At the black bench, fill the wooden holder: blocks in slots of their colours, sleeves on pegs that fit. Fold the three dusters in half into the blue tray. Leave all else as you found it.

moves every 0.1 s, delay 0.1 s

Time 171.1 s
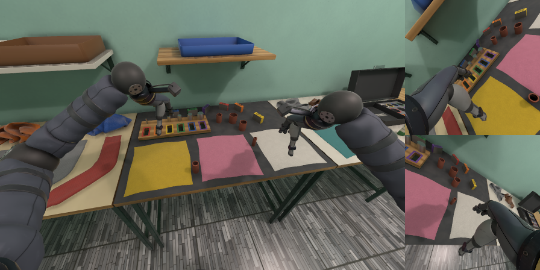C540 R572589348500600500517500599096t515488623i521606624m504606625r487607622l472604602e616580272 L462579362500600500483500401096t515512623i521394624m504394625r487393622l472396602e393570308 E510540

hold
E500510
E500535
E501567
E501590
E501594
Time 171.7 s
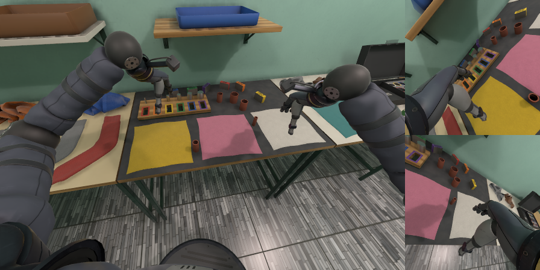C550 R572586350500600500517500599096t515488623i521606624m504606625r487607622l472604602e616577274 L462576364500600500483500401096t515512623i521394624m504394625r487393622l472396602e393566310 E510550

E501576
E500546
hold
hold
hold
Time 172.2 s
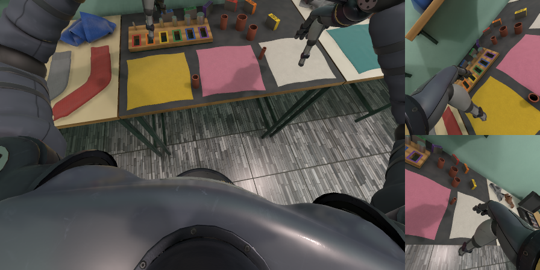C568 R572581356500600500517500599096t515488623i521606624m504606625r487607622l472604602e616572279 L462570369500600500483500401096t515512623i521394624m504394625r488393622l472396602e393561316 E510568

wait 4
Li501500500r500505501
Lm501500500r500528499l501515506
Li502500500m502500500r501560478l505546502
Lr502559452l507563478
Lr503535447l506548454
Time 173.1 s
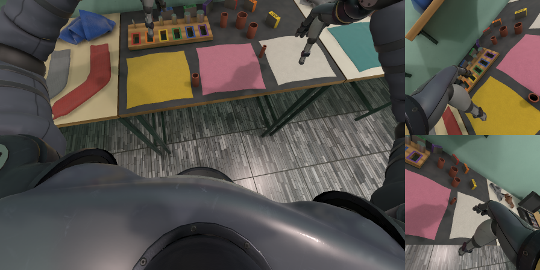C569 R572581356500600500517500599096t515488623i521606624m504606625r487607622l472604602e616572279 L462570369500600500483500401096t515512623i523395624m506394625r488451601l475442604e393561316 E510569

Lr502509466l503520458
Lr500500488l500500479
Ll500498494
L503501500500501500500t500494501i501510501m500507500r500500499l501500497
L509502501501503501500t500488501i501515501m500512500r500500499
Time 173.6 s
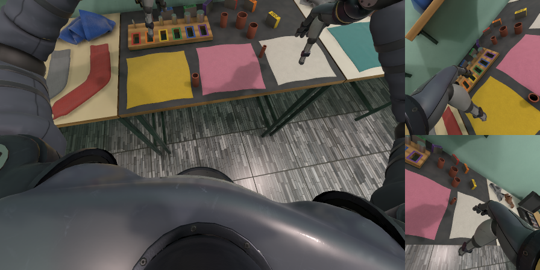C569 R572581356500600500517500599096t515488623i521606624m504606625r487607622l472604602e616572279 L463571369500600500483500402096t515511623i523397625m506395625r490460567l478461562e394561316 E510569

L517505502503506503500t500488501i500514500m500512500
L528508503504510504500t500487500i500511500m500512500l500500499
L536510504505513505500t500488500i500512500m500512500
L539511504505514505500t500487500i500512500m500512500
L539511504505514505500t500489500i500505500m500511500
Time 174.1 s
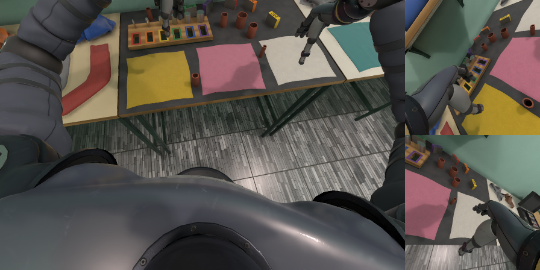C569 R572581356500600500517500599096t515488623i521606624m504606625r487607622l472604602e616572279 L478575372493599508464505407058t515491624i524419625m506415625r490460566l478461560e403563322 E510569

L538511504505514505500t500496500i500503500m500505500
L538511504506515505500t500497500m500504500
L538512504506515505500t500496500i500504500
L538512504505514504500t500499500i500501500
L538511504505514504500t500494499i500504499m500504499r500500499e525499508
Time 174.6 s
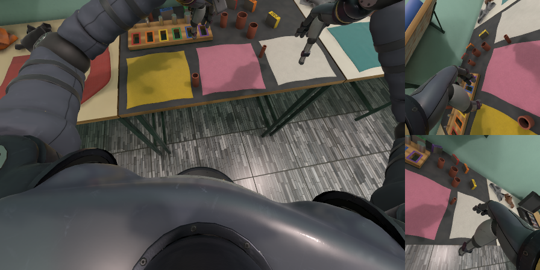C569 R572581356500600500517500599096t515488623i521606624m504606625r487607622l472604602e616572279 L496581374487597519442508419046t515484624i524423625m506422625r490460566l478461560e414565326 E510569

L537511504505514505500t500501500i500499500m501500500r500499500
L535510504505513505500t500501500
L531509503505511503500
L521506502504508502500
L512504501502505501500
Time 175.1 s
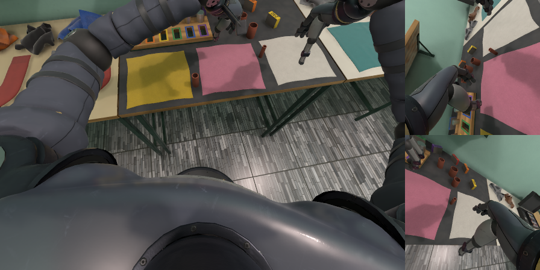C569 R572581356500600500517500599096t515488623i521606624m504606625r487607622l472604602e615572279 L515586377485594531424509436046t515484624i524423625m507423625r490459566l478461560e427565330 E510569

hold
Lr500501500
hold
hold
E503494
E515474
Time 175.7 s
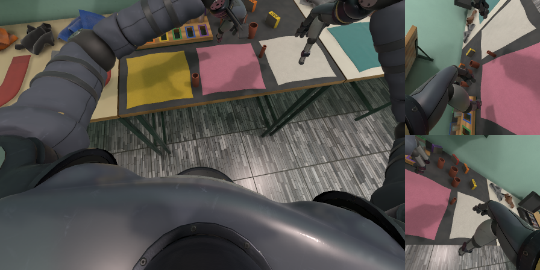C569 R572581356500600500517500599096t515488623i521606624m504606625r487607622l472604602e616572279 L517587377485594532422509438046t515484624i524423625m507423625r490460566l478461560e429566330 E510569

E531444
E545418
E549411
E540426
hold
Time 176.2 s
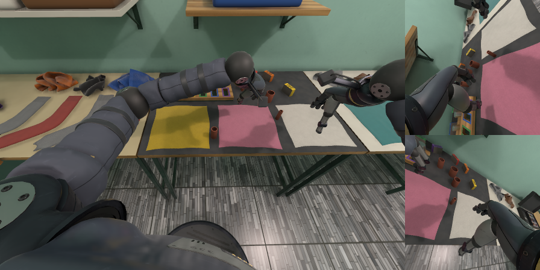C549 R593586334500600500535500594096t515488623i521606624m504606625r487607622l472604602e622577251 L543592365492594534412509454046t515484624i524423625m507423625r490460566l478461560e448571335 E521549

hold
hold
hold
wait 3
B500500498
B501500490
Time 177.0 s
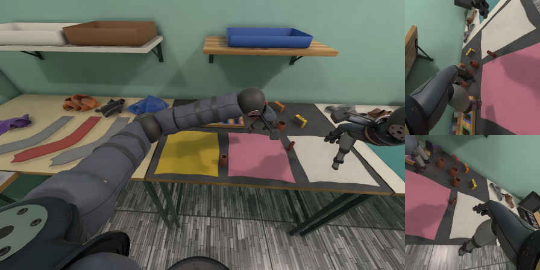C543 R599589327500600500540500592096t515488623i521606624m504606625r487607622l472604602e622579242 L550594361494594535409509459046t515484624i524423625m507423625r490460566l478461560e454573337 E524543

B503500477
R501500499 L502500500 B504500463
B505500451
R502500498 L502500499 B507500441
B508500434
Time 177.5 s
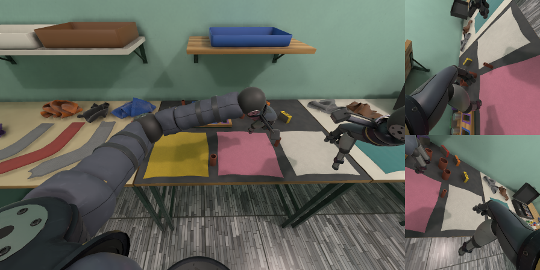C543 R599589327500600500540500592096t515488623i521606624m504606625r487607622l472604602e623579239 L551594361494594534409509459046t515484624i524423625m507423625r490460566l478461560e458573338 E524543

L501500499 B508499429
B508499426
B509499426
B508499428
B508499433
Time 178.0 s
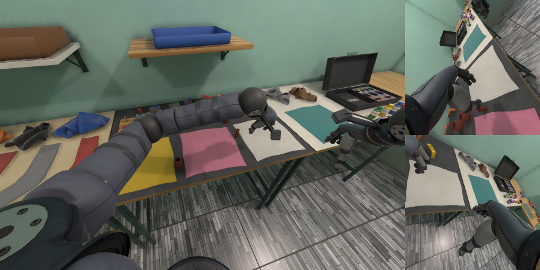C543 R599588326500600500540500592096t515488623i521606624m504606625r487607622l472604602e623579242 L551594361494594535409509459046t515484624i524423625m507423625r490460566l478461560e455573337 E524543

B507500441
B506500451
B504500461
L498499500 B503500474
R499499501 B501500488
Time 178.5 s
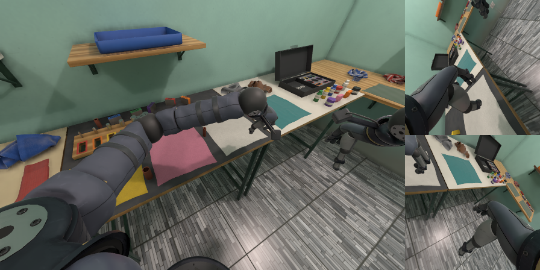C543 R599589326500600500540500592096t515488623i521606624m504606625r487607622l472604602e623579241 L551594361493594535409509459046t515484624i524423625m507423625r490460566l478461560e455573337 E524543

R498500502 L497500501500500500500 B505500497
B516500501
L500501502 B530500501
B542500501
B552500501
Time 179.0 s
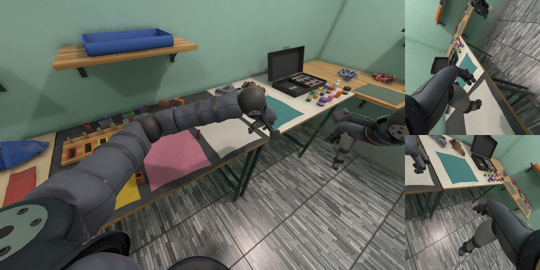C543 R599588327500600500540499592096t515488623i521606624m504606625r487607622l472604602e623579243 L551594361494593535409509459046t515484624i524423625m507423625r490460566l478461560e455574338 E524543

R500500501 B558500501
B561500500
B559500500
B554500500
B545500500
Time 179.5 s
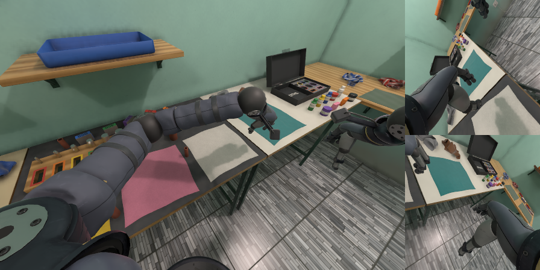C543 R599589327500600500540500592096t515488623i521606624m504606625r487607622l472604602e622579242 L550594361493594534409509459046t515484624i524423625m507423625r490460566l478461560e454573336 E524543

B534500500
B520500500
B508500502
B502500509
B502500522
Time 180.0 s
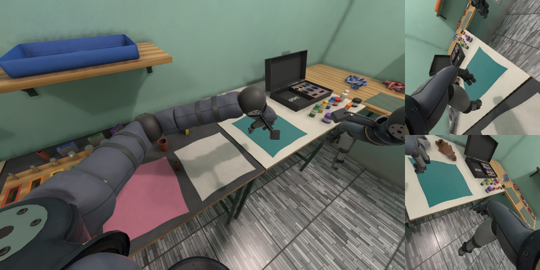C543 R598589327500600500540500592096t515488623i521606624m504606625r487607622l472604602e622579243 L550594361493594534409509459046t515484624i524423625m507423625r490460566l478461560e454573336 E524543

R499500501 L498500501 B504500537
B505500550
R498501502 L498501502 B507500559
B508500566
B509501571
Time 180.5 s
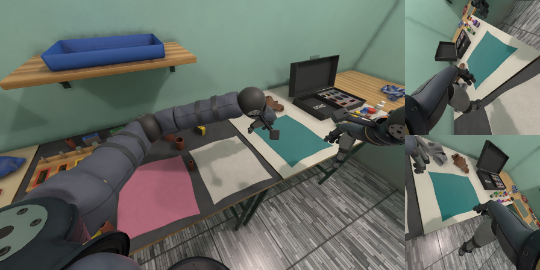C543 R598589327500600500540500592096t515488623i521606624m504606625r487607622l472604602e622579246 L550594361493594535409509459046t515484624i524423625m507423625r490460566l478461560e451573336 E524543

R500500501 B509501574
L499500500 B509501573
B508501569
B507501563
B507500555
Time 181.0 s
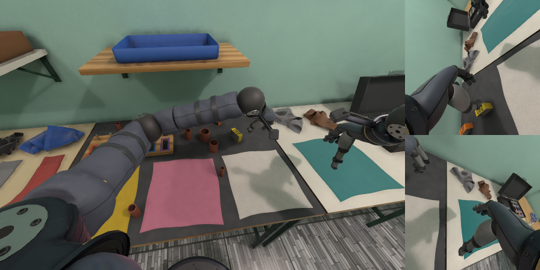C543 R598589327500600500540500592096t515488623i521606624m504606625r487607622l472604602e622579246 L550594361494594534409509459046t515484624i524423625m507423625r490460566l478461560e451573336 E524543

B506500544
R501500499 L501500500 B504500531
L502500499 B502500517
R501499497 L502499498
hold
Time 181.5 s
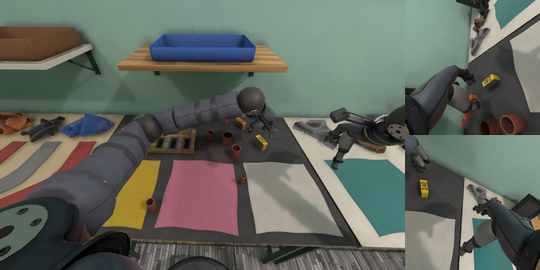C543 R599588327500600500540500592096t515488623i521606624m504606625r487607622l472604602e623579242 L550594361494594534409509459046t515484624i524423625m507423625r490460566l478461560e454574336 E524543

hold
hold
hold
L504505502500501501500t500497500i500501500m500501500
L509510504499501502500t500493499i500503499m499504499r500499498l501500498
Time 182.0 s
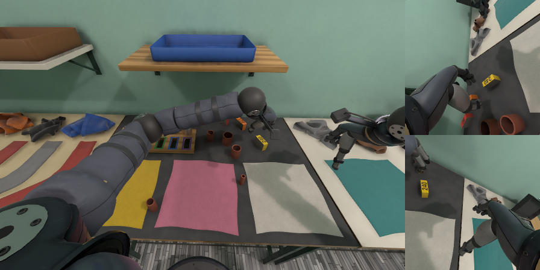C543 R599588327500600500540500592096t515488623i521606624m504606625r487607622l472604602e623579242 L551594361493594535409509459046t515484624i524423625m507423625r490460566l478461560e455574336 E524543

L514518506499502503500t500499500i500501500m500501500r500499500l501500500
L518524509499503503500
L520526510498504503500r500500501l500500501
L519523509498504503500
L514517506499502502500
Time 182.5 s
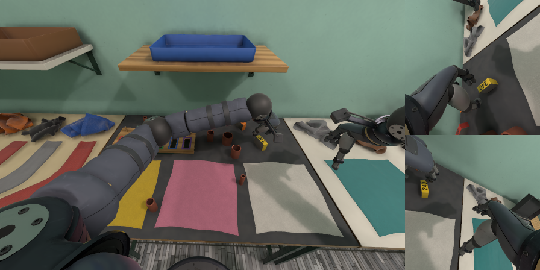C543 R599588327500600500540500592096t515488623i521606624m504606625r487607622l472604602e622579242 L559606366490594532407502464043t515482624i524424625m507424625r490459566l479461560e464576334 E524543

L508511503500501501500
L504505502
L501501501
hold
hold
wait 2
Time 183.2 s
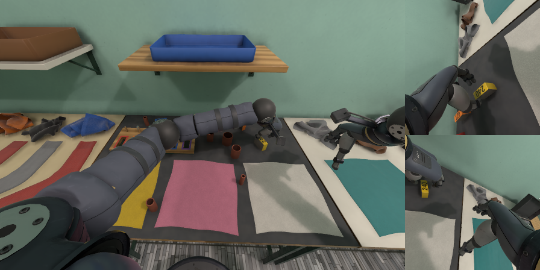C543 R599588327500600500540500592096t515488623i521606624m504606625r487607622l472604602e622579242 L563610367489594532406500465043t515482624i524424625m507424625r490460566l479461560e467577333 E524543

L500503500
L500506500
L500510500
L500513500
L500511500
L500507500
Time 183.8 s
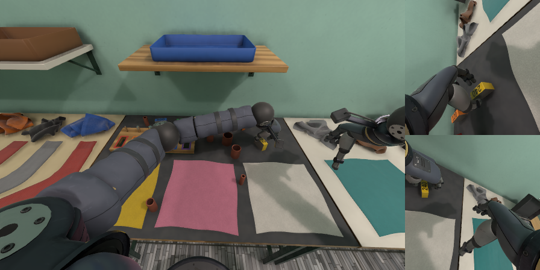C543 R599588327500600500540500592096t515488623i521606624m504606625r487607622l472604602e622579242 L563615367489594532406500465043t515482624i524424625m507424625r490460566l479461560e467580333 E524543

L500503500
hold
hold
Lt500496500i500504500m500504500
Lt500495500i500505500m500505500
Lt500495500i500505500m500505500
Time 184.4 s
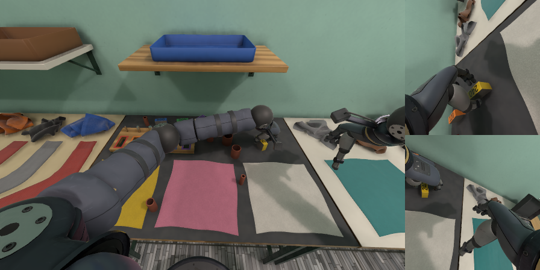C543 R599588327500600500540500592096t515488623i521606624m504606625r487607622l472604602e622579242 L563616367489594532406500465040t515481624i524426625m507426625r490460566l479461560e467580333 E524543

Lt500496500i500505500m500505500
Lt500496500i500505500m500505500
Lt500496500i500505500m500505500
Lt500496500i500505500m500505500
Lt500496500i500505500m500505500
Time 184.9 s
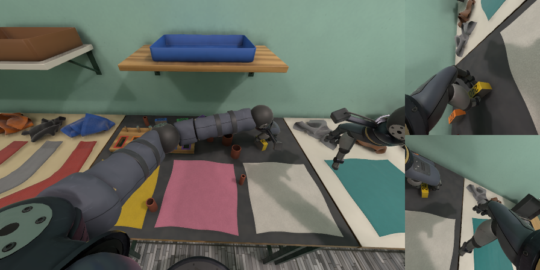C543 R599588327500600500540500592096t515488623i521606624m504606625r487607622l472604602e622579242 L563616367489594532406500465026t515474624i524434625m507434625r490460566l479461560e467580333 E524543

Lt500496500i500505500m500505500
Lt500496500i500505500m500505500
Lt500499500i500501500m500501500
Lt500493498i499503499m499503498r500500499l500500499
Lt501486496i499506498m499505497r500500497l500500497
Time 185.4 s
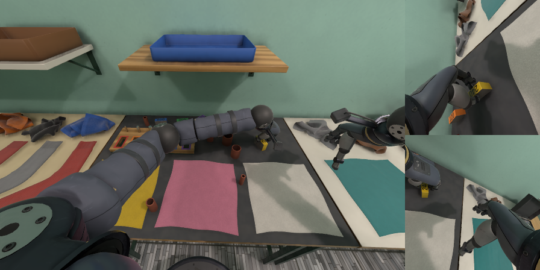C543 R599588327500600500540500592096t515488623i521606624m504606625r487607622l472604602e622579242 L563616367489594532406501465019t515473625i524438626m507438626r490460566l479461560e467580333 E524543

Lt501482494i499508497m499508496l501500497
Li499508497r500500497
Lt502483495i498509497m500509497r500500497l501499497
hold
Lr500500497
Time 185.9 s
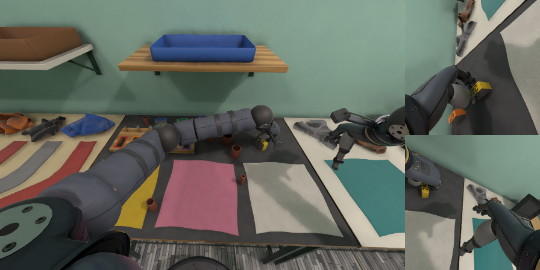C543 R599588327500600500540500592096t515488623i521606624m504606625r487607622l472604602e622579242 L563616367489594532406500465017t515470624i524438625m506438625r490460562l479461556e467580333 E524543

Lt501483495r500500497l500500498
L500499500
L500493500r500499497l500500498
L499485499
L495475499500502499500
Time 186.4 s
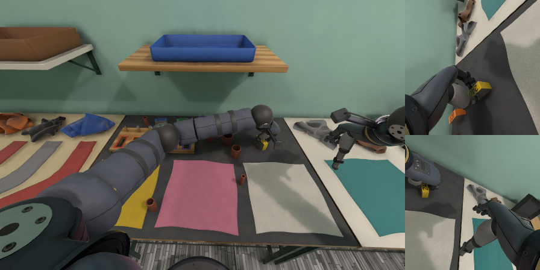C543 R599588327500600500540500592096t515488623i521606624m504606625r487607622l472604602e622579242 L563615367489594532406500465017t515471624i523438625m507439625r490460558l479460553e467579333 E524543

L488468498501503498500r499499499l500499499e485486508
L478469497501503497500
L470476496501503496500
L464485497501503497500r500498499l500499499
L461494497500504498500
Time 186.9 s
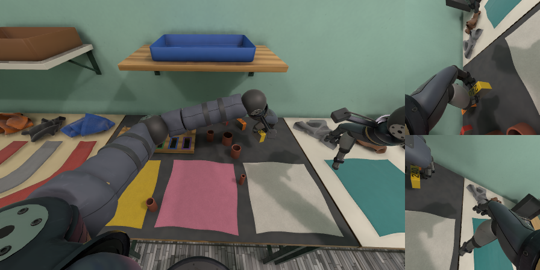C543 R599588327500600500540500592096t515488623i521606624m504606625r487607622l472604602e622579242 L552599366495594534405506470017t515471624i523438625m507439625r490458557l478459551e452575336 E524543

L460499497500504500500
L460499497500504500500
L461499497499504500500
L460500497499503500500
L460500497500503501500
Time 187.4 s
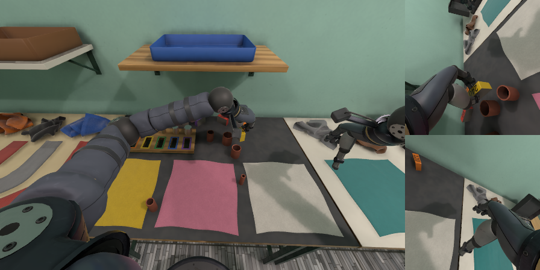C543 R599588327500600500540500592096t515488623i521606624m504606625r487607622l472604602e622579242 L531598364499594535403508477017t515471624i523438625m507439625r490457556l478458551e429576334 E524543

L460500497500504501500e459494489
L461499498500504500500e459492487
L461499498499503500500
L460500499499503500500
L460500500500504500500
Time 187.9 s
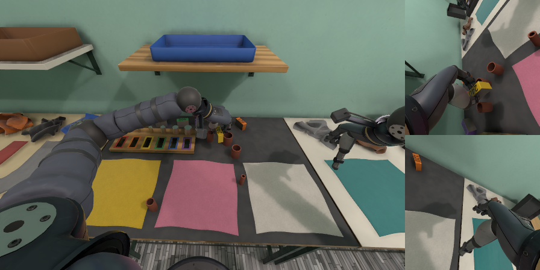C543 R599588327500600500540500592096t515488623i521606624m504606625r487607622l472604602e622579242 L509598363501594535402507484017t515470624i523438625m507439625r490457556l478458551e407573326 E524543

L460500500500504500500
L460499500500503501500
L460500501499503501500
L461500501499504501500
L461501502500504501500
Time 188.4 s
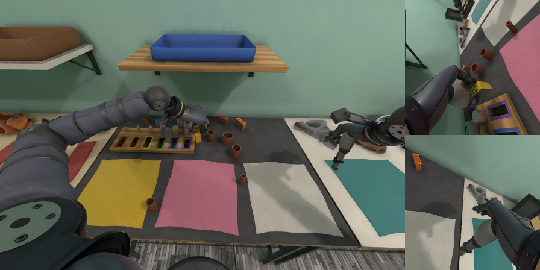C543 R599588327500600500540500592096t515488623i521606624m504606625r487607622l472604602e622579242 L487598363503594534401507491017t515471624i523438625m507439625r490457556l478458551e388566313 E524543

L460500502500504501500
L460501502500504501500
L460501502500504501500
L461501503500504502500
L461502503499504502500
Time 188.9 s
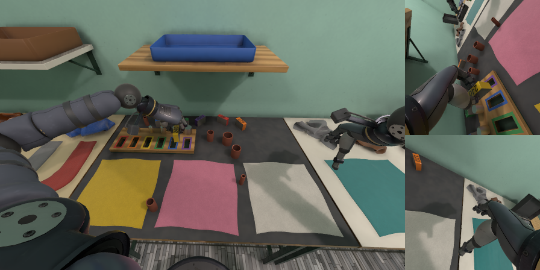C543 R599588327500600500540500592096t515488623i521606624m504606625r487607622l472604602e622579242 L467599364504594535400505497017t515470624i523438625m507439625r490457556l478458551e378559302 E524543

L460503503499504501500
L460503504500504501500
L461504504500504502500
L462506504500504502500
L467513504500503501500
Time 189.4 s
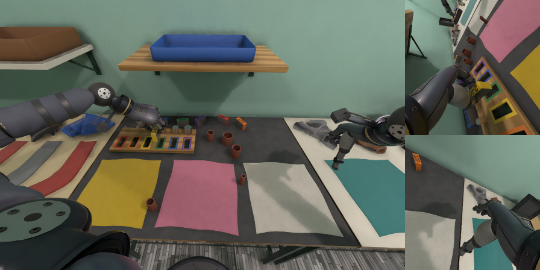C543 R599588327500600500540500592096t515488623i521606624m504606625r487607622l472604602e623579242 L444601366504594534400502506017t515470624i523438625m507439625r490457556l478458551e372550290 E524543

L474519504
L484518503
L491513502500500501500
L496506501t500483495i499508497
L499501500
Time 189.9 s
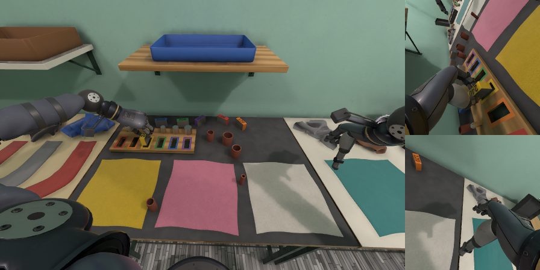C543 R599588327500600500540500592096t515488623i521606624m504606625r487607622l472604602e623579242 L433609367504594534400502508017t515470624i523438625m507439625r490457556l478458551e371548288 E524543

hold
hold
L501500500
L501501500501499500500
L502502499501497500500
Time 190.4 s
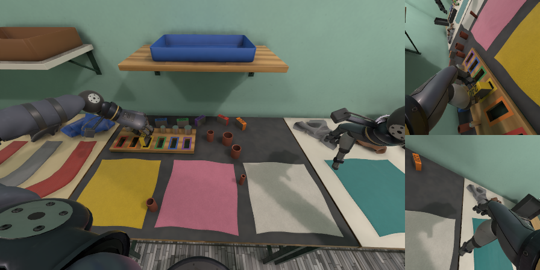C543 R599588327500600500540500592096t515488623i521606624m504606625r487607622l472604602e622579242 L433609368504594534400502507017t514471624i523439625m507439625r490457556l478458551e371548288 E524543

L502503499501497500500
L501502499502498500500
L501502500501498500500
hold
hold
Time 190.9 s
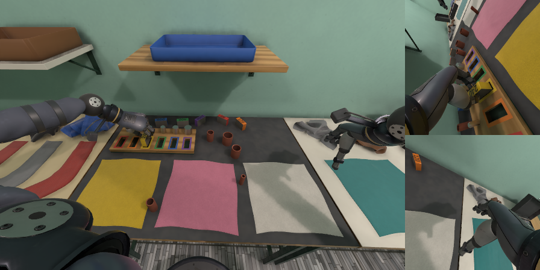C543 R599588327500600500540500592096t515488623i521606624m504606625r487607622l472604602e622579242 L434610368502593536400501503017t514471624i523439625m507439625r490457556l478458551e371548287 E524543

hold
L500500499
L500502499
L500504500
L500506500
L500507500
L500507499
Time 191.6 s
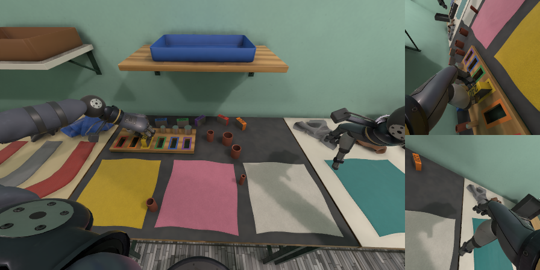C543 R599588327500600500540500592096t515488623i521606624m504606625r487607622l472604602e622579242 L434612367502593536400501503017t514471624i523439625m507439625r490457556l478458551e371548288 E524543

L500506499
L500505500
L500503500
L500502500
hold
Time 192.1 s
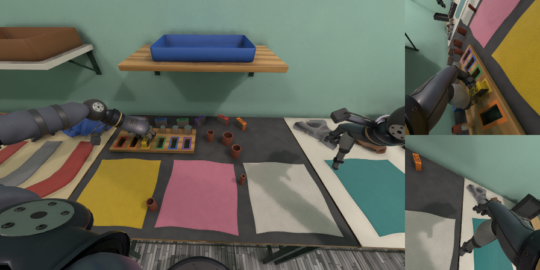C543 R599588327500600500540500592096t515488623i521606624m504606625r487607622l472604602e622579242 L434615367502593536400502503017t514471624i523439625m507439625r490457556l478458551e371548288 E524543

hold
Lt501491498i500504499m499505498
Lt501500500i500500501m500501500
Lt500501500i500498500m500498500
Lt500502500i500497500m500497500
L500502500t500503500i500496500m500496500
Lt500508500i500492500m500491500r500501502l500501501
Lt501507500i500492500m500491500r500502505l501502505
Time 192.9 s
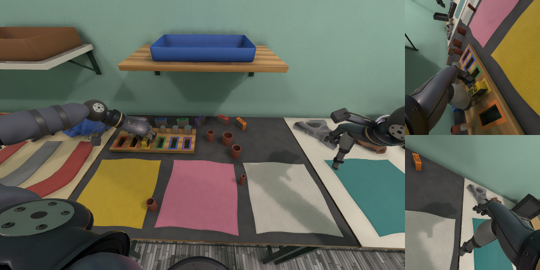C543 R599588327500600500540500592096t515488623i521606624m504606625r487607622l472604602e623579242 L434615367502593536400501503027t514475624i524433625m506433626r490457556l478459551e371548288 E524543

Lt501504500r500501504l500501504
Li500497500r500502506l501502504
Lr500501505l500501504
Li500499500l501501504
Ll500499503
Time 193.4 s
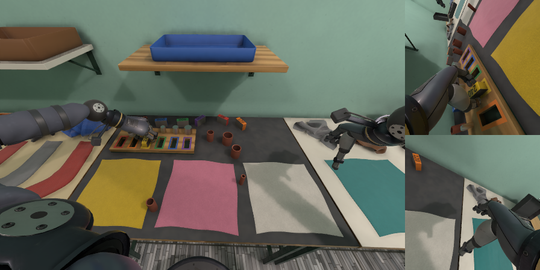C543 R599588327500600500540500592096t515488623i521606624m504606625r487607622l472604602e622579242 L434615367502593536400501503038t515479624i524427625m506427626r490459564l478461558e371548288 E524543

Lr500500502l501500502
hold
hold
L500493500t500503500i500497500m500498500
L501485500
L507477501500499500500i500498500
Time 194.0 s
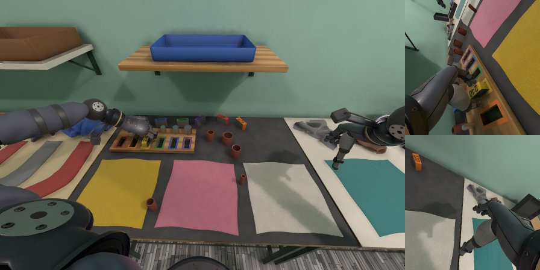C543 R599588327500600500540500592096t515488623i521606624m504606625r487607622l472604602e623579242 L434613367502593536400501503040t515481624i524425625m506426626r490459566l479461560e371548288 E524543

L516473503499497501500
L527479505499497501500
L535487507499497500500
L539493507499496500500
L540497508499495501500
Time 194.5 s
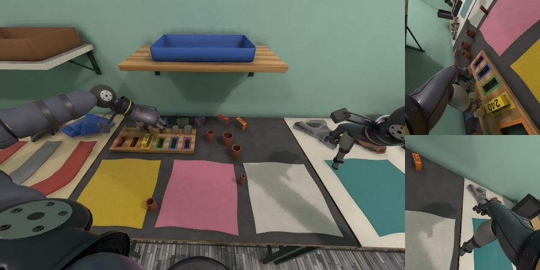C543 R599588327500600500540500592096t515488623i521606624m504606625r487607622l472604602e622579242 L449603370499594534400500497043t515482624i524424625m506425626r490459566l479461560e374555296 E524543

L540499508500495500500e517520527
L540499508500495500500e520518527
L539499507500495500500e522516527
L539500507500495500500
L540500508501495500500
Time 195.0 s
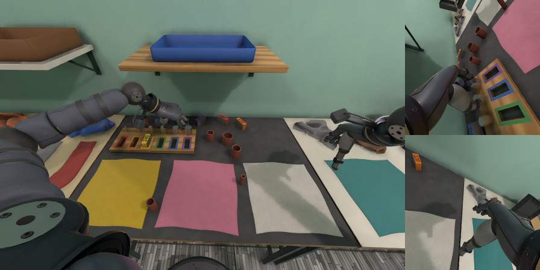C543 R599589327500600500540500592096t515488623i521606624m504606625r487607622l472604602e622579242 L468603374496594533401500488043t515482624i524424625m506425626r490459566l479461560e383563308 E524543

L540500508501495500500
L539500508500495500500
L539500508500495500500
L539500508500495500500
L539499509501495499500
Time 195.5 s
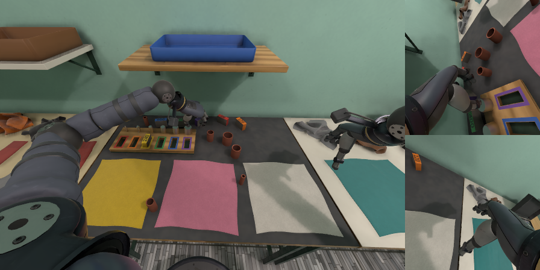C543 R599588327500600500540500592096t515488623i521606624m504606625r487607622l472604602e622579242 L492603379492594533402499478043t515482624i524424625m506425626r490459566l479461560e403572324 E524543

L539500509501495499500
L539500509500496500500
L539500510500496500500
L539499511501495500500
L538500512501495500500
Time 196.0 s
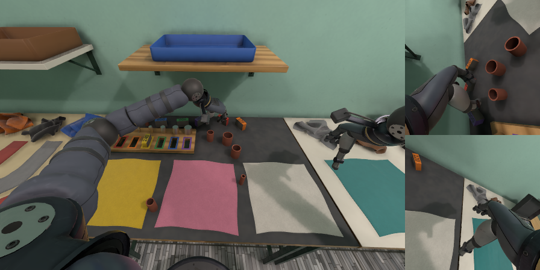C543 R599588327500600500540500592096t515488623i521606624m504606625r487607622l472604602e622579242 L511603384490594532405500470043t515482624i524424625m506425626r490459566l479461560e420574332 E524543

L538499513500495500500
L537500513500494500500e540495508
L537500514501494500500e540493506
L536502516501495500500
L534506517500495499500
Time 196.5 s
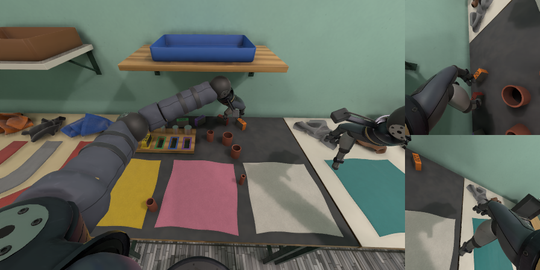C543 R599588327500600500540500592096t515488623i521606624m504606625r487607622l472604602e622579242 L534603393486594531409499459043t515482624i524424625m506425626r490459566l479461560e447572337 E524543

L530512518501496499500
L525516518501496500500
L517513514
L510508508
L503504504501499499500
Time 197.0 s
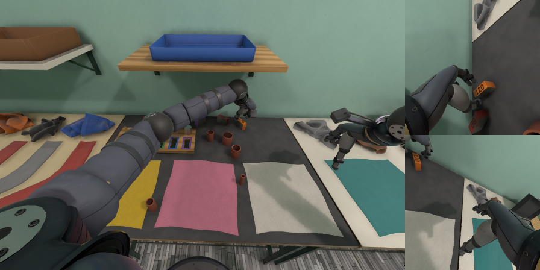C543 R598588327500600500540500592096t515488623i521606624m504606625r487607622l472604602e622579242 L545609400484594530411499454043t515482624i524424625m506425626r490459566l479461560e463572336 E524543

hold
L500500500500500500500
hold
hold
L500503500
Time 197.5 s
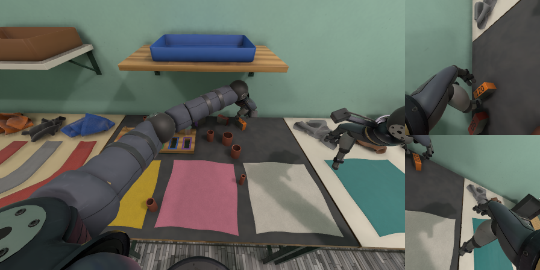C543 R599588327500600500540500592096t515488623i521606624m504606625r487607622l472604602e622579242 L546609401484594530411500454043t515482624i524424625m506425626r490459566l479461560e464572335 E524543

L500507500
L500512500
L500514500
L500512500
L500507500
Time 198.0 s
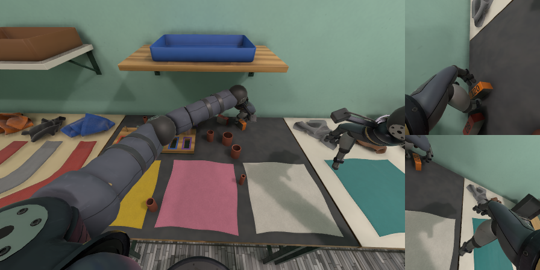C543 R599588327500600500540500592096t515488623i521606624m504606625r487607622l472604602e622579242 L546615401484594530411500454043t515482624i524424625m506425626r490459566l479461560e464575335 E524543

L500503500
hold
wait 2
Lt500494500i500505500m500506500
hold
Li500505500m500506500
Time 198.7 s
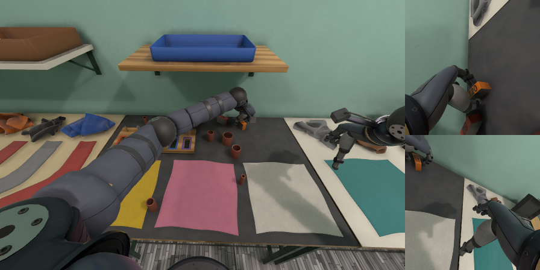C543 R599588327500600500540500592096t515488623i521606624m504606625r487607622l472604602e622579242 L546616401484594530411500454041t515481624i524425625m506426626r490459566l479461560e464575335 E524543

Lt500496500i500505500m500506500
Lt500496500i500505500m500506500
Lt500496500i500505500m500506500
Lt500496500i500505500m500506500
Lt500496500i500505500m500506500
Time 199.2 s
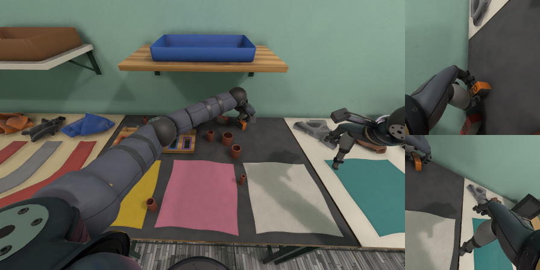C543 R599588327500600500540500592096t515488623i521606624m504606625r487607622l472604602e622579242 L546616401484594530411500454024t515474624i524434625m506436626r490459566l479461560e464575335 E524543

Lt500495500i500505500m500503500
Lt500501500i500505500m500500499
Lt500496499i500502499m500504498
Lt501489497i499504498m500507497r500500498l500499498
Lt502481495i499506498m499509497r500500497l500500497
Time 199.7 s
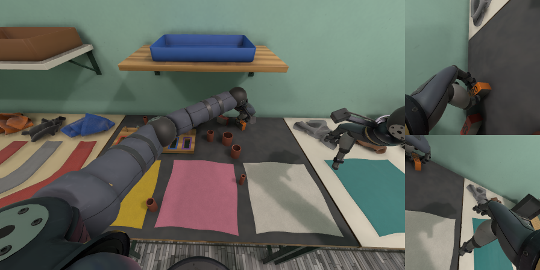C543 R599588327500600500540500592096t515488623i521606624m504606625r487607622l472604602e622579242 L546616401484594530411500454020t515473625i524439626m506439626r490459566l479461560e464575335 E524543

Lt502480494i499507498m499509497l501500497
Lr500500497l501500497
Lt501482495i499508497m500510496r500500497
Lt501483495l500500498
Lr500500497l500500498
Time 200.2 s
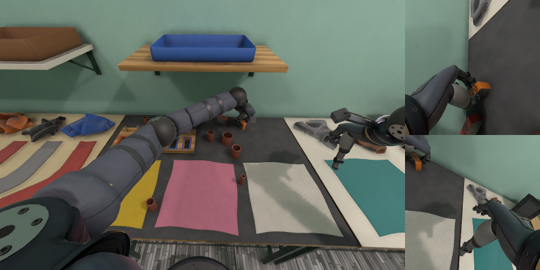C543 R599588327500600500540500592096t515488623i521606624m504606625r487607622l472604602e622579242 L546616401484594530411500454017t515471624i524438625m506439626r490459562l479461556e464575335 E524543

hold
L500496500r500499497l500499498
L500489500
L498480497501501498500
L494472490502503496500r499499498l500499498
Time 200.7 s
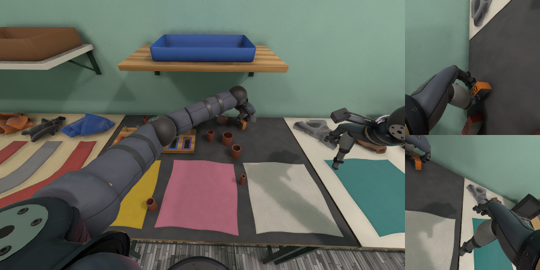C543 R599588327500600500540500592096t515488623i521606624m504606625r487607622l472604602e622579242 L546613401484594530411500454017t515471624i524439625m507440626r490459558l479460553e463574335 E524543

L488470482502505495500
L483475475502505494500e460500504
L478483471502505495500
L474491470501506497500
L471496471500506498500
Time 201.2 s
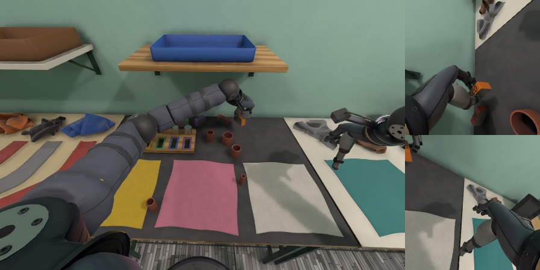C543 R599588327500600500540500592096t515488623i521606624m504606625r487607622l472604602e622579242 L539601391495593535408510461017t515471624i524439625m507440626r490458556l478459551e447574337 E524543

L470498473500506500500
L468499474499505501500
L467499475499505501500
L466500477499505501500
L465500479499505501500
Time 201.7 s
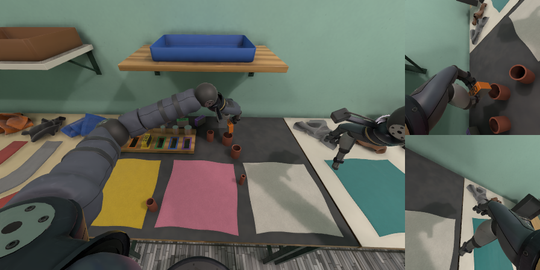C543 R599588327500600500540500592096t515488623i521606624m504606625r487607622l472604602e622579242 L521599375500593536405511472017t515471624i524439625m507440626r490458556l478459551e421576332 E524543

L464501481499504501500
L462500484499505501500
L461500488499505501500
L460500492499505501500
L460499495499505501500
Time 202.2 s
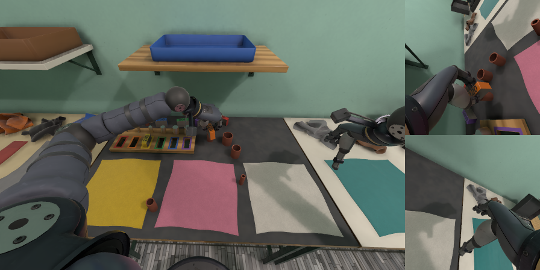C543 R599588327500600500540500592096t515488623i521606624m504606625r487607622l472604602e622579242 L501599366502594535402509480017t515471624i524439625m507440626r490458556l478459551e400573322 E524543

L460500498499505502500
L460500500500504502500
L459501501500504501500
L459500501500504501500
L459500501499504502500
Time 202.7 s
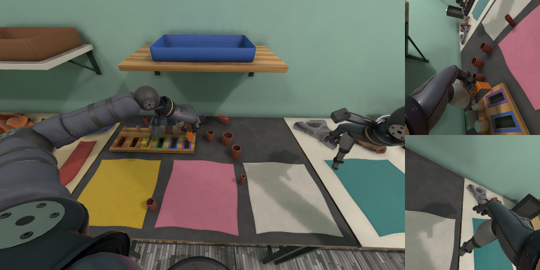C543 R599588327500600500540500592096t515488623i521606624m504606625r487607622l472604602e622579242 L481599365503594535401507488017t515471624i524439625m507440626r490458556l478459551e386566311 E524543

L460500501499504502500
L460500501500504501500
L460501500500504502500
L459501501500504502500
L459501501499504502500
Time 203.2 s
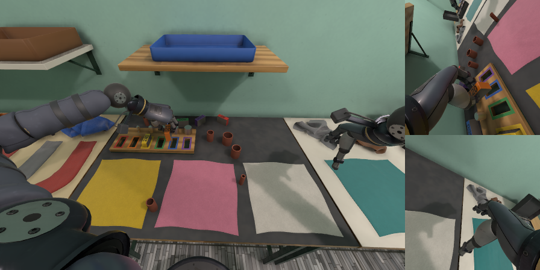C543 R599588327500600500540500592096t515488623i521606624m504606625r487607622l472604602e623579242 L456599366503594535400504496017t515471624i524439625m507440626r490458556l478459551e374554295 E524543

L459501501499504502500
L460501501500505501500
L460501501500505501500
L460502501500504502500e495494487
L460504502500504502500e496495488
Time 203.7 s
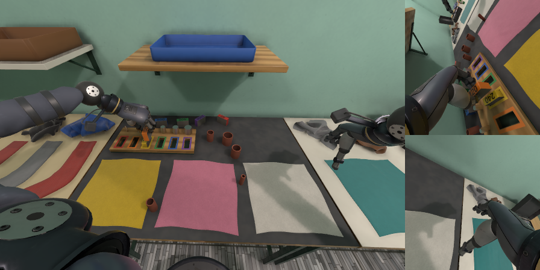C543 R599588327500600500540500592096t515488623i521606624m504606625r487607622l472604602e622579242 L434600366503594534400502504017t515471624i524439625m507440626r490458556l478459551e370546285 E524543

L464509503t502482494r500499499l500499500e498495493
L471518503e499499497
L482521502
L493517501
L498511500
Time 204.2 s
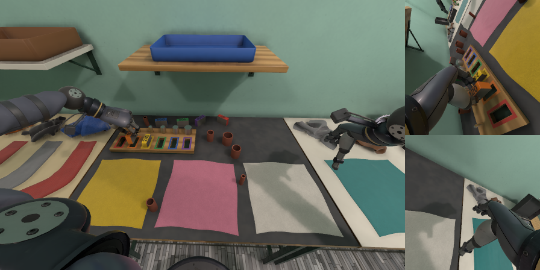C543 R599588327500600500540500592096t515488623i521606624m504606625r487607622l472604602e623579242 L419607367503594534400501507017t516471624i524439625m507440626r490457556l478458551e369546283 E524543

hold
hold
hold
L501501500501501500500
hold
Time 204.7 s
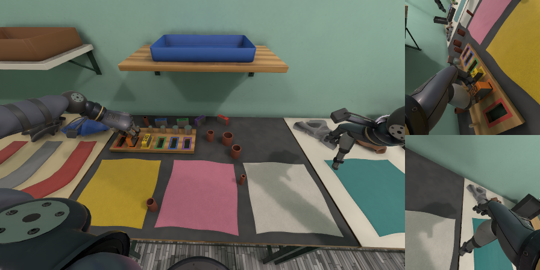C543 R599588327500600500540500592096t515488623i521606624m504606625r487607622l472604602e622579242 L419610367503594534400500508017t516471624i524439625m507440626r490457556l478458551e369546284 E524543

L502501500501501500500
L501501501501501500500
L501501500501501500500
L500502500
L500503500
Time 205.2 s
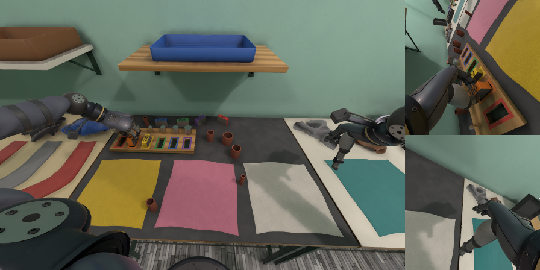C543 R599588327500600500540500592096t515488623i521606624m504606625r487607622l472604602e622579242 L419611368504593536400500509017t516471624i524439625m507440626r490457556l478458551e370546284 E524543

L500504500
L500505500
L500506500
L500506500
L500506500
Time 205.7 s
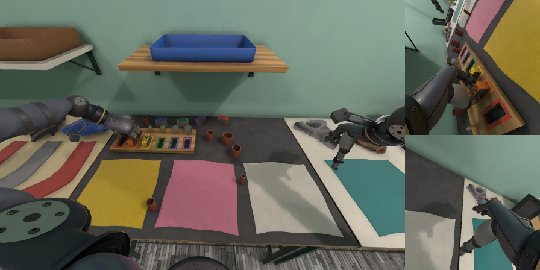C543 R599588327500600500540500592096t515488623i521606624m504606625r487607622l472604602e622579242 L419613368504593536400500509017t516471624i524439625m507440626r490457556l478458551e370547284 E524543

L500504499
L500502499
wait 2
Lt500491498i499504499m499505498
Lt501500500i500501500m500501500
Lt500501500i500498500m500498500
Lt500502500i500497500m500497500
Lt500503500i500496500m500496500
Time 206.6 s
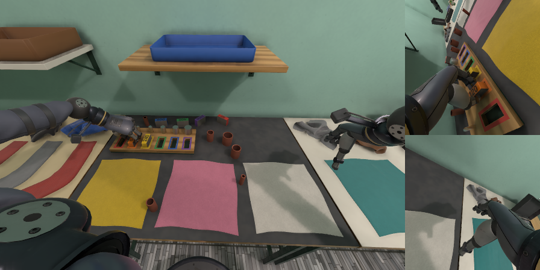C543 R599588327500600500540500592096t515488623i521606624m504606625r487607622l472604602e622579242 L419615368504593536400500509020t516473625i524438625m507439626r490457556l478458551e370547285 E524543

Lt500507500i500492500m500489500r500501502l500501501
Lt500507500i500492500r500502506l501503503
L501500500t499504500m500492499r500501504l500501504
Li500497500m500497499r500501503l501501503
L500500500r500501505l501501505
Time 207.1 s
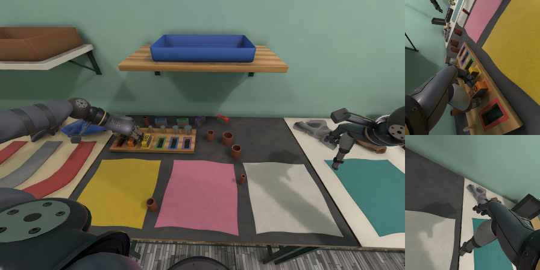C543 R599588327500600500540500592096t515488623i521606624m504606625r487607622l472604602e622579242 L419615368504593536400500509037t515480625i524428625m507427625r490459560l478460554e370547285 E524543

hold
Lr500500504l501500504
Lr500500502l500500502
hold
hold
L500493500
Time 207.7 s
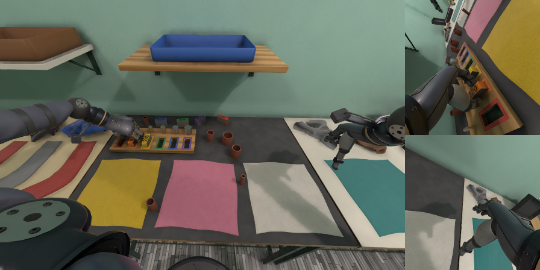C543 R599588327500600500540500592096t515488623i521606624m504606625r487607622l472604602e622579242 L419615368504593536400500509038t515480625i524427625m507426625r490460566l479461559e370547285 E524543

L501485500500499500500
L506478501500497500500
L514475502499494500500
L524480505499492500500
L533488507499492500500
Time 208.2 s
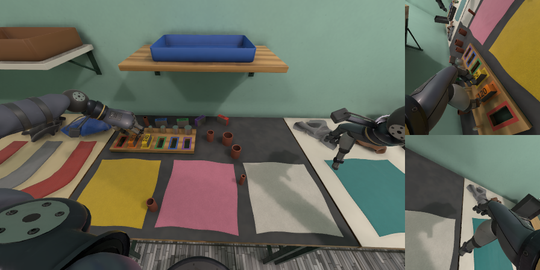C543 R599588327500600500540500592096t515488623i521606624m504606625r487607622l472604602e623579242 L423605368501594535400500503038t515480625i524427625m507426625r490460566l478461560e370546285 E524543

L538494508499492500500
L539497508499491500500
L539498509500490500500
L538499509501490499500
L538500509501491499500
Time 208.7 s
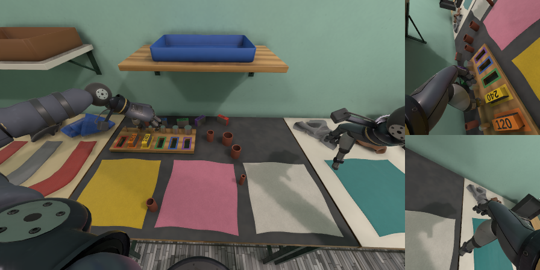C543 R599588327500600500540500592096t515488623i521606624m504606625r487607622l472604602e622579242 L444603373495594534401500486038t515480625i524427625m507426625r490460566l478461560e374554295 E524543

L538500510500491499500
L538500511500490499500
L538500511501491499500
L538500510501491499500
L537500511500491499500
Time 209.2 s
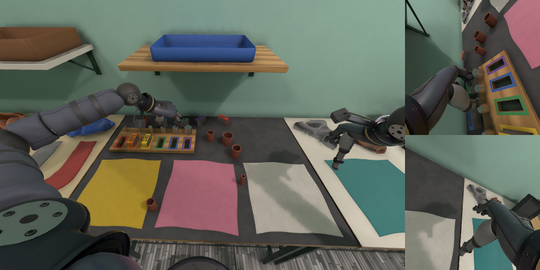C543 R599588327500600500540500592096t515488623i521606624m504606625r487607622l472604602e622579242 L462603378492594533404502471038t515480625i524427625m507426625r490460566l478461560e382564307 E524543

L537500512500491500500
L537500512501491500500
L537500513501491499500
L536500513501491499500e535508523
L536501514501490500500
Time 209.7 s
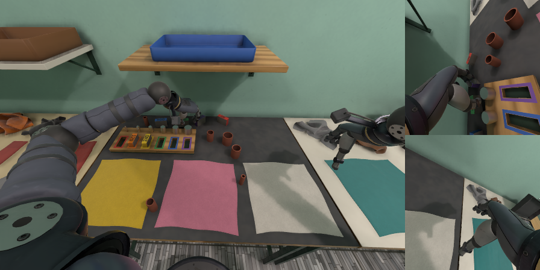C543 R599588327500600500540500592096t515488623i521606624m504606625r487607622l472604602e622579242 L484603386487594531412503453038t515480625i524427625m507426625r490460566l478461560e403573324 E524543

L536500515501490499500
L536500515500491499500
L535500516501491499500
L535500517501490499500
L534501519501490500500
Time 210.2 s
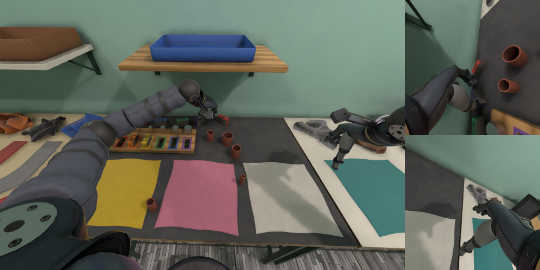C543 R599588327500600500540500592096t515488623i521606624m504606625r487607622l472604602e622579242 L504603394482594529422504438038t515480625i524427625m507426625r490460566l478461560e425576333 E524543

L533503521500490501500
L531506522499491501500
L527511522499492501500
L522514521499493502500
L515512516499495502500
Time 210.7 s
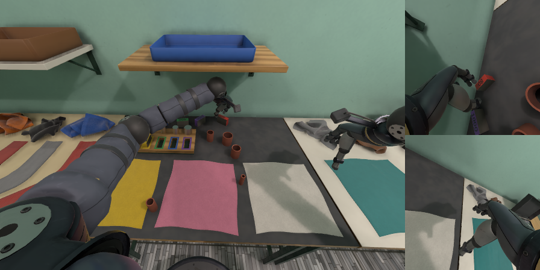C543 R599589327500600500540500592096t515488623i521606624m504606625r487607622l472604602e622579242 L520607406476594524434502425038t515480625i524427625m507426625r490460566l478461560e450575336 E524543

L508508510499497501500
L503504505
hold
hold
L499500500
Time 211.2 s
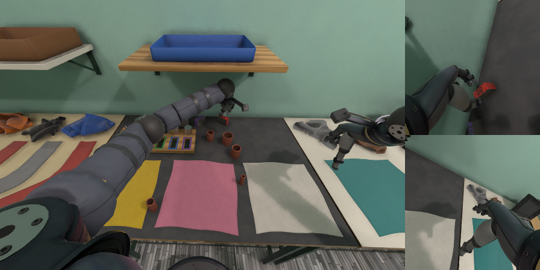C543 R599588327500600500540500592096t515488623i521606624m504606625r487607622l472604602e622579242 L524610409473594521437500423038t515480625i524427625m507426625r490460566l478461560e455574336 E524543

hold
hold
hold
L499500500
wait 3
L500503500
L500507500
L500512500
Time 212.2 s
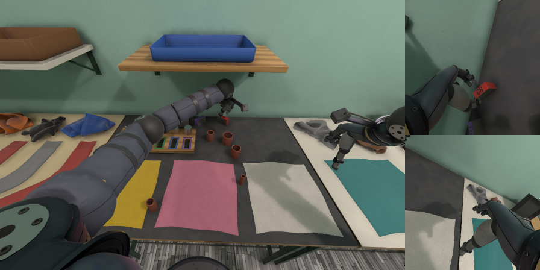C543 R599589327500600500540500592096t515488623i521606624m504606625r487607622l472604602e622579242 L523610410473594521437500423038t515480625i524427625m507426625r490460566l478461560e455575336 E524543

L500514500
L500511500e499501500
L500507500
L500503500
hold
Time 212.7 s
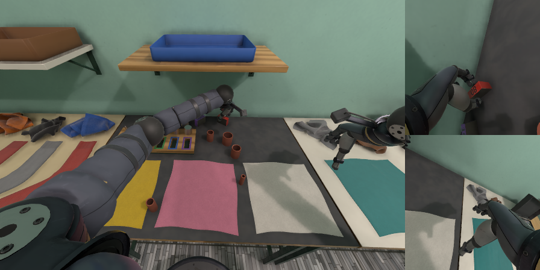C543 R599588327500600500540500592096t515488623i521606624m504606625r487607622l472604602e622579242 L523616410473594521437500423038t515480625i524427625m507426625r490460566l478461560e454576336 E524543

hold
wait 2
Lt500495500i499504500m500504500
Lt500494500i499505500m500505500
hold
Lt500495500i500505500m500505500
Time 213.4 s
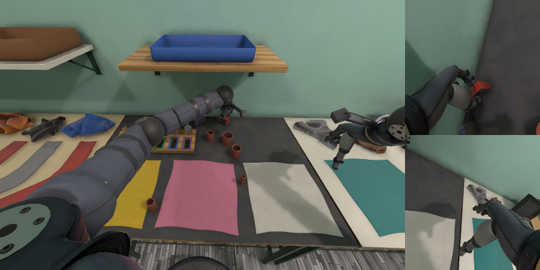C543 R599588327500600500540500592096t515488623i521606624m504606625r487607622l472604602e622579242 L523616410473594521437500423029t515475625i523432625m507431625r490460566l478461560e454576336 E524543

Lt500496500i500504500m500505500
Lt500495500i500505500m500505500
Lt500495500i500505500m500505500
Lt500498500i500505500m500505500
Lt500497499i500501500m500501500
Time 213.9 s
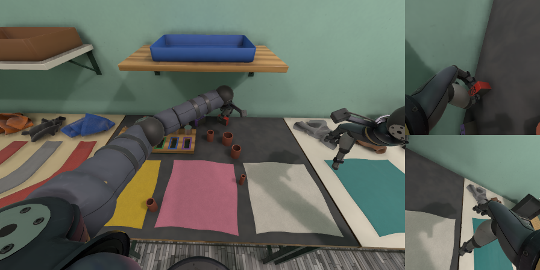C543 R599588327500600500540500592096t515488623i521606624m504606625r487607622l472604602e622579242 L523616410473594521437500423019t515471625i524437626m507436625r490460566l478461560e454576336 E524543

Lt501490497i499503498m499503498r500499499l501499499
Lt502482494i499506497m499505497r500500497l501500497
Lt502482494i499508497m499507496
Lm500508497r500500497l501500497
Lt501484495i499509498r500500497l501500497
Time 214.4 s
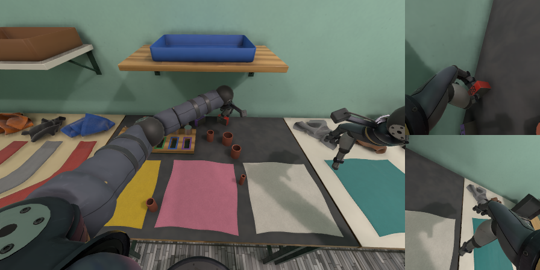C543 R599588327500600500540500592096t515488623i521606624m504606625r487607622l472604602e622579242 L523616410473594521437500423017t515469624i524436625m506437625r490460563l479461557e454576336 E524543

hold
Lr500500497l500500498
hold
L500498500r500499497l500499498
L500492500
L499485499
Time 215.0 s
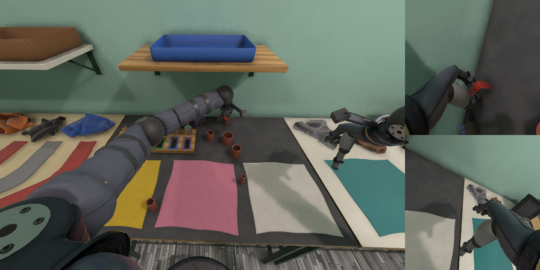C543 R599588327500600500540500592096t515488623i521606624m504606625r487607622l472604602e622579242 L523616410473594521437500423017t515469624i524437625m507437625r490460558l479460553e455576336 E524543

L496476493502503498500r500499498l500499499
L493470486505506496500
L488473477506508495500
L483479471505509495500r499499499l500499499
L479487468503510496500
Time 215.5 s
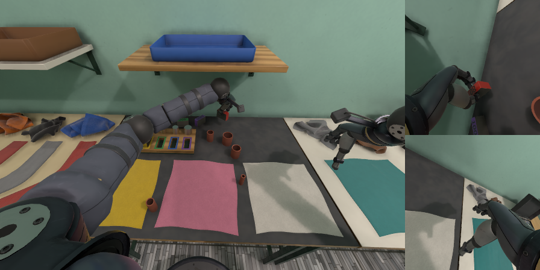C543 R599588327500600500540500592096t515488623i521606624m504606625r487607622l472604602e622579242 L520603402481593530430509429017t515469624i524437625m507437625r490459556l478459552e439576336 E524543

L477493467502510497500
L475496468500510499500
L473498470499510500500e457496488
L471499471499510501500
L470500472499510501500
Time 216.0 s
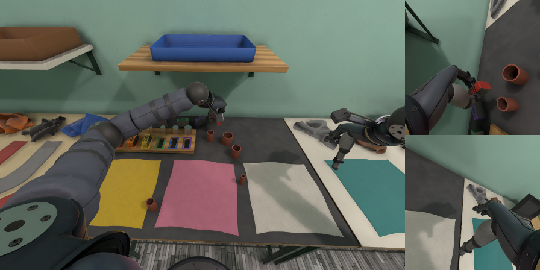C543 R599588327500600500540500592096t515488623i521606624m504606625r487607622l472604602e622579242 L507599386491593536418514444017t515469624i524437625m507437625r490458556l478458551e415576329 E524543

L469499474499510501500
L468499475498509501500
L467499477498509501500
L465500480499510501500
L463500484499510500500
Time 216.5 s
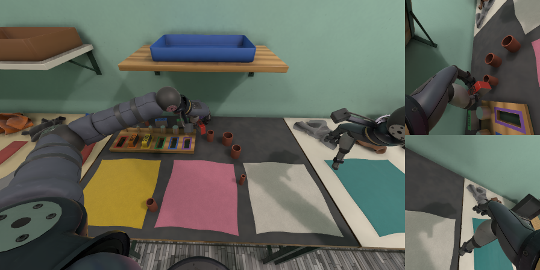C543 R599588327500600500540500592096t515488623i521606624m504606625r487607622l472604602e622579242 L492599373495593536410511458017t515469624i524437625m507437625r490458556l478458551e398572320 E524543

L462500487499510500500
L461500492499510501500
L460500497499508502500
L459500499499507502500
L460500499500506501500
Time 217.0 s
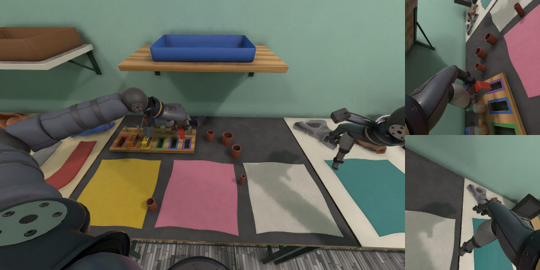C543 R599588327500600500540500592096t515488623i521606624m504606625r487607622l472604602e623579242 L471599367500593536404510474017t515469624i524437625m507437625r490458556l478458551e380561304 E524543

L460500500500505501500
L460500500500505502500
L460500500500506502500
L460501500499506502500
L460501500499505501500
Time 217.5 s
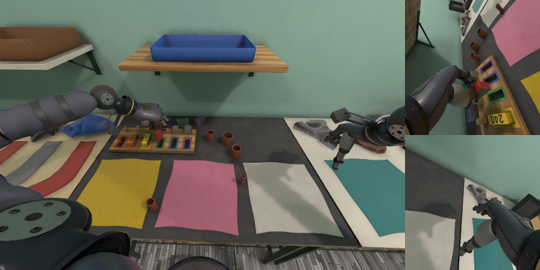C543 R599588327500600500540500592096t515488623i521606624m504606625r487607622l472604602e622579242 L447599367501593536401507486017t515469624i524437625m507437625r490458556l478458551e371548288 E524543

L460501500500505501500
L460501500500506502500
L460501500500506502500
L460502501500506502500
L460502501500506502500
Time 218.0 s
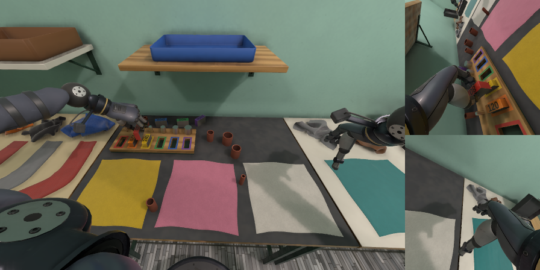C543 R599588327500600500540500592096t515488623i521606624m504606625r487607622l472604602e622579242 L427599367503594535400505495017t515469624i524437625m507437625r490458556l478458551e369543281 E524543

L461503501500505502500
L462506502500504502500
L469515503
L478522503
L488520502
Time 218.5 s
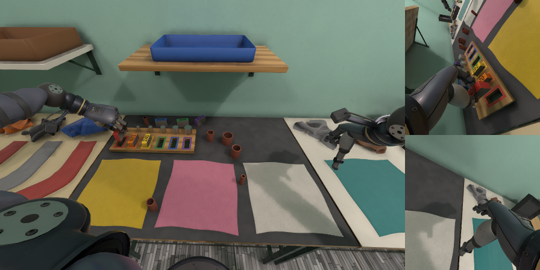C543 R599588327500600500540500592096t515488623i521606624m504606625r487607622l472604602e623579242 L405604368503594535400502503017t515469624i524437625m507437625r490458556l478458551e368543280 E524543

L496514500t502485496i498510497r500499500
L500507499
hold
hold
hold
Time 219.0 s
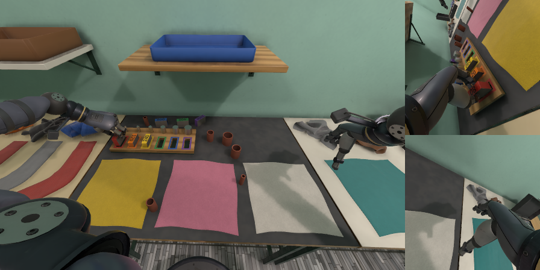C543 R599588327500600500540500592096t515488623i521606624m504606625r487607622l472604602e623579242 L403610368503594535400502503017t515469624i523438625m507437625r490457556l478458551e369544280 E524543

hold
L501500500
L501499500
L501499500
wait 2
L500501500
L500501500500499500500
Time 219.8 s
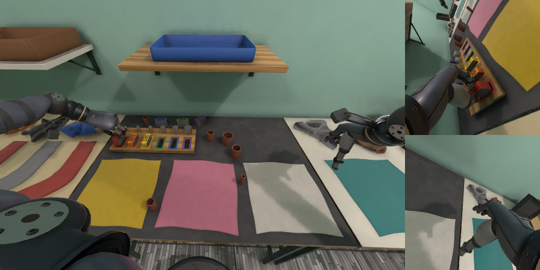C543 R599588327500600500540500592096t515488623i521606624m504606625r487607622l472604602e622579242 L404609368503594535400502503017t515469624i523438625m507437625r490457556l478458551e369544280 E524543

L501501500
L501501500499499501500
L500501500
L500502500
L500503499
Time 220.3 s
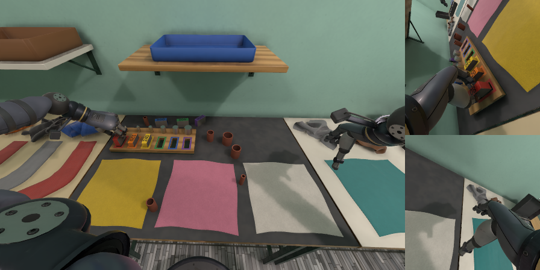C543 R599588327500600500540500592096t515488623i521606624m504606625r487607622l472604602e622579242 L404610368501594534400501502017t515470624i523438625m507437625r490457556l478458551e369544281 E524543

L500504499
L500505500
L500506500
L500506500t501484495i499508497m499507497
L500506500
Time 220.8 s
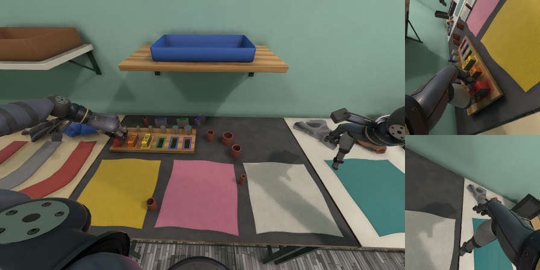C543 R599588327500600500540500592096t515488623i521606624m504606625r487607622l472604602e622579242 L404613368501594534400501502017t515469624i523438625m507437625r490457556l478458551e369545281 E524543

L500504499
L500502499
hold
L500500500
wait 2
Lt500492498i500504499m500503499
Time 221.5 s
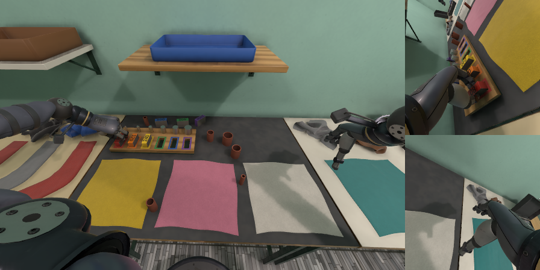C543 R599588327500600500540500592096t515488623i521606624m504606625r487607622l472604602e622579242 L404615368501594534400501502017t515469624i523437625m506437625r490457556l478458551e369545282 E524543

Lt501500500i500501500m500501500
Lt500502500i500498500m500499500
Lt500503500i500497500m500497500
Lt500503500i500496500m500496500
Lt500507500i500493500m500493500r500501502l500501501
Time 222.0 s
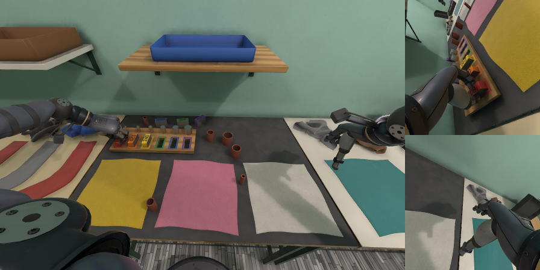C543 R599588327500600500540500592096t515488623i521606624m504606625r487607622l472604602e622579242 L404615368501594534400501502024t515473625i523434625m506434625r490457556l478458551e369545282 E524543

Lt500506500r500503503l501503503
Lt500504500m500496500r500502506l501502505
Lr500501504
Lr500500503l500500502
Lr500500502l500500502
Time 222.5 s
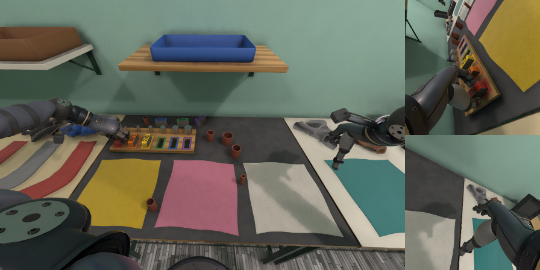C543 R599588327500600500540500592096t515488623i521606624m504606625r487607622l472604602e622579242 L404615368501594534400501502035t515479625i523429625m506429625r490460562l478461556e369545282 E524543

Lr500500502
Lr500500502
Lr500500502l501500502
Lr500500502
L500496500r500500502
L500489500l500500501
L502482501500498499500
L506477502500494499500
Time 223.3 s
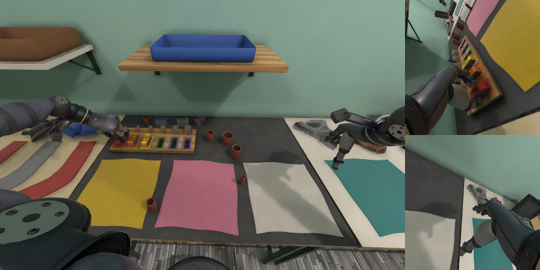C543 R599588327500600500540500592096t515488623i521606624m504606625r487607622l472604602e623579242 L404610368502594534400501501035t515479625i523429625m506429625r490460566l479461559e369544280 E524543

L516478505500490499500
L528484510500487499500
L533491513500485499500
L532497513500484499500
L529499512500483499500
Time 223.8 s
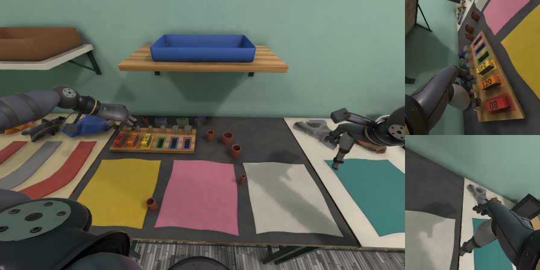C543 R599589327500600500540500592096t515488623i521606624m504606625r487607622l472604602e622579242 L417603373494594533403503476035t515479625i523429625m506429625r490460566l479461559e369543282 E524543

L527499511501483499500
L526499511501483500500
L526500511500483500500
L525500511500483499500
L523500511501483499500
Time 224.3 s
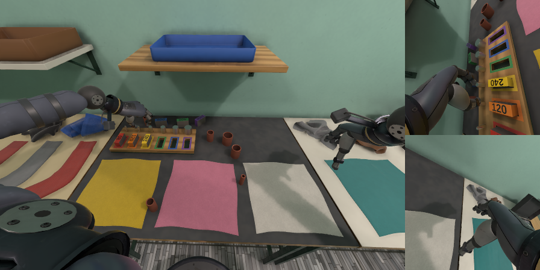C543 R599588327500600500540500592096t515488623i521606624m504606625r487607622l472604602e622579242 L431603379485594530415503447035t515479625i523429625m506429625r490460566l479461559e372548290 E524543

L523500511501482500500
L523500511500482500500
L522500511500483500500
L521500511501483500500e518524525
L521499511501483500500e522523527
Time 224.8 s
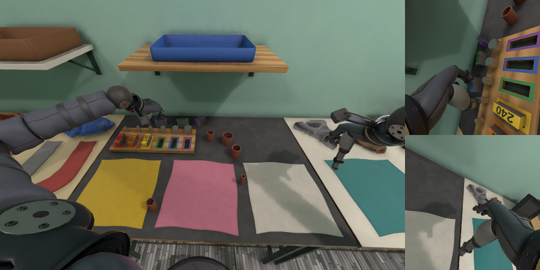C543 R599589327500600500540500592096t515488623i521606624m504606625r487607622l472604602e622579242 L443603385476594525437504423035t515479625i523429625m506429625r490460566l479461559e379562302 E524543

L521500512501483500500e524522527
L521501512500483500500
L520500512500483500500
L520500512500483500500
L520500512501483500500
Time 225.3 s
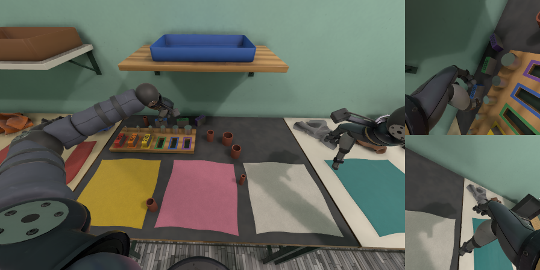C543 R599588327500600500540500592096t515488623i521606624m504606625r487607622l472604602e622579242 L453603391470594517462504408035t515479625i523429625m506429625r490460566l479461559e390571314 E524543

L520500513501483501500
L519501514500483501500
L519501514500484500500
L519502514499484500500
L518506515498484500500
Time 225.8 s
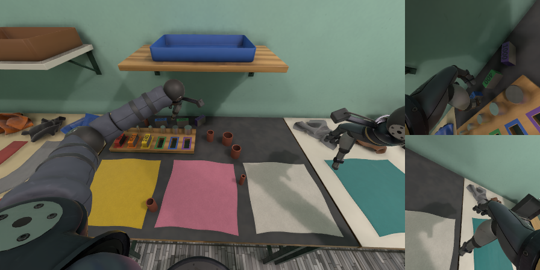C543 R599588327500600500540500592096t515488623i521606624m504606625r487607622l472604602e622579242 L463604398466594507493504400035t515479625i523429625m506429625r490460566l479461559e410578326 E524543

L517512516498485500500
L513514514498488500500
L509511509498492500500
L505506505499495500500
hold
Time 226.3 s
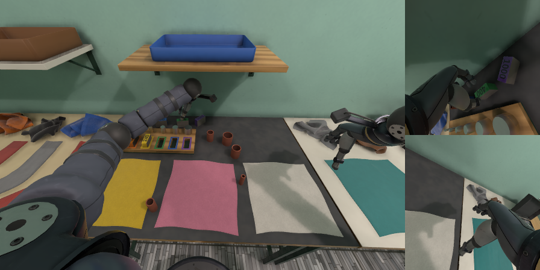C543 R599588327500600500540500592096t515488623i521606624m504606625r487607622l472604602e622579242 L470609404466594495515500401035t515479625i523429625m506429625r490460566l479461559e428580333 E524543

L500500500
hold
hold
hold
L500503500
L500507499
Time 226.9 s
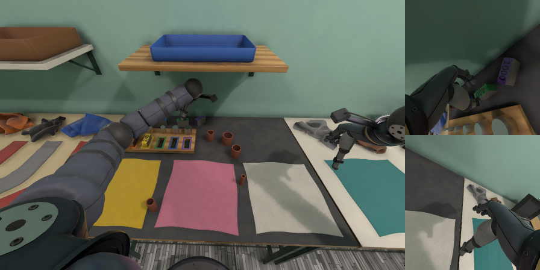C543 R599588327500600500540500592096t515488623i521606624m504606625r487607622l472604602e622579242 L471610405466594494516500401035t515479625i523429625m506429625r490460566l479461559e429580333 E524543

L500512499
L500514499500501500500
L500511498
L499507499
hold
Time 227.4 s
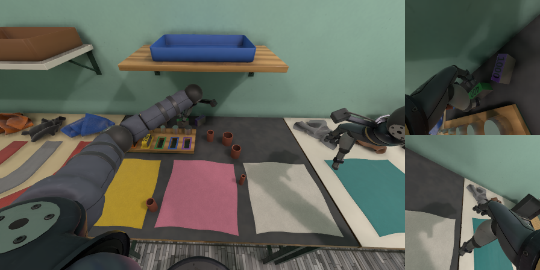C543 R599588327500600500540500592096t515488623i521606624m504606625r487607622l472604602e622579242 L471615404466594495515500401035t515479625i523429625m506429625r490460566l479461559e428582332 E524543

L500501500
hold
hold
Lt500494500i501504500m500505500
hold
Lt500494500i500504500m500505500
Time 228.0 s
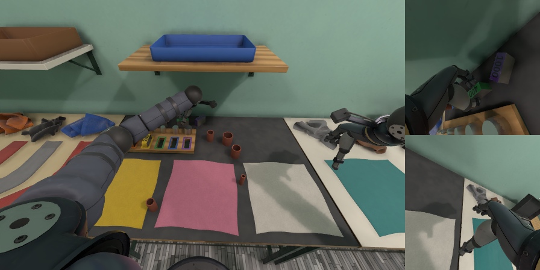C543 R599588327500600500540500592096t515488623i521606624m504606625r487607622l472604602e622579242 L471616404466594495515500401030t515476625i524430625m506431625r490460566l479461559e428583332 E524543

Lt500495500i500505500m500505500
Lt500495500m500505500
Lt500495500i500505500m500505500
Lt500500499i500505500m501500500
Lt500496499i499501500m500502499
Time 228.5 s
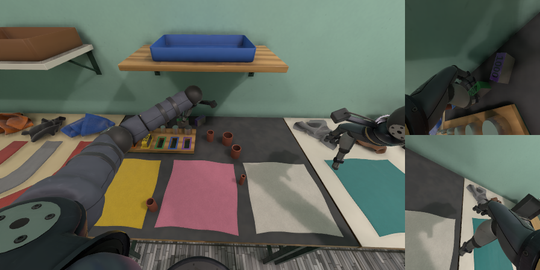C543 R599588327500600500540500592096t515488623i521606624m504606625r487607622l472604602e622579242 L471616404466594495515500401019t515471625i524436626m506437626r490460566l479461559e428583332 E524543

Lt501488497i499503499m500505498r500500498l500500499
Lt502481495i499505498m499508497r500500497l501500497
Lt502481494i499508497m499509496
Li499509497m499510496r500500497l501499497
Lr500500497l501499498
Ll500500498
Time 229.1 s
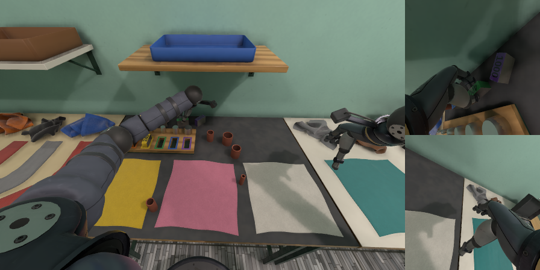C543 R599588327500600500540500592096t515488623i521606624m504606625r487607622l472604602e622579242 L471616404466594495515500401017t515468624i524436625m506437625r490460562l479460556e428583332 E524543

Lr500500497l500500498
L500496500
L500489500r500499497l500499498
L500478498502502500500e495491502
L499468495506504501500e487487501
L497466491509506501500t501483494r500499498l500499498
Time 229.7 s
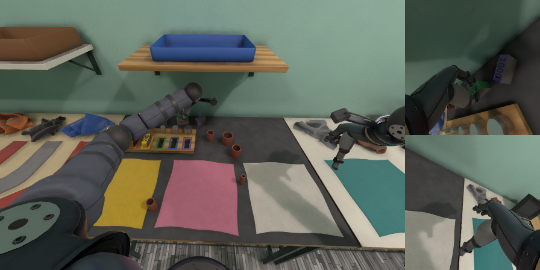C543 R599589327500600500540500592096t515488623i521606624m504606625r487607622l472604602e622579242 L471611404466594496514501401017t515469624i524436625m506437625r490459558l479460553e428581332 E524543

L496470487510509501500
L495480485508512500500
L494491485504514500500r499498499
L493498485500516500500
L493500485499517500500
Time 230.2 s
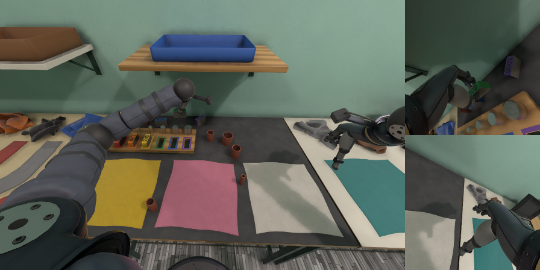C543 R599588327500600500540500592096t515488623i521606624m504606625r487607622l472604602e622579242 L468598398466593516495516401017t515469624i524437625m506437625r490458556l478459551e414577329 E524543

L492499485499517500500
L492499485499517500500
L491499485499516500500
L491500486499516501500
L491500486499517500500
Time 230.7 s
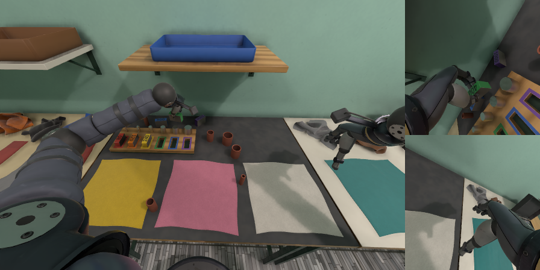C543 R599588327500600500540500592096t515488623i521606624m504606625r487607622l472604602e622579242 L464598390473593525464514408017t515469624i524437625m506437625r490457556l478458551e399575320 E524543

L491500486498517500500
L491499486499517500500
L491499487499517500500
L492500488499516500500
L493500489499516501500
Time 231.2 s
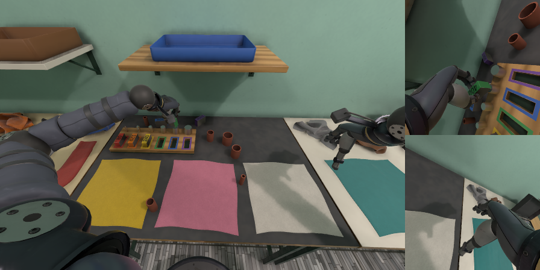C543 R599588327500600500540500592096t515488623i521606624m504606625r487607622l472604602e622579242 L459598382482593531434512426017t515469624i524437625m506437625r490457556l478458551e383566307 E524543

L493500489499517502500
L493500489499517502500
L493500490499516502500
L493500490499516502500
L494501491499517502500
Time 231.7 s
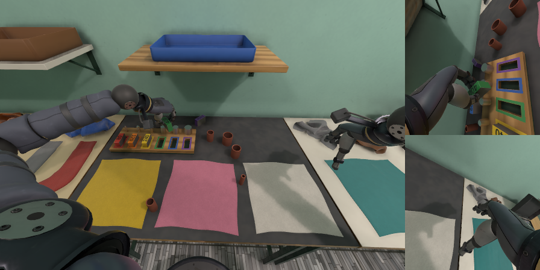C543 R599588327500600500540500592096t515488623i521606624m504606625r487607622l472604602e622579242 L456598377489593535414508449017t515469624i524437625m506437625r490457556l478458551e377559300 E524543

L494501491499517502500
L494501491499517502500t500483495
L493501491499517502500
L494501491499517502500
L493502492499516503500
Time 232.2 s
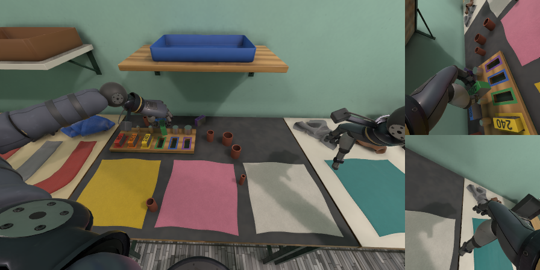C543 R599588327500600500540500592096t515488623i521606624m504606625r487607622l472604602e622579242 L453599372496593536403505476017t515469624i524437625m506437625r490457556l478458551e375555296 E524543

L493503492499516503500
L493502493499517502500
L493508493499514501500
L493521494499507501500
L495525496
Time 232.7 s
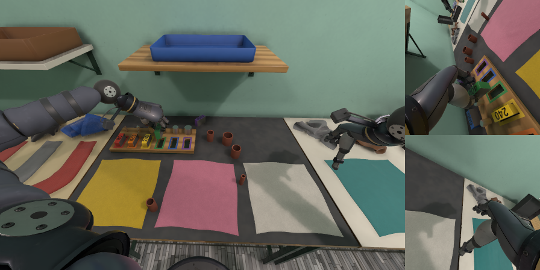C543 R599588327500600500540500592096t515488623i521606624m504606625r487607622l472604602e622579242 L450602367503594534400501506017t514469624i524437625m506437625r490457556l478458551e374554295 E524543

L498519498500501500500
L499511499
L500505500
hold
hold
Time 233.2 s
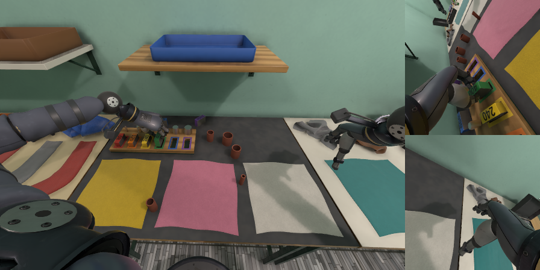C543 R599588327500600500540500592096t515488623i521606624m504606625r487607622l472604602e622579242 L449609367503594534400501508017t514469624i524437625m506437625r490457556l478458551e374554295 E524543

hold
L500500500500499500500
L500500500500498499500
L500501500500498499500
L500501500500498499500
L500502499
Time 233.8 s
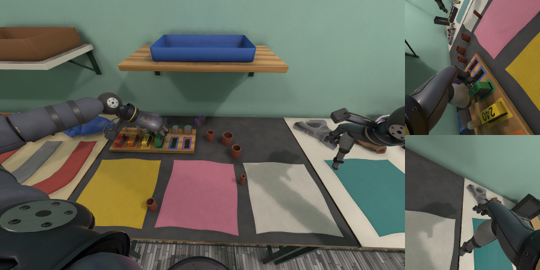C543 R599588327500600500540500592096t515488623i521606624m504606625r487607622l472604602e622579242 L449610367503594534400501506017t514469624i524437625m506437625r490457556l478458551e374554294 E524543

hold
L501503500
L500504500
L500505500
L500505500
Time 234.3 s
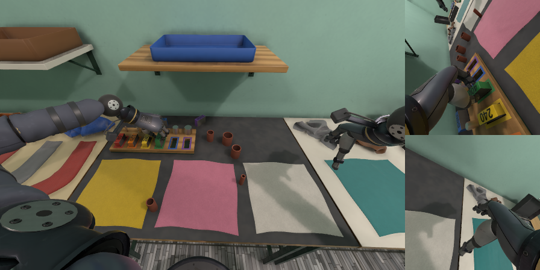C543 R599588327500600500540500592096t515488623i521606624m504606625r487607622l472604602e622579242 L449611367503594534400502505017t514469624i524437625m506437625r490457556l478458551e374554294 E524543

L500506500
L500506500
L500504500
L500502500
hold
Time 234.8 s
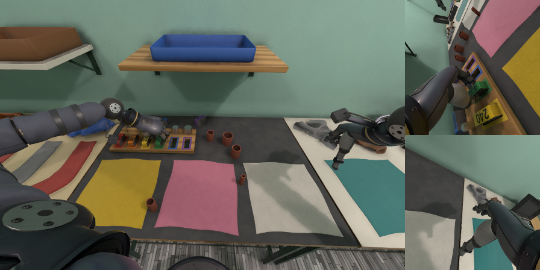C543 R599588327500600500540500592096t515488623i521606624m504606625r487607622l472604602e622579242 L449614367503594534400502505017t514469624i524437625m506437625r490457556l478458551e374555295 E524543

hold
hold
Lt501491498i499504499m500505499
L500500499t500501500i500501500m500501500
Lt500501500i500498500m500499500
Lt500502500i500497500m500497500
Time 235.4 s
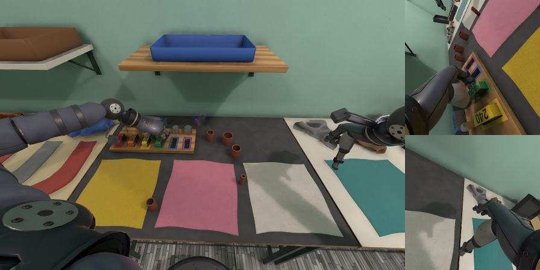C543 R599588327500600500540500592096t515488623i521606624m504606625r487607622l472604602e622579242 L449615367503594534400502505019t514471625i524437625m506437626r490457556l478458551e374555295 E524543

Lt500503500i500496500m500496500
Lt500508500i500493500m500492500r500501502l500501501
L500500500t500507500m500494500r501504504l501502505
Lt501504500r500501505l500501504
Lr500501503l501502504
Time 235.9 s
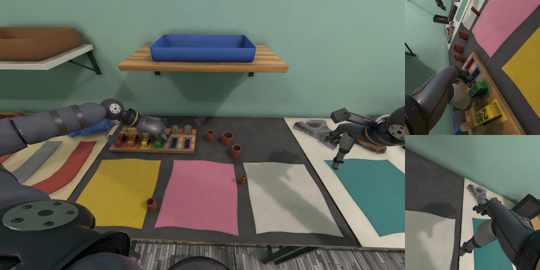C543 R599588327500600500540500592096t515488623i521606624m504606625r487607622l472604602e622579242 L449615367503594534400502505033t514477625i524430625m506429626r490458558l478460552e374555295 E524543

Lr500499505l501501504
Ll501501504
Ll500499503
Lr500500502l500500501
Ll500500501
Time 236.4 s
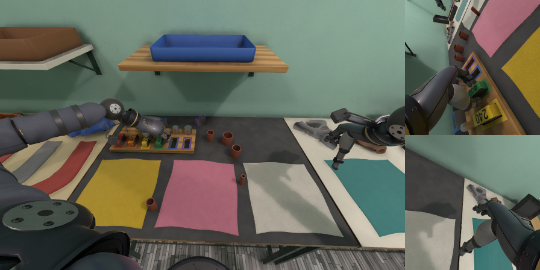C543 R599588327500600500540500592096t515488623i521606624m504606625r487607622l472604602e622579242 L449615367503594534400502505035t515478625i524428625m506428626r490459565l479461559e374555295 E524543

Lr500501501
L500496500r500501501
L500489500
L500482501500498500500
L500478502500494500500
L500479504500489500500
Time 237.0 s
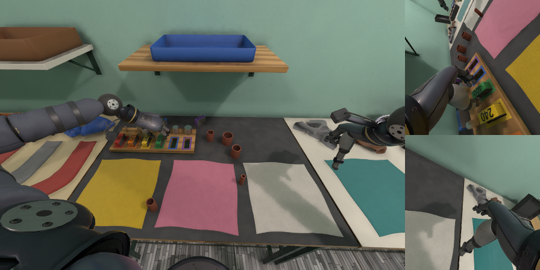C543 R599588327500600500540500592096t515488623i521606624m504606625r487607622l472604602e622579242 L449608367502594534400502501035t515478625i524428625m506428626r490460566l479461560e373553294 E524543

L499485508500485499500
L499490512500484499500
L499495514500483499500
L499498514500483499500
L499499512501483500500
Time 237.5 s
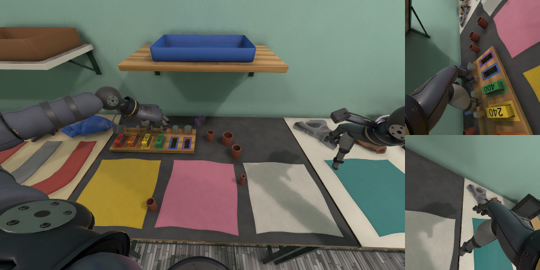C543 R599588327500600500540500592096t515488623i521606624m504606625r487607622l472604602e622579242 L448603373493594533404503471035t515478625i524428625m506428626r490460566l479461560e374554294 E524543

L499499511501483500500
L499500511500483500500
L499500511500483500500
L499500511501483500500
L499500511501483500500
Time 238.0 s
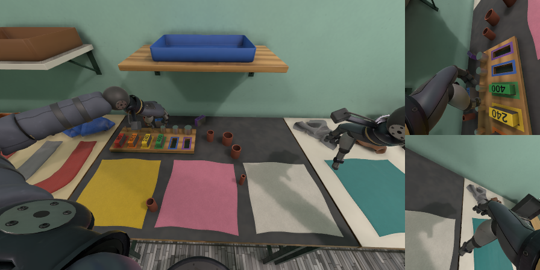C543 R599588327500600500540500592096t515488623i521606624m504606625r487607622l472604602e622579242 L447603379484594530417504445035t515478625i524428625m506428626r490460566l479461560e375557297 E524543

L499500512500482500500
L499499512500482499500e508507512
L499500512501483500500e509508512
L498500511501483500500
L498501511500483500500
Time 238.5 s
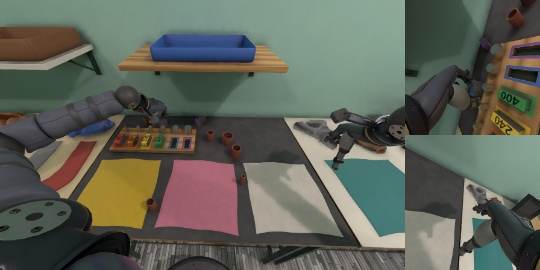C543 R599588327500600500540500592096t515488623i521606624m504606625r487607622l472604602e622579242 L445603386475594523442505419035t515478625i524428625m506428626r490460566l479461560e381564305 E524543

L498500513500483500500
L499500513500483500500
L499500512500483500500
L499500512501483500500
L498501513501483501500
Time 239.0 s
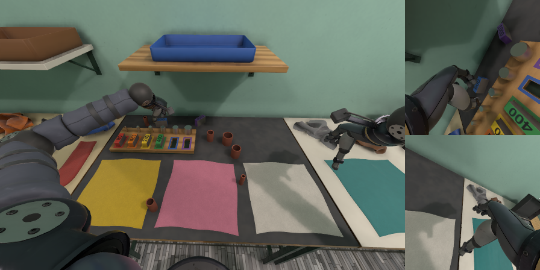C543 R599589327500600500540500592096t515488623i521606624m504606625r487607622l472604602e622579242 L444603392469594514471505404035t515478625i524428625m506428626r490460566l479461560e389570313 E524543

L498501514500483501500
L498501515500484500500
L498502515499484500500
L498506516498484500500
L498512516497484500500
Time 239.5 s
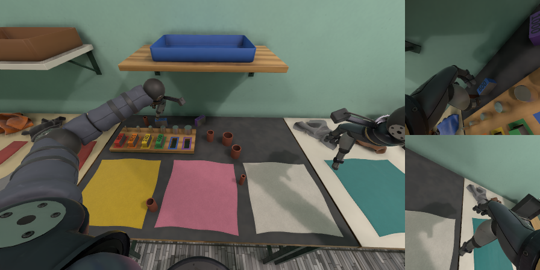C543 R599588327500600500540500592096t515488623i521606624m504606625r487607622l472604602e622579242 L443604399466594504499504400035t515478625i524428625m506428626r490460566l479461560e398574320 E524543

L498514514497487500500
L499511509498492501500
L500505505499496501500
L500502502500498500500
hold
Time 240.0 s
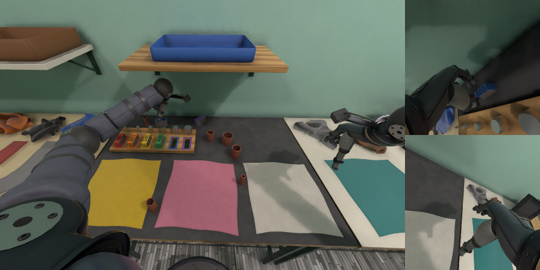C543 R599589327500600500540500592096t515488623i521606624m504606625r487607622l472604602e622579242 L442609404466594494517500401035t515478625i524428625m506428626r490460566l479461560e408577325 E524543

hold
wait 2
L500503499500501500500
L500507499
L500511499500501500500
L500513499500502500500
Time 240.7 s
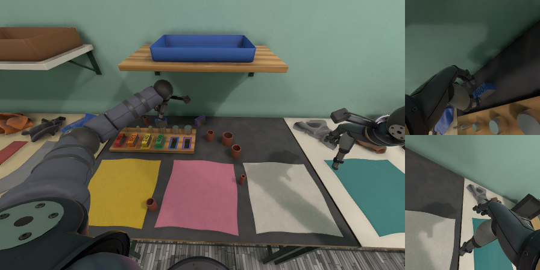C543 R599589327500600500540500592096t515488623i521606624m504606625r487607622l472604602e622579242 L442611404466594494516500401035t515478625i524428625m506428626r490460566l479461560e407578325 E524543

L500511499
L500507499
L501503500
L501501500
hold
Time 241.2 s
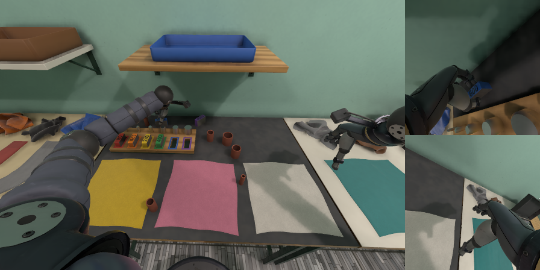C543 R599589327500600500540500592096t515488623i521606624m504606625r487607622l472604602e622579242 L443616404466594495514500401035t515478625i524428625m506428626r490460566l479461560e407580324 E524543

hold
Lt500494500i500505500m501506500
hold
Lt500494500m500506500
Lt500494499i500505500m500506499
Lm500506499
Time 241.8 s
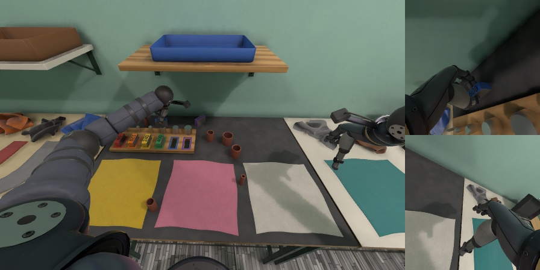C543 R599589327500600500540500592096t515488623i521606624m504606625r487607622l472604602e622579242 L443616404466594495514500401022t515472625i524434625m506435626r490460566l479461560e407580324 E524543

Lt500496500i500505500m500506500
Lt500501500i500505500m499500500
Lt500497499i500501500m500502499
Lt501489497i499503499m500504498r500500498l500499498
Lt501482495i499505498m500508497r500500497l501500497
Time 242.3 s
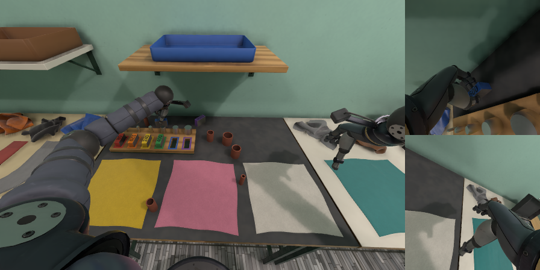C543 R599589327500600500540500592096t515488623i521606624m504606625r487607622l472604602e622579242 L442616404466594495515500401019t515472625i524437626m506437626r490460566l479461560e407580324 E524543

Lt501482494i499507497m499508496l501500497
Lt501483495i499509497m499510496r500500497l501499497
Lr500500497l501500497
Ll500500498
Lr500500497l500500498
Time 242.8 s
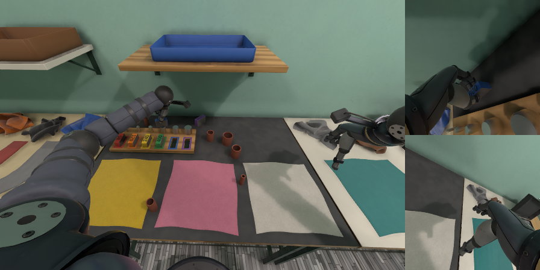C543 R599589327500600500540500592096t515488623i521606624m504606625r487607622l472604602e622579242 L443616404466594495514500401017t515470624i524437625m506438625r490460561l479460555e407580324 E524543

L500496500
L500489500i499508498r500499497l500499498e499493502
L501479498502502500500
L501468496506504501500
L503466492509506501500r499499499l500499499
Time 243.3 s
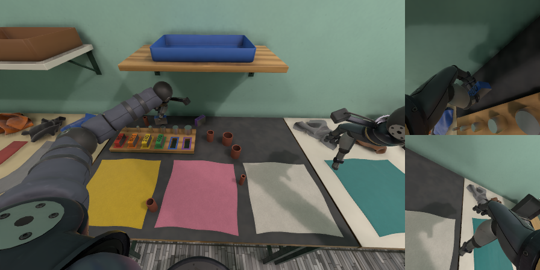C543 R599589327500600500540500592096t515488623i521606624m504606625r487607622l472604602e622579242 L443610403466594498512502401017t515470624i524438625m506438625r491459558l479460552e406577324 E524543

L504470488511508501500
L506480486508511500500
L506490486503514500500r500499499l500499499
L506498486500516500500
L507500486499517500500
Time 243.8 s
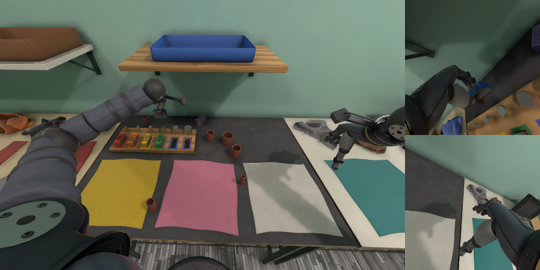C543 R599589327500600500540500592096t515488623i521606624m504606625r487607622l472604602e622579242 L446598398467593517492515401017t515470624i524438625m506438625r490458557l478458551e397573319 E524543

L507500485499517500500
L507499485499517500500
L507499485499517500500
L507499485499517500500
L506500485499517500500
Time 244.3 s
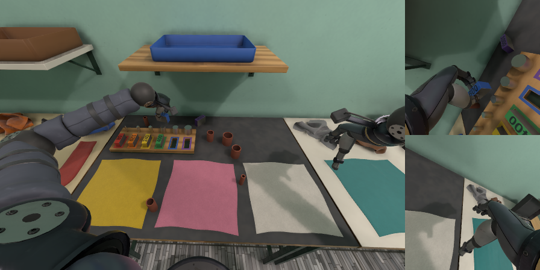C543 R599589327500600500540500592096t515488623i521606624m504606625r487607622l472604602e622579242 L450598389474593526458513410017t515470624i524438625m506438625r490458556l478458551e386568310 E524543

L506500485499516500500
L506499486499516500500
L506499487499517500500
L506499488499517500500
L506500488499516501500
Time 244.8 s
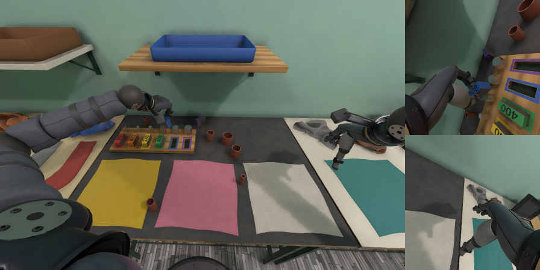C543 R599589327500600500540500592096t515488623i521606624m504606625r487607622l472604602e622579242 L453598383482593531434512426017t515470624i524438625m506438625r490458556l478458551e381564305 E524543

L506500489499516501500
L505501489499517501500
L505501489499517502500
L505500490499516502500
L505500491499516502500
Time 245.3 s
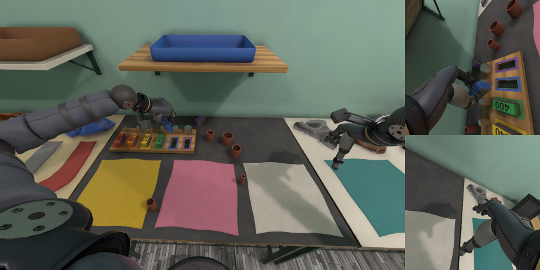C543 R599589327500600500540500592096t515488623i521606624m504606625r487607622l472604602e623579242 L457598376490593535413508452017t515470624i524438625m506438625r490458556l478458551e378560301 E524543

L505500490499517502500
L505501490499517502500
L505501491499517502500
L505501491499517502500
L505501491499517502500
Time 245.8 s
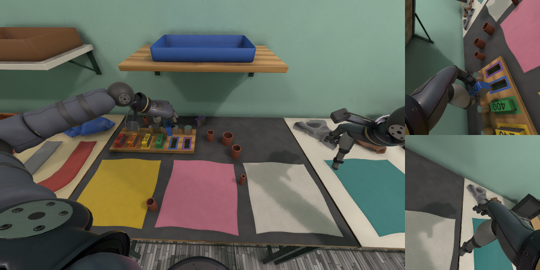C543 R599589327500600500540500592096t515488623i521606624m504606625r487607622l472604602e622579242 L460599371497593535402504479017t515470624i524438625m506438625r490458556l478458551e377560301 E524543

L505502492499516502500
L505502492499516502500
L505509493499513502500
L505521494500507501500
L504525495500503500500
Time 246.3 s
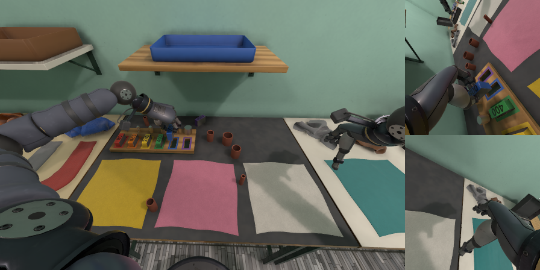C543 R599589327500600500540500592096t515488623i521606624m504606625r487607622l472604602e622579242 L463604367503594534400501507017t515470624i524438625m506438625r490458556l478458551e379563303 E524543

L501519498
L500511499
hold
L500501500
hold
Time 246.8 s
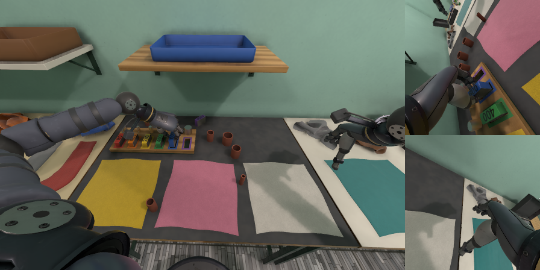C543 R599589327500600500540500592096t515488623i521606624m504606625r487607622l472604602e622579242 L464609366503594534400501507017t515470624i524438625m506438625r490458556l478458551e379563302 E524543

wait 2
L500500500501499499500
L500501499502499499500
L500501499
L500501500
hold
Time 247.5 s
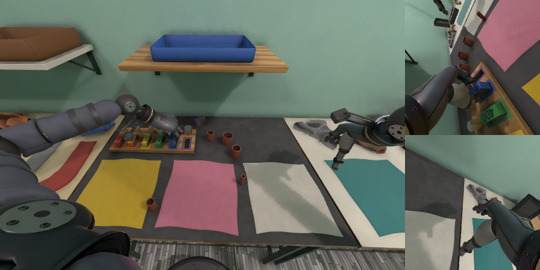C543 R599589327500600500540500592096t515488623i521606624m504606625r487607622l472604602e623579242 L464610366504593536400502507017t515470624i524438625m506438625r490458556l478458551e379563302 E524543

L500503500
L500504500t500483495i498509497m500508497r500499499
L500505500
L500506500
L500506500
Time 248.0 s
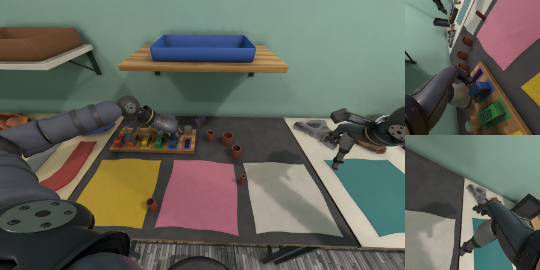C543 R599589327500600500540500592096t515488623i521606624m504606625r487607622l472604602e622579242 L464612366504593536400502507017t515470624i523438625m506438625r490457556l478458551e379563302 E524543

L500506500
L500505499
L500503499
hold
hold
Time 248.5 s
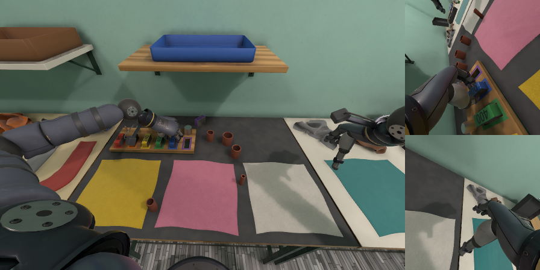C543 R599589327500600500540500592096t515488623i521606624m504606625r487607622l472604602e622579242 L464614366504593536400502507017t515470624i523438625m506438625r490457556l478458551e379564302 E524543

Lt501487496i499506498m500507497
Lt500496499i500502499m500502499
Lt500501500i500499500m500499500
Lt500502500i500498500m500498500
Lt500503500i500497500m500497500
Lt500504500i500496500m500496500
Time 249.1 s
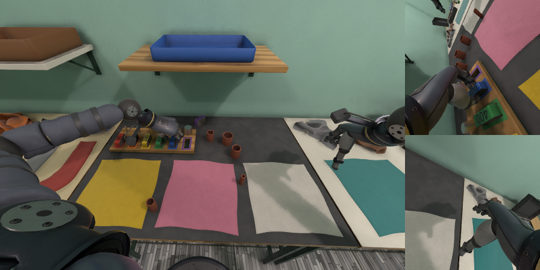C543 R599589327500600500540500592096t515488623i521606624m504606625r487607622l472604602e622579242 L464614366504593536400502507021t515472624i523436625m507436626r490457556l478458551e379564302 E524543

Lt500506500i500493500m500492500r500502504l500502503
Lm500494500r500501503l500501503
Lr500502507l501502506
Lr500501504l500501502
Ll501502504
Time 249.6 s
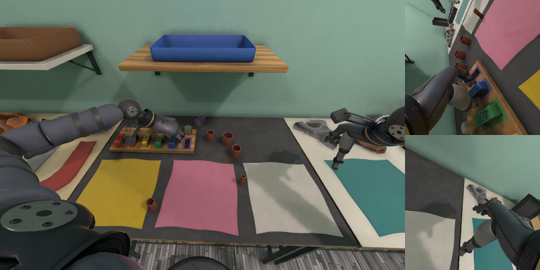C543 R599589327500600500540500592096t515488623i521606624m504606625r487607622l472604602e622579242 L464614366504593536400502507035t514478624i523428625m507428626r490459562l478460556e379564302 E524543

Lr500500502l501501503
hold
Lr500500502
Lr500500502l500500501
L500499500
L500493500r500500502
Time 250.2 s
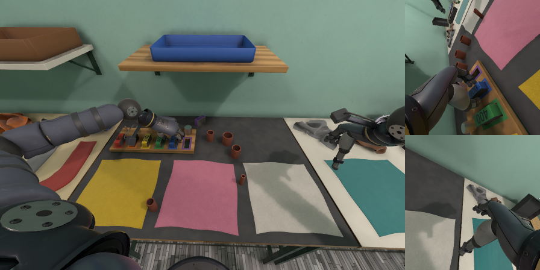C543 R599589327500600500540500592096t515488623i521606624m504606625r487607622l472604602e622579242 L464614366504593536400502507035t514478624i523428625m507428626r490460565l479461559e379564302 E524543

L500486500500499500500
L501481500500496499500
L502479502500492499500
L503483504499488499500
L505490506498485499500e502498504
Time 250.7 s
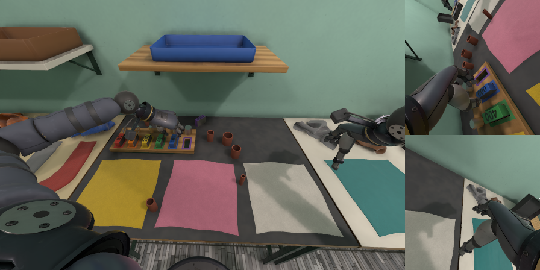C543 R599589327500600500540500592096t515488623i521606624m504606625r487607622l472604602e622579242 L464605367501594535400503495035t514478624i523428625m507428626r490460566l479461559e378562302 E524543

L507493508498484498500
L508495510498483498500
L507497510498483499500
L507498510499484499500
L507499509499484498500
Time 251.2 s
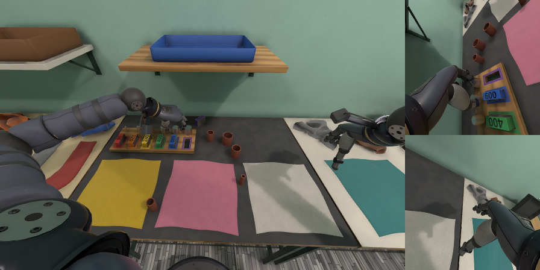C543 R599589327500600500540500592096t515488623i521606624m504606625r487607622l472604602e622579242 L467603372494595531406505467035t514478624i523428625m507428626r490460566l479461559e381564305 E524543

L508500508499483498500
L507500508500483498500
L507500508501483498500
L507500508500483498500
L508500508500484498500
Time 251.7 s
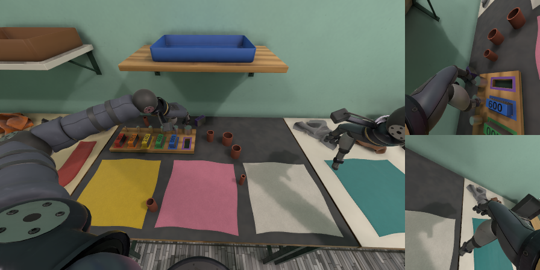C543 R599589327500600500540500592096t515488623i521606624m504606625r487607622l472604602e622579242 L472603377488595527423508437035t514478624i523428625m507428626r490460566l479461559e388570312 E524543

L507500508500484499500
L507500507500483499500
L508499507500483498500
L508499508500484498500
L507500508500484499500
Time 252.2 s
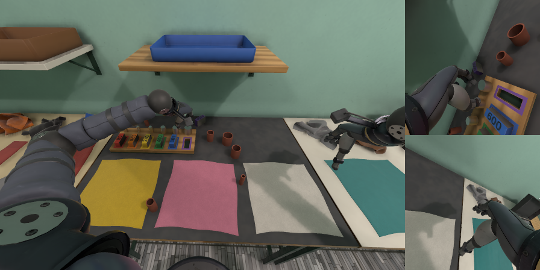C543 R599589327500600500540500592096t515488623i521606624m504606625r487607622l472604602e622579242 L475603380484596523444510418035t514478624i523428625m507428626r490460566l479461559e395575317 E524543

L507501508500483499500
L508500508501483498500
L508500509501484498500e521504512
L508500509500484499500
L508499509500484499500
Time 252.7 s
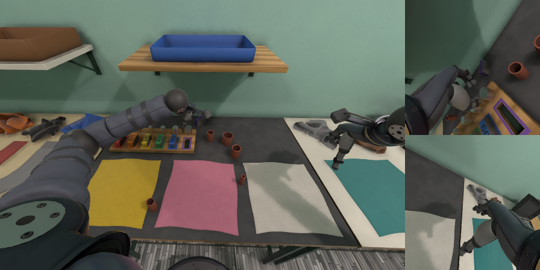C543 R599589327500600500540500592096t515488623i521606624m504606625r487607622l472604602e622579242 L479603385480596518472512405035t514478624i523428625m507428626r490460566l479461559e407579324 E524543

L508500509500484498500
L508500509500483498500
L508500510500483499500
L508500511500484499500
L507500511500484498500
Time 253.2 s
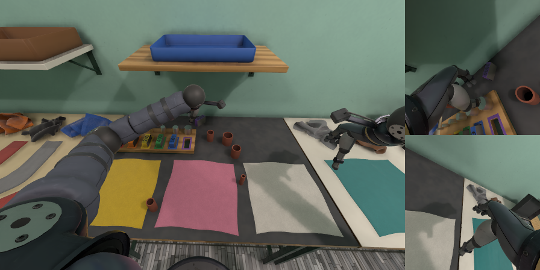C543 R599588327500600500540500592096t515488623i521606624m504606625r487607622l472604602e622579242 L483603390479597511504512401035t514478624i523428625m507428626r490460566l479461559e421581330 E524543

L507501510500483498500
L508500511500483499500
L508500512500484499500
L508500513501484498500
L508500514501484498500
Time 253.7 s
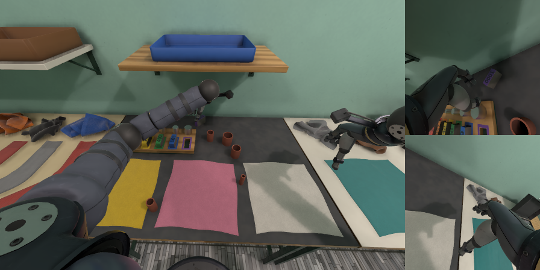C543 R598588327500600500540500592096t515488623i521606624m504606625r487607622l472604602e622579242 L487603396480598504535511407035t514478624i523428625m507428626r490460566l479461559e435581334 E524543

L507502515500484498500
L507505516499484498500
L507510518498484497500
L507513518498486497500
L505512514499490498500
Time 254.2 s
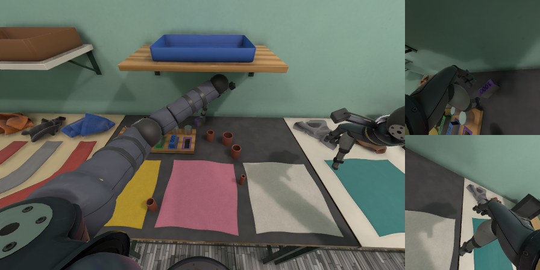C543 R599588327500600500540500592096t515488623i521606624m504606625r487607622l472604602e622579242 L492607405485599496562506422035t514478624i523428625m507428626r490460566l479461559e452578336 E524543

L503507509500494499500
L501503504
L500501501500499500500
hold
hold
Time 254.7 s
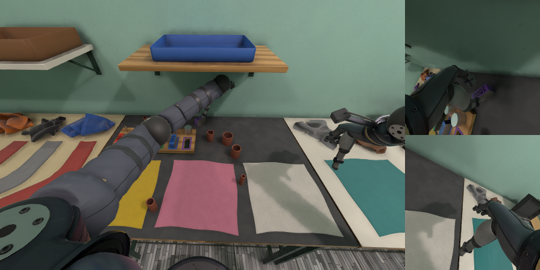C543 R599588327500600500540500592096t515488623i521606624m504606625r487607622l472604602e622579242 L493609408486599494568505427035t514478624i523428625m507428626r490460566l479461559e460575335 E524543

L500503500
L500507500
L500511499
L500513499501499500500
L500511499
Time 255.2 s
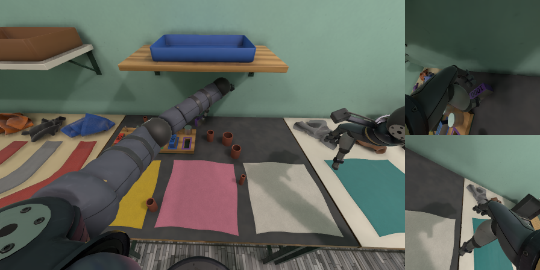C543 R599588327500600500540500592096t515488623i521606624m504606625r487607622l472604602e622579242 L493613408486599494568505427035t514478624i523428625m507428626r490460566l479461559e460577335 E524543

L500508499
hold
L500501500
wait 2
Lt501496500i500504500m500505500
Lt501495500m500506500
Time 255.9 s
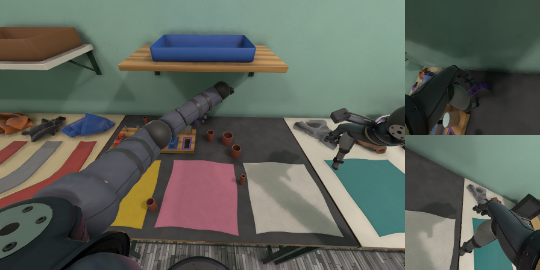C543 R599588327500600500540500592096t515488623i521606624m504606625r487607622l472604602e622579242 L493616408486599494569505427035t514478624i523428625m507428626r490460566l479461559e460579334 E524543

Li500504500m500506500
Lt500496500i500505500m500506500
Lt500496500m500506500
Lt500496500i500505500m500506500
Lt500501500i500505500m500501499
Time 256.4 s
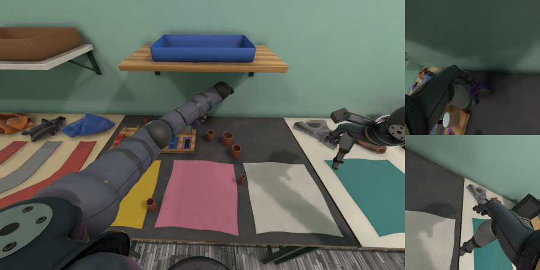C543 R599588327500600500540500592096t515488623i521606624m504606625r487607622l472604602e622579242 L493616408486599494569505427020t515472624i523436625m507437626r490460566l479461559e460579334 E524543

Lt500501500i500505500
Lt500496499i500501500m499504499
Lt501488497i500502499m499507498r500500498l500499499
Lt501482495i499505498m499509497r500500497l501500497
Lt501481494i499507497m500509496
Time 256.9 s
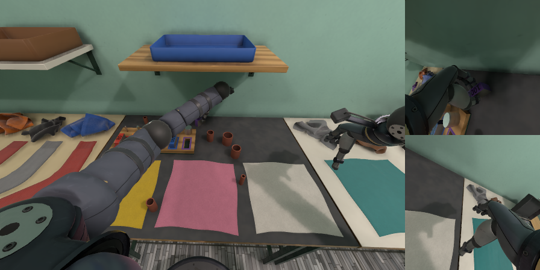C543 R599588327500600500540500592096t515488623i521606624m504606625r487607622l472604602e622579242 L493616408486599495569505427019t515472624i524438626m506439626r490460566l479461559e460578334 E524543

Lt501482495i499508497m500510496r500500497l501500497
Lr500500497
Ll500500498
Lr500500497l500500498
hold
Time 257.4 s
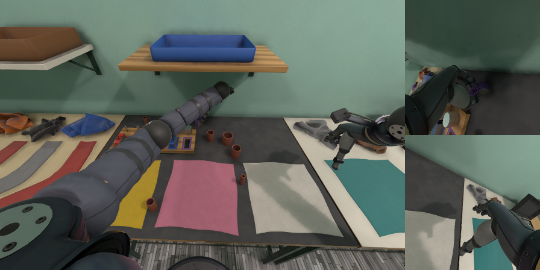C543 R599588327500600500540500592096t515488623i521606624m504606625r487607622l472604602e622579242 L493616408486599494569505427017t516471624i524438625m507439626r491460561l479461555e460579334 E524543

L500498500r500500497l500499498
L500493500e498493503
L500485500
L499475497502504502500r499499498l500499499
L499469494505508504500
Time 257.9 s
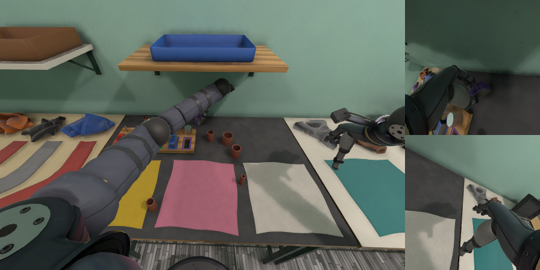C543 R599588327500600500540500592096t515488623i521606624m504606625r487607622l472604602e622579242 L493611408486599495568506427017t516471624i524439625m507439626r491460558l479460552e460576335 E524543

L498469490508510506500
L498474485508512506500r500499499l500499499
L497484485506513505500
L497493487503514503500
L497499488501516501500i499507498m499510495r500498499
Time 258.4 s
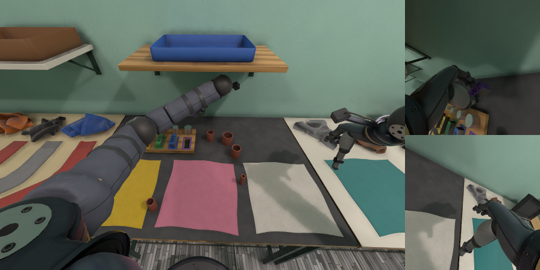C543 R599588327500600500540500592096t515488623i521606624m504606625r487607622l472604602e622579242 L492598402477597512549522416017t516471624i524439625m507439626r490458556l478458551e448577336 E524543

L496499488500516500500
L496499488499516500500
L496499488499516500500
L496500489500516500500
L496499489500517500500e472499494
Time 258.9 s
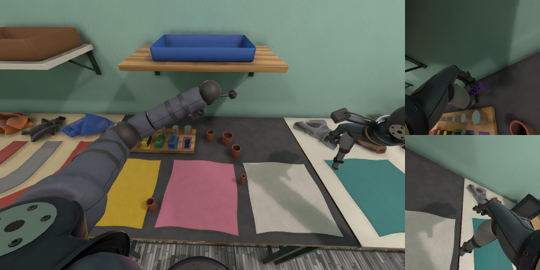C543 R599588327500600500540500592096t515488623i521606624m504606625r487607622l472604602e622579242 L490598395482596519518522404017t516471624i524438625m506439625r490457556l478458551e431580333 E524543

L496500489499517500500e472497494
L496499489499516500500
L496500489499516499500
L496499489500516499500
L496499490500516500500
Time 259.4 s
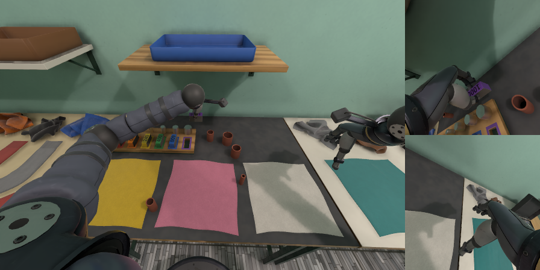C543 R599588327500600500540500592096t515488623i521606624m504606625r487607622l472604602e622579242 L488598389489597523488522403017t516471624i524438625m506439625r490457556l478458551e416579329 E524543

L496500490500516500500
L496500490499517500500
L496499490499517500500
L496500490500516499500
L496500491500516499500
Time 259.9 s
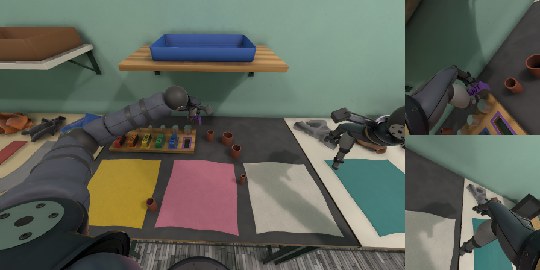C543 R599588327500600500540500592096t515488623i521606624m504606625r487607622l472604602e622579242 L486598384496597525458521412017t516471624i524438625m506439625r490457556l478458551e404577323 E524543

L496500491499516500500
L496499492499516501500
L496499492499516502500
L496500491499516502500
L497500492499516502500
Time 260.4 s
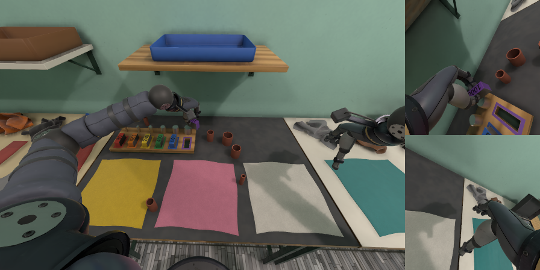C543 R599588327500600500540500592096t515488623i521606624m504606625r487607622l472604602e622579242 L484597379501597524433519428017t516471624i524438625m506440625r490457556l478458551e396574318 E524543

L497500492498516502500
L497500492498516502500
L497500493499516502500
L496500493499517503500
L496501492499517503500e496493498
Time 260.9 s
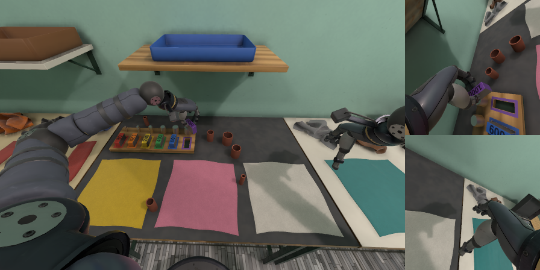C543 R599588327500600500540500592096t515488623i521606624m504606625r487607622l472604602e622579242 L483598375504598521413514452017t516471624i524438625m506440625r490457556l478458551e392571316 E524543

L497501493499516502500
L497501493498516502500
L497501493498516503500
L497501493499516503500
L497501493499516502500
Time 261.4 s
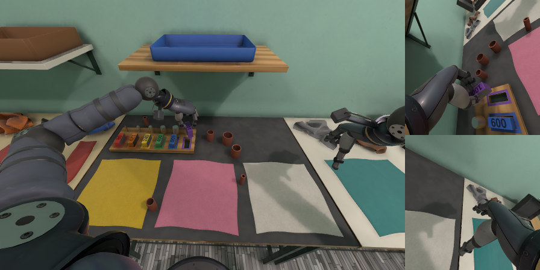C543 R599588327500600500540500592096t515488623i521606624m504606625r487607622l472604602e622579242 L481598371505598517402508480017t516471624i524438625m506440625r490457556l478458551e392570316 E524543

L497501493499516502500
L497502493499516503500
L497504494499516503500
L497515494499510502500
L497525495499504501500
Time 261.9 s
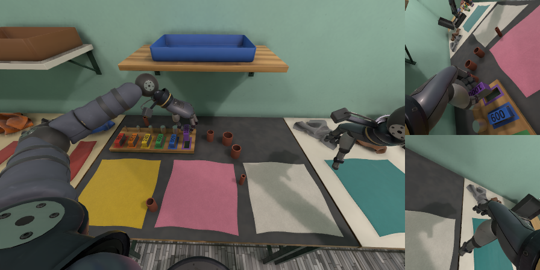C543 R599588327500600500540500592096t515488623i521606624m504606625r487607622l472604602e622579242 L480600367505599514400504506017t515471624i524438625m506440625r490457556l478458551e393570317 E524543

L498523497
L499515499
L500507500
hold
hold
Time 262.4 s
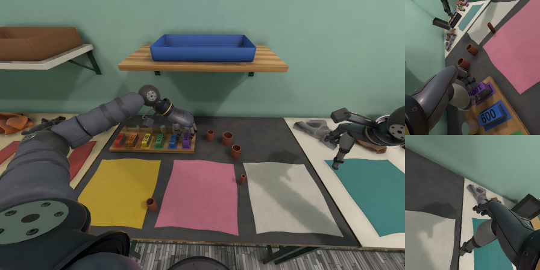C543 R599588327500600500540500592096t515488623i521606624m504606625r487607622l472604602e622579242 L479609366505599513400504508017t516471624i524438625m506440625r490457556l478458551e393573316 E524543

L500500499
L500501499
L500504500
L500505500
L500506500
L500506500
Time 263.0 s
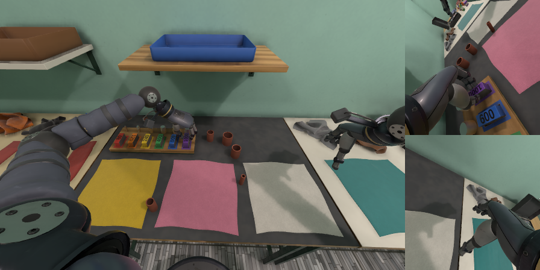C543 R599588327500600500540500592096t515488623i521606624m504606625r487607622l472604602e622579242 L479611366505599514400504508017t516471624i524438625m506440625r490457556l478458551e392574315 E524543

L500505500
L500503500
hold
hold
L500500499t500487497i499506499m500508497
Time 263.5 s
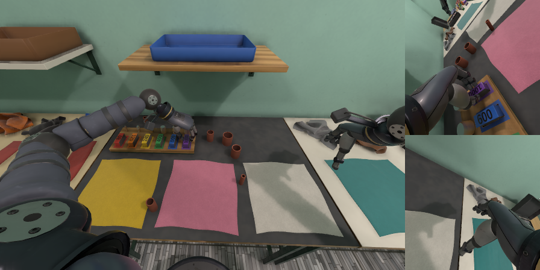C543 R599588327500600500540500592096t515488623i521606624m504606625r487607622l472604602e622579242 L479613366505599513400504508017t515471624i524438625m506440625r490457556l478458551e392574315 E524543

Lt500496499i500502499m500503499
L500500500t500501500i500499500m500499500
Lt500502500i500497500m500498500
Lt500503500i500496500m500497500
Lt500504500i500495500m500496500
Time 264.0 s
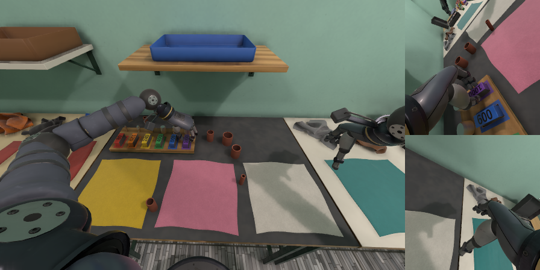C543 R599588327500600500540500592096t515488623i521606624m504606625r487607622l472604602e622579242 L479613366505599513400504508021t515473625i524437625m507438625r490457556l478458551e392574315 E524543

Lt500506500i500493500m500491500r500502504l500502504
Lt500503500i500494500l500501503
Lr500502507l501502506
hold
Lr500500502l500500503
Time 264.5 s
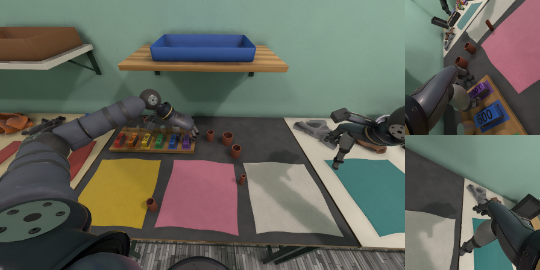C543 R599588327500600500540500592096t515488623i521606624m504606625r487607622l472604602e622579242 L479613366505599514400504508035t515478625i524429625m507429625r490459562l479461557e392574315 E524543

Lr500500502l500500502
Lr500500502l500500502
hold
Lr500500502
hold
L500496500r500501501
L500492500
L500488500
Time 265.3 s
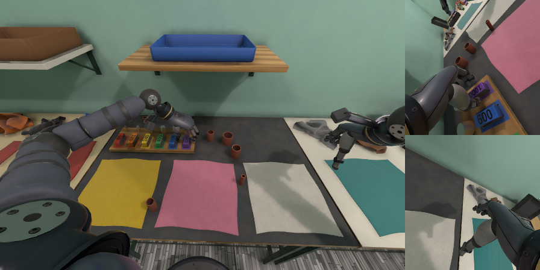C543 R599588327500600500540500592096t515488623i521606624m504606625r487607622l472604602e622579242 L479612366505599514400504508035t515478625i524429625m507428625r490459566l478461559e392574315 E524543

L500486499
L500491499
L500497500
hold
hold
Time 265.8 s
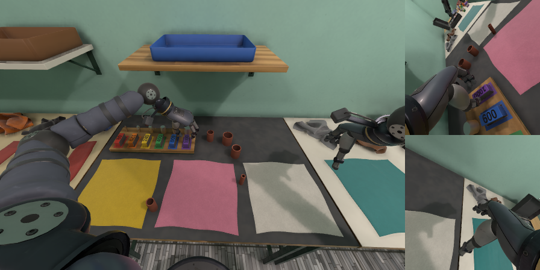C543 R599588327500600500540500592096t515488623i521606624m504606625r487607622l472604602e622579242 L479607366505599514400504508035t515478625i524429625m507428625r490460566l478461559e393573316 E524543

L503497500501497500500t500504500i500496500m500496500
L507494501501494500500t500512500i500487500m500488500
L512491501501489500500t500512500m500488500
L517490501501485500500e506497506
L519491502502484500500e508496508
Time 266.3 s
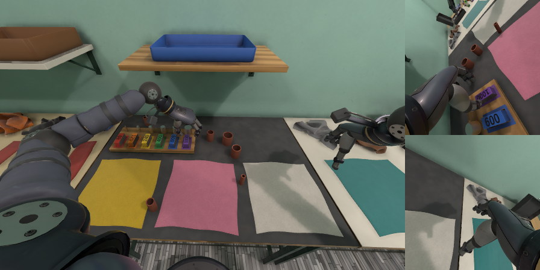C543 R599588327500600500540500592096t515488623i521606624m504606625r487607622l472604602e623579242 L482605367503599515400504498054t515487625i524418625m507419626r490460566l478461559e393572316 E524543

L520493502502484501500
L520497502502484502500
L521499502502484502500
L521500502503484502500
L521500502503483502500
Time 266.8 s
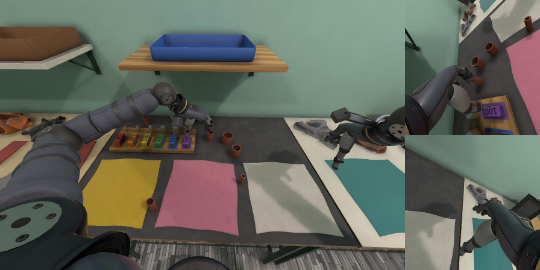C543 R599588327500600500540500592096t515488623i521606624m504606625r487607622l472604602e622579242 L493602368496598518405502469060t515491625i524416625m507416625r490460566l478461559e400573322 E524543

L521500502502483502500
L522500502502484503500
L522501502503484503500
L523501503503484503500
L524501503502484502500
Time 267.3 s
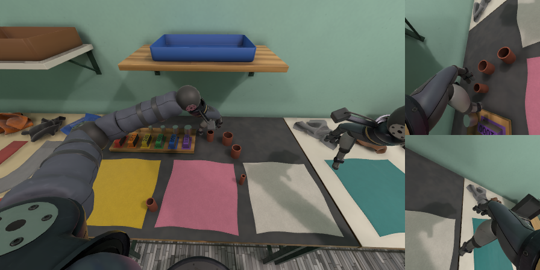C543 R599588327500600500540500592096t515488623i521606624m504606625r487607622l472604602e622579242 L505602369484597520421500438060t515491625i524416625m507416625r490460566l478461559e419576331 E524543

L524501502502484502500
L525501503503484503500
L526502503503484503500
L526505503502485502500
L524508502502486502500
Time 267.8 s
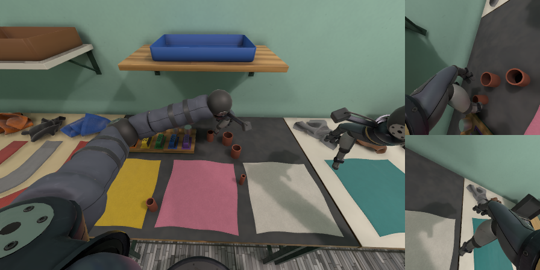C543 R599588327500600500540500592096t515488623i521606624m504606625r487607622l472604602e622579242 L518603371474595517444500417060t515491625i524416625m507416625r490460566l478461559e441577336 E524543

L518509502502490502500
L512508501501494501500
L505505500
hold
hold
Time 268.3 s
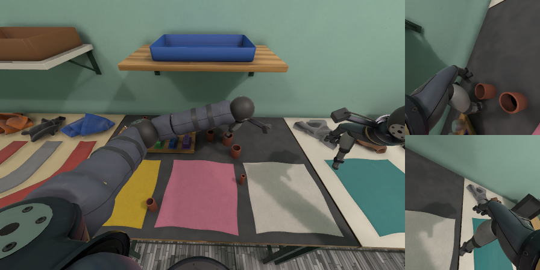C543 R598588327500600500540500592096t515488623i521606624m504606625r487607622l472604602e622579242 L525607372470594515455500411060t515491625i524416625m507416625r490460566l478461559e450578335 E524543

hold
L500503500
L500507500
L500512500
L500515500
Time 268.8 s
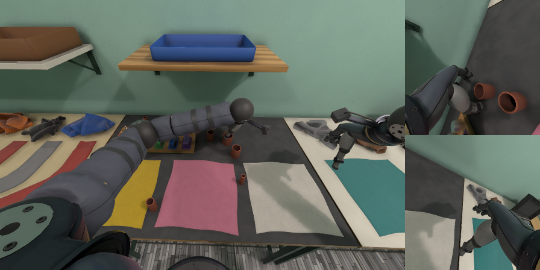C543 R599588327500600500540500592096t515488623i521606624m504606625r487607622l472604602e622579242 L525609372470594515455500411060t515491625i524416625m507416625r490460566l478461559e450580335 E524543

L500513500e498502499
L500508500
L500503500
hold
hold
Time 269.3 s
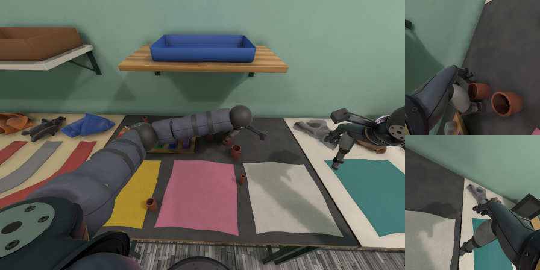C543 R599589327500600500540500592096t515488623i521606624m504606625r487607622l472604602e622579242 L525614372470594515455500411060t515491625i524416625m507416625r490460566l478461559e449581335 E524543

Lt500494500i500505500m500505500
hold
Li500505500m500505500
Lt500496500i500505500m500505500
Lt500496500i500505500m500505500
Lt500496500i500505500m500505500
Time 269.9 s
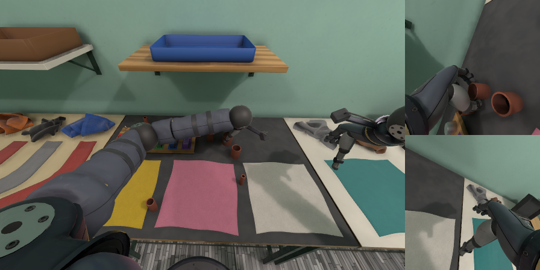C543 R599589327500600500540500592096t515488623i521606624m504606625r487607622l472604602e622579242 L525614372470594515455500411046t515484625i524423625m507423626r490460566l478461559e449581335 E524543

Lt500496500i500505500m500505500
Lt500496500i500505500m500505500
Lt500499500i499500500m500501500
Lt500493499i499501500m500502499r500500499
Lt501487498i499504499m500504498r500500497l501500498
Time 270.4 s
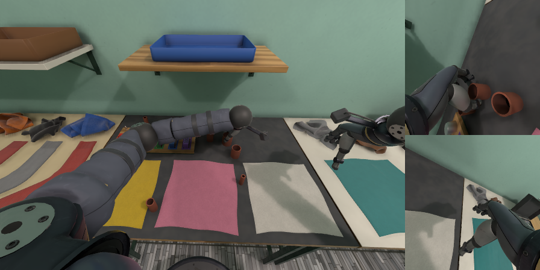C543 R599589327500600500540500592096t515488623i521606624m504606625r487607622l472604602e622579242 L525614372470594515455500411041t515482625i524427625m507427626r490460566l478461559e449581335 E524543

Lt501485497i500507499m499507498
Lr500500497l501500497
Lt501486497i499508499m500509498r500500497
Lr500500497l500500498
Lr500500497l500500498
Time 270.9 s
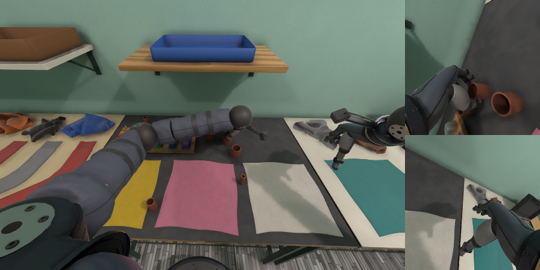C543 R599589327500600500540500592096t515488623i521606624m504606625r487607622l472604602e622579242 L525614372470594515455500411037t515480624i523428625m507428625r490460561l479460555e449581335 E524543

Lr500500497l500500498
L500497500
L500491500t501485497m499507498r500499498l500499498
L498481500
L496472500501499500500
L490469502502497500500r499499499l500499498
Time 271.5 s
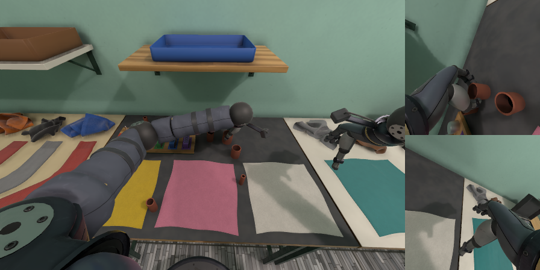C543 R599589327500600500540500592096t515488623i521606624m504606625r487607622l472604602e622579242 L525608372470594515455500411037t515480624i523428626m506428625r491460558l479460553e449578336 E524543

L481472504503497499500
L472480506502496499500
L467487508501495499500t500486497r500499499
L466493509500495499500
L466496510499495499500e472496498
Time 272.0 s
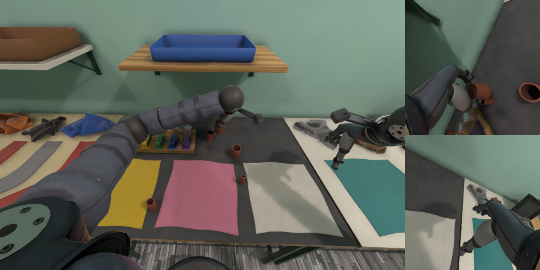C543 R599588327500600500540500592096t515488623i521606624m504606625r487607622l472604602e622579242 L514597374470594517461504408037t515480624i523428626m506428625r490459557l478459551e441575336 E524543

L466497511498495500500e473495497
L465498511498495500500e474496496
L465499510498495500500
L465499510498495500500
L467500510498495500500
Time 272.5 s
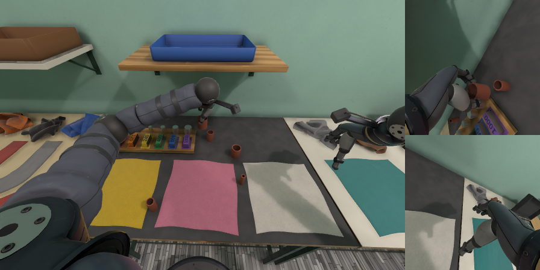C543 R599588327500600500540500592096t515488623i521606624m504606625r487607622l472604602e622579242 L495596380470595511470502405037t515480624i523428626m506428625r490458556l478459551e426573334 E524543

L469503508499495500500
L475505506
L485507503500499500500
L493506501
hold
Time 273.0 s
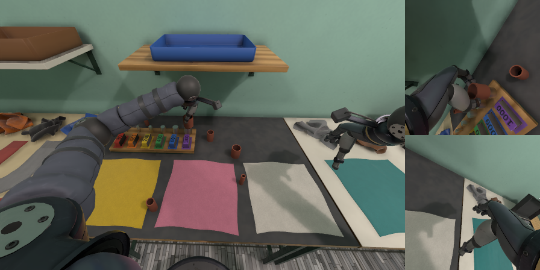C543 R599588327500600500540500592096t515488623i521606624m504606625r487607622l472604602e623579242 L480598384470595508476500403037t515480624i523428626m506428625r490458556l478459551e416573330 E524543

hold
hold
L500501500
L500502499500500499500
L500502499501500499500
hold
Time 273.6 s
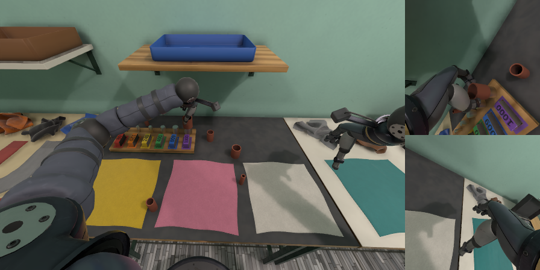C543 R599588327500600500540500592096t515488623i521606624m504606625r487607622l472604602e622579242 L480599383470595508476501403037t515480624i523428626m506428625r490458556l478459551e414574330 E524543

L500501500
L500502500
L500504500
L500505500
L500507500
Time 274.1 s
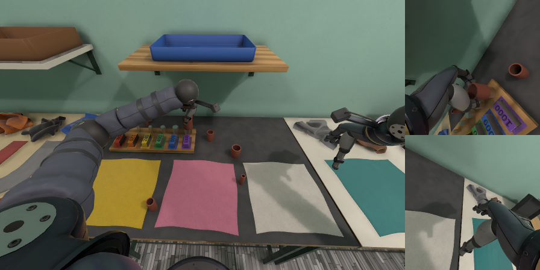C543 R599588327500600500540500592096t515488623i521606624m504606625r487607622l472604602e622579242 L480600383470595508476501403037t515480624i523428626m506428625r490458556l478459551e414574330 E524543

L500509500
L500510500
L500510500
L500510500
L500510500
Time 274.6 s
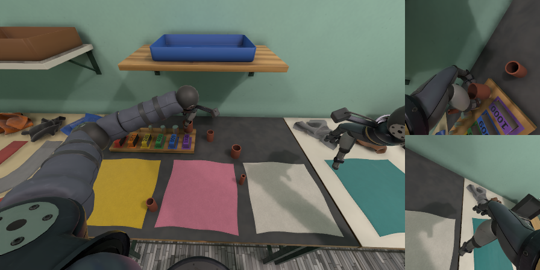C543 R599588327500600500540500592096t515488623i521606624m504606625r487607622l472604602e622579242 L480605384470595508476501403037t515480624i523428626m506428625r490458556l478459551e414576329 E524543

L500508499
L500505499
hold
hold
hold
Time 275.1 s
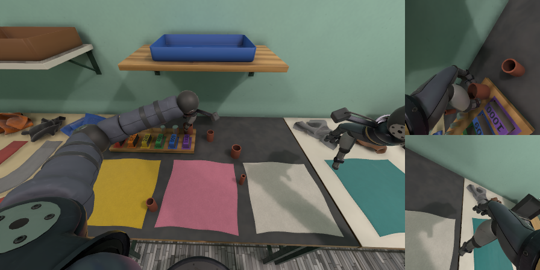C543 R599588327500600500540500592096t515488623i521606624m504606625r487607622l472604602e622579242 L480608383470595509476501403037t514480624i523427625m506428625r490458556l478459551e413578328 E524543

Lt500493499i500504499m500504499
Lt501500500i500501500m500501500
Lt500502500i500498500m500498500
Lt500502500i500497500m500497500
Lt500503500i500496500m500496500
L500500500t500506500i500493500m500493500r500501502l500501501
Lt500505500i500495500l501502505
Lr500501506l500501504
Lr500501504l500501503
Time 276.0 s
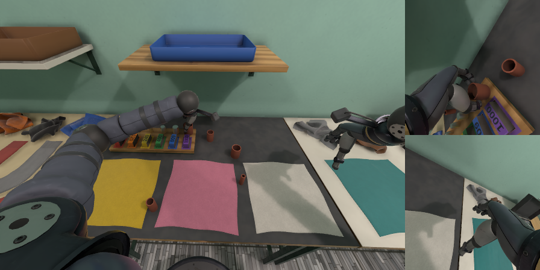C543 R599588327500600500540500592096t515488623i521606624m504606625r487607622l472604602e622579242 L480609383470595509476501403052t514487624i524420626m506419626r490459558l479460553e413578328 E524543

Lt501500500l500500502
Lr500500502
Lr500500502l501500502
Lr500500502
Lr500500502l500500502
Lr500500502l500500502
L500496500r500500502
L500490500
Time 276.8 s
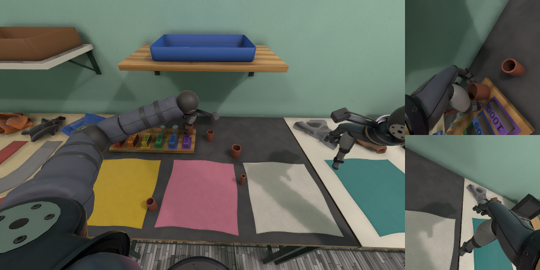C543 R599588327500600500540500592096t515488623i521606624m504606625r487607622l472604602e622579242 L480609383470595508476501403053t515487624i524419626m506419626r490460565l478461558e413578328 E524543

L503483497500501500500e501491503
L508478493501503501500
L515480488502504501500
L524488482502505502500
L529495479501506502500
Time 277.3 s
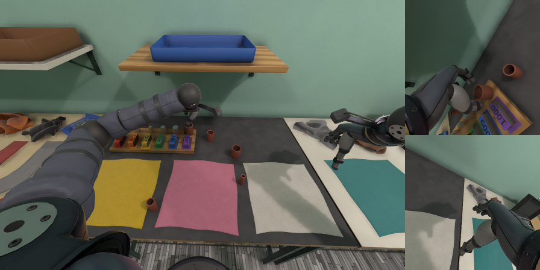C543 R599589327500600500540500592096t515488623i521606624m504606625r487607622l472604602e623579242 L485600380470595512472503404053t515487624i524419626m506419626r490460566l478461559e418575331 E524543

L531499478500507501500
L531500479500507501500
L532501480500506501500
L533502481499506500500e525500506
L532502481499507500500
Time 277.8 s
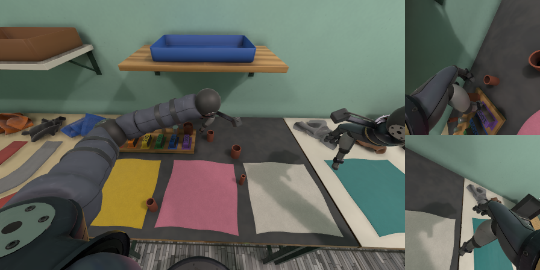C543 R599589327500600500540500592096t515488623i521606624m504606625r487607622l472604602e623579242 L502599368469594516460503408053t515487624i524419626m506419626r490460566l478461559e431576334 E524543

L532502481499507500500
L532504481499507500500
L533505482499507500500
L533505483499507500500
L531507484499507500500
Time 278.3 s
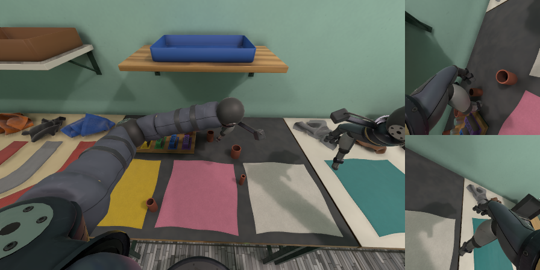C543 R599589327500600500540500592096t515488623i521606624m504606625r487607622l472604602e622579242 L520601358471594518448501415053t515487624i524419626m506419626r490460566l478461559e445578335 E524543

L528511485499507500500
L521513488500505500500
L513512493500503500500
L506508497500502500500e503500500
L502503499
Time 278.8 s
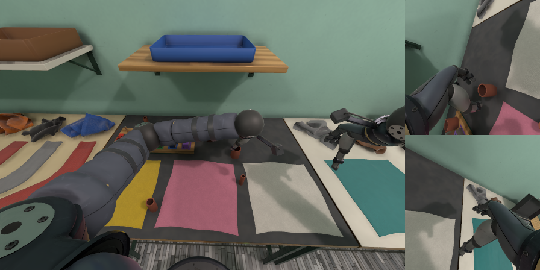C543 R599589327500600500540500592096t515488623i521606624m504606625r487607622l472604602e622579242 L532607353472594520440500420053t515487624i524419626m506419626r490460566l478461559e452581335 E524543

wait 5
L499500500
hold
hold
L500500500
hold
L500501500
L500504500
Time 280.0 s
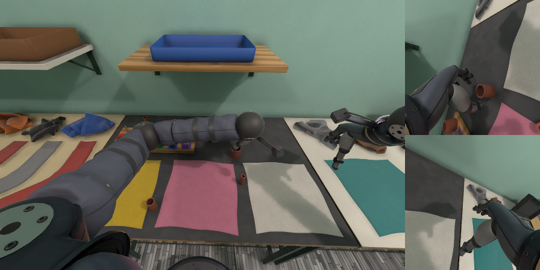C543 R599588327500600500540500592096t515488623i521606624m504606625r487607622l472604602e622579242 L532607353473594520440500420053t515487624i524419626m506419626r490460566l478461559e452580335 E524543

L500507500
L500510500
L500511500
L500511500
L500510500
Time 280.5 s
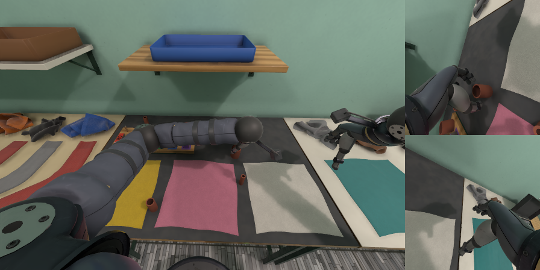C543 R599588327500600500540500592096t515488623i521606624m504606625r487607622l472604602e622579242 L532612353473594520440500420053t515487624i524419626m506419626r490460566l478461559e452583334 E524543

L499507500
L500503500
L500501500
hold
hold
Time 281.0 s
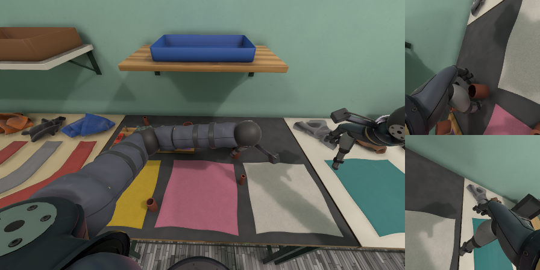C543 R599588327500600500540500592096t515488623i521606624m504606625r487607622l472604602e622579242 L532615353473594520440500420053t515487624i524419626m506419626r490460566l478461559e451584333 E524543

hold
Lt500495500i500505500m500505500
hold
Lt500495500i500505500m500506500
Lt500496500i500505500m500506500
Lt500496500i500506500m500506500
Lt500496500i500506500m500506500
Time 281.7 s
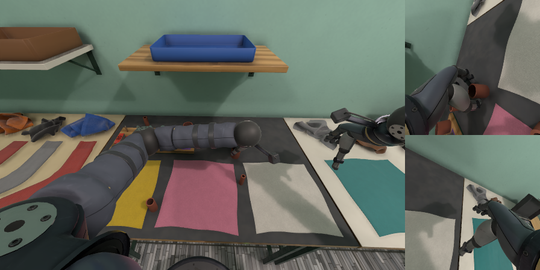C543 R599588327500600500540500592096t515488623i521606624m504606625r487607622l472604602e622579242 L532615353473594520440500420040t515481624i524426626m506427626r490460566l478461559e451584333 E524543

Lt500496500i500506500m500506500
Lt500496500i500506500m500506500
Lt499500500i500502500m500501500
Lt500494499i500503499m500502499
Lt501487497i499505498m500504497r500500497l501500498
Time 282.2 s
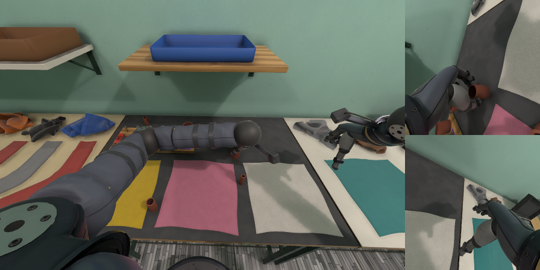C543 R599588327500600500540500592096t515488623i521606624m504606625r487607622l472604602e622579242 L532615353473594520440500420033t515480625i524432626m506432626r490460566l478461559e451584333 E524543

Lt502483496i499507498m500506497
Lt501485497r500500497l501500497
Li499508498m500507498r500500497
Lt501491499i499506499m500505499r500500497l500500498
Lr500500497l500500498
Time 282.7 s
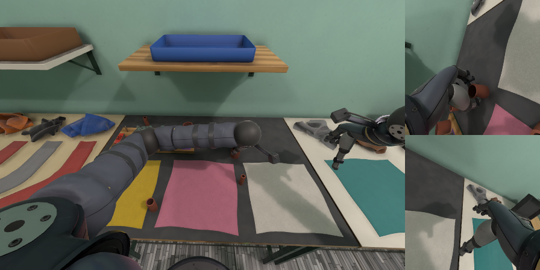C543 R599588327500600500540500592096t515488623i521606624m504606625r487607622l472604602e622579242 L532615353473594520440500420030t515478624i524432625m506433625r490460562l479461556e451584333 E524543

Lt501490498r500500497l500499498
L500496500l500499498
L500490500r500499497l500499498
L497480500500499500500
L493472501500498500500
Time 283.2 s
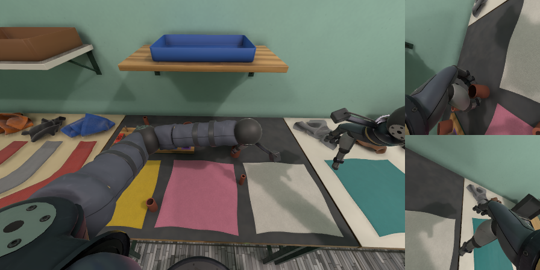C543 R599589327500600500540500592096t515488623i521606624m504606625r487607622l472604602e622579242 L531610353473594520440500420031t515478624i523432626m506433625r490459557l479459552e451582334 E524543

L484471504501497500500r499499499l500499499
L474476507501496499500
L467484508501495499500e473491503
L464490509500495500500r500498499
L463493509500495500500
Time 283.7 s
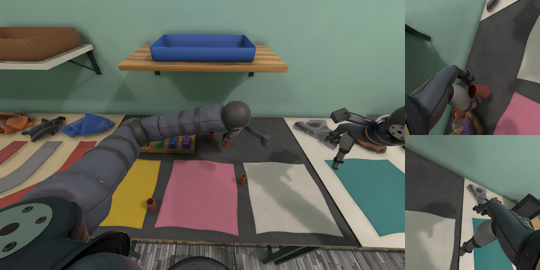C543 R599588327500600500540500592096t515488623i521606624m504606625r487607622l472604602e623579242 L517599356472594519447502415031t515478624i523432626m506433625r490458556l478458551e441577336 E524543

L463496509500494500500
L462498509501494500500
L462499508500494500500
L462499508500495500500
L463499509500495500500
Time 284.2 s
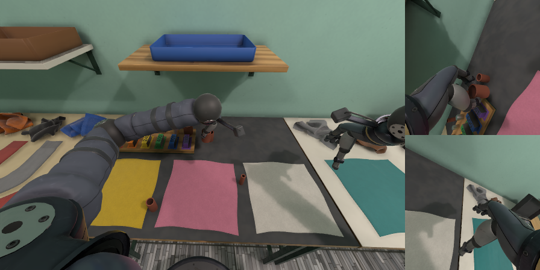C543 R599588327500600500540500592096t515488623i521606624m504606625r487607622l472604602e622579242 L498597360471594517455502411031t515478624i523432626m506433625r490457556l478458551e426577333 E524543

L463499510500494501500e467491490
L463499511501494501500e467492488
L464499513501494500500e470494487
L465500516500494500500e472494487
L467499520499494500500
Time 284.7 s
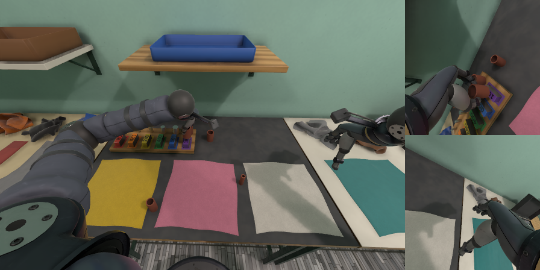C543 R599588327500600500540500592096t515488623i521606624m504606625r487607622l472604602e622579242 L478597367469594515465503406031t515478624i523432626m506433625r490457556l478458551e408573327 E524543

L471499526498493499500
L477500530497494499500
L483501531497495499500
L489503526499496499500t500488498
L495505517t500487497i500507498m500506498
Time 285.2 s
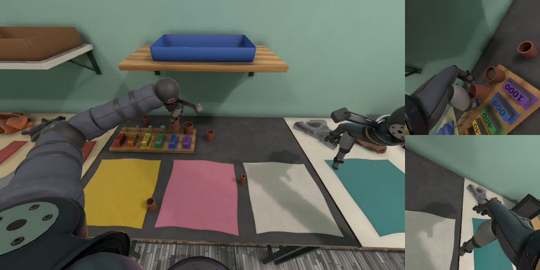C543 R599588327500600500540500592096t515488623i521606624m504606625r487607622l472604602e622579242 L465598382470595507476499403031t515478624i523432626m506433625r490457556l478458551e402571323 E524543

L498505508t500488498m500505499
L499503503t500490498i500506498
Lt501490498m500504499
hold
hold
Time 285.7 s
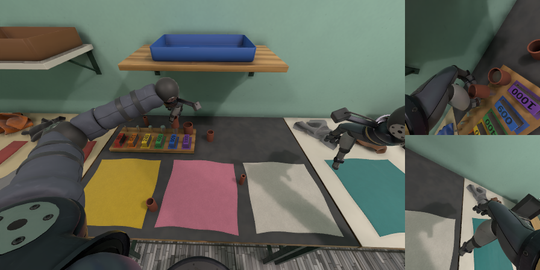C543 R599588327500600500540500592096t515488623i521606624m504606625r487607622l472604602e622579242 L464599384470595507476500403031t515478624i524432625m506433626r490457556l478458551e402571323 E524543

hold
L501500499500500501500
L501501499501500503500
L502501500501500503500
L501500500501500502500
L501501499
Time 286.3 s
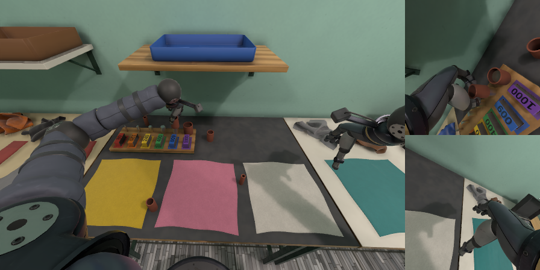C543 R599588327500600500540500592096t515488623i521606624m504606625r487607622l472604602e622579242 L464600384466594508476500403031t515478624i524432625m506433626r490457556l478458551e403572324 E524543

L500502499
L500503500
L500505500
L500507500
L500509500
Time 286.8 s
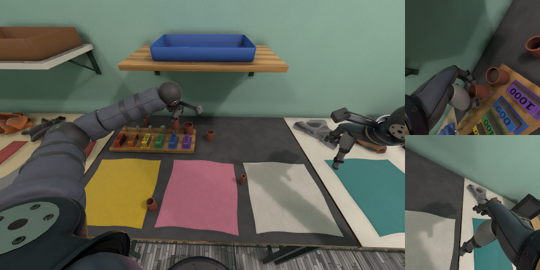C543 R599588327500600500540500592096t515488623i521606624m504606625r487607622l472604602e622579242 L465602384466594508476500403031t515478624i524432625m506433626r490457556l478458551e403573324 E524543

L500510500
L500511500
L500511500
L500510499t502489498i499506499m500505498
L500507500
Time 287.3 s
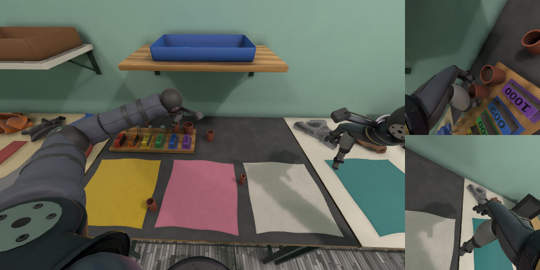C543 R599588327500600500540500592096t515488623i521606624m504606625r487607622l472604602e622579242 L465607384466594508476500403031t515478624i524432625m506433626r490457556l478458551e402574323 E524543

L500504500
hold
hold
hold
Lt500495499i499503499m500502499
Lt501500500i500501500m500501500
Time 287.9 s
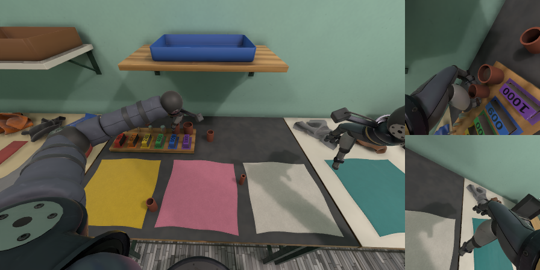C543 R599588327500600500540500592096t515488623i521606624m504606625r487607622l472604602e622579242 L465609384466594508476500403031t516478624i524432625m506433625r490457556l478458551e402575323 E524543

Lt500502500i500498500m500499500
Lt500502500i500497500m500497500
Lt500503500i500496500m500496500
Lt500506500i500492500m500490500r500501502l500501501
Lt499504500m500492500r500503503l500502504
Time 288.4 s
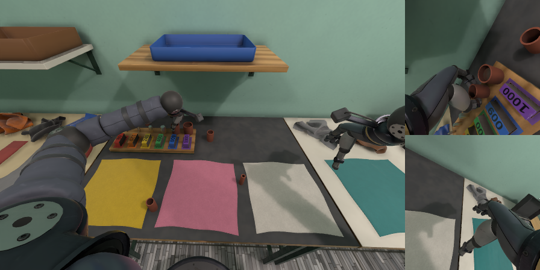C543 R599588327500600500540500592096t515488623i521606624m504606625r487607622l472604602e622579242 L465609384466594508476500403038t516482624i524428626m506429625r490457556l478458551e402575323 E524543

Lt499502500r500501505l500501503
Lr500501503l501501505
Lr500500502l501501504
Lr500499504l501501504
Lr500500504l500500502
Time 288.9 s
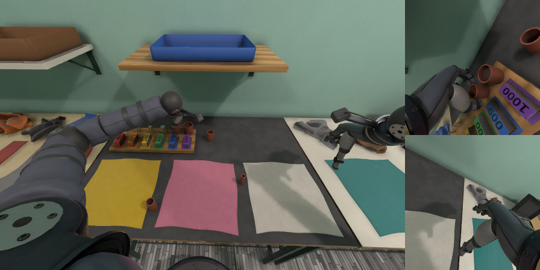C543 R599588327500600500540500592096t515488623i521606624m504606625r487607622l472604602e622579242 L465609384466594508476500403048t515485624i524422626m506422625r490459562l479461558e402575323 E524543

Ll500500502
hold
Lr500501501
L500497500r500501501
L500491500
L503483499r500500501
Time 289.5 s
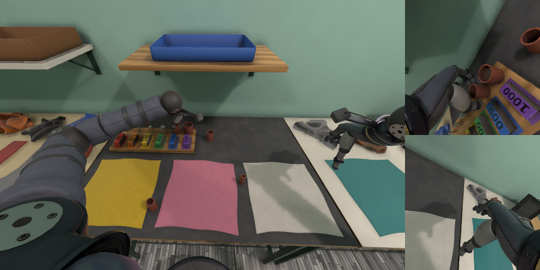C543 R599588327500600500540500592096t515488623i521606624m504606625r487607622l472604602e622579242 L465608384466594508476500403048t515485624i524422626m506422625r490460565l478461560e402575323 E524543

L508475497501501499500
L516477495503503499500e508492507
L527486493503503499500
L534495492502503499500
L536500493501503499500
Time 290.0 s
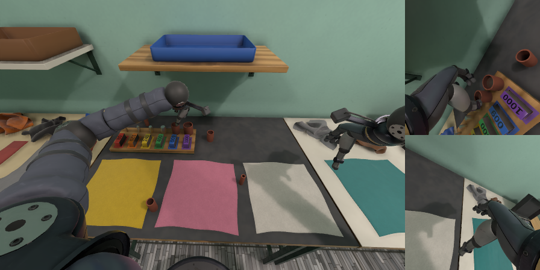C543 R599588327500600500540500592096t515488623i521606624m504606625r487607622l472604602e623579242 L476598382468594513472504404048t515485624i524422626m506422625r490460566l478461560e410573328 E524543

L536502494499503500500
L536503494499503500500
L536504494499504500500
L536505494499504501500
L533509495498503501500
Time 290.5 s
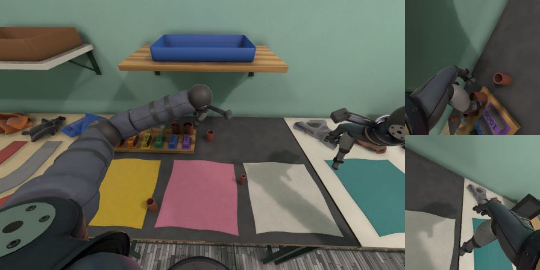C543 R599588327500600500540500592096t515488623i521606624m504606625r487607622l472604602e622579242 L493600379469594514467503406048t515485624i524422626m506422625r490460566l478461560e422576332 E524543

L529515496498503500500e523504504
L521517497499502500500
L512513498499501500500
L506508498
L502503499
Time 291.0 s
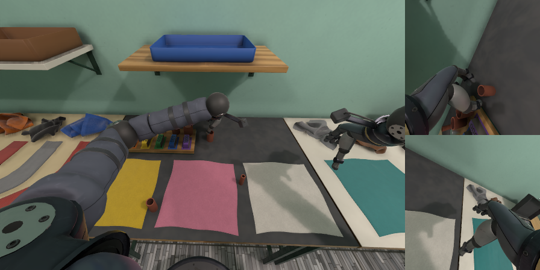C543 R599589327500600500540500592096t515488623i521606624m504606625r487607622l472604602e622579242 L506607377468594512463499407048t515485624i524422626m506422625r490460566l478461560e434579334 E524543

hold
hold
L500503500
L500508500
L500513500
L500515500
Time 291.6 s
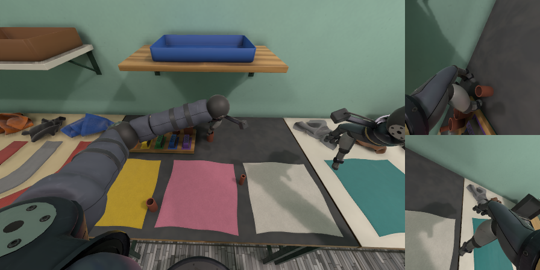C543 R599589327500600500540500592096t515488623i521606624m504606625r487607622l472604602e622579242 L506609377468594512463500407048t515485624i524422626m506422625r490460566l478461560e434580334 E524543

L500512500
L499508500
hold
L500501499
hold
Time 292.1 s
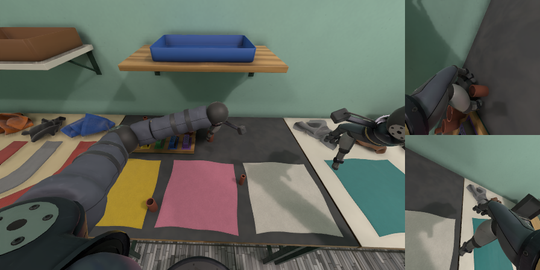C543 R599589327500600500540500592096t515488623i521606624m504606625r487607622l472604602e622579242 L506615377468594512463500407048t515485624i524422626m506422625r490460566l478461560e433582333 E524543

hold
Lt500496500i499505500m500505500
Lt500495500
Lt500495500i500505500m500505500
Lt500495500i500505500m500505500
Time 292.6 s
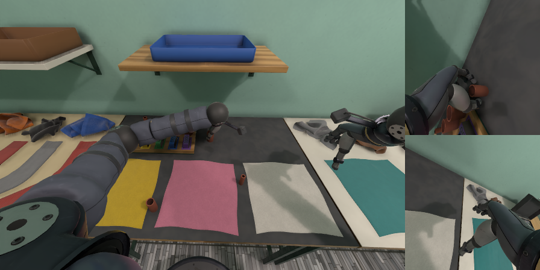C543 R599589327500600500540500592096t515488623i521606624m504606625r487607622l472604602e622579242 L506615377468594512463500407039t515481624i523427626m506427625r490460566l478461560e433582333 E524543

Li500505500m500505500
Lt499496500i500506500m500505500
Lt499496500i500506500m500505500
Lt500495500i500506500m500505500
Lt500499500i500501500m500505500
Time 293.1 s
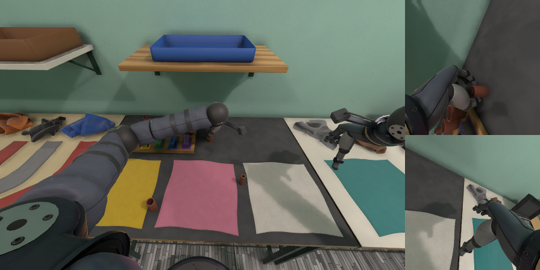C543 R599589327500600500540500592096t515488623i521606624m504606625r487607622l472604602e622579242 L506615377468594512463500407027t515476625i524434626m506434626r490460566l478461560e433582333 E524543

Lt500498499i500502499m500501499
Lt501492498i499504498m500503498r500500499l501500499
Lt501486497i499507498m500504498r500500497l501500497
Lt501484496i499508498m500506498
Lr500500497l501500497
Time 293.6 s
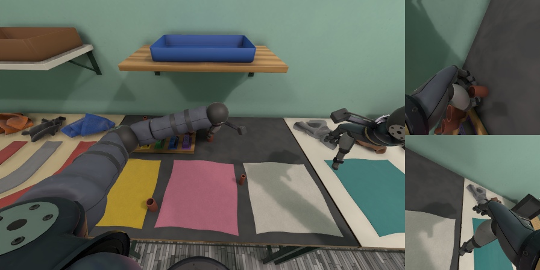C543 R599589327500600500540500592096t515488623i521606624m504606625r487607622l472604602e622579242 L506615377468594512463500407025t515475624i524435625m506435625r490460564l479461558e433582333 E524543

Lm500507498r500500497l501500497
Lr500500497
Lr500500497l500500498
L500498500r500500497l500500498
L500493500
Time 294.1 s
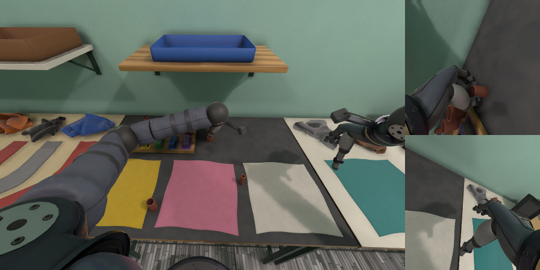C543 R599589327500600500540500592096t515488623i521606624m504606625r487607622l472604602e622579242 L506615377468594512463500407024t515474624i524435625m507435625r490460560l479461554e433582333 E524543

L499485500t502486497m499507497r500499498l500499498
L496474497501500500500
L491468494502499500500
L481471490502498499500r499499499l500499499
L471478488502497499500e475491497
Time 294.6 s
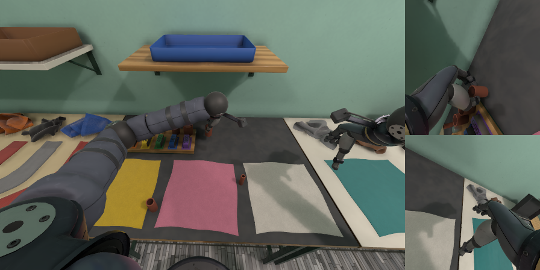C543 R599589327500600500540500592096t515488623i521606624m504606625r487607622l472604602e622579242 L503603375469594514464502407024t515474624i524435625m506435625r491459558l479460552e432579334 E524543

L464487490501496500500e468492494
L461494494500497500500m500506498r500499499l500499499e466494491
L460497497500497500500e464495488
L460498498500497500500
L460498499499497500500
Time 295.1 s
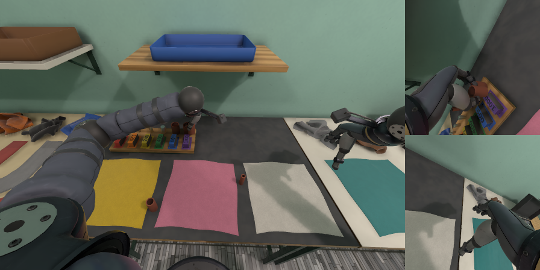C543 R599588327500600500540500592096t515488623i521606624m504606625r487607622l472604602e622579242 L481597371469594514470504405024t515474624i524435625m506435625r490458556l478458551e411574328 E524543

L460499499499497500500
L459499500500497501500
L460500502500497501500
L463500510499497500500
L467500520498496500500
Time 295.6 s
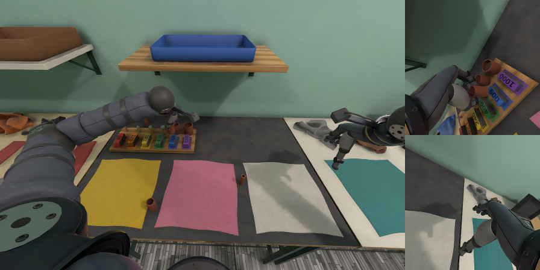C543 R599588327500600500540500592096t515488623i521606624m504606625r487607622l472604602e623579242 L461597371468594511475503403024t515474624i524435625m506435625r490458556l478458551e396571320 E524543

L474501527497496500500
L481502528497497501500
L489504522
L495506513
L499505505
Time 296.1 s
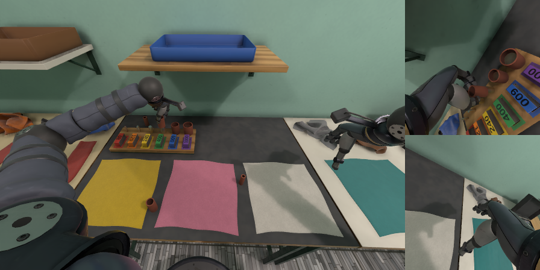C543 R599588327500600500540500592096t515488623i521606624m504606625r487607622l472604602e622579242 L450599384467594506480499402024t515474624i524435625m506435625r490458556l478458551e393569317 E524543

hold
hold
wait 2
L500500500500500499500
L500500500500500498500
L499500500499500497500
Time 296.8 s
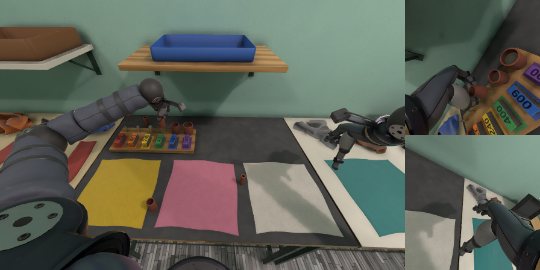C543 R599588327500600500540500592096t515488623i521606624m504606625r487607622l472604602e622579242 L450600385468594506480499402024t515474624i524435625m506435625r490458556l478458551e392569316 E524543

L499500500499500497500
L500500501499500498500
L500500501499500498500
L500501500
hold
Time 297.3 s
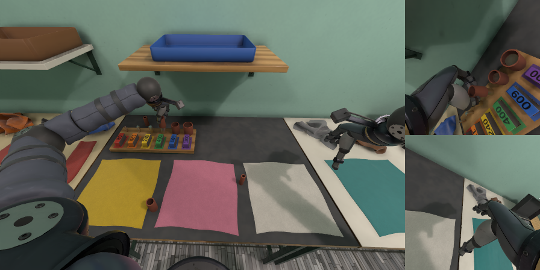C543 R599588327500600500540500592096t515488623i521606624m504606625r487607622l472604602e622579242 L450600385472596504479498402024t515474624i524435625m506435625r490458556l478458551e392569316 E524543

L500503499
L500505500
L500507500
L500509500
L500510500e497498498
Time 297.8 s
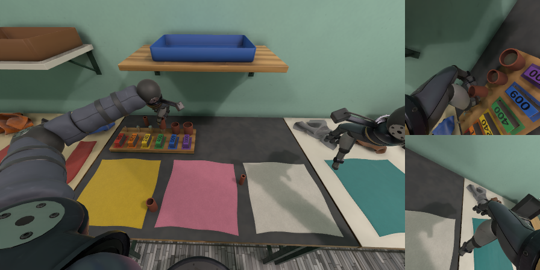C543 R599588327500600500540500592096t515488623i521606624m504606625r487607622l472604602e622579242 L450602385472596504479498402024t515474624i524435625m506435625r490458556l478458551e391569315 E524543

L500511500
L500510500
L500510499
L500508500t500486497r500499499
L500505500
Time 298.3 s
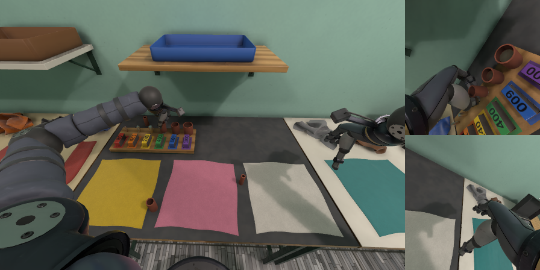C543 R599588327500600500540500592096t515488623i521606624m504606625r487607622l472604602e622579242 L450608385472596504479498402024t515474624i524435625m506435625r490458556l478458551e391570315 E524543

hold
hold
hold
Lt501493498i499504499m500503499
Lt501500500i500500501m500501500
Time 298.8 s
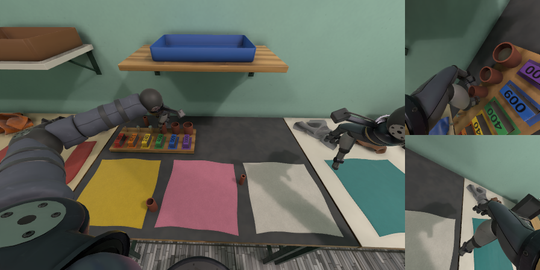C543 R599588327500600500540500592096t515488623i521606624m504606625r487607622l472604602e622579242 L450609385472596504479498402024t514474624i524435625m506435625r490457556l478458551e391570315 E524543

Lt500502500i500498500m500498500
Lt500502500i500497500m500497500
Lt500503500i500496500m500496500
Lt500507500i500492500m500492500r500501502l500501501
Lt500505500i500493500m500493500r500502506l501503503
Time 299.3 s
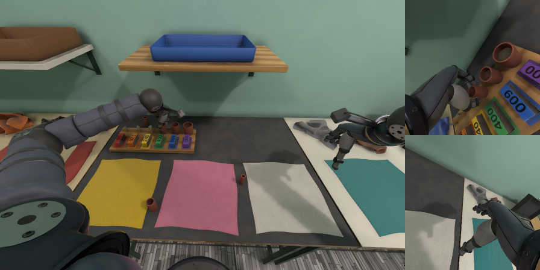C543 R599588327500600500540500592096t515488623i521606624m504606625r487607622l472604602e622579242 L450609385472596504479498402032t514478624i524431626m506431625r490457556l478458551e391570314 E524543

Lt501503500r500501504l500501504
Lm500498500r500503504l500501503
Li500499500r500501505l500500506
hold
hold
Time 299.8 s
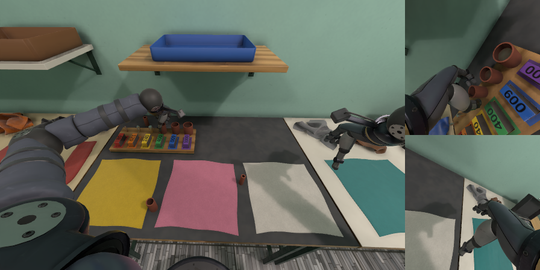C543 R599588327500600500540500592096t515488623i521606624m504606625r487607622l472604602e622579242 L450609385472596504479498402042t515482624i524425626m506425625r490460564l478461558e391570315 E524543

L500496500r500500502
L500491500r500500501
L500485500
L500483500
L500488500
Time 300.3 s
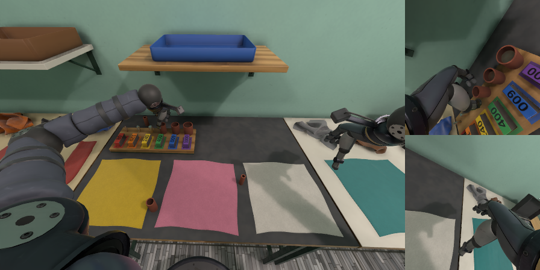C543 R599588327500600500540500592096t515488623i521606624m504606625r487607622l472604602e622579242 L450605385472596504479498402042t515482624i524425626m506425625r490460566l478460559e391569315 E524543

hold
hold
hold
L497499501501502501500t500497500i500502500m500501500
L493497503503505501500t500492499i499505499m500504499r500499499l501500499
L486495506504509502500t500497500i500502500m500501500r500499500l501501500
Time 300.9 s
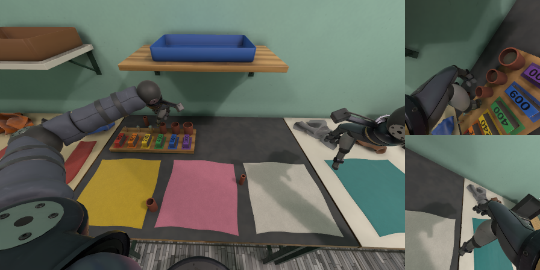C543 R599588327500600500540500592096t515488623i521606624m504606625r487607622l472604602e622579242 L449602385471596506477499403040t515481624i524426626m506425625r490460566l478460559e389568314 E524543

L481495509505512502500t500493499i499504499m500504499r500500499l500500499
L478497513504514502500t500501500i500499500m500501500r500500501l500500501
L476499515502515501500
L475501518500516501500m500499501
L474502520499516501500
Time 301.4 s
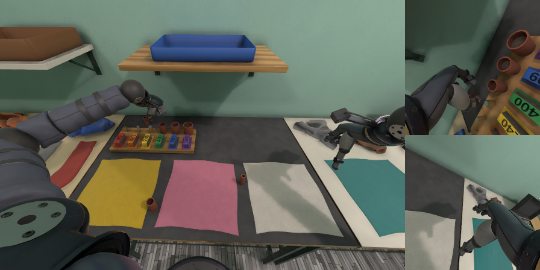C543 R599588327500600500540500592096t515488623i521606624m504606625r487607622l472604602e622579242 L438601392471594519454504411034t515477624i523428625m506429625r490460566l479461560e382563306 E524543

L474503520499515500500
L474505520499515500500
L478509518499514501500
L482512515499512501500
L488512510500508501500
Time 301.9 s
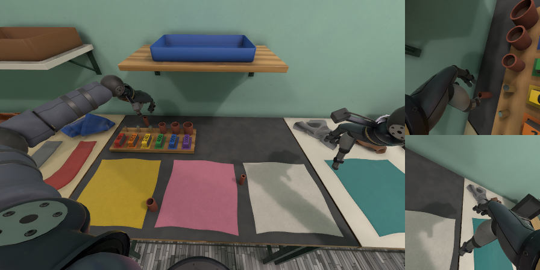C543 R599588327500600500540500592096t515488623i521606624m504606625r487607622l472604602e623579242 L425604403476594524432501427035t515478624i523428625m506428626r490460566l479461560e381563306 E524543

L493510505500505501500
L498506501
hold
hold
hold
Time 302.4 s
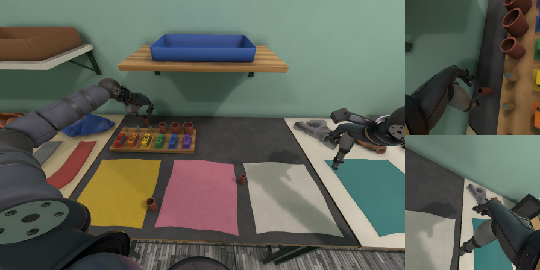C543 R599588327500600500540500592096t515488623i521606624m504606625r487607622l472604602e622579242 L422608405477594525427500432035t515478624i523428625m506428626r490460566l479461560e382564306 E524543

L500501500498500499500
L500504500497501498500
L500507501495502495500
L499510501493502494500
L498511501493502494500
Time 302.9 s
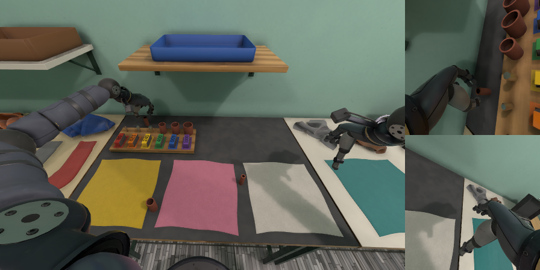C543 R599588327500600500540500592096t515488623i521606624m504606625r487607622l472604602e622579242 L422609405481596521426500433035t515478624i523428625m506428626r490460566l479461560e383565307 E524543

L499510500493502494500
L499507500495502495500
L500504500497501497500
L500502500
hold
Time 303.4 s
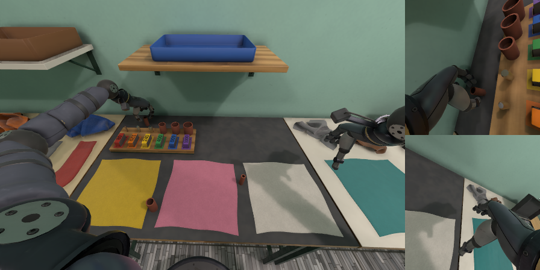C543 R599588327500600500540500592096t515488623i521606624m504606625r487607622l472604602e623579242 L422614405491599510424500435035t515478624i523427625m506428626r490460566l479461560e386568310 E524543

L500500500500500500500
hold
Lt500497500i500503500m500505499
Lt500496500i500504500
Li500504500m500505500
Lt500497500i500504500m500504500
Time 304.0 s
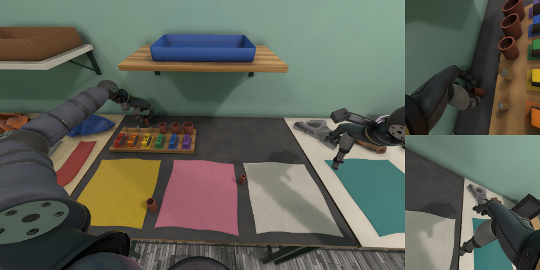C543 R599588327500600500540500592096t515488623i521606624m504606625r487607622l472604602e622579242 L422614405491599510424500435028t515475624i523431625m506432625r490460566l479461560e386568310 E524543

Lt500497500i500504500m500504500
Lt500497500i500504500m500505500
Lt500497500i500504500m500504500
Lt500497500i500504500m500504500
Lt500496500i500504500m500505500
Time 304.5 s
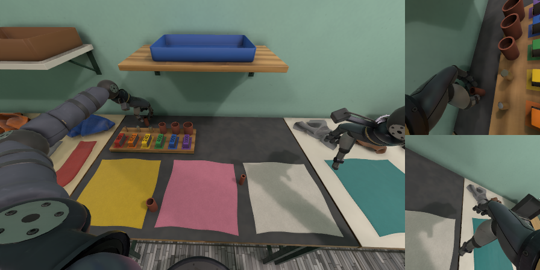C543 R599588327500600500540500592096t515488623i521606624m504606625r487607622l472604602e622579242 L422614405491599510424500435019t515471624i524436625m506438625r490460566l479461560e386568310 E524543

Li500504500m500505500
Lt500501500i500504500m500499500
Li500505500
Lt500498500i500501500m500502499
Lt501491498i500501499m500506498r500500499l500500499
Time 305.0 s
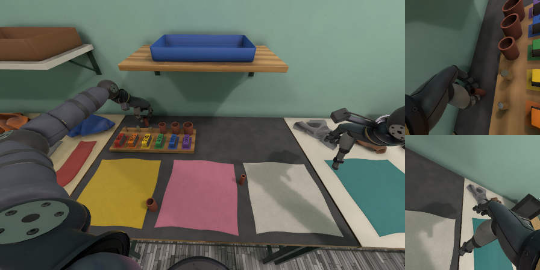C543 R599588327500600500540500592096t515488623i521606624m504606625r487607622l472604602e622579242 L422614405491599510424500435016t515472625i524442626m506439625r490460566l479461560e386568310 E524543

Lt501488497i499501498r500500497l500500497
Lt501491498i499502499m500504499
Lt500491498i499504499m500505499r500500497
Lt500490498i499505499m500506498r500500497l501499498
Ll501499498
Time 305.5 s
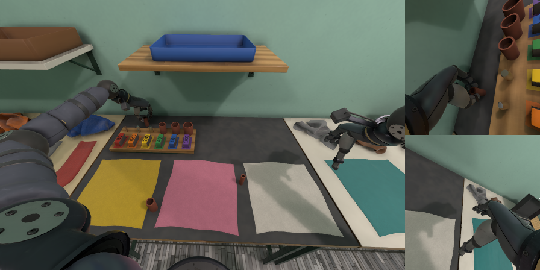C543 R599588327500600500540500592096t515488623i521606624m504606625r487607622l472604602e622579242 L422614405491599510424500435014t516469624i523440625m506441626r490460562l479460557e386568310 E524543

Lt500490497r500500497l501499498
Lr500500497l500500498
L499499500
L499493500t500489497m499506497r499499497l500500498
L500484499500501500500l500499498
L500473496501504499500t500488497
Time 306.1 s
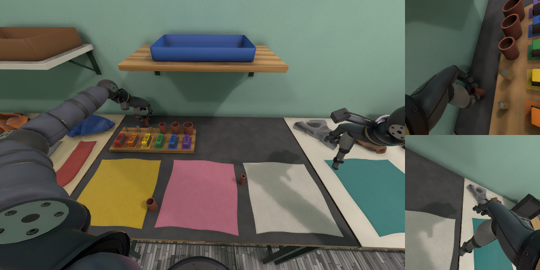C543 R599588327500600500540500592096t515488623i521606624m504606625r487607622l472604602e623579242 L422612405491599510424500435013t516469624i523441625m506441625r490459558l479459553e386567310 E524543

L498467492502508497500m500506497r500499499l500499498
L496469484502511496500i499505498
L495476477502514497500m500507497r500498499
L496487475501516499500t500487496i499506498
L498495476499516502500t500486496
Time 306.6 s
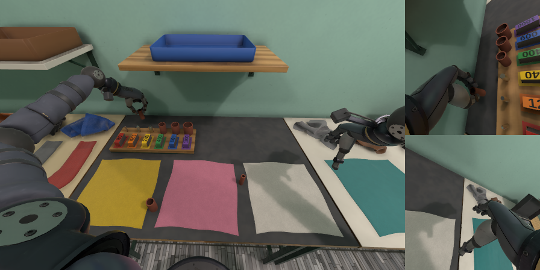C543 R599588327500600500540500592096t515488623i521606624m504606625r487607622l472604602e623579242 L421598397498599515413506451013t515469624i523441625m506441625r490457556l478458551e380561305 E524543

L499499476498516504500
L498500478498514504500m500508497
L498504483498508502500
L498506489
L499505494
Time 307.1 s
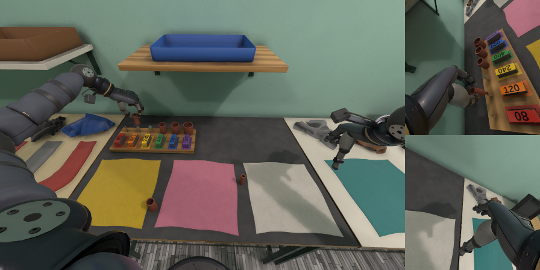C543 R599588327500600500540500592096t515488623i521606624m504606625r487607622l472604602e622579242 L420598386496599513404500472013t515469624i523441625m507441626r490457556l478458551e377559300 E524543

L500502498500500500500
hold
hold
L500501501
hold
L500501501
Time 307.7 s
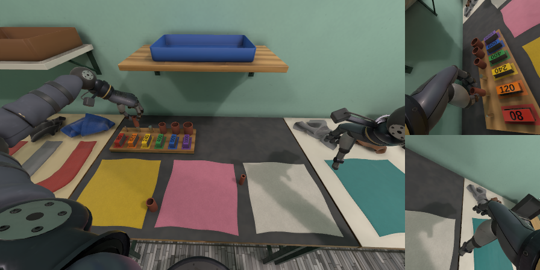C543 R599588327500600500540500592096t515488623i521606624m504606625r487607622l472604602e622579242 L420599385496599513404500472013t515469624i523441625m507441626r490457556l478458551e377558300 E524543

L500501501
L500502500501500500500
L500502500
L500503500
L500505500
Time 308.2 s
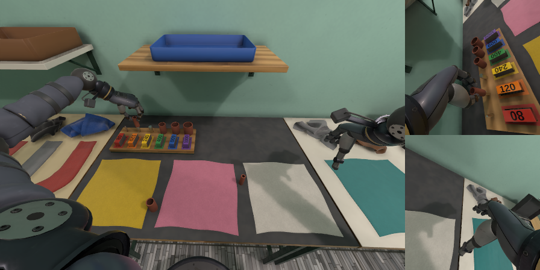C543 R599588327500600500540500592096t515488623i521606624m504606625r487607622l472604602e623579242 L420600386496599514404500472013t515469624i523441625m507441626r490457556l478458551e377558300 E524543

L500508500
L500509500
L500510499
L500510499
L500510500
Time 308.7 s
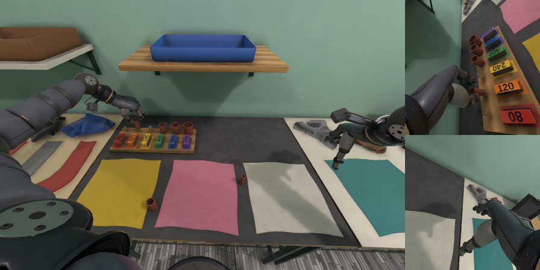C543 R599588327500600500540500592096t515488623i521606624m504606625r487607622l472604602e622579242 L419605385496599514404500472013t515469624i523441625m507441626r490457556l478458551e377559299 E524543

L500510500
L500508500
L500504500
L500502500
hold
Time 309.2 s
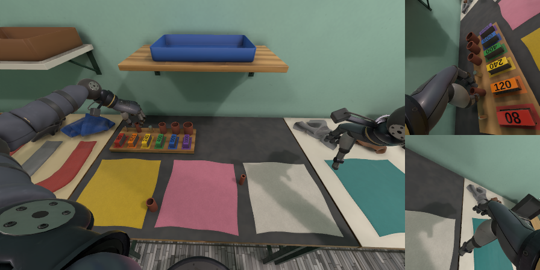C543 R599588327500600500540500592096t515488623i521606624m504606625r487607622l472604602e622579242 L419609386496599514404500472013t515469624i523441625m507441626r490457556l478458551e377559300 E524543

hold
Lt500493498i500503499m499504498
Lt501500500i500500501m500501500
Lt500502500i500498500m500498500
Lt500503500i500497500m501497500
Lt500503500i500496500m500496500
Lt500507500i500492500m500490500r500501502l500501501
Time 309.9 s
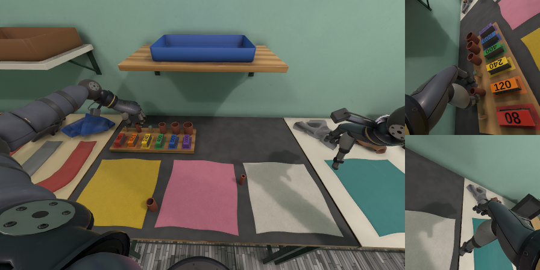C543 R599588327500600500540500592096t515488623i521606624m504606625r487607622l472604602e622579242 L419609386496599514404500472018t516472625i524438625m507439626r490457556l478458551e377559300 E524543

Lt500504500m500492500r500503503l501502505
Li500495500r500501505l500501504
Lr500501503l501502504
Lr500500502l500501504
Lr500499504l501501504
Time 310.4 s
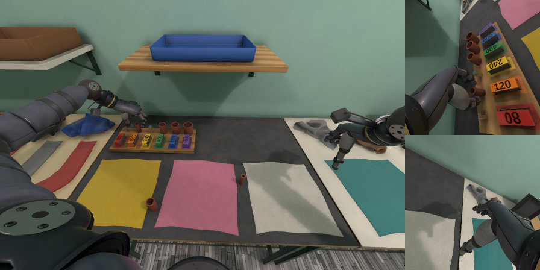C543 R599588327500600500540500592096t515488623i521606624m504606625r487607622l472604602e622579242 L419609386496599514404500472031t515476625i524431625m507430626r490459560l478460555e377559300 E524543

Lr500500504
Lr500500503
Ll500500501
Lr500501501
L500495500
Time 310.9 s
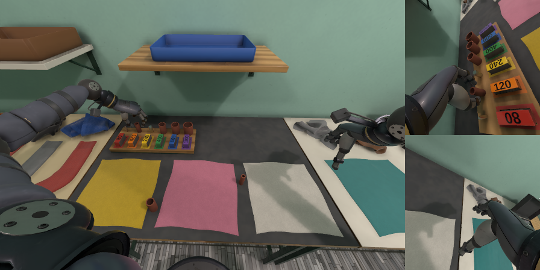C543 R599588327500600500540500592096t515488623i521606624m504606625r487607622l472604602e622579242 L419609386496599514404500472031t515477625i524431626m507430626r490459565l479461559e377559299 E524543

L500487500r500501501
L505480495r500500501
L514477487500499499500
L523480479500498498500
L530488474500498498500
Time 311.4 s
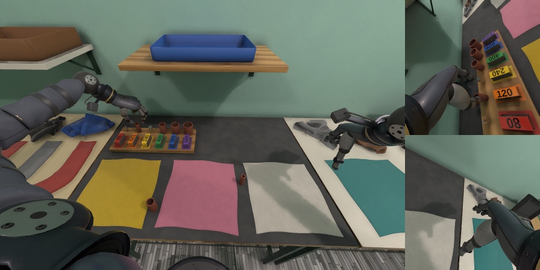C543 R599588327500600500540500592096t515488623i521606624m504606625r487607622l472604602e622579242 L425600381497599514404502471031t515477625i524431626m507430626r490460566l478461560e375555296 E524543

L535495472500498498500
L538499472499498499500
L539500473499498499500
L540500475500498500500
L540500476500498500500
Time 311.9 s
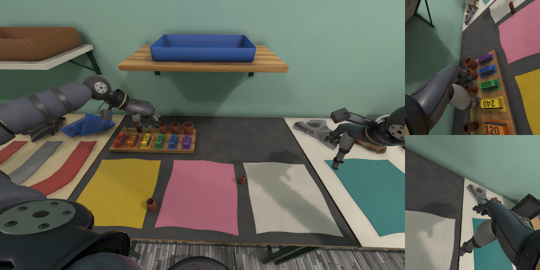C543 R599588327500600500540500592096t515488623i521606624m504606625r487607622l472604602e622579242 L446599366498599514406502467031t515476625i524431626m507430626r490460566l479461560e373552293 E524543

L541500476500498500500
L541500477500498500500
L542500478500498500500e510515519
L542501478499498500500
L542501478499498500500
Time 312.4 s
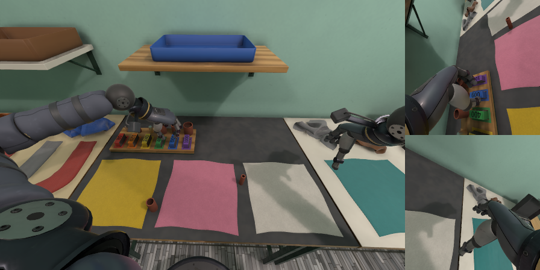C543 R599589327500600500540500592096t515488623i521606624m504606625r487607622l472604602e622579242 L468599353497599514407502463031t515476625i524431626m507430626r490460566l479461560e378559301 E524543

L541502479499497500500
L542501479
L542501479500498500500
L542501479500498500500
L542502479500498501500
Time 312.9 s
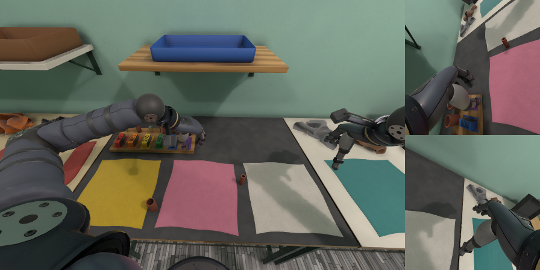C543 R599589327500600500540500592096t515488623i521606624m504606625r487607622l472604602e622579242 L491600342496599513409501460031t515476625i524431626m507430626r490460566l479461560e394572317 E524543

L542502479500498501500
L542502479500498500500
L542503478500498500500
L542503478500498500500e552510519
L541503477500498501500
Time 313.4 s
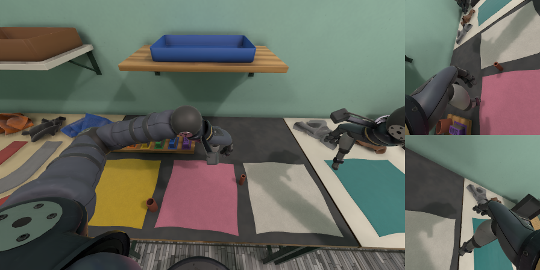C543 R599589327500600500540500592096t515488623i521606624m504606625r487607622l472604602e622579242 L514601330494599512410500456031t515476625i524431626m507430626r490460566l479461560e421581330 E524543

L539506478500498500500
L535512479500498500500
L527515483
L517512488500499500500
L509507494
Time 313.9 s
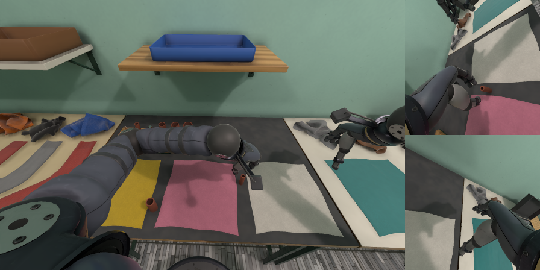C543 R598588327500600500540500592096t515488623i521606624m504606625r487607622l472604602e622579242 L531607320493599512412499453031t515476625i524431626m507430626r490460566l479461560e442586333 E524543

hold
hold
hold
L500504500
L500508500
L500512500
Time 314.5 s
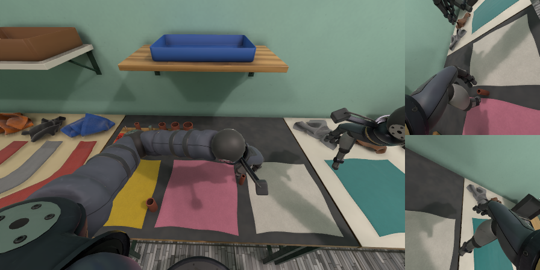C543 R599588327500600500540500592096t515488623i521606624m504606625r487607622l472604602e622579242 L532608320493599512412500453031t515476625i524431626m507430626r490460566l479461560e443587332 E524543

L500515500
L500513500
L500508500
L500504500
hold
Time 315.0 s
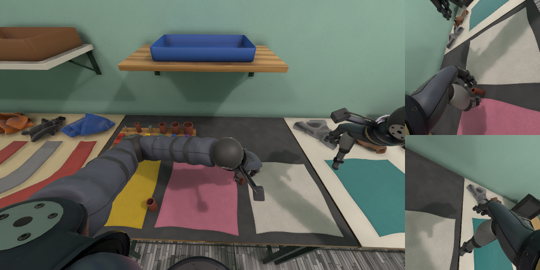C543 R599588327500600500540500592096t515488623i521606624m504606625r487607622l472604602e622579242 L532614320493599512412500453031t515476625i524431626m507430626r490460566l479461560e441590330 E524543

hold
hold
Lt500494500i500505500m500506500
hold
Li500506500m500506500
Lt499495500i500506500m500506500
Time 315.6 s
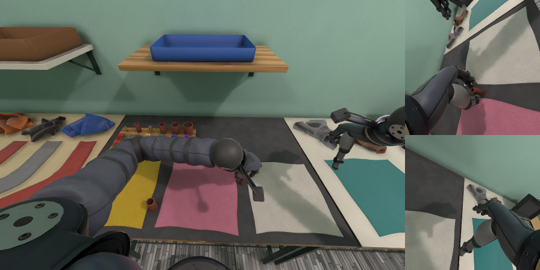C543 R599588327500600500540500592096t515488623i521606624m504606625r487607622l472604602e622579242 L532614320493599512412500453020t516471625i524436626m507436626r490460566l479461560e441590330 E524543

Lt499496500i500506500m500506500
Lt500496500i500506500m500506500
Lt500495500i500506500m500506500
Lt500499500m500506500
Lt500497499i500502499m499502499
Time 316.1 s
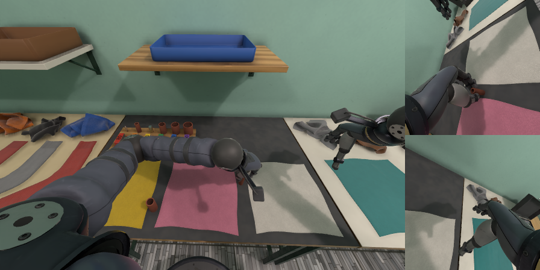C543 R599588327500600500540500592096t515488623i521606624m504606625r487607622l472604602e622579242 L532614320493599512412500453010t515468625i524442626m507443626r490460566l479461560e441590331 E524543

Lt501491497i499503498m499503497r500500499l500500499
Lt502485496i499505498m499504497r500500497l501500497
Lt502485495i498506498m500506497
Li498507498r500500497
Lt501488496i498508497r500500497l501499497
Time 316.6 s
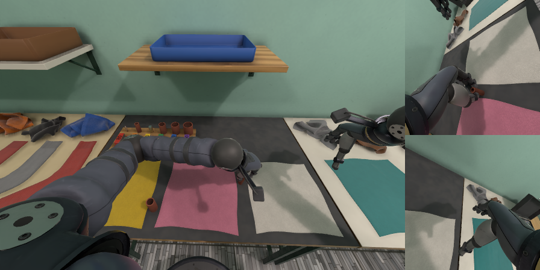C543 R599588327500600500540500592096t515488623i521606624m504606625r487607622l472604602e622579242 L532614320493599512412500453007t515465624i524442626m506444625r490460563l479461557e441590331 E524543

Li499509497
Lr500500497
Lr500500497l500500498
L499496500
L499488500t500488496r500499497l500500498
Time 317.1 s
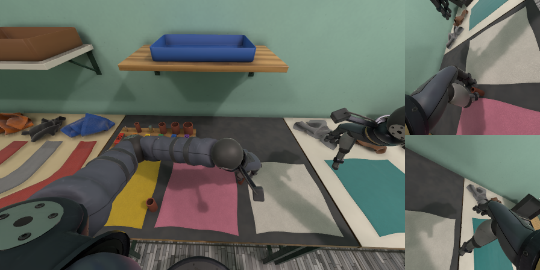C543 R599588327500600500540500592096t515488623i521606624m504606625r487607622l472604602e622579242 L532614320493599512412500453007t516465624i525443626m507444625r491460559l479460553e441590331 E524543

L496479502
L489472504500499499500
L478472508500498499500t500492498i498506498m500504499r499499499l500499499e481481506
L468478511500498499500e469484502
L463485513501498499500r499499499e460489497
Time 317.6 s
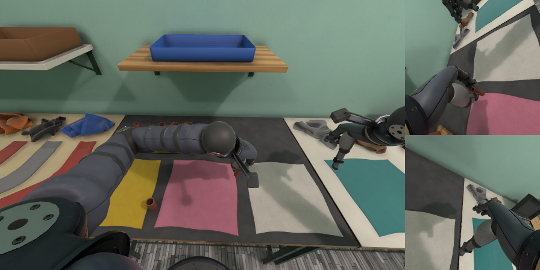C543 R599588327500600500540500592096t515488623i521606624m504606625r487607622l472604602e622579242 L523601323494599512413501451008t515466624i524443626m507444626r490458557l479459551e434583333 E524543

L461491514500498500500t501490497m499504498r500499499l500499499
L460495514500498500500
L459498514500498500500
L459499515500498500500
L459499515500498500500
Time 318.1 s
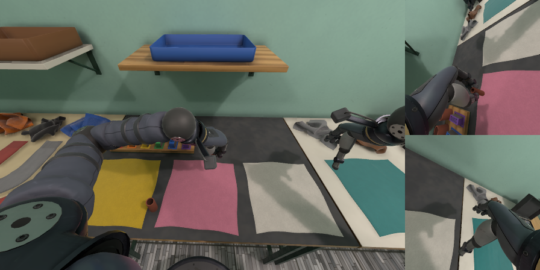C543 R599588327500600500540500592096t515488623i521606624m504606625r487607622l472604602e622579242 L501598331495599513415502448007t515466624i524443626m506444625r490458556l478458551e408577325 E524543

L460499514500498500500
L460498514500498500500
L460498514500497500500
L459499514
L459500514500498500500
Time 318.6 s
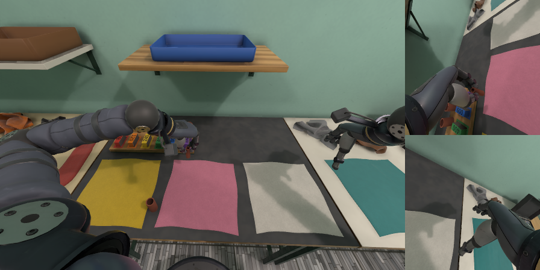C543 R599588327500600500540500592096t515488623i521606624m504606625r487607622l472604602e622579242 L479598339494599513417502444007t515466624i524443626m506444625r490458556l478458551e383565307 E524543

L459499515500498500500
L460499516500498500500
L460499516500498500500t500491498r500499500
L460500516500497500500
L460500516
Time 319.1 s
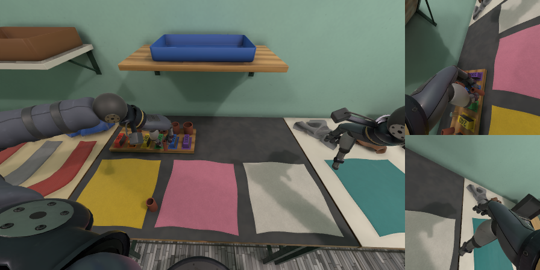C543 R599588327500600500540500592096t515488623i521606624m504606625r487607622l472604602e622579242 L459597346494599512419503441007t515466624i524443626m506445625r490457556l478458551e372549291 E524543

L461500517500498500500e493480475
L461499518500498500500e496487481
L461499519500498500500
L461500519500498500500
L463500520500497500500
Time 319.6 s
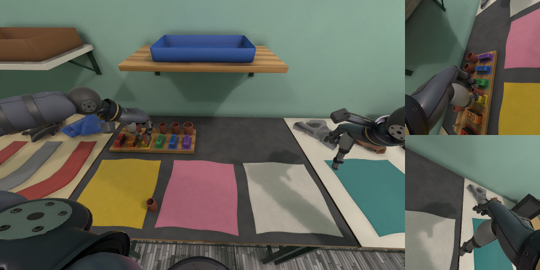C543 R599589327500600500540500592096t515488623i521606624m504606625r487607622l472604602e622579242 L437597356494599512422503438007t515466625i524443626m506445625r490457556l478458551e369539278 E524543

L464500522
L464500523501498501500
L464500524501498501500
L466500526499497499500
L469500530498497497500
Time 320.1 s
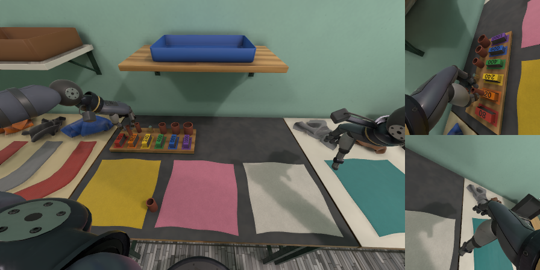C543 R599589327500600500540500592096t515488623i521606624m504606625r487607622l472604602e622579242 L415597370494599512425503434007t515466625i524443626m506445625r490457556l478458551e368540278 E524543

L473501532497498497500t500489496i498507497
L477502533496498497500t500490497m500503499
L483503528497498497500t500489496m500504498
L490505518t501487496i499508497
L495505509m500505498
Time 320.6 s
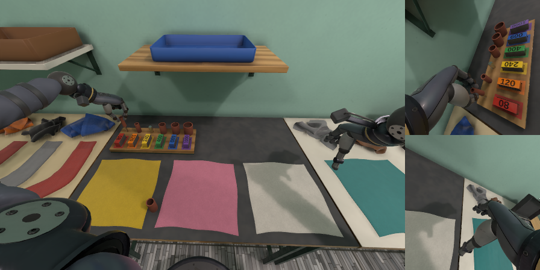C543 R599589327500600500540500592096t515488623i521606624m504606625r487607622l472604602e623579242 L405599384500600506427504432007t514466624i523443625m506444626r490457556l478458551e371549288 E524543

L498502503
hold
hold
L500500500500500501500
L500500500501500502500t501489497i498507498m500504498
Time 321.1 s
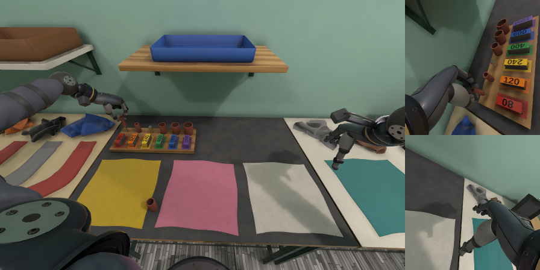C543 R599589327500600500540500592096t515488623i521606624m504606625r487607622l472604602e622579242 L404600386499600507427504432007t514466624i524444625m506444626r490457556l478458551e372550291 E524543

L501501500502500502500t501491497i498506498
L500501499502500502500
hold
L500500500501500501500m500503499
L500501500
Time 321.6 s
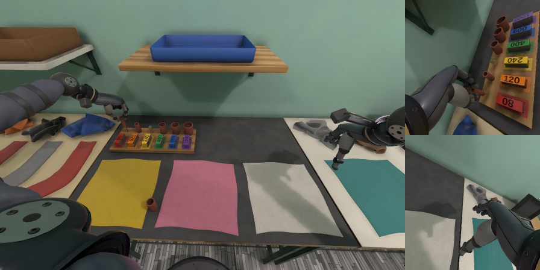C543 R599589327500600500540500592096t515488623i521606624m504606625r487607622l472604602e622579242 L404600386496600509427503432008t514466624i524443625m506444626r490457556l478458551e372550290 E524543

L500502500
L500503500
L500505500
L500507500
L501508500
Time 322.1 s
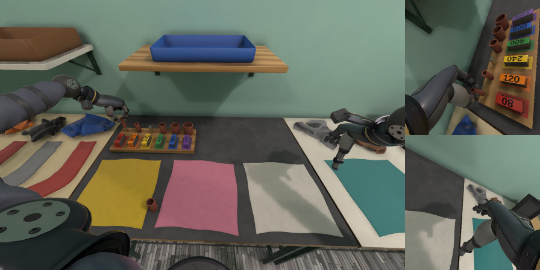C543 R599589327500600500540500592096t515488623i521606624m504606625r487607622l472604602e622579242 L404602386496599510427503432008t514466624i524443625m507444626r490457556l478458551e372550290 E524543

L500510500t502490498m500504498
L500511499
L500511500t502489497
L500510500i498507498
L500507500
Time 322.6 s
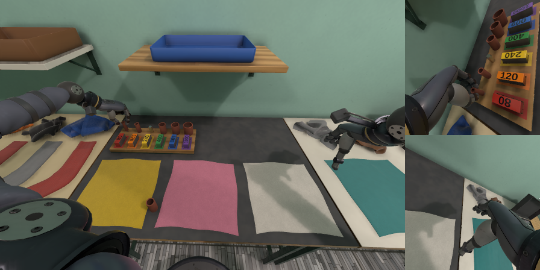C543 R599589327500600500540500592096t515488623i521606624m504606625r487607622l472604602e622579242 L404608386496599509427503432007t515466624i524443626m507444626r490457556l478458551e372550290 E524543

L500504500
hold
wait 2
Lt500495499i499504499m500502499
Lt499500500i500501500m500501500
Lt500502500i500499500m500498500
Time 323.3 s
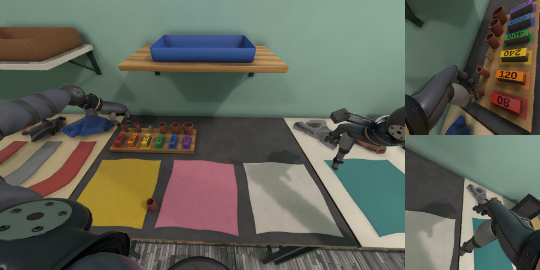C543 R599589327500600500540500592096t515488623i521606624m504606625r487607622l472604602e622579242 L404609386496599510427503432008t515467625i523442626m507444626r490457556l478458551e372550290 E524543

Lt500502500i500497500m500497500
Lt500503500i500496500m500496500
Lt500507499i500490499m500490499r500501502l500501501
Lt500508499i500490499m500489499r500503503l500502505
Lt500505500m500492500r500501505l500501504
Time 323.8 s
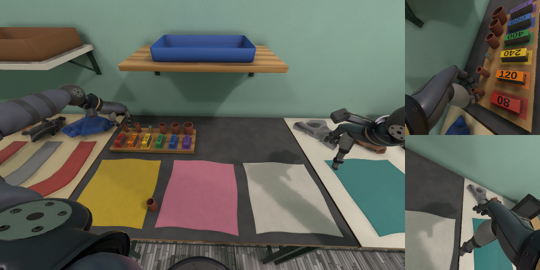C543 R599589327500600500540500592096t515488623i521606624m504606625r487607622l472604602e622579242 L404609386496599510427503432021t515472624i523435626m507436625r490458557l478459551e372550290 E524543

Li500497500r500501503l501502504
Lr500500502l501501504
Lr500499504l501501504
Lr500500504l500499503
Ll500500502
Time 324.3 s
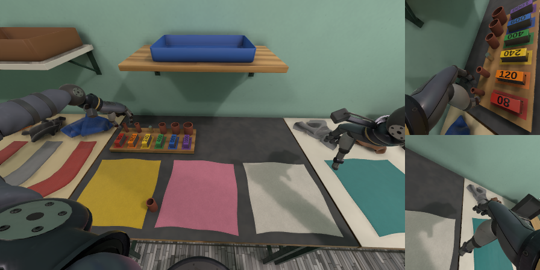C543 R599589327500600500540500592096t515488623i521606624m504606625r487607622l472604602e622579242 L404609386496599510427503432030t514476625i523430625m507431626r490459562l479461558e372550290 E524543

hold
Lr500501501
L500498500r500501501
L500494500
L500488500
L501483499
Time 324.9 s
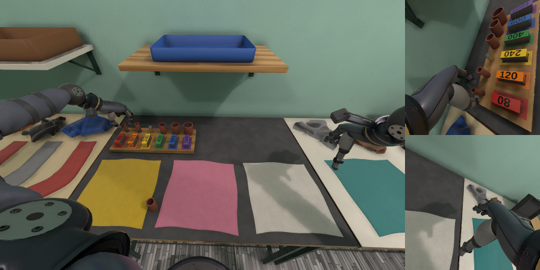C543 R599589327500600500540500592096t515488623i521606624m504606625r487607622l472604602e623579242 L404608386496599510427503432030t514476625i523430625m507431626r490460566l479461560e372550290 E524543

L500485499
L500493500
hold
hold
hold
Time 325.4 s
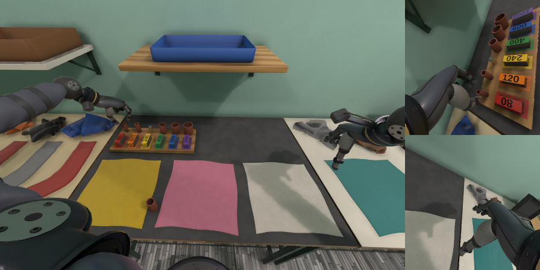C543 R599589327500600500540500592096t515488623i521606624m504606625r487607622l472604602e623579242 L404603386496599510427503432030t514476625i523430625m507431626r490460566l479461560e372550290 E524543

L505497495500502501500t501503500i500497500m499496500
L512494488501505501500t501505500i500495500m499494500
L521492480502509501500
L527493473502512501500t500503500
L529496471501514501500
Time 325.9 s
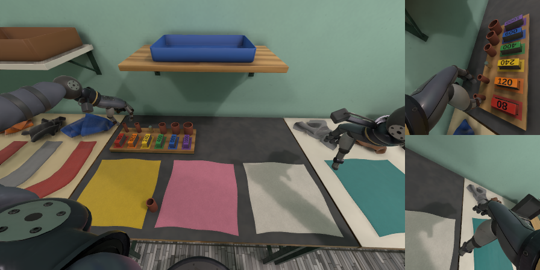C543 R599589327500600500540500592096t515488623i521606624m504606625r487607622l472604602e623579242 L411600380495599512421503439040t515480625i524426625m506425626r490460566l479461560e370546285 E524543

L530498471500515501500
L529500471500516501500
L529500470500516500500
L529499470499516500500
L528499471499516500500
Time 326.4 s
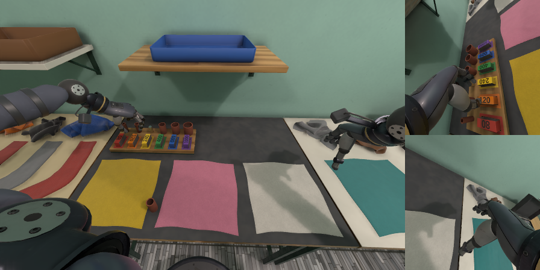C543 R599589327500600500540500592096t515488623i521606624m504606625r487607622l472604602e622579242 L427600363497599514406502465041t515481625i524425625m506425626r490460566l479461560e369543281 E524543

L528500471500516500500
L528500471500516501500
L529500471499516501500
L529500471499515500500
L529500471499515500500
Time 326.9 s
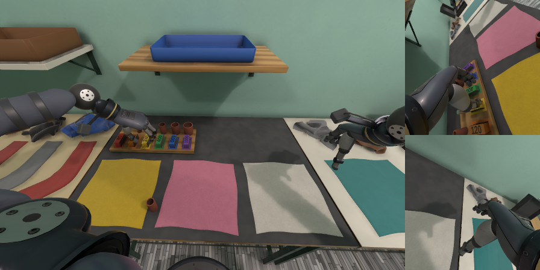C543 R599589327500600500540500592096t515488623i521606624m504606625r487607622l472604602e622579242 L441599349499599514400500491041t515481625i524425625m506425626r490460566l479461560e369543282 E524543

L530500470499516500500
L531500470500516500500
L531501471500516500500
L531502471499516500500
L532502471500516500500
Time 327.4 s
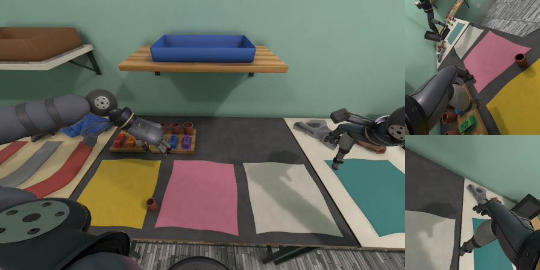C543 R599589327500600500540500592096t515488623i521606624m504606625r487607622l472604602e622579242 L458600333503599514402500521041t515481625i524425625m506425626r490460566l479461560e371548288 E524543

L532503471500516500500
L532503471500515500500
L533504471499515499500
L533505471499515499500e524522532
L531505473500515500500e527522532
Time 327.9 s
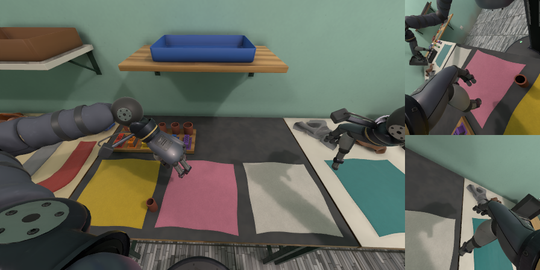C543 R599589327500600500540500592096t515488623i521606624m504606625r487607622l472604602e622579242 L476601317507599512413500549041t515481625i524425625m506425626r490460566l479461560e378560302 E524543

L528503475500514500500
L521503481500510500500
L513502489500506500500
L506500495
L501500498
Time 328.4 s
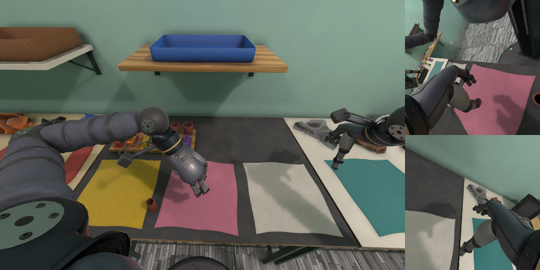C543 R599589327500600500540500592096t515488623i521606624m504606625r487607622l472604602e622579242 L489603305509599510426500567041t515481625i524425625m506425626r490460566l479461560e392570316 E524543

hold
hold
B500500501
B500500509
B500500524
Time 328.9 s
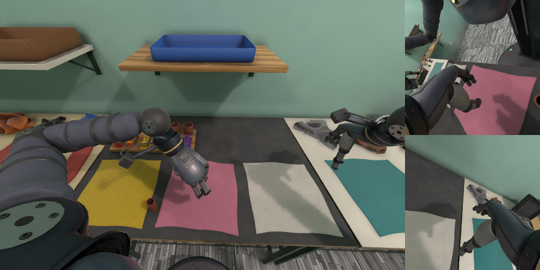C543 R599589327500600500540500592096t515488623i521606624m504606625r487607622l472604602e622579242 L489603305509599510426500567041t515481625i524425625m506425626r490460566l479461560e392570316 E524543

B500500541
R498499501 B500500554
R498500501 L498500501 B500500563
R499500501 B500500567
B500500567
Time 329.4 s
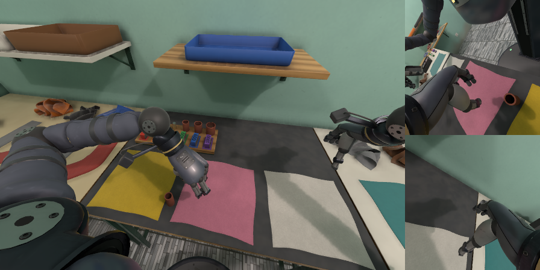C543 R598589327500600500540500592096t515488623i521606624m504606625r487607622l472604602e623579239 L489603305509599510426500567041t515481625i524425625m506425626r490460566l479461560e394570318 E524543

B500500562
B500500553
B500500540
R501500499 L501500499 B500500524
hold
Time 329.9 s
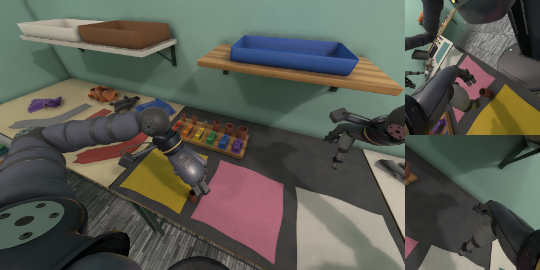C543 R598589327500600500540500592096t515488623i521606624m504606625r487607622l472604602e623579241 L489603305509599510426500567041t515481625i524425625m506425626r490460566l479461560e393570316 E524543

R502500498 L502500499
hold
hold
hold
hold
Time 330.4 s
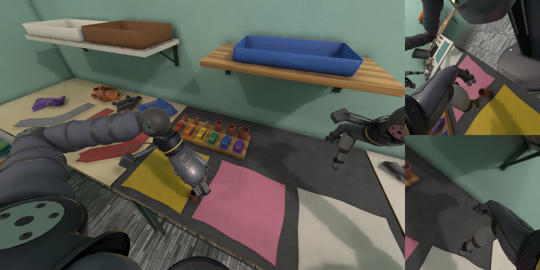C543 R599589327500600500540500592096t515488623i521606624m504606625r487607622l472604602e623579242 L489603305509599510426500567041t515481625i524425625m506425626r490460566l479461560e392570316 E524543

E489502
E464506
E436511
E420514
E427513
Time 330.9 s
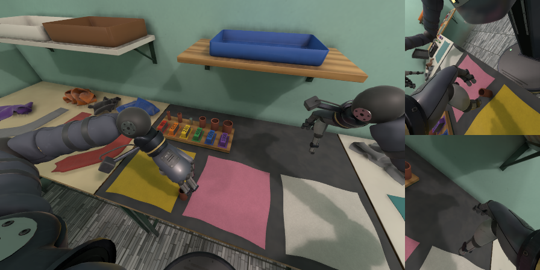C545 R576588347500600500520500598096t515488623i521606624m504606625r487607622l472604602e617579269 L473603302507599512413500549041t515481625i524425625m506425626r490460566l479461560e376569292 E512545

E452509
hold
hold
hold
hold
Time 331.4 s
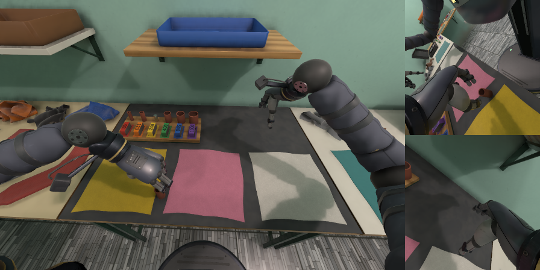C547 R555587359500600500503500600096t515488623i521606624m504606625r487607622l472604602e609578289 L462602298505599513406500534041t515481625i524425625m506425626r490460566l479461560e367568271 E502547

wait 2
L500503500
L500508500
L500513500
L501517500
L501518500
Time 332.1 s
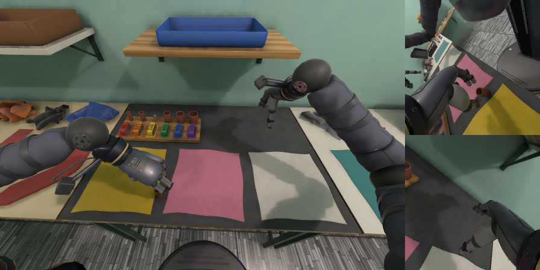C547 R555587359500600500503500600096t515488623i521606624m504606625r487607622l472604602e609578289 L462607298505599513406500534041t515481625i524425625m506425626r490460566l479461560e367570270 E502547

L501517500
L500512500
L500507500
L500503500
hold
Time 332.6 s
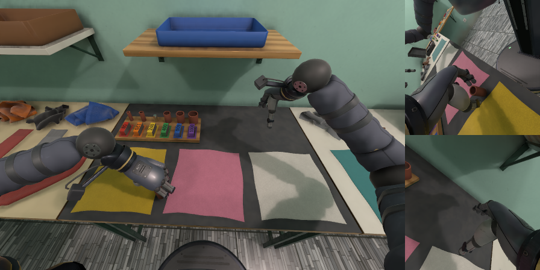C547 R555587359500600500503500600096t515488623i521606624m504606625r487607622l472604602e609578289 L462613298505599513406500534041t515481625i524425625m506425626r490460566l479461560e367572269 E502547

hold
Lt500494500i500504500m500505500
Li500505500
Lt500494500i500505500m500506500
Lt500495500i500505500m500506500
Lt500495500i500505500m500506500
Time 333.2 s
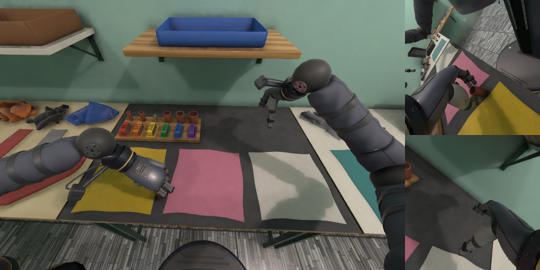C547 R555587359500600500503500600096t515488623i521606624m504606625r487607622l472604602e609578289 L462613298505599513406500534030t515475625i523430625m506430626r490460566l479461560e367572269 E502547

Lt500495500i500505500m500506500
Lt500495500i500505500m500506500
Lt500500499i500506500m500506500
Lt500496499i500502499m500502499
Lt501490497i499503499m500503498r500500499l500499498
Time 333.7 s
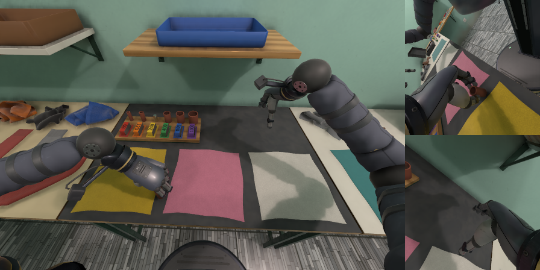C547 R555587359500600500503500600096t515488623i521606624m504606625r487607622l472604602e609578289 L462613298505599513406500534020t515473625i524437626m506438626r490460566l479461560e367572269 E502547

Lt501483495i499504498m500504497r500500497l501500497
Lt501484495i499506498m500506497l501499497
Lt501485496i499507498m500507497r500500497l501499497
Lt501487496i499508498r500500497
Ll500500498
Lr500500497l500500498
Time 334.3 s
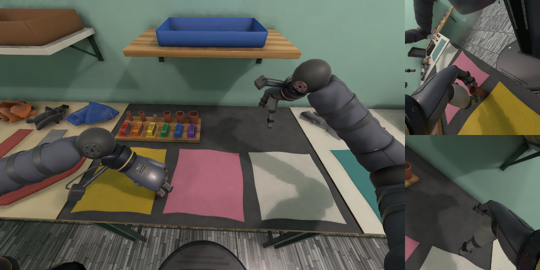C547 R555587359500600500503500600096t515488623i521606624m504606625r487607622l472604602e609578289 L462613298505599513406500534017t516469624i524436625m506437625r491460561l479460555e367572269 E502547

hold
L500499500r500499497l500499498
L500493500
L500484501
L498475507500497500500r499499499l500499498
L496471517500493500500
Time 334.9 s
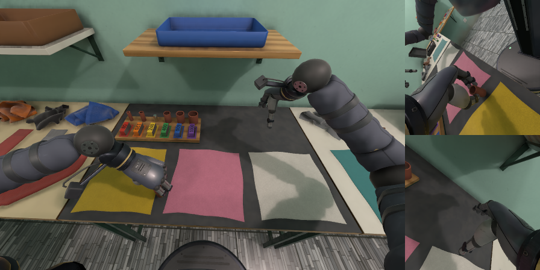C547 R555587359500600500503500600096t515488623i521606624m504606625r487607622l472604602e609578289 L462608298504599513406500534017t516469624i524436625m506437625r491459557l479459552e367570271 E502547

L493475527500490500500
L491482535500490500500r500499499
L490489540500489500500
L490494541500488500500
L489497541501487500500
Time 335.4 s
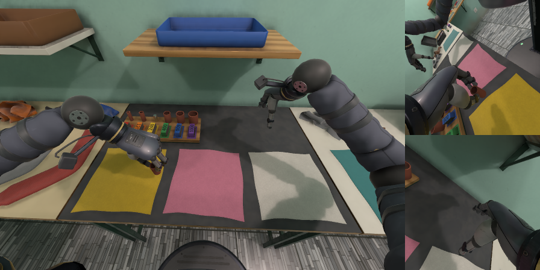C547 R555587359500600500503500600096t515488623i521606624m504606625r487607622l472604602e609578289 L457598316502599513401500515017t516469624i524436625m506438625r490458556l478458551e369569275 E502547

L488497541501487500500e504498508
L488497541500487499500e505498509
L488498541500487499500e506500510
L488499541501488500500e507502511
L489499541501488500500e509502513
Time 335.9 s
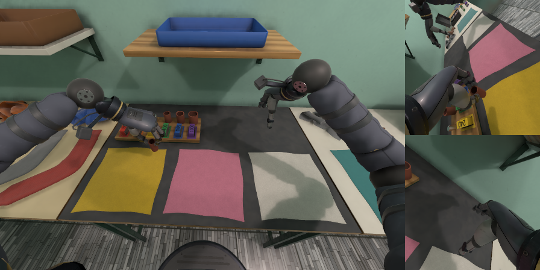C547 R555587359500600500503500600096t515488623i521606624m504606625r487607622l472604602e609578289 L451597336500599513400501493017t516469624i524436625m506438625r490458556l478458551e371568279 E502547

L489498542501488500500e510499515
L489498542501488500500
L490499541501487500500
L490500541500487500500
L491500542500488500500
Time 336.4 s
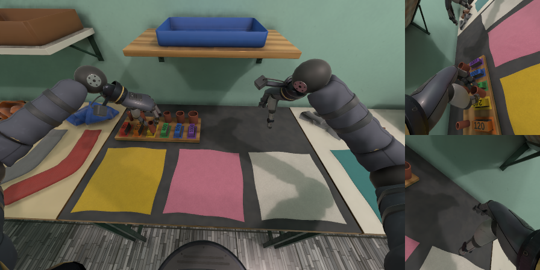C547 R555587359500600500503500600096t515488623i521606624m504606625r487607622l472604602e609578289 L445596359498599513405502470017t516469624i524436625m506438625r490458556l478458551e377569287 E502547

L492499542500489499500
L493500540499490498500
L494501536499491497500
L496504526499495498500
L498505515
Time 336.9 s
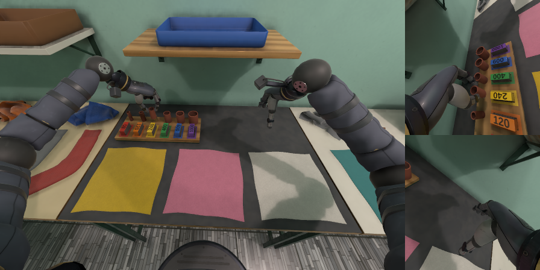C547 R555587359500600500503500600096t515488623i521606624m504606625r487607622l472604602e609578289 L440597382499600510413504451017t516469624i524436625m506438625r490458556l478458551e389569299 E502547

L500504506
L500501502
hold
hold
L500500500500498500500
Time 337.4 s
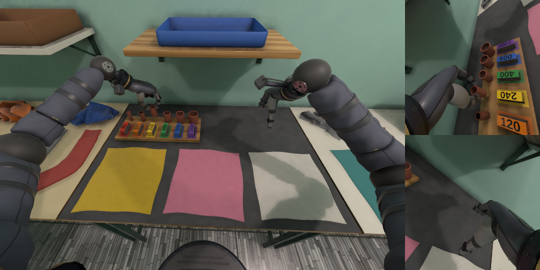C547 R555587359500600500503500600096t515488623i521606624m504606625r487607622l472604602e609578289 L440598385499600510413504451017t516469624i524436625m506438625r490458556l478458551e390569300 E502547

L500500500499497499500
L500499500498496499500
L500499501498496499500
L500500501497496498500
L499500500497496498500
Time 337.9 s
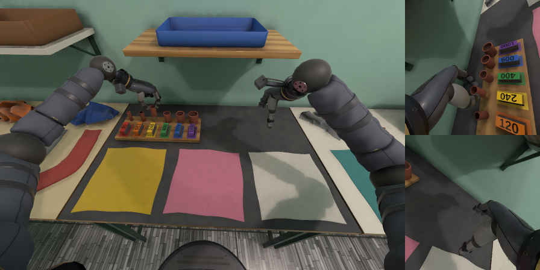C547 R555587359500600500503500600096t515488623i521606624m504606625r487607622l472604602e609578289 L440598385500600507416504445017t516469624i524436625m506438625r490458556l478458551e390569300 E502547

L499499500498497499500
L500499500499498499500
L501501500
L500502500500499500500
L500503500
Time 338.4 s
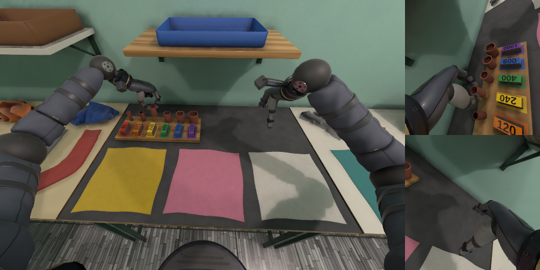C547 R555587359500600500503500600096t515488623i521606624m504606625r487607622l472604602e609578289 L440598385502600504419504442017t516469624i524436625m506438625r490458556l478458551e390569300 E502547

L500505500
L500507500
L500508500
L500509500e499500500
L500510499
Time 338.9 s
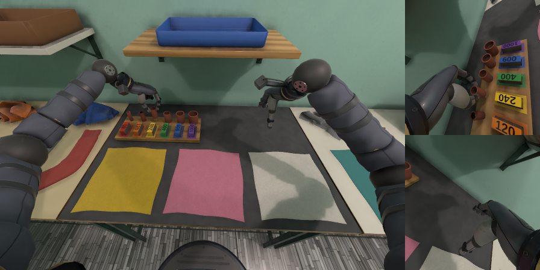C547 R555587359500600500503500600096t515488623i521606624m504606625r487607622l472604602e609578289 L440602386502600504419504441017t516469624i524436625m506438625r490458556l478458551e390570300 E502547

L499509500
L500509500
L500507500t501487497i498509497r500499500
L500505500
hold
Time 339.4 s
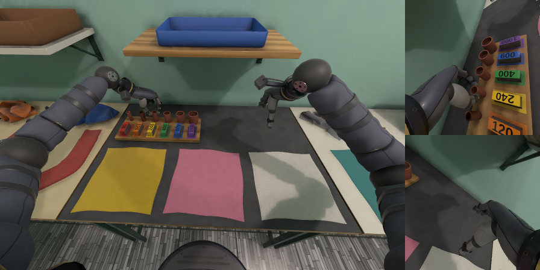C547 R555587359500600500503500600096t515488623i521606624m504606625r487607622l472604602e609578289 L440606385502600504419504441017t516469624i524436625m506438625r490458556l478458551e390571299 E502547

hold
Lt501490497i499506498m500504498
Lt500496499i500502499m500501499
Lt500501500i500499500m500499500
Lt500502500i500498500m500498500
Lt500503500i500497500m500497500
Lt500504500i500496500m500496500
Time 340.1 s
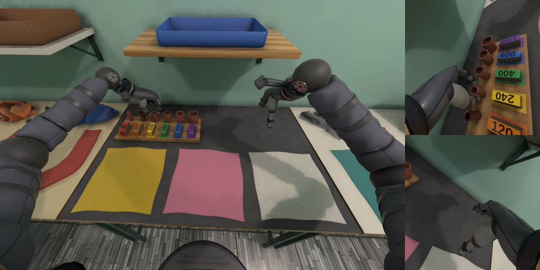C547 R555587359500600500503500600096t515488623i521606624m504606625r487607622l472604602e609578289 L440606386502600504419504441022t515472624i524434625m506436625r490457556l478458551e390572299 E502547

Lt500506500i500494500m500493500r500502503l500502504
Li500496500r500503504l500501503
Lt500503500r500502506l501502506
Ll500501503
Lr500500503l500500502
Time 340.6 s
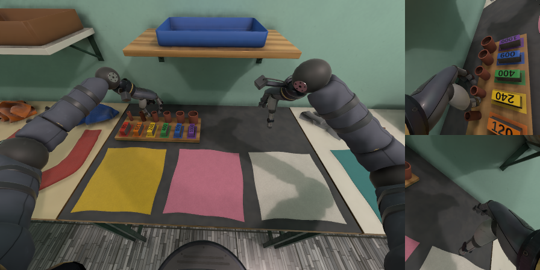C547 R555587359500600500503500600096t515488623i521606624m504606625r487607622l472604602e609578289 L440607386502600504419504441034t515478624i524429625m506429625r490460562l479461556e390572299 E502547

Lr500500502l500500502
Lr500500502
Lr500500502
Lr500500502l500500502
L500499499
L500496499
L500492500
L500486500l501500500
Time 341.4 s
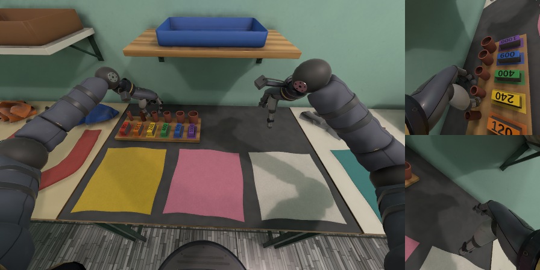C547 R555587359500600500503500600096t515488623i521606624m504606625r487607622l472604602e609578289 L440605385502600504419504441034t515478624i524429625m506429625r490460566l478461559e390571299 E502547

L501484500
L500490500
L500497500
hold
hold
hold
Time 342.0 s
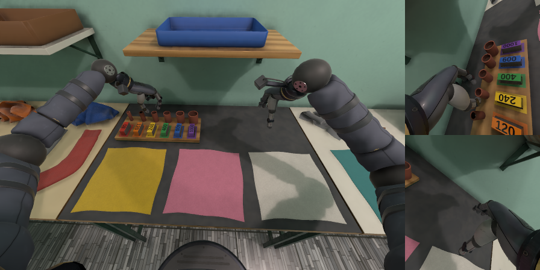C547 R555587359500600500503500600096t515488623i521606624m504606625r487607622l472604602e609578289 L440601385502600504419504441034t515478624i524429625m506429625r490460566l479460559e390569300 E502547

Ri501500500r500492501l500499501
Ri502500500m501500500r500462496l502480507
Rm502500500r502437471l505448498
Ri502500500m502500500r502446450l507437471
Rr502473451l505458452
Rr501495472
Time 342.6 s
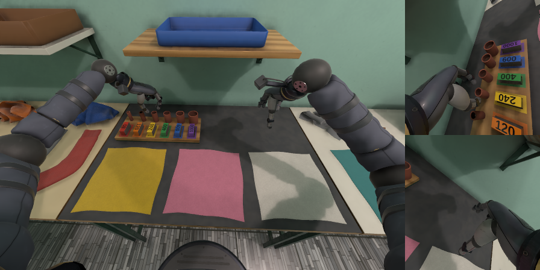C547 R555587359500600500503500600096t515488623i524605624m506606625r489540577l479538579e609578289 L440601385502600504419504441034t515478624i524429625m506429625r490460566l479460559e390569300 E502547

Rl501500484
Rl501500498
R499501498t500508501i500489501m500492500r500500498l500500497 L502499497t500508500i500491500m500491500
R496502496500499500500t500512501i500485501m500488500 L504497491501498501500t500513500i500487500m500487500
R491504492t500512501i500487500m500488500r500500499 L508495482503495502500
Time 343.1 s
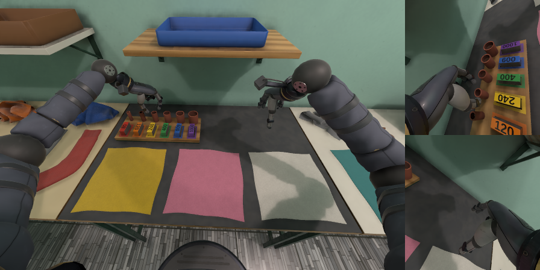C547 R554588358500600500503500600088t515495624i524595626m506599625r490540566l478539560e609578289 L441600384501600505420503440048t515484625i524422625m506421625r490460566l479460559e388569298 E502547

R486506487500498500500t500512500i500489500m500488500 L514494473505493502500i500494500
R484508484500497500500t500507500i500495500m500489500 L517495468504492502500t500502500
R483509483t500506500i500495500m500495500 L519498468502490501500
R483509484500498500500t500501500i499500500 L521499469500489499500
R483509485500497500500t500510500i500495500m500497500r500500499l501500499 L521500470498488498500
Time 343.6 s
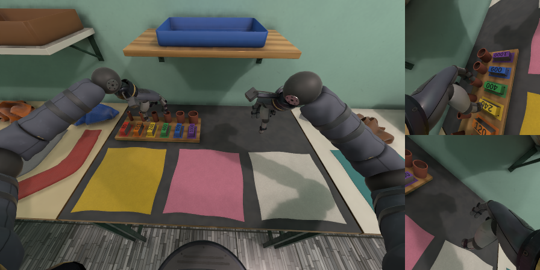C547 R546592350500600500499500600065t515506624i524585625m506587625r490540566l478539559e607582289 L450598368497599510431505428060t515491624i524416625m506416625r490460566l479460559e380570291 E502547

R483509484500497500500t500503500i500499500m500497500r500501500l501500500 L521501470497488499500e498498498
R483508484500497500500t500509500i500495500m500495500r500500499l501500499 L522501470497488499500
R483508484t500498500i500501500m501500500r500500501l500500501 L523501471497488498500
R483509484499498500500m500501500 L524502472497488498500
R483509484499497500500 L524502473497488499500
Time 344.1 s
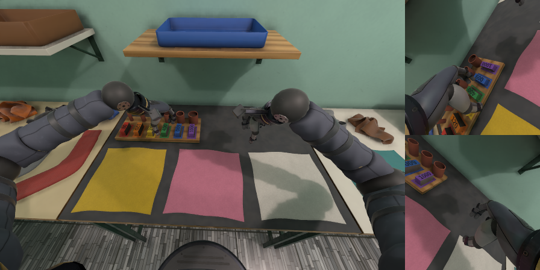C547 R536597341500600500494500600057t515511624i524583625m506584625r490540566l479539560e604586289 L462599352498600505449503414060t515491624i524416625m506416625r490460566l479461559e381571291 E502547

R483508484500497500500 L525503473497489499500
R484508485500497500500i500501500 L525504474498489499500
R485508485 L524505476498489499500
R487507488500498500500 L520505481498491499500
R491505492 L514504487498494499500
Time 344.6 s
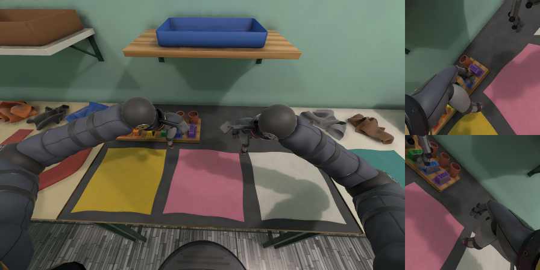C547 R528601333500600500489500599060t515510624i524584625m506585625r490540566l479539560e600589290 L475601339500600501468501405060t515491624i524416625m506416625r490460566l479461559e390575299 E502547

R495502495 L507502493
L502500497
R499500500
hold
hold
L500501500
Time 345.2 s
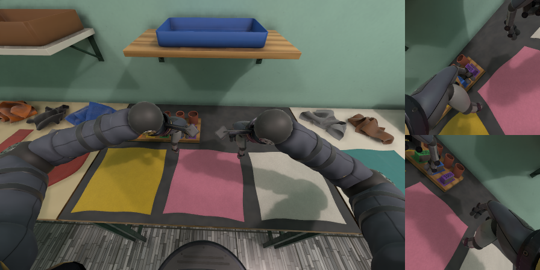C547 R527602332500600500489500599060t515510624i524584625m506585625r490540566l479539560e599590290 L477602337500600500470500405060t515491624i524416625m506416625r490460566l479461559e392576300 E502547

Le499496500
R500501500
Re503495497 Le500496499
Re504493495 Le500496498
Re503494494 Le500495498
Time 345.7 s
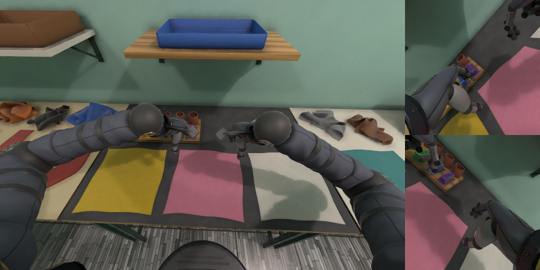C547 R527604332500600500489500599060t515510624i524584625m506585625r490540566l479539560e600591289 L477604337500600500470500405060t515491624i524416625m506416625r490460566l479461559e392576299 E502547

Re503495494 L500501500e499494497
Re503493494 Le499493497
Re503492493 Le499492497
Re503491492 Le499492496
Re504489491 Le499492495
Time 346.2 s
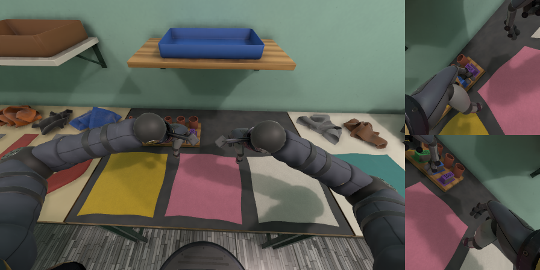C547 R527612332500600500489500599060t515510624i524584625m506585625r490540566l479539560e601594286 L477612337500600500470500405060t515491624i524416625m506416625r490460566l479461559e391579297 E502547

Re504488491 Le499490495
Re503488491 Le499489495
Re503488491 Le499489495
Re503487491 L500501500e499488495
Re502487490 Le500488495
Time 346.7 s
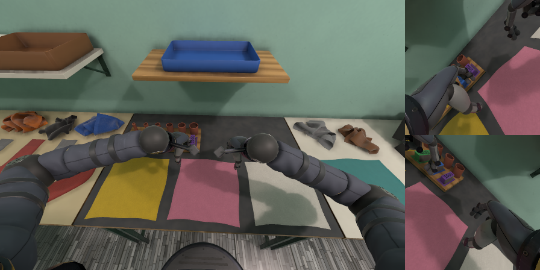C547 R526622332500600500489500599060t515510624i524584625m506585625r490540566l479539560e603598282 L477623337500600500470500405060t515491624i524416625m506416625r490460566l479461559e391584295 E502547

Re502486490 Le500488495
Re502485491 Le500488495
Re502485491 Le500488495
Re501485491 Le501488495
Re501485491 Le501487495
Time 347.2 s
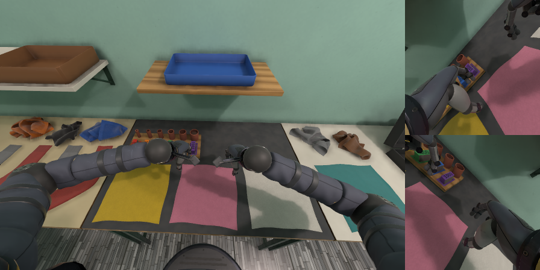C547 R527633332500600500489500599060t515510624i524584625m506585625r490540566l479539560e603602278 L477633337500600500470500405060t515491624i524416625m506416625r490460566l479461559e391589292 E502547

Re501484492 Le501487495
Re501484492 Le502486496
Re500484493 Le502486496
Re500485493 L500499500e502487496
Re499485493 Le502488496
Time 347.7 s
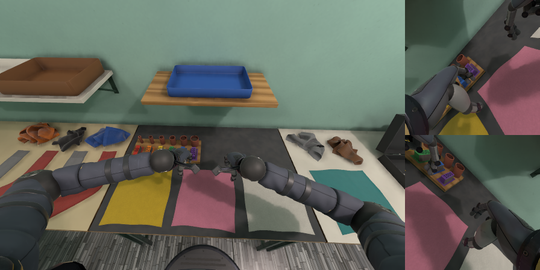C547 R527645332500600500489500599060t515510624i524584625m506585625r490540566l479539560e603605274 L477646337500600500470500405060t515491624i524416625m506416625r490460566l479461559e391594290 E502547

Re499486494 Le502489496
Re499488495 Le502490497
Re499489496 Le502491497
Re500490496 L500499500e502492498
R500499500e500492496 Le502493498
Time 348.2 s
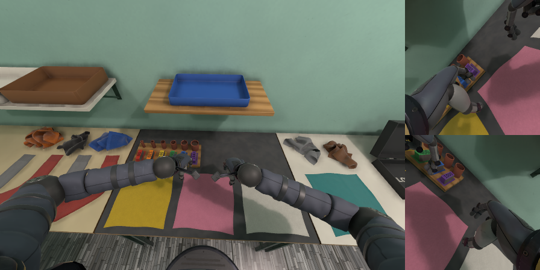C547 R526655332500600500489500599060t515510624i524584625m506585625r490540566l479539560e602608271 L477655337500600500470500405060t515491624i524416625m506416625r490460566l479461559e392597288 E502547

Re500493497 Le501494498
hold
Re500495498 Le501496499
R500499500
L500499500
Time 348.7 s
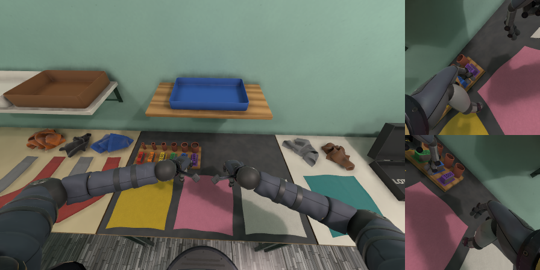C547 R527659332500600500489500599060t515510624i524584625m506585625r490540566l479539560e602608270 L477659337500600500470500405060t515491624i524416625m506416625r490460566l479461559e393598287 E502547

hold
hold
hold
R500501495 L500501495
R500503489 L499503489
R500507482 L499507482
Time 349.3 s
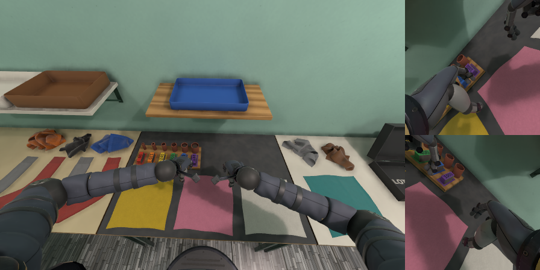C547 R526659331500600500489500599060t515510624i524584625m506585625r490540566l479539560e602608269 L477659336500600500470500405060t515491624i524416625m506416625r490460566l479461559e393599286 E502547

R499510478 L499510478
R499514476 L499514476
R499516476 L499515477
R499517478 L499517478e498507489
R499518480 L499519480e499506490
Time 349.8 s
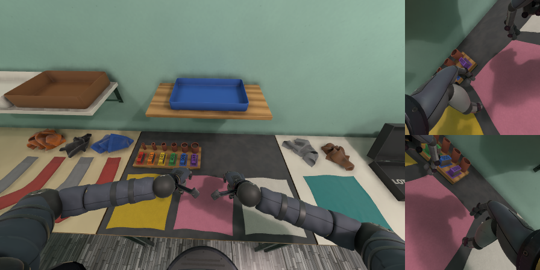C547 R526666319500600500489500599060t515510624i524584625m506585625r490540566l479539560e603612261 L476666324500600500470500405060t515491624i524416625m506416625r490460566l479461559e391603279 E502547

R499520482 L499520482e501508490
R500520485 L500519485e501508491
R500515490 L500515490
R500509495 L500510494
R499505498 L500505498
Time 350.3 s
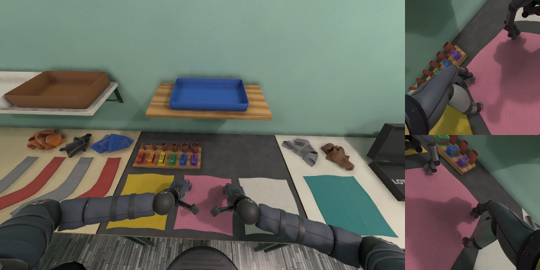C547 R526676311500600500489500599060t515510624i524584625m506585625r490540566l479539560e603614256 L476676316500600500470500405060t515491624i524416625m506416625r490460566l479461559e392607275 E502547

R499503499 L500503499
R500503500 L500502500
R500503500 L500503500
R500502500
L499501500
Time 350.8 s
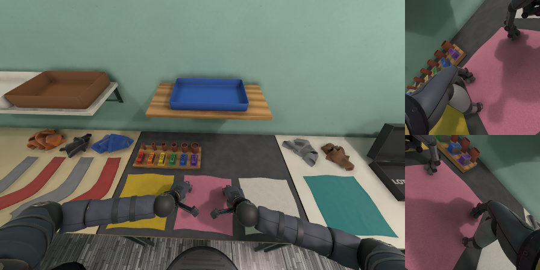C547 R526678311500600500489500599060t515510624i524584625m506585625r490540566l479539560e603615255 L476678315500600500470500405060t515491624i524416625m506416625r490460566l479461559e392608274 E502547

L500501500
R500500500
hold
hold
R500501500
L500501500
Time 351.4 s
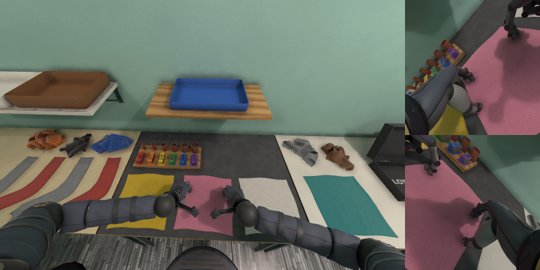C547 R526678311500600500489500599060t515510624i524584625m506585625r490540566l479539560e602615255 L476678315500600500470500405060t515491624i524416625m506416625r490460566l479461559e392608274 E502547

R500502500
L500501500
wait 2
Rt500505500i500495500m500495500 Lt500495500i500505500m500505500
hold
R500502500i500495500 L499502500t500495500i500505500
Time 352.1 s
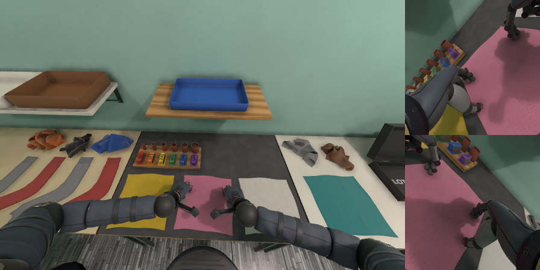C547 R526679311500600500489500599059t515509624i524584625m506584625r490540566l479539560e602615255 L476679315500600500470500405059t515491624i524417625m506416625r490460566l479461559e392608274 E502547

Rt500505500i500495500m500495500 Lt500495500i500505500m500505500
Ri500495500 Li500505500
Ri500495500m500495500 Li500505500m500505500
Ri500495500m500495500 Lt500495500i500505500m500505500
Rt500505500i500495500m500495500 Li500505500
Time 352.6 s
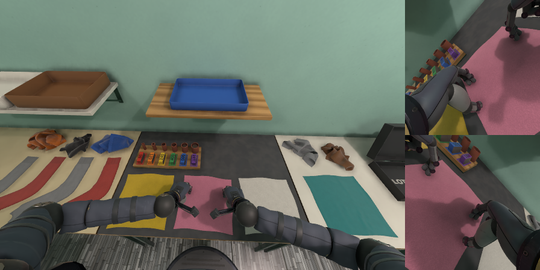C547 R526679311500600500489500599051t515512625i524576626m506580625r490540566l479539560e602615255 L476679316500600500470500405051t515488625i524423625m506422625r490460566l479461559e392608274 E502547

Ri500494500m500495500 Lt500495500i500505500m500505500
R501502499t500505500i500494500m500495500 Lt500495500i499506500m500504501
Ri500493500m500495500 Lt500495500i499506500m500504501
Rt500505500i500493500m500495500 Lt500495500i499507500m500505500
Rt500505500i499492499m500494500 Lt500494500i500507500m500506500
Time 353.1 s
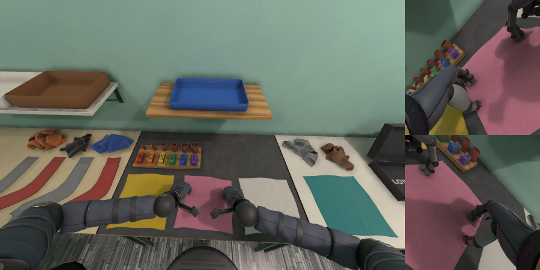C547 R526678311500600501489499599042t515515625i524572626m506573626r490540566l479539560e602615255 L476678316500600500470501405041t515484625i524427626m506428626r490460566l479461559e392608274 E502547

Rt500506500i499497499m500495500 Lt500494499i500507499m500506499
Rt500506500m500494500 Lt500494499i500508499m500506499
Rt501506500m500494500 Lt500494499i500507499m500507499
Rt501507500m500494500 Lt500495500i500506500
Rt501507500m500494500 L500502499i500501499m500505500
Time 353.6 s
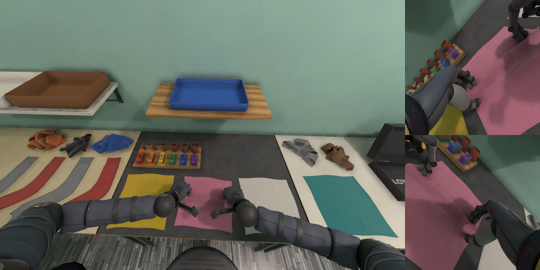C547 R526678311500600500489500599032t514520625i524568625m506565626r490540566l479539560e602615255 L476678316500600501470501405028t515477624i524434626m506436625r490460566l479461559e392608274 E502547

Rt501503499m500494499 Lt500496500m500505500
Rm500493499 Lt500495500m500505500
Rm500493499 Lt500495500i500499500m500501500
Lt500495500i500498501
Rt500504500i500498500m500498499r500500499l500500499 Lt500494500m500499500
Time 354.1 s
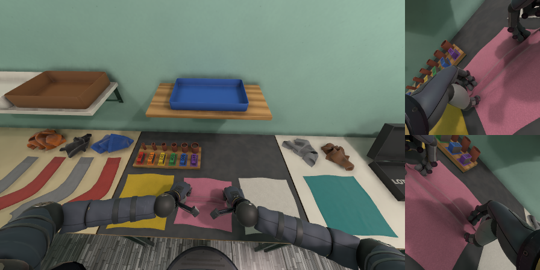C547 R526678311500600500489500599027t515522624i523568625m506559626r490540566l479539560e602615255 L476678316500600500470501405021t515473625i524434625m506439625r490460566l479461559e392608274 E502547

Rt500508499i500496499m500497498r500500498l500501498 Lt500494500
Rt501512498i500494499m500495498r500500497l501500497 Lt500493500
Rt501511498r500500497l501501497 Lt500492500
Ri500496499r500500497 Lt500495499i499503500m500501500
Rt500505499i500497499m499497499r500500497l501501498 Lt501491497i499506499m500504499r500500499l500500499
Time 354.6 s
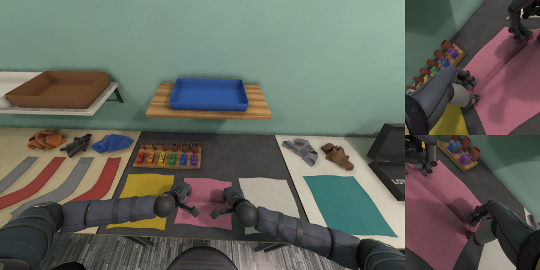C547 R526679311500600500489500599012t516532623i524563625m506555624r490540563l479540557e602615255 L476678315500600500470500405019t515470626i524432626m506438626r490460566l479461559e392608275 E502547

Rt500504499r500500497l500500498 Lt501486495i499508498m500507498r500500497l500500497
Ri499498500m500497499r500500497l500500498 Lt501487496i499508498
Rt500503500l500500498 Lr500500497
Ri500498500m500497500r500501497l500501498 Li500503499r500500497l501499498
Rt500502500i500498500l500501498 Ll501499498
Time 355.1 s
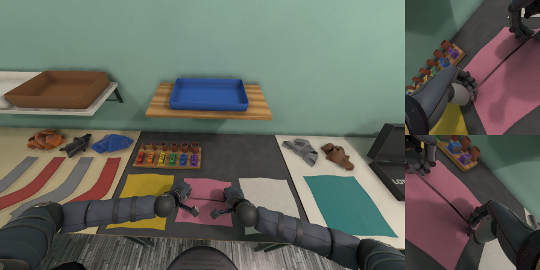C547 R526679311500600500489500599005t516536622i523560624m506553623r490540559l479540554e602615255 L476679315500600500470500405000t516457622i523439624m506444624r490460562l479460556e392608274 E502547

Rt500503499i500498500m500496499l500501498 Li500502500r500500497l500499498
Ri500498500r500501499 Lr500500497l500500498
Rt500503499i500498500m500496499l500501499 Lm500502499l500500498
Rr499501499 Lr500499498l500500498
Rt500504500m499496499r499501499 Lm500503499l500499498
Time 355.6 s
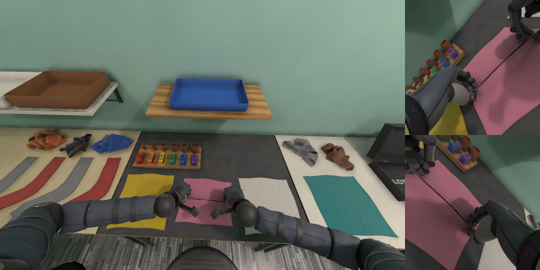C547 R526679311500600500489500599003t516536622i523557624m507552624r490542557l478542551e602615255 L476679315500600500470500405000t516457622i523440625m506444624r491459558l479459553e392608274 E502547

Ri500499500 Lr499499498
R500501499t500510497i499496499m499493497r500501500 Lt501492498i499505499m499505498r499499499
R500500499t501517493i499492497m499489495 L499499500t501486494i499508497m499508496r499498499
R500497499i499492497m499488495 L499497500t501485494i499508497
R500494500t501516494 L500494500i499508497m500509496
R501490500 L500490500
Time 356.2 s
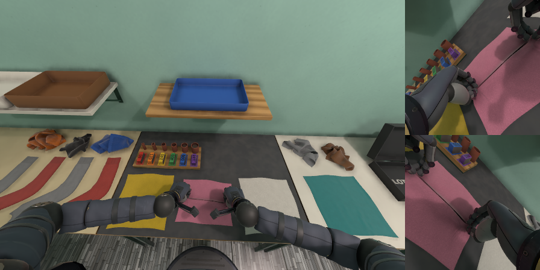C547 R526678310500600500489500599000t516539622i523554623m505549625r490543556l478542551e602615255 L476678315500600500470500405000t517455622i524441624m506445624r490457556l478458551e392608274 E502547

R501487500t501517494i499493498m500490495r500501499 L500486500
R500484500m500490495e505494506 L500484500t501486494m499509496
R500481501i498492498 L500482500
R500479500t499517493i498491497m498489494 L500479501
R500477500 L500477500
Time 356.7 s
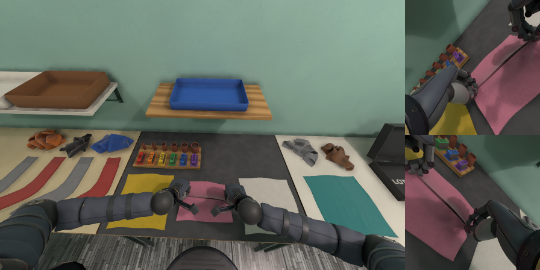C547 R526668311500600500489500599000t518541623i523554625m505544623r490543556l478542551e605612257 L476668315500600500470500405000t517454622i524441624m506446624r490457556l478458551e390605275 E502547

R500476500500499500500m500493496 L500476500e497491507
R500476501501499500500 L500477501501499500500e497491507
R500476502t499517493m500493496 L500477502
R500477503501499500500i497490496m498492496 L500477502501499500500
R500477504501499500500t499518493 L500476503502499500500
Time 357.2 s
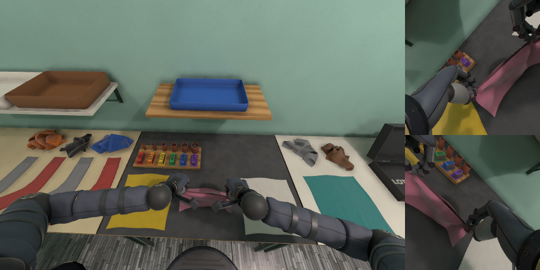C547 R526656311500600501488499599000t519541623i524554625m506544623r490543556l478542551e606610259 L476657316500600501471501404000t517454622i524441624m506446624r490457556l478458551e388602278 E502547

R500477505501499500500 L500477503
R500477505502499500500 L500477504501499500500
R501477506i498489496 L500477505501499500500
R501479507501500500500e500494512 L500479505501500500500
R500481506e500494512 L500481505501500500500e500492509
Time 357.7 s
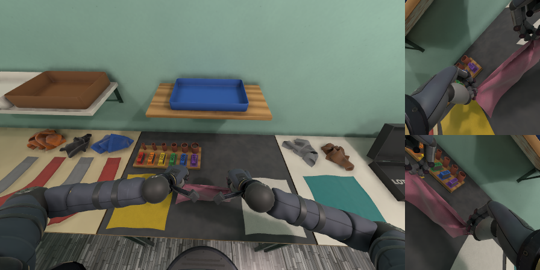C547 R526643315500600504486496599000t519541623i523554625m506540622r490543556l478542551e607607265 L476643318500600504472504404000t517454622i524441624m506446624r490457556l478458551e388598282 E502547

R500485505501499499500t499518492 L500485503
R500490503t499518492 L500490503
R500495502i498488495m500499499 L500495501501500500500
hold
R500500500
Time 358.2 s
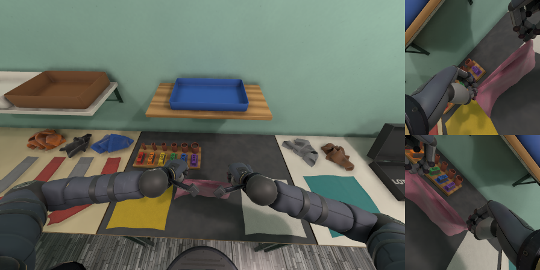C547 R526638316501600505485495599000t517548621i524553625m505538620r490543556l478542551e606606267 L476638320500600505472505404000t517454622i524441624m506446624r490457556l478458551e388596284 E502547

L500500500
hold
Rt501510496
Ri497491496
Rm500503500
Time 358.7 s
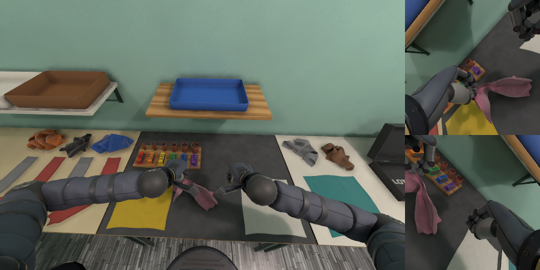C547 R526638316501600505485495599000t516549620i524552625m505538620r490543556l478542551e606606267 L476638320500600505472505404000t517454622i524441624m506446624r490457556l478458551e388596283 E502547

hold
Rt501508496i497491496l500500499
Rt500498500i499495499m500506504r500501498l500501498
Rt499490502i500499500m500509505
Ri500499500m500509506r500499501l501499501
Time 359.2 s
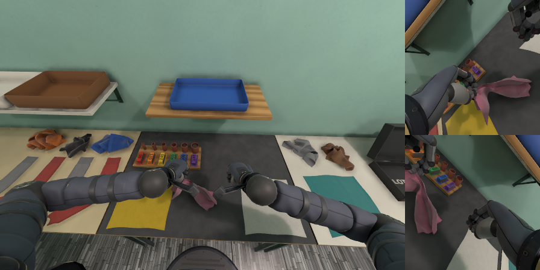C547 R526638316501600505485495599000t516549620i525554626m505540620r490544554l478543549e606606267 L476638320500600505472505404000t517454622i524441624m506446624r490457556l478458551e388596283 E502547

Rt498491502r500498503l501498503
Rr500498504l501498504
Rr500499503l501499503
Rr500499503
Rl500500502
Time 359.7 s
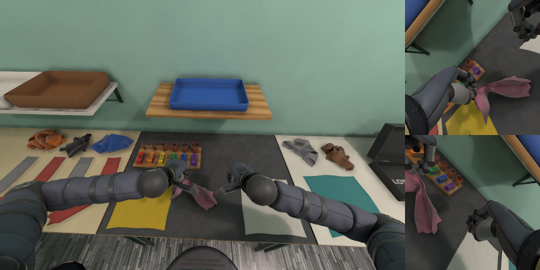C547 R526638316501600505485495599000t517544621i524554626m505544623r490542559l479540553e606606267 L476638320500600505472505404000t517454622i524441624m506446624r490457556l478458551e388596283 E502547

Rt498490503i500498500m500507503r500499507l500499506
Rt498493503m500506503r500499506
R500500499500501501500t498490502i500505500m500514502r500500502l500500502
R500501497500502503500t499487500i500515500m500519500r500500502l500500501
R500502493500504505500t500480500i500520500m501525499r500500501
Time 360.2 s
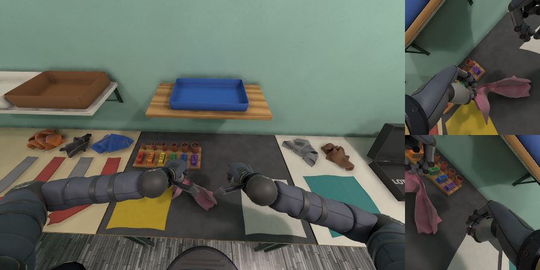C547 R526638316500600505486495599005t515535624i524554626m505555626r490541565l478540558e606606267 L476638320500600505472505404000t517454622i524441624m506446624r490457556l478458551e388596283 E502547

R500505489500506508500t500481501i500522500m501521500
R499507487501508511500
R498510487501510512500
R497512488500511513500i499502500
R496514490500510513500
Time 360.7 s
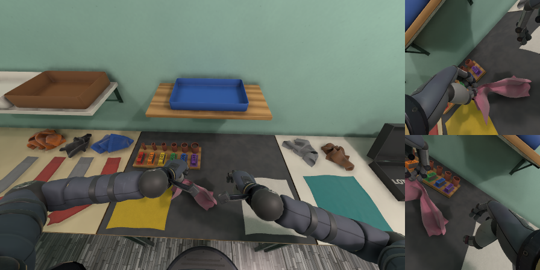C547 R524642310480598507504494600050t514514624i524579626m506580626r490540566l478539559e609609255 L476638320500600505472505404000t517454622i524441624m506446624r490457556l478458551e388596284 E502547

R495515493500510513500
R495517494500510513500
R494518495501510513500e498506481
R493519497501510512500
R492520498500510512500
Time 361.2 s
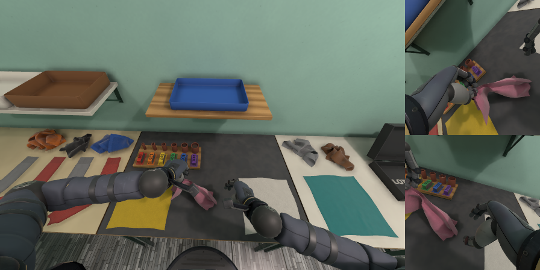C547 R520651307459590514524496597051t514514624i523579626m506580626r490540566l478539559e609612244 L476638320500600505472505404000t517454622i524441624m506446624r490457556l478458551e388596284 E502547

R492521499501510513500
R491522500502510512500
R490523502503510511500
R488522504503510509500
R490517504503507506500e483511491
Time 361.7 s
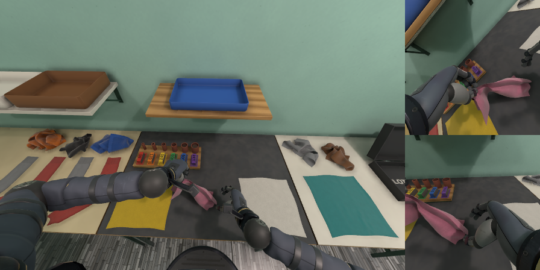C547 R515662308445580524540500591051t514514624i523579626m506580626r490540566l478539559e603618235 L476638320500600505472505404000t517454622i524441624m506446624r490457556l478458551e388596284 E502547

R494511503502504503500
hold
R500501500500501501500
hold
R499500500
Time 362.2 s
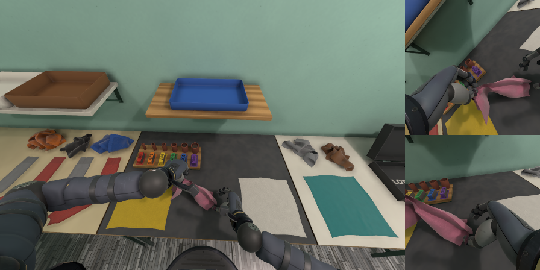C547 R513666309443576529546500589051t514514624i523579626m506580626r490540566l478539559e598621232 L476638320500600505472505404000t517454622i524441624m506446624r490457556l478458551e388596283 E502547

hold
hold
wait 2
R499502501
R497505503
R494509504
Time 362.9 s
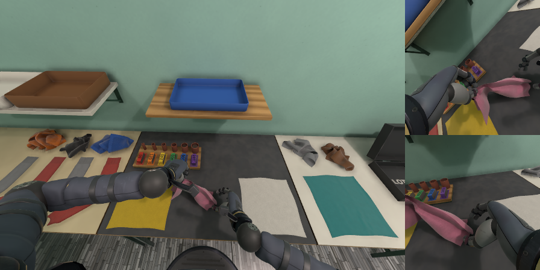C547 R512667309443577529546500589051t514514624i523579626m506580626r490540566l478539559e597622232 L476638320500600505472505404000t517454622i524441624m506446624r490457556l478458551e388596283 E502547

R491511505
R491512505
R492511504
R494509503
R496505502
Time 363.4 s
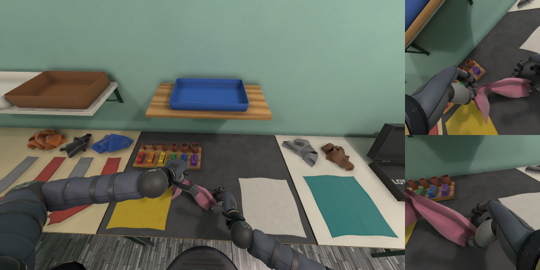C547 R508673312443577529546500589051t514514624i523579626m506580626r490540566l478539559e592625233 L476638320500600505472505404000t517454622i524441624m506446624r490457556l478458551e388596283 E502547

R498502501
hold
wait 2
Rt501506500i500495500m500494500
hold
Ri500494500m500494500
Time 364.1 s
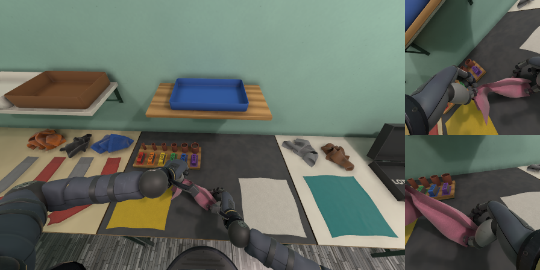C547 R507674312443577529546500589046t515516624i523577626m506577626r490540566l478539559e591626234 L476638320500600505472505404000t517454622i524441624m506446624r490457556l478458551e388596283 E502547

Rt500504500i500494500m500494500
Rt500504500i500494500m500494500
Rt500504500i500494500m500494500
Rt500504500i500494500m500494500
Rt500505500i500494500m500494500
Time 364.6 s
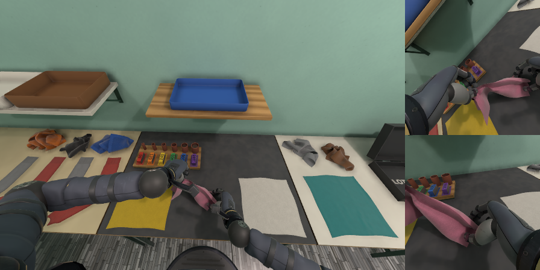C547 R507674312443577529546500589030t515523625i523568626m506568626r490540566l478539559e591625234 L476638320500600505472505404000t517454622i524441624m506446624r490457556l478458551e388596283 E502547

Rt500505500i500493500m500494500
Rt500505500i500493500m500494500
Rt500505500i500493500m500494500
Rt500505500i500493500m500494500
Rt499505500i500493500m500494500
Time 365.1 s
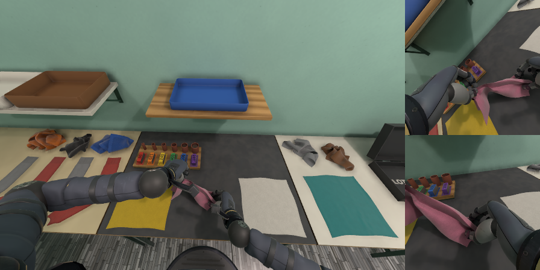C547 R507674312443577529546500589013t516530625i523558626m506558626r490540566l478539559e591625234 L476638320500600505472505404000t517454622i524441624m506446624r490457556l478458551e388596283 E502547

Rt499505500i500493499m500494499
Rt500505499i500492498m500494499
Rt500506500m500494500
Rt500505500
Rt500506500m500496500
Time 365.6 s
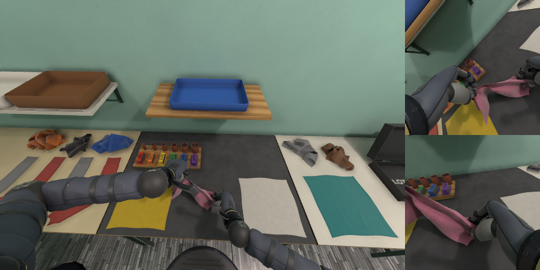C547 R507674312443577529546500589000t515535625i524549625m506551626r490540566l478539559e591625234 L476638320500600505472505404000t517454622i524441624m506446624r490457556l478458551e388596283 E502547

Rt500508499
Rt501510497i499498499m500495497
Rt502522492i497492497m499489494r500500498l501500498
Rt504532485i495486494m498484490r500500497
Rt504535483i494484492m497482489l501500497
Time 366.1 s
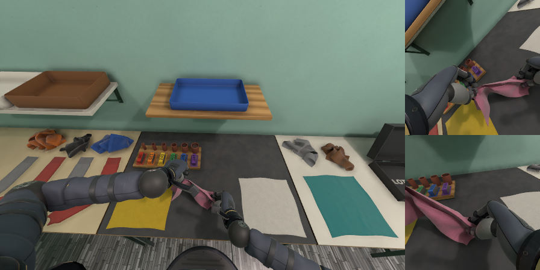C547 R507674312443577529546500589000t515537625i524549625m507549626r490540565l479539558e591625234 L476638320500600505472505404000t517454622i524441624m506446624r490457556l478458551e388596283 E502547

Rr500500497
Rr500500497l500500498
Ri494484493l500500498
Rr500500497l500500498
Rt503532484l500501498
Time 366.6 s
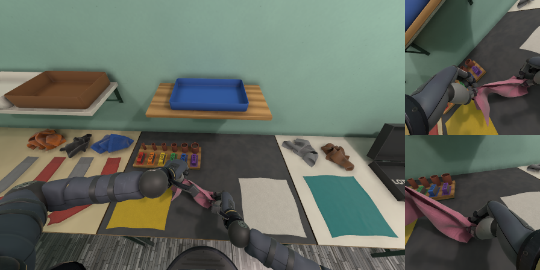C547 R507674312443577529546500589000t516539625i525549625m507549626r490540561l479540555e591625234 L476638320500600505472505404000t517454622i524441624m506446624r490457556l478458551e388596283 E502547

Rr500501497l500501498
Rl500501498
Rr500501498l500501498
Rr499501498
Rl500501499 Lt501485493i498509497m499509496
R501499500500499499500r499501499 Lt502479490i498512496m499512494
R502498500r500502499 Lt502479489
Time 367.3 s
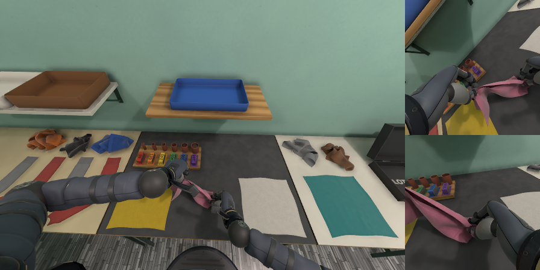C547 R507674312443577529546500589000t515539625i524549625m507548626r490542556l478542551e591625234 L476638320500600505472505404000t517454622i524441624m506447624r490457556l478458551e388596283 E502547

R504496500500498498500 Lt502478489i497513495m500511494
R506494501500496496500 Li497514495m500511494
R508492502500495494500 L500500500499499499500
R509490502499494494500 Lt501478488
R510487502499493493500t504533484e516489516 Lt501477488i497515494m497512494
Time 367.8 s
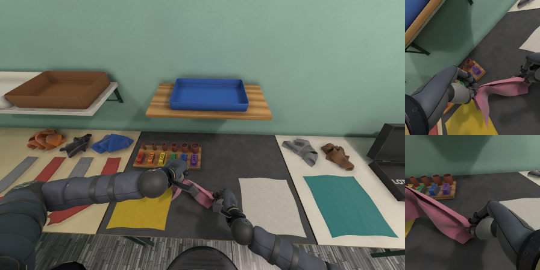C547 R510671312447581525540497592000t515539625i524548625m507548626r490543556l478542551e596623237 L476638320501600505473505404000t518454622i524441625m508448624r490457556l478458551e388596283 E502547

R511485503499492492500 L500500500500500499500
R511483503499491491500
R510482503500491490500 L499500500500500499500
R510481504500491490500 L499500500500499499500
R509480504499490490500 L500500500500499499500m503506496
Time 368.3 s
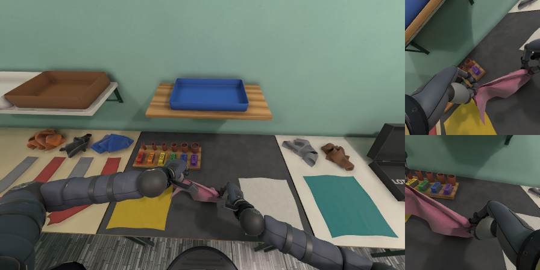C547 R516663314456588518526493596000t515539625i524549625m507548626r490543556l478542551e603617244 L476638320503600505473505404000t517453622i524441625m503453622r490457556l478458551e387596283 E502547

R509479504499490489500 L501499500500500499500
R508478504499490489500 L500500500499500499500m502507495
R507478504499490490500 Lm499509494
R505479503499491490500e506486521 L500500500500499499500t500477488i496516494
R504480503499491490500e504488521 L500500500500499498500
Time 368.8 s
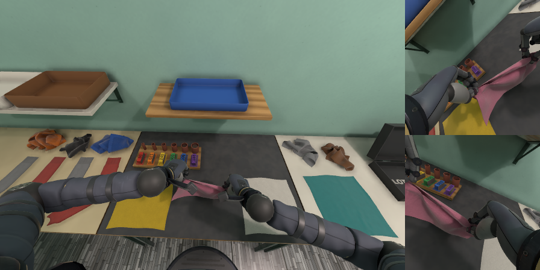C547 R521652315472596509506492599000t515539625i524549625m507548626r490543556l478542551e608610254 L476638320504600504474505403000t520453622i525441625m508450623r490457556l478458551e387596282 E502547

R502481504499491491500e502490519 Lm497510494
R502482504499492492500
R501483503499493493500 L500499500500500499500
R500486502500494494500
R500489502500495495500
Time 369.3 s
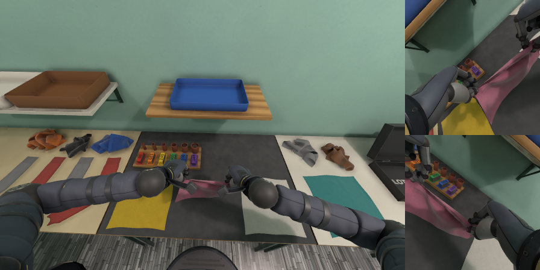C547 R523642317487599505489494599000t515539625i524549625m507548626r490543556l478542551e609605264 L476638320506600504475505403000t520453622i526441626m508450624r490457556l478458551e386596282 E502547

R500492501500497496500
R500494501500498497500
hold
R500499501
hold
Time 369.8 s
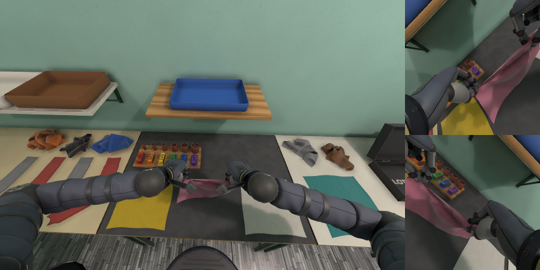C547 R523638318493600504483495598000t515539625i524549625m507548626r490543556l478542551e608603268 L476638320507600504475505403000t520453622i526441626m508450624r490457556l478458551e386596281 E502547

R500500500
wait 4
R500502500 L499502500
R500505500 L499505499
R500509500 L500510499
R500512499 L500512500
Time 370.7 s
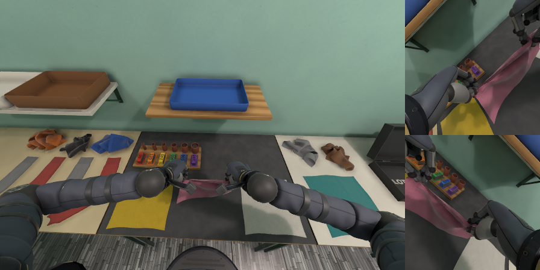C547 R523640318493600504483495598000t515539625i524549625m507548626r490543556l478542551e608604267 L476640320507600504475505403000t520453622i526441626m508450624r490457556l478458551e386596281 E502547

R500514499 L500513500
R500514500 L500514499
R500513499 L500514499
R500513499 L500513499
R500513499 L500513499
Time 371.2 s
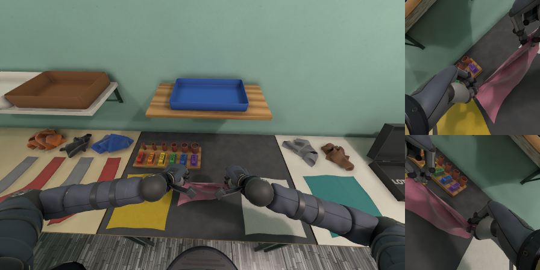C547 R523646318493600504483495598000t515539625i524549625m507548626r490543556l478542551e608606265 L476646319507600504475505403000t520453622i526441626m508450624r490457556l478458551e386599279 E502547

R500513499 L500513499
R500513497e501501498 L500514497
R500513496 L500513496e500502498
R500511496 L500512496
R500511495 L499510496
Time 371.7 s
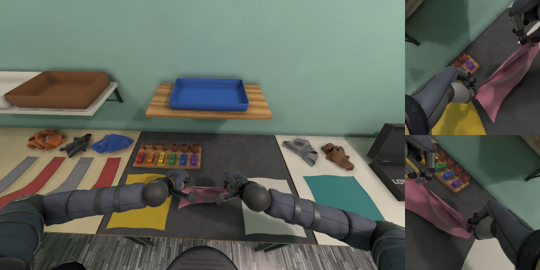C547 R523654316493600504483495598000t515539625i524548625m507548626r490543556l478542551e608607262 L476654318507600504475505403000t520453622i526441626m508450624r490457556l478458551e387601276 E502547

R500508497 L500508496
R500505498 L500505498
L500502499
hold
hold
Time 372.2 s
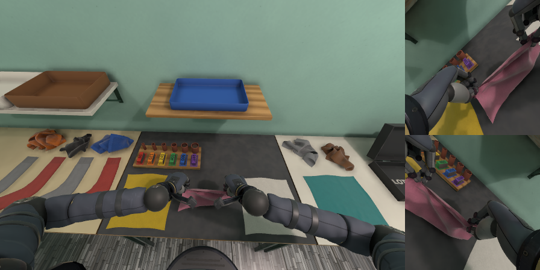C547 R523657315493600504483495598000t515539625i524548625m507548626r490543556l478542551e607608261 L476657317507600504475505403000t520453622i526441626m508450624r490457556l478458551e387602275 E502547

hold
hold
hold
R500502500
R500504500500500501500 L501500500
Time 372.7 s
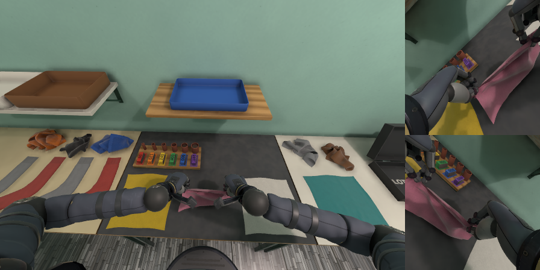C547 R523657315493600504483495598000t515539625i524548625m507548626r490543556l478542551e607608261 L476657317507600504475505403000t520453622i526441626m508450624r490457556l478458551e387602275 E502547

R500506499
R500509499500499502500
R500512499500499503500 L500501500500500501500
R500514500500500503500
R500515500500500503500 L501501500500500501500
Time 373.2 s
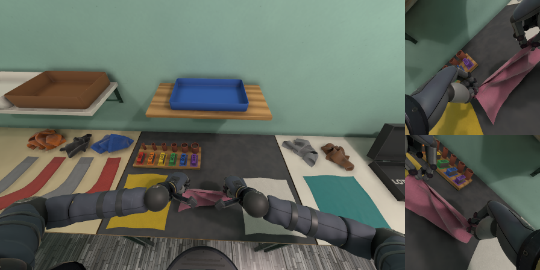C547 R523661315490599504483494598000t515539625i524548625m507548626r490543556l478542551e608608259 L476658317506600504475505403000t520453622i526441626m508450624r490457556l478458551e387602275 E502547

R500516500500500503500 L502500500500500502500
R500517500500500503500 L503500500
R499516500501500504500 L503501500500500501500
R500515500501500504500 L503501499500500501500
R500514500500500503500 L504500499
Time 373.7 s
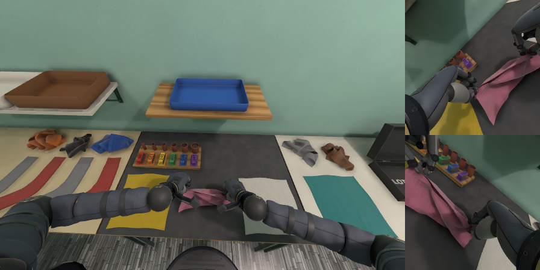C547 R523670315484599504483493598000t515539625i524548625m507548626r490543556l478542551e607610256 L477658317504600504475505403000t520453622i526441626m508450624r490457556l478458551e389603277 E502547

R500513500500500502500 L504500500500500501500
R500511499500500502500 L503501500
R500507500 L502501500500500501500
R499504500500500501500 L502500499
hold
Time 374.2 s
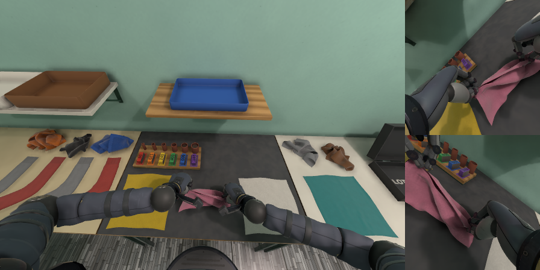C547 R523676315480598504484492598000t515539625i524548625m507548626r490543556l478542551e607612253 L479658317502600504475504403000t520453622i526441626m508450624r490457556l478458551e391605278 E502547

L500500500
R500501500
hold
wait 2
R500498500 L500499500
R501496501e502497504 L499498501
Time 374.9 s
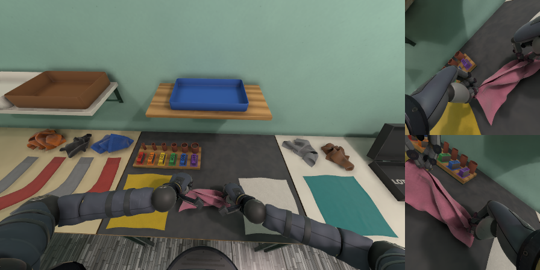C547 R522677315480598504484492598000t515539625i524548625m507548626r490543556l478542551e607612253 L479658317502600504475504403000t520453622i526441626m508450624r490457556l478458551e392605278 E502547

R501492502500500499500e503496506 L498497502
R501487502500500498500e503495506 L498495503500500499500
R502483503500500497500 L499494503
R502481504500500497500 L498493504500500499500
R501479505500500497500 L498492504500500499500
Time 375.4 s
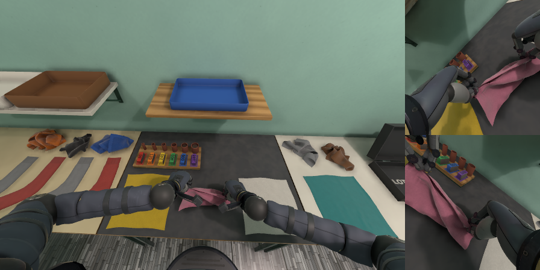C547 R523669316483599504484493598000t515539625i524548625m507548626r490543556l478542551e608609257 L478656318503600504475504403000t520453622i526441626m508450624r490457556l478458551e390603278 E502547

R501477505500500497500 L498492505500500498500
R501475505500500497500 L498492505
R501475505500500497500 L498491505500500499500
R501475505500499496500 L499491505499500499500
R500476505500499496500 L499491505499500499500
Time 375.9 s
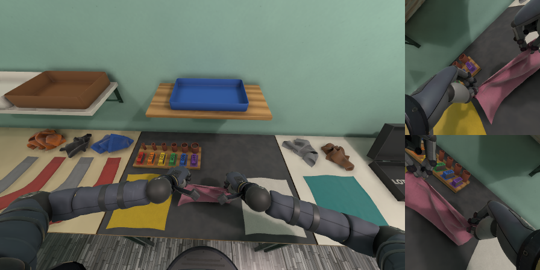C547 R524658319489599504483494598000t515539625i524548625m507548626r490543556l478542551e609607260 L477651321505600504475505403000t520453622i526441626m508450624r490457556l478458551e389601279 E502547

R499477505500500497500e499493514 L499492505500500499500
R500480506500500497500 L499492506501500498500
R500486510 L500494510
R500492516 L500496515501500500500e502494509
R501496520501500500500 L501497520
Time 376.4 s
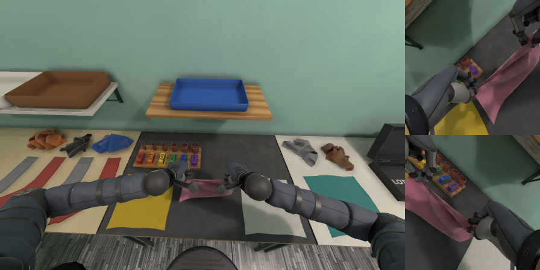C547 R524648323494600505482494598000t515539625i524548625m507548626r490543556l478542551e608604267 L477648325507600504475506403000t520453622i526441626m508450624r490457556l478458551e388599280 E502547

R502498521502500500500 L501497522501500500500
R501499521 L501497522502500500500
R501498522502500500500 L501499521
R501499522 L501500521
R501501521 L501500522502500500500
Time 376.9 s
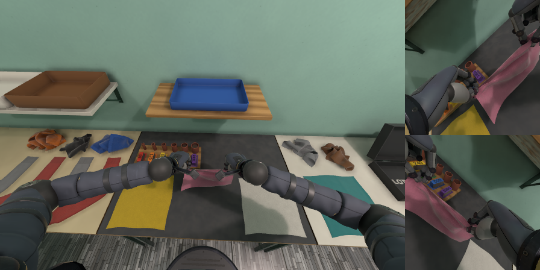C547 R525646335494600507483492598000t515539625i524548625m507548626r490543556l478542551e606603272 L478646337507600506475508403000t520453622i526441626m508450624r490457556l478458551e390597285 E502547

R501501522501500500500 L501501522
R501503521 L501503521
R501508516502500500500e496499506 L500508516
R500512510 L500513510501500500500
R500517504 L500518503
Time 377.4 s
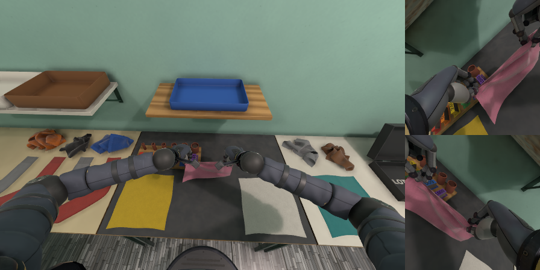C547 R525649345494599509483490598000t515539625i524548625m507548626r490543556l478542551e603602276 L478649347507599508475509404000t520453622i526441626m508450624r490457556l478458551e393597288 E502547

R500521498 L500520498e502506497
R500520494499500500500 L500520494e501505496
R500519490 L500519491499499499500
R499518488499500501500 L499518487
R500518486 L499517486498500500500
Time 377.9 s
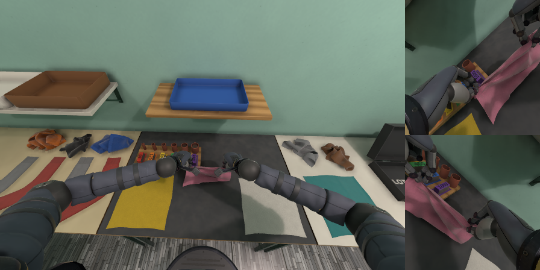C547 R525661342493599507483492598000t515539625i524548625m507548626r490543556l478542551e602607272 L478661344508599507476509403000t520453622i526441626m508450624r490457556l478458551e395601285 E502547

R500517487499500500500 L499517487
R500519488498500500500 L500519489499500500500
R500520491498500500500 L500520491498500500500
R499520493498500500500 L500520493498500500500
R499518495498500500500 L500518495498500500500
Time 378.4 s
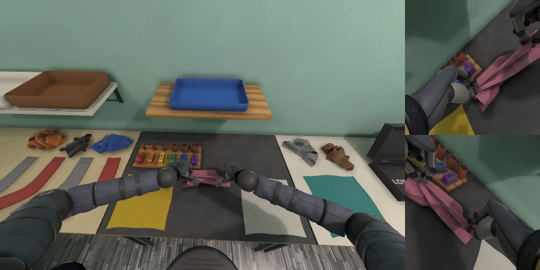C547 R525670337493600505483494598000t515539625i524548625m507548626r490543556l478542551e601609269 L478670339507600504476506403000t520453622i526441626m508450624r490457556l478458551e395605282 E502547

R500516496498500500500 L499516496498500500500
R500511498 L500511498
R500507499 L500508499
hold
hold
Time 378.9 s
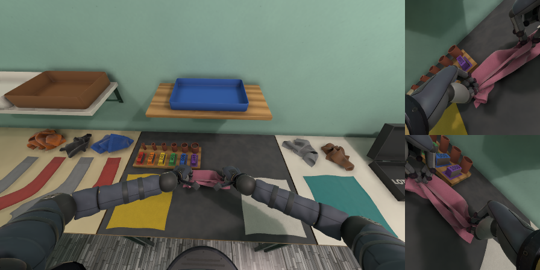C547 R525677335493600503483496598000t515539625i524548625m507548626r490543556l478542551e599612267 L478677337507600502476504403000t520453622i526441626m508450624r490457556l478458551e397608280 E502547

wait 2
Rt503529487i496488495m498487492r500499501 Lt499481490i496514494m498507495
Rt502510495i500505501m499502497r500498503l500500502 Lt497499498i497503498m498495499r500500503l500500501
Rt500489499i500518501m500518499r500497508l501497505 Lt495520502i498490500m499482502r501503505l501502505
Rt500480500i499525501m500523500r500499505l501497507 Lt495528503i499486500m500478502r500502505l501502507
Rt500476501i499522498m500524500r500499503 Lt495531502i500485500m499476502r500501503
Rt500487500m500512500r500500502l500500504 Lt498515501i500492500m499489501r500500502l500501504
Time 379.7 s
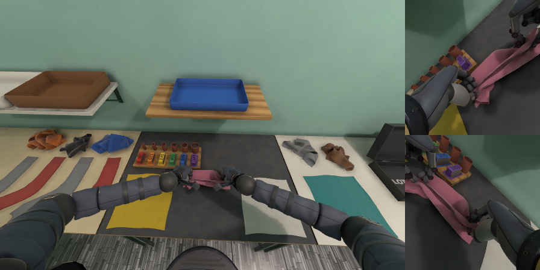C547 R525676335493600503483496598016t515532624i524562627m506563625r490540562l479539556e599612267 L478677337507600502476504403017t516467624i524433625m507436625r490460561l479460556e397608280 E502547

R500500500t500496500i499505499l500500502 Lt500505500i500498500m499497500r500500502l500500502
Ri500501500r500500502 Lm500501500r500500502l500500501
Rm500499500r500500502 Lt500499500r500500502
Rr500500502 Lr500500502
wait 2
R500496500e502497503 L500496500r500500501
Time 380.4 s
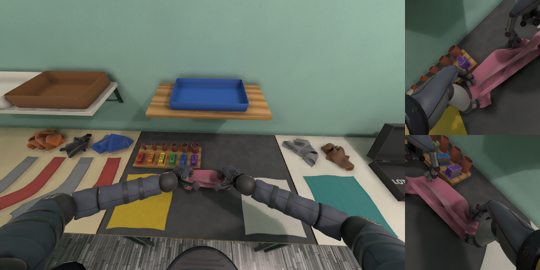C547 R525677335493600503483496598041t515519624i524575625m506574625r490540566l479539559e599612267 L478677337507600502476504403040t515481624i524426625m506425625r490460565l479461559e397608280 E502547

R500491500502500499500e503496502 L499492500502500501500e497496503
R501486500505500498500 L499486501505500501500
R502482500508500498500 L498482499508500502500
R503483498511501497500 L497483497511499502500
R504487495513501497500 L496486495513499502500
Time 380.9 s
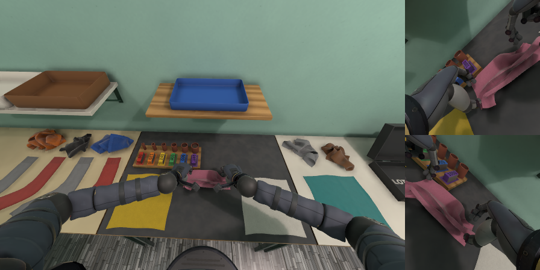C547 R525670336496599512483488598041t515519624i524575625m506574625r490540566l479539559e601611266 L477670337505599511476512404040t515481624i524426625m506425625r490460566l479461559e395606280 E502547

R505490493514500497500 L495490494514500502500
R505492493513500497500 L494493493513500502500
R504495494509501498500 L496496494510499502500
R502498496506501498500 L498498496506499501500
R501500498503500499500 L499499498503500500500
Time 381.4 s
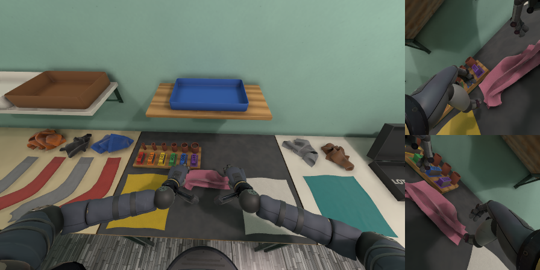C547 R528665333501594533483467593041t515519624i524575625m506574625r490540566l479539559e603613258 L474665335501594533476533409040t515481624i524426625m506425625r490460566l479461559e392609272 E502547

hold
hold
hold
R500501500501500500500t500494500i500506500m500506500 L500502502t500495500i500505500m500505500
R500502501 L501504504
R499504501502500500500t500495500 L502505506i500505500m500505500
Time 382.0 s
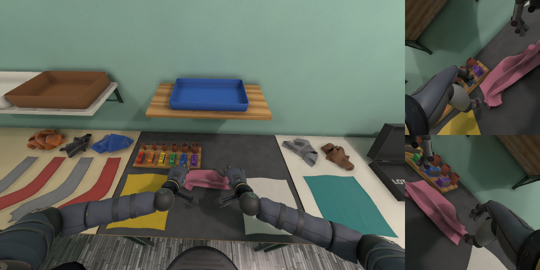C547 R528666333501594535483466592049t515515624i524579625m506579625r490540566l479539559e603614257 L474666336501594534476533409034t515478624i524429625m506429625r490460566l479461559e393610272 E502547

R499505501503500500500e498501500 L503507508501500500500t500496500i500505500m500505500
R499506501503500500500 L503508509t500496500i500505500m500505500
R499506502503500500500 L502508509501500500500t500496500i500505500m500505500e506501506
R499506501503500500500 L502507509t500496500i500505500m500505500
R500506501503500500500 L503508509501500500500t500496500i500505500m500505500
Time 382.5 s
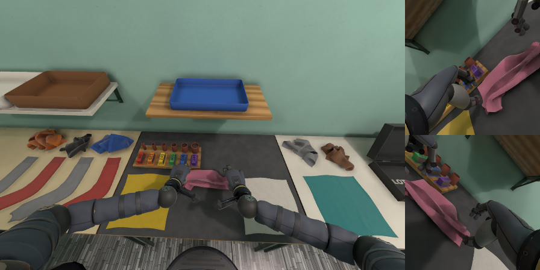C547 R528669334501592540483461590052t515513624i524580625m506580625r490540566l479539559e602615256 L476670341501594535476535409021t515472624i524436625m506436625r490460566l479461559e396611274 E502547

R500505502504500500500 L503508509t500496500i500505500m500505500
R499505502504500499500 L503508509501500500500t500496500i500505500m500505500
R499505501503500499500 L503507509t500496500i500505500m500505500
R499505501503500500500 L502506508t500496500i500506500m500505500
R500504501 L501505506501500500500t500495500i500506500m500505500
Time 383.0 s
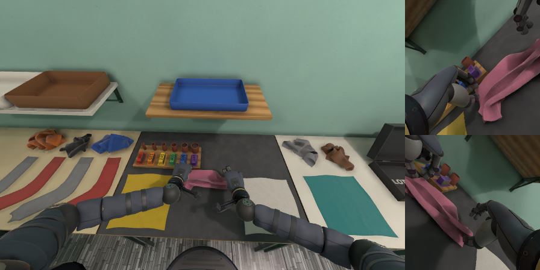C547 R527671335502589545482456588052t515513624i524580625m506580625r490540566l479539559e600617255 L477674345501593537476536410009t515467624i524443626m506443625r490460566l479461559e399613275 E502547

R500502501501500500500 L501503503t500495500i500506500m500505500
R500501501 L501501501t500495500m500504500
Lt500495500
Lt500495500
Lt500498499i499501499m500502499
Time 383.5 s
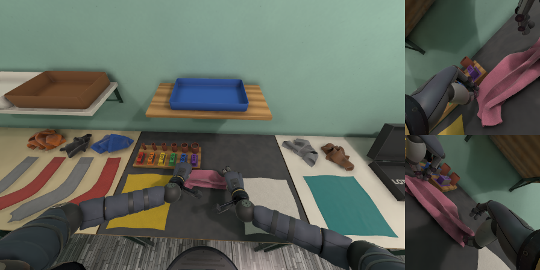C547 R527672336502588547482454587052t515513624i524580625m506580625r490540566l479539559e599618254 L478675347501593537476537410000t515460625i524449626m506449625r490460566l479461559e400613276 E502547

L500501500t500493497i499504498m500504498r500500498l500500499
R500503499 L500504500t501488495i498506497m500506497r500500497l500500497
R500507500 L500507500t500494498i499503499m500503499r500500497l501500497
R499508500 L500507501t500497500i499501500m500501500r500500497
R499506500 L500506501t500497499i499503499m500502499r500500497l501499498
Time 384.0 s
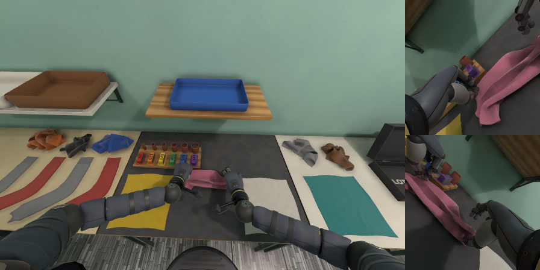C547 R527675336502588547482454587052t515513624i524580625m506580625r490540566l479539559e598618254 L477678347501593537476536410000t515459624i524450625m506450625r490460563l479461557e401614275 E502547

Lt501491497i498508498m499505498
R500503500 Lt502485494i497511496m499508496r500499497l500500498
Lt502484494l500500498
Lr500499497l500500498
Ll500499498
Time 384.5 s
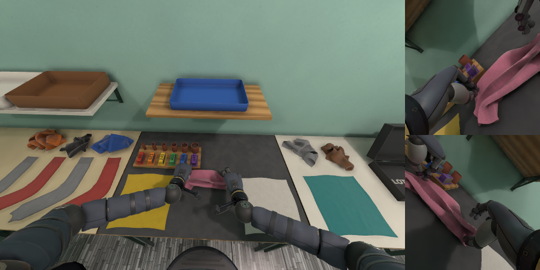C547 R527675336502589546482455587051t514514624i524580625m506580625r490540566l479539559e598618254 L478678347501593537476537410000t515458624i523452625m506452625r490459558l479460553e402614275 E502547

Rt502498500 Lr500499498l500499498
L500501501r499499498
Ll500499499
Lr499499499l500499499
Rt503498501 Lr500499499
hold
Rt503497501
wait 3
Rt503497500
hold
Rt504497500
R500503498 L501502501
R500503495
R500502490499500501500 L500502501
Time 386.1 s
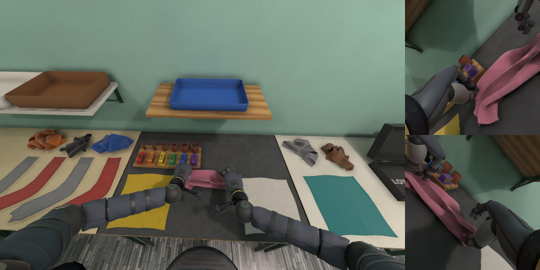C547 R527675335502588547482454587050t515515624i524580625m506580625r490540566l479539559e598618254 L478678347501593537476537410000t514457624i523452625m506452625r490457556l478458551e402614275 E502547

R501502485498500501500t503495500
R501502482497500500500t501494500
R501501481497500500500e506497494
R501501481497500500500e506497495
R501502482496500500500t499494501
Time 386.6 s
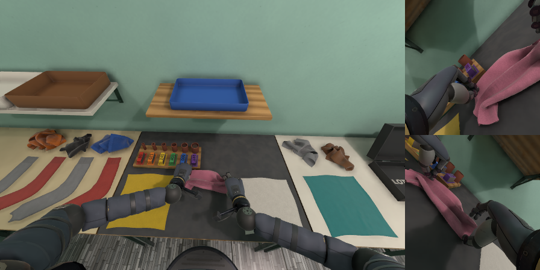C547 R527675327502590543482458589051t518514624i524580625m506580625r490540566l479539559e601617250 L478678347501593537476537410000t515457624i523452625m506452625r490457556l478458551e402614275 E502547

R501502482495500500500
R502502482495500500500t498494500
R502502482496500500500t498494500
R501502482496500500500
R501502482495500500500t498495500
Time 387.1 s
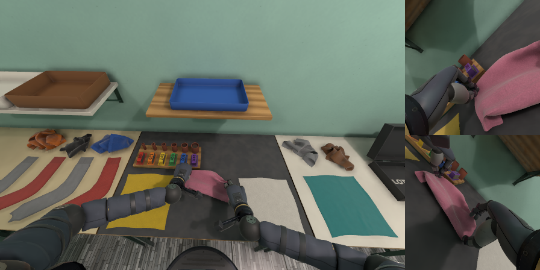C547 R528675318501593537482464592052t516513625i524580625m506580625r490540566l479539559e604616247 L478678347501593537476537410000t515457624i523452625m506452625r490457556l478458551e402614275 E502547

R501502482495500500500
R502502482496500500500
R502502482496500500500t500498500e505496496
R501502483496500500500
R501502485496500501500
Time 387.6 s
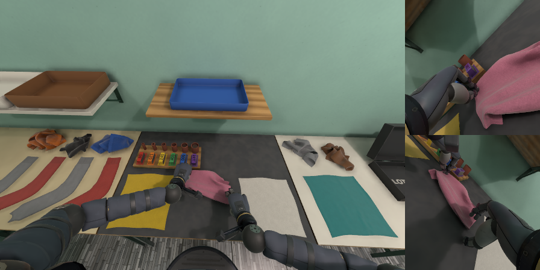C547 R529676307501596528482472594054t514511625i524580625m506580625r490540566l479539559e606615243 L478678347501593537476537410000t515457624i523452625m506452625r490457556l478458551e402614275 E502547

R501502487497500500500t501499500
R500502492498500500500
R500502496
R500501498499500500500t501498500
hold
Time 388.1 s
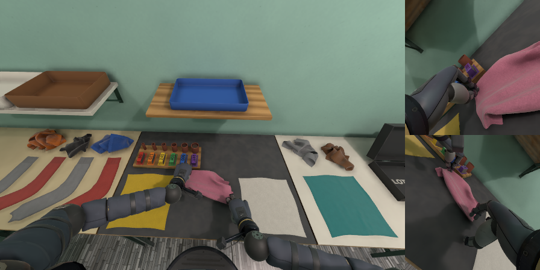C547 R529677302501597524483476596052t514514624i524580625m506580625r490540566l479539559e607614241 L478678347501593537476537410000t515457624i523452625m506452625r490457556l478458551e402614275 E502547

R500501501
hold
R500499501 L500500501t502490496i499505498m500502498r500500501l500500501
R500496501501500500500t501498500 L500497501t501507500i502489502m500487501r500500503l501502504
R500491503503500500500t501499500 L500493500501500500500t500524501i502476502m501475501r500502508l501502506
R499487505504500500500t500501500 L501487499502500500500t500529501i502470501m501471502r500502508l501502506
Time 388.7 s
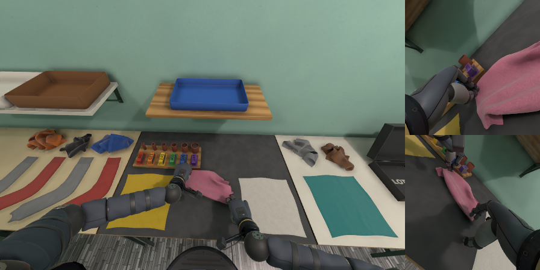C547 R529676301501597524483476596054t515511624i524580625m506580625r490540566l479539559e607614241 L478678347501593537476536410000t515458624i524451625m506449624r490457557l478459552e401614275 E502547

R498487507505500500500t500502500 L501485497502500500500i500480499m500479500l500501504e495496502
R498490511507500500500 L501485495503500500500i499487498r500501503l500501503e494496501
R497494515507500500500 L501489492503500500500
R497496516506500500500 L502493487502500500500i499496499
R497497516505500500500 L502495485502500500500
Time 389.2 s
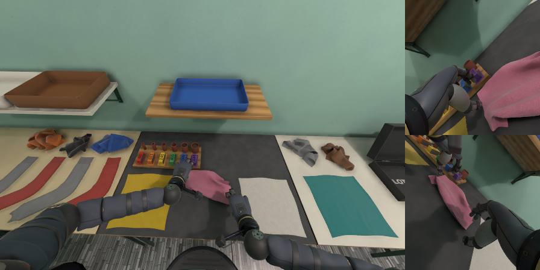C547 R528670307501594535482466592052t515513624i524580625m506580625r490540566l479539559e606615242 L478670344501591542476541412051t515487625i524421626m507420625r490460566l478461559e399613274 E502547

R497497515505500500500e495503508 L503496484502500500500
R497498516505500499500e495503508 L503498484502500500500
R498500516505500499500e494503507 L503499485502500500500
R498502515505500500500 L503501486502500500500
R497504514504500500500 L503504487
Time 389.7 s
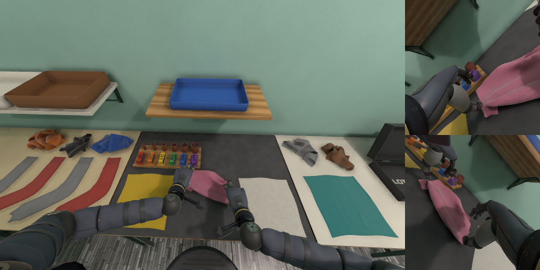C547 R526669316502590543482458589052t515513624i524580625m506580625r490540566l479539559e604616245 L480669337501589545476544413052t515487625i524420625m507420625r490460566l478461559e398615270 E502547

R498504511502500500500 L503506489501500500500
R499503507502500500500 L502505494501500500500
R499502504 L501503497
hold
hold
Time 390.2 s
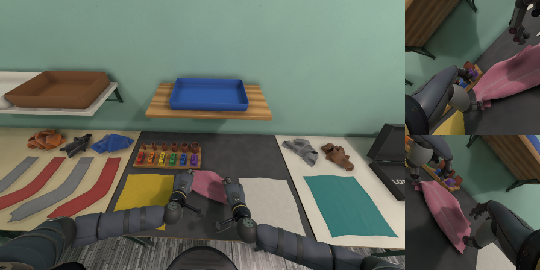C547 R525671321502588547482454587052t515513624i524580625m506580625r490540566l479539559e601618247 L481671332501589546476545414052t515487625i524420625m507420625r490460566l478461559e399617267 E502547

hold
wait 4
R500500501497500500500t500505500i500495500m500495500 L500499501499500500500t500494500i500505500m500505500
R501500503495500500500t500512500i500488500m500488500 L499499503497500500500t500487500i500512500m500512500
R501499506492500500500m500488500 L498500506495500500500i500512500m500512500
R501498508488500501500t500511500i500490500m500490500 L498500508493500500500t500496500i500505500m500505500
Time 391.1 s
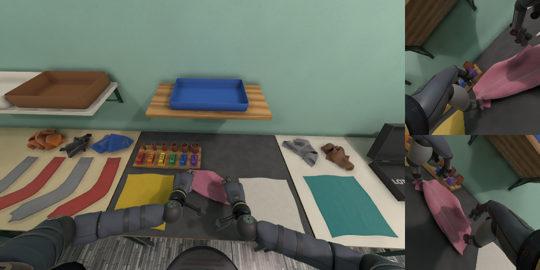C547 R526671322502591540482460590033t515522624i524571625m506570625r490540566l479539559e602617249 L481671333502590543476542412033t515477625i524430625m507429625r490460566l478461559e398616269 E502547

R501498508487500501500t500503499i500499500m500499499 L498500509491500500500t500495499i500502500m500503499l500500499
R501498508487500501500t499501500i500498500m500498500 L498500509491500500500t500498500i500503500m500504500l501500500
R501499508486500500500t500501500 L497500509492500501500t500496500i500504500m500504500
R501499508486500500500t500508498i499495499m500495499r500500498l500500498 L497500508492500501500t500497500i500502500m500501500
R501499508487500501500t500501500i499500500m500499500r500500501l501500500e500491521 L498500508491500500500t501489498i499505499m500505499r500499498l500499498e500491514
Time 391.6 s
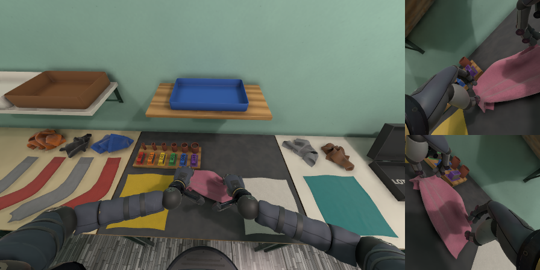C547 R526671325501598519482482597025t515526624i524567625m506566625r490540566l479539559e602615256 L479671337501596529476529407024t515473624i524434625m506434625r490460566l479461559e398613273 E502547

R502500508487500501500t500506499i499498500m500497499r500500499l500500499 L498501508491500500500t500497500i500501500m500502500r500499500l500499500e500491514
R503501508487500500500t500498501i500500501m500501501r500500501l500500501 L498502508492500501500t500501500m500500501r500500501l500500501e501492512
R503501508486500500500t500503500i500499500m500498500 L499502507492500500500m500498501
R504501508486500501500t500497501i501500500m500502501 L499503507491500500500
R504502507487500501500 L498504507491500500500
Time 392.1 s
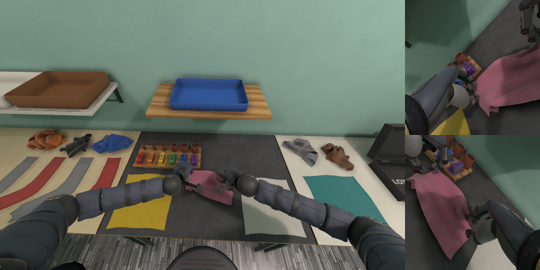C547 R528671329500600491483509598019t515531624i523565625m506564625r490540566l478539559e602609268 L478673341501599512476511404021t515471624i524435625m507435626r490460566l479461560e399608281 E502547

R503502507488500501500 L498503507492500500500
R503502506489500500500 L499503506493500500500
R503501504491500500500 L499502505495500501500
R502501503494500500500 L499501503497500500500
hold
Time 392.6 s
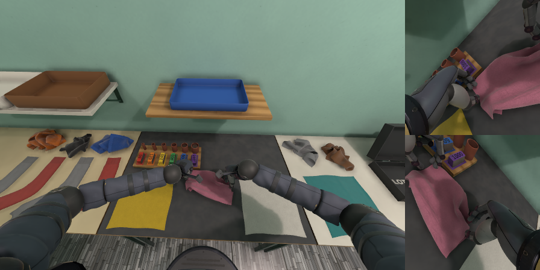C547 R529672331499596473482527595022t515528624i524565625m506566625r490540566l478539559e599607274 L478674343500600500476500403021t515471624i524435625m507435626r490460566l479461560e400606285 E502547

hold
hold
hold
R500503500499500500500 L501503500
R499506500 L501506500
R497509500498500501500 L501508499
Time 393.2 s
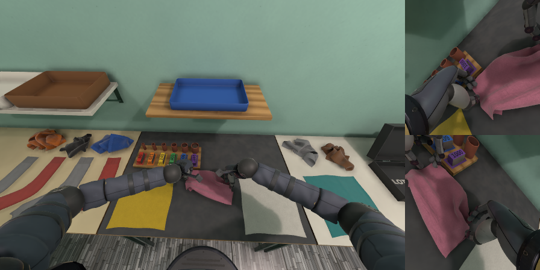C547 R529673331499596472483528594022t515528624i524565625m506566625r490540566l478539559e599607275 L478675343501600500476500403021t515471624i524435625m507435626r490460566l479461560e400606285 E502547

R497510500497500501500 L501509499
R498509501497501500500 L502508500
R499506500 L501505500
R499502500499500500500 L501503500
R500501500 Lm500499500
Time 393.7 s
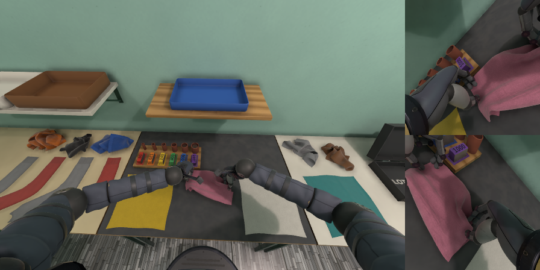C547 R528677331499595468483532593022t515528624i524565625m506566625r490540566l478539559e596609275 L478679343501600501476501403020t515471624i524436625m506436625r490460566l479461560e402608284 E502547

R501500503501500500500 Li500499500
R502500505502500500500 Lm500498500
R503500509503500500500 L500501499
R504501512504500500500 Li500498501m500498501
R504501514505500500500 Lm500498501
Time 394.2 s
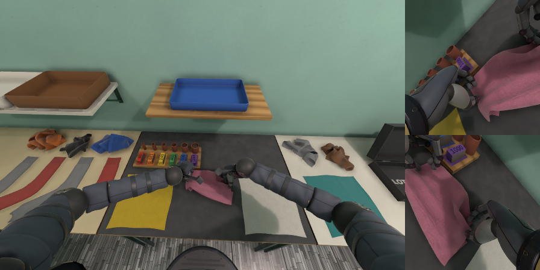C547 R529677335499596471483528594022t515528624i524565625m506565625r490540566l478539559e596609276 L478679343501600501476501403021t515471624i524435625m506435625r490460566l479461560e402608284 E502547

R504500514506500499500
R503501512507500499500
R503501509509500500500
R502502506510500500500
R502502505510500499500 L500501500499500501500i501498500
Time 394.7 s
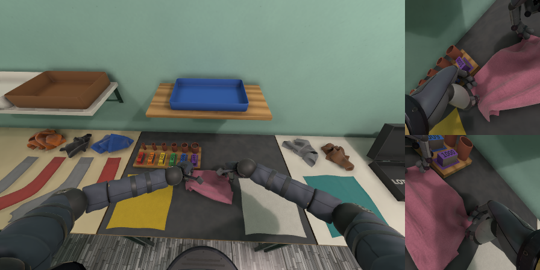C547 R531678341499599486483514598022t515528624i524565625m506566625r490540566l478539559e597610274 L478678343501600501476501403021t515471624i523435626m506435625r490460566l479461560e402608284 E502547

R501502504509500499500
R501502504509500500500e503502494
R501502502507500500500i500501501
R500501501504500500500
R500501501i500502501 Lm500499501
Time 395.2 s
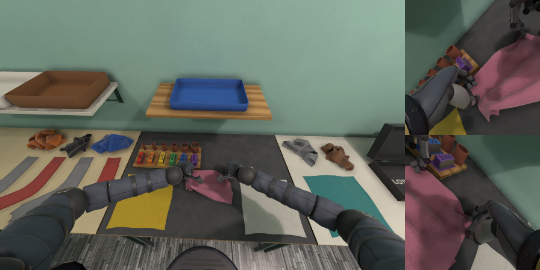C547 R531679343500600499483501599021t515528624i524564625m506565625r490540566l478539559e598611271 L478678343500600500476500403022t515471624i524434625m506434625r490460566l479461560e402608285 E502547

hold
Rt500501500i500503501
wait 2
R500498500i500504500
R498495499 Li500500501
R493495499
R489497497i500499500
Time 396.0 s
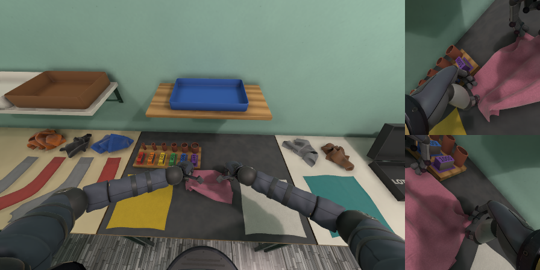C547 R530677343500600500483500599023t515528625i523567626m506566625r490540566l478539559e597611271 L478678343500600500476500403021t515471624i524435626m506435625r490460566l479461560e402608284 E502547

R490500497 Li500499500m500498501
R494504498
R498506500
R500505500 Li499499500
R500503500
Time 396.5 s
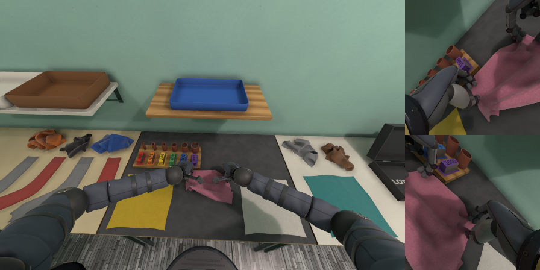C547 R527678342500600500483500599022t515529625i523566626m506566625r490540566l478539559e595613271 L478678343500600500476500403022t515471624i524435626m506435625r490460566l479461560e402608285 E502547

hold
Rt499499500
Ri501499500
Rt499504500i500495500m500495500 Lt500497500i501505499m500504500
Rt500505500i500494500 Lt500496500i501506500m500505500
Rt500505500i500494500m500494500 Lm500505500
Rt500506500i500494500m500494500 Lt500497500i500505500m500505500
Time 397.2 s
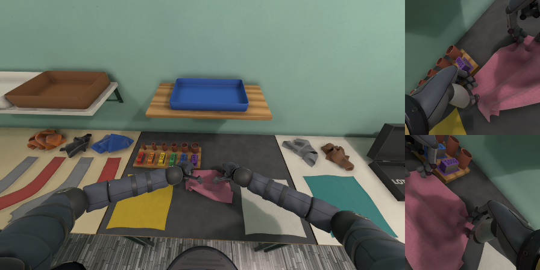C547 R527678342500600500483500599016t515530625i524561626m506562626r490540566l478539559e595613271 L478678343500600500476500403015t515469624i524439625m506438625r490460566l479461560e402608285 E502547

Rt500506500i500494500m500494500 Lt500497500i500506500m500505500
Rt500505500i500494500m500494500 Lt500497501i500506500m500505500
Rt500507499i500493499m500494499 Lt500496500i500506500m500505500
Rt500508499i500493499m500494499 Lt500495500i500507500m500506500
Rt500508499i500494499m500494500 Lt500494499i499507499m500506499
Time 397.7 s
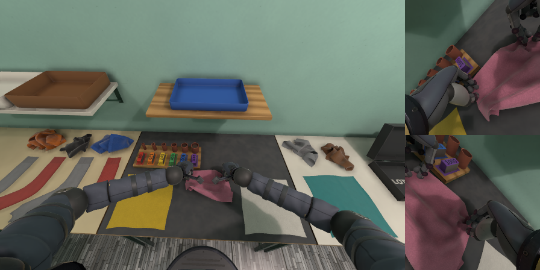C547 R527678342500600500483500599002t515535625i524552626m506553625r490540566l478539559e595613271 L478678343500600500476500403004t515465625i524446626m506444626r490460566l479461560e402608285 E502547

Rt500503499m500495500 Lt500495500i499506499m500506500
Rt500506498i499498499m500499499 Lt500495500m500506499
Rt501515496i498494498m499496497r500500499l501500499 Lt500495500m500502499
Rt502523492i497491496m499492495r500500497l501500497 Lt500492499
Rt503526490i497491496m499491495
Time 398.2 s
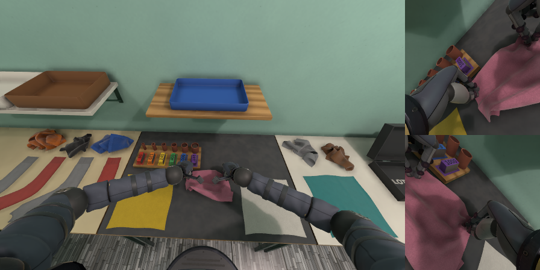C547 R527678342500600500483500599000t515540625i523546624m506549624r490540565l479539559e595613271 L478678344500600500476500403000t515461626i524452625m507447627r490460566l479461560e402608285 E502547

Rr500500497 Lt500492498m500504498
Rr500500497l501500497 Lt501486495i498506498m499509496r500500498l500500498
Rm499491495 Lt502478491i497510496m499512494r500500497l501500497
Rr500500497 Lt502476489i496511495m498514493
Rr500500497l500500498 Lr500500497l501499497
Ri496491496 Lt502478490r500500497
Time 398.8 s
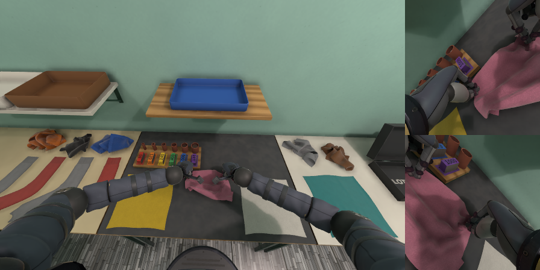C547 R527678342500600500483500599000t515543624i524547624m508548624r491540560l480539554e595613271 L479678343500600500476500403000t515456624i524451625m504452624r490460564l479461557e402608285 E502547

Rr500501498l500501498 Lm502506497l500500498
Lt503483492i497512495r500500497l500500498
Rr499501499l500501499 Ll500500498
Rr499501499l500501499 Lt501483492r500499497l500499498
Lr500499497l500499498
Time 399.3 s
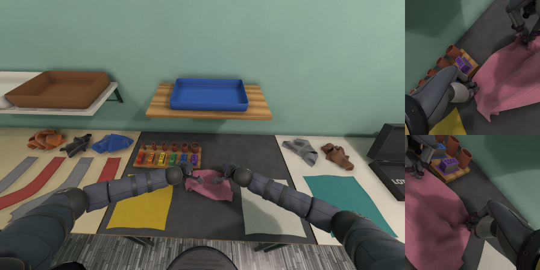C547 R527678342500600500483500599000t515543624i524547625m508548624r490541557l479540552e595613271 L478679343500600500476500403000t517453623i525449626m507455623r490460559l479460554e402608285 E502547

Rr500501499l500501499 Ll500499498
R500500500r500501499 L500498499r499499498
R501497500 L500496498l500499499
R502494499r500501499l500501500 L500494497t500482492r500499499
R503491499 L500493496r500498499
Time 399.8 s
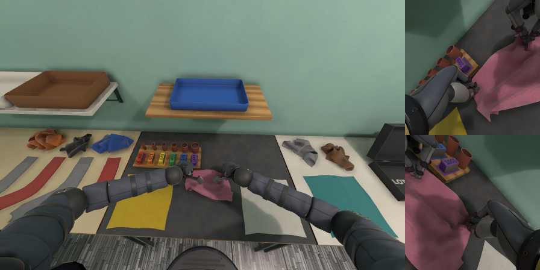C547 R527678342500600500483500599000t515543624i524547625m508548624r490542556l478541551e596612271 L478677342500600500476500403000t517453623i526449626m507455623r490458556l478459551e402608284 E502547

R503492499 L500494496
R501495500 L499496498
R500498500 L499498499t498504501i498500499m499495502r500501503l501501503
Lr500502506l501502505
Rt500505499i499501500m498500500r500500501l501499501 Lt498502501i498502499m500496502r500502507l501502506
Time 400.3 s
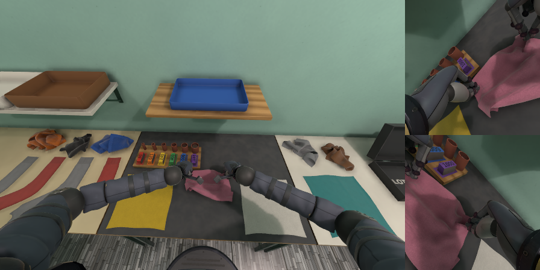C547 R528675341500600500483500599000t515543624i524547625m508548624r490543556l478542551e597611270 L478675341500600500476500403000t517453623i525448626m506454623r490458557l479459552e401607284 E502547

Rt500504499i500501500m498501500r500499503l501498503 Lt499500500m500497501r500501504l500501503
Rt501503498i500501500r500499504l501498504 Lm500497501
Rt501502499i500501500m499500500r500499504l500499504 Lt499502499i499503499
Rt501503499i500499500r500499503 Lm499497502
Rt501503499m500499500
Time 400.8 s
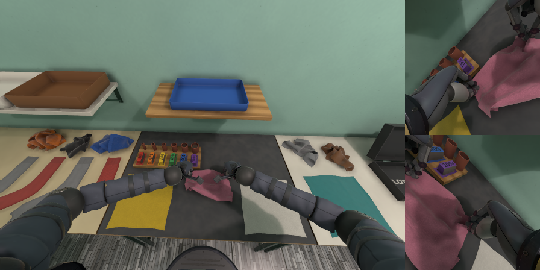C547 R528675341500600500483500599000t515543624i524550625m506550625r490541560l479540555e597611271 L478675341500600500476500403000t516453623i525447626m506453623r490459563l478461557e401607284 E502547

R500498500 L500498500t500501500i499503499r500500499
R500493499l501500500 L500493500l501499499
R501486498 L499487501e495493504
R501478497 L498478501r500500499e492489506
R501472497i499499499 L498471501t500501500i500502500l500500499
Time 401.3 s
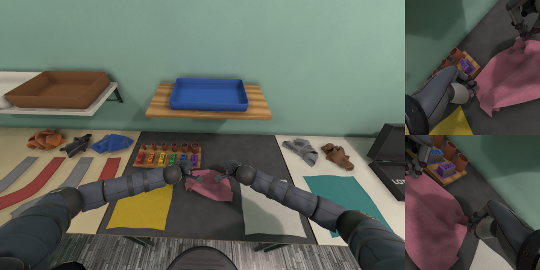C547 R528671341500600500483500599000t515543624i524550626m506550625r490541562l479540556e599610271 L478671341500600500476500403000t516453622i525448626m505453624r490459562l479460556e399605285 E502547

R500470497 L497469501m499496502
R501469498e508489506 L497469501
R501469500r500500499e507488508 L497469501
R500469501e505489508 L497469501
R500469501l500500499 L498469501
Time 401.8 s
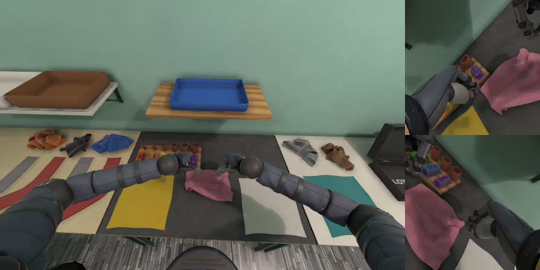C547 R529654340500600500483500599000t515543624i524550625m506550625r490541561l479540556e603604274 L476654342500600500476500403000t516454622i525448626m504452625r490459561l479460555e395598288 E502547

R500469501 L498469501
R500469501r500501500 L498469502
R500469502 L498469501
R500469502 L499469501m500499500e496485508
R500469502 L500469502
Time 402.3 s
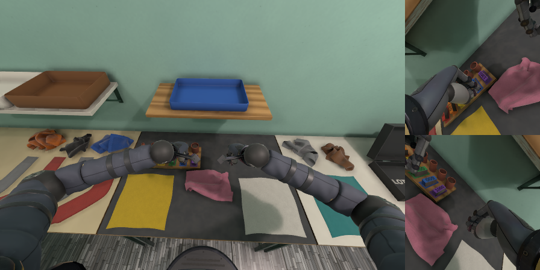C547 R529637341500600500483500599000t515543624i524551625m506550625r490541561l479540555e604599278 L475637343500600500476500403000t516454622i525448626m504450625r490459561l479460555e392592291 E502547

R500469502 L500469502
R500470501 L500469501
R500471501 L500470501
R500474501e500488511 L500474502
R500482501 L500482501
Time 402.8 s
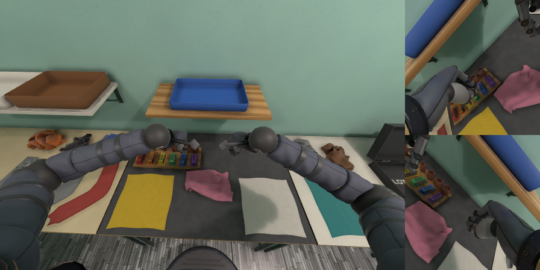C547 R529621341500600500483500599000t515543624i524551625m506550625r490541561l479540555e604594284 L475620344500600500476500403000t516454622i525448626m504450625r490459561l479460555e393585296 E502547

R500489501 L500489501m501500500
hold
R500499500 L500498500
Lt501500499
hold
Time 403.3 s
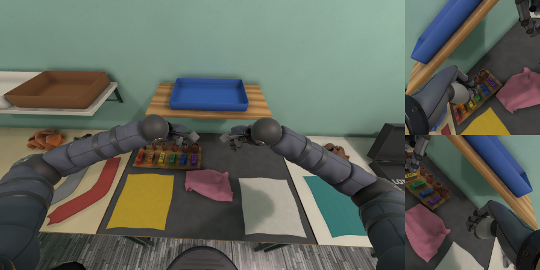C547 R529616342500600500483500599000t515543624i524551625m506550625r490541561l479540555e604592285 L475616344500600500476500403000t516455622i525448626m505450625r490459561l479460555e393584296 E502547

R501501500t501502499i500501500m500501500 L502501500t500502500i500499500m500499501
R505503499t500487502i502514503m501515503r500499501l500500501 L506503499t500517504i503486503m501484504r500500501l500500501
R510506497500501500500t500464502i504534503m501536503r499500502l500500503 L511506497500499499500t500539504i503465503m500463504r500500502l500500502
R517510494501502501500t500454500i501543500m500544500 L517510495500498499500t500548501i501454500m500455500r500499503l500500503e512505506
R522513493501503501500t500464499i499529499r500500502 L522512493500498499500r500500503l500500502e517508507
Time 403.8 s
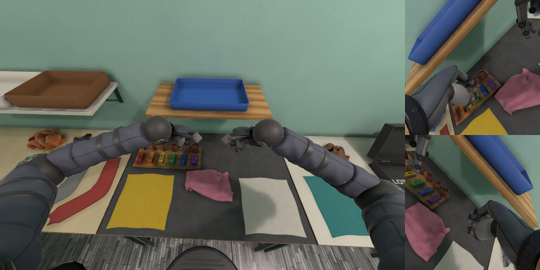C547 R532618341500600500484500599036t515522626i527573629m507574629r490541562l478540557e608592281 L479618343501600499477500403038t516479626i528426630m505426629r490459562l478460556e396586298 E502547

R524514493500503501500t500481498i497518497m499517497r500500502l500500502 L524513493501498499500i497482496m500483496l500500502
R523514493500502501500t500494499m500505498r500500502 L524514493501497499500t500505499i498493498m501494498
R522514492500502501500r500500502 L523514493500497499500i498497498r500501501
R522515492500503501500l501499501 L523514492500497499500r500501501l501501501
R523515492500503501500i499500500r500499501 L523515492
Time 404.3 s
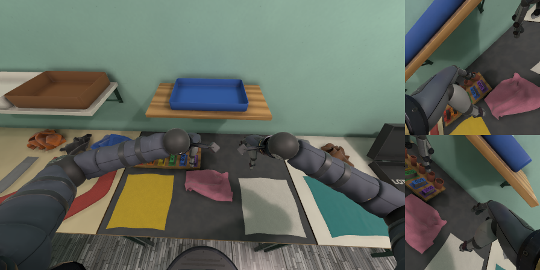C547 R543625337498600500488499599088t515495625i524598626m506598625r490541565l478540559e615591271 L490625340502600500481501402088t516506624i524404627m506401625r490459565l478460559e405592300 E502547

R523514491500502501500 L523515491500498499500t499499500i500497498m500501500
R522514491501502501500 L523514491500497499500i500497498
R521515491501503501500 L523514491500497499500i500496498e522509502
R522515491500503501500 L523514491501498499500i500496498e521508502
R522515491500503501500 L522515491501498499500i500496498
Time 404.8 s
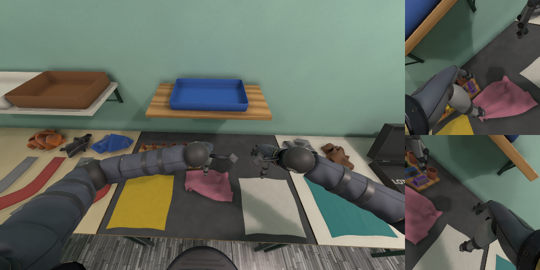C547 R555634333496600501493498600088t515495624i523598626m506598625r490540566l479539560e624587258 L503633335504600500486501401086t515505624i523406628m506402625r490460566l479461560e417598302 E502547

R522515491 L522515491500498499500i500496498
R521515491500501500500 L522515491500498499500i500496498
R521515490 L522515490i501496498
R521515490 L522514489i501496498
R522514489 L522513489i501496498
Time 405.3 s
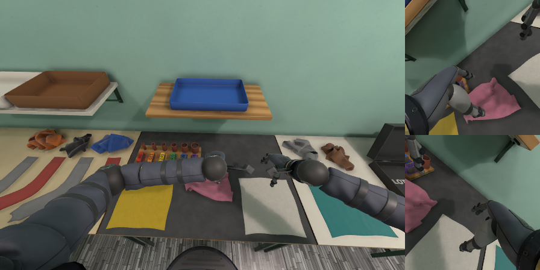C547 R567642328495600501496498600088t515495624i523598626m506598625r490540566l479539560e629581248 L515641330505600501489501401085t515504624i523406628m506402625r490460566l479461560e429604300 E502547

R522513489 L521514489i500495498
R521513488 L521514488i500495498e520505497
R521514488 L522514488i500495498
R521514488 L522514488i500496498
R521514488 L521515488i500496498
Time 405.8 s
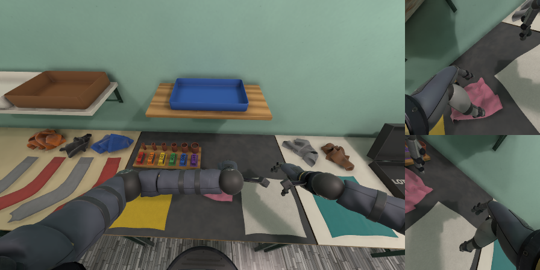C547 R580650321495600502496498600088t515495624i523598626m506598625r490540566l479539560e633570240 L528649323505600501489502401086t515504624i523406628m506402625r490460566l479461560e443609297 E502547

R520515488 L520515488i501496498
R519516488 L520515488i501496498
R518517489 L519516488i501496498
R519518489 L518518488i500496498
R517519489 L517520488i500496498e517504492
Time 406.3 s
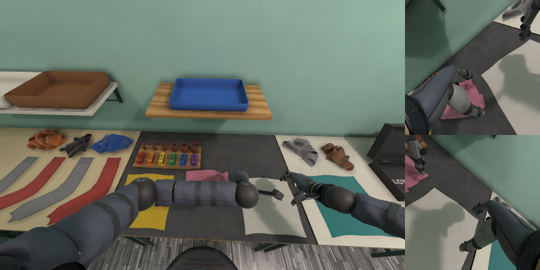C547 R590658315495600502496498600088t515495624i523598626m506598625r490540566l479539560e634566237 L538657318505600501489502401085t515504624i524406628m506402625r490460566l479461560e452612293 E502547

R515520490 L516520490i500496498
R514522491 L515521491i500495498
R513522492 L512523491i500495498
R509522494 L509523494i501495498
R505521496500501500500 L506521496i501496498
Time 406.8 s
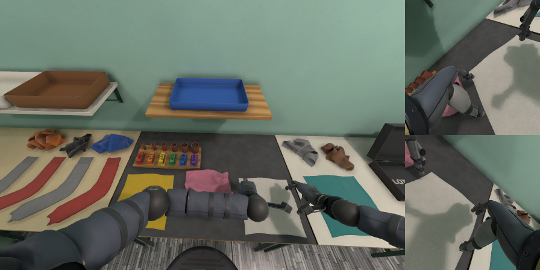C547 R599670310495600501496498600088t515495624i523598626m506598625r490540566l479539560e634569235 L547670312505600501489501401086t515504624i523406628m506402625r490460566l479461560e461615287 E502547

R502518499 L502518498i501496498
R501514500500500500500 L500514499i500496498
R499508500 L500509500i500496498
R499504500 L500505500i500496498
R500502500 Li500496498
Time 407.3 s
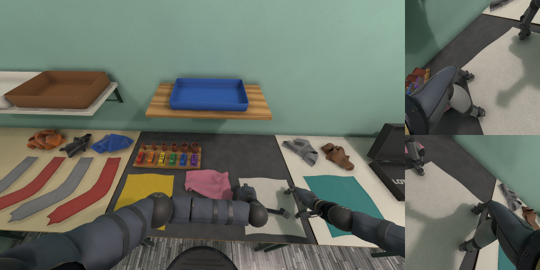C547 R600678309495600501497498600088t515495624i523598626m506598625r490540566l479539560e632575234 L549678311505600501489502401085t515504624i523406628m506402625r490460566l479461560e463616284 E502547

Li500496498
Li501496498
Rt499500500 Li501495498
Li501495498
R500501500 Li500495498e501497503
R500502500 L500501500i500496498
Li500496498
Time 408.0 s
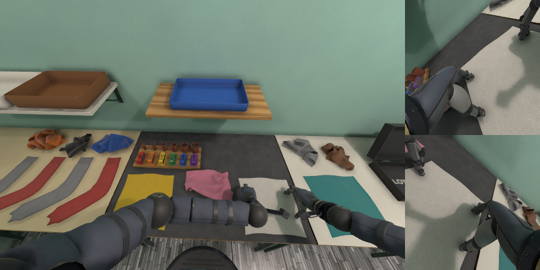C547 R600679309495600501497499600088t515495624i523598626m506598625r490540566l479539560e632575235 L549678311505600501489502401086t515504624i524406628m506402625r490460566l479461560e463616284 E502547

Li500496498
Li501495497
Rm500501501
Rt499505500i500496500m500494501 Lt500494501i500496498m500505500
Rt500505500 Lt500494500i500503499
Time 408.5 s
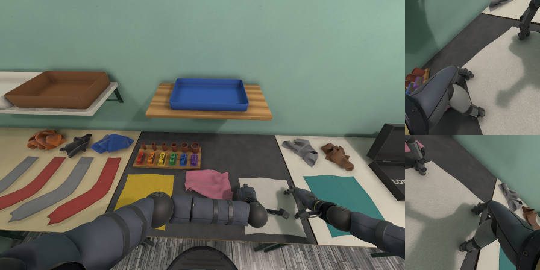C547 R600679309495600501497498600087t515495624i523597626m506598625r490540566l479539560e632575235 L549679311505600501489502401087t515504624i524401625m506402625r490460566l479461560e463616285 E502547

Rm500495500 Li500506500
Rt500505500i500497500m500495500 Lt500495500m500505500
Rt500506500i500497500 Lt500494500i500506500m500505500
Rm500495500 Lt500494500i500506500
Rt500507500i500497499m500495500 Lt500494500i500506500m500505500
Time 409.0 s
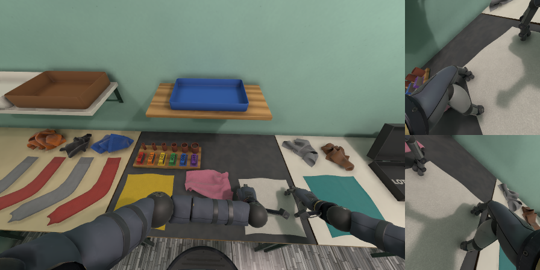C547 R600679309495600502497498600079t515500624i523592626m506595625r490540566l479539560e632575235 L549679311505600501489502401074t515497624i524409625m506407625r490460566l479461560e463616285 E502547

Rt500507500i500497499m500495500 Lt500494500i500506500m500505500
Rt500507500i500496499m500495500 Lt500495500i500506500m500505500
Rt500507500i500494500m500495500 Lt500495500i500506500m500505500
Rt500507500i500493500m500495500 Lt500495500i500505500m500505500
Rt500507501i500494501m500495501 Lt500495500i500505500m500505500
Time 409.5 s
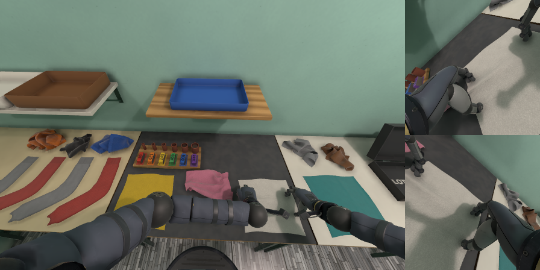C547 R600679309495600501497498600069t515505624i523584625m506592625r490540566l479539560e632575235 L549679311505600501489502401060t515491624i524419625m506413625r490460566l479461560e463616285 E502547

Rt500507500i500494500m500495500 Lt500495500i500505500m500505500
Ri500495500m500495500 Lt500495500i500505500m500505500
Rt500506500i500495500m499500500 Lt500495500i500504500m500505500
Rt500506500i500495500m500501500 Li500505500m500505500
Rt500507500 Lt500496500i500504500m500505500
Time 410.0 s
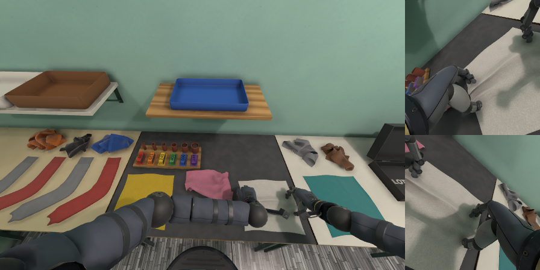C547 R600679309495600501497498600061t515507624i523577625m506590625r490540566l479539560e632575235 L549679311505600501489502401050t515486624i524426625m506417625r490460566l479461560e463616285 E502547

Ri500495500m500501500 Lt500496500i500504500m500505500
Ri500496500 Lt500496500i500504500m500505500
Rt500501500i500496500 Lt500495500i500504500m500505500
Ri500496500 Li500504500m500505500
Ri500496500 Lt500495500i500504500m500506500
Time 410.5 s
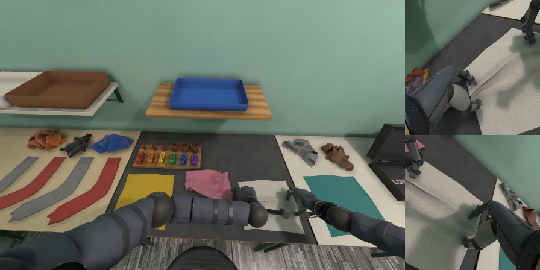C547 R600679309495600501497499600057t515508624i523570625m506591625r490540566l479539560e633575235 L549678311505600501489502401040t515482624i524432625m506422626r490460566l479461560e463616285 E502547

Ri500496500 Lt500495500i500504500
Ri500496500 Lt500495500i500504500m500506499
Ri500496500 Lt500495500i500504500m500506499
Ri500496500 Lt500495500i500504500m500506500
Ri500495500 Lt500495500i500504500m500505500
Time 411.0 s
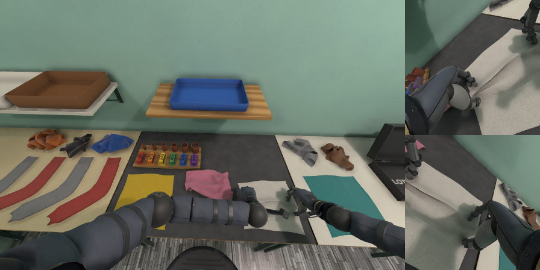C547 R600679309495600501497499600055t515508624i523564625m506591625r490540566l479539560e633575235 L549678311505600501489502401028t515477625i524439625m507430625r490460566l479461560e463616285 E502547

Ri500495500 Lt500494500i500505500m500505500
Ri500494500 Lt500493500i500505500m500505500
Ri500493499 Lt500492499i500505500m500505500
Ri500493499 Lt501497499i500505500m500505500
Ri500492499 Li500505500m500505500
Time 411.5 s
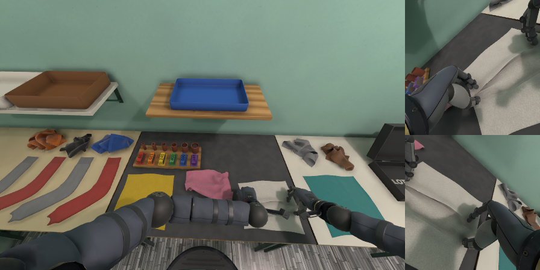C547 R600679310495600502497498600053t515508624i524560626m506591625r490540566l479539560e632575235 L549678311505600501489501401018t514473625i524445625m507436625r490460566l479461560e463616285 E502547

Li500505500m500505500
Rt500504500i499497499m500499500 Lt500499500i500506499m500506500
Rt501509500i499496498m500496500r500500499l500500499 Lm500506500
Rt501513500i498494498m500494500r500500497l500500497 Lm499506499
Rt501514500i499495498m500494500l501500497 Lt500494499i499502499m499504498
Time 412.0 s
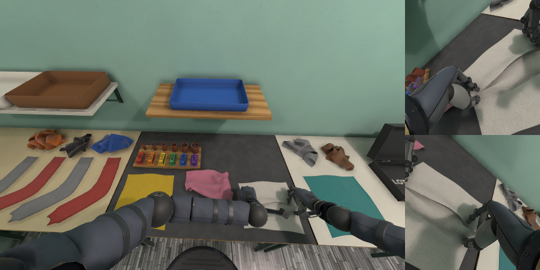C547 R600679309495600501497498600046t515511624i523554625m506589625r490540565l479539559e633575235 L549678311505600501489502401010t515473625i524453625m507443626r490460566l479461560e463616285 E502547

Ri499496499m500495500r500500497 Lt501489498i498503499m499504498r500499498l500500498
Rt501512499i500496499m500495500r500500497l501501497 Lt501487497i498504498m500504498r500500497
Rt501511499 Ll501500497
Rt501511499i500496500m500495500r500500497 Lr500500497
Rt500509499i499496500m500495500r500501497l500500498 Lm500503499r500500497l501499497
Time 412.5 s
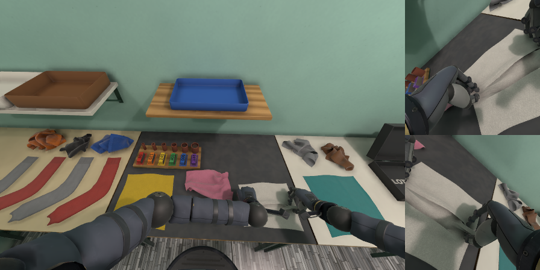C547 R600679309495600501497499600030t515521624i523548624m506584625r490540560l479540555e633575235 L549679311505600501489502401003t515468624i523453624m506446624r490460563l479461557e463616285 E502547

Ri499496500m500495500l500500498
Rt500507499i499496499m500494500r500501497l500500498 Li499505498r500500497l500500498
Ri499496498m500493499l500501498 Ll500500498
Rt500506499r500501498 Lr500499497l500500498
Rm500495499 Ll500499498
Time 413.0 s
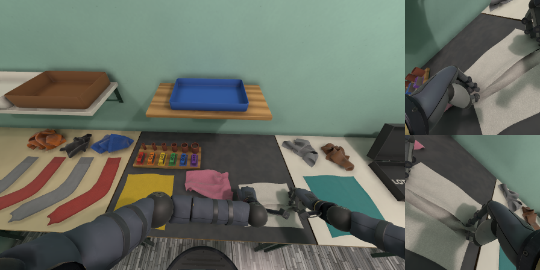C547 R600679309495600502497498600020t515527623i522545624m506578625r490541557l479540552e632575235 L549679311505600501489502401003t516468624i524453624m506447624r491460559l479460554e463616285 E502547

Rm500497500r499501499l500501499
Rt500505499r499501499 Lr499499499l500499499
Lr499499499l500499499
Rm500498500r500501500
Rt500505499 Lr500499499l500499499
hold
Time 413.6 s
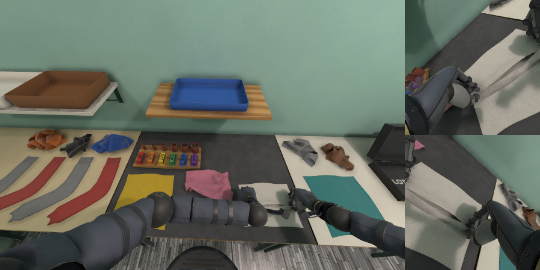C547 R600679309495600502497498600014t515530623i522544623m506575624r490543556l478542551e632575235 L549679311505600501489502401003t516468624i524454624m506447624r490458556l478458551e463616285 E502547

Lr500498499
Rm500498500
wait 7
R500500500 L500499500
R500498500 Le499504496
L500499501t500491498
R500498500t501504499 L499499500
L499498500t500491498
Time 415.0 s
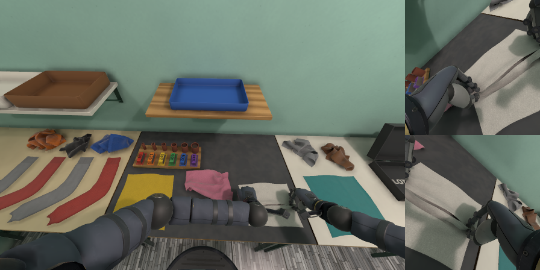C547 R600678309495600501497498600013t515531623i522544623m506573624r490543556l478542551e632575235 L549678311505600501489501401001t516467624i524454624m506448624r490457556l478458551e463617284 E502547

L500499500
Lm500502499
R499499500
R499498500 L501498500
R499496500 L501496500
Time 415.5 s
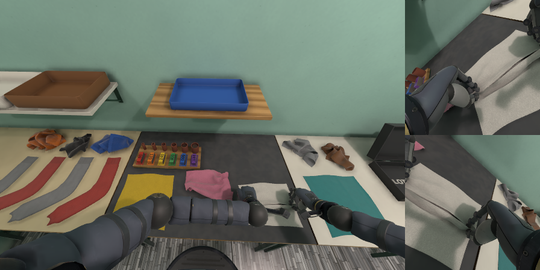C547 R600678309495600501497498600013t515531623i522545623m506573624r490543556l478542551e633574235 L549677311505600501489502401000t515466624i524454624m506448623r490457556l478458551e463617284 E502547

R499495500 L500495500
R499494500 L500494500
R499492500 L500492500
R500491500 L500491499e500502497
R500491500 L500491500e499502496
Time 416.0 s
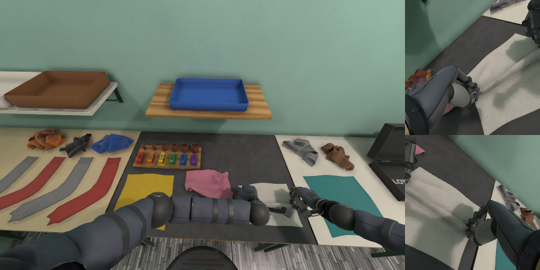C547 R599674309495600501497498600013t515531623i522545623m506573624r490543556l478542551e633572235 L549674311505600501489502401000t515466624i524454624m506448623r490457556l478458551e463616284 E502547

R499492499 L500492500e500500499
R500495499 Le500500501
L500499500
hold
hold
hold
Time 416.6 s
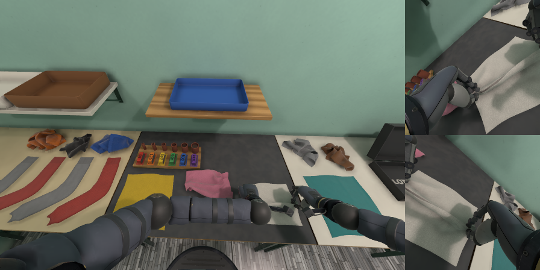C547 R599672309495600501497498600013t515531623i522545623m506573624r490543556l478542551e634569235 L549672311505600501489502401000t515466624i524454624m506448623r490457556l478458551e462617284 E502547

hold
R499499500 L500498500
R499497500 L500496500
R500493500 L500494500
R500490500 L499491500
R500488500 L499488500
R500487500 L500487500
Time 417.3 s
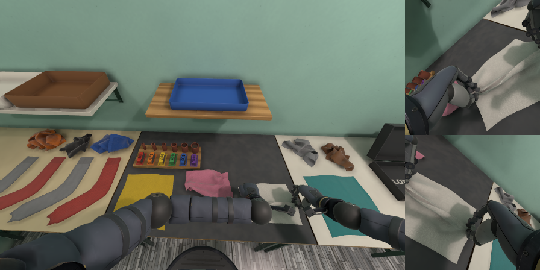C547 R599669309495600501497498600013t515531623i522545623m506573624r490543556l478542551e634567235 L549669311505600501489502401000t515466624i524454624m506448623r490457556l478458551e462616284 E502547

R500486500 L500486500
R500486500 L500486500
R500486500 L500486500
R499486500 L500486500
R499486500 L500486500e501495506
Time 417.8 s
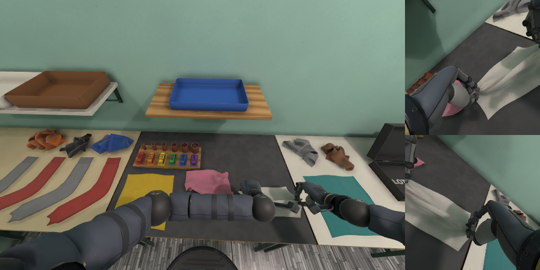C547 R599662309495600501497498600013t515531623i522545623m506573624r490543556l478542551e635560234 L549662311505600501489502401000t515466624i524454624m506448623r490457556l478458551e462615286 E502547

R499487500 L499487500
R500487501501500500500 L499487501501500500500
R499486502 L498486502
R498486502 L498486502
R497487502 L497487502
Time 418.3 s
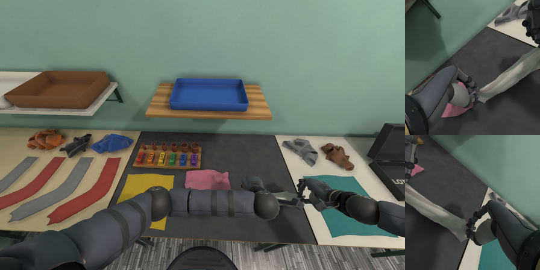C547 R599653310495600502497497600013t515531623i522545623m506573624r490543556l478542551e636552234 L549653312506600502489503401000t515466624i524454624m506448623r490457556l478458551e462613289 E502547

R497488502501500500500 L498489502
R498490502 L498490502501500500500
R499493501 L499492501e499494507
R499496501 L499495501e499493508
R500498500 Le500496505
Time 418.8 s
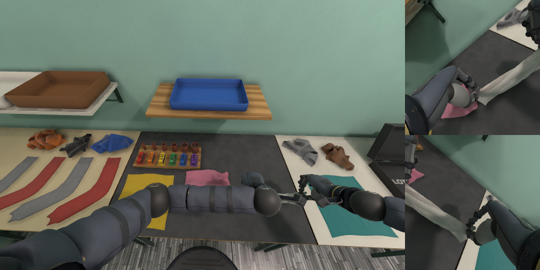C547 R598648311495600503497496600013t515531623i522545623m506573624r490543556l478542551e636549234 L548648313506600503489504401000t515466624i524454624m506448623r490457556l478458551e462611291 E502547

R500499500
hold
hold
hold
hold
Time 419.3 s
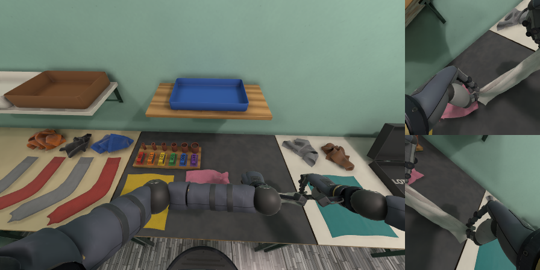C547 R598648311495600503497497600013t515531623i522545623m506573624r490543556l478542551e636549234 L548648313505600503489503401000t515466624i524454624m506448623r490457556l478458551e462610292 E502547

hold
hold
hold
R499498501 L499498500
R498495502 L498495502
R496491504501500500500 L496491505501500500500
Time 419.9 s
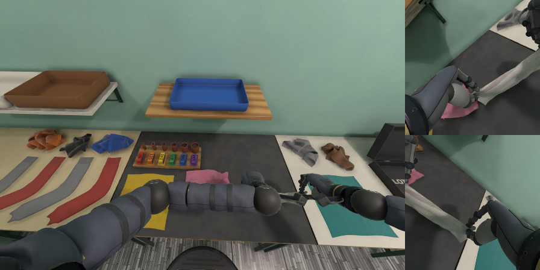C547 R598647311495600503497496600013t515531623i522545623m506573624r490543556l478542551e635548234 L547647313505600503489503401000t515466624i524454624m506448623r490457556l478458551e461610292 E502547

R494487506502500500500 L494487506502500500500e495490511
R491482508502500500500 L491482508503500500500e493484518
R489478510503500500500 L490478510503500500500e492483518
R487475511503500500500 L488474512503500500500e491479520
R487472512503500499500 L486472512503500500500e489478520
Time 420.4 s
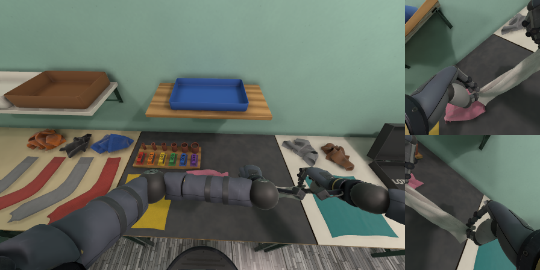C547 R593638315495600507497492600013t515531623i522545623m506573624r490543556l478542551e635546234 L543638317506600507489508401000t515466624i524454624m506448623r490457556l478458551e457602301 E502547

R485472512504500499500 L485472512503500500500t501492498e488479518
R484472512504500500500 L485473512503500500500e487476518
R484473511504500500500 L485473511503500500500e487473519
R484474511503500500500 L484473511503500500500e486471518
R483473511503500500500 L483473511504500500500e485475514
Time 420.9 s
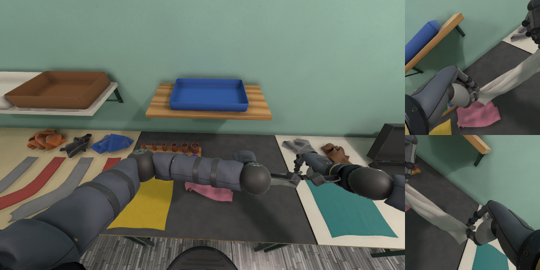C547 R586625321496599514497486599013t515531623i522545623m506573624r490543556l478542551e635546234 L536624323506599513489513402000t515466624i524453624m506448623r490457556l478458551e452592309 E502547

R482473511504500500500i500497499 L483473511504500500500e485481510
R482474511504500500500 L482474511503500500500e484486508
R482474511504500500500m500499500 L482474511503500500500e484487506
R482474511504500500500t501504499 L482474511504500500500e484487505
R482474510503500500500e497528515 L482474510504500500500e484486505
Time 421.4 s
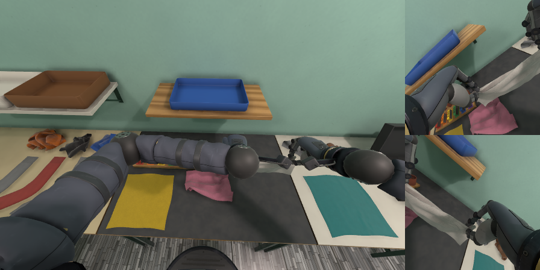C547 R576609328496598521497479598012t515531623i523544623m506572624r490543556l478542551e635559238 L526608330506598520489521403000t515466624i524453624m506448623r490457556l478458551e441580315 E502547

R481474510503500500500t501505499m500499500e495528519 L482474510503499500500e484486505
R481473511504500500500 L481474511503500500500
R482474511504500500500m500499500 L481474511503500500500
R482474510503500500500t501505499 L482474510503500500500e483479504
R481474509503500500500m500499500 L482473510503500500500e480469505
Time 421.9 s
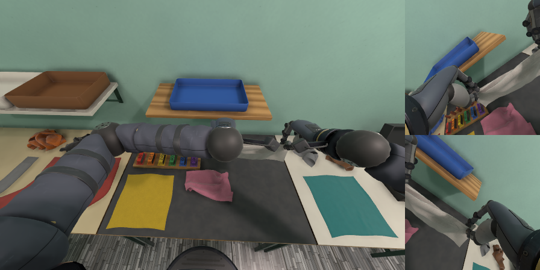C547 R566594334496596527497472596011t515531623i523545624m506571624r490543556l478542551e631574251 L516594336506596526489527404000t515466624i524453624m506448623r490457556l478458551e432572317 E502547

R482474509503500499500 L482473509503500500500e480473503
R482473509503500499500t501505499 L482474508503500500500
R481473509503500500500 L482473508503500500500
R481473508503500500500 L481473509503500500500
R482473508503500500500t501505499m500499500 L481474508503500500500
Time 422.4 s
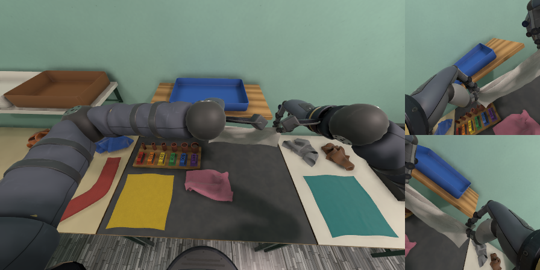C547 R556579339496594532497467594010t515532623i524545624m506570624r490543556l478542551e622579270 L506579341506595532489532406000t515466624i524453624m506448623r490457556l478458551e421560317 E502547

R482473509503500500500 L482473508503500500500
R481474509503500500500 L482473509503500500500
R481474510503500500500t501506499 L481474511503500500500e482487495
R481475511503500500500 L481476512503500500500e481485494
R481476513503500500500 L481476513503499500500
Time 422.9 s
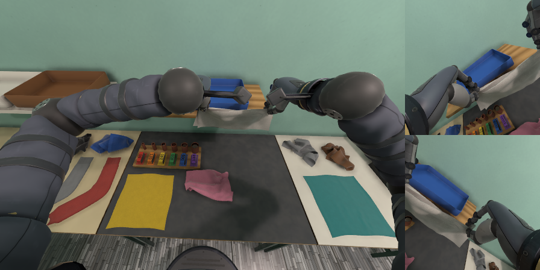C547 R546565345496593538496462593010t515533623i524545624m506569624r490543556l478542551e611576288 L495564347507593537489538408000t515466624i524453624m506448623r490457556l478458551e412553314 E502547

R481477515503500500500 L481477514503499500500
R482479517503500500500 L481478517503500499500
R482480519m500499500 L482481520
R483481522502500500500 L483482522502500500500
R484483524503500500500 L484483524503500500500
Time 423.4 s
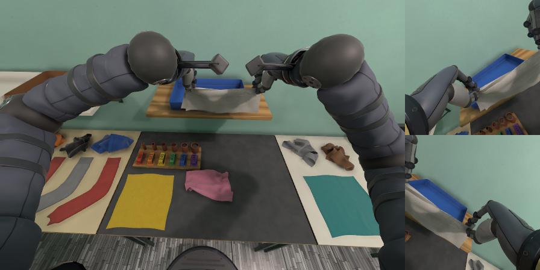C547 R536554353496591541497459591009t515533623i524546624m506569624r490543556l478542551e601571298 L486554355507591541490541410000t515466624i524453624m506448623r490457556l478458551e405551312 E502547

R486486526503500500500 L486485526
R488489528502500500500 L488488528502500500500
R492493530502500500500 L491493530502500500500
R495498532502500500500e490496506 L494498532502500500500
R497500533e492496505 L497501533
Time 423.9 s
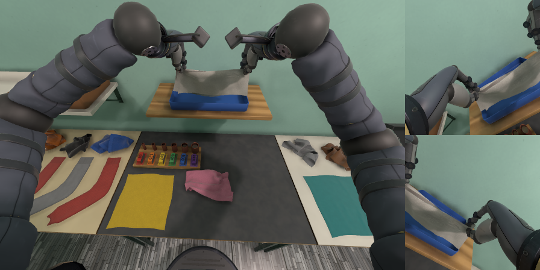C547 R529547370497589545496455589009t515533623i524546624m506568624r490543556l478542551e591565306 L479547372507589544490545411000t515466624i524453624m506448623r490457556l478458551e402550310 E502547

R498501533e491498505 L499501534
R499501533502500500500e490498505 L499502533501500500500
R499501533e490497505 L499502533502500500500
R500503533 L500503533
R501504533 L500503532
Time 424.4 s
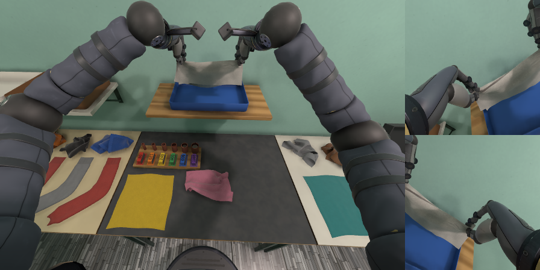C547 R528548386497589546496454589009t515533623i524546624m506568624r490543556l478542551e586564308 L478548388507589545490546412000t515466624i524453624m506448623r490457556l478458551e406551312 E502547

R501507532 L501507531
R501510529 L502510530
R501512525 L502512525
R502512521 L501512520
R501511516 L500511516
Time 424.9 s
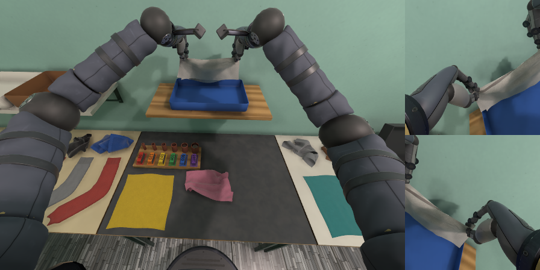C547 R528552403497589546496454589009t515533623i524546624m506568624r490543556l478542551e580563311 L478552405507589546490546412000t515466624i524453624m506448623r490457556l478458551e413552315 E502547

R500509511 L500508512
R500506507 L500505508
R500503504 L500503504
R500501502 L500502501
hold
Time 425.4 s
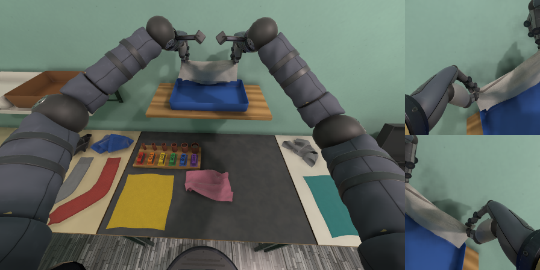C547 R529557409497589546496454588009t515533623i524546624m506568624r490543556l478542551e577565311 L478556411507588546490547412000t515466624i524453624m506448623r490457556l478458551e416554316 E502547

hold
hold
hold
hold
hold
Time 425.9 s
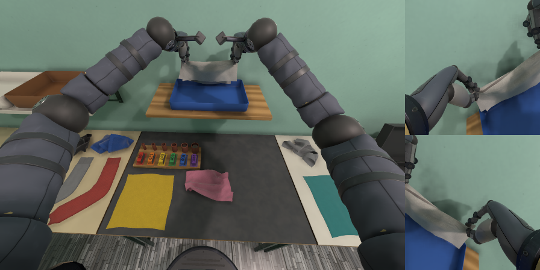C547 R529557409497588547496453588009t515533623i524546624m506568624r490543556l478542551e577565312 L478557411507588546490547412000t515466624i524453624m506448623r490457556l478458551e416554316 E502547

hold
hold
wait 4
R500502500 L501502501
R501504501 L501504502
R502509502 L502509502
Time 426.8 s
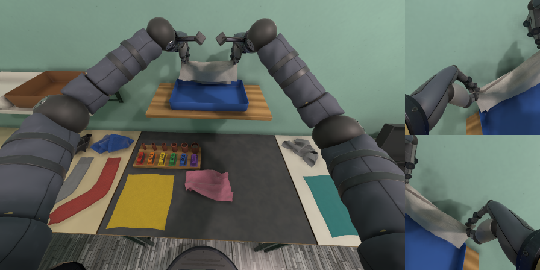C547 R529557410497588547496453588009t515533623i524546624m506568624r490543556l478542551e577565312 L479557412507588546490547412000t515466624i524453624m506448623r490457556l478458551e417554316 E502547

R503513502 L502513502
R502515500499500500500 L502515500499500500500
R502515497498500500500 L502514497498500500500
R501513493498500500500 L502514493498500500500
R501513491498500500500e507505497 L501513491497500500500
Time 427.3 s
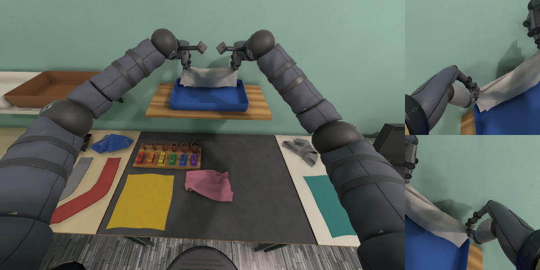C547 R530564409497589545496455589009t515533623i524546624m506568624r490543556l478542551e578568310 L480564411507589544490545411000t515466624i524453624m506448623r490457556l478458551e417557316 E502547

R501512490497500500500 L500512490497500500500
R500512490496500501500 L500512489497500500500
R500512490496500501500 L500512489496500500500
R500511489496500500500 L499511490496500500500
R500510489496500500500 L500510489496500500500
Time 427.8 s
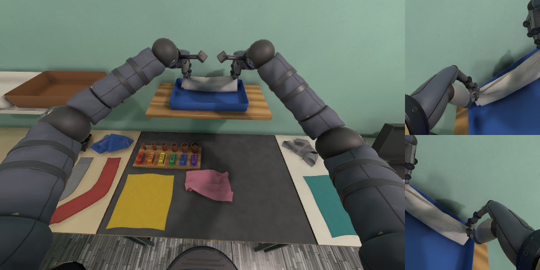C547 R530572403496592539497461592009t515533623i524546624m506568624r490543556l478542551e582572308 L480572405507592538490539408000t515466624i524453624m506448623r490457556l478458551e414561315 E502547

R499510488496500500500 L500510488496500500500
R499510488496500500500 L500510488496500500500e494500498
R500510488495500500500 L499510488495500501500
R500510488495500500500 L499509488495500501500
R500510489496500500500 L500510488496500500500
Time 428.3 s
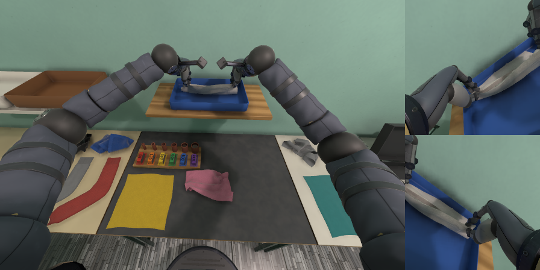C547 R530577397496595532497468595009t515533623i524546624m506568624r490543556l478542551e584574307 L480577399506595532489532406000t515466624i524453624m506448623r490457556l478458551e412562314 E502547

R499510488496500500500 L500510488496500500500
R499510488495500500500 L499510489496500500500
R499510488496499500500 L499510488495500500500
R500510488496500500500 L499510488495500500500
R500508489496500500500 L500508489496500500500
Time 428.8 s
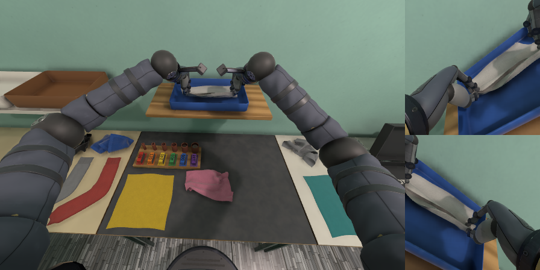C547 R529583390496597524497476597009t515533623i524546624m506568624r490543556l478542551e586578305 L479583391506597523490524403000t515466624i524453624m506448623r490457556l478458551e409565312 E502547

R500506490497500500500 L500507490497500500500
R500505493498500501500 L500504493
R499503496 L499503496
R500501498499500500500
L500501499
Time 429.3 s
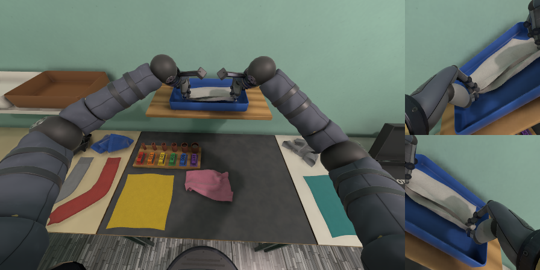C547 R529585386495598521497479598009t515533623i524546624m506568624r490543556l478542551e587579304 L479585388506598521490521403000t515466624i524453624m506448623r490457556l478458551e408566312 E502547

R500500500
hold
Ri498497499
Rt501503499i499502500m500499500r500499502l500499501
Rt500498501i501511502m500498501r500499504l501498505
Rt500495501i501517501m500497501r500498508l501498508
Rt500495501i502519501r500499505
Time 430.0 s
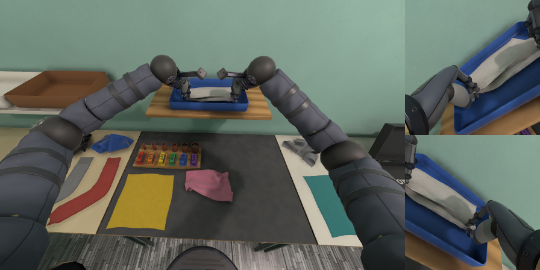C547 R529585386496598520497480598013t515532624i524553626m506567625r490542560l479540555e587579304 L479585388506598520490521403000t515466624i524453624m506448623r490457556l478458551e408566312 E502547

Ri499510498
Ri500506499r500500502l500500502
hold
Rr500500502
hold
Rr500499501
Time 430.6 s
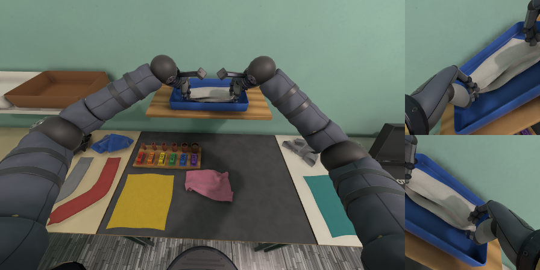C547 R529585386496598520497480598022t515528624i524565625m506565625r490540566l478539560e587579304 L479585388506598520490521403000t515466624i524453624m506448623r490457556l478458551e408566312 E502547

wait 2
R500497500
R500495500
R500491501
R500489502
R500490506501500500500
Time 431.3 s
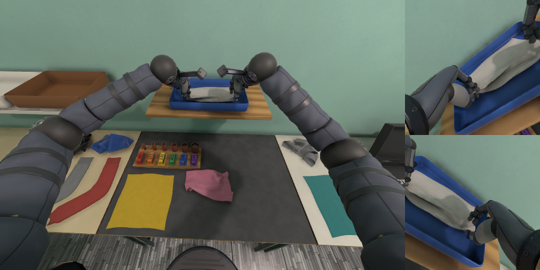C547 R529582387496598520497479598022t515528624i524565625m506565625r490540566l478539560e586577305 L479585388506598520490521403000t515466624i524453624m506448623r490457556l478458551e408566312 E502547

R501494509e499492503
R501498512502500500500
R501501513
R500503512502500500500
R500503510
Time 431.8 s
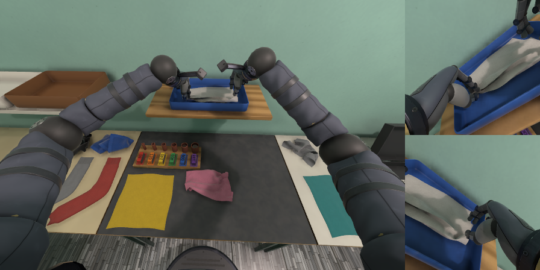C547 R530581393496597523497477597022t515528624i524565625m506565625r490540566l478539560e584575306 L479586388506598520490521403000t515466624i524453624m506448623r490457556l478458551e408566312 E502547

R500502507
R500501505
hold
hold
hold
R500503501
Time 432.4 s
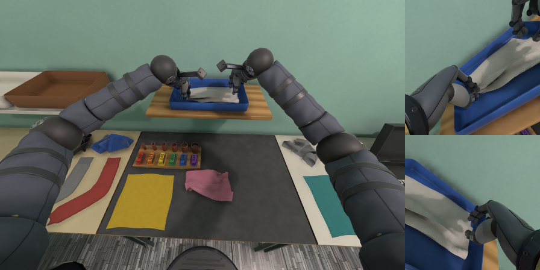C547 R530582395496597524497476597022t515528624i524565625m506565625r490540566l478539560e583575307 L479586388506598520490521403000t515466624i524453624m506448623r490457556l478458551e408566312 E502547

R500507502499500500500
R499510503498500500500
R499510503498500500500
R499507502
R499504501499500500500
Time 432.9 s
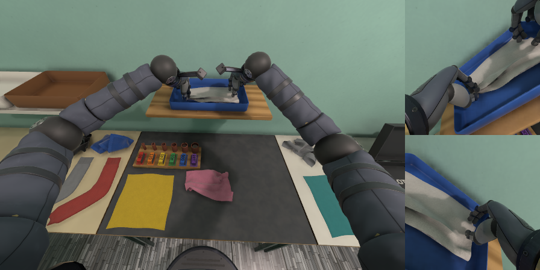C547 R529586397496598521497479598022t515528624i524565625m506565625r490540566l478539560e582576307 L479586388506598520490521403000t515466624i524453624m506448623r490457556l478458551e408566312 E502547

hold
hold
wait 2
R500501499t501499500
R500500498
R500500496
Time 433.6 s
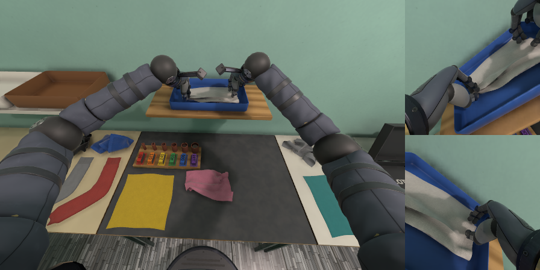C547 R529586397496598521497479598021t515529624i524565625m506565625r490540566l478539560e582576307 L479586388506598520490521403000t515466624i524453624m506448623r490457556l478458551e408566312 E502547

R500500494t501499501
R501500491499500500500
R501500489t500498501
R501500491499500500500
R501501495
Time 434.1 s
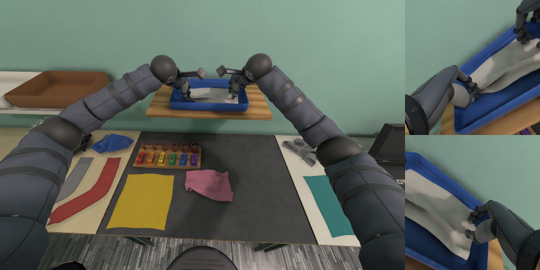C547 R530586392496598519497480598021t516529625i524565625m506565625r490540566l478539560e584577306 L479586388506598520490521403000t515466624i524453624m506448623r490457556l478458551e408566312 E502547

R500501498
Rt499498500
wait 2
R500499500
R500497500t499497500
R501496500498501501500
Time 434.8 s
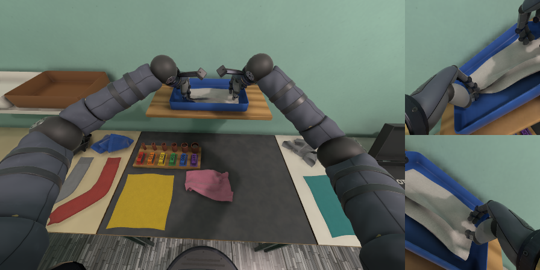C547 R530586391496598519497481598023t515527625i524565625m506565625r490540566l478539560e584577306 L479586388506598520490521403000t515466624i524453624m506448623r490457556l478458551e408566312 E502547

R502496499496502503500t499500500
R503497499495503504500t500502500
R504499499494503504500
R505500499494504505500
R505500499494504505500
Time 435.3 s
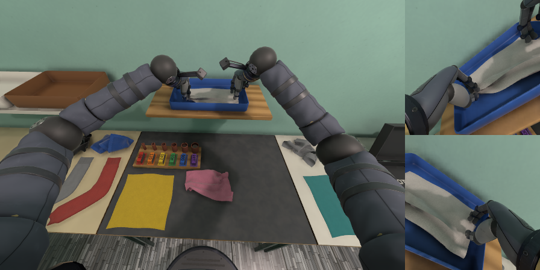C547 R531585391490599511502489599022t515528624i524565625m506565625r490540566l478539560e583576307 L479586388506598520490521403000t515466624i524453624m506448623r490457556l478458551e408566312 E502547

R505501499493504504500
R504501499494503504500
R503501500496502503500
R502502500497502502500
R501501500
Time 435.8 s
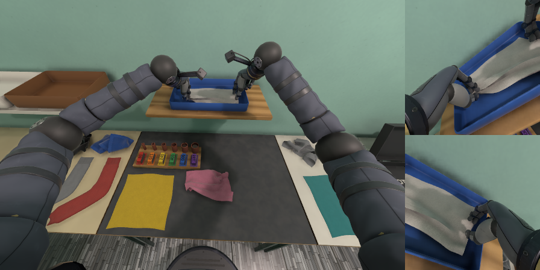C547 R533586390483599501509501600022t515528624i524565625m506565625r490540566l478539560e582575307 L479586388506598520490521403000t515466624i524453624m506448623r490457556l478458551e408566312 E502547

hold
hold
R501501498
R502502497
R502503498
R501504499
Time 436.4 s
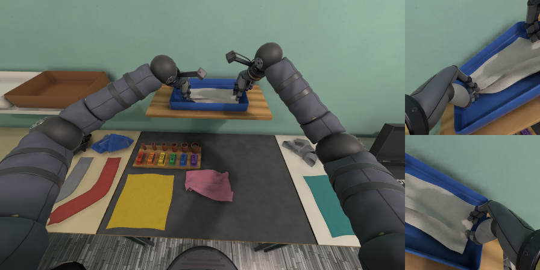C547 R533586389483599501509501600022t515528624i524565625m506565625r490540566l478539560e583575307 L479586388506598520490521403000t515466624i524453624m506448623r490457556l478458551e408566312 E502547

R500503500
hold
hold
Rt500490500i500509500m500510500
Rt501483499i500513500m500517500
Rt501482499m500519500
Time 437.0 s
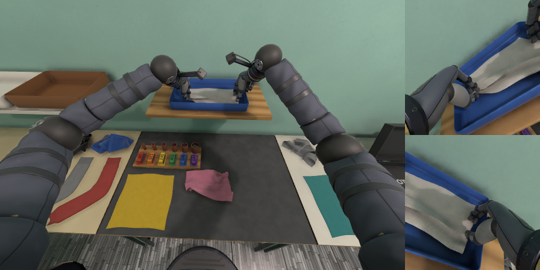C547 R533587389483599501509501600029t515524624i524569625m506569625r490540566l478539560e583576307 L479586388506598520490521403000t515466624i524453624m506448623r490457556l478458551e408566312 E502547

Rt501486499m500515500
Rt500498500
Rt499504500
Rt500507500i499499500m500500501
Rt500510500i499496500m500495500r500501498l501500498
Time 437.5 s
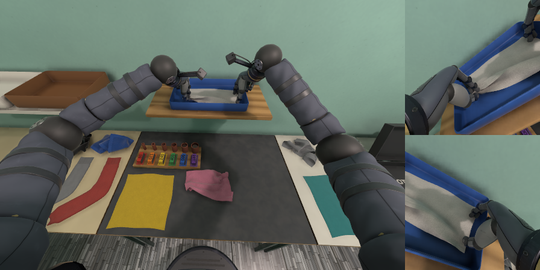C547 R533587389483599501509501600054t515513624i524578625m506586624r490540566l478539560e583576307 L479586388506598520490521403000t515466624i524453624m506448623r490457556l478458551e408566312 E502547

Rt501510500i499495500m500493500r500500497
Rt500509500l501500497
Ri500496500m500495500r500500497
Rm500496500r500500497l501500497
Rt500501500
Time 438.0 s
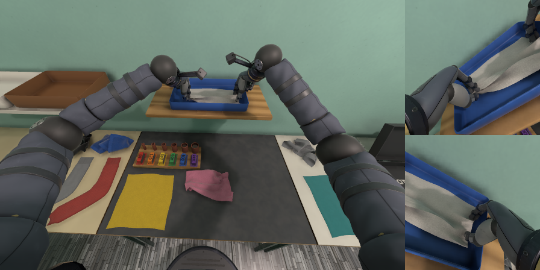C547 R533587389483599501509501600036t516524624i523572625m507578624r490540562l479539557e583576307 L479586388506598520490521403000t515466624i524453624m506448623r490457556l478458551e408566312 E502547

Ri500498500r500501498l500501498
Rt500499500m500499501
Rt500498500r500501501l500500501
hold
Rr500500503l500499502
Rl500500502
hold
R500499500r500500501
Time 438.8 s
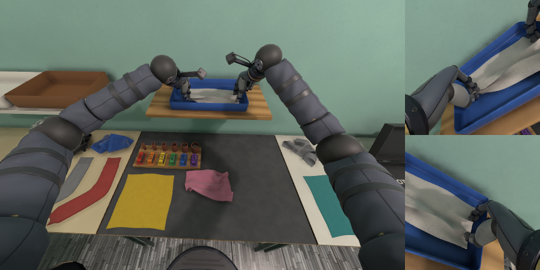C547 R533587389483599501509500600035t515523624i523570625m507576625r490541563l479540557e583576307 L479586388506598520490521403000t515466624i524453624m506448623r490457556l478458551e408566312 E502547

R500495500l500500501
R500489500r500499501
R501482500t500492500i501509500m500503500r500500502l500500502
R502482499
R502486499r500500502
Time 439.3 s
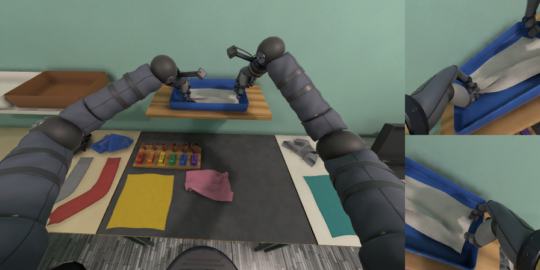C547 R534581389483599501509501600044t515517624i524576625m507578625r490541565l478540559e583572308 L479586388506598520490521403000t515466624i524453624m506448623r490457556l478458551e408566312 E502547

R502492500i500502500l500499501
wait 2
Rt500500501
hold
R499500501
R498500503499499499500
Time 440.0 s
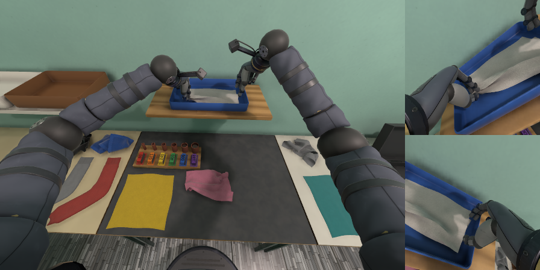C547 R534579389483599501509501600048t515515625i524578625m507579625r490540566l478539560e582571308 L479586388506598520490521403000t515466624i524453624m506448623r490457556l478458551e408566312 E502547

R497500506497499498500
R496501510495499498500
R495502512494498497500
R495502513494498496500
R495503512494498495500
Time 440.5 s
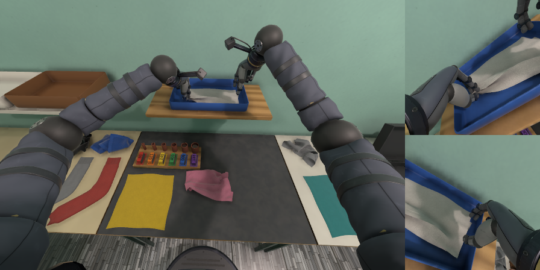C547 R533579393486599494507507599048t515515625i524578625m507579625r490540566l478539560e577567311 L479586388506598520490521403000t515466624i524453624m506448623r490457556l478458551e408566312 E502547

R495505511493498495500
R496506510493498495500
R497507508493498495500
R498508505495498496500
R500509502
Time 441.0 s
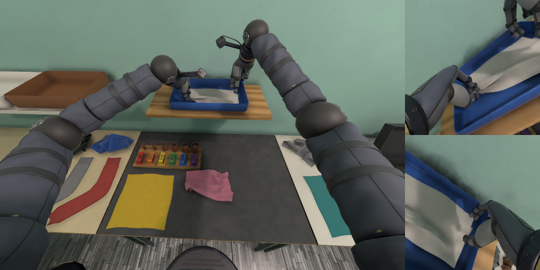C547 R531583399497598479504521598048t515515625i524578625m507579625r490540566l478539560e562556316 L479586388506598520490521403000t515466624i524453624m506448623r490457556l478458551e408566312 E502547

R501508500499500500500
R501506500
R500503500
hold
R500501499
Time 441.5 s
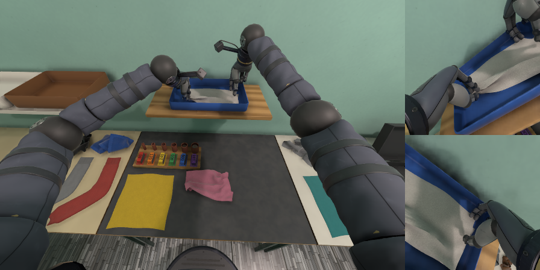C547 R531586399497597477504523597048t515515625i524578625m507578625r490540566l478539560e561557316 L479586388506598520490521403000t515466624i524453624m506448623r490457556l478458551e408566312 E502547

R500501497
R500501493
R501501490500500500500m499500500
R501501488i500501501
R501500488e512506498
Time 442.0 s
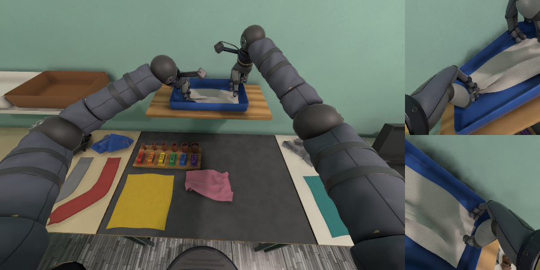C547 R531586396497598478504522597048t515515625i524578625m506578625r490540566l478539560e566561315 L479586388506598520490521403000t515466624i524453624m506448623r490457556l478458551e408566312 E502547

R500501490e511504497
R500501492
hold
R500501498m501500500
Ri500499499
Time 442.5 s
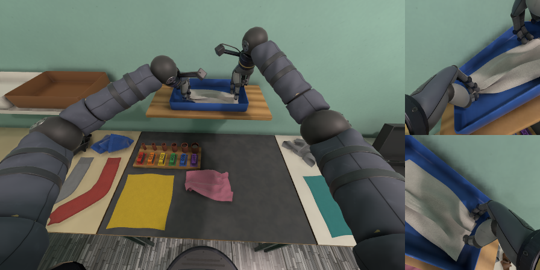C547 R531586392497598478504522597048t515515625i524579626m506578625r490540566l478539560e570563314 L479586388506598520490521403000t515466624i524453624m506448623r490457556l478458551e408566312 E502547

hold
hold
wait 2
R500496500i499501500 L500499500t501493498i498503499m499500500r500500501
R500490500 Lt500498499i500495501m500494501r500500503l501501503
R500483500502499500500 L500499500t500505500i500485501m500487501r500502505l501503507
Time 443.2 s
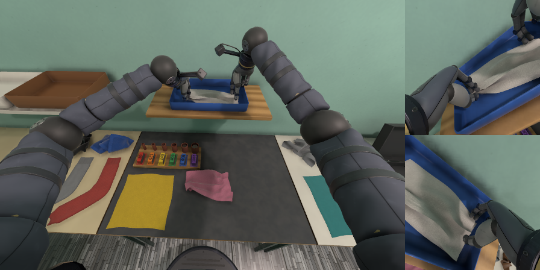C547 R531586391497597478504523597048t515515625i524578625m507578625r490540566l478539560e569562314 L479586388506598520490521403000t515466624i524453625m506448623r490457556l478458551e408566312 E502547

R500479499505499500500i501500500 L500499500t500509500i501482501m500486501r500502506l501502505
R500479497508499500500 L500498500t500509501i500483500m500490501l500501503
R500481495510499500500 L500497499l500500502
R501483494510499500500 L500494499r500500502
R500485494510498501500 L500490499r500500502l500500502
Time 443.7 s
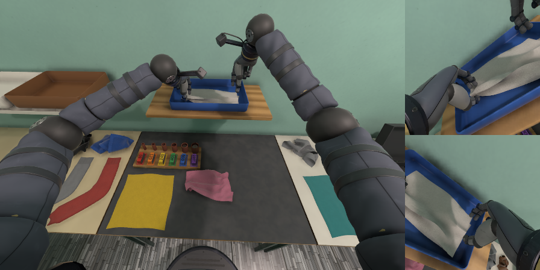C547 R531575391498600490502510600048t515515625i524578625m507578625r490540566l478539560e575561313 L479585388506598520490521403026t515474624i524433626m506433625r490459563l479461557e408565312 E502547

R500486493511498501500 L500484498r500500502l500500502
R500487491511498501500 L500478497
R500488489511498500500 L499475496501500500500t500499500r500501501
R500490489511499500500 L498476496502500500500r500501501
R500493489510498501500 L496477496
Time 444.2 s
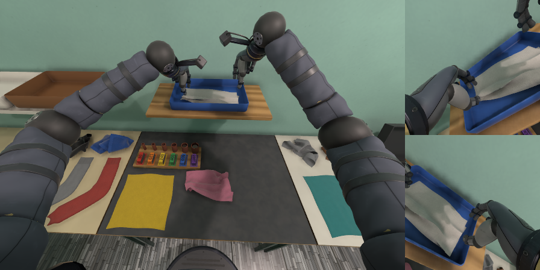C547 R531567387497599511498489599048t515515625i524578625m507578625r490540566l478539560e583566309 L479574387506597521490522403026t515474624i524432626m506433625r490459565l478461560e408561313 E502547

R500496489509498501500 L496479496501500500500e497487500
R500498492506499500500 L497484497
R500500495504500500500 L498491497501500500500
L499495499
R499500499 L499499500
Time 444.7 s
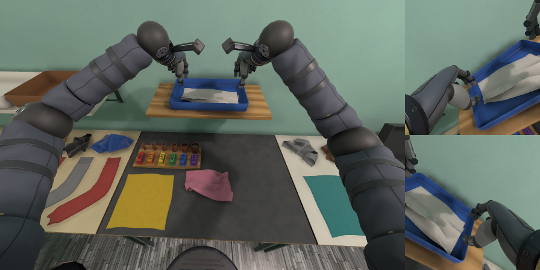C547 R531566383496597524497476597048t515515625i524578625m507578625r490540566l478539560e587570307 L477565385506597524490524404026t515473624i524432626m506433625r490460566l478461560e407556312 E502547

hold
R500500500
R500500499t500496499i500504500m500504500 L500500498t500504500i500497499m500496500
R500500493500499499500t500489499i500511500m500511500e505498498 L500500493500501501500t500512500i500489499m500488500
R499500485 L499500485t500520500i500481500m500480500
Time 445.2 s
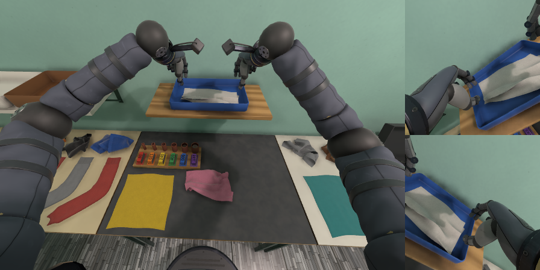C547 R531566383496597524497476597052t515513624i524581625m507580625r490540566l478539560e588569306 L477565385506597524489524404029t515475624i524431625m506431625r490460566l478461560e406556312 E502547

R497500474500499499500t500493500 L498500474500501501500t500518500i500482500m500482500
R494501465500498498500 L496500465500502502500
R491501461500498497500 L494501461500502503500
R490502462500498497500 L492502462500502503500
R487507465498498499500 L489507464499502502500
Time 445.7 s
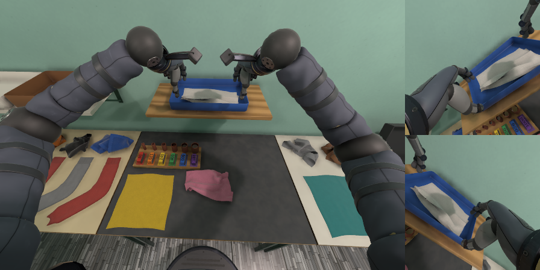C547 R529566368498597525493475597070t515504624i524589625m507589625r490540566l478539560e591571304 L475566370504597524486524404069t515495625i524411625m506411625r490460566l478461560e400558309 E502547

R484512468497499500500 L486513468497501501500e478504486
R481518473 L484519473497500500500e478506484
R480523477498500499500 L481523477497500500500e478510482
R479527480497500500500 L480527480e477512479
R479528482497500500500 L480528482498500500500
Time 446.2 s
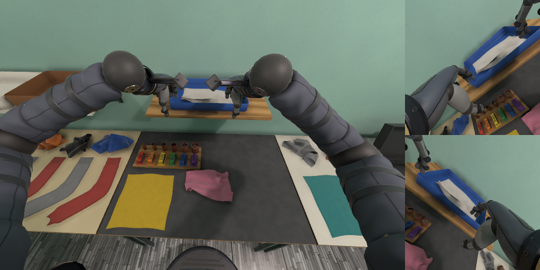C547 R520574352499598522492478597070t515504624i524589625m507589625r490540566l478539560e589576304 L468574354503598521484521404070t515496625i524411625m506411625r490460566l478461560e389561301 E502547

R480529484498500500500 L480529484497500500500
R479529485498500500500e489513500 L480529485
R478529485498500500500 L479529485498500500500
R478529485498500500500 L479529485498500500500
R478528486498500500500 L478528485498500500500
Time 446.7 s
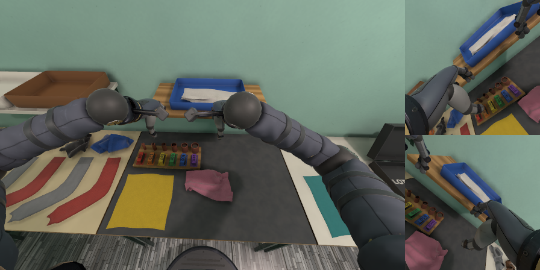C547 R507591342499598518492482598070t515504624i524589625m507589625r490540566l478539560e581586304 L455591344503598517484517403070t515496625i524411625m506411625r490460566l478461560e374568284 E502547

R477528486497499500500 L478528486497500500500
R477529487 L477529487
R477529488498500500500 L477529488498500501500
R477529489498500500500 L477529488498500501500
R477529490498500501500 L477529489498499500500
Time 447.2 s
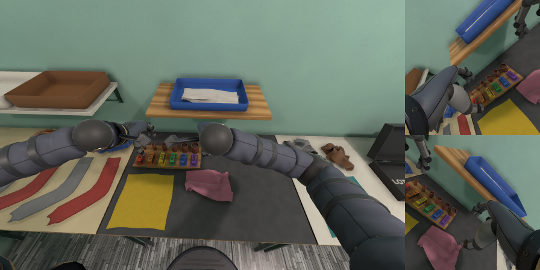C547 R496606335499599514491486599070t515504624i524589625m507589625r490540566l478539560e573593302 L444606337502599514484514402070t515496625i524411625m506411625r490460566l478461560e366568270 E502547

R477529490498500501500e484512496 L477529489498499500500
R477529490498500500500 L477529490497500500500
R477529490498499500500 L477529491
R476530490498499500500 L477530491498500500500
R477530491498500500500 L477530490498499500500
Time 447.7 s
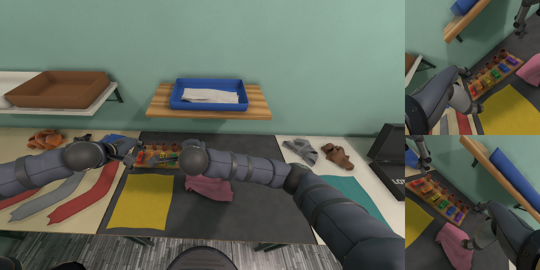C547 R482623329499600510491490599070t515504624i524589625m507589625r490540566l478539560e561602299 L430623331502600509484510402070t515496625i524411625m506411625r490460566l478461560e361563254 E502547

R478530491498500501500 L477530490498499500500
R478531491498500501500e484510492 L478530490498500500500
R478531491498500500500 L479530490498500500500
R479531490498500500500 L478531490498500500500
R479530490 L478531490
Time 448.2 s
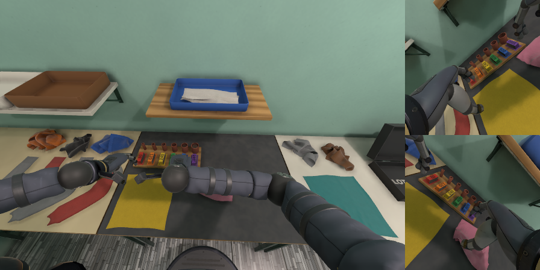C547 R471639324499600506491494599070t515504624i524589625m507589625r490540566l478539560e553607295 L419639326502600506485506401070t515496625i524411625m506411625r490460566l478461560e359560248 E502547

R478530489499499500500 L478529490499500500500
R478529489499500500500 L478529489
R478530489499500501500e481507490 L479530489499500501500
R479531489499500501500e482506491 L480531489498500501500
R484532491499500500500 L483532492
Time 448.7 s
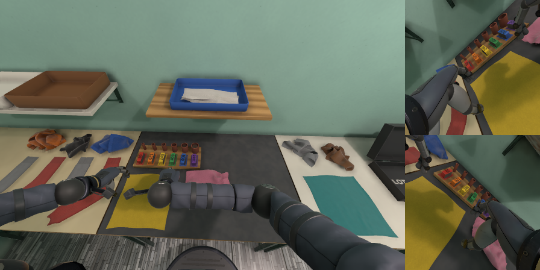C547 R458656318499600504490496599070t515504624i524589625m507589625r490540566l478539560e543613289 L407655320502600503485504401070t515496625i524411625m506411625r490460566l478461560e359560246 E502547

R488533494499500500500 L487534494499499500500
R493531497 L494532496
R498529498499500501500 L498528499499500500500
R500523500 L500522500e504514508
R501518500 L501517500
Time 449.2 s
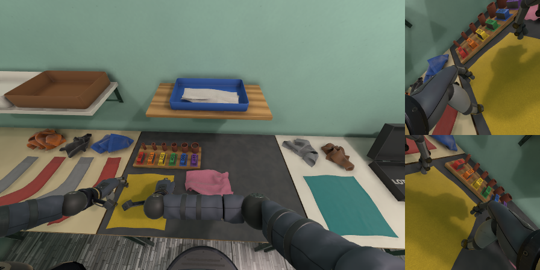C547 R453674315498600501491499600070t515504624i524589625m507589625r490540566l478539560e537617282 L401674317502600501485501401070t515495625i524411625m506411625r490460566l478461560e361569249 E502547

R500511500 L500511501
R500507500 L500507500
L500503500
hold
hold
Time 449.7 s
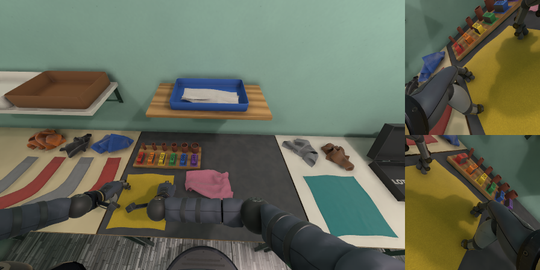C547 R453679316498600501490498600070t515504624i524589625m507589625r490540566l478539560e536617281 L402679317502600501485501401070t515495625i524411625m506411625r490460566l478461560e362572250 E502547

R501501500
R500502500 L500501500
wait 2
Rt500506500i500494500m500496500 Lt500496500i500505500m500504500
Rt500507500m500495500 Lt500495500i500506500m500505500
Ri500494500 Li500506500
R501501500t500507500i500494500m500495500 Lt500495500i500506500m500505500
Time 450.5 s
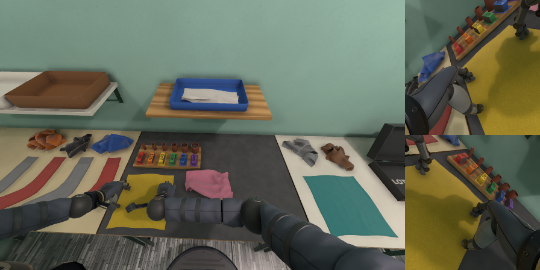C547 R453679316498600501490499600065t515505624i524584625m507587625r490540566l478539560e536617281 L401679317502600501485501401064t515494624i524416625m506413625r490460566l478461560e362572250 E502547

Ri500494500m500495500 Li500505500m500505500
Rt500506500i500495500m500495500 Lt500495500i500505500m500505500
Rt500506500i500495500m500495500 Li500505500m500505500
Rt500506500i500495500m500495500 Lt500495500i500505500m500505500
Rt500506500m500495500 Lt500495500i500505500m500505500
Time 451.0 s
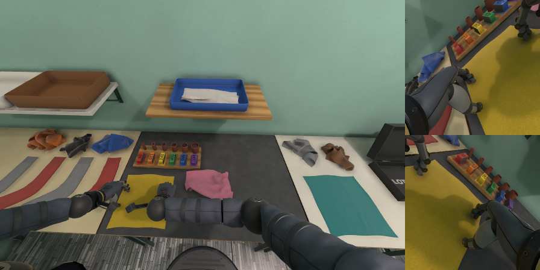C547 R453679315498600501490499600053t515509624i524575625m507580625r490540566l478539560e536617281 L401679317502600501485501401053t515490624i524424625m506419625r490460566l478461560e362572250 E502547

Rt500506500i500496500m500495500 Li500505500m500505500
Rt500506500i500496500m499495500 Lt501495500i500505500m500505500
Ri500496500m499495500 Lt501495500i500505500m500505500
Rt501506500i500496500m500495500 Lt500495500i500505500m500505500
Rt501506500i500496500m500495500 Lt500495500i500505500m500506500
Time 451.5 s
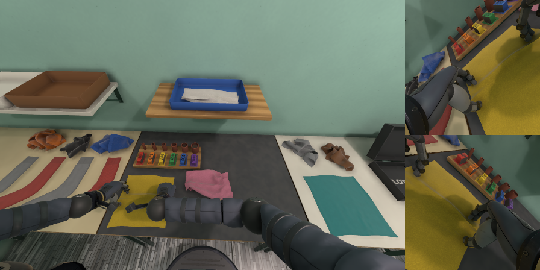C547 R453679315498600501490499600045t514513624i524569625m506575626r490540566l478539560e536618281 L401679317502600501485501401043t515486624i524432625m506423626r490460566l478461560e362572250 E502547

Ri500496500m500495499 Lt500495500i500505500
Rt500506500i500496500m500494499 Lt500494500i500505500m500506500
Rt500506500i500496500m500495500 Lt500494500i500505500m500506499
Ri500496500m500496500 Lt500494500i500505500m500506499
Rt500506500i500496500m500496500 Lt500494500i500505500m500506500
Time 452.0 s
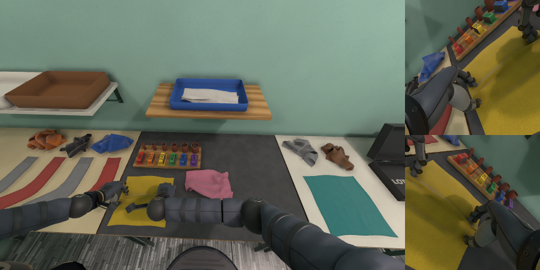C547 R453679315498600501490499600036t515515624i524564625m507569625r490540566l478539560e536618281 L401679317502600501485501401032t515481625i524439625m507429625r490460566l478461560e361572250 E502547

Rt500507500i500496500m500495500 Lt500493500i500505500m500505500
Ri500496500m500495500 Lt500493500i500505500m500505500
Rt500503500i500496500m500495500 Lt500492500i500506500m500506500
Ri500495500m500495500 Lt500496499i499506500m500505500
Ri500495500m500495500 Li499506500m500505500
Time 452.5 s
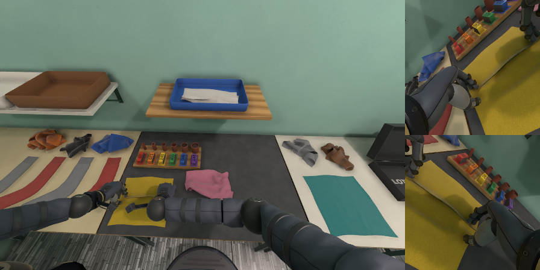C547 R453679315498600501490499600028t515516625i524557625m507561625r490540566l478539560e536618282 L401678317502600501485501401019t515477626i524447626m507438626r490460566l478461560e361572251 E502547

Ri500495500m500495500 Li499506499m500506500
Ri499495500m500495500 Lm500506500
Ri499495500m500495500 Li500503499m500506500
Ri500495500m500494500 Lm500507499
Ri500495499m500494500 Lm499507499
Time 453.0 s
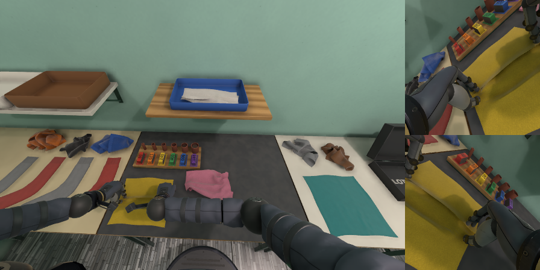C547 R453678315498600501490499600023t515515625i524551626m507555626r490540566l478539560e536617281 L401678317502600501485501401012t515475624i524452625m507444626r490460566l478461560e361572250 E502547

Rm499493499 Lm499507499
Rt500509499m499497498 Lm500506500
Rt501513498i499497499m499495497r500500498l501501498 Lt500494499m500501499
Rt501517497i498496498m499495497r500500497 Lt501489499i499503499m500502498r500500499l501500499
Rt501514498l501501497 Lt501486497i498505498m499504497r500500497l501500497
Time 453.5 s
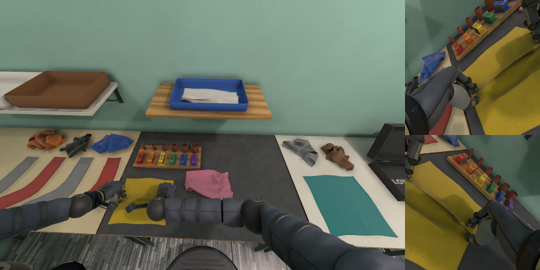C547 R453679316498600501490498600005t515527623i523545624m506550624r491540564l479539558e536617281 L401679317502600501485501401004t515471624i524453625m506451625r490460566l479461559e362572250 E502547

Ri499497499m500495499r500500497
Rr499500497l500500498 Lr500500497
Rt500508499m500494498l500500498 Lt501490498r500500497l501500498
Rt500509498m499494498r500500497l500500498 Ll501500498
Rt500510498l500501498 Lr500500497l500500498
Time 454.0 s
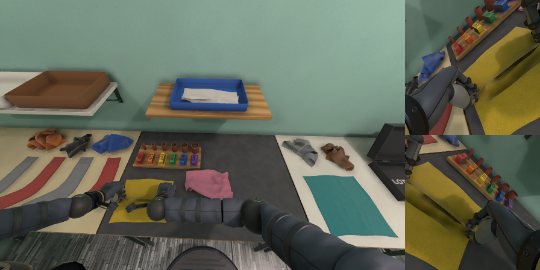C547 R453678316498600502490498600003t516528624i523545624m507549625r490540561l479540555e536617281 L401679317502600501485501401001t515469624i523454624m506452624r490460561l479461556e361572250 E502547

Rm499493498r500501497l500501498 Lm500504498r500500497l500500498
Rm500493497r500501497l500501498 Ll500500498
Rt500510498l500501498 Lr500499498l500499498
Rr500501498l500501498 Lt501490497l500499498
Rt500511498 Lr499499499
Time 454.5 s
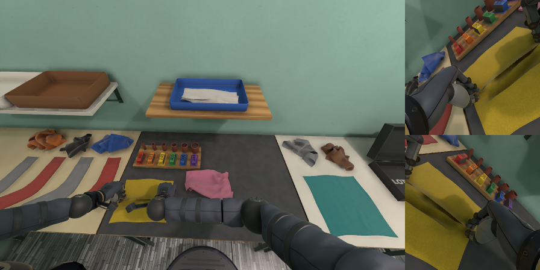C547 R453678316498600502490498600003t516528624i523545624m507547626r490541557l478542552e536617282 L401679317502600501485501401001t515468624i523454624m507452624r491459558l479460552e361572250 E502547

Rr499501499 Lr499499499l500499499
Rt500511497r499502499 Ll500499499
Lr500499499
Rr500501500 Lr500499499
Rt500511497 Lr500498499
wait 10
L500500500
R500501499 L500499500
R500500499 L500498501
R500499499 L500498501
R500498500 L501497500
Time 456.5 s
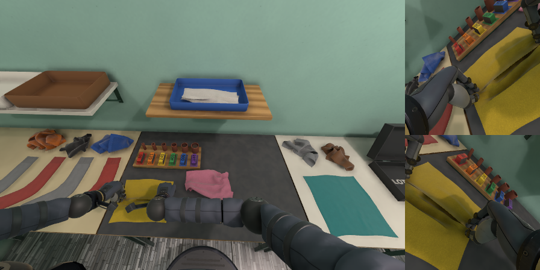C547 R453678315498600501490498600002t515529624i523545624m507547625r490543556l478542551e536617281 L402678317502600501485501401000t515468624i523454624m507452624r490457556l478459551e361572250 E502547

R500497500 L501495500
R500495500e500497504 L501494500
R500493500 L501494500
R499492500 L500492500
R499491500 L500491500
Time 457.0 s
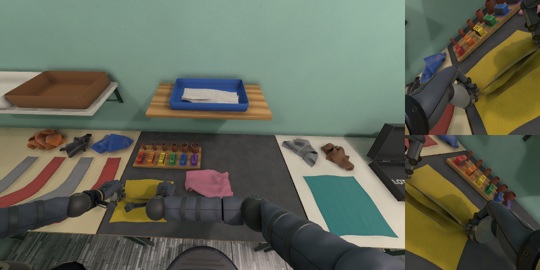C547 R453676315498600501490498600000t516530624i523545624m507546625r490543556l478542551e536617282 L402675317502600501485501401000t515468624i523454624m507452624r490457556l478459551e361570250 E502547

R500489500 L501490499
R500489500 L501489499
R500489500 L500488500
R500489500 L500489500
R500490500 L500490500
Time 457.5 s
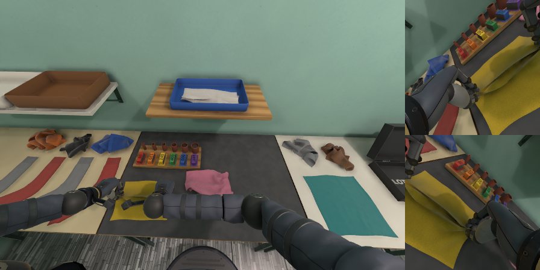C547 R452669315498600501490498600000t516530624i523545624m507546625r490543556l478542551e537616284 L402669317502600501485501401000t515468624i523454624m507452624r490457556l478459551e360565248 E502547

R500492500 L500492500
R500495500 L501495500
hold
hold
hold
R500498500 L500498500
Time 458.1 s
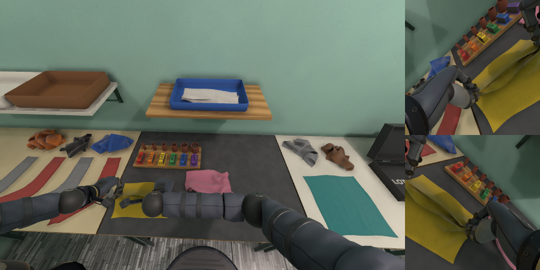C547 R452667315498600501491498600000t516530624i523545624m507546625r490543556l478542551e537615284 L402667317502600501485501401000t515468624i523454624m507452624r490457556l478459551e360564247 E502547

R500496500 L500496500
R501492500 L500493500
R501490500 L500490500
R501488500e500495506 L500488500
R500487500 L501487500
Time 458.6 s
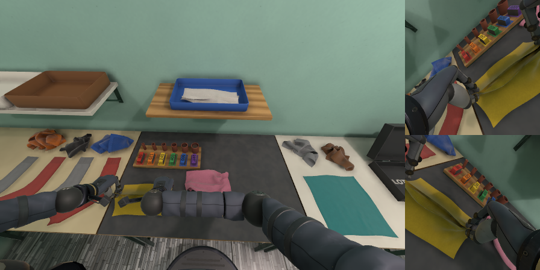C547 R452663315498600501490498600000t516530624i523545624m507546625r490543556l478542551e537615285 L402663317502600501485501401000t515468624i523454624m507452624r490457556l478459551e359562246 E502547

R501486500 L500485501
R500484500 L501484501
R501482501 L501482500
R501481501 L501481500
R502480501 L501480501501500500500
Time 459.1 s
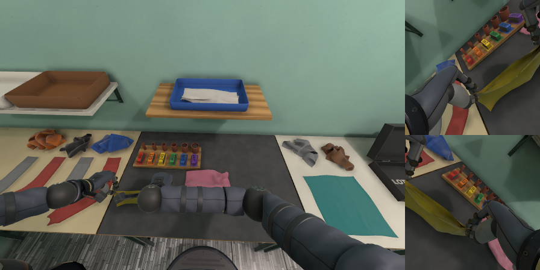C547 R453654316498600502490498600000t516530624i523545624m507546625r490543556l478542551e537612288 L402653317502600501485501401000t515468624i523454624m507452624r490457556l478459551e358556243 E502547

R503479501501500499500 L503479502
R505477503502500499500e502491510 L505477504502500500500
R507476505503500500500e505485516 L507476505503501500500
R510475507503501500500e509482519 L510475508503501500500
R513474509503501500500e511479521 L513474510503500500500
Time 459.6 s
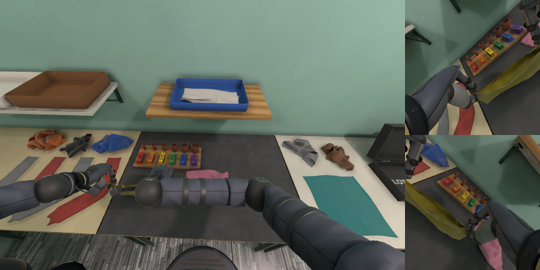C547 R456641318498600506491494599000t516530624i523545624m507546625r490543556l478542551e539606295 L405641320502600505485505401000t515468624i523454624m507452624r490457556l478459551e358551240 E502547

R516473511503500500500e513477521 L516473511503500499500
R517471512503500500500e515474521 L517471512503500499500
R518469511503500500500e515471521 L518469512503501500500
R519468511504500499500e515469520 L518468512504501500500
R519468512504501499500e516469518 L519468512505500500500
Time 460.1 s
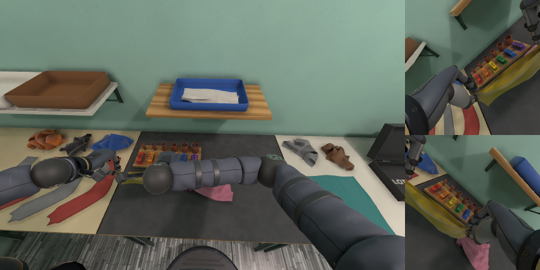C547 R465625324499599512491488599000t516530624i523545624m507546625r490543556l478542551e547591306 L414624326502599511484512402000t515468624i523454624m507452624r490457556l478459551e358551241 E502547

R519468512504500500500e517475513 L520468512505500500500
R520469512504500500500e518481509 L520469512504500500500
R521469512504500499500 L521470512504500500500
R521469512504500499500 L521470512505500500500
R521470512505500500500 L521469513505500499500
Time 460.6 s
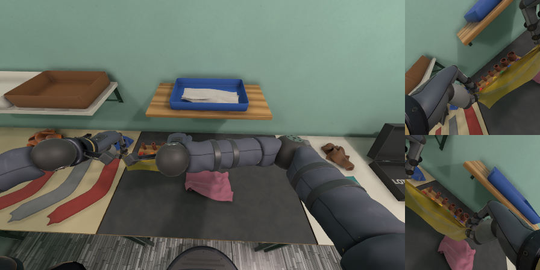C547 R476607331499598520491480598000t516530624i523545624m507546625r490543556l478542551e557580311 L425607333502598520484520403000t515468624i523454624m507452624r490457556l478459551e359556248 E502547

R522470512505500500500 L522469512505500499500
R522470512504500500500e521480504 L522469512504500500500e507510525
R522469511504500499500e522469505 L522470511504500500500
R522469511504500499500e521469503 L522469511504500500500
R522469510504500500500e522476500 L522470509504500500500
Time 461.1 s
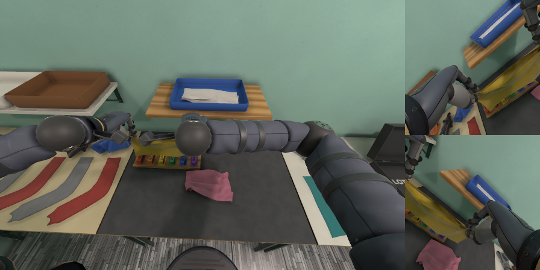C547 R487592337500596528491473596000t516530624i523545624m507546625r490543556l478542551e566571313 L436592339503596527484527405000t515468624i523454624m507452624r490457556l478459551e361561259 E502547

R522469509503500500500e520482498 L522469509504500500500
R522469508503500500500e520483497 L522469508503500500500
R522469508503500500500e520483496 L522468508503500500500
R523469508503500500500e520485495 L523469509504500500500
R523469508504500500500e519486494 L523469509504500500500
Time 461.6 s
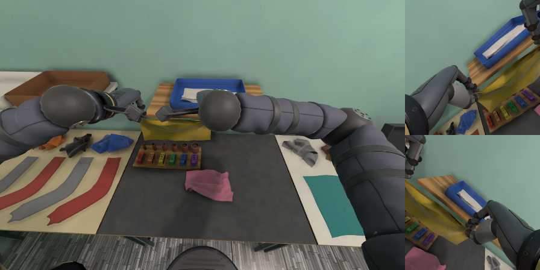C547 R500573343499594534491466594000t516530624i523545624m507546625r490543556l478542551e580558311 L450573345503594534484534407000t515468624i523454624m507452624r490457556l478459551e371563281 E502547

R523470510504500500500e520485493 L523470509503500500500e522492532
R523470511503500500500 L523470511503500500500e524486530
R524472513503500500500 L524472513504500500500
R524474515504500499500 L524474515504500500500
R524476519503500499500 L524476519503500500500
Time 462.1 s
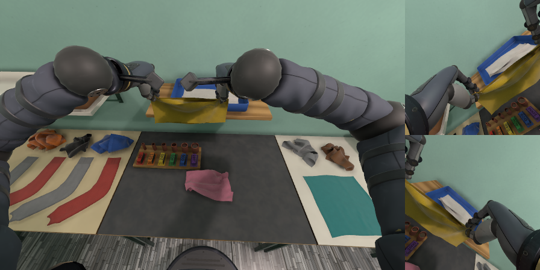C547 R511559349500592540491461591000t516530624i523545624m507546625r490543556l478542551e589552308 L461559351503592539484539409000t515468624i523454624m507452624r490457556l478459551e382559295 E502547

R523477522503500500500 L523477522503500500500
R522480525 L522480525503500500500
R521483527502501500500 L520483527503500499500
R517487531503501500500 L517487531
R513491535503500500500 L513491535502500500500m499504498
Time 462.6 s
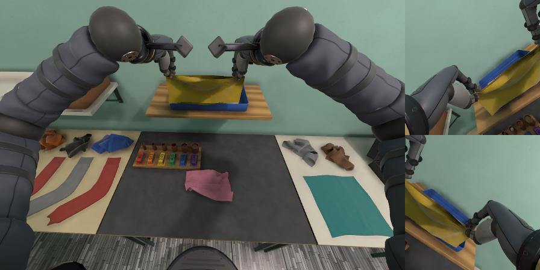C547 R523548363500590543491457590000t515530624i523545624m507546625r490543556l478542551e597549304 L473548365504590543484543411000t515468624i523454624m507452624r490457556l478459551e396554307 E502547

R509497537 L509496537502500500500e516497509
R506500538502500500500 L506500538502500500500e513498507
R504501539 L504501539e512499507
R503501539 L503502539502500499500
R503502537 L503502538
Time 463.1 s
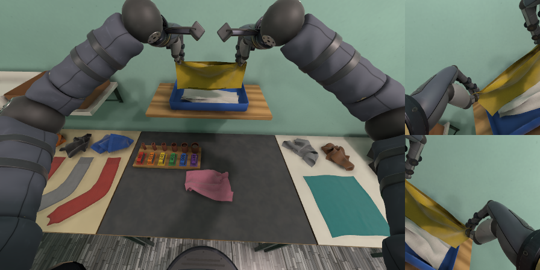C547 R528546383500589546491454589000t515531624i523545624m507546625r490543556l478542551e595550305 L477546385503589545484545412000t515468624i523454624m506452625r490457556l478459551e405552312 E502547

R503504536501500500500 L502503537
R503506533 L501505534501500500500
R502508530 L501509530
R501509526 L500510525
R501509521 L500510521
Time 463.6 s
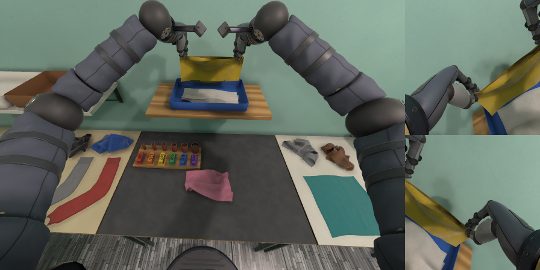C547 R529549402500589546491454588000t515531624i523545624m507546625r490543556l478542551e587551309 L478549404503589546485546412000t515468624i523454624m506452625r490457556l478459551e414552315 E502547

R501508516 L500509517
R501507512501500500500 L500507513
R500505508 L500504508
R500503505 L500502504
L500501502
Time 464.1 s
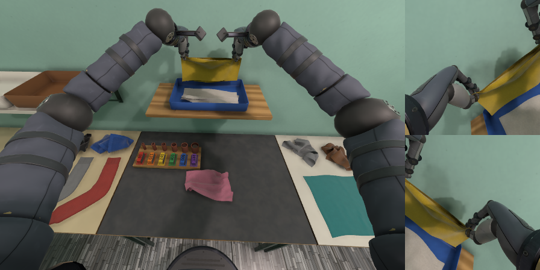C547 R529553410500588547491454588000t515531624i523545624m507546625r490543556l478542551e583552311 L478553412503589546485546413000t515468624i523454624m506452625r490457556l478459551e419554317 E502547

hold
hold
hold
hold
hold
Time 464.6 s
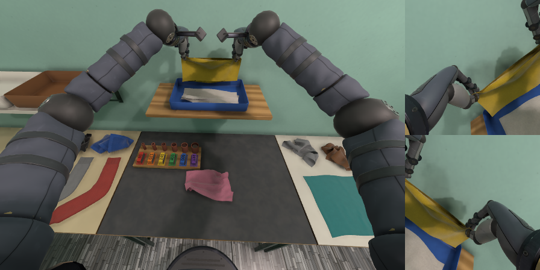C547 R529553410500588547491453588000t515531624i523545624m507546625r490543556l478542551e583553311 L479553412503588546485546413000t515468624i523454624m506452625r490457556l478459551e419554317 E502547

hold
hold
hold
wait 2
R500501501 L500502500e499499500
R500504501 L500505501e499499500
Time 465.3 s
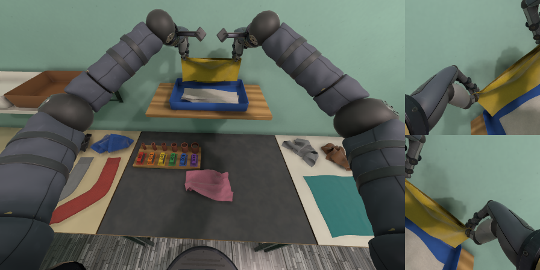C547 R529553410500588547491453588000t515531624i523545624m507546625r490543556l478542551e583553311 L479553412504588546485546413000t515468624i523454624m506452625r490457556l478459551e419554317 E502547

R501509502 L500508502
R501513502 L501512502
R501516500499500500500 L501515500499500500500
R500515498498500500500 L500515498498500500500
R500513495498500500500 L499514495498500500500
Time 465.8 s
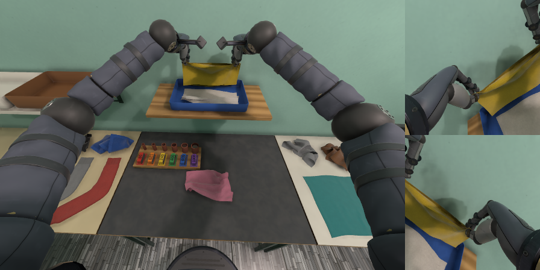C547 R530560410500589546491454588000t515531624i523545624m507546625r490543556l478542551e583557310 L479560412504589546485546412000t515468624i523454624m506452625r490457556l478459551e418557316 E502547

R500513493497500500500 L499513493497500500500
R500513491496500500500 L499512491497500500500
R499512490496500501500 L500512490497500500500
R500511490496500501500 L500512490496500501500
R500511489496500500500 L500511489495500501500
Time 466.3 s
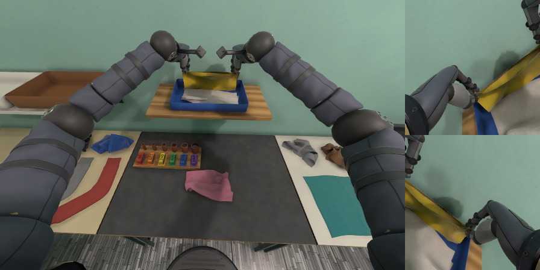C547 R529567406500591541491460591000t515530624i523545624m507546625r490543556l478542551e586560309 L479567408503591541485541410000t515468624i523454624m506452624r490457556l478459551e416561315 E502547

R500510489496500500500 L499510489495500500500
R499510488496500500500e505501498 L499509488496500500500
R499509488496500500500e506500498 L499510488496500500500e494500498
R500509488495500500500 L500510488496500500500e494500498
R500509488495500500500 L500508488496500500500
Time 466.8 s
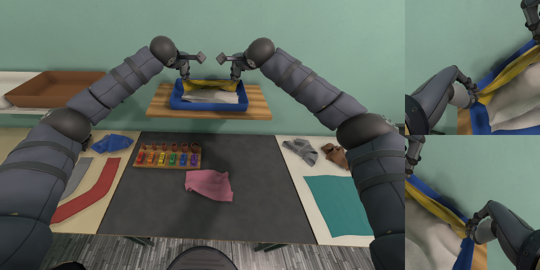C547 R529572400500594534492466594000t515530624i523545624m507546625r490543556l478542551e588560308 L478572402503594534485534407000t515468624i523454624m506452624r490457556l478459551e414562315 E502547

R499510488496500500500 L499509488495500500500
R499509488496500500500 L499509488495500500500
R500509488496500500500 L499509488496500500500
R500509487496500500500 L500509487496500500500
R500509487496500500500 L499509487496500501500
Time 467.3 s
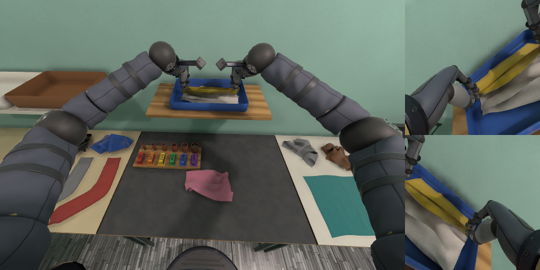C547 R529578393500597526492474596000t515530624i523545624m507546625r490543556l478542551e591563306 L478578395503597526485526405000t515468624i523454624m506452624r490457556l478459551e411564313 E502547

R499507488496500500500 L500507488496501501500
R499506490497500500500 L499506490497500500500
R500504493498500500500 L500504493498500500500
R500503496 L500503496
R500501498499500500500
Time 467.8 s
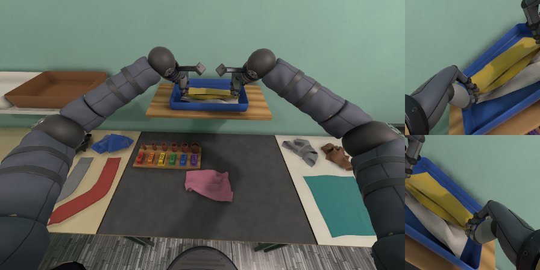C547 R529582387500598521492479597000t515530624i523545624m507546625r490543556l478542551e592564305 L478581389502598520484521403000t515468624i523454624m506452624r490457556l478459551e409565312 E502547

L500500499
hold
hold
R500500499 L500500499
R500500498t500506498i500502500m499502499r500499502l501499501 L500500498t501494498i500499500m500498499r500501502l500501501
R500500497t500501500i502514503m500513501r500499503l501499503 L500500498t500501500i502486503m500488501r500501504l501501503
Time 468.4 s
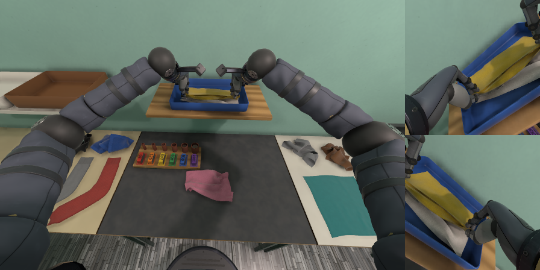C547 R529582387500598520492480598000t515530624i523545624m507546625r490543556l478542551e592564305 L478582389502598520484520403000t515468624i523454624m506452624r490457556l478459551e409565312 E502547

R500500497t500496501i501520502m500519501r500498508l501498504 L500500498t500505500i501481501m500482501r500504507l501502507
Rt499494501i501518501m500519501r500499505l501498507 L499499498t500507501i501482501m500483501r500502508l500501505
R500498499i499511499m499511500 L499498498i499489499m500491500
R500497499t500498500r500500502 L500497499l500500502
R500495498m500501500r500500502 L500495499
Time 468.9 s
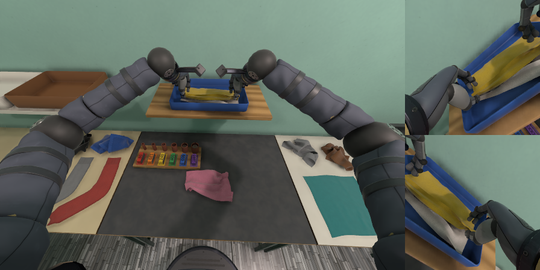C547 R529582386500598520492480598024t515527624i524566626m507567626r490541563l479539558e593564305 L478581388502598520484520403024t515473624i524434626m506433625r490460565l478460557e408565312 E502547

R500491498r500500502l500500501 L500491498r500500501
R500487497 L500487497l501500501
R500483496501500500500r500499501 L499483496501500500500
R501480495502500500500r500499501 L499481495502500500500
R502479494503500500500e504490499 L498480494502500500500
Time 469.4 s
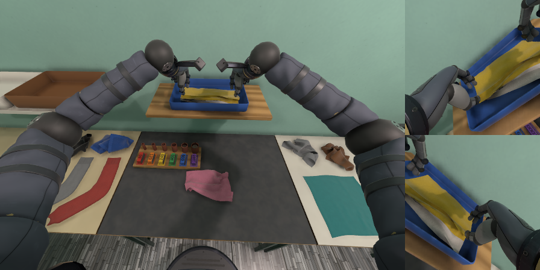C547 R529575384500598521492479597026t515526624i524567625m506568625r490541565l479539560e593561305 L478575386502598521484521404026t515474624i523432625m506433625r490460566l479461559e408562312 E502547

R502480494e505490498 L497479494502500499500
R502483494501500500500e503491499 L498483494
R501487495 L498488495
R500492497 L499492497
R500495499 L500494499
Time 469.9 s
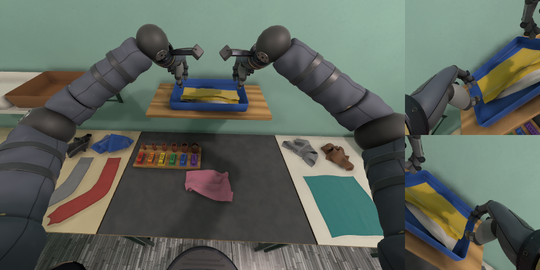C547 R530566382500597524492476597026t515526624i524567625m506568625r490540566l479539560e595557305 L476566384503597524484524404026t515474624i523432625m506433625r490460566l479461559e407559312 E502547

hold
hold
hold
R500500492t500505500i500496500m500495500 L500500492t500495500i500505500m500504500
R499500483501500500500 L499501483501500500500
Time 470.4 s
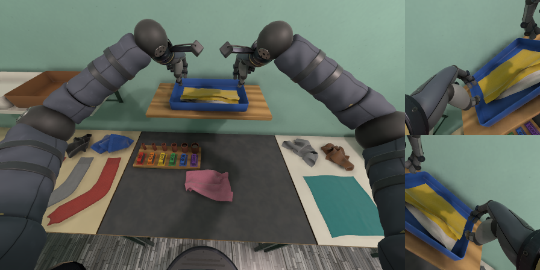C547 R530565381500597524492476597026t515526624i524567625m506567625r490540566l479539560e594556305 L477565383503597524484524404026t515474624i523432625m506433625r490460566l479461559e407559312 E502547

R499501471t500505500i500495500m500494500 L499501471t500495500i500505500m500504500e485501493
R498501462502500500500t500504500i500495500m500494500 L498501461502500500500t500496500i500505500m500504500
R498502457t500504500i500495500m500494500 L498501457t500496500i500505500m500504500
R498504457502500500500t500504500i500495500m500494500e515500489 L498504457502500500500t500496500i500505500m500504500
R498512460t500504500i500495500m500494500 L499511460502500500500t500496500i500506500m500504500
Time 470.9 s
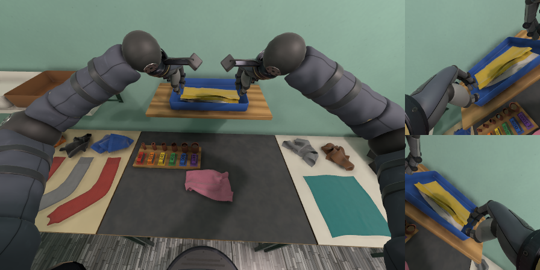C547 R529566361499596528492472596009t515534624i524559625m506557626r490540566l479539560e602558300 L476566363503596528484528405010t515466624i523441626m506440625r490460566l479461559e399560308 E502547

R498519464502500500500t500504500i500495500m500494500 L499520464502500500500t500496500i500506500m500504500
R499526468t500505500i500495500m500495500 L499527468t500495500i500506500m500504500
R499531472501499500500t500505500i500495500 L499531472501500501500t500495500i500505500m500504500
R498535476501499499500t500505500i500496500 L500534476501500501500t500495500m500505500
R498537479502500499500t500503499i500498499m500498499 L500537479501500500500m500505500e493517490
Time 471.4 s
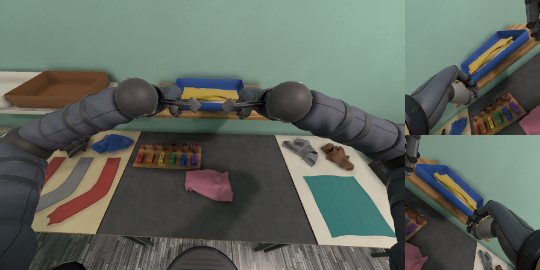C547 R528581344499595531491469595000t516540625i524552626m507551626r490540566l479539560e608566294 L475581346503595531484531406000t515459625i524448626m506447625r490460566l479461559e393569303 E502547

R498538483t500508497i499496498m499496497r500500498l500500498 L500539482502500500500t500495498i499503498m500502499r500500499
R499540486501500500500t501512496i498494498m499494497r500500497l501500497e506520488 L500540486502500500500t500491497i499505498m500503498r500500497l500500498
R499541491502500500500t500505499i499497500m500498499r500500497e505519488 L500541492501500500500
R499542496t500503499r500500497l501500497 L501542496501500500500t500496499i499502499m500501500r500500497l500500497
R500542499501500500500t500502499i500498499r500500497 L501543499501500500500r500500497
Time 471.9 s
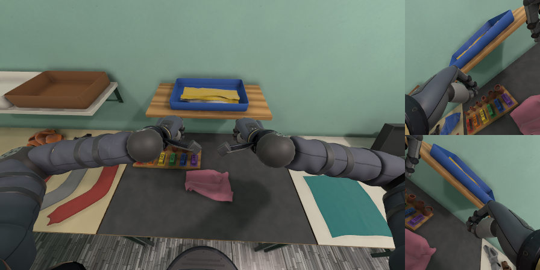C547 R528603338500594534491466594000t515542624i524551626m506550625r490540562l479539557e610578288 L476603340503594534484534407000t515457624i524449626m506448625r490460563l479461557e390580296 E502547

R500542501m500499499r500501498l500501499 L500543501501500500500l500499498
R500542501501500500500r500501500 L500542501501500500500r500499498e498517488
R500542501t500505499i499498499m499498499 L501542501501500500500e499515489
R500542501501500500500 L501542501501500500500i500503499m500501499e501516489
R499542502l500500499 L501542502e502517490
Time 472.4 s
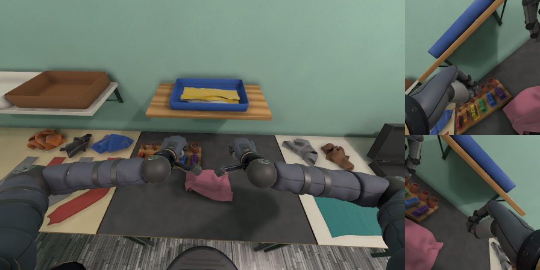C547 R528626338500593536491464593000t515542624i524551625m506550625r490541561l479540556e610589281 L476626340503593535484535408000t515457624i524449625m506448625r490459561l478460555e390591290 E502547

R499543502501500500500m500498499r500500499 L501542502501500499500e503516491
R500542503 L501542502
R500542503501500501500e495513493 L501542503
R500542503e494512495 L501542503501501499500
R500541505500499502500e493513495 L502541504501501498500
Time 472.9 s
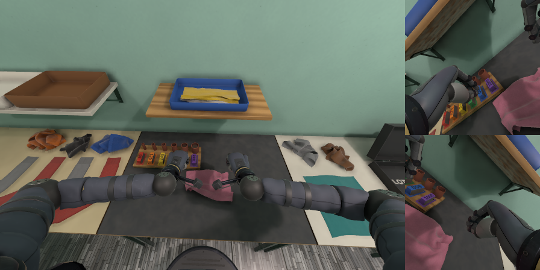C547 R527649340499593537491463593000t515542625i523551625m506550625r490541560l479540555e607597278 L477650342504593537484537408000t515457624i524449625m506448625r490459561l478460555e392599285 E502547

R499540508500499503500e493514495 L501541506500501497500
R500539509500499503500e491513497 L501539507499501497500
R500536509500499503500e491511498 L501536507
R500529509500499502500 L501530507500501498500
R499523507500499501500 L502524505
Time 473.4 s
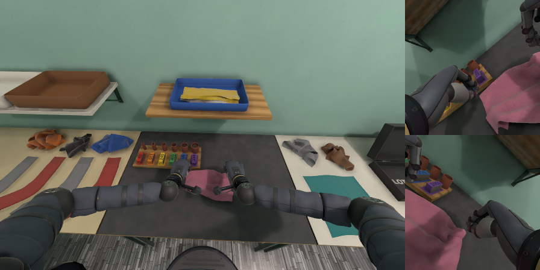C547 R527669345494593537491463592000t515542625i523551625m506550625r490541560l479540555e602603276 L478670345509593536484537408000t515457624i524449625m506448625r490459561l478460555e397606282 E502547

R500515505500500501500 L501515504500500499500
R500508502500500501500 L500508502500500499500
R500503501 L500504501
hold
R500500500
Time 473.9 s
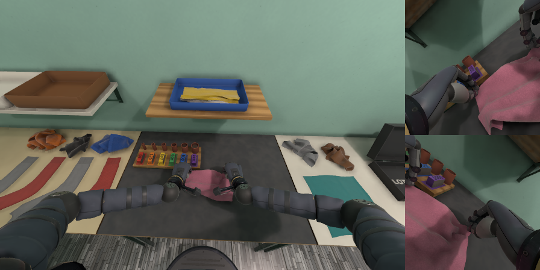C547 R527674346493593537491463592000t515542625i523551625m506550625r490541560l479540555e600605276 L478675347510593536484537408000t515457624i524449625m506448625r490459561l478460555e399608281 E502547

hold
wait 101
R499502499 L500502500
R499505498 L500504500
R499508497 L500506499
R499509497 L501507499
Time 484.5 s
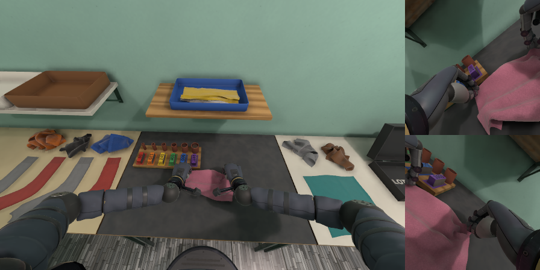C547 R527676346493593537491463592000t515542625i523551625m506550625r490541560l479540555e600606275 L478676347510593536484537408000t515457624i524449625m506448625r490459561l478460555e399608281 E502547

R498508497 L501507499
R498505498t501506498i499497499m500494499 L500505499i499504499
Rt501511496i499494498m499492497 L500502500t501491497i498507498m500503499e501499502
Rt502514494i498493497m499490496r499501498l500501498 L500501500t502486495i497510497m499506497r500499498l500500499e500498503
Ll500499498
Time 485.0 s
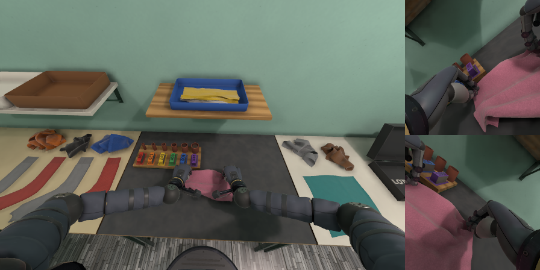C547 R526678345493593537491463592000t515543624i524550625m506549626r490541560l478540554e598608275 L478678346510593536484537408000t515456624i524450626m506448625r490459560l478460555e400609281 E502547

Rr500501497l500501498 Lt502487495r500499497
Rl500501498 Ll500499498
R501501501r500501498 Lr499499498l500499498
R504501501 L503501501r499499498
R508501501 L508501500
R515501501r500501499 L514501500
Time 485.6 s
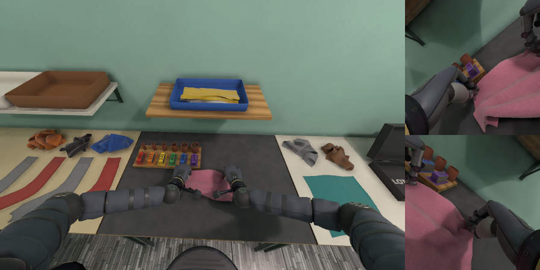C547 R527678345493593537491463592000t515544624i523550625m506548626r490542557l478542551e599608275 L479678347510593536484537408000t514456624i524452625m505449624r490457557l478458552e400609282 E502547

R521501502e512491497 L519501500
R523501502t501512495e513490497 L522501499
R523501501e513491495 L521500499
R522501500 L521500499
R522501501 L520500500
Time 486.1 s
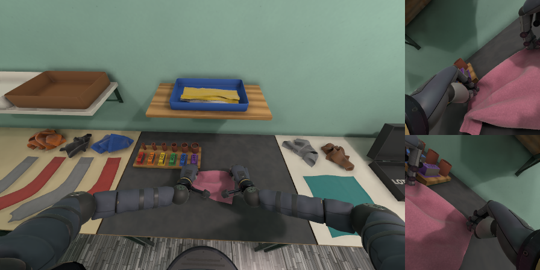C547 R538679345493593537491463592000t516544623i523551625m506548626r490543556l478542551e606603272 L489678346510593536484537408000t514456624i524452625m505449624r490457556l478458551e410613284 E502547

R522501501 L521500500
R522501502 L521500500e517504506
R522500503 L520500503e518502507
R522500505 L519500508e518501506
R521501509 L517500512e518501506
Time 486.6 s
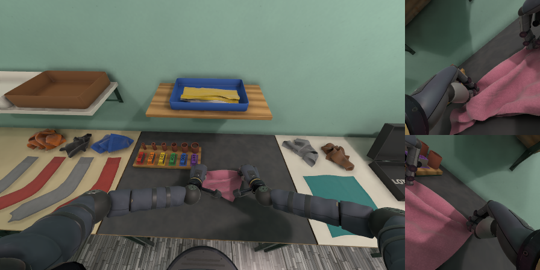C547 R549678346493593536491463592000t516544623i523551625m506548626r490543556l478542551e612599268 L500678347510593536484537408000t514456624i524452625m505449624r490457556l478458551e419615286 E502547

R519501511 L515500514e517500507
R518501513 L512500516e516499507
R516501515 L511500517e515498507
R514501517 L509500518e514497508
R512501519 L506501520
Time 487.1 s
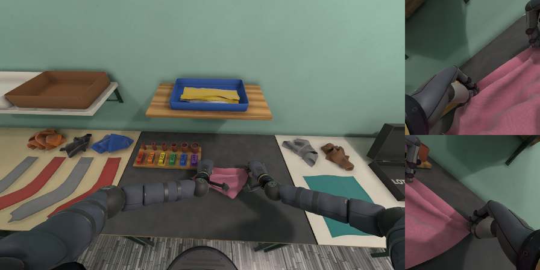C547 R558678352493593537491463592000t516544623i523551625m506548625r490543556l478542551e613597269 L507678354510593536484537408000t514456624i524452625m505449624r490457556l478458551e426615290 E502547

R509501520 L505501520
R507501521 L504500520
R505501523 L504500521
R504501523e491499513 L503501521
R503501522e491499514 L502501521
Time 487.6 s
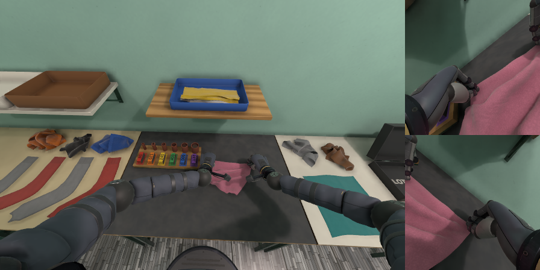C547 R563678363493593536491463592000t516544623i523550625m506547625r490543556l478542551e611597273 L510678365510593536484537408000t514456624i524452625m505449624r490457556l478458551e433612293 E502547

R503501522 L502500521
R502500522 L501500521
R502501523 L501501521
R501501522 L501501521e515492507
R502500522 L501500520e515491507
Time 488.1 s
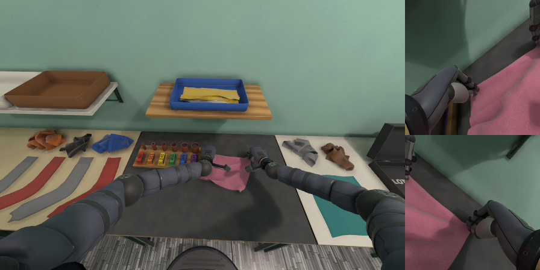C547 R564678376493593536491463592000t516544623i523550625m506547625r490543556l478542551e604597281 L511678377510593536484537408000t514456624i524452625m505449624r490457556l478458551e442609297 E502547

R502501523 L501500521
R501501522 L502501520
R501500520 L501501520
R501501519 L500501518
R500501515 L500501514
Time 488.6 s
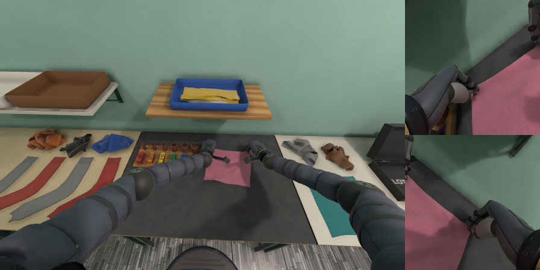C547 R565678387493593536491463592000t516544623i523550625m506547625r490543556l478542551e596598287 L511678388510593536484537408000t514456624i524452625m505449624r490457556l478458551e452605300 E502547

R500500509 L500501509
R500501505
R500501502
hold
hold
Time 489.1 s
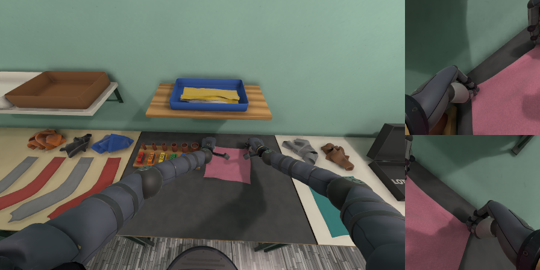C547 R565678390493593537491463592000t516544623i523551625m506547625r490543556l478542551e594599288 L512678391510593536484537408000t514456624i524452625m505449624r490457556l478458551e455604300 E502547

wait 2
R500497500t501507497i499497499m500498498r500500501 L500497501t502492497i499503499m500501499l501501500
R500493500t500489502i502513502m501516502r500500503l501498502 L500493500t501511501i502487503m501485502r500501504l501502502
R499489500t499468502i502531502m501534503r500498505l501498506 L500490499t501531502i501467502m501469502r501503506l501502506
R499489497499501500500t499461501i501532500m501535501r500497508l501498507 L499489498499500500500t501535502i501462500m501467501r500502505l501502507
R498490495497502499500i499525499m499523499r500498506e508479509 L500491496497501501500t500530499i500470497m500475499
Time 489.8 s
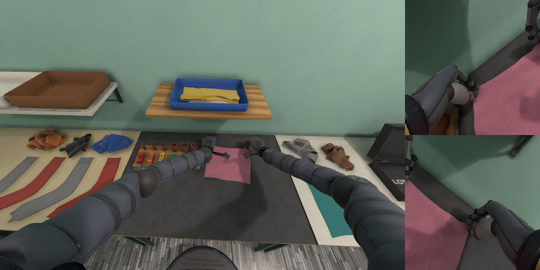C547 R565676390493593537491463592012t516534625i525563627m507561627r490543559l479540554e596596288 L511676391510593536484537408012t515465625i525441628m506435626r490459560l478460554e451604300 E502547

R498494492495502498500i498513498m499514498r500499505l500499503 L500494493495502502500i499485497r500500502l500501503
R498496491495502498500i499506499 L499495491495502503500r500500502
R497497489495502499500m500505499l500500501 L498496490495501503500t500503500r500500502
R496497489495502499500 L499497489496501502500r500500502
R497497488495503498500 L498497488496501502500r500500502e489495504
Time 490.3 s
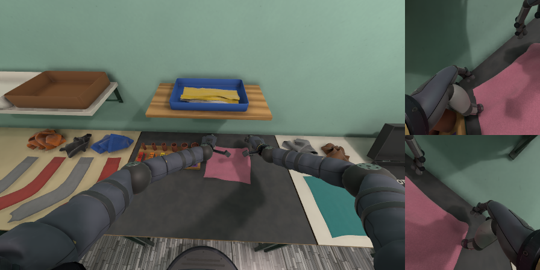C547 R564673385496595530494470595069t515505624i524589626m506589626r490540566l478539559e600587292 L511673387507596528481529406069t515495624i524411625m506411625r490460564l478461559e445602302 E502547

R497498488496503498500 L498498488496502502500
R497499489496502499500 L498499489495502502500
R496499489495502499500 L499499489495501502500
R496499489495502499500 L498499490495501501500
R496500488495502500500e501491504 L498500489495502501500
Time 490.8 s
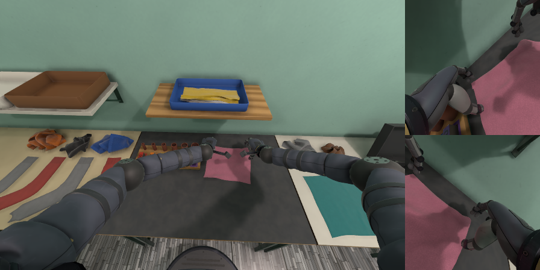C547 R562672378500598521498479598070t515504624i524589625m506589625r490540566l479539560e602581294 L510672379504598520478520405070t515496625i524411625m506410625r490460566l478461559e439600304 E502547

R497501488495502501500 L498500489496502501500
R497501489496501501500 L497501488496502501500
R496501489496501500500 L497502488495502500500
R497502488495502500500 L498502489495502500500
R496502489495502501500 L498502490496502501500
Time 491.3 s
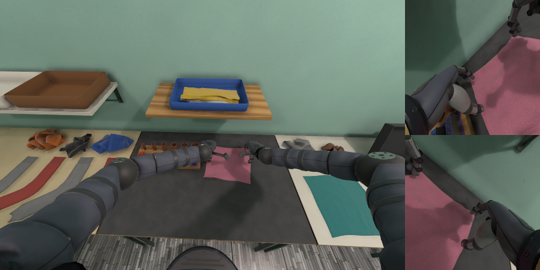C547 R561672372500599514501486599070t515504624i524589625m506589625r490540566l479539560e603578294 L509672374503599512474512404070t515496625i524411625m506410625r490460566l478461559e435600304 E502547

R497503490495502501500 L498503490495502501500
R498504491494502501500 L499504491494502501500
R498506493495502501500 L499506494495501500500
R499508495497501501500 L499508496497501500500
R500509496498500500500 L500509497
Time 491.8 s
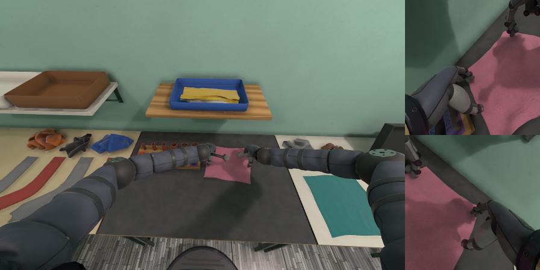C547 R559675367499600503506497600070t515504624i524589625m506589625r490540566l479539560e602577295 L508675368503600502471503404070t515496625i524411625m506410625r490460566l478461559e434600304 E502547

R500507498 L500507498499500501500
R500505500499500500500 L500505499
R500503500e497498503 L500503500
hold
hold
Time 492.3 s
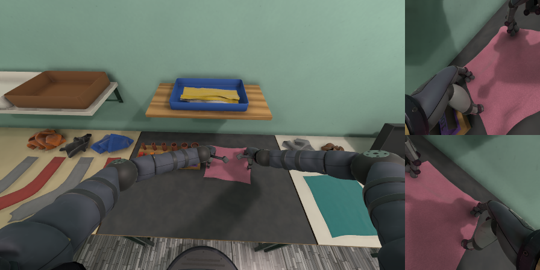C547 R559678366499600501505499600070t515504624i524589625m506589625r490540566l479539560e601578296 L508678368502600501471501404070t515496625i524411625m506410625r490460566l478461559e435601304 E502547

hold
hold
R500502502 L500501501
R500503503 L500503502
hold
R500500501
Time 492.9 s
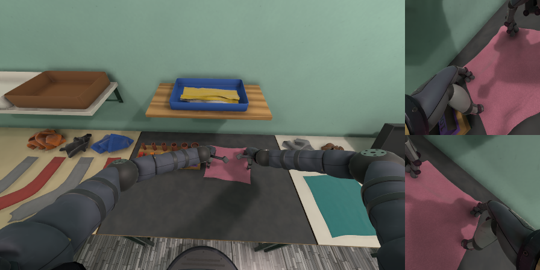C547 R559679366499600501506499600070t515504624i524589625m506589625r490540566l479539560e600578296 L508678368502600501471501404070t515496625i524411625m506411625r490460566l478461559e436601304 E502547

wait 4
Rt500501501 L499501500
hold
Rm500501501
R500501500m500501500 Lt500499499
Rt500502500i500499500m500498500
Rt500507500i500496500m500495499r500500497l500500498
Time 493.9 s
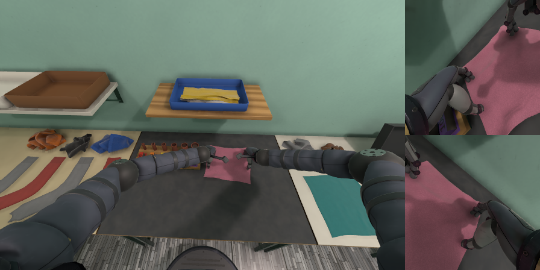C547 R559678367499600501506499600070t515504625i524589625m506589625r490540566l479539560e600578296 L508679368502600501471501404070t515496624i524411625m506410625r490460566l478461559e436601304 E502547

Rt500510500i500495500m500494499l501500497 Lt500493500i500506500m500505500
Ri500495500r500500497
Rt501510500i500496500m500496500r500500497l501501497 Lt500493500i500506500m500505500
Rt501510499i500496500m500496500r500500497 Lt500494500i500506500m500505500
Ri500496500m500496500r500500497l501500498 Li500506500m500505500
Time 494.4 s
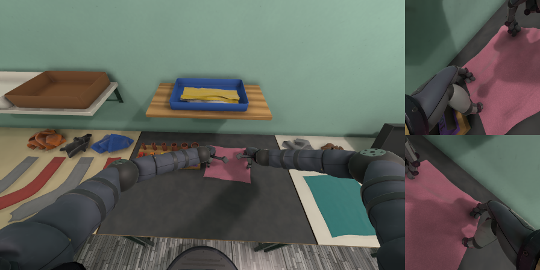C547 R559678367499600501506499600056t515511625i524582625m506582625r490540562l479540556e600578297 L508679368502600501471501404059t515490624i524418625m506415625r490460566l478461559e436601304 E502547

Rt500510499i500495500m500495500r500500497l500500498 Lt500495500i500505500m500505500
Rt500509500i500494500m500494500l500500498 Lt500495500i500505500m500505500
Rt500509499i500494499m500494499r500501497l500500498 Li500505500m500505500
Rt500509499i500494499m500495500l500501498 Lt500495500i500505500m500505500
Rt501509499i500495500m500495500 Li500505500m500505500
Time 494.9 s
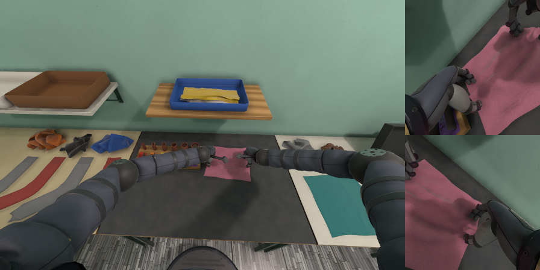C547 R559678367499600501506499600040t515520624i524574625m506574624r491541558l479540553e600578297 L508679368502600501471501404048t515486624i524425625m506421625r490460566l478461559e436601304 E502547

Rt500507499i500496500m500496500r499501499 Li500504500m500505500
Rt500507499i500496500m500496500l500501499 Lt500495500i500504500m500505500
Rt500506499i500496499m500496499r499501499 Li500504500m500505500
Ri500496500m500496500r500501499 Lt500495500i500504500m500505500
Rt500504500i500497500m500496500 Lt500495500i500504500m500505500
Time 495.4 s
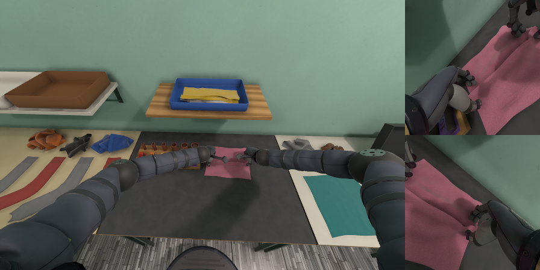C547 R559679367499600501506499600023t516529623i524567624m506567624r490542556l478542551e600578296 L508678368502600501471501404038t515483624i524433625m506427625r490460566l478461559e436601304 E502547

Rt500504500i500497500m500497500r500501499 Lt500495500i500504500m500505500
Rt500504500i499497500m500497500 Lt500495500i500504500m500506500
Rt500504500i499496500m500497500 Lt500495500i500504500m500506500
Rt500504500m500496500 Lt500494500i500505500m500506500
Rt500504499i500496499 Lt500494500i500505500m500506499
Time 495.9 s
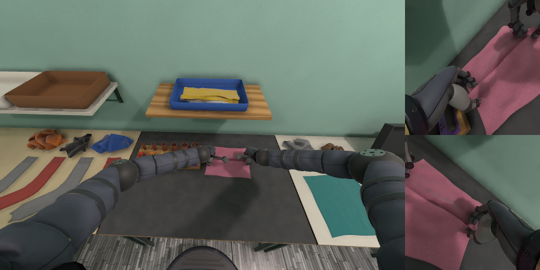C547 R559679367499600502506499600013t516534623i523562625m506563624r490543556l478542551e600578296 L508678368502600501471501404027t515478625i524439625m506433626r490460566l478461559e436601304 E502547

Rt500504499i500496499m500496499 Lt500494500i500505500m500507499
Rt500504499 Lt500494500i500505500m500506499
Rm500497500 Lt500493500i500505500m500505500
Ri500498500m500498500 Lt500493499i500505500m500505500
Rm500498500 Lt500496499i499505500m500505500
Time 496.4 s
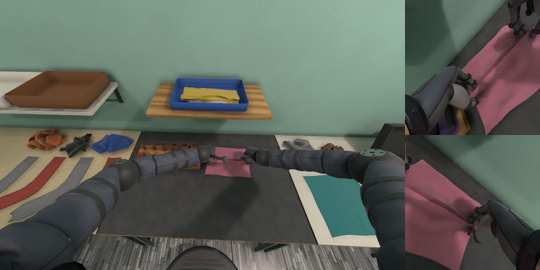C547 R559679367499600502506498600006t516538622i523559624m506559624r490543556l478542551e600578297 L508678368502600501471501404016t515475625i524446626m506441625r490460566l478461559e436601304 E502547

Rt500502500i500497500m500498500 Li499506499m500505500
Rt500503500 Li500506499m500505500
Rm500498499 Lm500505500
Rt500504499i500497499m500497499 Lm500506500
Ri500496499 Lm500506500
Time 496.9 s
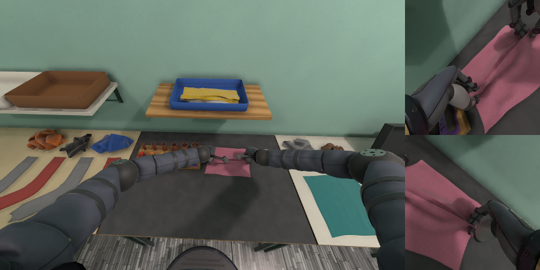C547 R559678367499600502506499600003t515539623i523558624m506557624r490543556l478542551e600578296 L508678368502600501471501404007t515472624i524453625m507448626r490460566l478461559e436601304 E502547

Lt501496500i499502500m500502499
Rt501503499m500498500 Lt501492499i498503499m499503498r500500499l501499499
Lt501488497i498505498m499504497r500500497l501500497
Rt501504499m500497499 Lt501488497
Lm500504498r500500497l501500497
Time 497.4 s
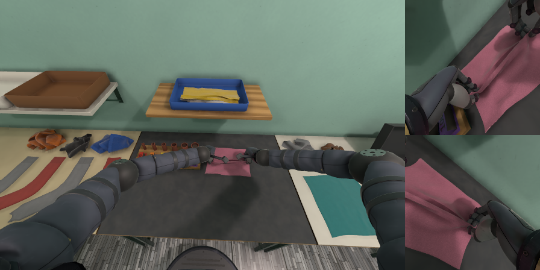C547 R559678367499600502506499600001t515539623i523555624m506556624r490543556l478542551e600578296 L508678368502600501471501404000t515467624i524454624m506452624r490460563l479461557e436601304 E502547

Lr500500497l501499497
hold
Lr500500497l500500498
Lr500499497l500500498
Ll500500498
Lr500499498l500499498
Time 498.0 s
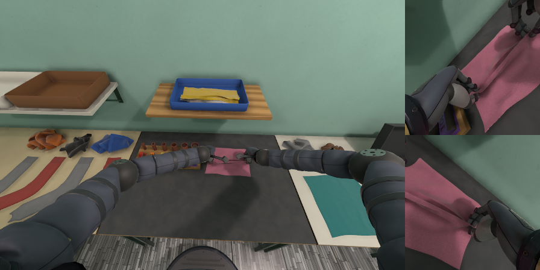C547 R559678367499600502506499600001t515539623i523555624m506556624r490543556l478542551e600578296 L508678368502600501471501404000t515467624i524454624m507452625r490460559l479460553e436601304 E502547

Lr500499498
hold
Lr499499499l500499499
Lr499499499
hold
Lr500499499
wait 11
R500500500
L500500500
R500499501 L500499500
R500498501 L500498500e499496503
R499497500i499498500 L500497500
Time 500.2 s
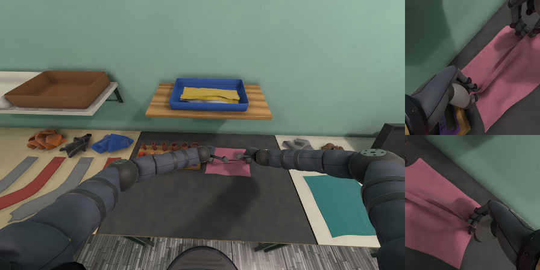C547 R559678367499600501506499600001t515539623i523555624m506556624r490543556l478542551e600578296 L508678368502600501471501404000t515467624i524454624m507452624r490457556l478459551e436601304 E502547

R499496500 L501496500
R499494500 L501495500
R500493500t501505499i500497499m500498500 L501493500
R500492500 L500491500
R500491500m500497499 L500490500
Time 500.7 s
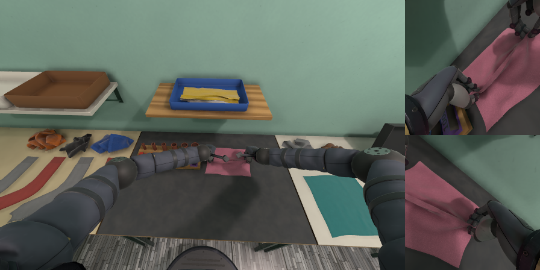C547 R559676367499600501505499600001t515539623i523555625m506555624r490543556l478542551e601576296 L508676368502600501471501404000t515467624i524454624m507452624r490457556l478459551e435599305 E502547

R499489500i499497499 L501490500
R499489499t500506498i499496499 L501489500
R500489500 L500488500
R500489500 L500489500
R500490500m499497499 L500490500
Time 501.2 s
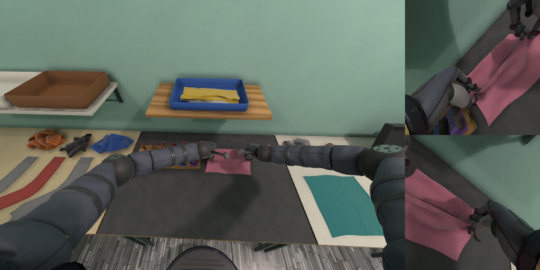C547 R559669367499600502505498600001t515539623i523555625m507555624r490543556l478542551e604572296 L508669368502600501471501404000t515467624i524454624m507452624r490457556l478459551e432597306 E502547

R499492500 L500492500
R499495500 L500495500
R500498500
Rt501506498
Rm500497499
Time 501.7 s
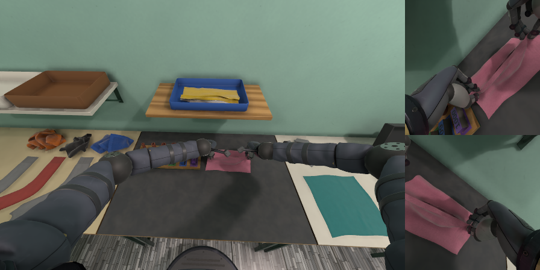C547 R559667367499600501506499600000t515539623i523555625m506554624r490543556l478542551e605571295 L508667368502600501471501404000t515467624i524454624m507452624r490457556l478459551e432596306 E502547

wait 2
R500498500 L500498499
R500496500m500497499e500493502 L500496499
R500493500e501492501 L500493500
R499490499 L499491500
R500488499 L499488500
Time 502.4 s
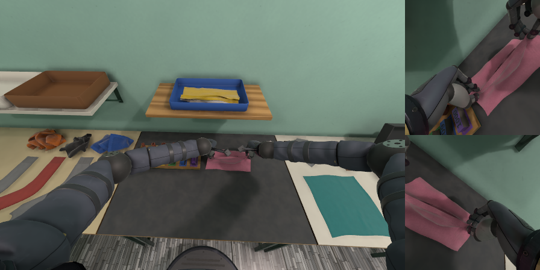C547 R559665367499600501505499600000t515539623i523555625m506554624r490543556l478542551e605569296 L508665368502600501471501404000t515467624i524454624m507452624r490457556l478459551e431596307 E502547

R500487499 L500487499
R500486499 L500486500
R500484499 L500484499e495491505
R499483498 L500483499
R500482498 L500483498
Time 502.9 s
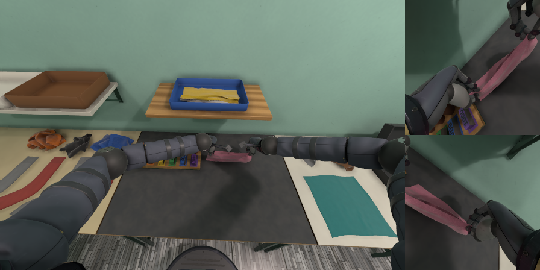C547 R559656366499600502506498600000t515539623i523555625m506554624r490543556l478542551e608564294 L508656368502600501471501404000t515467624i524454624m507452624r490457556l478459551e428591309 E502547

R500481497501500500500 L499481497501500499500
R499480495502499500500e507488495 L499480495502499499500
R498480490503499499500e509487493 L498479491503499500500
R497480486504498499500 L497479487503499500500
R496480482503498499500 L496480483503498499500
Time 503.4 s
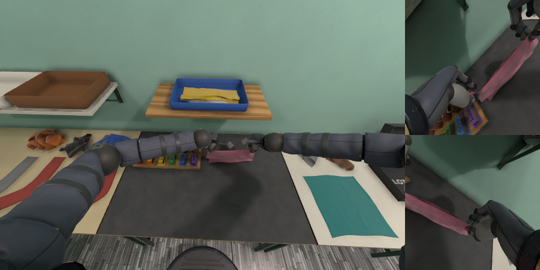C547 R558646363499600505504495600000t515539623i523555625m506554624r490543556l478542551e611559292 L507646365502600505472505404000t515467624i524454624m507452624r490457556l478459551e425589309 E502547

R495478481503499500500 L495478481504498499500
R494476481504499500500 L494477481504498500500e486493499
R493475482505498499500 L493475481504498500500
R491474481505498499500 L492474481504499500500
R490474480504498499500 L490474481505499499500
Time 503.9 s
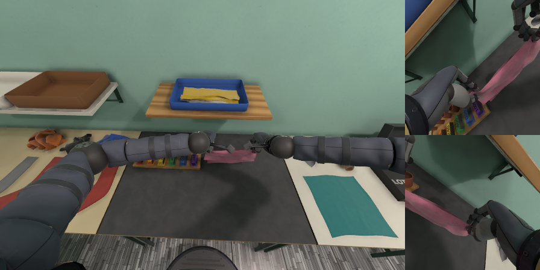C547 R555634353500599513501487599000t515539623i523555625m506554625r490543556l478542551e618556285 L504634355503599512475513404000t515467624i524454624m507452624r490457556l478459551e417586309 E502547

R489473482504498500500 L489473482505498499500
R488473483505498500500e504491495 L488473483504498500500
R487472486505498499500 L487471486505498500500
R487470490505498499500 L488470490505498500500e489488501
R487469494504498499500 L487470494504498500500e490485502
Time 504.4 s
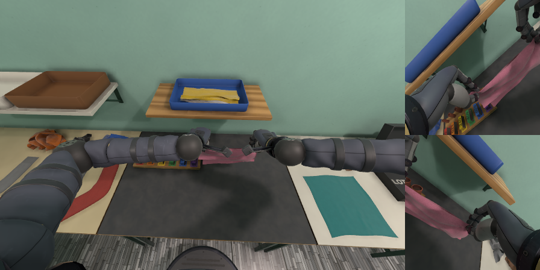C547 R549618344501597523497477597000t515539623i523555625m506554625r490543556l478542551e621552281 L498618346504597522479523405000t515467624i524454624m507452624r490457556l478459551e410583307 E502547

R488469497503498500500 L488469497503498500500e489485502
R487469498503498500500 L487469498503498500500e491485501
R487469498503498500500 L488468498503499500500e491485501
R487468499503498500500 L487468499503499500500e491485500
R487468499503499500500 L488469499503498500500e492484501
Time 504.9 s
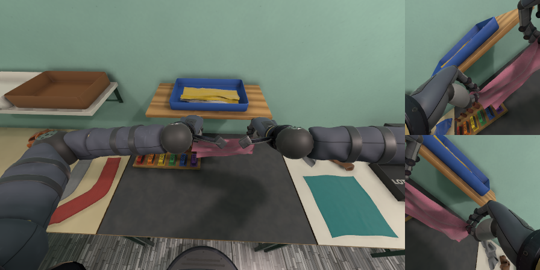C547 R541599343500595530493470595000t515539623i523555625m506554625r490543556l478542551e619543282 L490599345504596529482530406000t515467624i524454624m507452624r490457556l478459551e404573308 E502547

R488468499504499499500 L489468499503498500500
R489468499503498499500 L489468499503498500500
R491467500503499500500e495482501 L490467500503499500500
R492467502e495481501 L492467502502500500500
R492467503502500500500e495482501 L493467503502500500500
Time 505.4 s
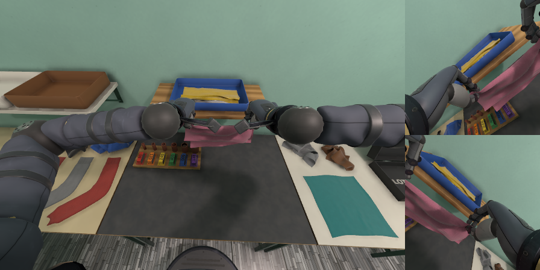C547 R535581343500594535492465593000t515539623i523555625m506554625r490543556l478542551e616534284 L485581345503594535484535408000t515467624i524454624m507452624r490457556l478459551e400564308 E502547

R493467505502500500500e494483501 L493467505502500500500
R494467507502500500500e493484501 L493467507502500500500
R494467508502500500500e494485501 L494467508502500500500
R494468509503500500500e493486501 L494468510503500500500
R494469511e492487502 L494468512503500500500
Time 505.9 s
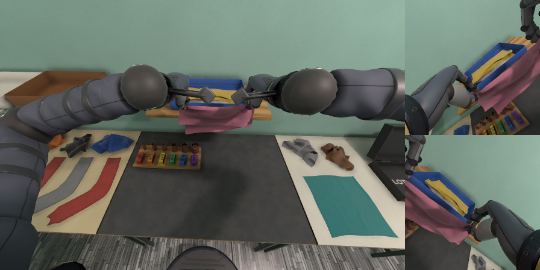C547 R532563347500592539492461592000t515539623i523555625m506554625r490543556l478542551e613526284 L481563349503592539484539409000t515467624i524454624m507452624r490457556l478459551e399555308 E502547

R493470514502500500500e491487503 L494470514502500500500
R494471518503500500500 L494472517502500500500
R495474521 L495474521
R496477524502500500500 L496477524502500500500
R496483527 L496482527
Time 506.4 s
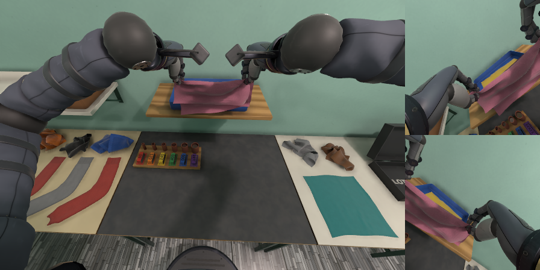C547 R529548357500591542491458590000t515539623i523555625m506554625r490543556l478542551e608520287 L478548360503591542484541410000t515467624i524454624m507452624r490457556l478459551e400548309 E502547

R497488529502500500500 L497488529502500499500
R499494529e491498508 L498494529e503497502
R499498528 L499499528
R500500524 L500500524501500500500
R501501521 L501501521
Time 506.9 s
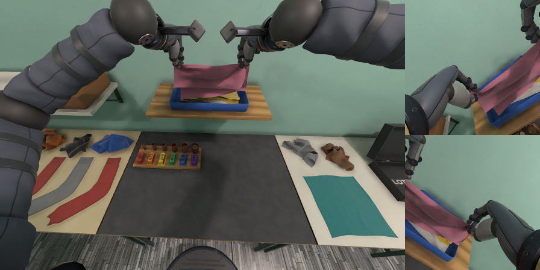C547 R528545372500590543491457590000t515539623i523555625m506554625r490543556l478542551e602520292 L477545375504590543485543411000t515467624i524454624m507452625r490457556l478459551e402548310 E502547

R501501517 L501501517
R500500513 L500501513
R500500508 L499500508
R500500504 L500500504
hold
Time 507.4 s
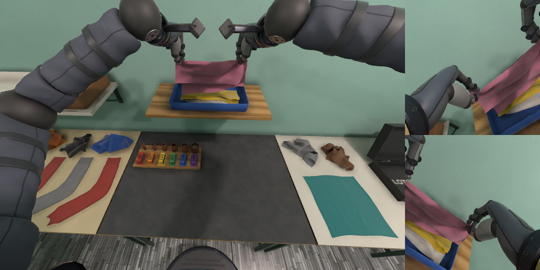C547 R528546379500590544491457590000t515539623i523555625m506554625r490543556l478542551e600521294 L477546381504590543484543411000t515467624i524454624m507452624r490457556l478459551e404548311 E502547

R500500500 L500500500
hold
hold
hold
hold
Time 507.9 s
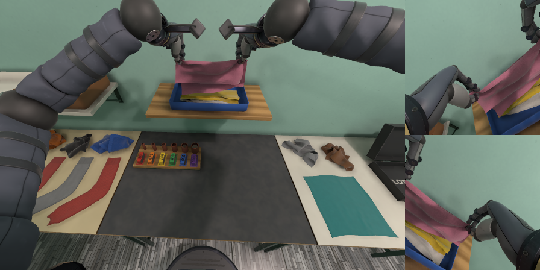C547 R528546379500590544491456590000t515539623i523555625m506554625r490543556l478542551e600522294 L477546381504590543484543411000t515467624i524454624m507452624r490457556l478459551e404548311 E502547

hold
hold
hold
hold
hold
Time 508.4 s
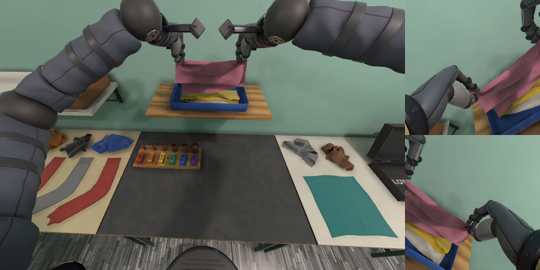C547 R528546379500590544491456590000t515539623i523555625m506554625r490543556l478542551e600522295 L477546381504590543484543411000t515467624i524454624m507452625r490457556l478459551e404548311 E502547

hold
hold
hold
hold
hold
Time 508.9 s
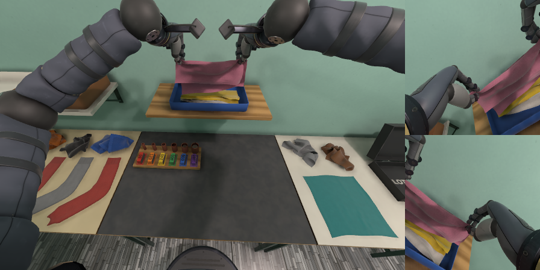C547 R528546379500590544491456590000t515539623i523555625m506554625r490543556l478542551e600522294 L477546381504590543485543411000t515467624i524454624m507452624r490457556l478459551e404548311 E502547

hold
hold
R500500498 L500500498
R500500495 L500500495
R500499490 L500500490
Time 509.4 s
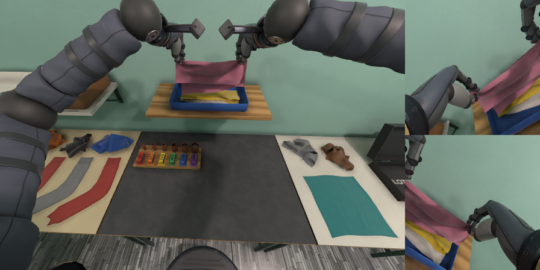C547 R528546379500590544491457590000t515539623i523555625m506554625r490543556l478542551e600522294 L477546381504590543484543411000t515467624i524454624m507452624r490457556l478459551e404549311 E502547

R500499486 L500499486
R501499481e508496491 L501499481
R502500476e509495489 L502500477
R503500472 L503499472
R505501470 L504500469e495495497
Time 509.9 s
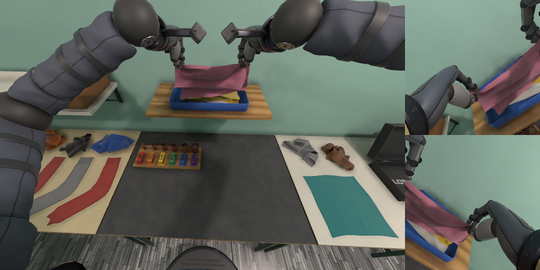C547 R529545369500590544491456589000t515539623i523555625m506554625r490543556l478542551e603520291 L478546371504590544485544411000t515467624i524454624m507452624r490457556l478459551e402548310 E502547

R507506468499500500500 L507506468499500501500
R509512468498500500500 L510512469498500501500
R511518472 L512519472498500500500
R513524476498500500500e517509486 L513524476498500500500
R513528480497499500500e516511487 L513528479497500500500
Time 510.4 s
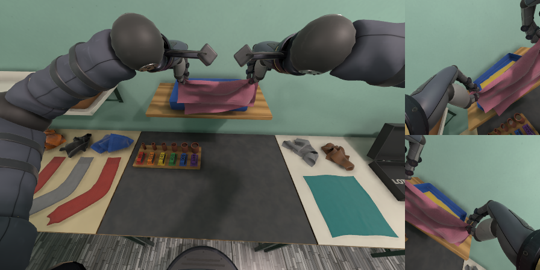C547 R533551353500590543492457590000t515539623i523555625m506554625r490543556l478542551e611522284 L483551355503591542485542411000t515467624i524454624m507452624r490457556l478459551e402549310 E502547

R513529482e514513488 L513529481
R513531484497500500500 L513531484498500500500
R513532487497500500500 L513532487497500501500
R512533490497500500500 L512533490496500501500
R512534491497500500500 L512533491497500500500
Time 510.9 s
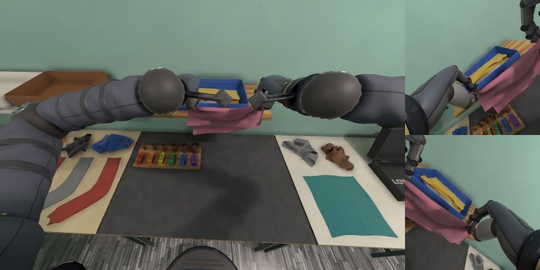C547 R541570343500593538491462592000t515539623i523555625m506554625r490543556l478542551e621533276 L490570345503593537484537408000t515467624i524454624m507452624r490457556l478459551e408558313 E502547

R511534492497500500500 L512534492497500500500e509516502
R511534492497500500500 L511534492497500500500e509516501
R510535492497500500500 L510534492498500500500e508518500
R510535493497500500500 L510535493498500500500e507518500
R510534493 L510535493497500500500
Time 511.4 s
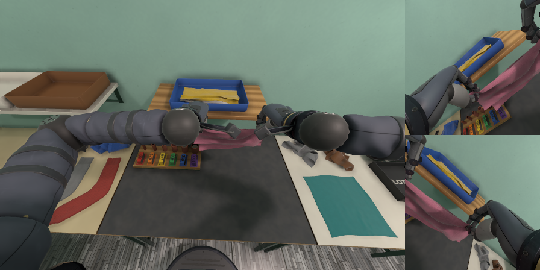C547 R547590339499594533491467594000t515539623i523555625m506554625r490543556l478542551e626542272 L496589341503594533484533407000t515467624i524454624m507452624r490457556l478459551e412568313 E502547

R510535493498500500500e505515492 L509535493
R509535493497500500500e504512494 L509535493498500500500
R508535493e503513495 L509535493498500500500
R509535493498500500500 L508535493498500500500
R509535493498500500500 L508535493498500500500
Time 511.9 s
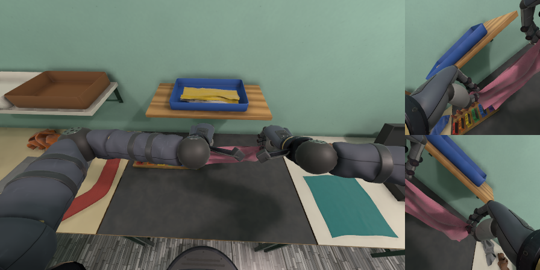C547 R552609335499596529491471595000t515539623i523555625m506554625r490543556l478542551e628550268 L502609337503596529484529405000t515467624i524454624m507452624r490457556l478459551e416578312 E502547

R508535494498500500500 L508535494498500500500e506517495
R508536494498500500500 L508536493498500500500e506516495
R507535493498501500500 L507535493498500500500e506517494
R506535492498501500500 L506535492498500500500e505518494
R505535491498500500500 L505535491498501500500e505517493
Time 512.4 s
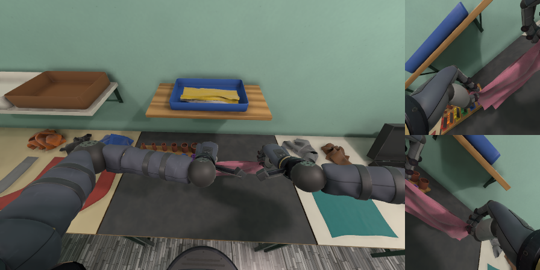C547 R556626331500597526492474596000t515539623i523555625m506554625r490543556l478542551e628556267 L505627333502597525485525405000t515467624i524454624m507452624r490457556l478459551e419586309 E502547

R504535490 L504535490498500500500e504517492
R504533489499500500500 L503533489e504517491
R503531487 L502531487499500500500e504516491
R501528486499500500500 L502529486e503515492
R500526485499500500500 L501526485499500500500e503514492
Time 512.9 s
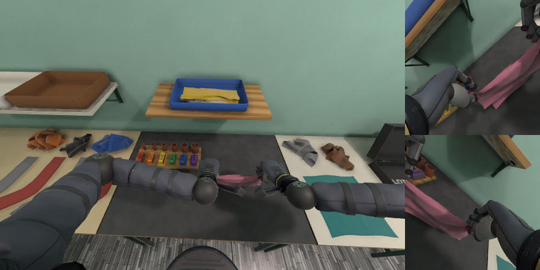C547 R558646325500597523491477597000t515539623i523555625m506554625r490543556l478542551e627565268 L507646326502597523484523404000t515467624i524454624m507452624r490457556l478459551e422597304 E502547

R500523485499500500500 L499523485499500500500e502512492
R499520484499500500500 L499520484
R499518484499500500500 L499517484499500500500
R499516485e501513492 L499516485
R500514486 L499515486
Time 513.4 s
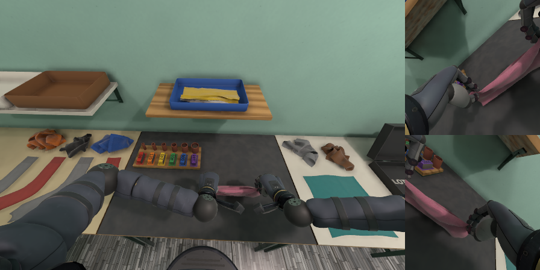C547 R558657316499598522491478597000t515539623i523555625m506554625r490543556l478542551e627571266 L507657318502598521484521404000t515467624i524454624m507452624r490457556l478459551e423603300 E502547

R500514485499500500500 L499513486
R499513486 L500513485499500500500
R499513487 L500513486
R500512487 L499512487
R500512487 L499512487e502506496
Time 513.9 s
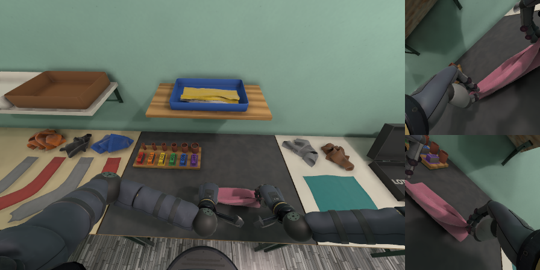C547 R558664309499598521491479597000t515539623i523555625m506554625r490543556l478542551e626576264 L507664310502598520484520403000t515467624i524454624m507452624r490457556l478459551e424608295 E502547

R499512487 L500512487e503506496
R499511487 L500511487e503506494
R499511487 L499511487e502506493
R499511487 L499511487
R500510487 L499510488
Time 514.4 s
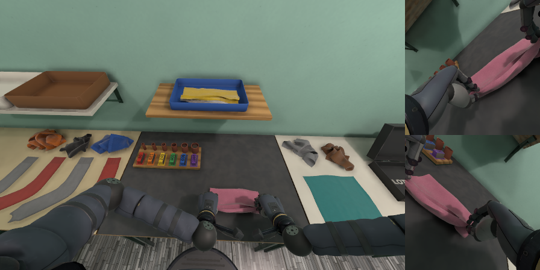C547 R557671302499598521491479597000t515539623i523555625m506554625r490543556l478542551e625581263 L507671303502598520484520403000t515467624i524454624m507452624r490457556l478459551e426612292 E502547

R500509488e500509491 L499509488
R499508489 L499508488
R500508489 L500507489
R499507491 L500506491
R499505492 L500505493
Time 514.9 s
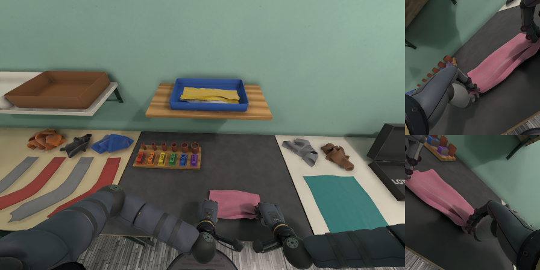C547 R557675296499598521491479597000t515539623i523555625m506554625r490543556l478542551e624585260 L506675297502598520484520403000t515467624i524454624m507452624r490457556l478459551e426615289 E502547

R500503494 L500504495
R500502497 L500503496
R500501499
hold
L499500500
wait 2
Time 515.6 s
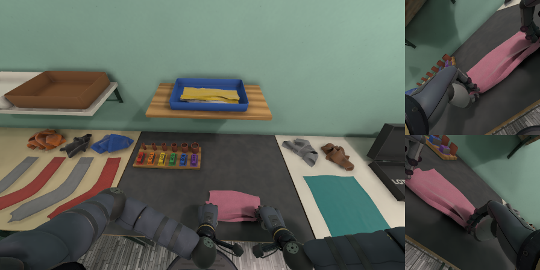C547 R557676294499598521491479597000t515539623i523555625m506554625r490543556l478542551e624585260 L506676296502598520484520403000t515467624i524454624m507452624r490457556l478459551e427616288 E502547

hold
Rt500503499i500499500m500500499r500500501 Lt500494499i499500500m499500500r500500501l500500501
Rt500488502i501514502m501514502r500499504l501498502 Lt500508501i503483504m500483503r500501504l500500503
Rt500471502i501527502m500527502r500498508l501498505 Lt500523501i503464503m500469502r500502509l501502507
Rt500466501i500530500m500531501r500499505l501498508 Lt500529500i500461500m500467500r500501506l500501505
Ri500522498m500523499l500499506 Li498472498m500477499
Rr500500502 Li497486497m500486498r500500502l500500502
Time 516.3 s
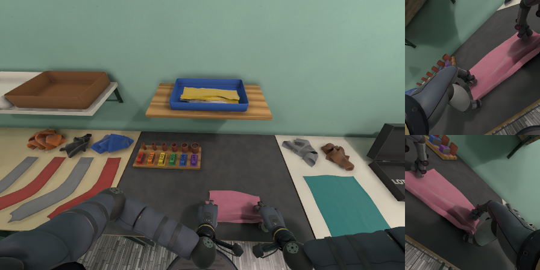C547 R557676294499598521491479597056t515511625i524582626m506582626r490541562l479539557e624585260 L506676296502598520484520403054t515489625i525420627m506421626r490459563l478460557e427616288 E502547

Li499495499
Ri500502500r500500502l500500501 Lt500501500r500500502
Rr500500502 Lm500498500r500500501
Lr500501501l501501501
L500499500
R500499500r500499501
R500498500 L500498500
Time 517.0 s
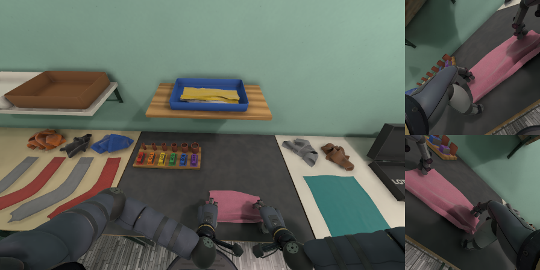C547 R557676294499598521491479597070t515504624i524590625m507589625r490541565l478539560e624585260 L506676296502598520484520403070t515496624i524411625m507411625r490460566l479461559e427616288 E502547

R500497500 L500497500
R500495500 L500495500
R500492500 L500492500e500497505
R501490502501500500500 L499489502501500500500e500495506
R502487504502500500500 L499486506502500500500e499495506
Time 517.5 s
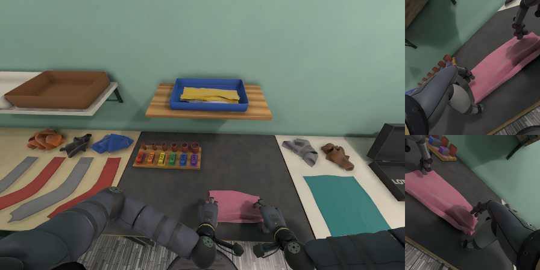C547 R557674294499598521491479597070t515504624i524590625m507590625r490540566l478539560e625584259 L506674296502598520484520403070t515496624i524411625m507411625r490460566l479461559e426615289 E502547

R502487508502500500500 L500486511503500500500e498494506
R503489511503500500500 L500489515504500500500e499494507
R503492514503500500500 L500491517504500500500e499493507
R503494516503500500500 L501494519503500500500e498493507
R503495517503500500500 L501496519503500499500e498494506
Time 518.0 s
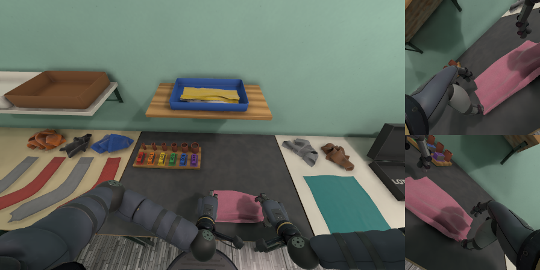C547 R559668300499597526491474596070t515504624i524590625m507590625r490540566l478539560e627580259 L506667303502596526484526405070t515496624i524411625m507411625r490460566l479461559e426611293 E502547

R502497517503500500500 L500498519503500499500e497494506
R502498516503500500500 L500500520503500499500
R502499516503500501500 L501501520502501498500
R502500517502499502500 L501501519502501498500
R502501518502499502500 L501501519502500498500
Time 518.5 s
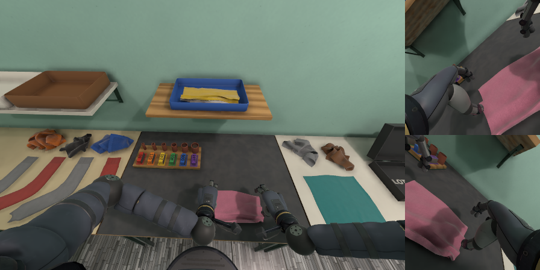C547 R560666308499595530491470595070t515504624i524590625m507590625r490540566l478539560e626579260 L507667313504595530484531406070t515496624i524411625m507411625r490460566l479461559e424609295 E502547

R502502517502500502500 L501502519502500498500e499494505
R502504516502500501500 L501503519502501498500
R501504517502499501500e497501508 L502504519
R501505516502499502500e496501509 L502504519502500499500
R501505515502500502500 L502505517502500498500
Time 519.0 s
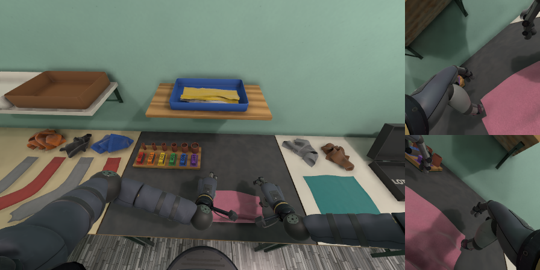C547 R561668319495594534491466593070t515504624i524590625m507590625r490540566l478539560e625580264 L508668325508594534484534407070t515496624i524411625m507410625r490460566l479461559e424606298 E502547

R501506513502500501500 L502506515
R501505510 L501505511501501499500
R500503506501499501500 L501503507
R500502503 L500502504
hold
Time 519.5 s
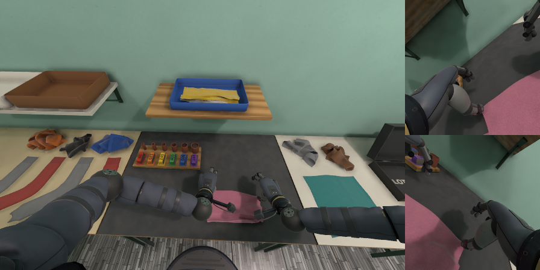C547 R561671324493593536491463592070t515504624i524590625m507590625r490540566l478539560e624581265 L508671331510593536484537408070t515496624i524411625m507410625r490460566l479461559e424606298 E502547

hold
hold
hold
R500504500 L499505500
R500509499 L499509499
R500510499 L500510499e504503499
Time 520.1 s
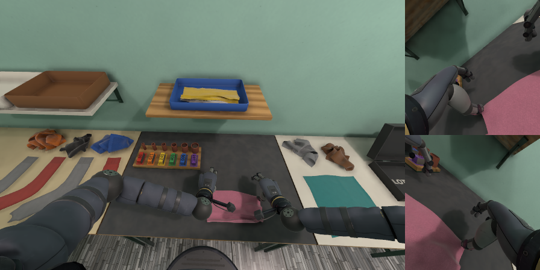C547 R561673325493593537491463592070t515504624i524590625m507590625r490540566l478539560e623583265 L508673331510593536484537408070t515496624i524411625m507410625r490460566l479461559e425607297 E502547

R500509499 L500509499e504502500
L500505500
hold
R500502501
hold
R500501501t500499500 L500502501t500501500
R500501505 L500502504
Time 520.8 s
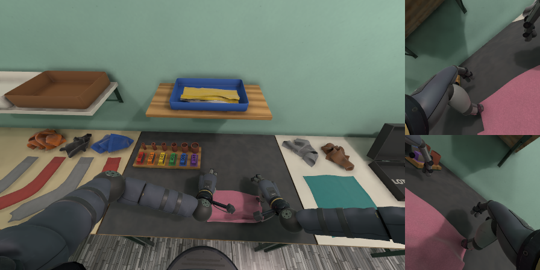C547 R561675325493593536491463593070t515505624i524590625m507590625r490540566l478539560e622584266 L509675331510593536484537408069t515495624i524411625m507410625r490460566l479461559e426607297 E502547

R500501510 L500501509
R501502517 L499502516
R502502523t500504500 L499502522
R502503527t500506501e493501512 L499503524
R502503528t500507501e492501513 L500503525t500496501
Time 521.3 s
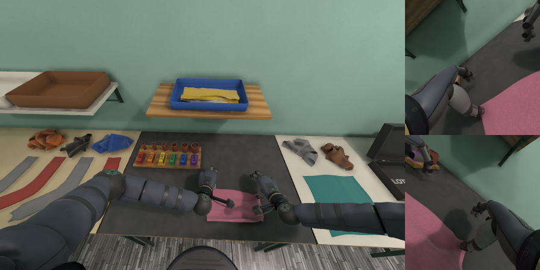C547 R561674330493593535491464593076t515499624i524590625m507590625r490540566l478539560e622584269 L509674337510593535484536408073t515499624i524411625m507410625r490460566l479461559e426606299 E502547

R501502525e493501511 L499503526t500494501
R501502525e493502511 L499503526t500492501
R501502526t500506500 L499503525t500491501
R501502526t500505500 L500503525t500490501e506496505
R500502525 L501502524e507495505
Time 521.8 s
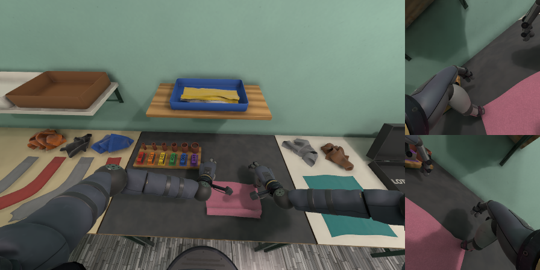C547 R562674345492593536491464593073t515501624i524590625m507590625r490540566l478539560e617583276 L509674350510593535484536408073t515498624i524411625m507410625r490460566l479461559e428602302 E502547

R501502525t500503500 L501502523t500497500e507496504
R502502525 L500502524
R501501524t500499500 L500502524
R500500524t500498500 L500502523t499496500
R501500524 L500502523t499495500
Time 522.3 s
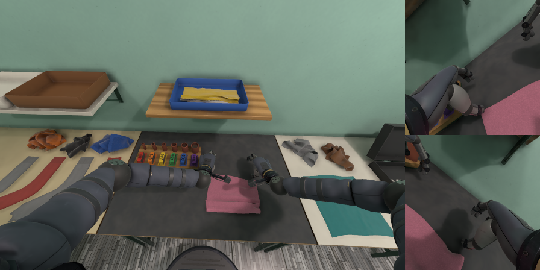C547 R562675358492593536491463593069t515505624i524590625m507590625r490540566l478539560e613584281 L509675362510593535484536408073t516498624i524411625m507410625r490460566l479461559e431600304 E502547

R501501524e490501512 L500502523t499494500
R501501524e489500512 L500502523e511497504
R501501524e489502511 L500502523t499495500e512496503
R501501524e489503510 L500502523e512498502
R501501524e488504510 L501501522e512499502
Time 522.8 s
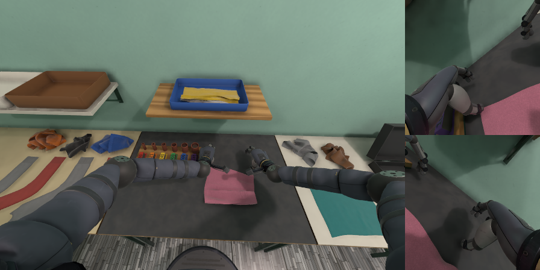C547 R563675369492593536491463593071t515503624i524590625m507590625r490540566l478539560e608585286 L509675372510593535484536408070t515495624i524411625m507410625r490460566l479461559e435599305 E502547

R501501524t499502500e487504510 L502501522t500500501e513499502
R501501524e486504510 L501500522t500501500e514498501
R501501524e486505510 L500501522e515499500
R501501523t499502500 L500501521e516500500
R501501520t499502501 L500501519t500499500e516500500
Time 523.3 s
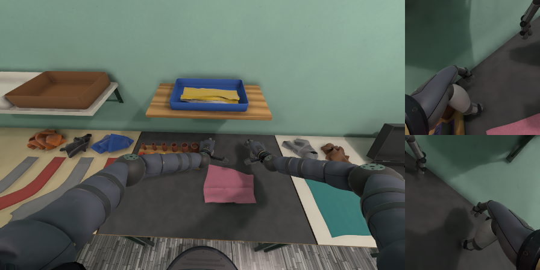C547 R563675382492593536491463593071t515504624i524590625m507590625r490540566l478539560e601586292 L509675384510593535484536408069t515495624i524411625m507410625r490460566l479461559e442598306 E502547

R501501515 L501501515
R500501509 L501501509
Rt500503500 Lt499500501
hold
R500502501
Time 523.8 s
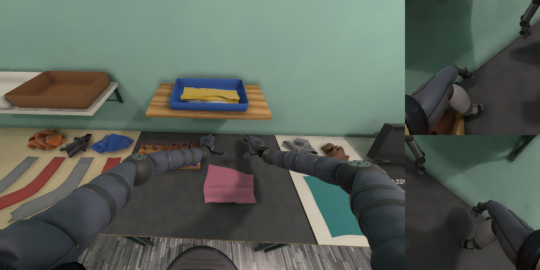C547 R564675388492593536491463593071t514503625i524590625m507590625r490540566l478539560e597587294 L509675391510593535484537408069t515495624i524411625m507410625r490460566l479461559e448597306 E502547

R500501501
Rt501504500i500494500m500496500 Lt500499499i500504500m500504500
R499496499t500505500m500495500 L500499499i500505500m500505500
R499492497i500494500m500495500 L500495498t500498499m500505500
R500490492t500504500i500494500m500495500 L500491496t500495500i500505500m500505500
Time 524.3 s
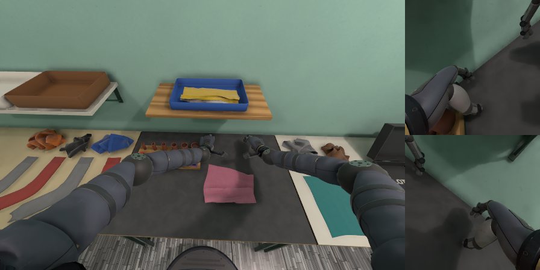C547 R563673387492593536491463593061t515509625i524584625m507585625r490540566l478539560e598586294 L509674390510593535484537408064t515494624i524415625m507415625r490460566l479461559e447597306 E502547

R500490486t500504500i500494500m500495500 L500490492t500494500i500505500m500505500
R499492483t500504500i500495500m500495500 L499492489i500505500m500505500
R498495482t500504500i500495500m500495500 L500494488t500495500i500505500m500505500
R498497482t500504500i500495500m500495500e511493494 L500496488t500495500i500505500m500505500
R499498482t500504500m500495500 L500497487i500505500m500505500
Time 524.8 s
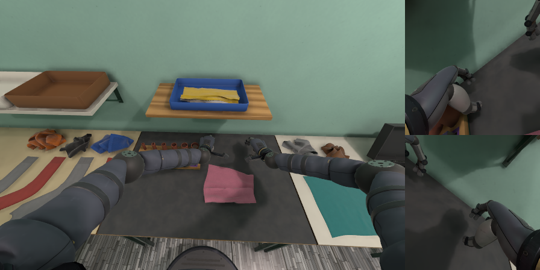C547 R563670379493593537491463592047t515514624i524576625m506578625r490540566l478539560e605582290 L509670384510593536484537408049t515486624i524423625m506422625r490460566l479461559e440595307 E502547

R499498482t500504500i500496500m500495500 L500498486t500496500i500505500m500505500e491498501
R498499481500500500500t500504500i500496500m500495500 L500498486t500496500i500505500m500505500e492498501
R499499480t500504500i500496500m500495500 L500498487t500496500i500505500m500505500e493499500
R498500481t500505500i500496500m500495500 L500499486t500496500i500505500m500505500
R498500481t500505500i500496500m500495500 L500500486t500496500i500505500m500505500
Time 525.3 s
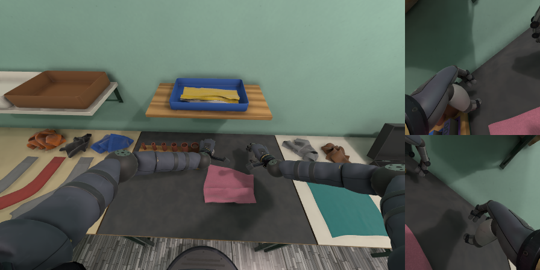C547 R562669370493593537491463592036t515519625i524570625m506571625r490540566l478539560e610580287 L509669378510593536484537408036t515481624i524430626m506429625r490460566l479461559e436595308 E502547

R498500481t500505500i500496500m500495500 L500500486t500496500i500505500m500505500
R499500482t500505500i500496500m500495500 L500500487t500496500i500505500m500505500
R499501482t500505500i500496500m500495500e506499493 L500501487t500496500i500506500m500505500
R499503481t500505500i500496500m500495500e505499494 L499502487t500496500i500506500m500505500
R498504481t500505500i500496500m500495500 L500504487t500495500i500506500m500505500
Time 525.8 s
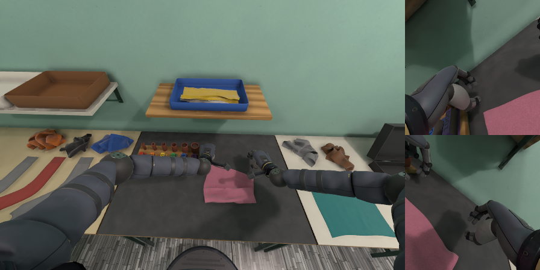C547 R562669359493593537491463592022t515527625i524564625m506563625r490540566l478539560e614580282 L509669370510593536484537408023t515475624i524438626m506437625r490460566l479461559e433596306 E502547

R498505482t500505500i500496500m500495500 L500505487t500495500i500506500m500505500
R498505483t500505500i500496500m500495500 L500505487t500495500i500506500m500505500
R498506482t500505500i500496500m500495500 L499506488t500495500i500506500m500505500e499503498
R499506483t500505500i500495500m500495500 L500507488t500495500i500506500m500505500e499503498
R499506484t500505500i500495500m500494500 L500506490t500495500m500505500e500504497
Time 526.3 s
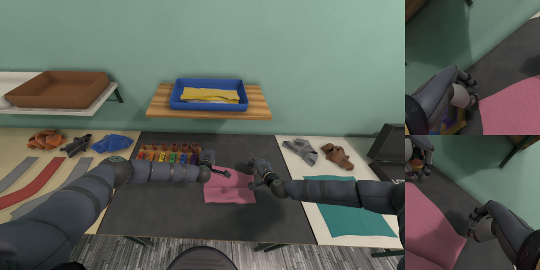C547 R561672349493593537491463592006t515535625i524557625m506555626r490540566l478539560e616582277 L509672363510593536484537408006t515468624i524447626m506445625r490460566l479461559e431599305 E502547

R499506487t500505500i500495500 L499506491t500495500m500504500e499504497
R499504491t500506500i500495500 L500504494t500495500
R499503494t500506500 L500503497t500495500
Rt500505498i499498499m500498499r500500499 L500501499t500495500
Rt501509496i499496498m499496497r500500498l501501498
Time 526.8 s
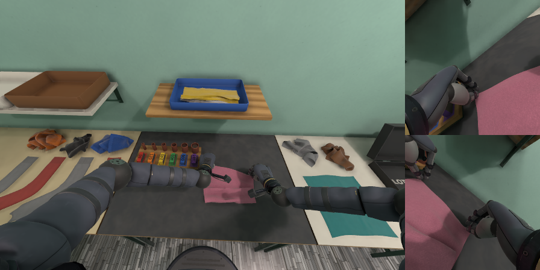C547 R560674344493593537491463592000t515541625i524552626m506551626r490540566l478539560e617583276 L509675360510593536484537408000t515461625i524450626m506449625r490460566l479461559e431600304 E502547

Rt500508497i499496499m499496498r500500497 Lt500495498i499502499m500503499
Rt500504499i500498500m500498499r500500497l501500497 Lt500492497i499504498m499504498r500499498l500499498
Rr500500497l500500498 Lt501488495i498506497m499506497r500500497l500500497
Rl500500498 Lt500495499i499502499m500502499r500500497l501500497
R500501500r500501498l500501498 L500501500t500497499r500500497l501500498
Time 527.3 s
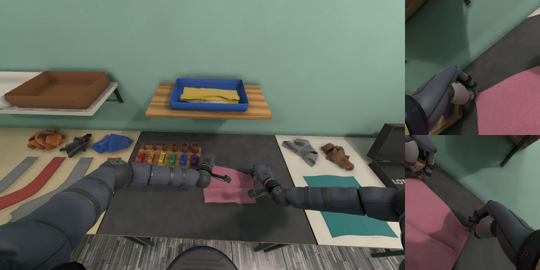C547 R560674344493593537491463592000t515542624i524551625m507550625r490540562l479540556e617584276 L509675360510593536484537408000t515458624i523450625m506451625r490460563l479461557e431600303 E502547

R500503499 L500503499r500500497l500499498
R499505499r500501499 L500505498m500501499r500499498
R499506499 L500507498
R499507498 L500507498
R499507498 L500506498
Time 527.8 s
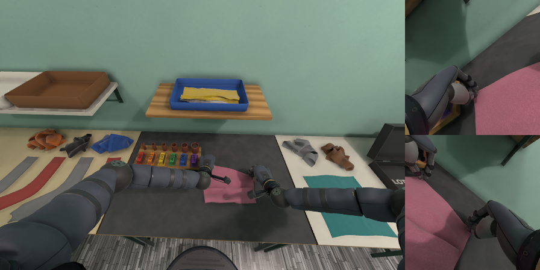C547 R560677344493593537491463592000t515542624i524551625m507550625r490541561l479540555e616585276 L509677359510593536484537408000t515459624i523450625m507450625r490459561l479460555e431602302 E502547

R499504499t501509497i499496498m499493498 L500504499
R500502499t501514494i498494497m499491496r500501498l500500499 L500503499t501495498i499506498m499504499
R500502500m499491496l500500498 Lt501490496i499508497m499507497r500499499l500500499
Rr500501497 Lt502487496i498510497m499508497r500499498l500499498
Rt501513495l500501498 Lt502488496r500499497
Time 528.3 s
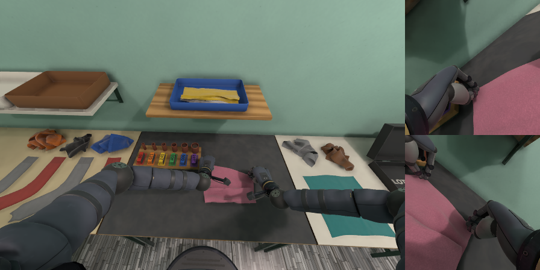C547 R560678344493593537491463592000t515543624i524550625m507548625r490542559l479540553e615586276 L509678359510593536484537408000t515458623i524452625m506451625r490458560l478460554e432603302 E502547

Rr499501498l500501498 Ll500499498
Lr499499498l500499498
R500501504r499501499e498499504 L500502503t502488495r499499498
R501501508r500501499e497498506 L500501506
R501501514 L500502510
R502501518 L500502514
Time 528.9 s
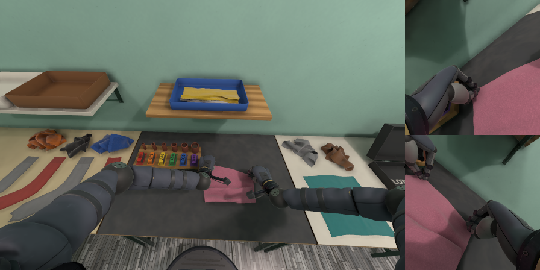C547 R560678346493593537491463592000t516543624i524550625m507548625r490543556l478541551e614586278 L509678361510593536484537408000t515458624i524452625m506452625r490457556l478458551e433602303 E502547

R503501520 L499501515
R503501521 L498501516
R502501521 L499501516e507496504
R502501520 L500501516e508496504
R502501520 L500501516e507498502
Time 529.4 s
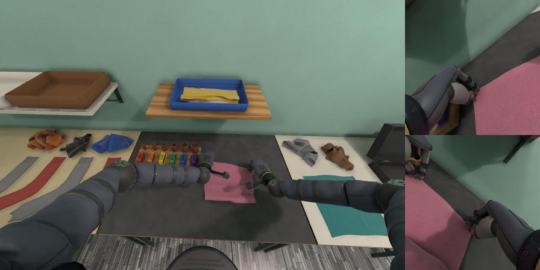C547 R561678356493593537491463592000t516543624i524550625m507548625r490543556l478541551e611586282 L509678368510593536484537408000t515458624i524452625m506452625r490457556l478458551e436601304 E502547

R502501520 L499501515e506499501
R501501520 L499501515e507498502
R501501520 L500501515
R501501520e490500510 L500501515
R501501521 L500501515
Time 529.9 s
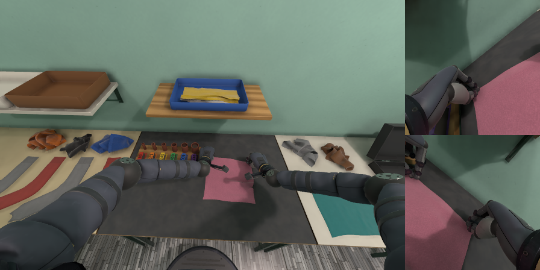C547 R562678366493593537491463592000t516543624i524550625m507548625r490543556l478541551e608587285 L509678375510593536484537408000t515458624i524452625m506452625r490457556l478458551e439600305 E502547

R501501521 L500501514
R501501519 L500501514
R501501519 L500501515
R500501520 L500501515
R501501520 L500502514
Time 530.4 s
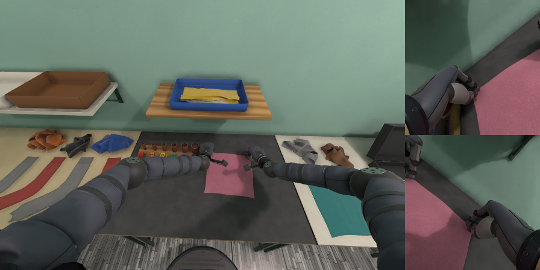C547 R562678376493593537491463592000t516543624i524550625m507548625r490543556l478541551e603588290 L509679382510593536484537408000t515458624i524452625m506452625r490457556l478458551e443600305 E502547

R501501520e487502510 L500501514
R501501519 L500501514
R501501520 L500501515
R501501520 L501501514
R501501518 L501501512
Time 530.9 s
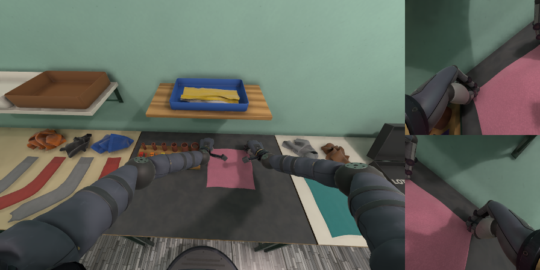C547 R563678388493593537491463592000t516543624i524550625m507548625r490543556l478541551e594590295 L509678391510593536484537408000t515458624i524452625m506452625r490457556l478458551e452599304 E502547

R500501512 L500501509
R500501508 L500501505e508504495
L500501503e504505496
L500501501e502502498
Le501501499
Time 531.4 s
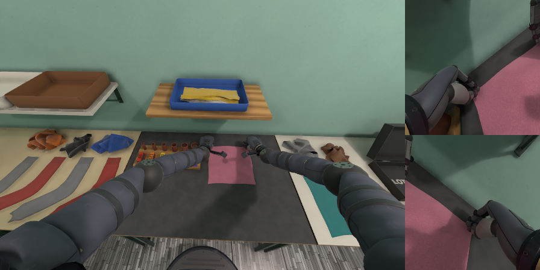C547 R563678393493593537491463592000t516543624i524550625m507548625r490543556l478541551e591592296 L509678394510593535484537408000t515457623i524452625m506452625r490457556l478458551e456600303 E502547

hold
hold
hold
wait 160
R500499501 L500500500
R500497501 L500498500
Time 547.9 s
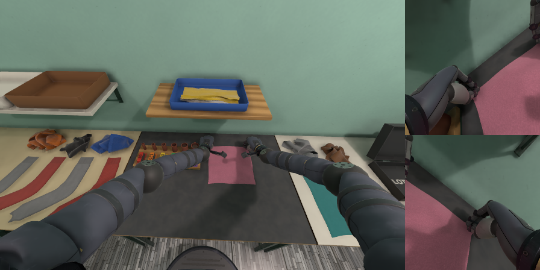C547 R563678392493593537491463592000t516543624i524550625m507548625r490543556l478541551e591592296 L509679394510593536484537408000t515457623i525452625m506452625r490457556l478458551e456600303 E502547

R500494500 L500494500
R500493499 L500492500e490501502
R500495499 L500494500
hold
hold
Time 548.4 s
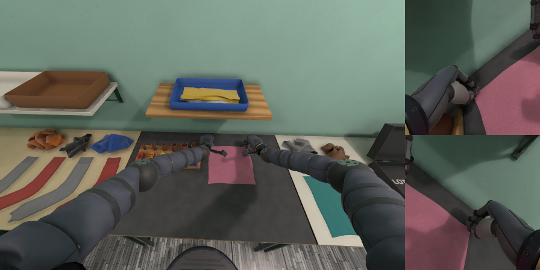C547 R563676392493593537491463592000t516543624i524550625m507548625r490543556l478541551e593589296 L509676394510593536484537408000t515457623i525452625m506452625r490457556l478458551e452600303 E502547

R500500500m499496496 Lt501494498i498501499m500502498r500499499l500500499
Lt500499500i499499500m500499500r501500500l501500500
Rt500504499i500499500m499500499r500501498l500501499 Lr500501502l501501502
R499499499t500501499i500500501m499501500r500500499 L500500499r500501502l500501501
R499497496498500499500t500491501i502509502m500510502r500499502l500499501 L500498495499500500500t499508501i502491502m500491502l500501501
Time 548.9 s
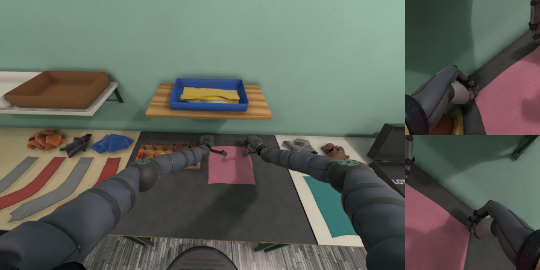C547 R563676392493593537491463592000t516543624i524552626m506550625r490544555l478542550e593589296 L509676394510593536484537408000t515458624i524450625m506450625r490458558l478459552e452600303 E502547

R499495492496500499500t500474502i501524502m500525503r500499503l501498505 L500495491497499501500t499525502i502475503m500476502r500503504l501503503
R499493487495500499500t500463501i501531500m500535501r500498506l501497506 L500493487495499502500t499535501i501464501m500466501r500502507l500501505
R499493484493501498500t500469500i501530498r500498509 L501492483493499503500t501530500i499471499m500475499r500500505l500501504
R499493482492501497500t499483499i498519497m500517498 L501493482492499503500t501517498i498483497m500482498r500500504l500500503
R499495482492500497500i498508498l500500502 L501495482492499503500l501500502
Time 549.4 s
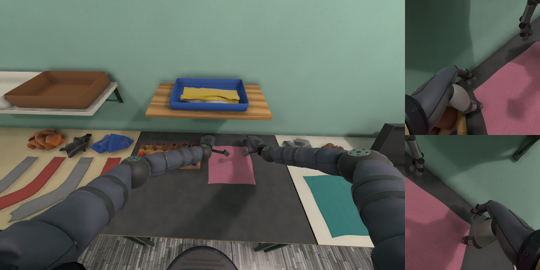C547 R562673386495596528491471595062t516508625i526585627m506585626r490540563l478539556e596580298 L509673387506596528485529405061t515492625i525415627m506418627r490459564l478461557e445599305 E502547

R499497481492500498500 L501497481492499503500r500500502
R499498481492500498500e506485500 L501498481492499503500t500501500l501500502
R499500481492500499500l501500502e506490499 L501499481492499502500r500500501
R498501482492500500500e505492499 L500501481492500500500l500500501e492496503
R498502482493499500500e506494497 L500503481493500500500
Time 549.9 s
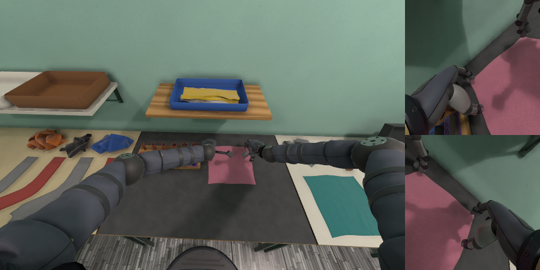C547 R562672374499599513491487599070t515504625i524589625m506589626r490540566l479539559e599570300 L509672375502599512485512402070t515496624i524411625m506411626r490460566l479461559e440597307 E502547

R499504482493499500500e505496498 L500504482493500500500
R499506484493500500500e503499498 L501506483493500500500
R499506486494500500500e503501497 L500506485494499500500
R499505490496500500500e502501498 L500504489496499500500
R500503494497500500500e502502498 L500503494497500500500
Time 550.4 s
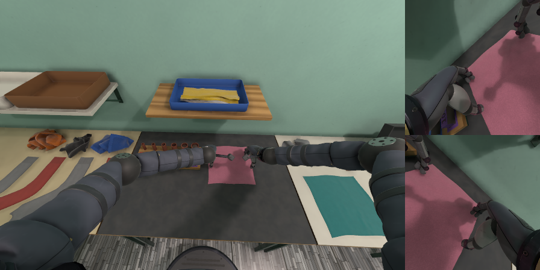C547 R561675365498600502490498599070t515504625i524589625m506589626r490540566l479539559e602570298 L509675366502600501486501401070t515496624i524411625m506411626r490460566l479461560e438597306 E502547

R500501497e501501499 L500501498
hold
hold
hold
R499501501 L500501500
R499502501e501505498 L500502500
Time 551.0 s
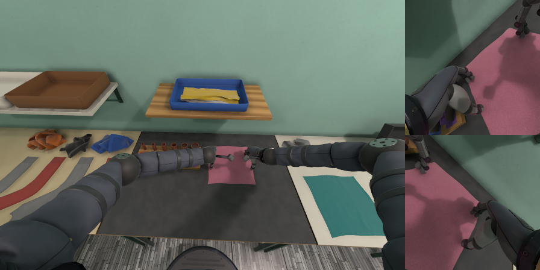C547 R561675365499600500490500599070t515504625i524589625m506589626r490540566l479539559e602570298 L510675365502600500486500401070t515496624i524411625m506411626r490460566l479461560e438597306 E502547

R500504500e502508496 L499504501
R501505500e501508497 L499506501
R500506500 L500506500
R499505500 L500506500
R499503501
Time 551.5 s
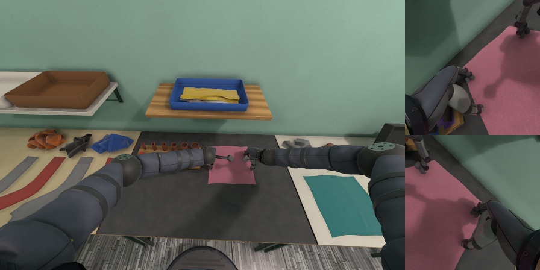C547 R561678365499600500490500599070t515504625i524589625m506589626r490540566l479539559e602573297 L509678366502600500486500401070t515496624i524411625m506411626r490460566l479461560e439598306 E502547

R500503500 L500502500
Lm500499500
hold
R500501500
hold
Rt501502500i500495500m500496500 Lt500496500i500504500m500504500
Rt500503500m500495500 Lt500495500i500505500m500505500
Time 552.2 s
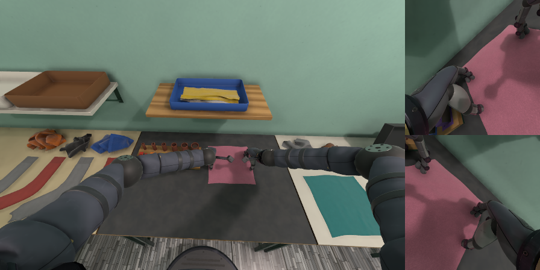C547 R561678365499600500490499599069t515505625i524589625m506589625r490540566l479539559e602574297 L509678366502600500486500401070t515496624i524411625m506411625r490460566l479461560e439598306 E502547

Ri500495500 Lt500495500i500505500
Rt500503500i500495500m500495500 Lt500495500i500505500m500505500
Rt500504500i500495500m500495500 Lt500496500i500505500m500505500
Ri500495500m500495500 Lt500496500i500505500m500505500
Rt500504500i500495500m500495500 Lt500496500i500505500m500505500
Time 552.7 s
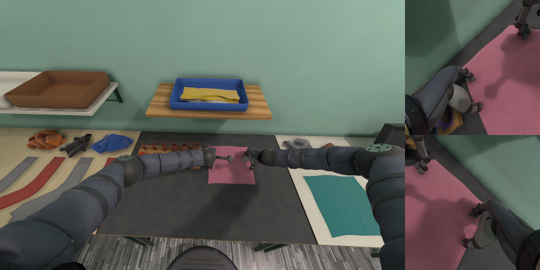C547 R561678365499600501490499599061t515507625i524581625m506586625r490540566l479539559e602574297 L509678366502600500486500401058t515490624i524419625m506414625r490460566l479461560e439598306 E502547

Rt500504500i500495500m500495500 Lt500496500i500505500m500505500
Rt500504500i500495500m500495500 Lt500496500i500505500m500505500
Rt500504500i500495500m500495500 Lt500496500i500505500m500505500
Rt500504500i500495500m500495500 Lt500496500i500505500m500499500
Rt500504500i500495500m500494500 Lt500496500i500505500m500499500
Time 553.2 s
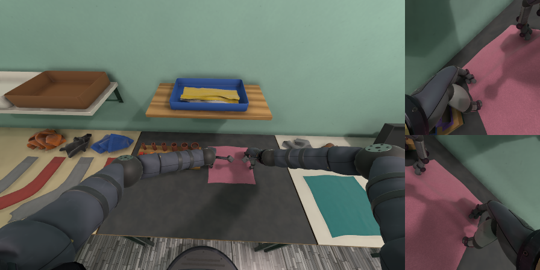C547 R561678365499600501490499599052t515511625i524574625m506583626r490540566l479539559e602574297 L509678366502600500486500401049t515485624i524426625m506417625r490460566l479461560e439598306 E502547

Rt500505500i500495500 Lt500496500i500505500
Rt500505500i500495500m500494500 Lt500495500i500505500
Rt500505500i500495500m500494500 Li500505500
Rt500505500i500495500 Lt500495500i500505500
Rt500506499i500495500m500494499 Lt500495500i500505500
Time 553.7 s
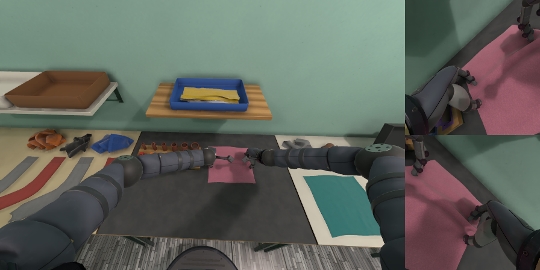C547 R561678365499600501490499599039t515517625i524565625m506577626r490540566l479539559e602574297 L509678366502600500486500401042t515482625i524434625m506416625r490460566l479461560e439598306 E502547

Rt500506499i500495500m500494499 Lt500495500i500505500
Rt500506500i500495500m500494500 Lt500494500i500506500
Ri500495500m500495500 Lt500494499i500506500
Rt500504500i500495500m500495500 Lt500493499i500506500
Rt500506500i500495500m500494500 L500502501t500493499i500506500
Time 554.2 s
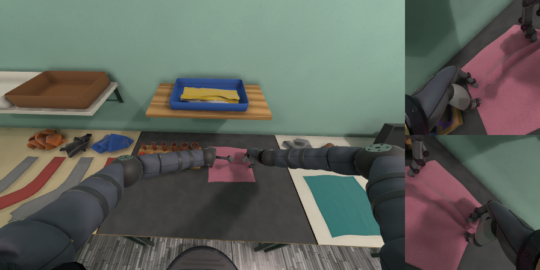C547 R561678365499600500490499599027t515523625i524558626m506572626r490540566l479539559e602574297 L509678366502600500486500401035t515479625i524442626m506416625r490460566l479461560e439598306 E502547

Ri500494500m500494500 Li499506500
Rt500506500i500494500m500494500 Lt500496500i499506499
Rt500506500i500494499m500493499 Lt500496500i499507498
Rt500506499i500494498m500493499 Lt500495500
Rt500506499m500493499 Lt500494499
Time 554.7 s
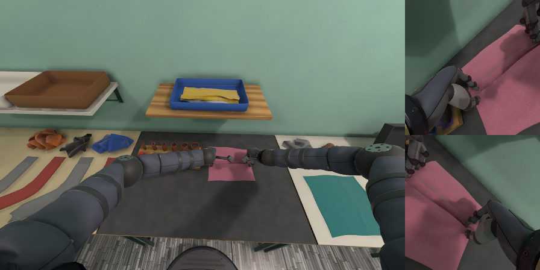C547 R561678365499600501490499599013t515529625i524550626m507564626r490540566l479539559e602574297 L510678366502600500486500401025t515474625i523452625m506416625r490460566l479461560e439598306 E502547

Rt500507500m500494500 Lt500494500
Rm500494500 Lt500494500
Rt500505500i499499500m500494500 Lt500495500
Rt500508499m500493499 Lt501493499
Rt500509499m500493499 Lt501492499i500497501
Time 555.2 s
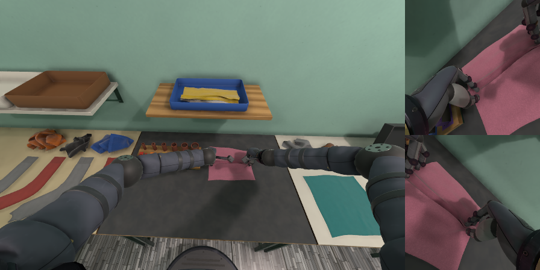C547 R561678365499600500490499599004t515534625i525548625m507558626r490540566l479539559e602574297 L510678366502600500486500401021t514470625i523453624m506416625r490460566l479461560e439598306 E502547

Rm499492499 Lt501495499i500498501m500501500
Rt501507498i499497499m499496498 Lt501492498i500501500m500504500r500500498l500500499
Rt501512496i498495498m499494497r500500498l500500499 Lt501489496i499505498m500506499r500500497l501500497
Rt502516495i497493498m499492496r500500497l500500497
Rl501500497 Lr500500497l501499497
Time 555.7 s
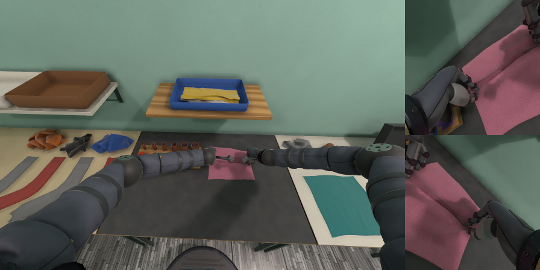C547 R561678365498600500490499599001t514535625i524549625m506554626r490540565l479539559e602574297 L510678366502600500486500401011t515461623i523453625m507418625r490460564l479461558e439598306 E502547

Rr500500497 Lr500500497l501499497
Rr500500497l501501498
Rl500500498 Lt501496499r500500497l500500498
Rr500500497l500500498 Ll500500498
Rl500500498 Lr500499497l500500498
Rr500501497l500501498 Ll500499498
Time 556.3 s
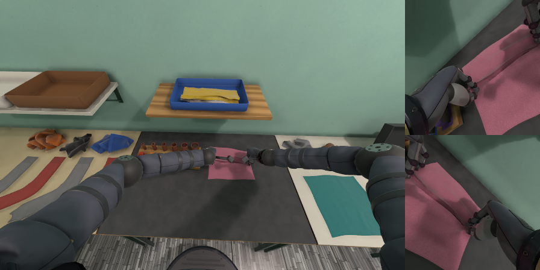C547 R561678365498600500490500599001t514535626i523549625m506554626r490540560l479540554e602574297 L510679366502600500486500401009t515460623i524452625m507420624r490460558l479460553e440599306 E502547

Rl500501498 Lr500499498
Rr500501498l500501498 Ll500499499
Rr500501498 Lr499499499l500499499
Rl500501499
Rr499501499
Rr499501499 Lr500499499
hold
Rr500501499 Lr500499499
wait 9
L500494500t501499499i499500500r500500501
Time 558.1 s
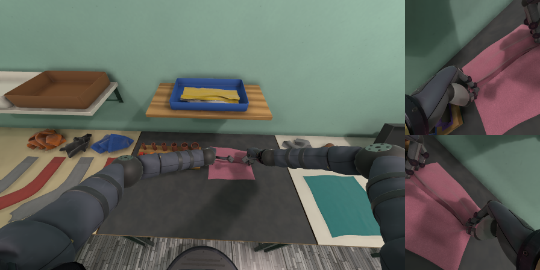C547 R561678365498600500490500599001t514535626i523549625m506554626r490543556l478542551e602574297 L510679366502600500486500401009t515460623i524452625m507420624r490457556l478458551e440599306 E502547

L500488500t500512502i502487503m500499501r500500503l501502502
L500486501t500526502i502470502m500495501r500502508l500501504
L500489502t500530502i502463501m500494501r500501506l500502505
L500493503i500475498r500501503l500501504
L501497504i498488498r500500502l500500502
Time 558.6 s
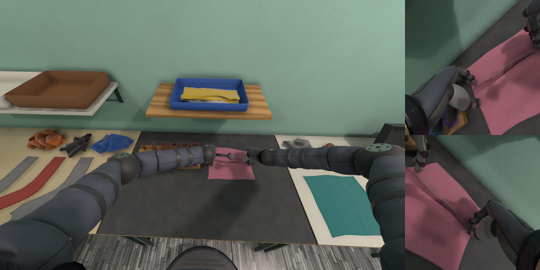C547 R561678365498600500490500599001t514535626i523549625m506554626r490543556l478542551e602574297 L509673366502600500486500401057t515488625i526417627m507416625r490459563l478461556e437596307 E502547

L501499504r500500502l500500502
L501501503501500500500
L500503503r500500502l501500502
L500504502
L500503501r500501501
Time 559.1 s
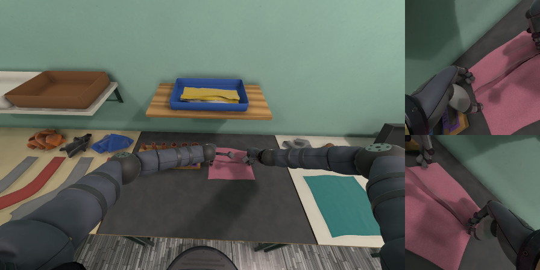C547 R561678365498600500490500599001t514535626i523549625m506554626r490543556l478542551e602574297 L509673368502600501486501401062t515492625i524415625m507415625r490459565l478460558e438596307 E502547

L500502500l500501501
L500502500
hold
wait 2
L500501501t500497500i500505500m500504500
L500503501
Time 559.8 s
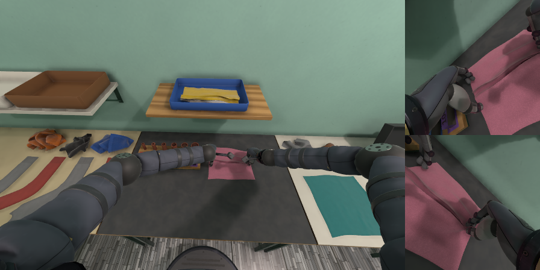C547 R561678365498600500490500599001t514535626i523549625m506554626r490543556l478542551e602574297 L510674368502600501486501401062t515492625i524415625m507415625r490460566l478461559e439597307 E502547

L501504500t500497500m500504500
L501505500t500497500
L501505500i500502500m500502500
L501505500i500501500m500501500
L501505500t500498500i500502500m500502500
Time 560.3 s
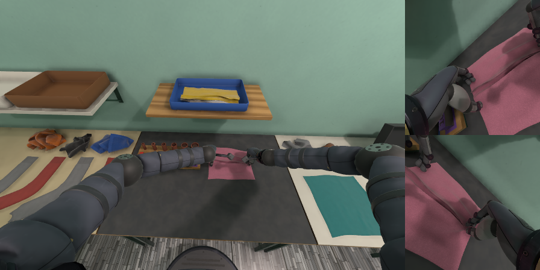C547 R561678365498600500490500599001t514535626i523549625m506554626r490543556l478542551e602574297 L510677368502600501486501401053t515488625i524420625m506420625r490460566l478461559e440598306 E502547

L501505500t500499500i500499500m500499500
L501504500m500499500
L500503501
hold
hold
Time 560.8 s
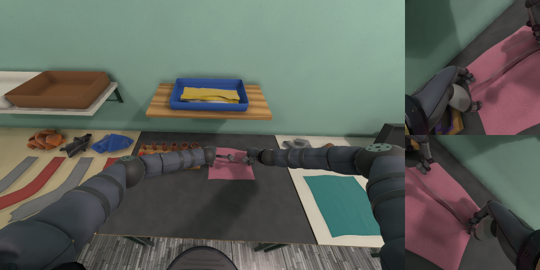C547 R561678365498600500490499599001t514535626i524549625m506554626r490543556l478542551e602574297 L510678368502600501486501401052t515487625i524420625m506420625r490460566l478461559e441599306 E502547

Lt500496500i500504500m500504500
Lt500495500i500505500m500505500
L500501500i500505500m500505500
Lt500495500i500505500m500505500
Lt500495500i500505500m500505500
Lt500494500i500505500m500505500
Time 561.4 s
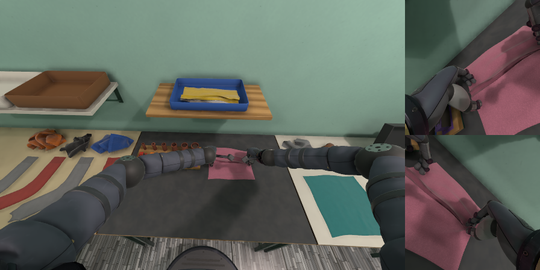C547 R561678365498600500490499599001t514535626i524549625m506554626r490543556l478542551e602574297 L510678368502600501486501401044t515485625i524426625m506426625r490460566l478461559e441599306 E502547

Li500505500m500505500
Lt501493499i500505500m500505500
Lt501493499i500505500m500505500
Lt500493499i500505500m500506500
Lt500495500i500505500m500506500
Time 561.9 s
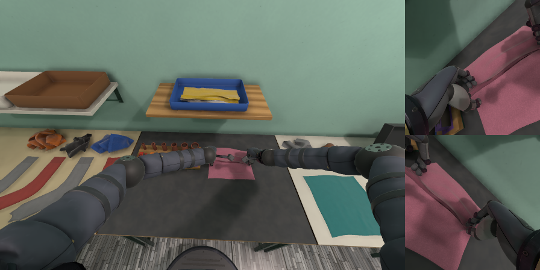C547 R561678365498600500490499599001t514535626i523549625m506554626r490543556l478542551e602574297 L510678368502600501486501401031t515479624i524434625m507433626r490460566l478461559e441599306 E502547

Lt500495500i500505500m500506500
Lt500496500i500505500m500506499
Lt500495500i500505500m500507499
Lt500495500i500506500m500506499
Lt500494500i500506500m500505500
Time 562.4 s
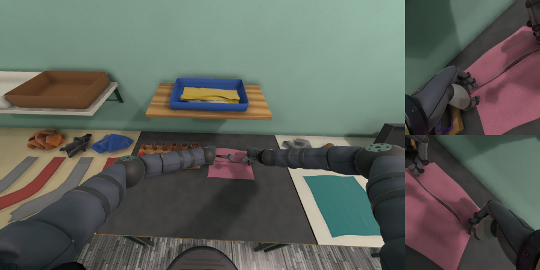C547 R561678365498600500490500599001t514535626i524549625m506554626r490543556l478542551e602574297 L510678368502600501486501401017t515474625i524442626m507441625r490460566l478461559e441599306 E502547

Lt500493500i500506500m500505500
Lt500492500i500506500m500505500
Lt500491499i500506499m500506500
Lt500496499i500506499m499506500
Lm499506500
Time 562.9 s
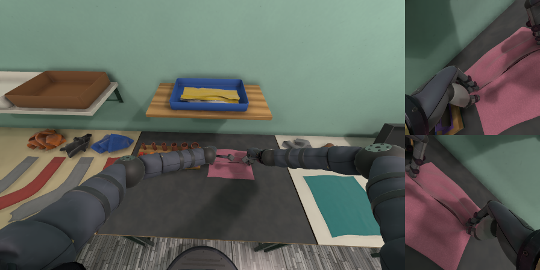C547 R561678365498600500490499599001t514535626i524549625m506554626r490543556l478542551e602574297 L510678368502600501486501401006t515469626i524450626m507447626r490460566l478461559e441599306 E502547

Lt501492498i499502499m499503498
Lt501486497i498503499m500504497r500500498l501499498
Lt502483496i498503499m500505497r500500497
Li499503499l501499497
Lt501485496r500500497
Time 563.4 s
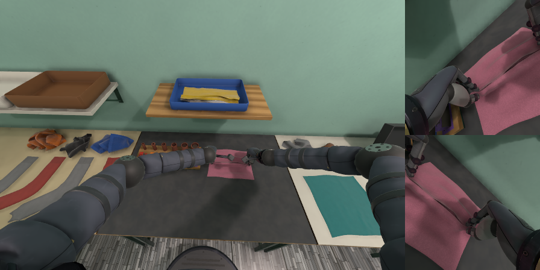C547 R561678365498600500490499599001t514535626i524549625m506554626r490543556l478542551e602574297 L510678368502600501486501401001t515467625i523453625m507449626r490460564l479460558e441599306 E502547

Lm499505497r500500497l500500498
Ll500500498
Lr500500497l500500498
Ll500499498
Lr500499497l500499498
Ll500499498
Lr500499498l500499498
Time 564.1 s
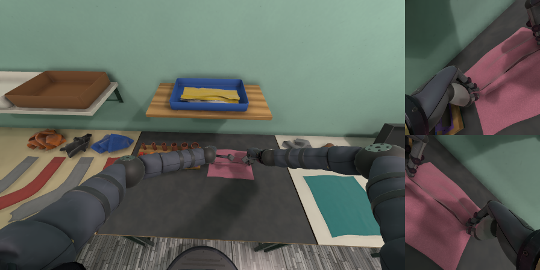C547 R561678365498600500490499599001t514535626i524549625m506554626r490543556l478542551e602574297 L510678368502600501486501401001t515467625i523453625m506449625r490460558l478459553e441599306 E502547

Lr500499498
Ll500499499
Lr500499499
Lr499498499
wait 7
L500501501
R501501500
R501500500 L500500501
R501499501 L500499501
R501497501 L500497501
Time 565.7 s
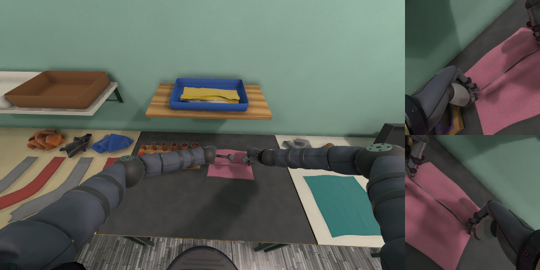C547 R561678365498600500490500599001t514535626i524549625m506553626r490543556l478542551e602573297 L510678368502600501486501401000t515466625i523452625m506449625r490457556l478458551e441599306 E502547

R500496500 L500496500500501500500
R500494500 L500494500
R499493501 L500493499e498494504
R499492501 L500492499
R499491500500501500500 L500491500
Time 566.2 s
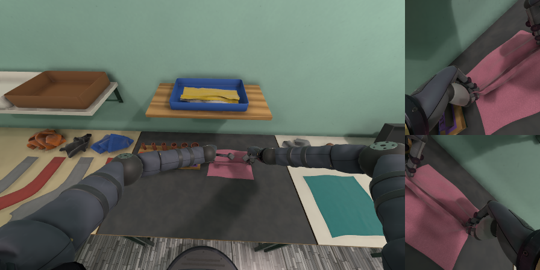C547 R561675365499600500490500599001t514535626i524549625m506553626r490543556l478542551e602572297 L510675368502600501485501401000t515466625i523452625m506449625r490457556l478458551e440597306 E502547

R500490500 L500490500
R500488501 L500489499
R500488501 L500489499500501500500
R500489500 L500489499
R500490500e505498497 L500490499
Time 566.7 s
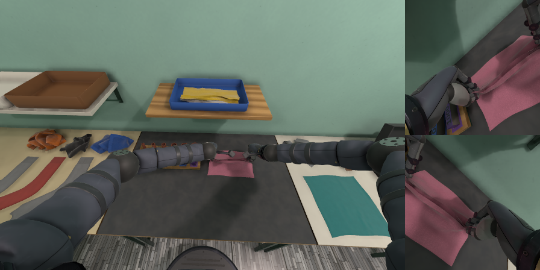C547 R561670365499600500491500600001t514535626i524549625m506553626r490543556l478542551e604568297 L510670368502600501485501401000t515466625i523452625m506449625r490457556l478458551e437595308 E502547

R500492500500501500500e505501496 L500491500
R500495500 L500495500
R500498500
hold
hold
hold
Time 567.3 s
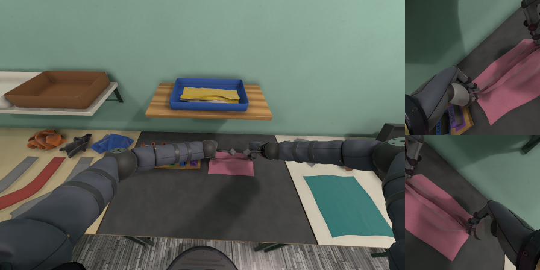C547 R561666365499600500492500600001t514535626i524549625m506553626r490543556l478542551e606567295 L510667367502600501484501401000t515466625i523452625m506449625r490457556l478458551e436593308 E502547

R500497500 L500497500
R500494500501500500500 L500494500
R500490500 L500490500
R499486499 L500486499
R499480499 L499480499501500500500
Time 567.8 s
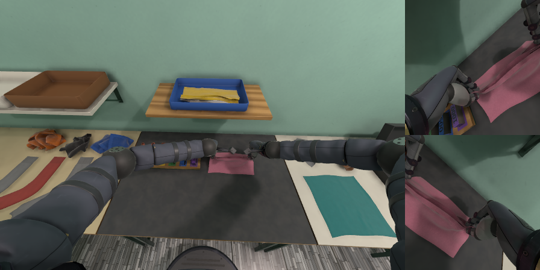C547 R561662365499600501492499600001t514535626i524549625m506553626r490543556l478542551e607565294 L510663367502600501485501401000t515466625i523452625m506449625r490457556l478458551e434592309 E502547

R499476498501500500500 L499475498e492487506
R498471497502500500500 L498471497501500500500
R497468494502500500500e510482492 L497468494502500500500
R494468488503500500500e512484489 L494468487504500500500
R491468481505500500500e515488485 L491468481505500500500
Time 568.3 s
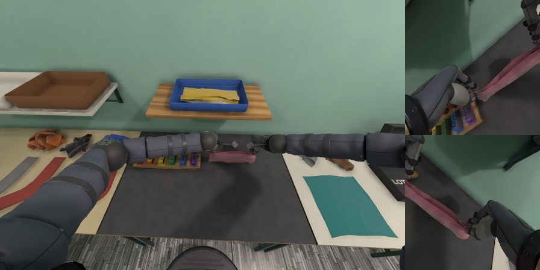C547 R560649363499600504492496600001t514535626i524549625m506553626r490543556l478542551e611559291 L509649365502600504485504401000t515466625i523452625m506449625r490457556l478458551e430587311 E502547

R490469477505499500500e516490483 L489470477505500500500
R489468477505499500500e513490485 L489468477505500500500
R488469477505500499500 L489469478505500500500
R488470478505500499500 L489469478505500500500
R488470479505500500500 L488469479505500500500
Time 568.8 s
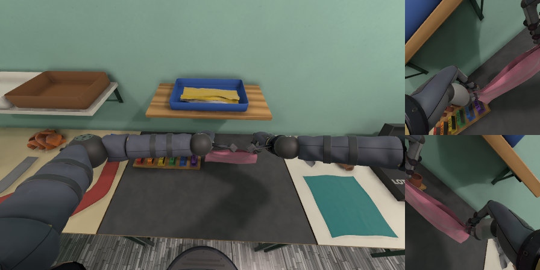C547 R554632352499599514491486599001t514535626i524549625m506553626r490543556l478542551e619552283 L503632354503599514485515402000t515466625i523452625m506449625r490457556l478458551e418582311 E502547

R487468481506500500500 L487468481505500500500e485486500
R486467484506500500500 L486467485505500500500
R486466489505500500500e500488499 L486466489505500501500
R485465494504500500500e497485503 L486465493505500501500
R485464497504500499500e496485505 L486464497504500500500
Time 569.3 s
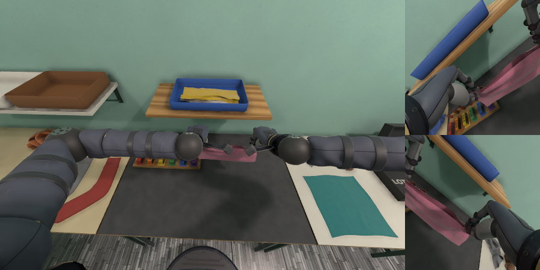C547 R547613344499597525492475596001t514535626i524549625m506554626r490543556l478542551e622548279 L496613346502597525485525404000t515466625i523452625m506449625r490457556l478458551e410575311 E502547

R485464498504500499500e495484506 L485464498504501500500
R485463499504500500500e493482506 L485463498504500500500
R485463498503500500500t502516495e493482506 L486464498503500500500
R487463499503500500500e494482504 L487463499503500500500
R488463500503500500500e494480503 L489462501503500500500
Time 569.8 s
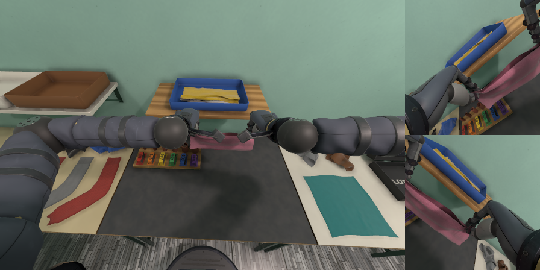C547 R539593343500595532491468594001t514535626i524549625m506554626r490543556l478542551e619539282 L488593345503595532484532406000t515466625i523452625m506449625r490457556l478458551e402565309 E502547

R489463501503500500500e494481502 L490463502503500500500
R491462503503500500500e493481501 L491462503503500500500
R492462505503500500500e493481500 L492462505503500500500
R493462507e492482500 L493462507502500500500
R493462509502500500500e493483500 L493462509502500500500
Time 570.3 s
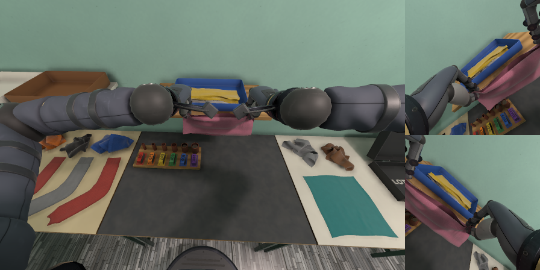C547 R533570345500593537492463593001t514536626i524549625m506554626r490543556l478542551e614527283 L483570347503593537484537408000t515466625i523452625m506449625r490457556l478458551e398552308 E502547

R493463512503500500500e492483500 L493463512503500500500
R493465515503500500500 L493465515503500500500
R493468520503500500500 L493468519503500500500
R493471524503500500500 L493471524503500499500
R494477528503500500500 L494477529503500499500
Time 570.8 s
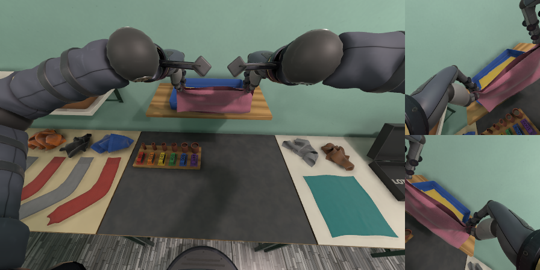C547 R529551355500591542492458591001t514536626i524549625m506554626r490543556l478542551e609519285 L479551357503591542484542410000t515466625i523452625m506449625r490457556l478458551e397544307 E502547

R496482530503500500500e488494509 L495482531503500500500e502493501
R498488531503500500500e489496509 L497489531e504495502
R499493530e490500509 L499493530502500500500e506499503
R500498528502500500500e491503509 L500497528e507502504
R501499527e492503509 L501499527502500500500e507502504
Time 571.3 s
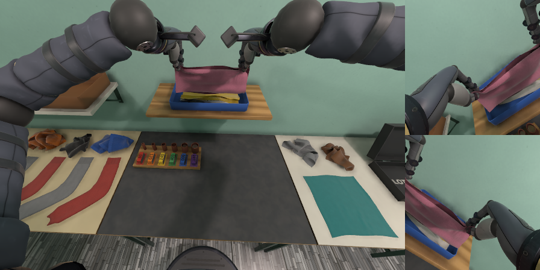C547 R528546370500589545491455589001t514536625i524549625m506554626r490543556l478542551e604518289 L477546372503590544484544412000t515466625i523452625m506449625r490457556l478458551e398542307 E502547

R501499525 L501500525
R501500523 L501501523
R501500522501500500500 L501501521
R501500521 L500500521
R500500520 L501500520501500500500
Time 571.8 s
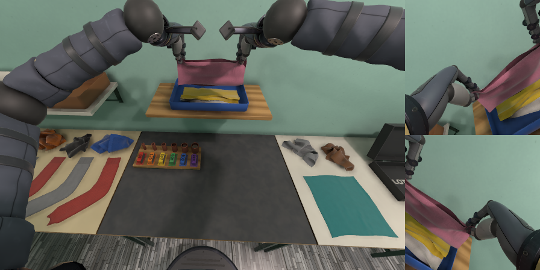C547 R528546384500589546491454589001t514536625i524549625m506554626r490543556l478542551e598520295 L478546386503589545484545412000t515466625i523452625m506449625r490457556l478458551e404543310 E502547

R500500519501500500500 L501500519
R501501518e492500506 L500500518
R501500518501500500500 L500500518501500499500
R501500518 L501501518
R501502518 L501502518
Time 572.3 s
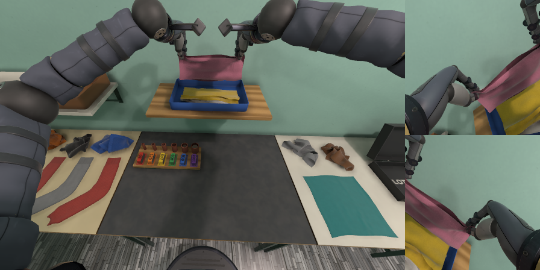C547 R529546393500589547491454588000t514536625i524549625m506554626r490543556l478542551e594521298 L478546396504589546484546413000t515466625i523452625m506449625r490457556l478458551e407544312 E502547

R501503518 L501503518
R501504517 L501504517
R501504516 L501504516e507498502
R501504515 L500504515
R501504513 L501503513
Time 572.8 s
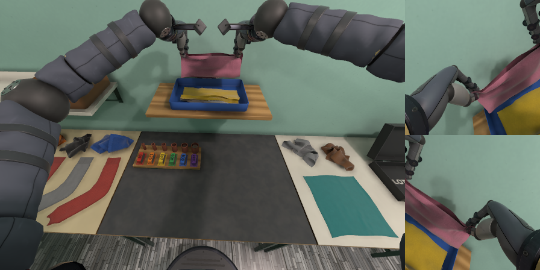C547 R529548404500589546491454588000t514536625i524549625m506554626r490543556l478542551e589524303 L479548406504589546484546413000t515466625i523452625m506449625r490457556l478458551e413544314 E502547

R501504512e493501504 L501505512
R501504511 L501504511
R501503509 L501503509
R500502506 L500502506
R500501503 L500501503
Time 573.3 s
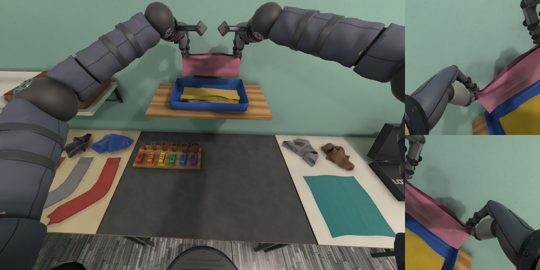C547 R530550409500588547491454588000t514536625i524549625m506554626r490543556l478542551e586525304 L479550411504589546485546413000t515466625i523452625m506449625r490457556l478458551e416544316 E502547

R500500501 L500500501
hold
hold
hold
hold
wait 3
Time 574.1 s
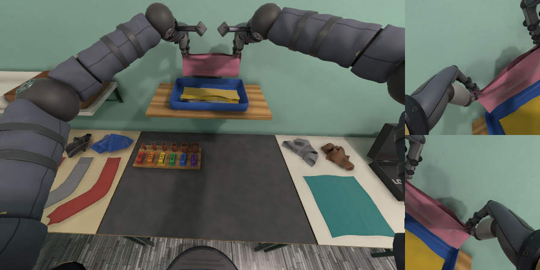C547 R530550410500588547491453588000t514536625i524549625m506554626r490543556l478542551e585525305 L479550412504588547485547413000t515466625i523452625m506449625r490457556l478458551e417545316 E502547

hold
R500502501 L500502501
R500505502 L500506502
R500510503 L501510503
R501514503 L501513503
R501516502 L501515502
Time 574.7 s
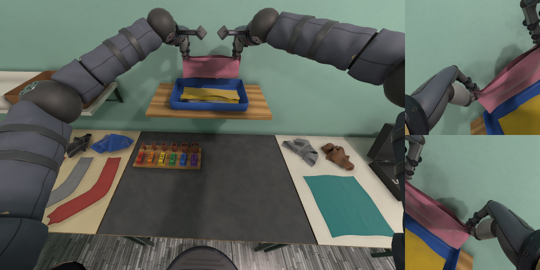C547 R530554411500588547491453588000t514536625i524549625m506554626r490543556l478542551e585528306 L479554413504588546485546413000t515466625i523452625m506449625r490457556l478458551e417547316 E502547

R500516501499500500500 L500515500499500500500
R500514498498500500500 L500515497498500500500
R499514494497500500500 L499514495497500501500
R500513492497500500500e504500498 L499513493497500501500
R500512491497500500500 L500512491497500500500
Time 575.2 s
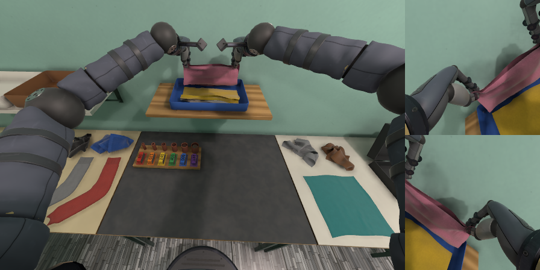C547 R530562410500590544491456590001t514536625i524549625m506554626r490543556l478542551e586530306 L479562412503590543484543411000t515466625i523452625m506449625r490457556l478458551e416550316 E502547

R500511491496500500500 L500512490496500500500
R499512490496500500500 L499511490496500500500
R500511489496500500500 L499510490496500500500
R500510488495500501500 L500510489495500500500
R499509488495500501500 L500509488495500500500e495498499
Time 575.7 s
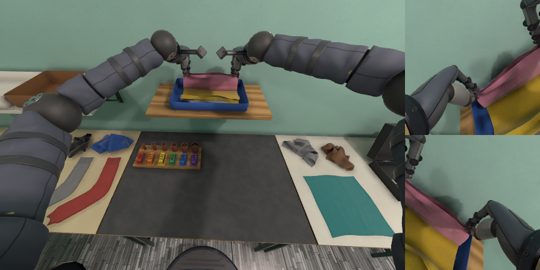C547 R530568404500593537491463592001t514536625i524549625m506554626r490543556l478542551e588531305 L479568406503593537484537408000t515466625i523452625m506449625r490457556l478458551e414553315 E502547

R499509488496500500500 L500509487496500500500
R500509488496500500500 L499509487496500501500
R500509488495500500500 L499510488495500500500
R499508488495500500500 L499509488495500500500
R499508487496499500500 L500508488495500500500
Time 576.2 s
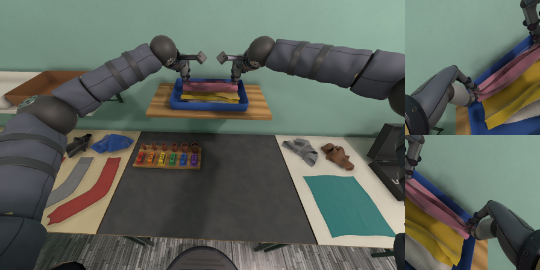C547 R529574397499596528492472596001t514536626i524549625m506553626r490543556l478542551e591532304 L479574399503596528484528405000t515466625i523452625m506449625r490457556l478458551e410554314 E502547

R500508487496500500500 L499507487496500501500
R500508487496500500500e503498498 L500507486496500501500
R499507487496500500500e503496497 L500507487496500500500
R499506488497500500500 L499506489497500500500
R500504491498500500500 L499504491498500500500
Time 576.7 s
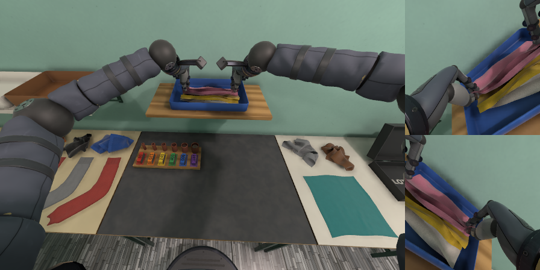C547 R529578390499597522492478597001t514536626i524549625m506553626r490543556l478542551e593531303 L479578392502598522484522404000t515466625i523452625m506449625r490457556l478458551e408554313 E502547

R500502495498500500500 L500503494
R500501497 L500501497499500500500
R500500499
hold
hold
hold
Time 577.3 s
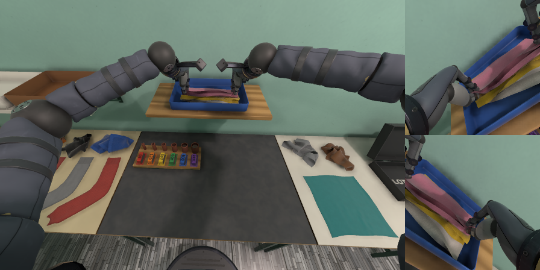C547 R529579388499598520492480598001t514536626i524549625m506553626r490543556l478542551e594531302 L478579390502598520484520403000t515466625i523452625m506449625r490457556l478458551e407555313 E502547

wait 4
R500499499 L501499499
R500499498 L501498498
R500498496 L500497496
R500498495 L499498494
R500498494 L499499494
R499499494499500500500 L500500495499500500500
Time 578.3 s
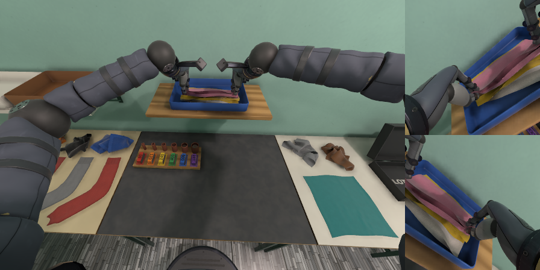C547 R529578386499598520492480598001t514536626i524549625m506553626r490543556l478542551e595531302 L478578388502598520484520403000t515466625i523452625m506449625r490457556l478458551e407555312 E502547

R499500496 L500500496
R500500498499500500500 L500499498499500500500
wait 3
R500500499t502514496i499495498m500495497r500500501 L500500499t501488496i499503499m500504498r500500501
Rt502505497i501506501m500503498r500498503l501498502 Lt500496498i500494501m500496500r500501502l501502502
R500500499t501494499i501514501m500511499r500497506l501498506 L499500498t500504499i501485502m500487500r500502505l501502506
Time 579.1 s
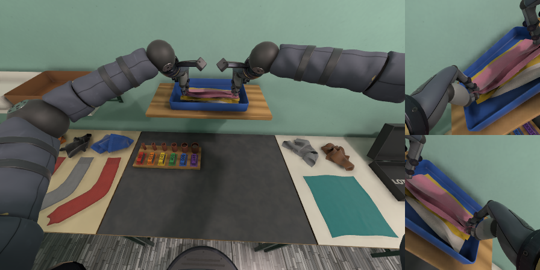C547 R529578385499598519492481598001t514535626i524549625m506553626r490543556l478542551e595530301 L479578387502598519484519403000t515466625i523452625m506449625r490457556l478458551e406555312 E502547

R500500498t501491499i500518501m500513500r500498508l500499505 Lt500508499i501485500m500484500r500502509l501502507
Rt500489500i500516499m500511501r500499507l500499503 L500500498i500483500m500487500l500501505
R500499498t500494500i499509499l500500502 L500500498i500491499m500494500l500501503
R500499497 L500500497
R500499497l500500502 L500499497
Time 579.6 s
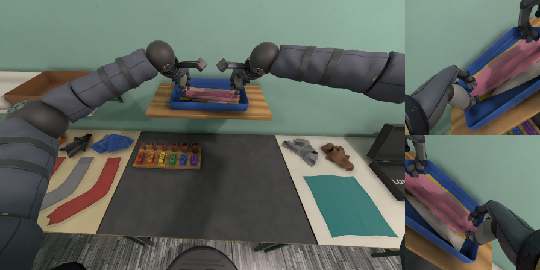C547 R529578384499598519492481598026t515526624i524568625m506568626r490540566l478539557e596530301 L478578386502598519484519403026t515473624i524433626m507433625r490459565l478461559e406555312 E502547

R500499497 L500498497l501500501
R500498497l501500502 L500498497
R500496496 L500497496
R500494495 L500494495
R499492495 L500492495
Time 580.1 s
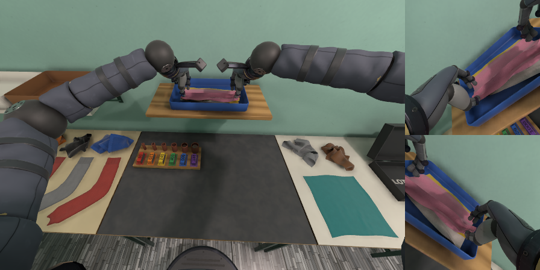C547 R529577382499598519492481598027t515526624i523568625m506568626r490540566l479539559e597530300 L478577384502598519484519403026t515474624i524433626m507433625r490459566l479461560e405554311 E502547

R499490495501500500500 L500490495501500500500
R500488495 L500487495
R500486496501500500500 L500485496501500500500
R500484497502500500500e501491496 L500484497502500500500e498490499
R500483497502500500500e500490496 L500484497502500500500
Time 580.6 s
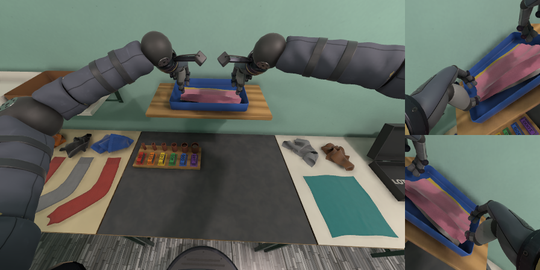C547 R529571380499598520492480598027t515526624i523568625m506568626r490540566l479539560e598528299 L478571382502598520484520403026t515474624i524433626m507433625r490459566l479461560e404552311 E502547

R499484497502500500500 L499484497502500500500
R499485497502500500500 L499485497502500500500
R500489498502500500500 L500488498502500500500
R501492499 L500491499
R501494499501500500500 L500495499501500500500
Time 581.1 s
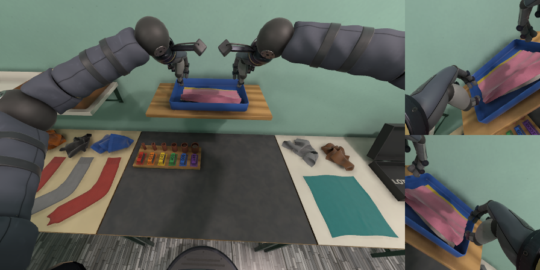C547 R529563379499597524492476597027t515526624i523568625m506568626r490540566l479539560e598524297 L478563381502597524484524404026t515474624i524433626m507433625r490459566l479461560e404548311 E502547

R500496499501500500500 L500497500
L500499500501500500500
hold
hold
R501498497t500496500i500504500m500504500 L499498496t500505501i500495500m500495500
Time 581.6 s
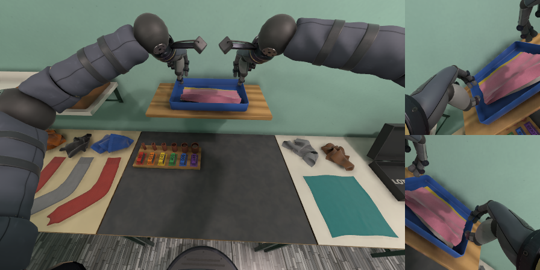C547 R529561378499597525492475596027t515526624i523568625m506568626r490540566l479539560e599523296 L478561380502597526484526405026t515474624i524433626m507433625r490459566l479461560e404547311 E502547

R501495492501500500500t500487500i500512500m500512500 L498495492t500513501i500487500m500487500
R502491486t500480500i500520500m500520500 L496490486501500500500t500521500i500479500m500479500
R504489481t500475500i500525500m500525500 L495488481t500525500i500475500m500475500
R505490478501500500500t500473499i500523500m500526499 L494490479501500500500t500526499i500475499m500474500
R506492477t500480498i500516499m500519499e512494487 L493493478t500519498i500483498m500481499
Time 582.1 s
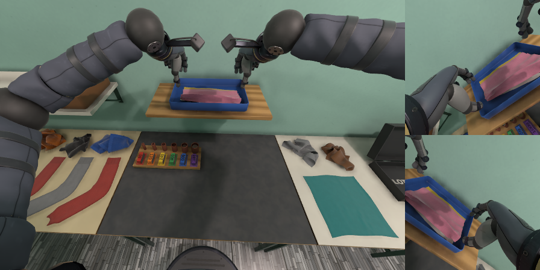C547 R530558373499596526492474596065t515507625i523588626m506587626r490540566l479539560e601522293 L477558375502596527484527405066t515493625i524412626m507412626r490459566l479461560e401546309 E502547

R507496477501500500500i500509498e512495486 L491495478501500500500i500491498m500490499
R507498477i500504499 L490497478
R508499477 L490499478i500497499e485497490
R509498478501500499500 L490499478500500500500
R510499478 L488500478501500500500
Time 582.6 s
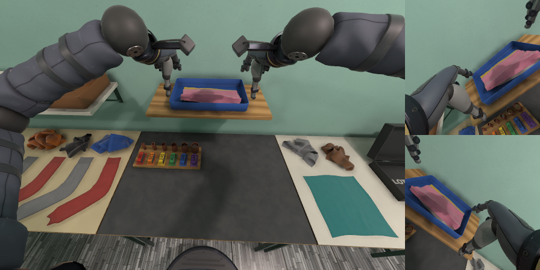C547 R534556359499596529492471595096t515488623i523605625m506606625r490540566l479539560e610521285 L471556362503596529484529405096t515512623i524396625m507394625r490459566l479461560e392545303 E502547

R510500478 L488500479
R511499478500500500500 L487499480
R511499479501500500500 L487499480500500500500
R511500480 L487500481
R511500482 L488500483501500500500
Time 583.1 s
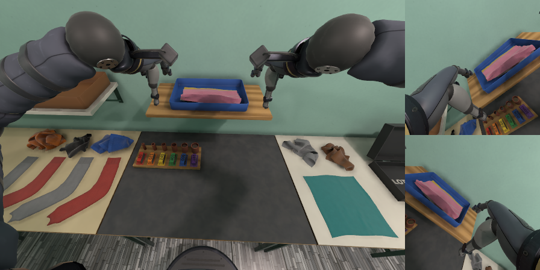C547 R540555348500595531492469595096t515487623i523606624m506606625r490540566l479539560e618524276 L464555351503595530484530406096t515512623i524395625m507394625r490459566l479461560e384546297 E502547

R509500487 L491500487
R505500492500500500500e505499491 L494500492
R502500496 L497500497
hold
hold
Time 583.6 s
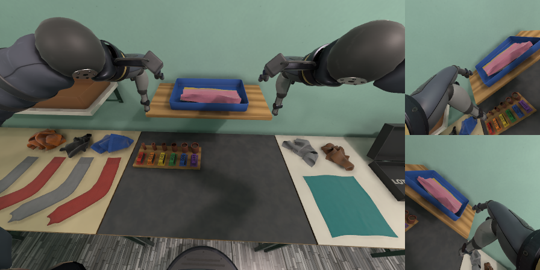C547 R543555342500595531491469595096t515487623i523606624m506606625r490540566l479539560e620524272 L461555346503595531484531406096t515512623i524395625m507394625r490459566l479461560e381546294 E502547

hold
R500500500
hold
hold
hold
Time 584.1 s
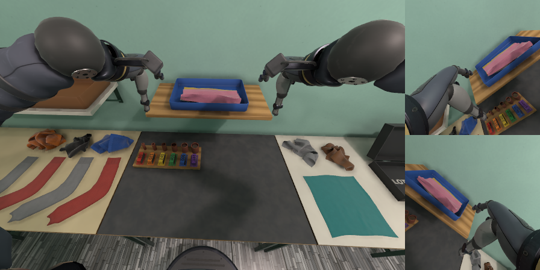C547 R543556342500595531492469595096t515487623i523606624m506606625r490540566l479539560e620524272 L461555346503595531484531406096t515512623i524395625m507394625r490459566l479461560e381546294 E502547

hold
hold
hold
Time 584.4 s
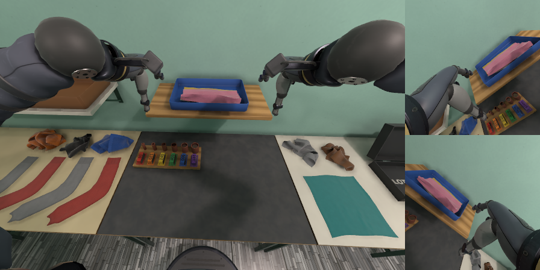C547 R543556342500595531492469595096t515487623i523606624m506606625r490540566l479539560e620524272 L461555346503595531484531406096t515512623i524395625m507394625r490459566l479461560e381546294 E502547

hold
hold
hold
hold
hold
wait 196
done
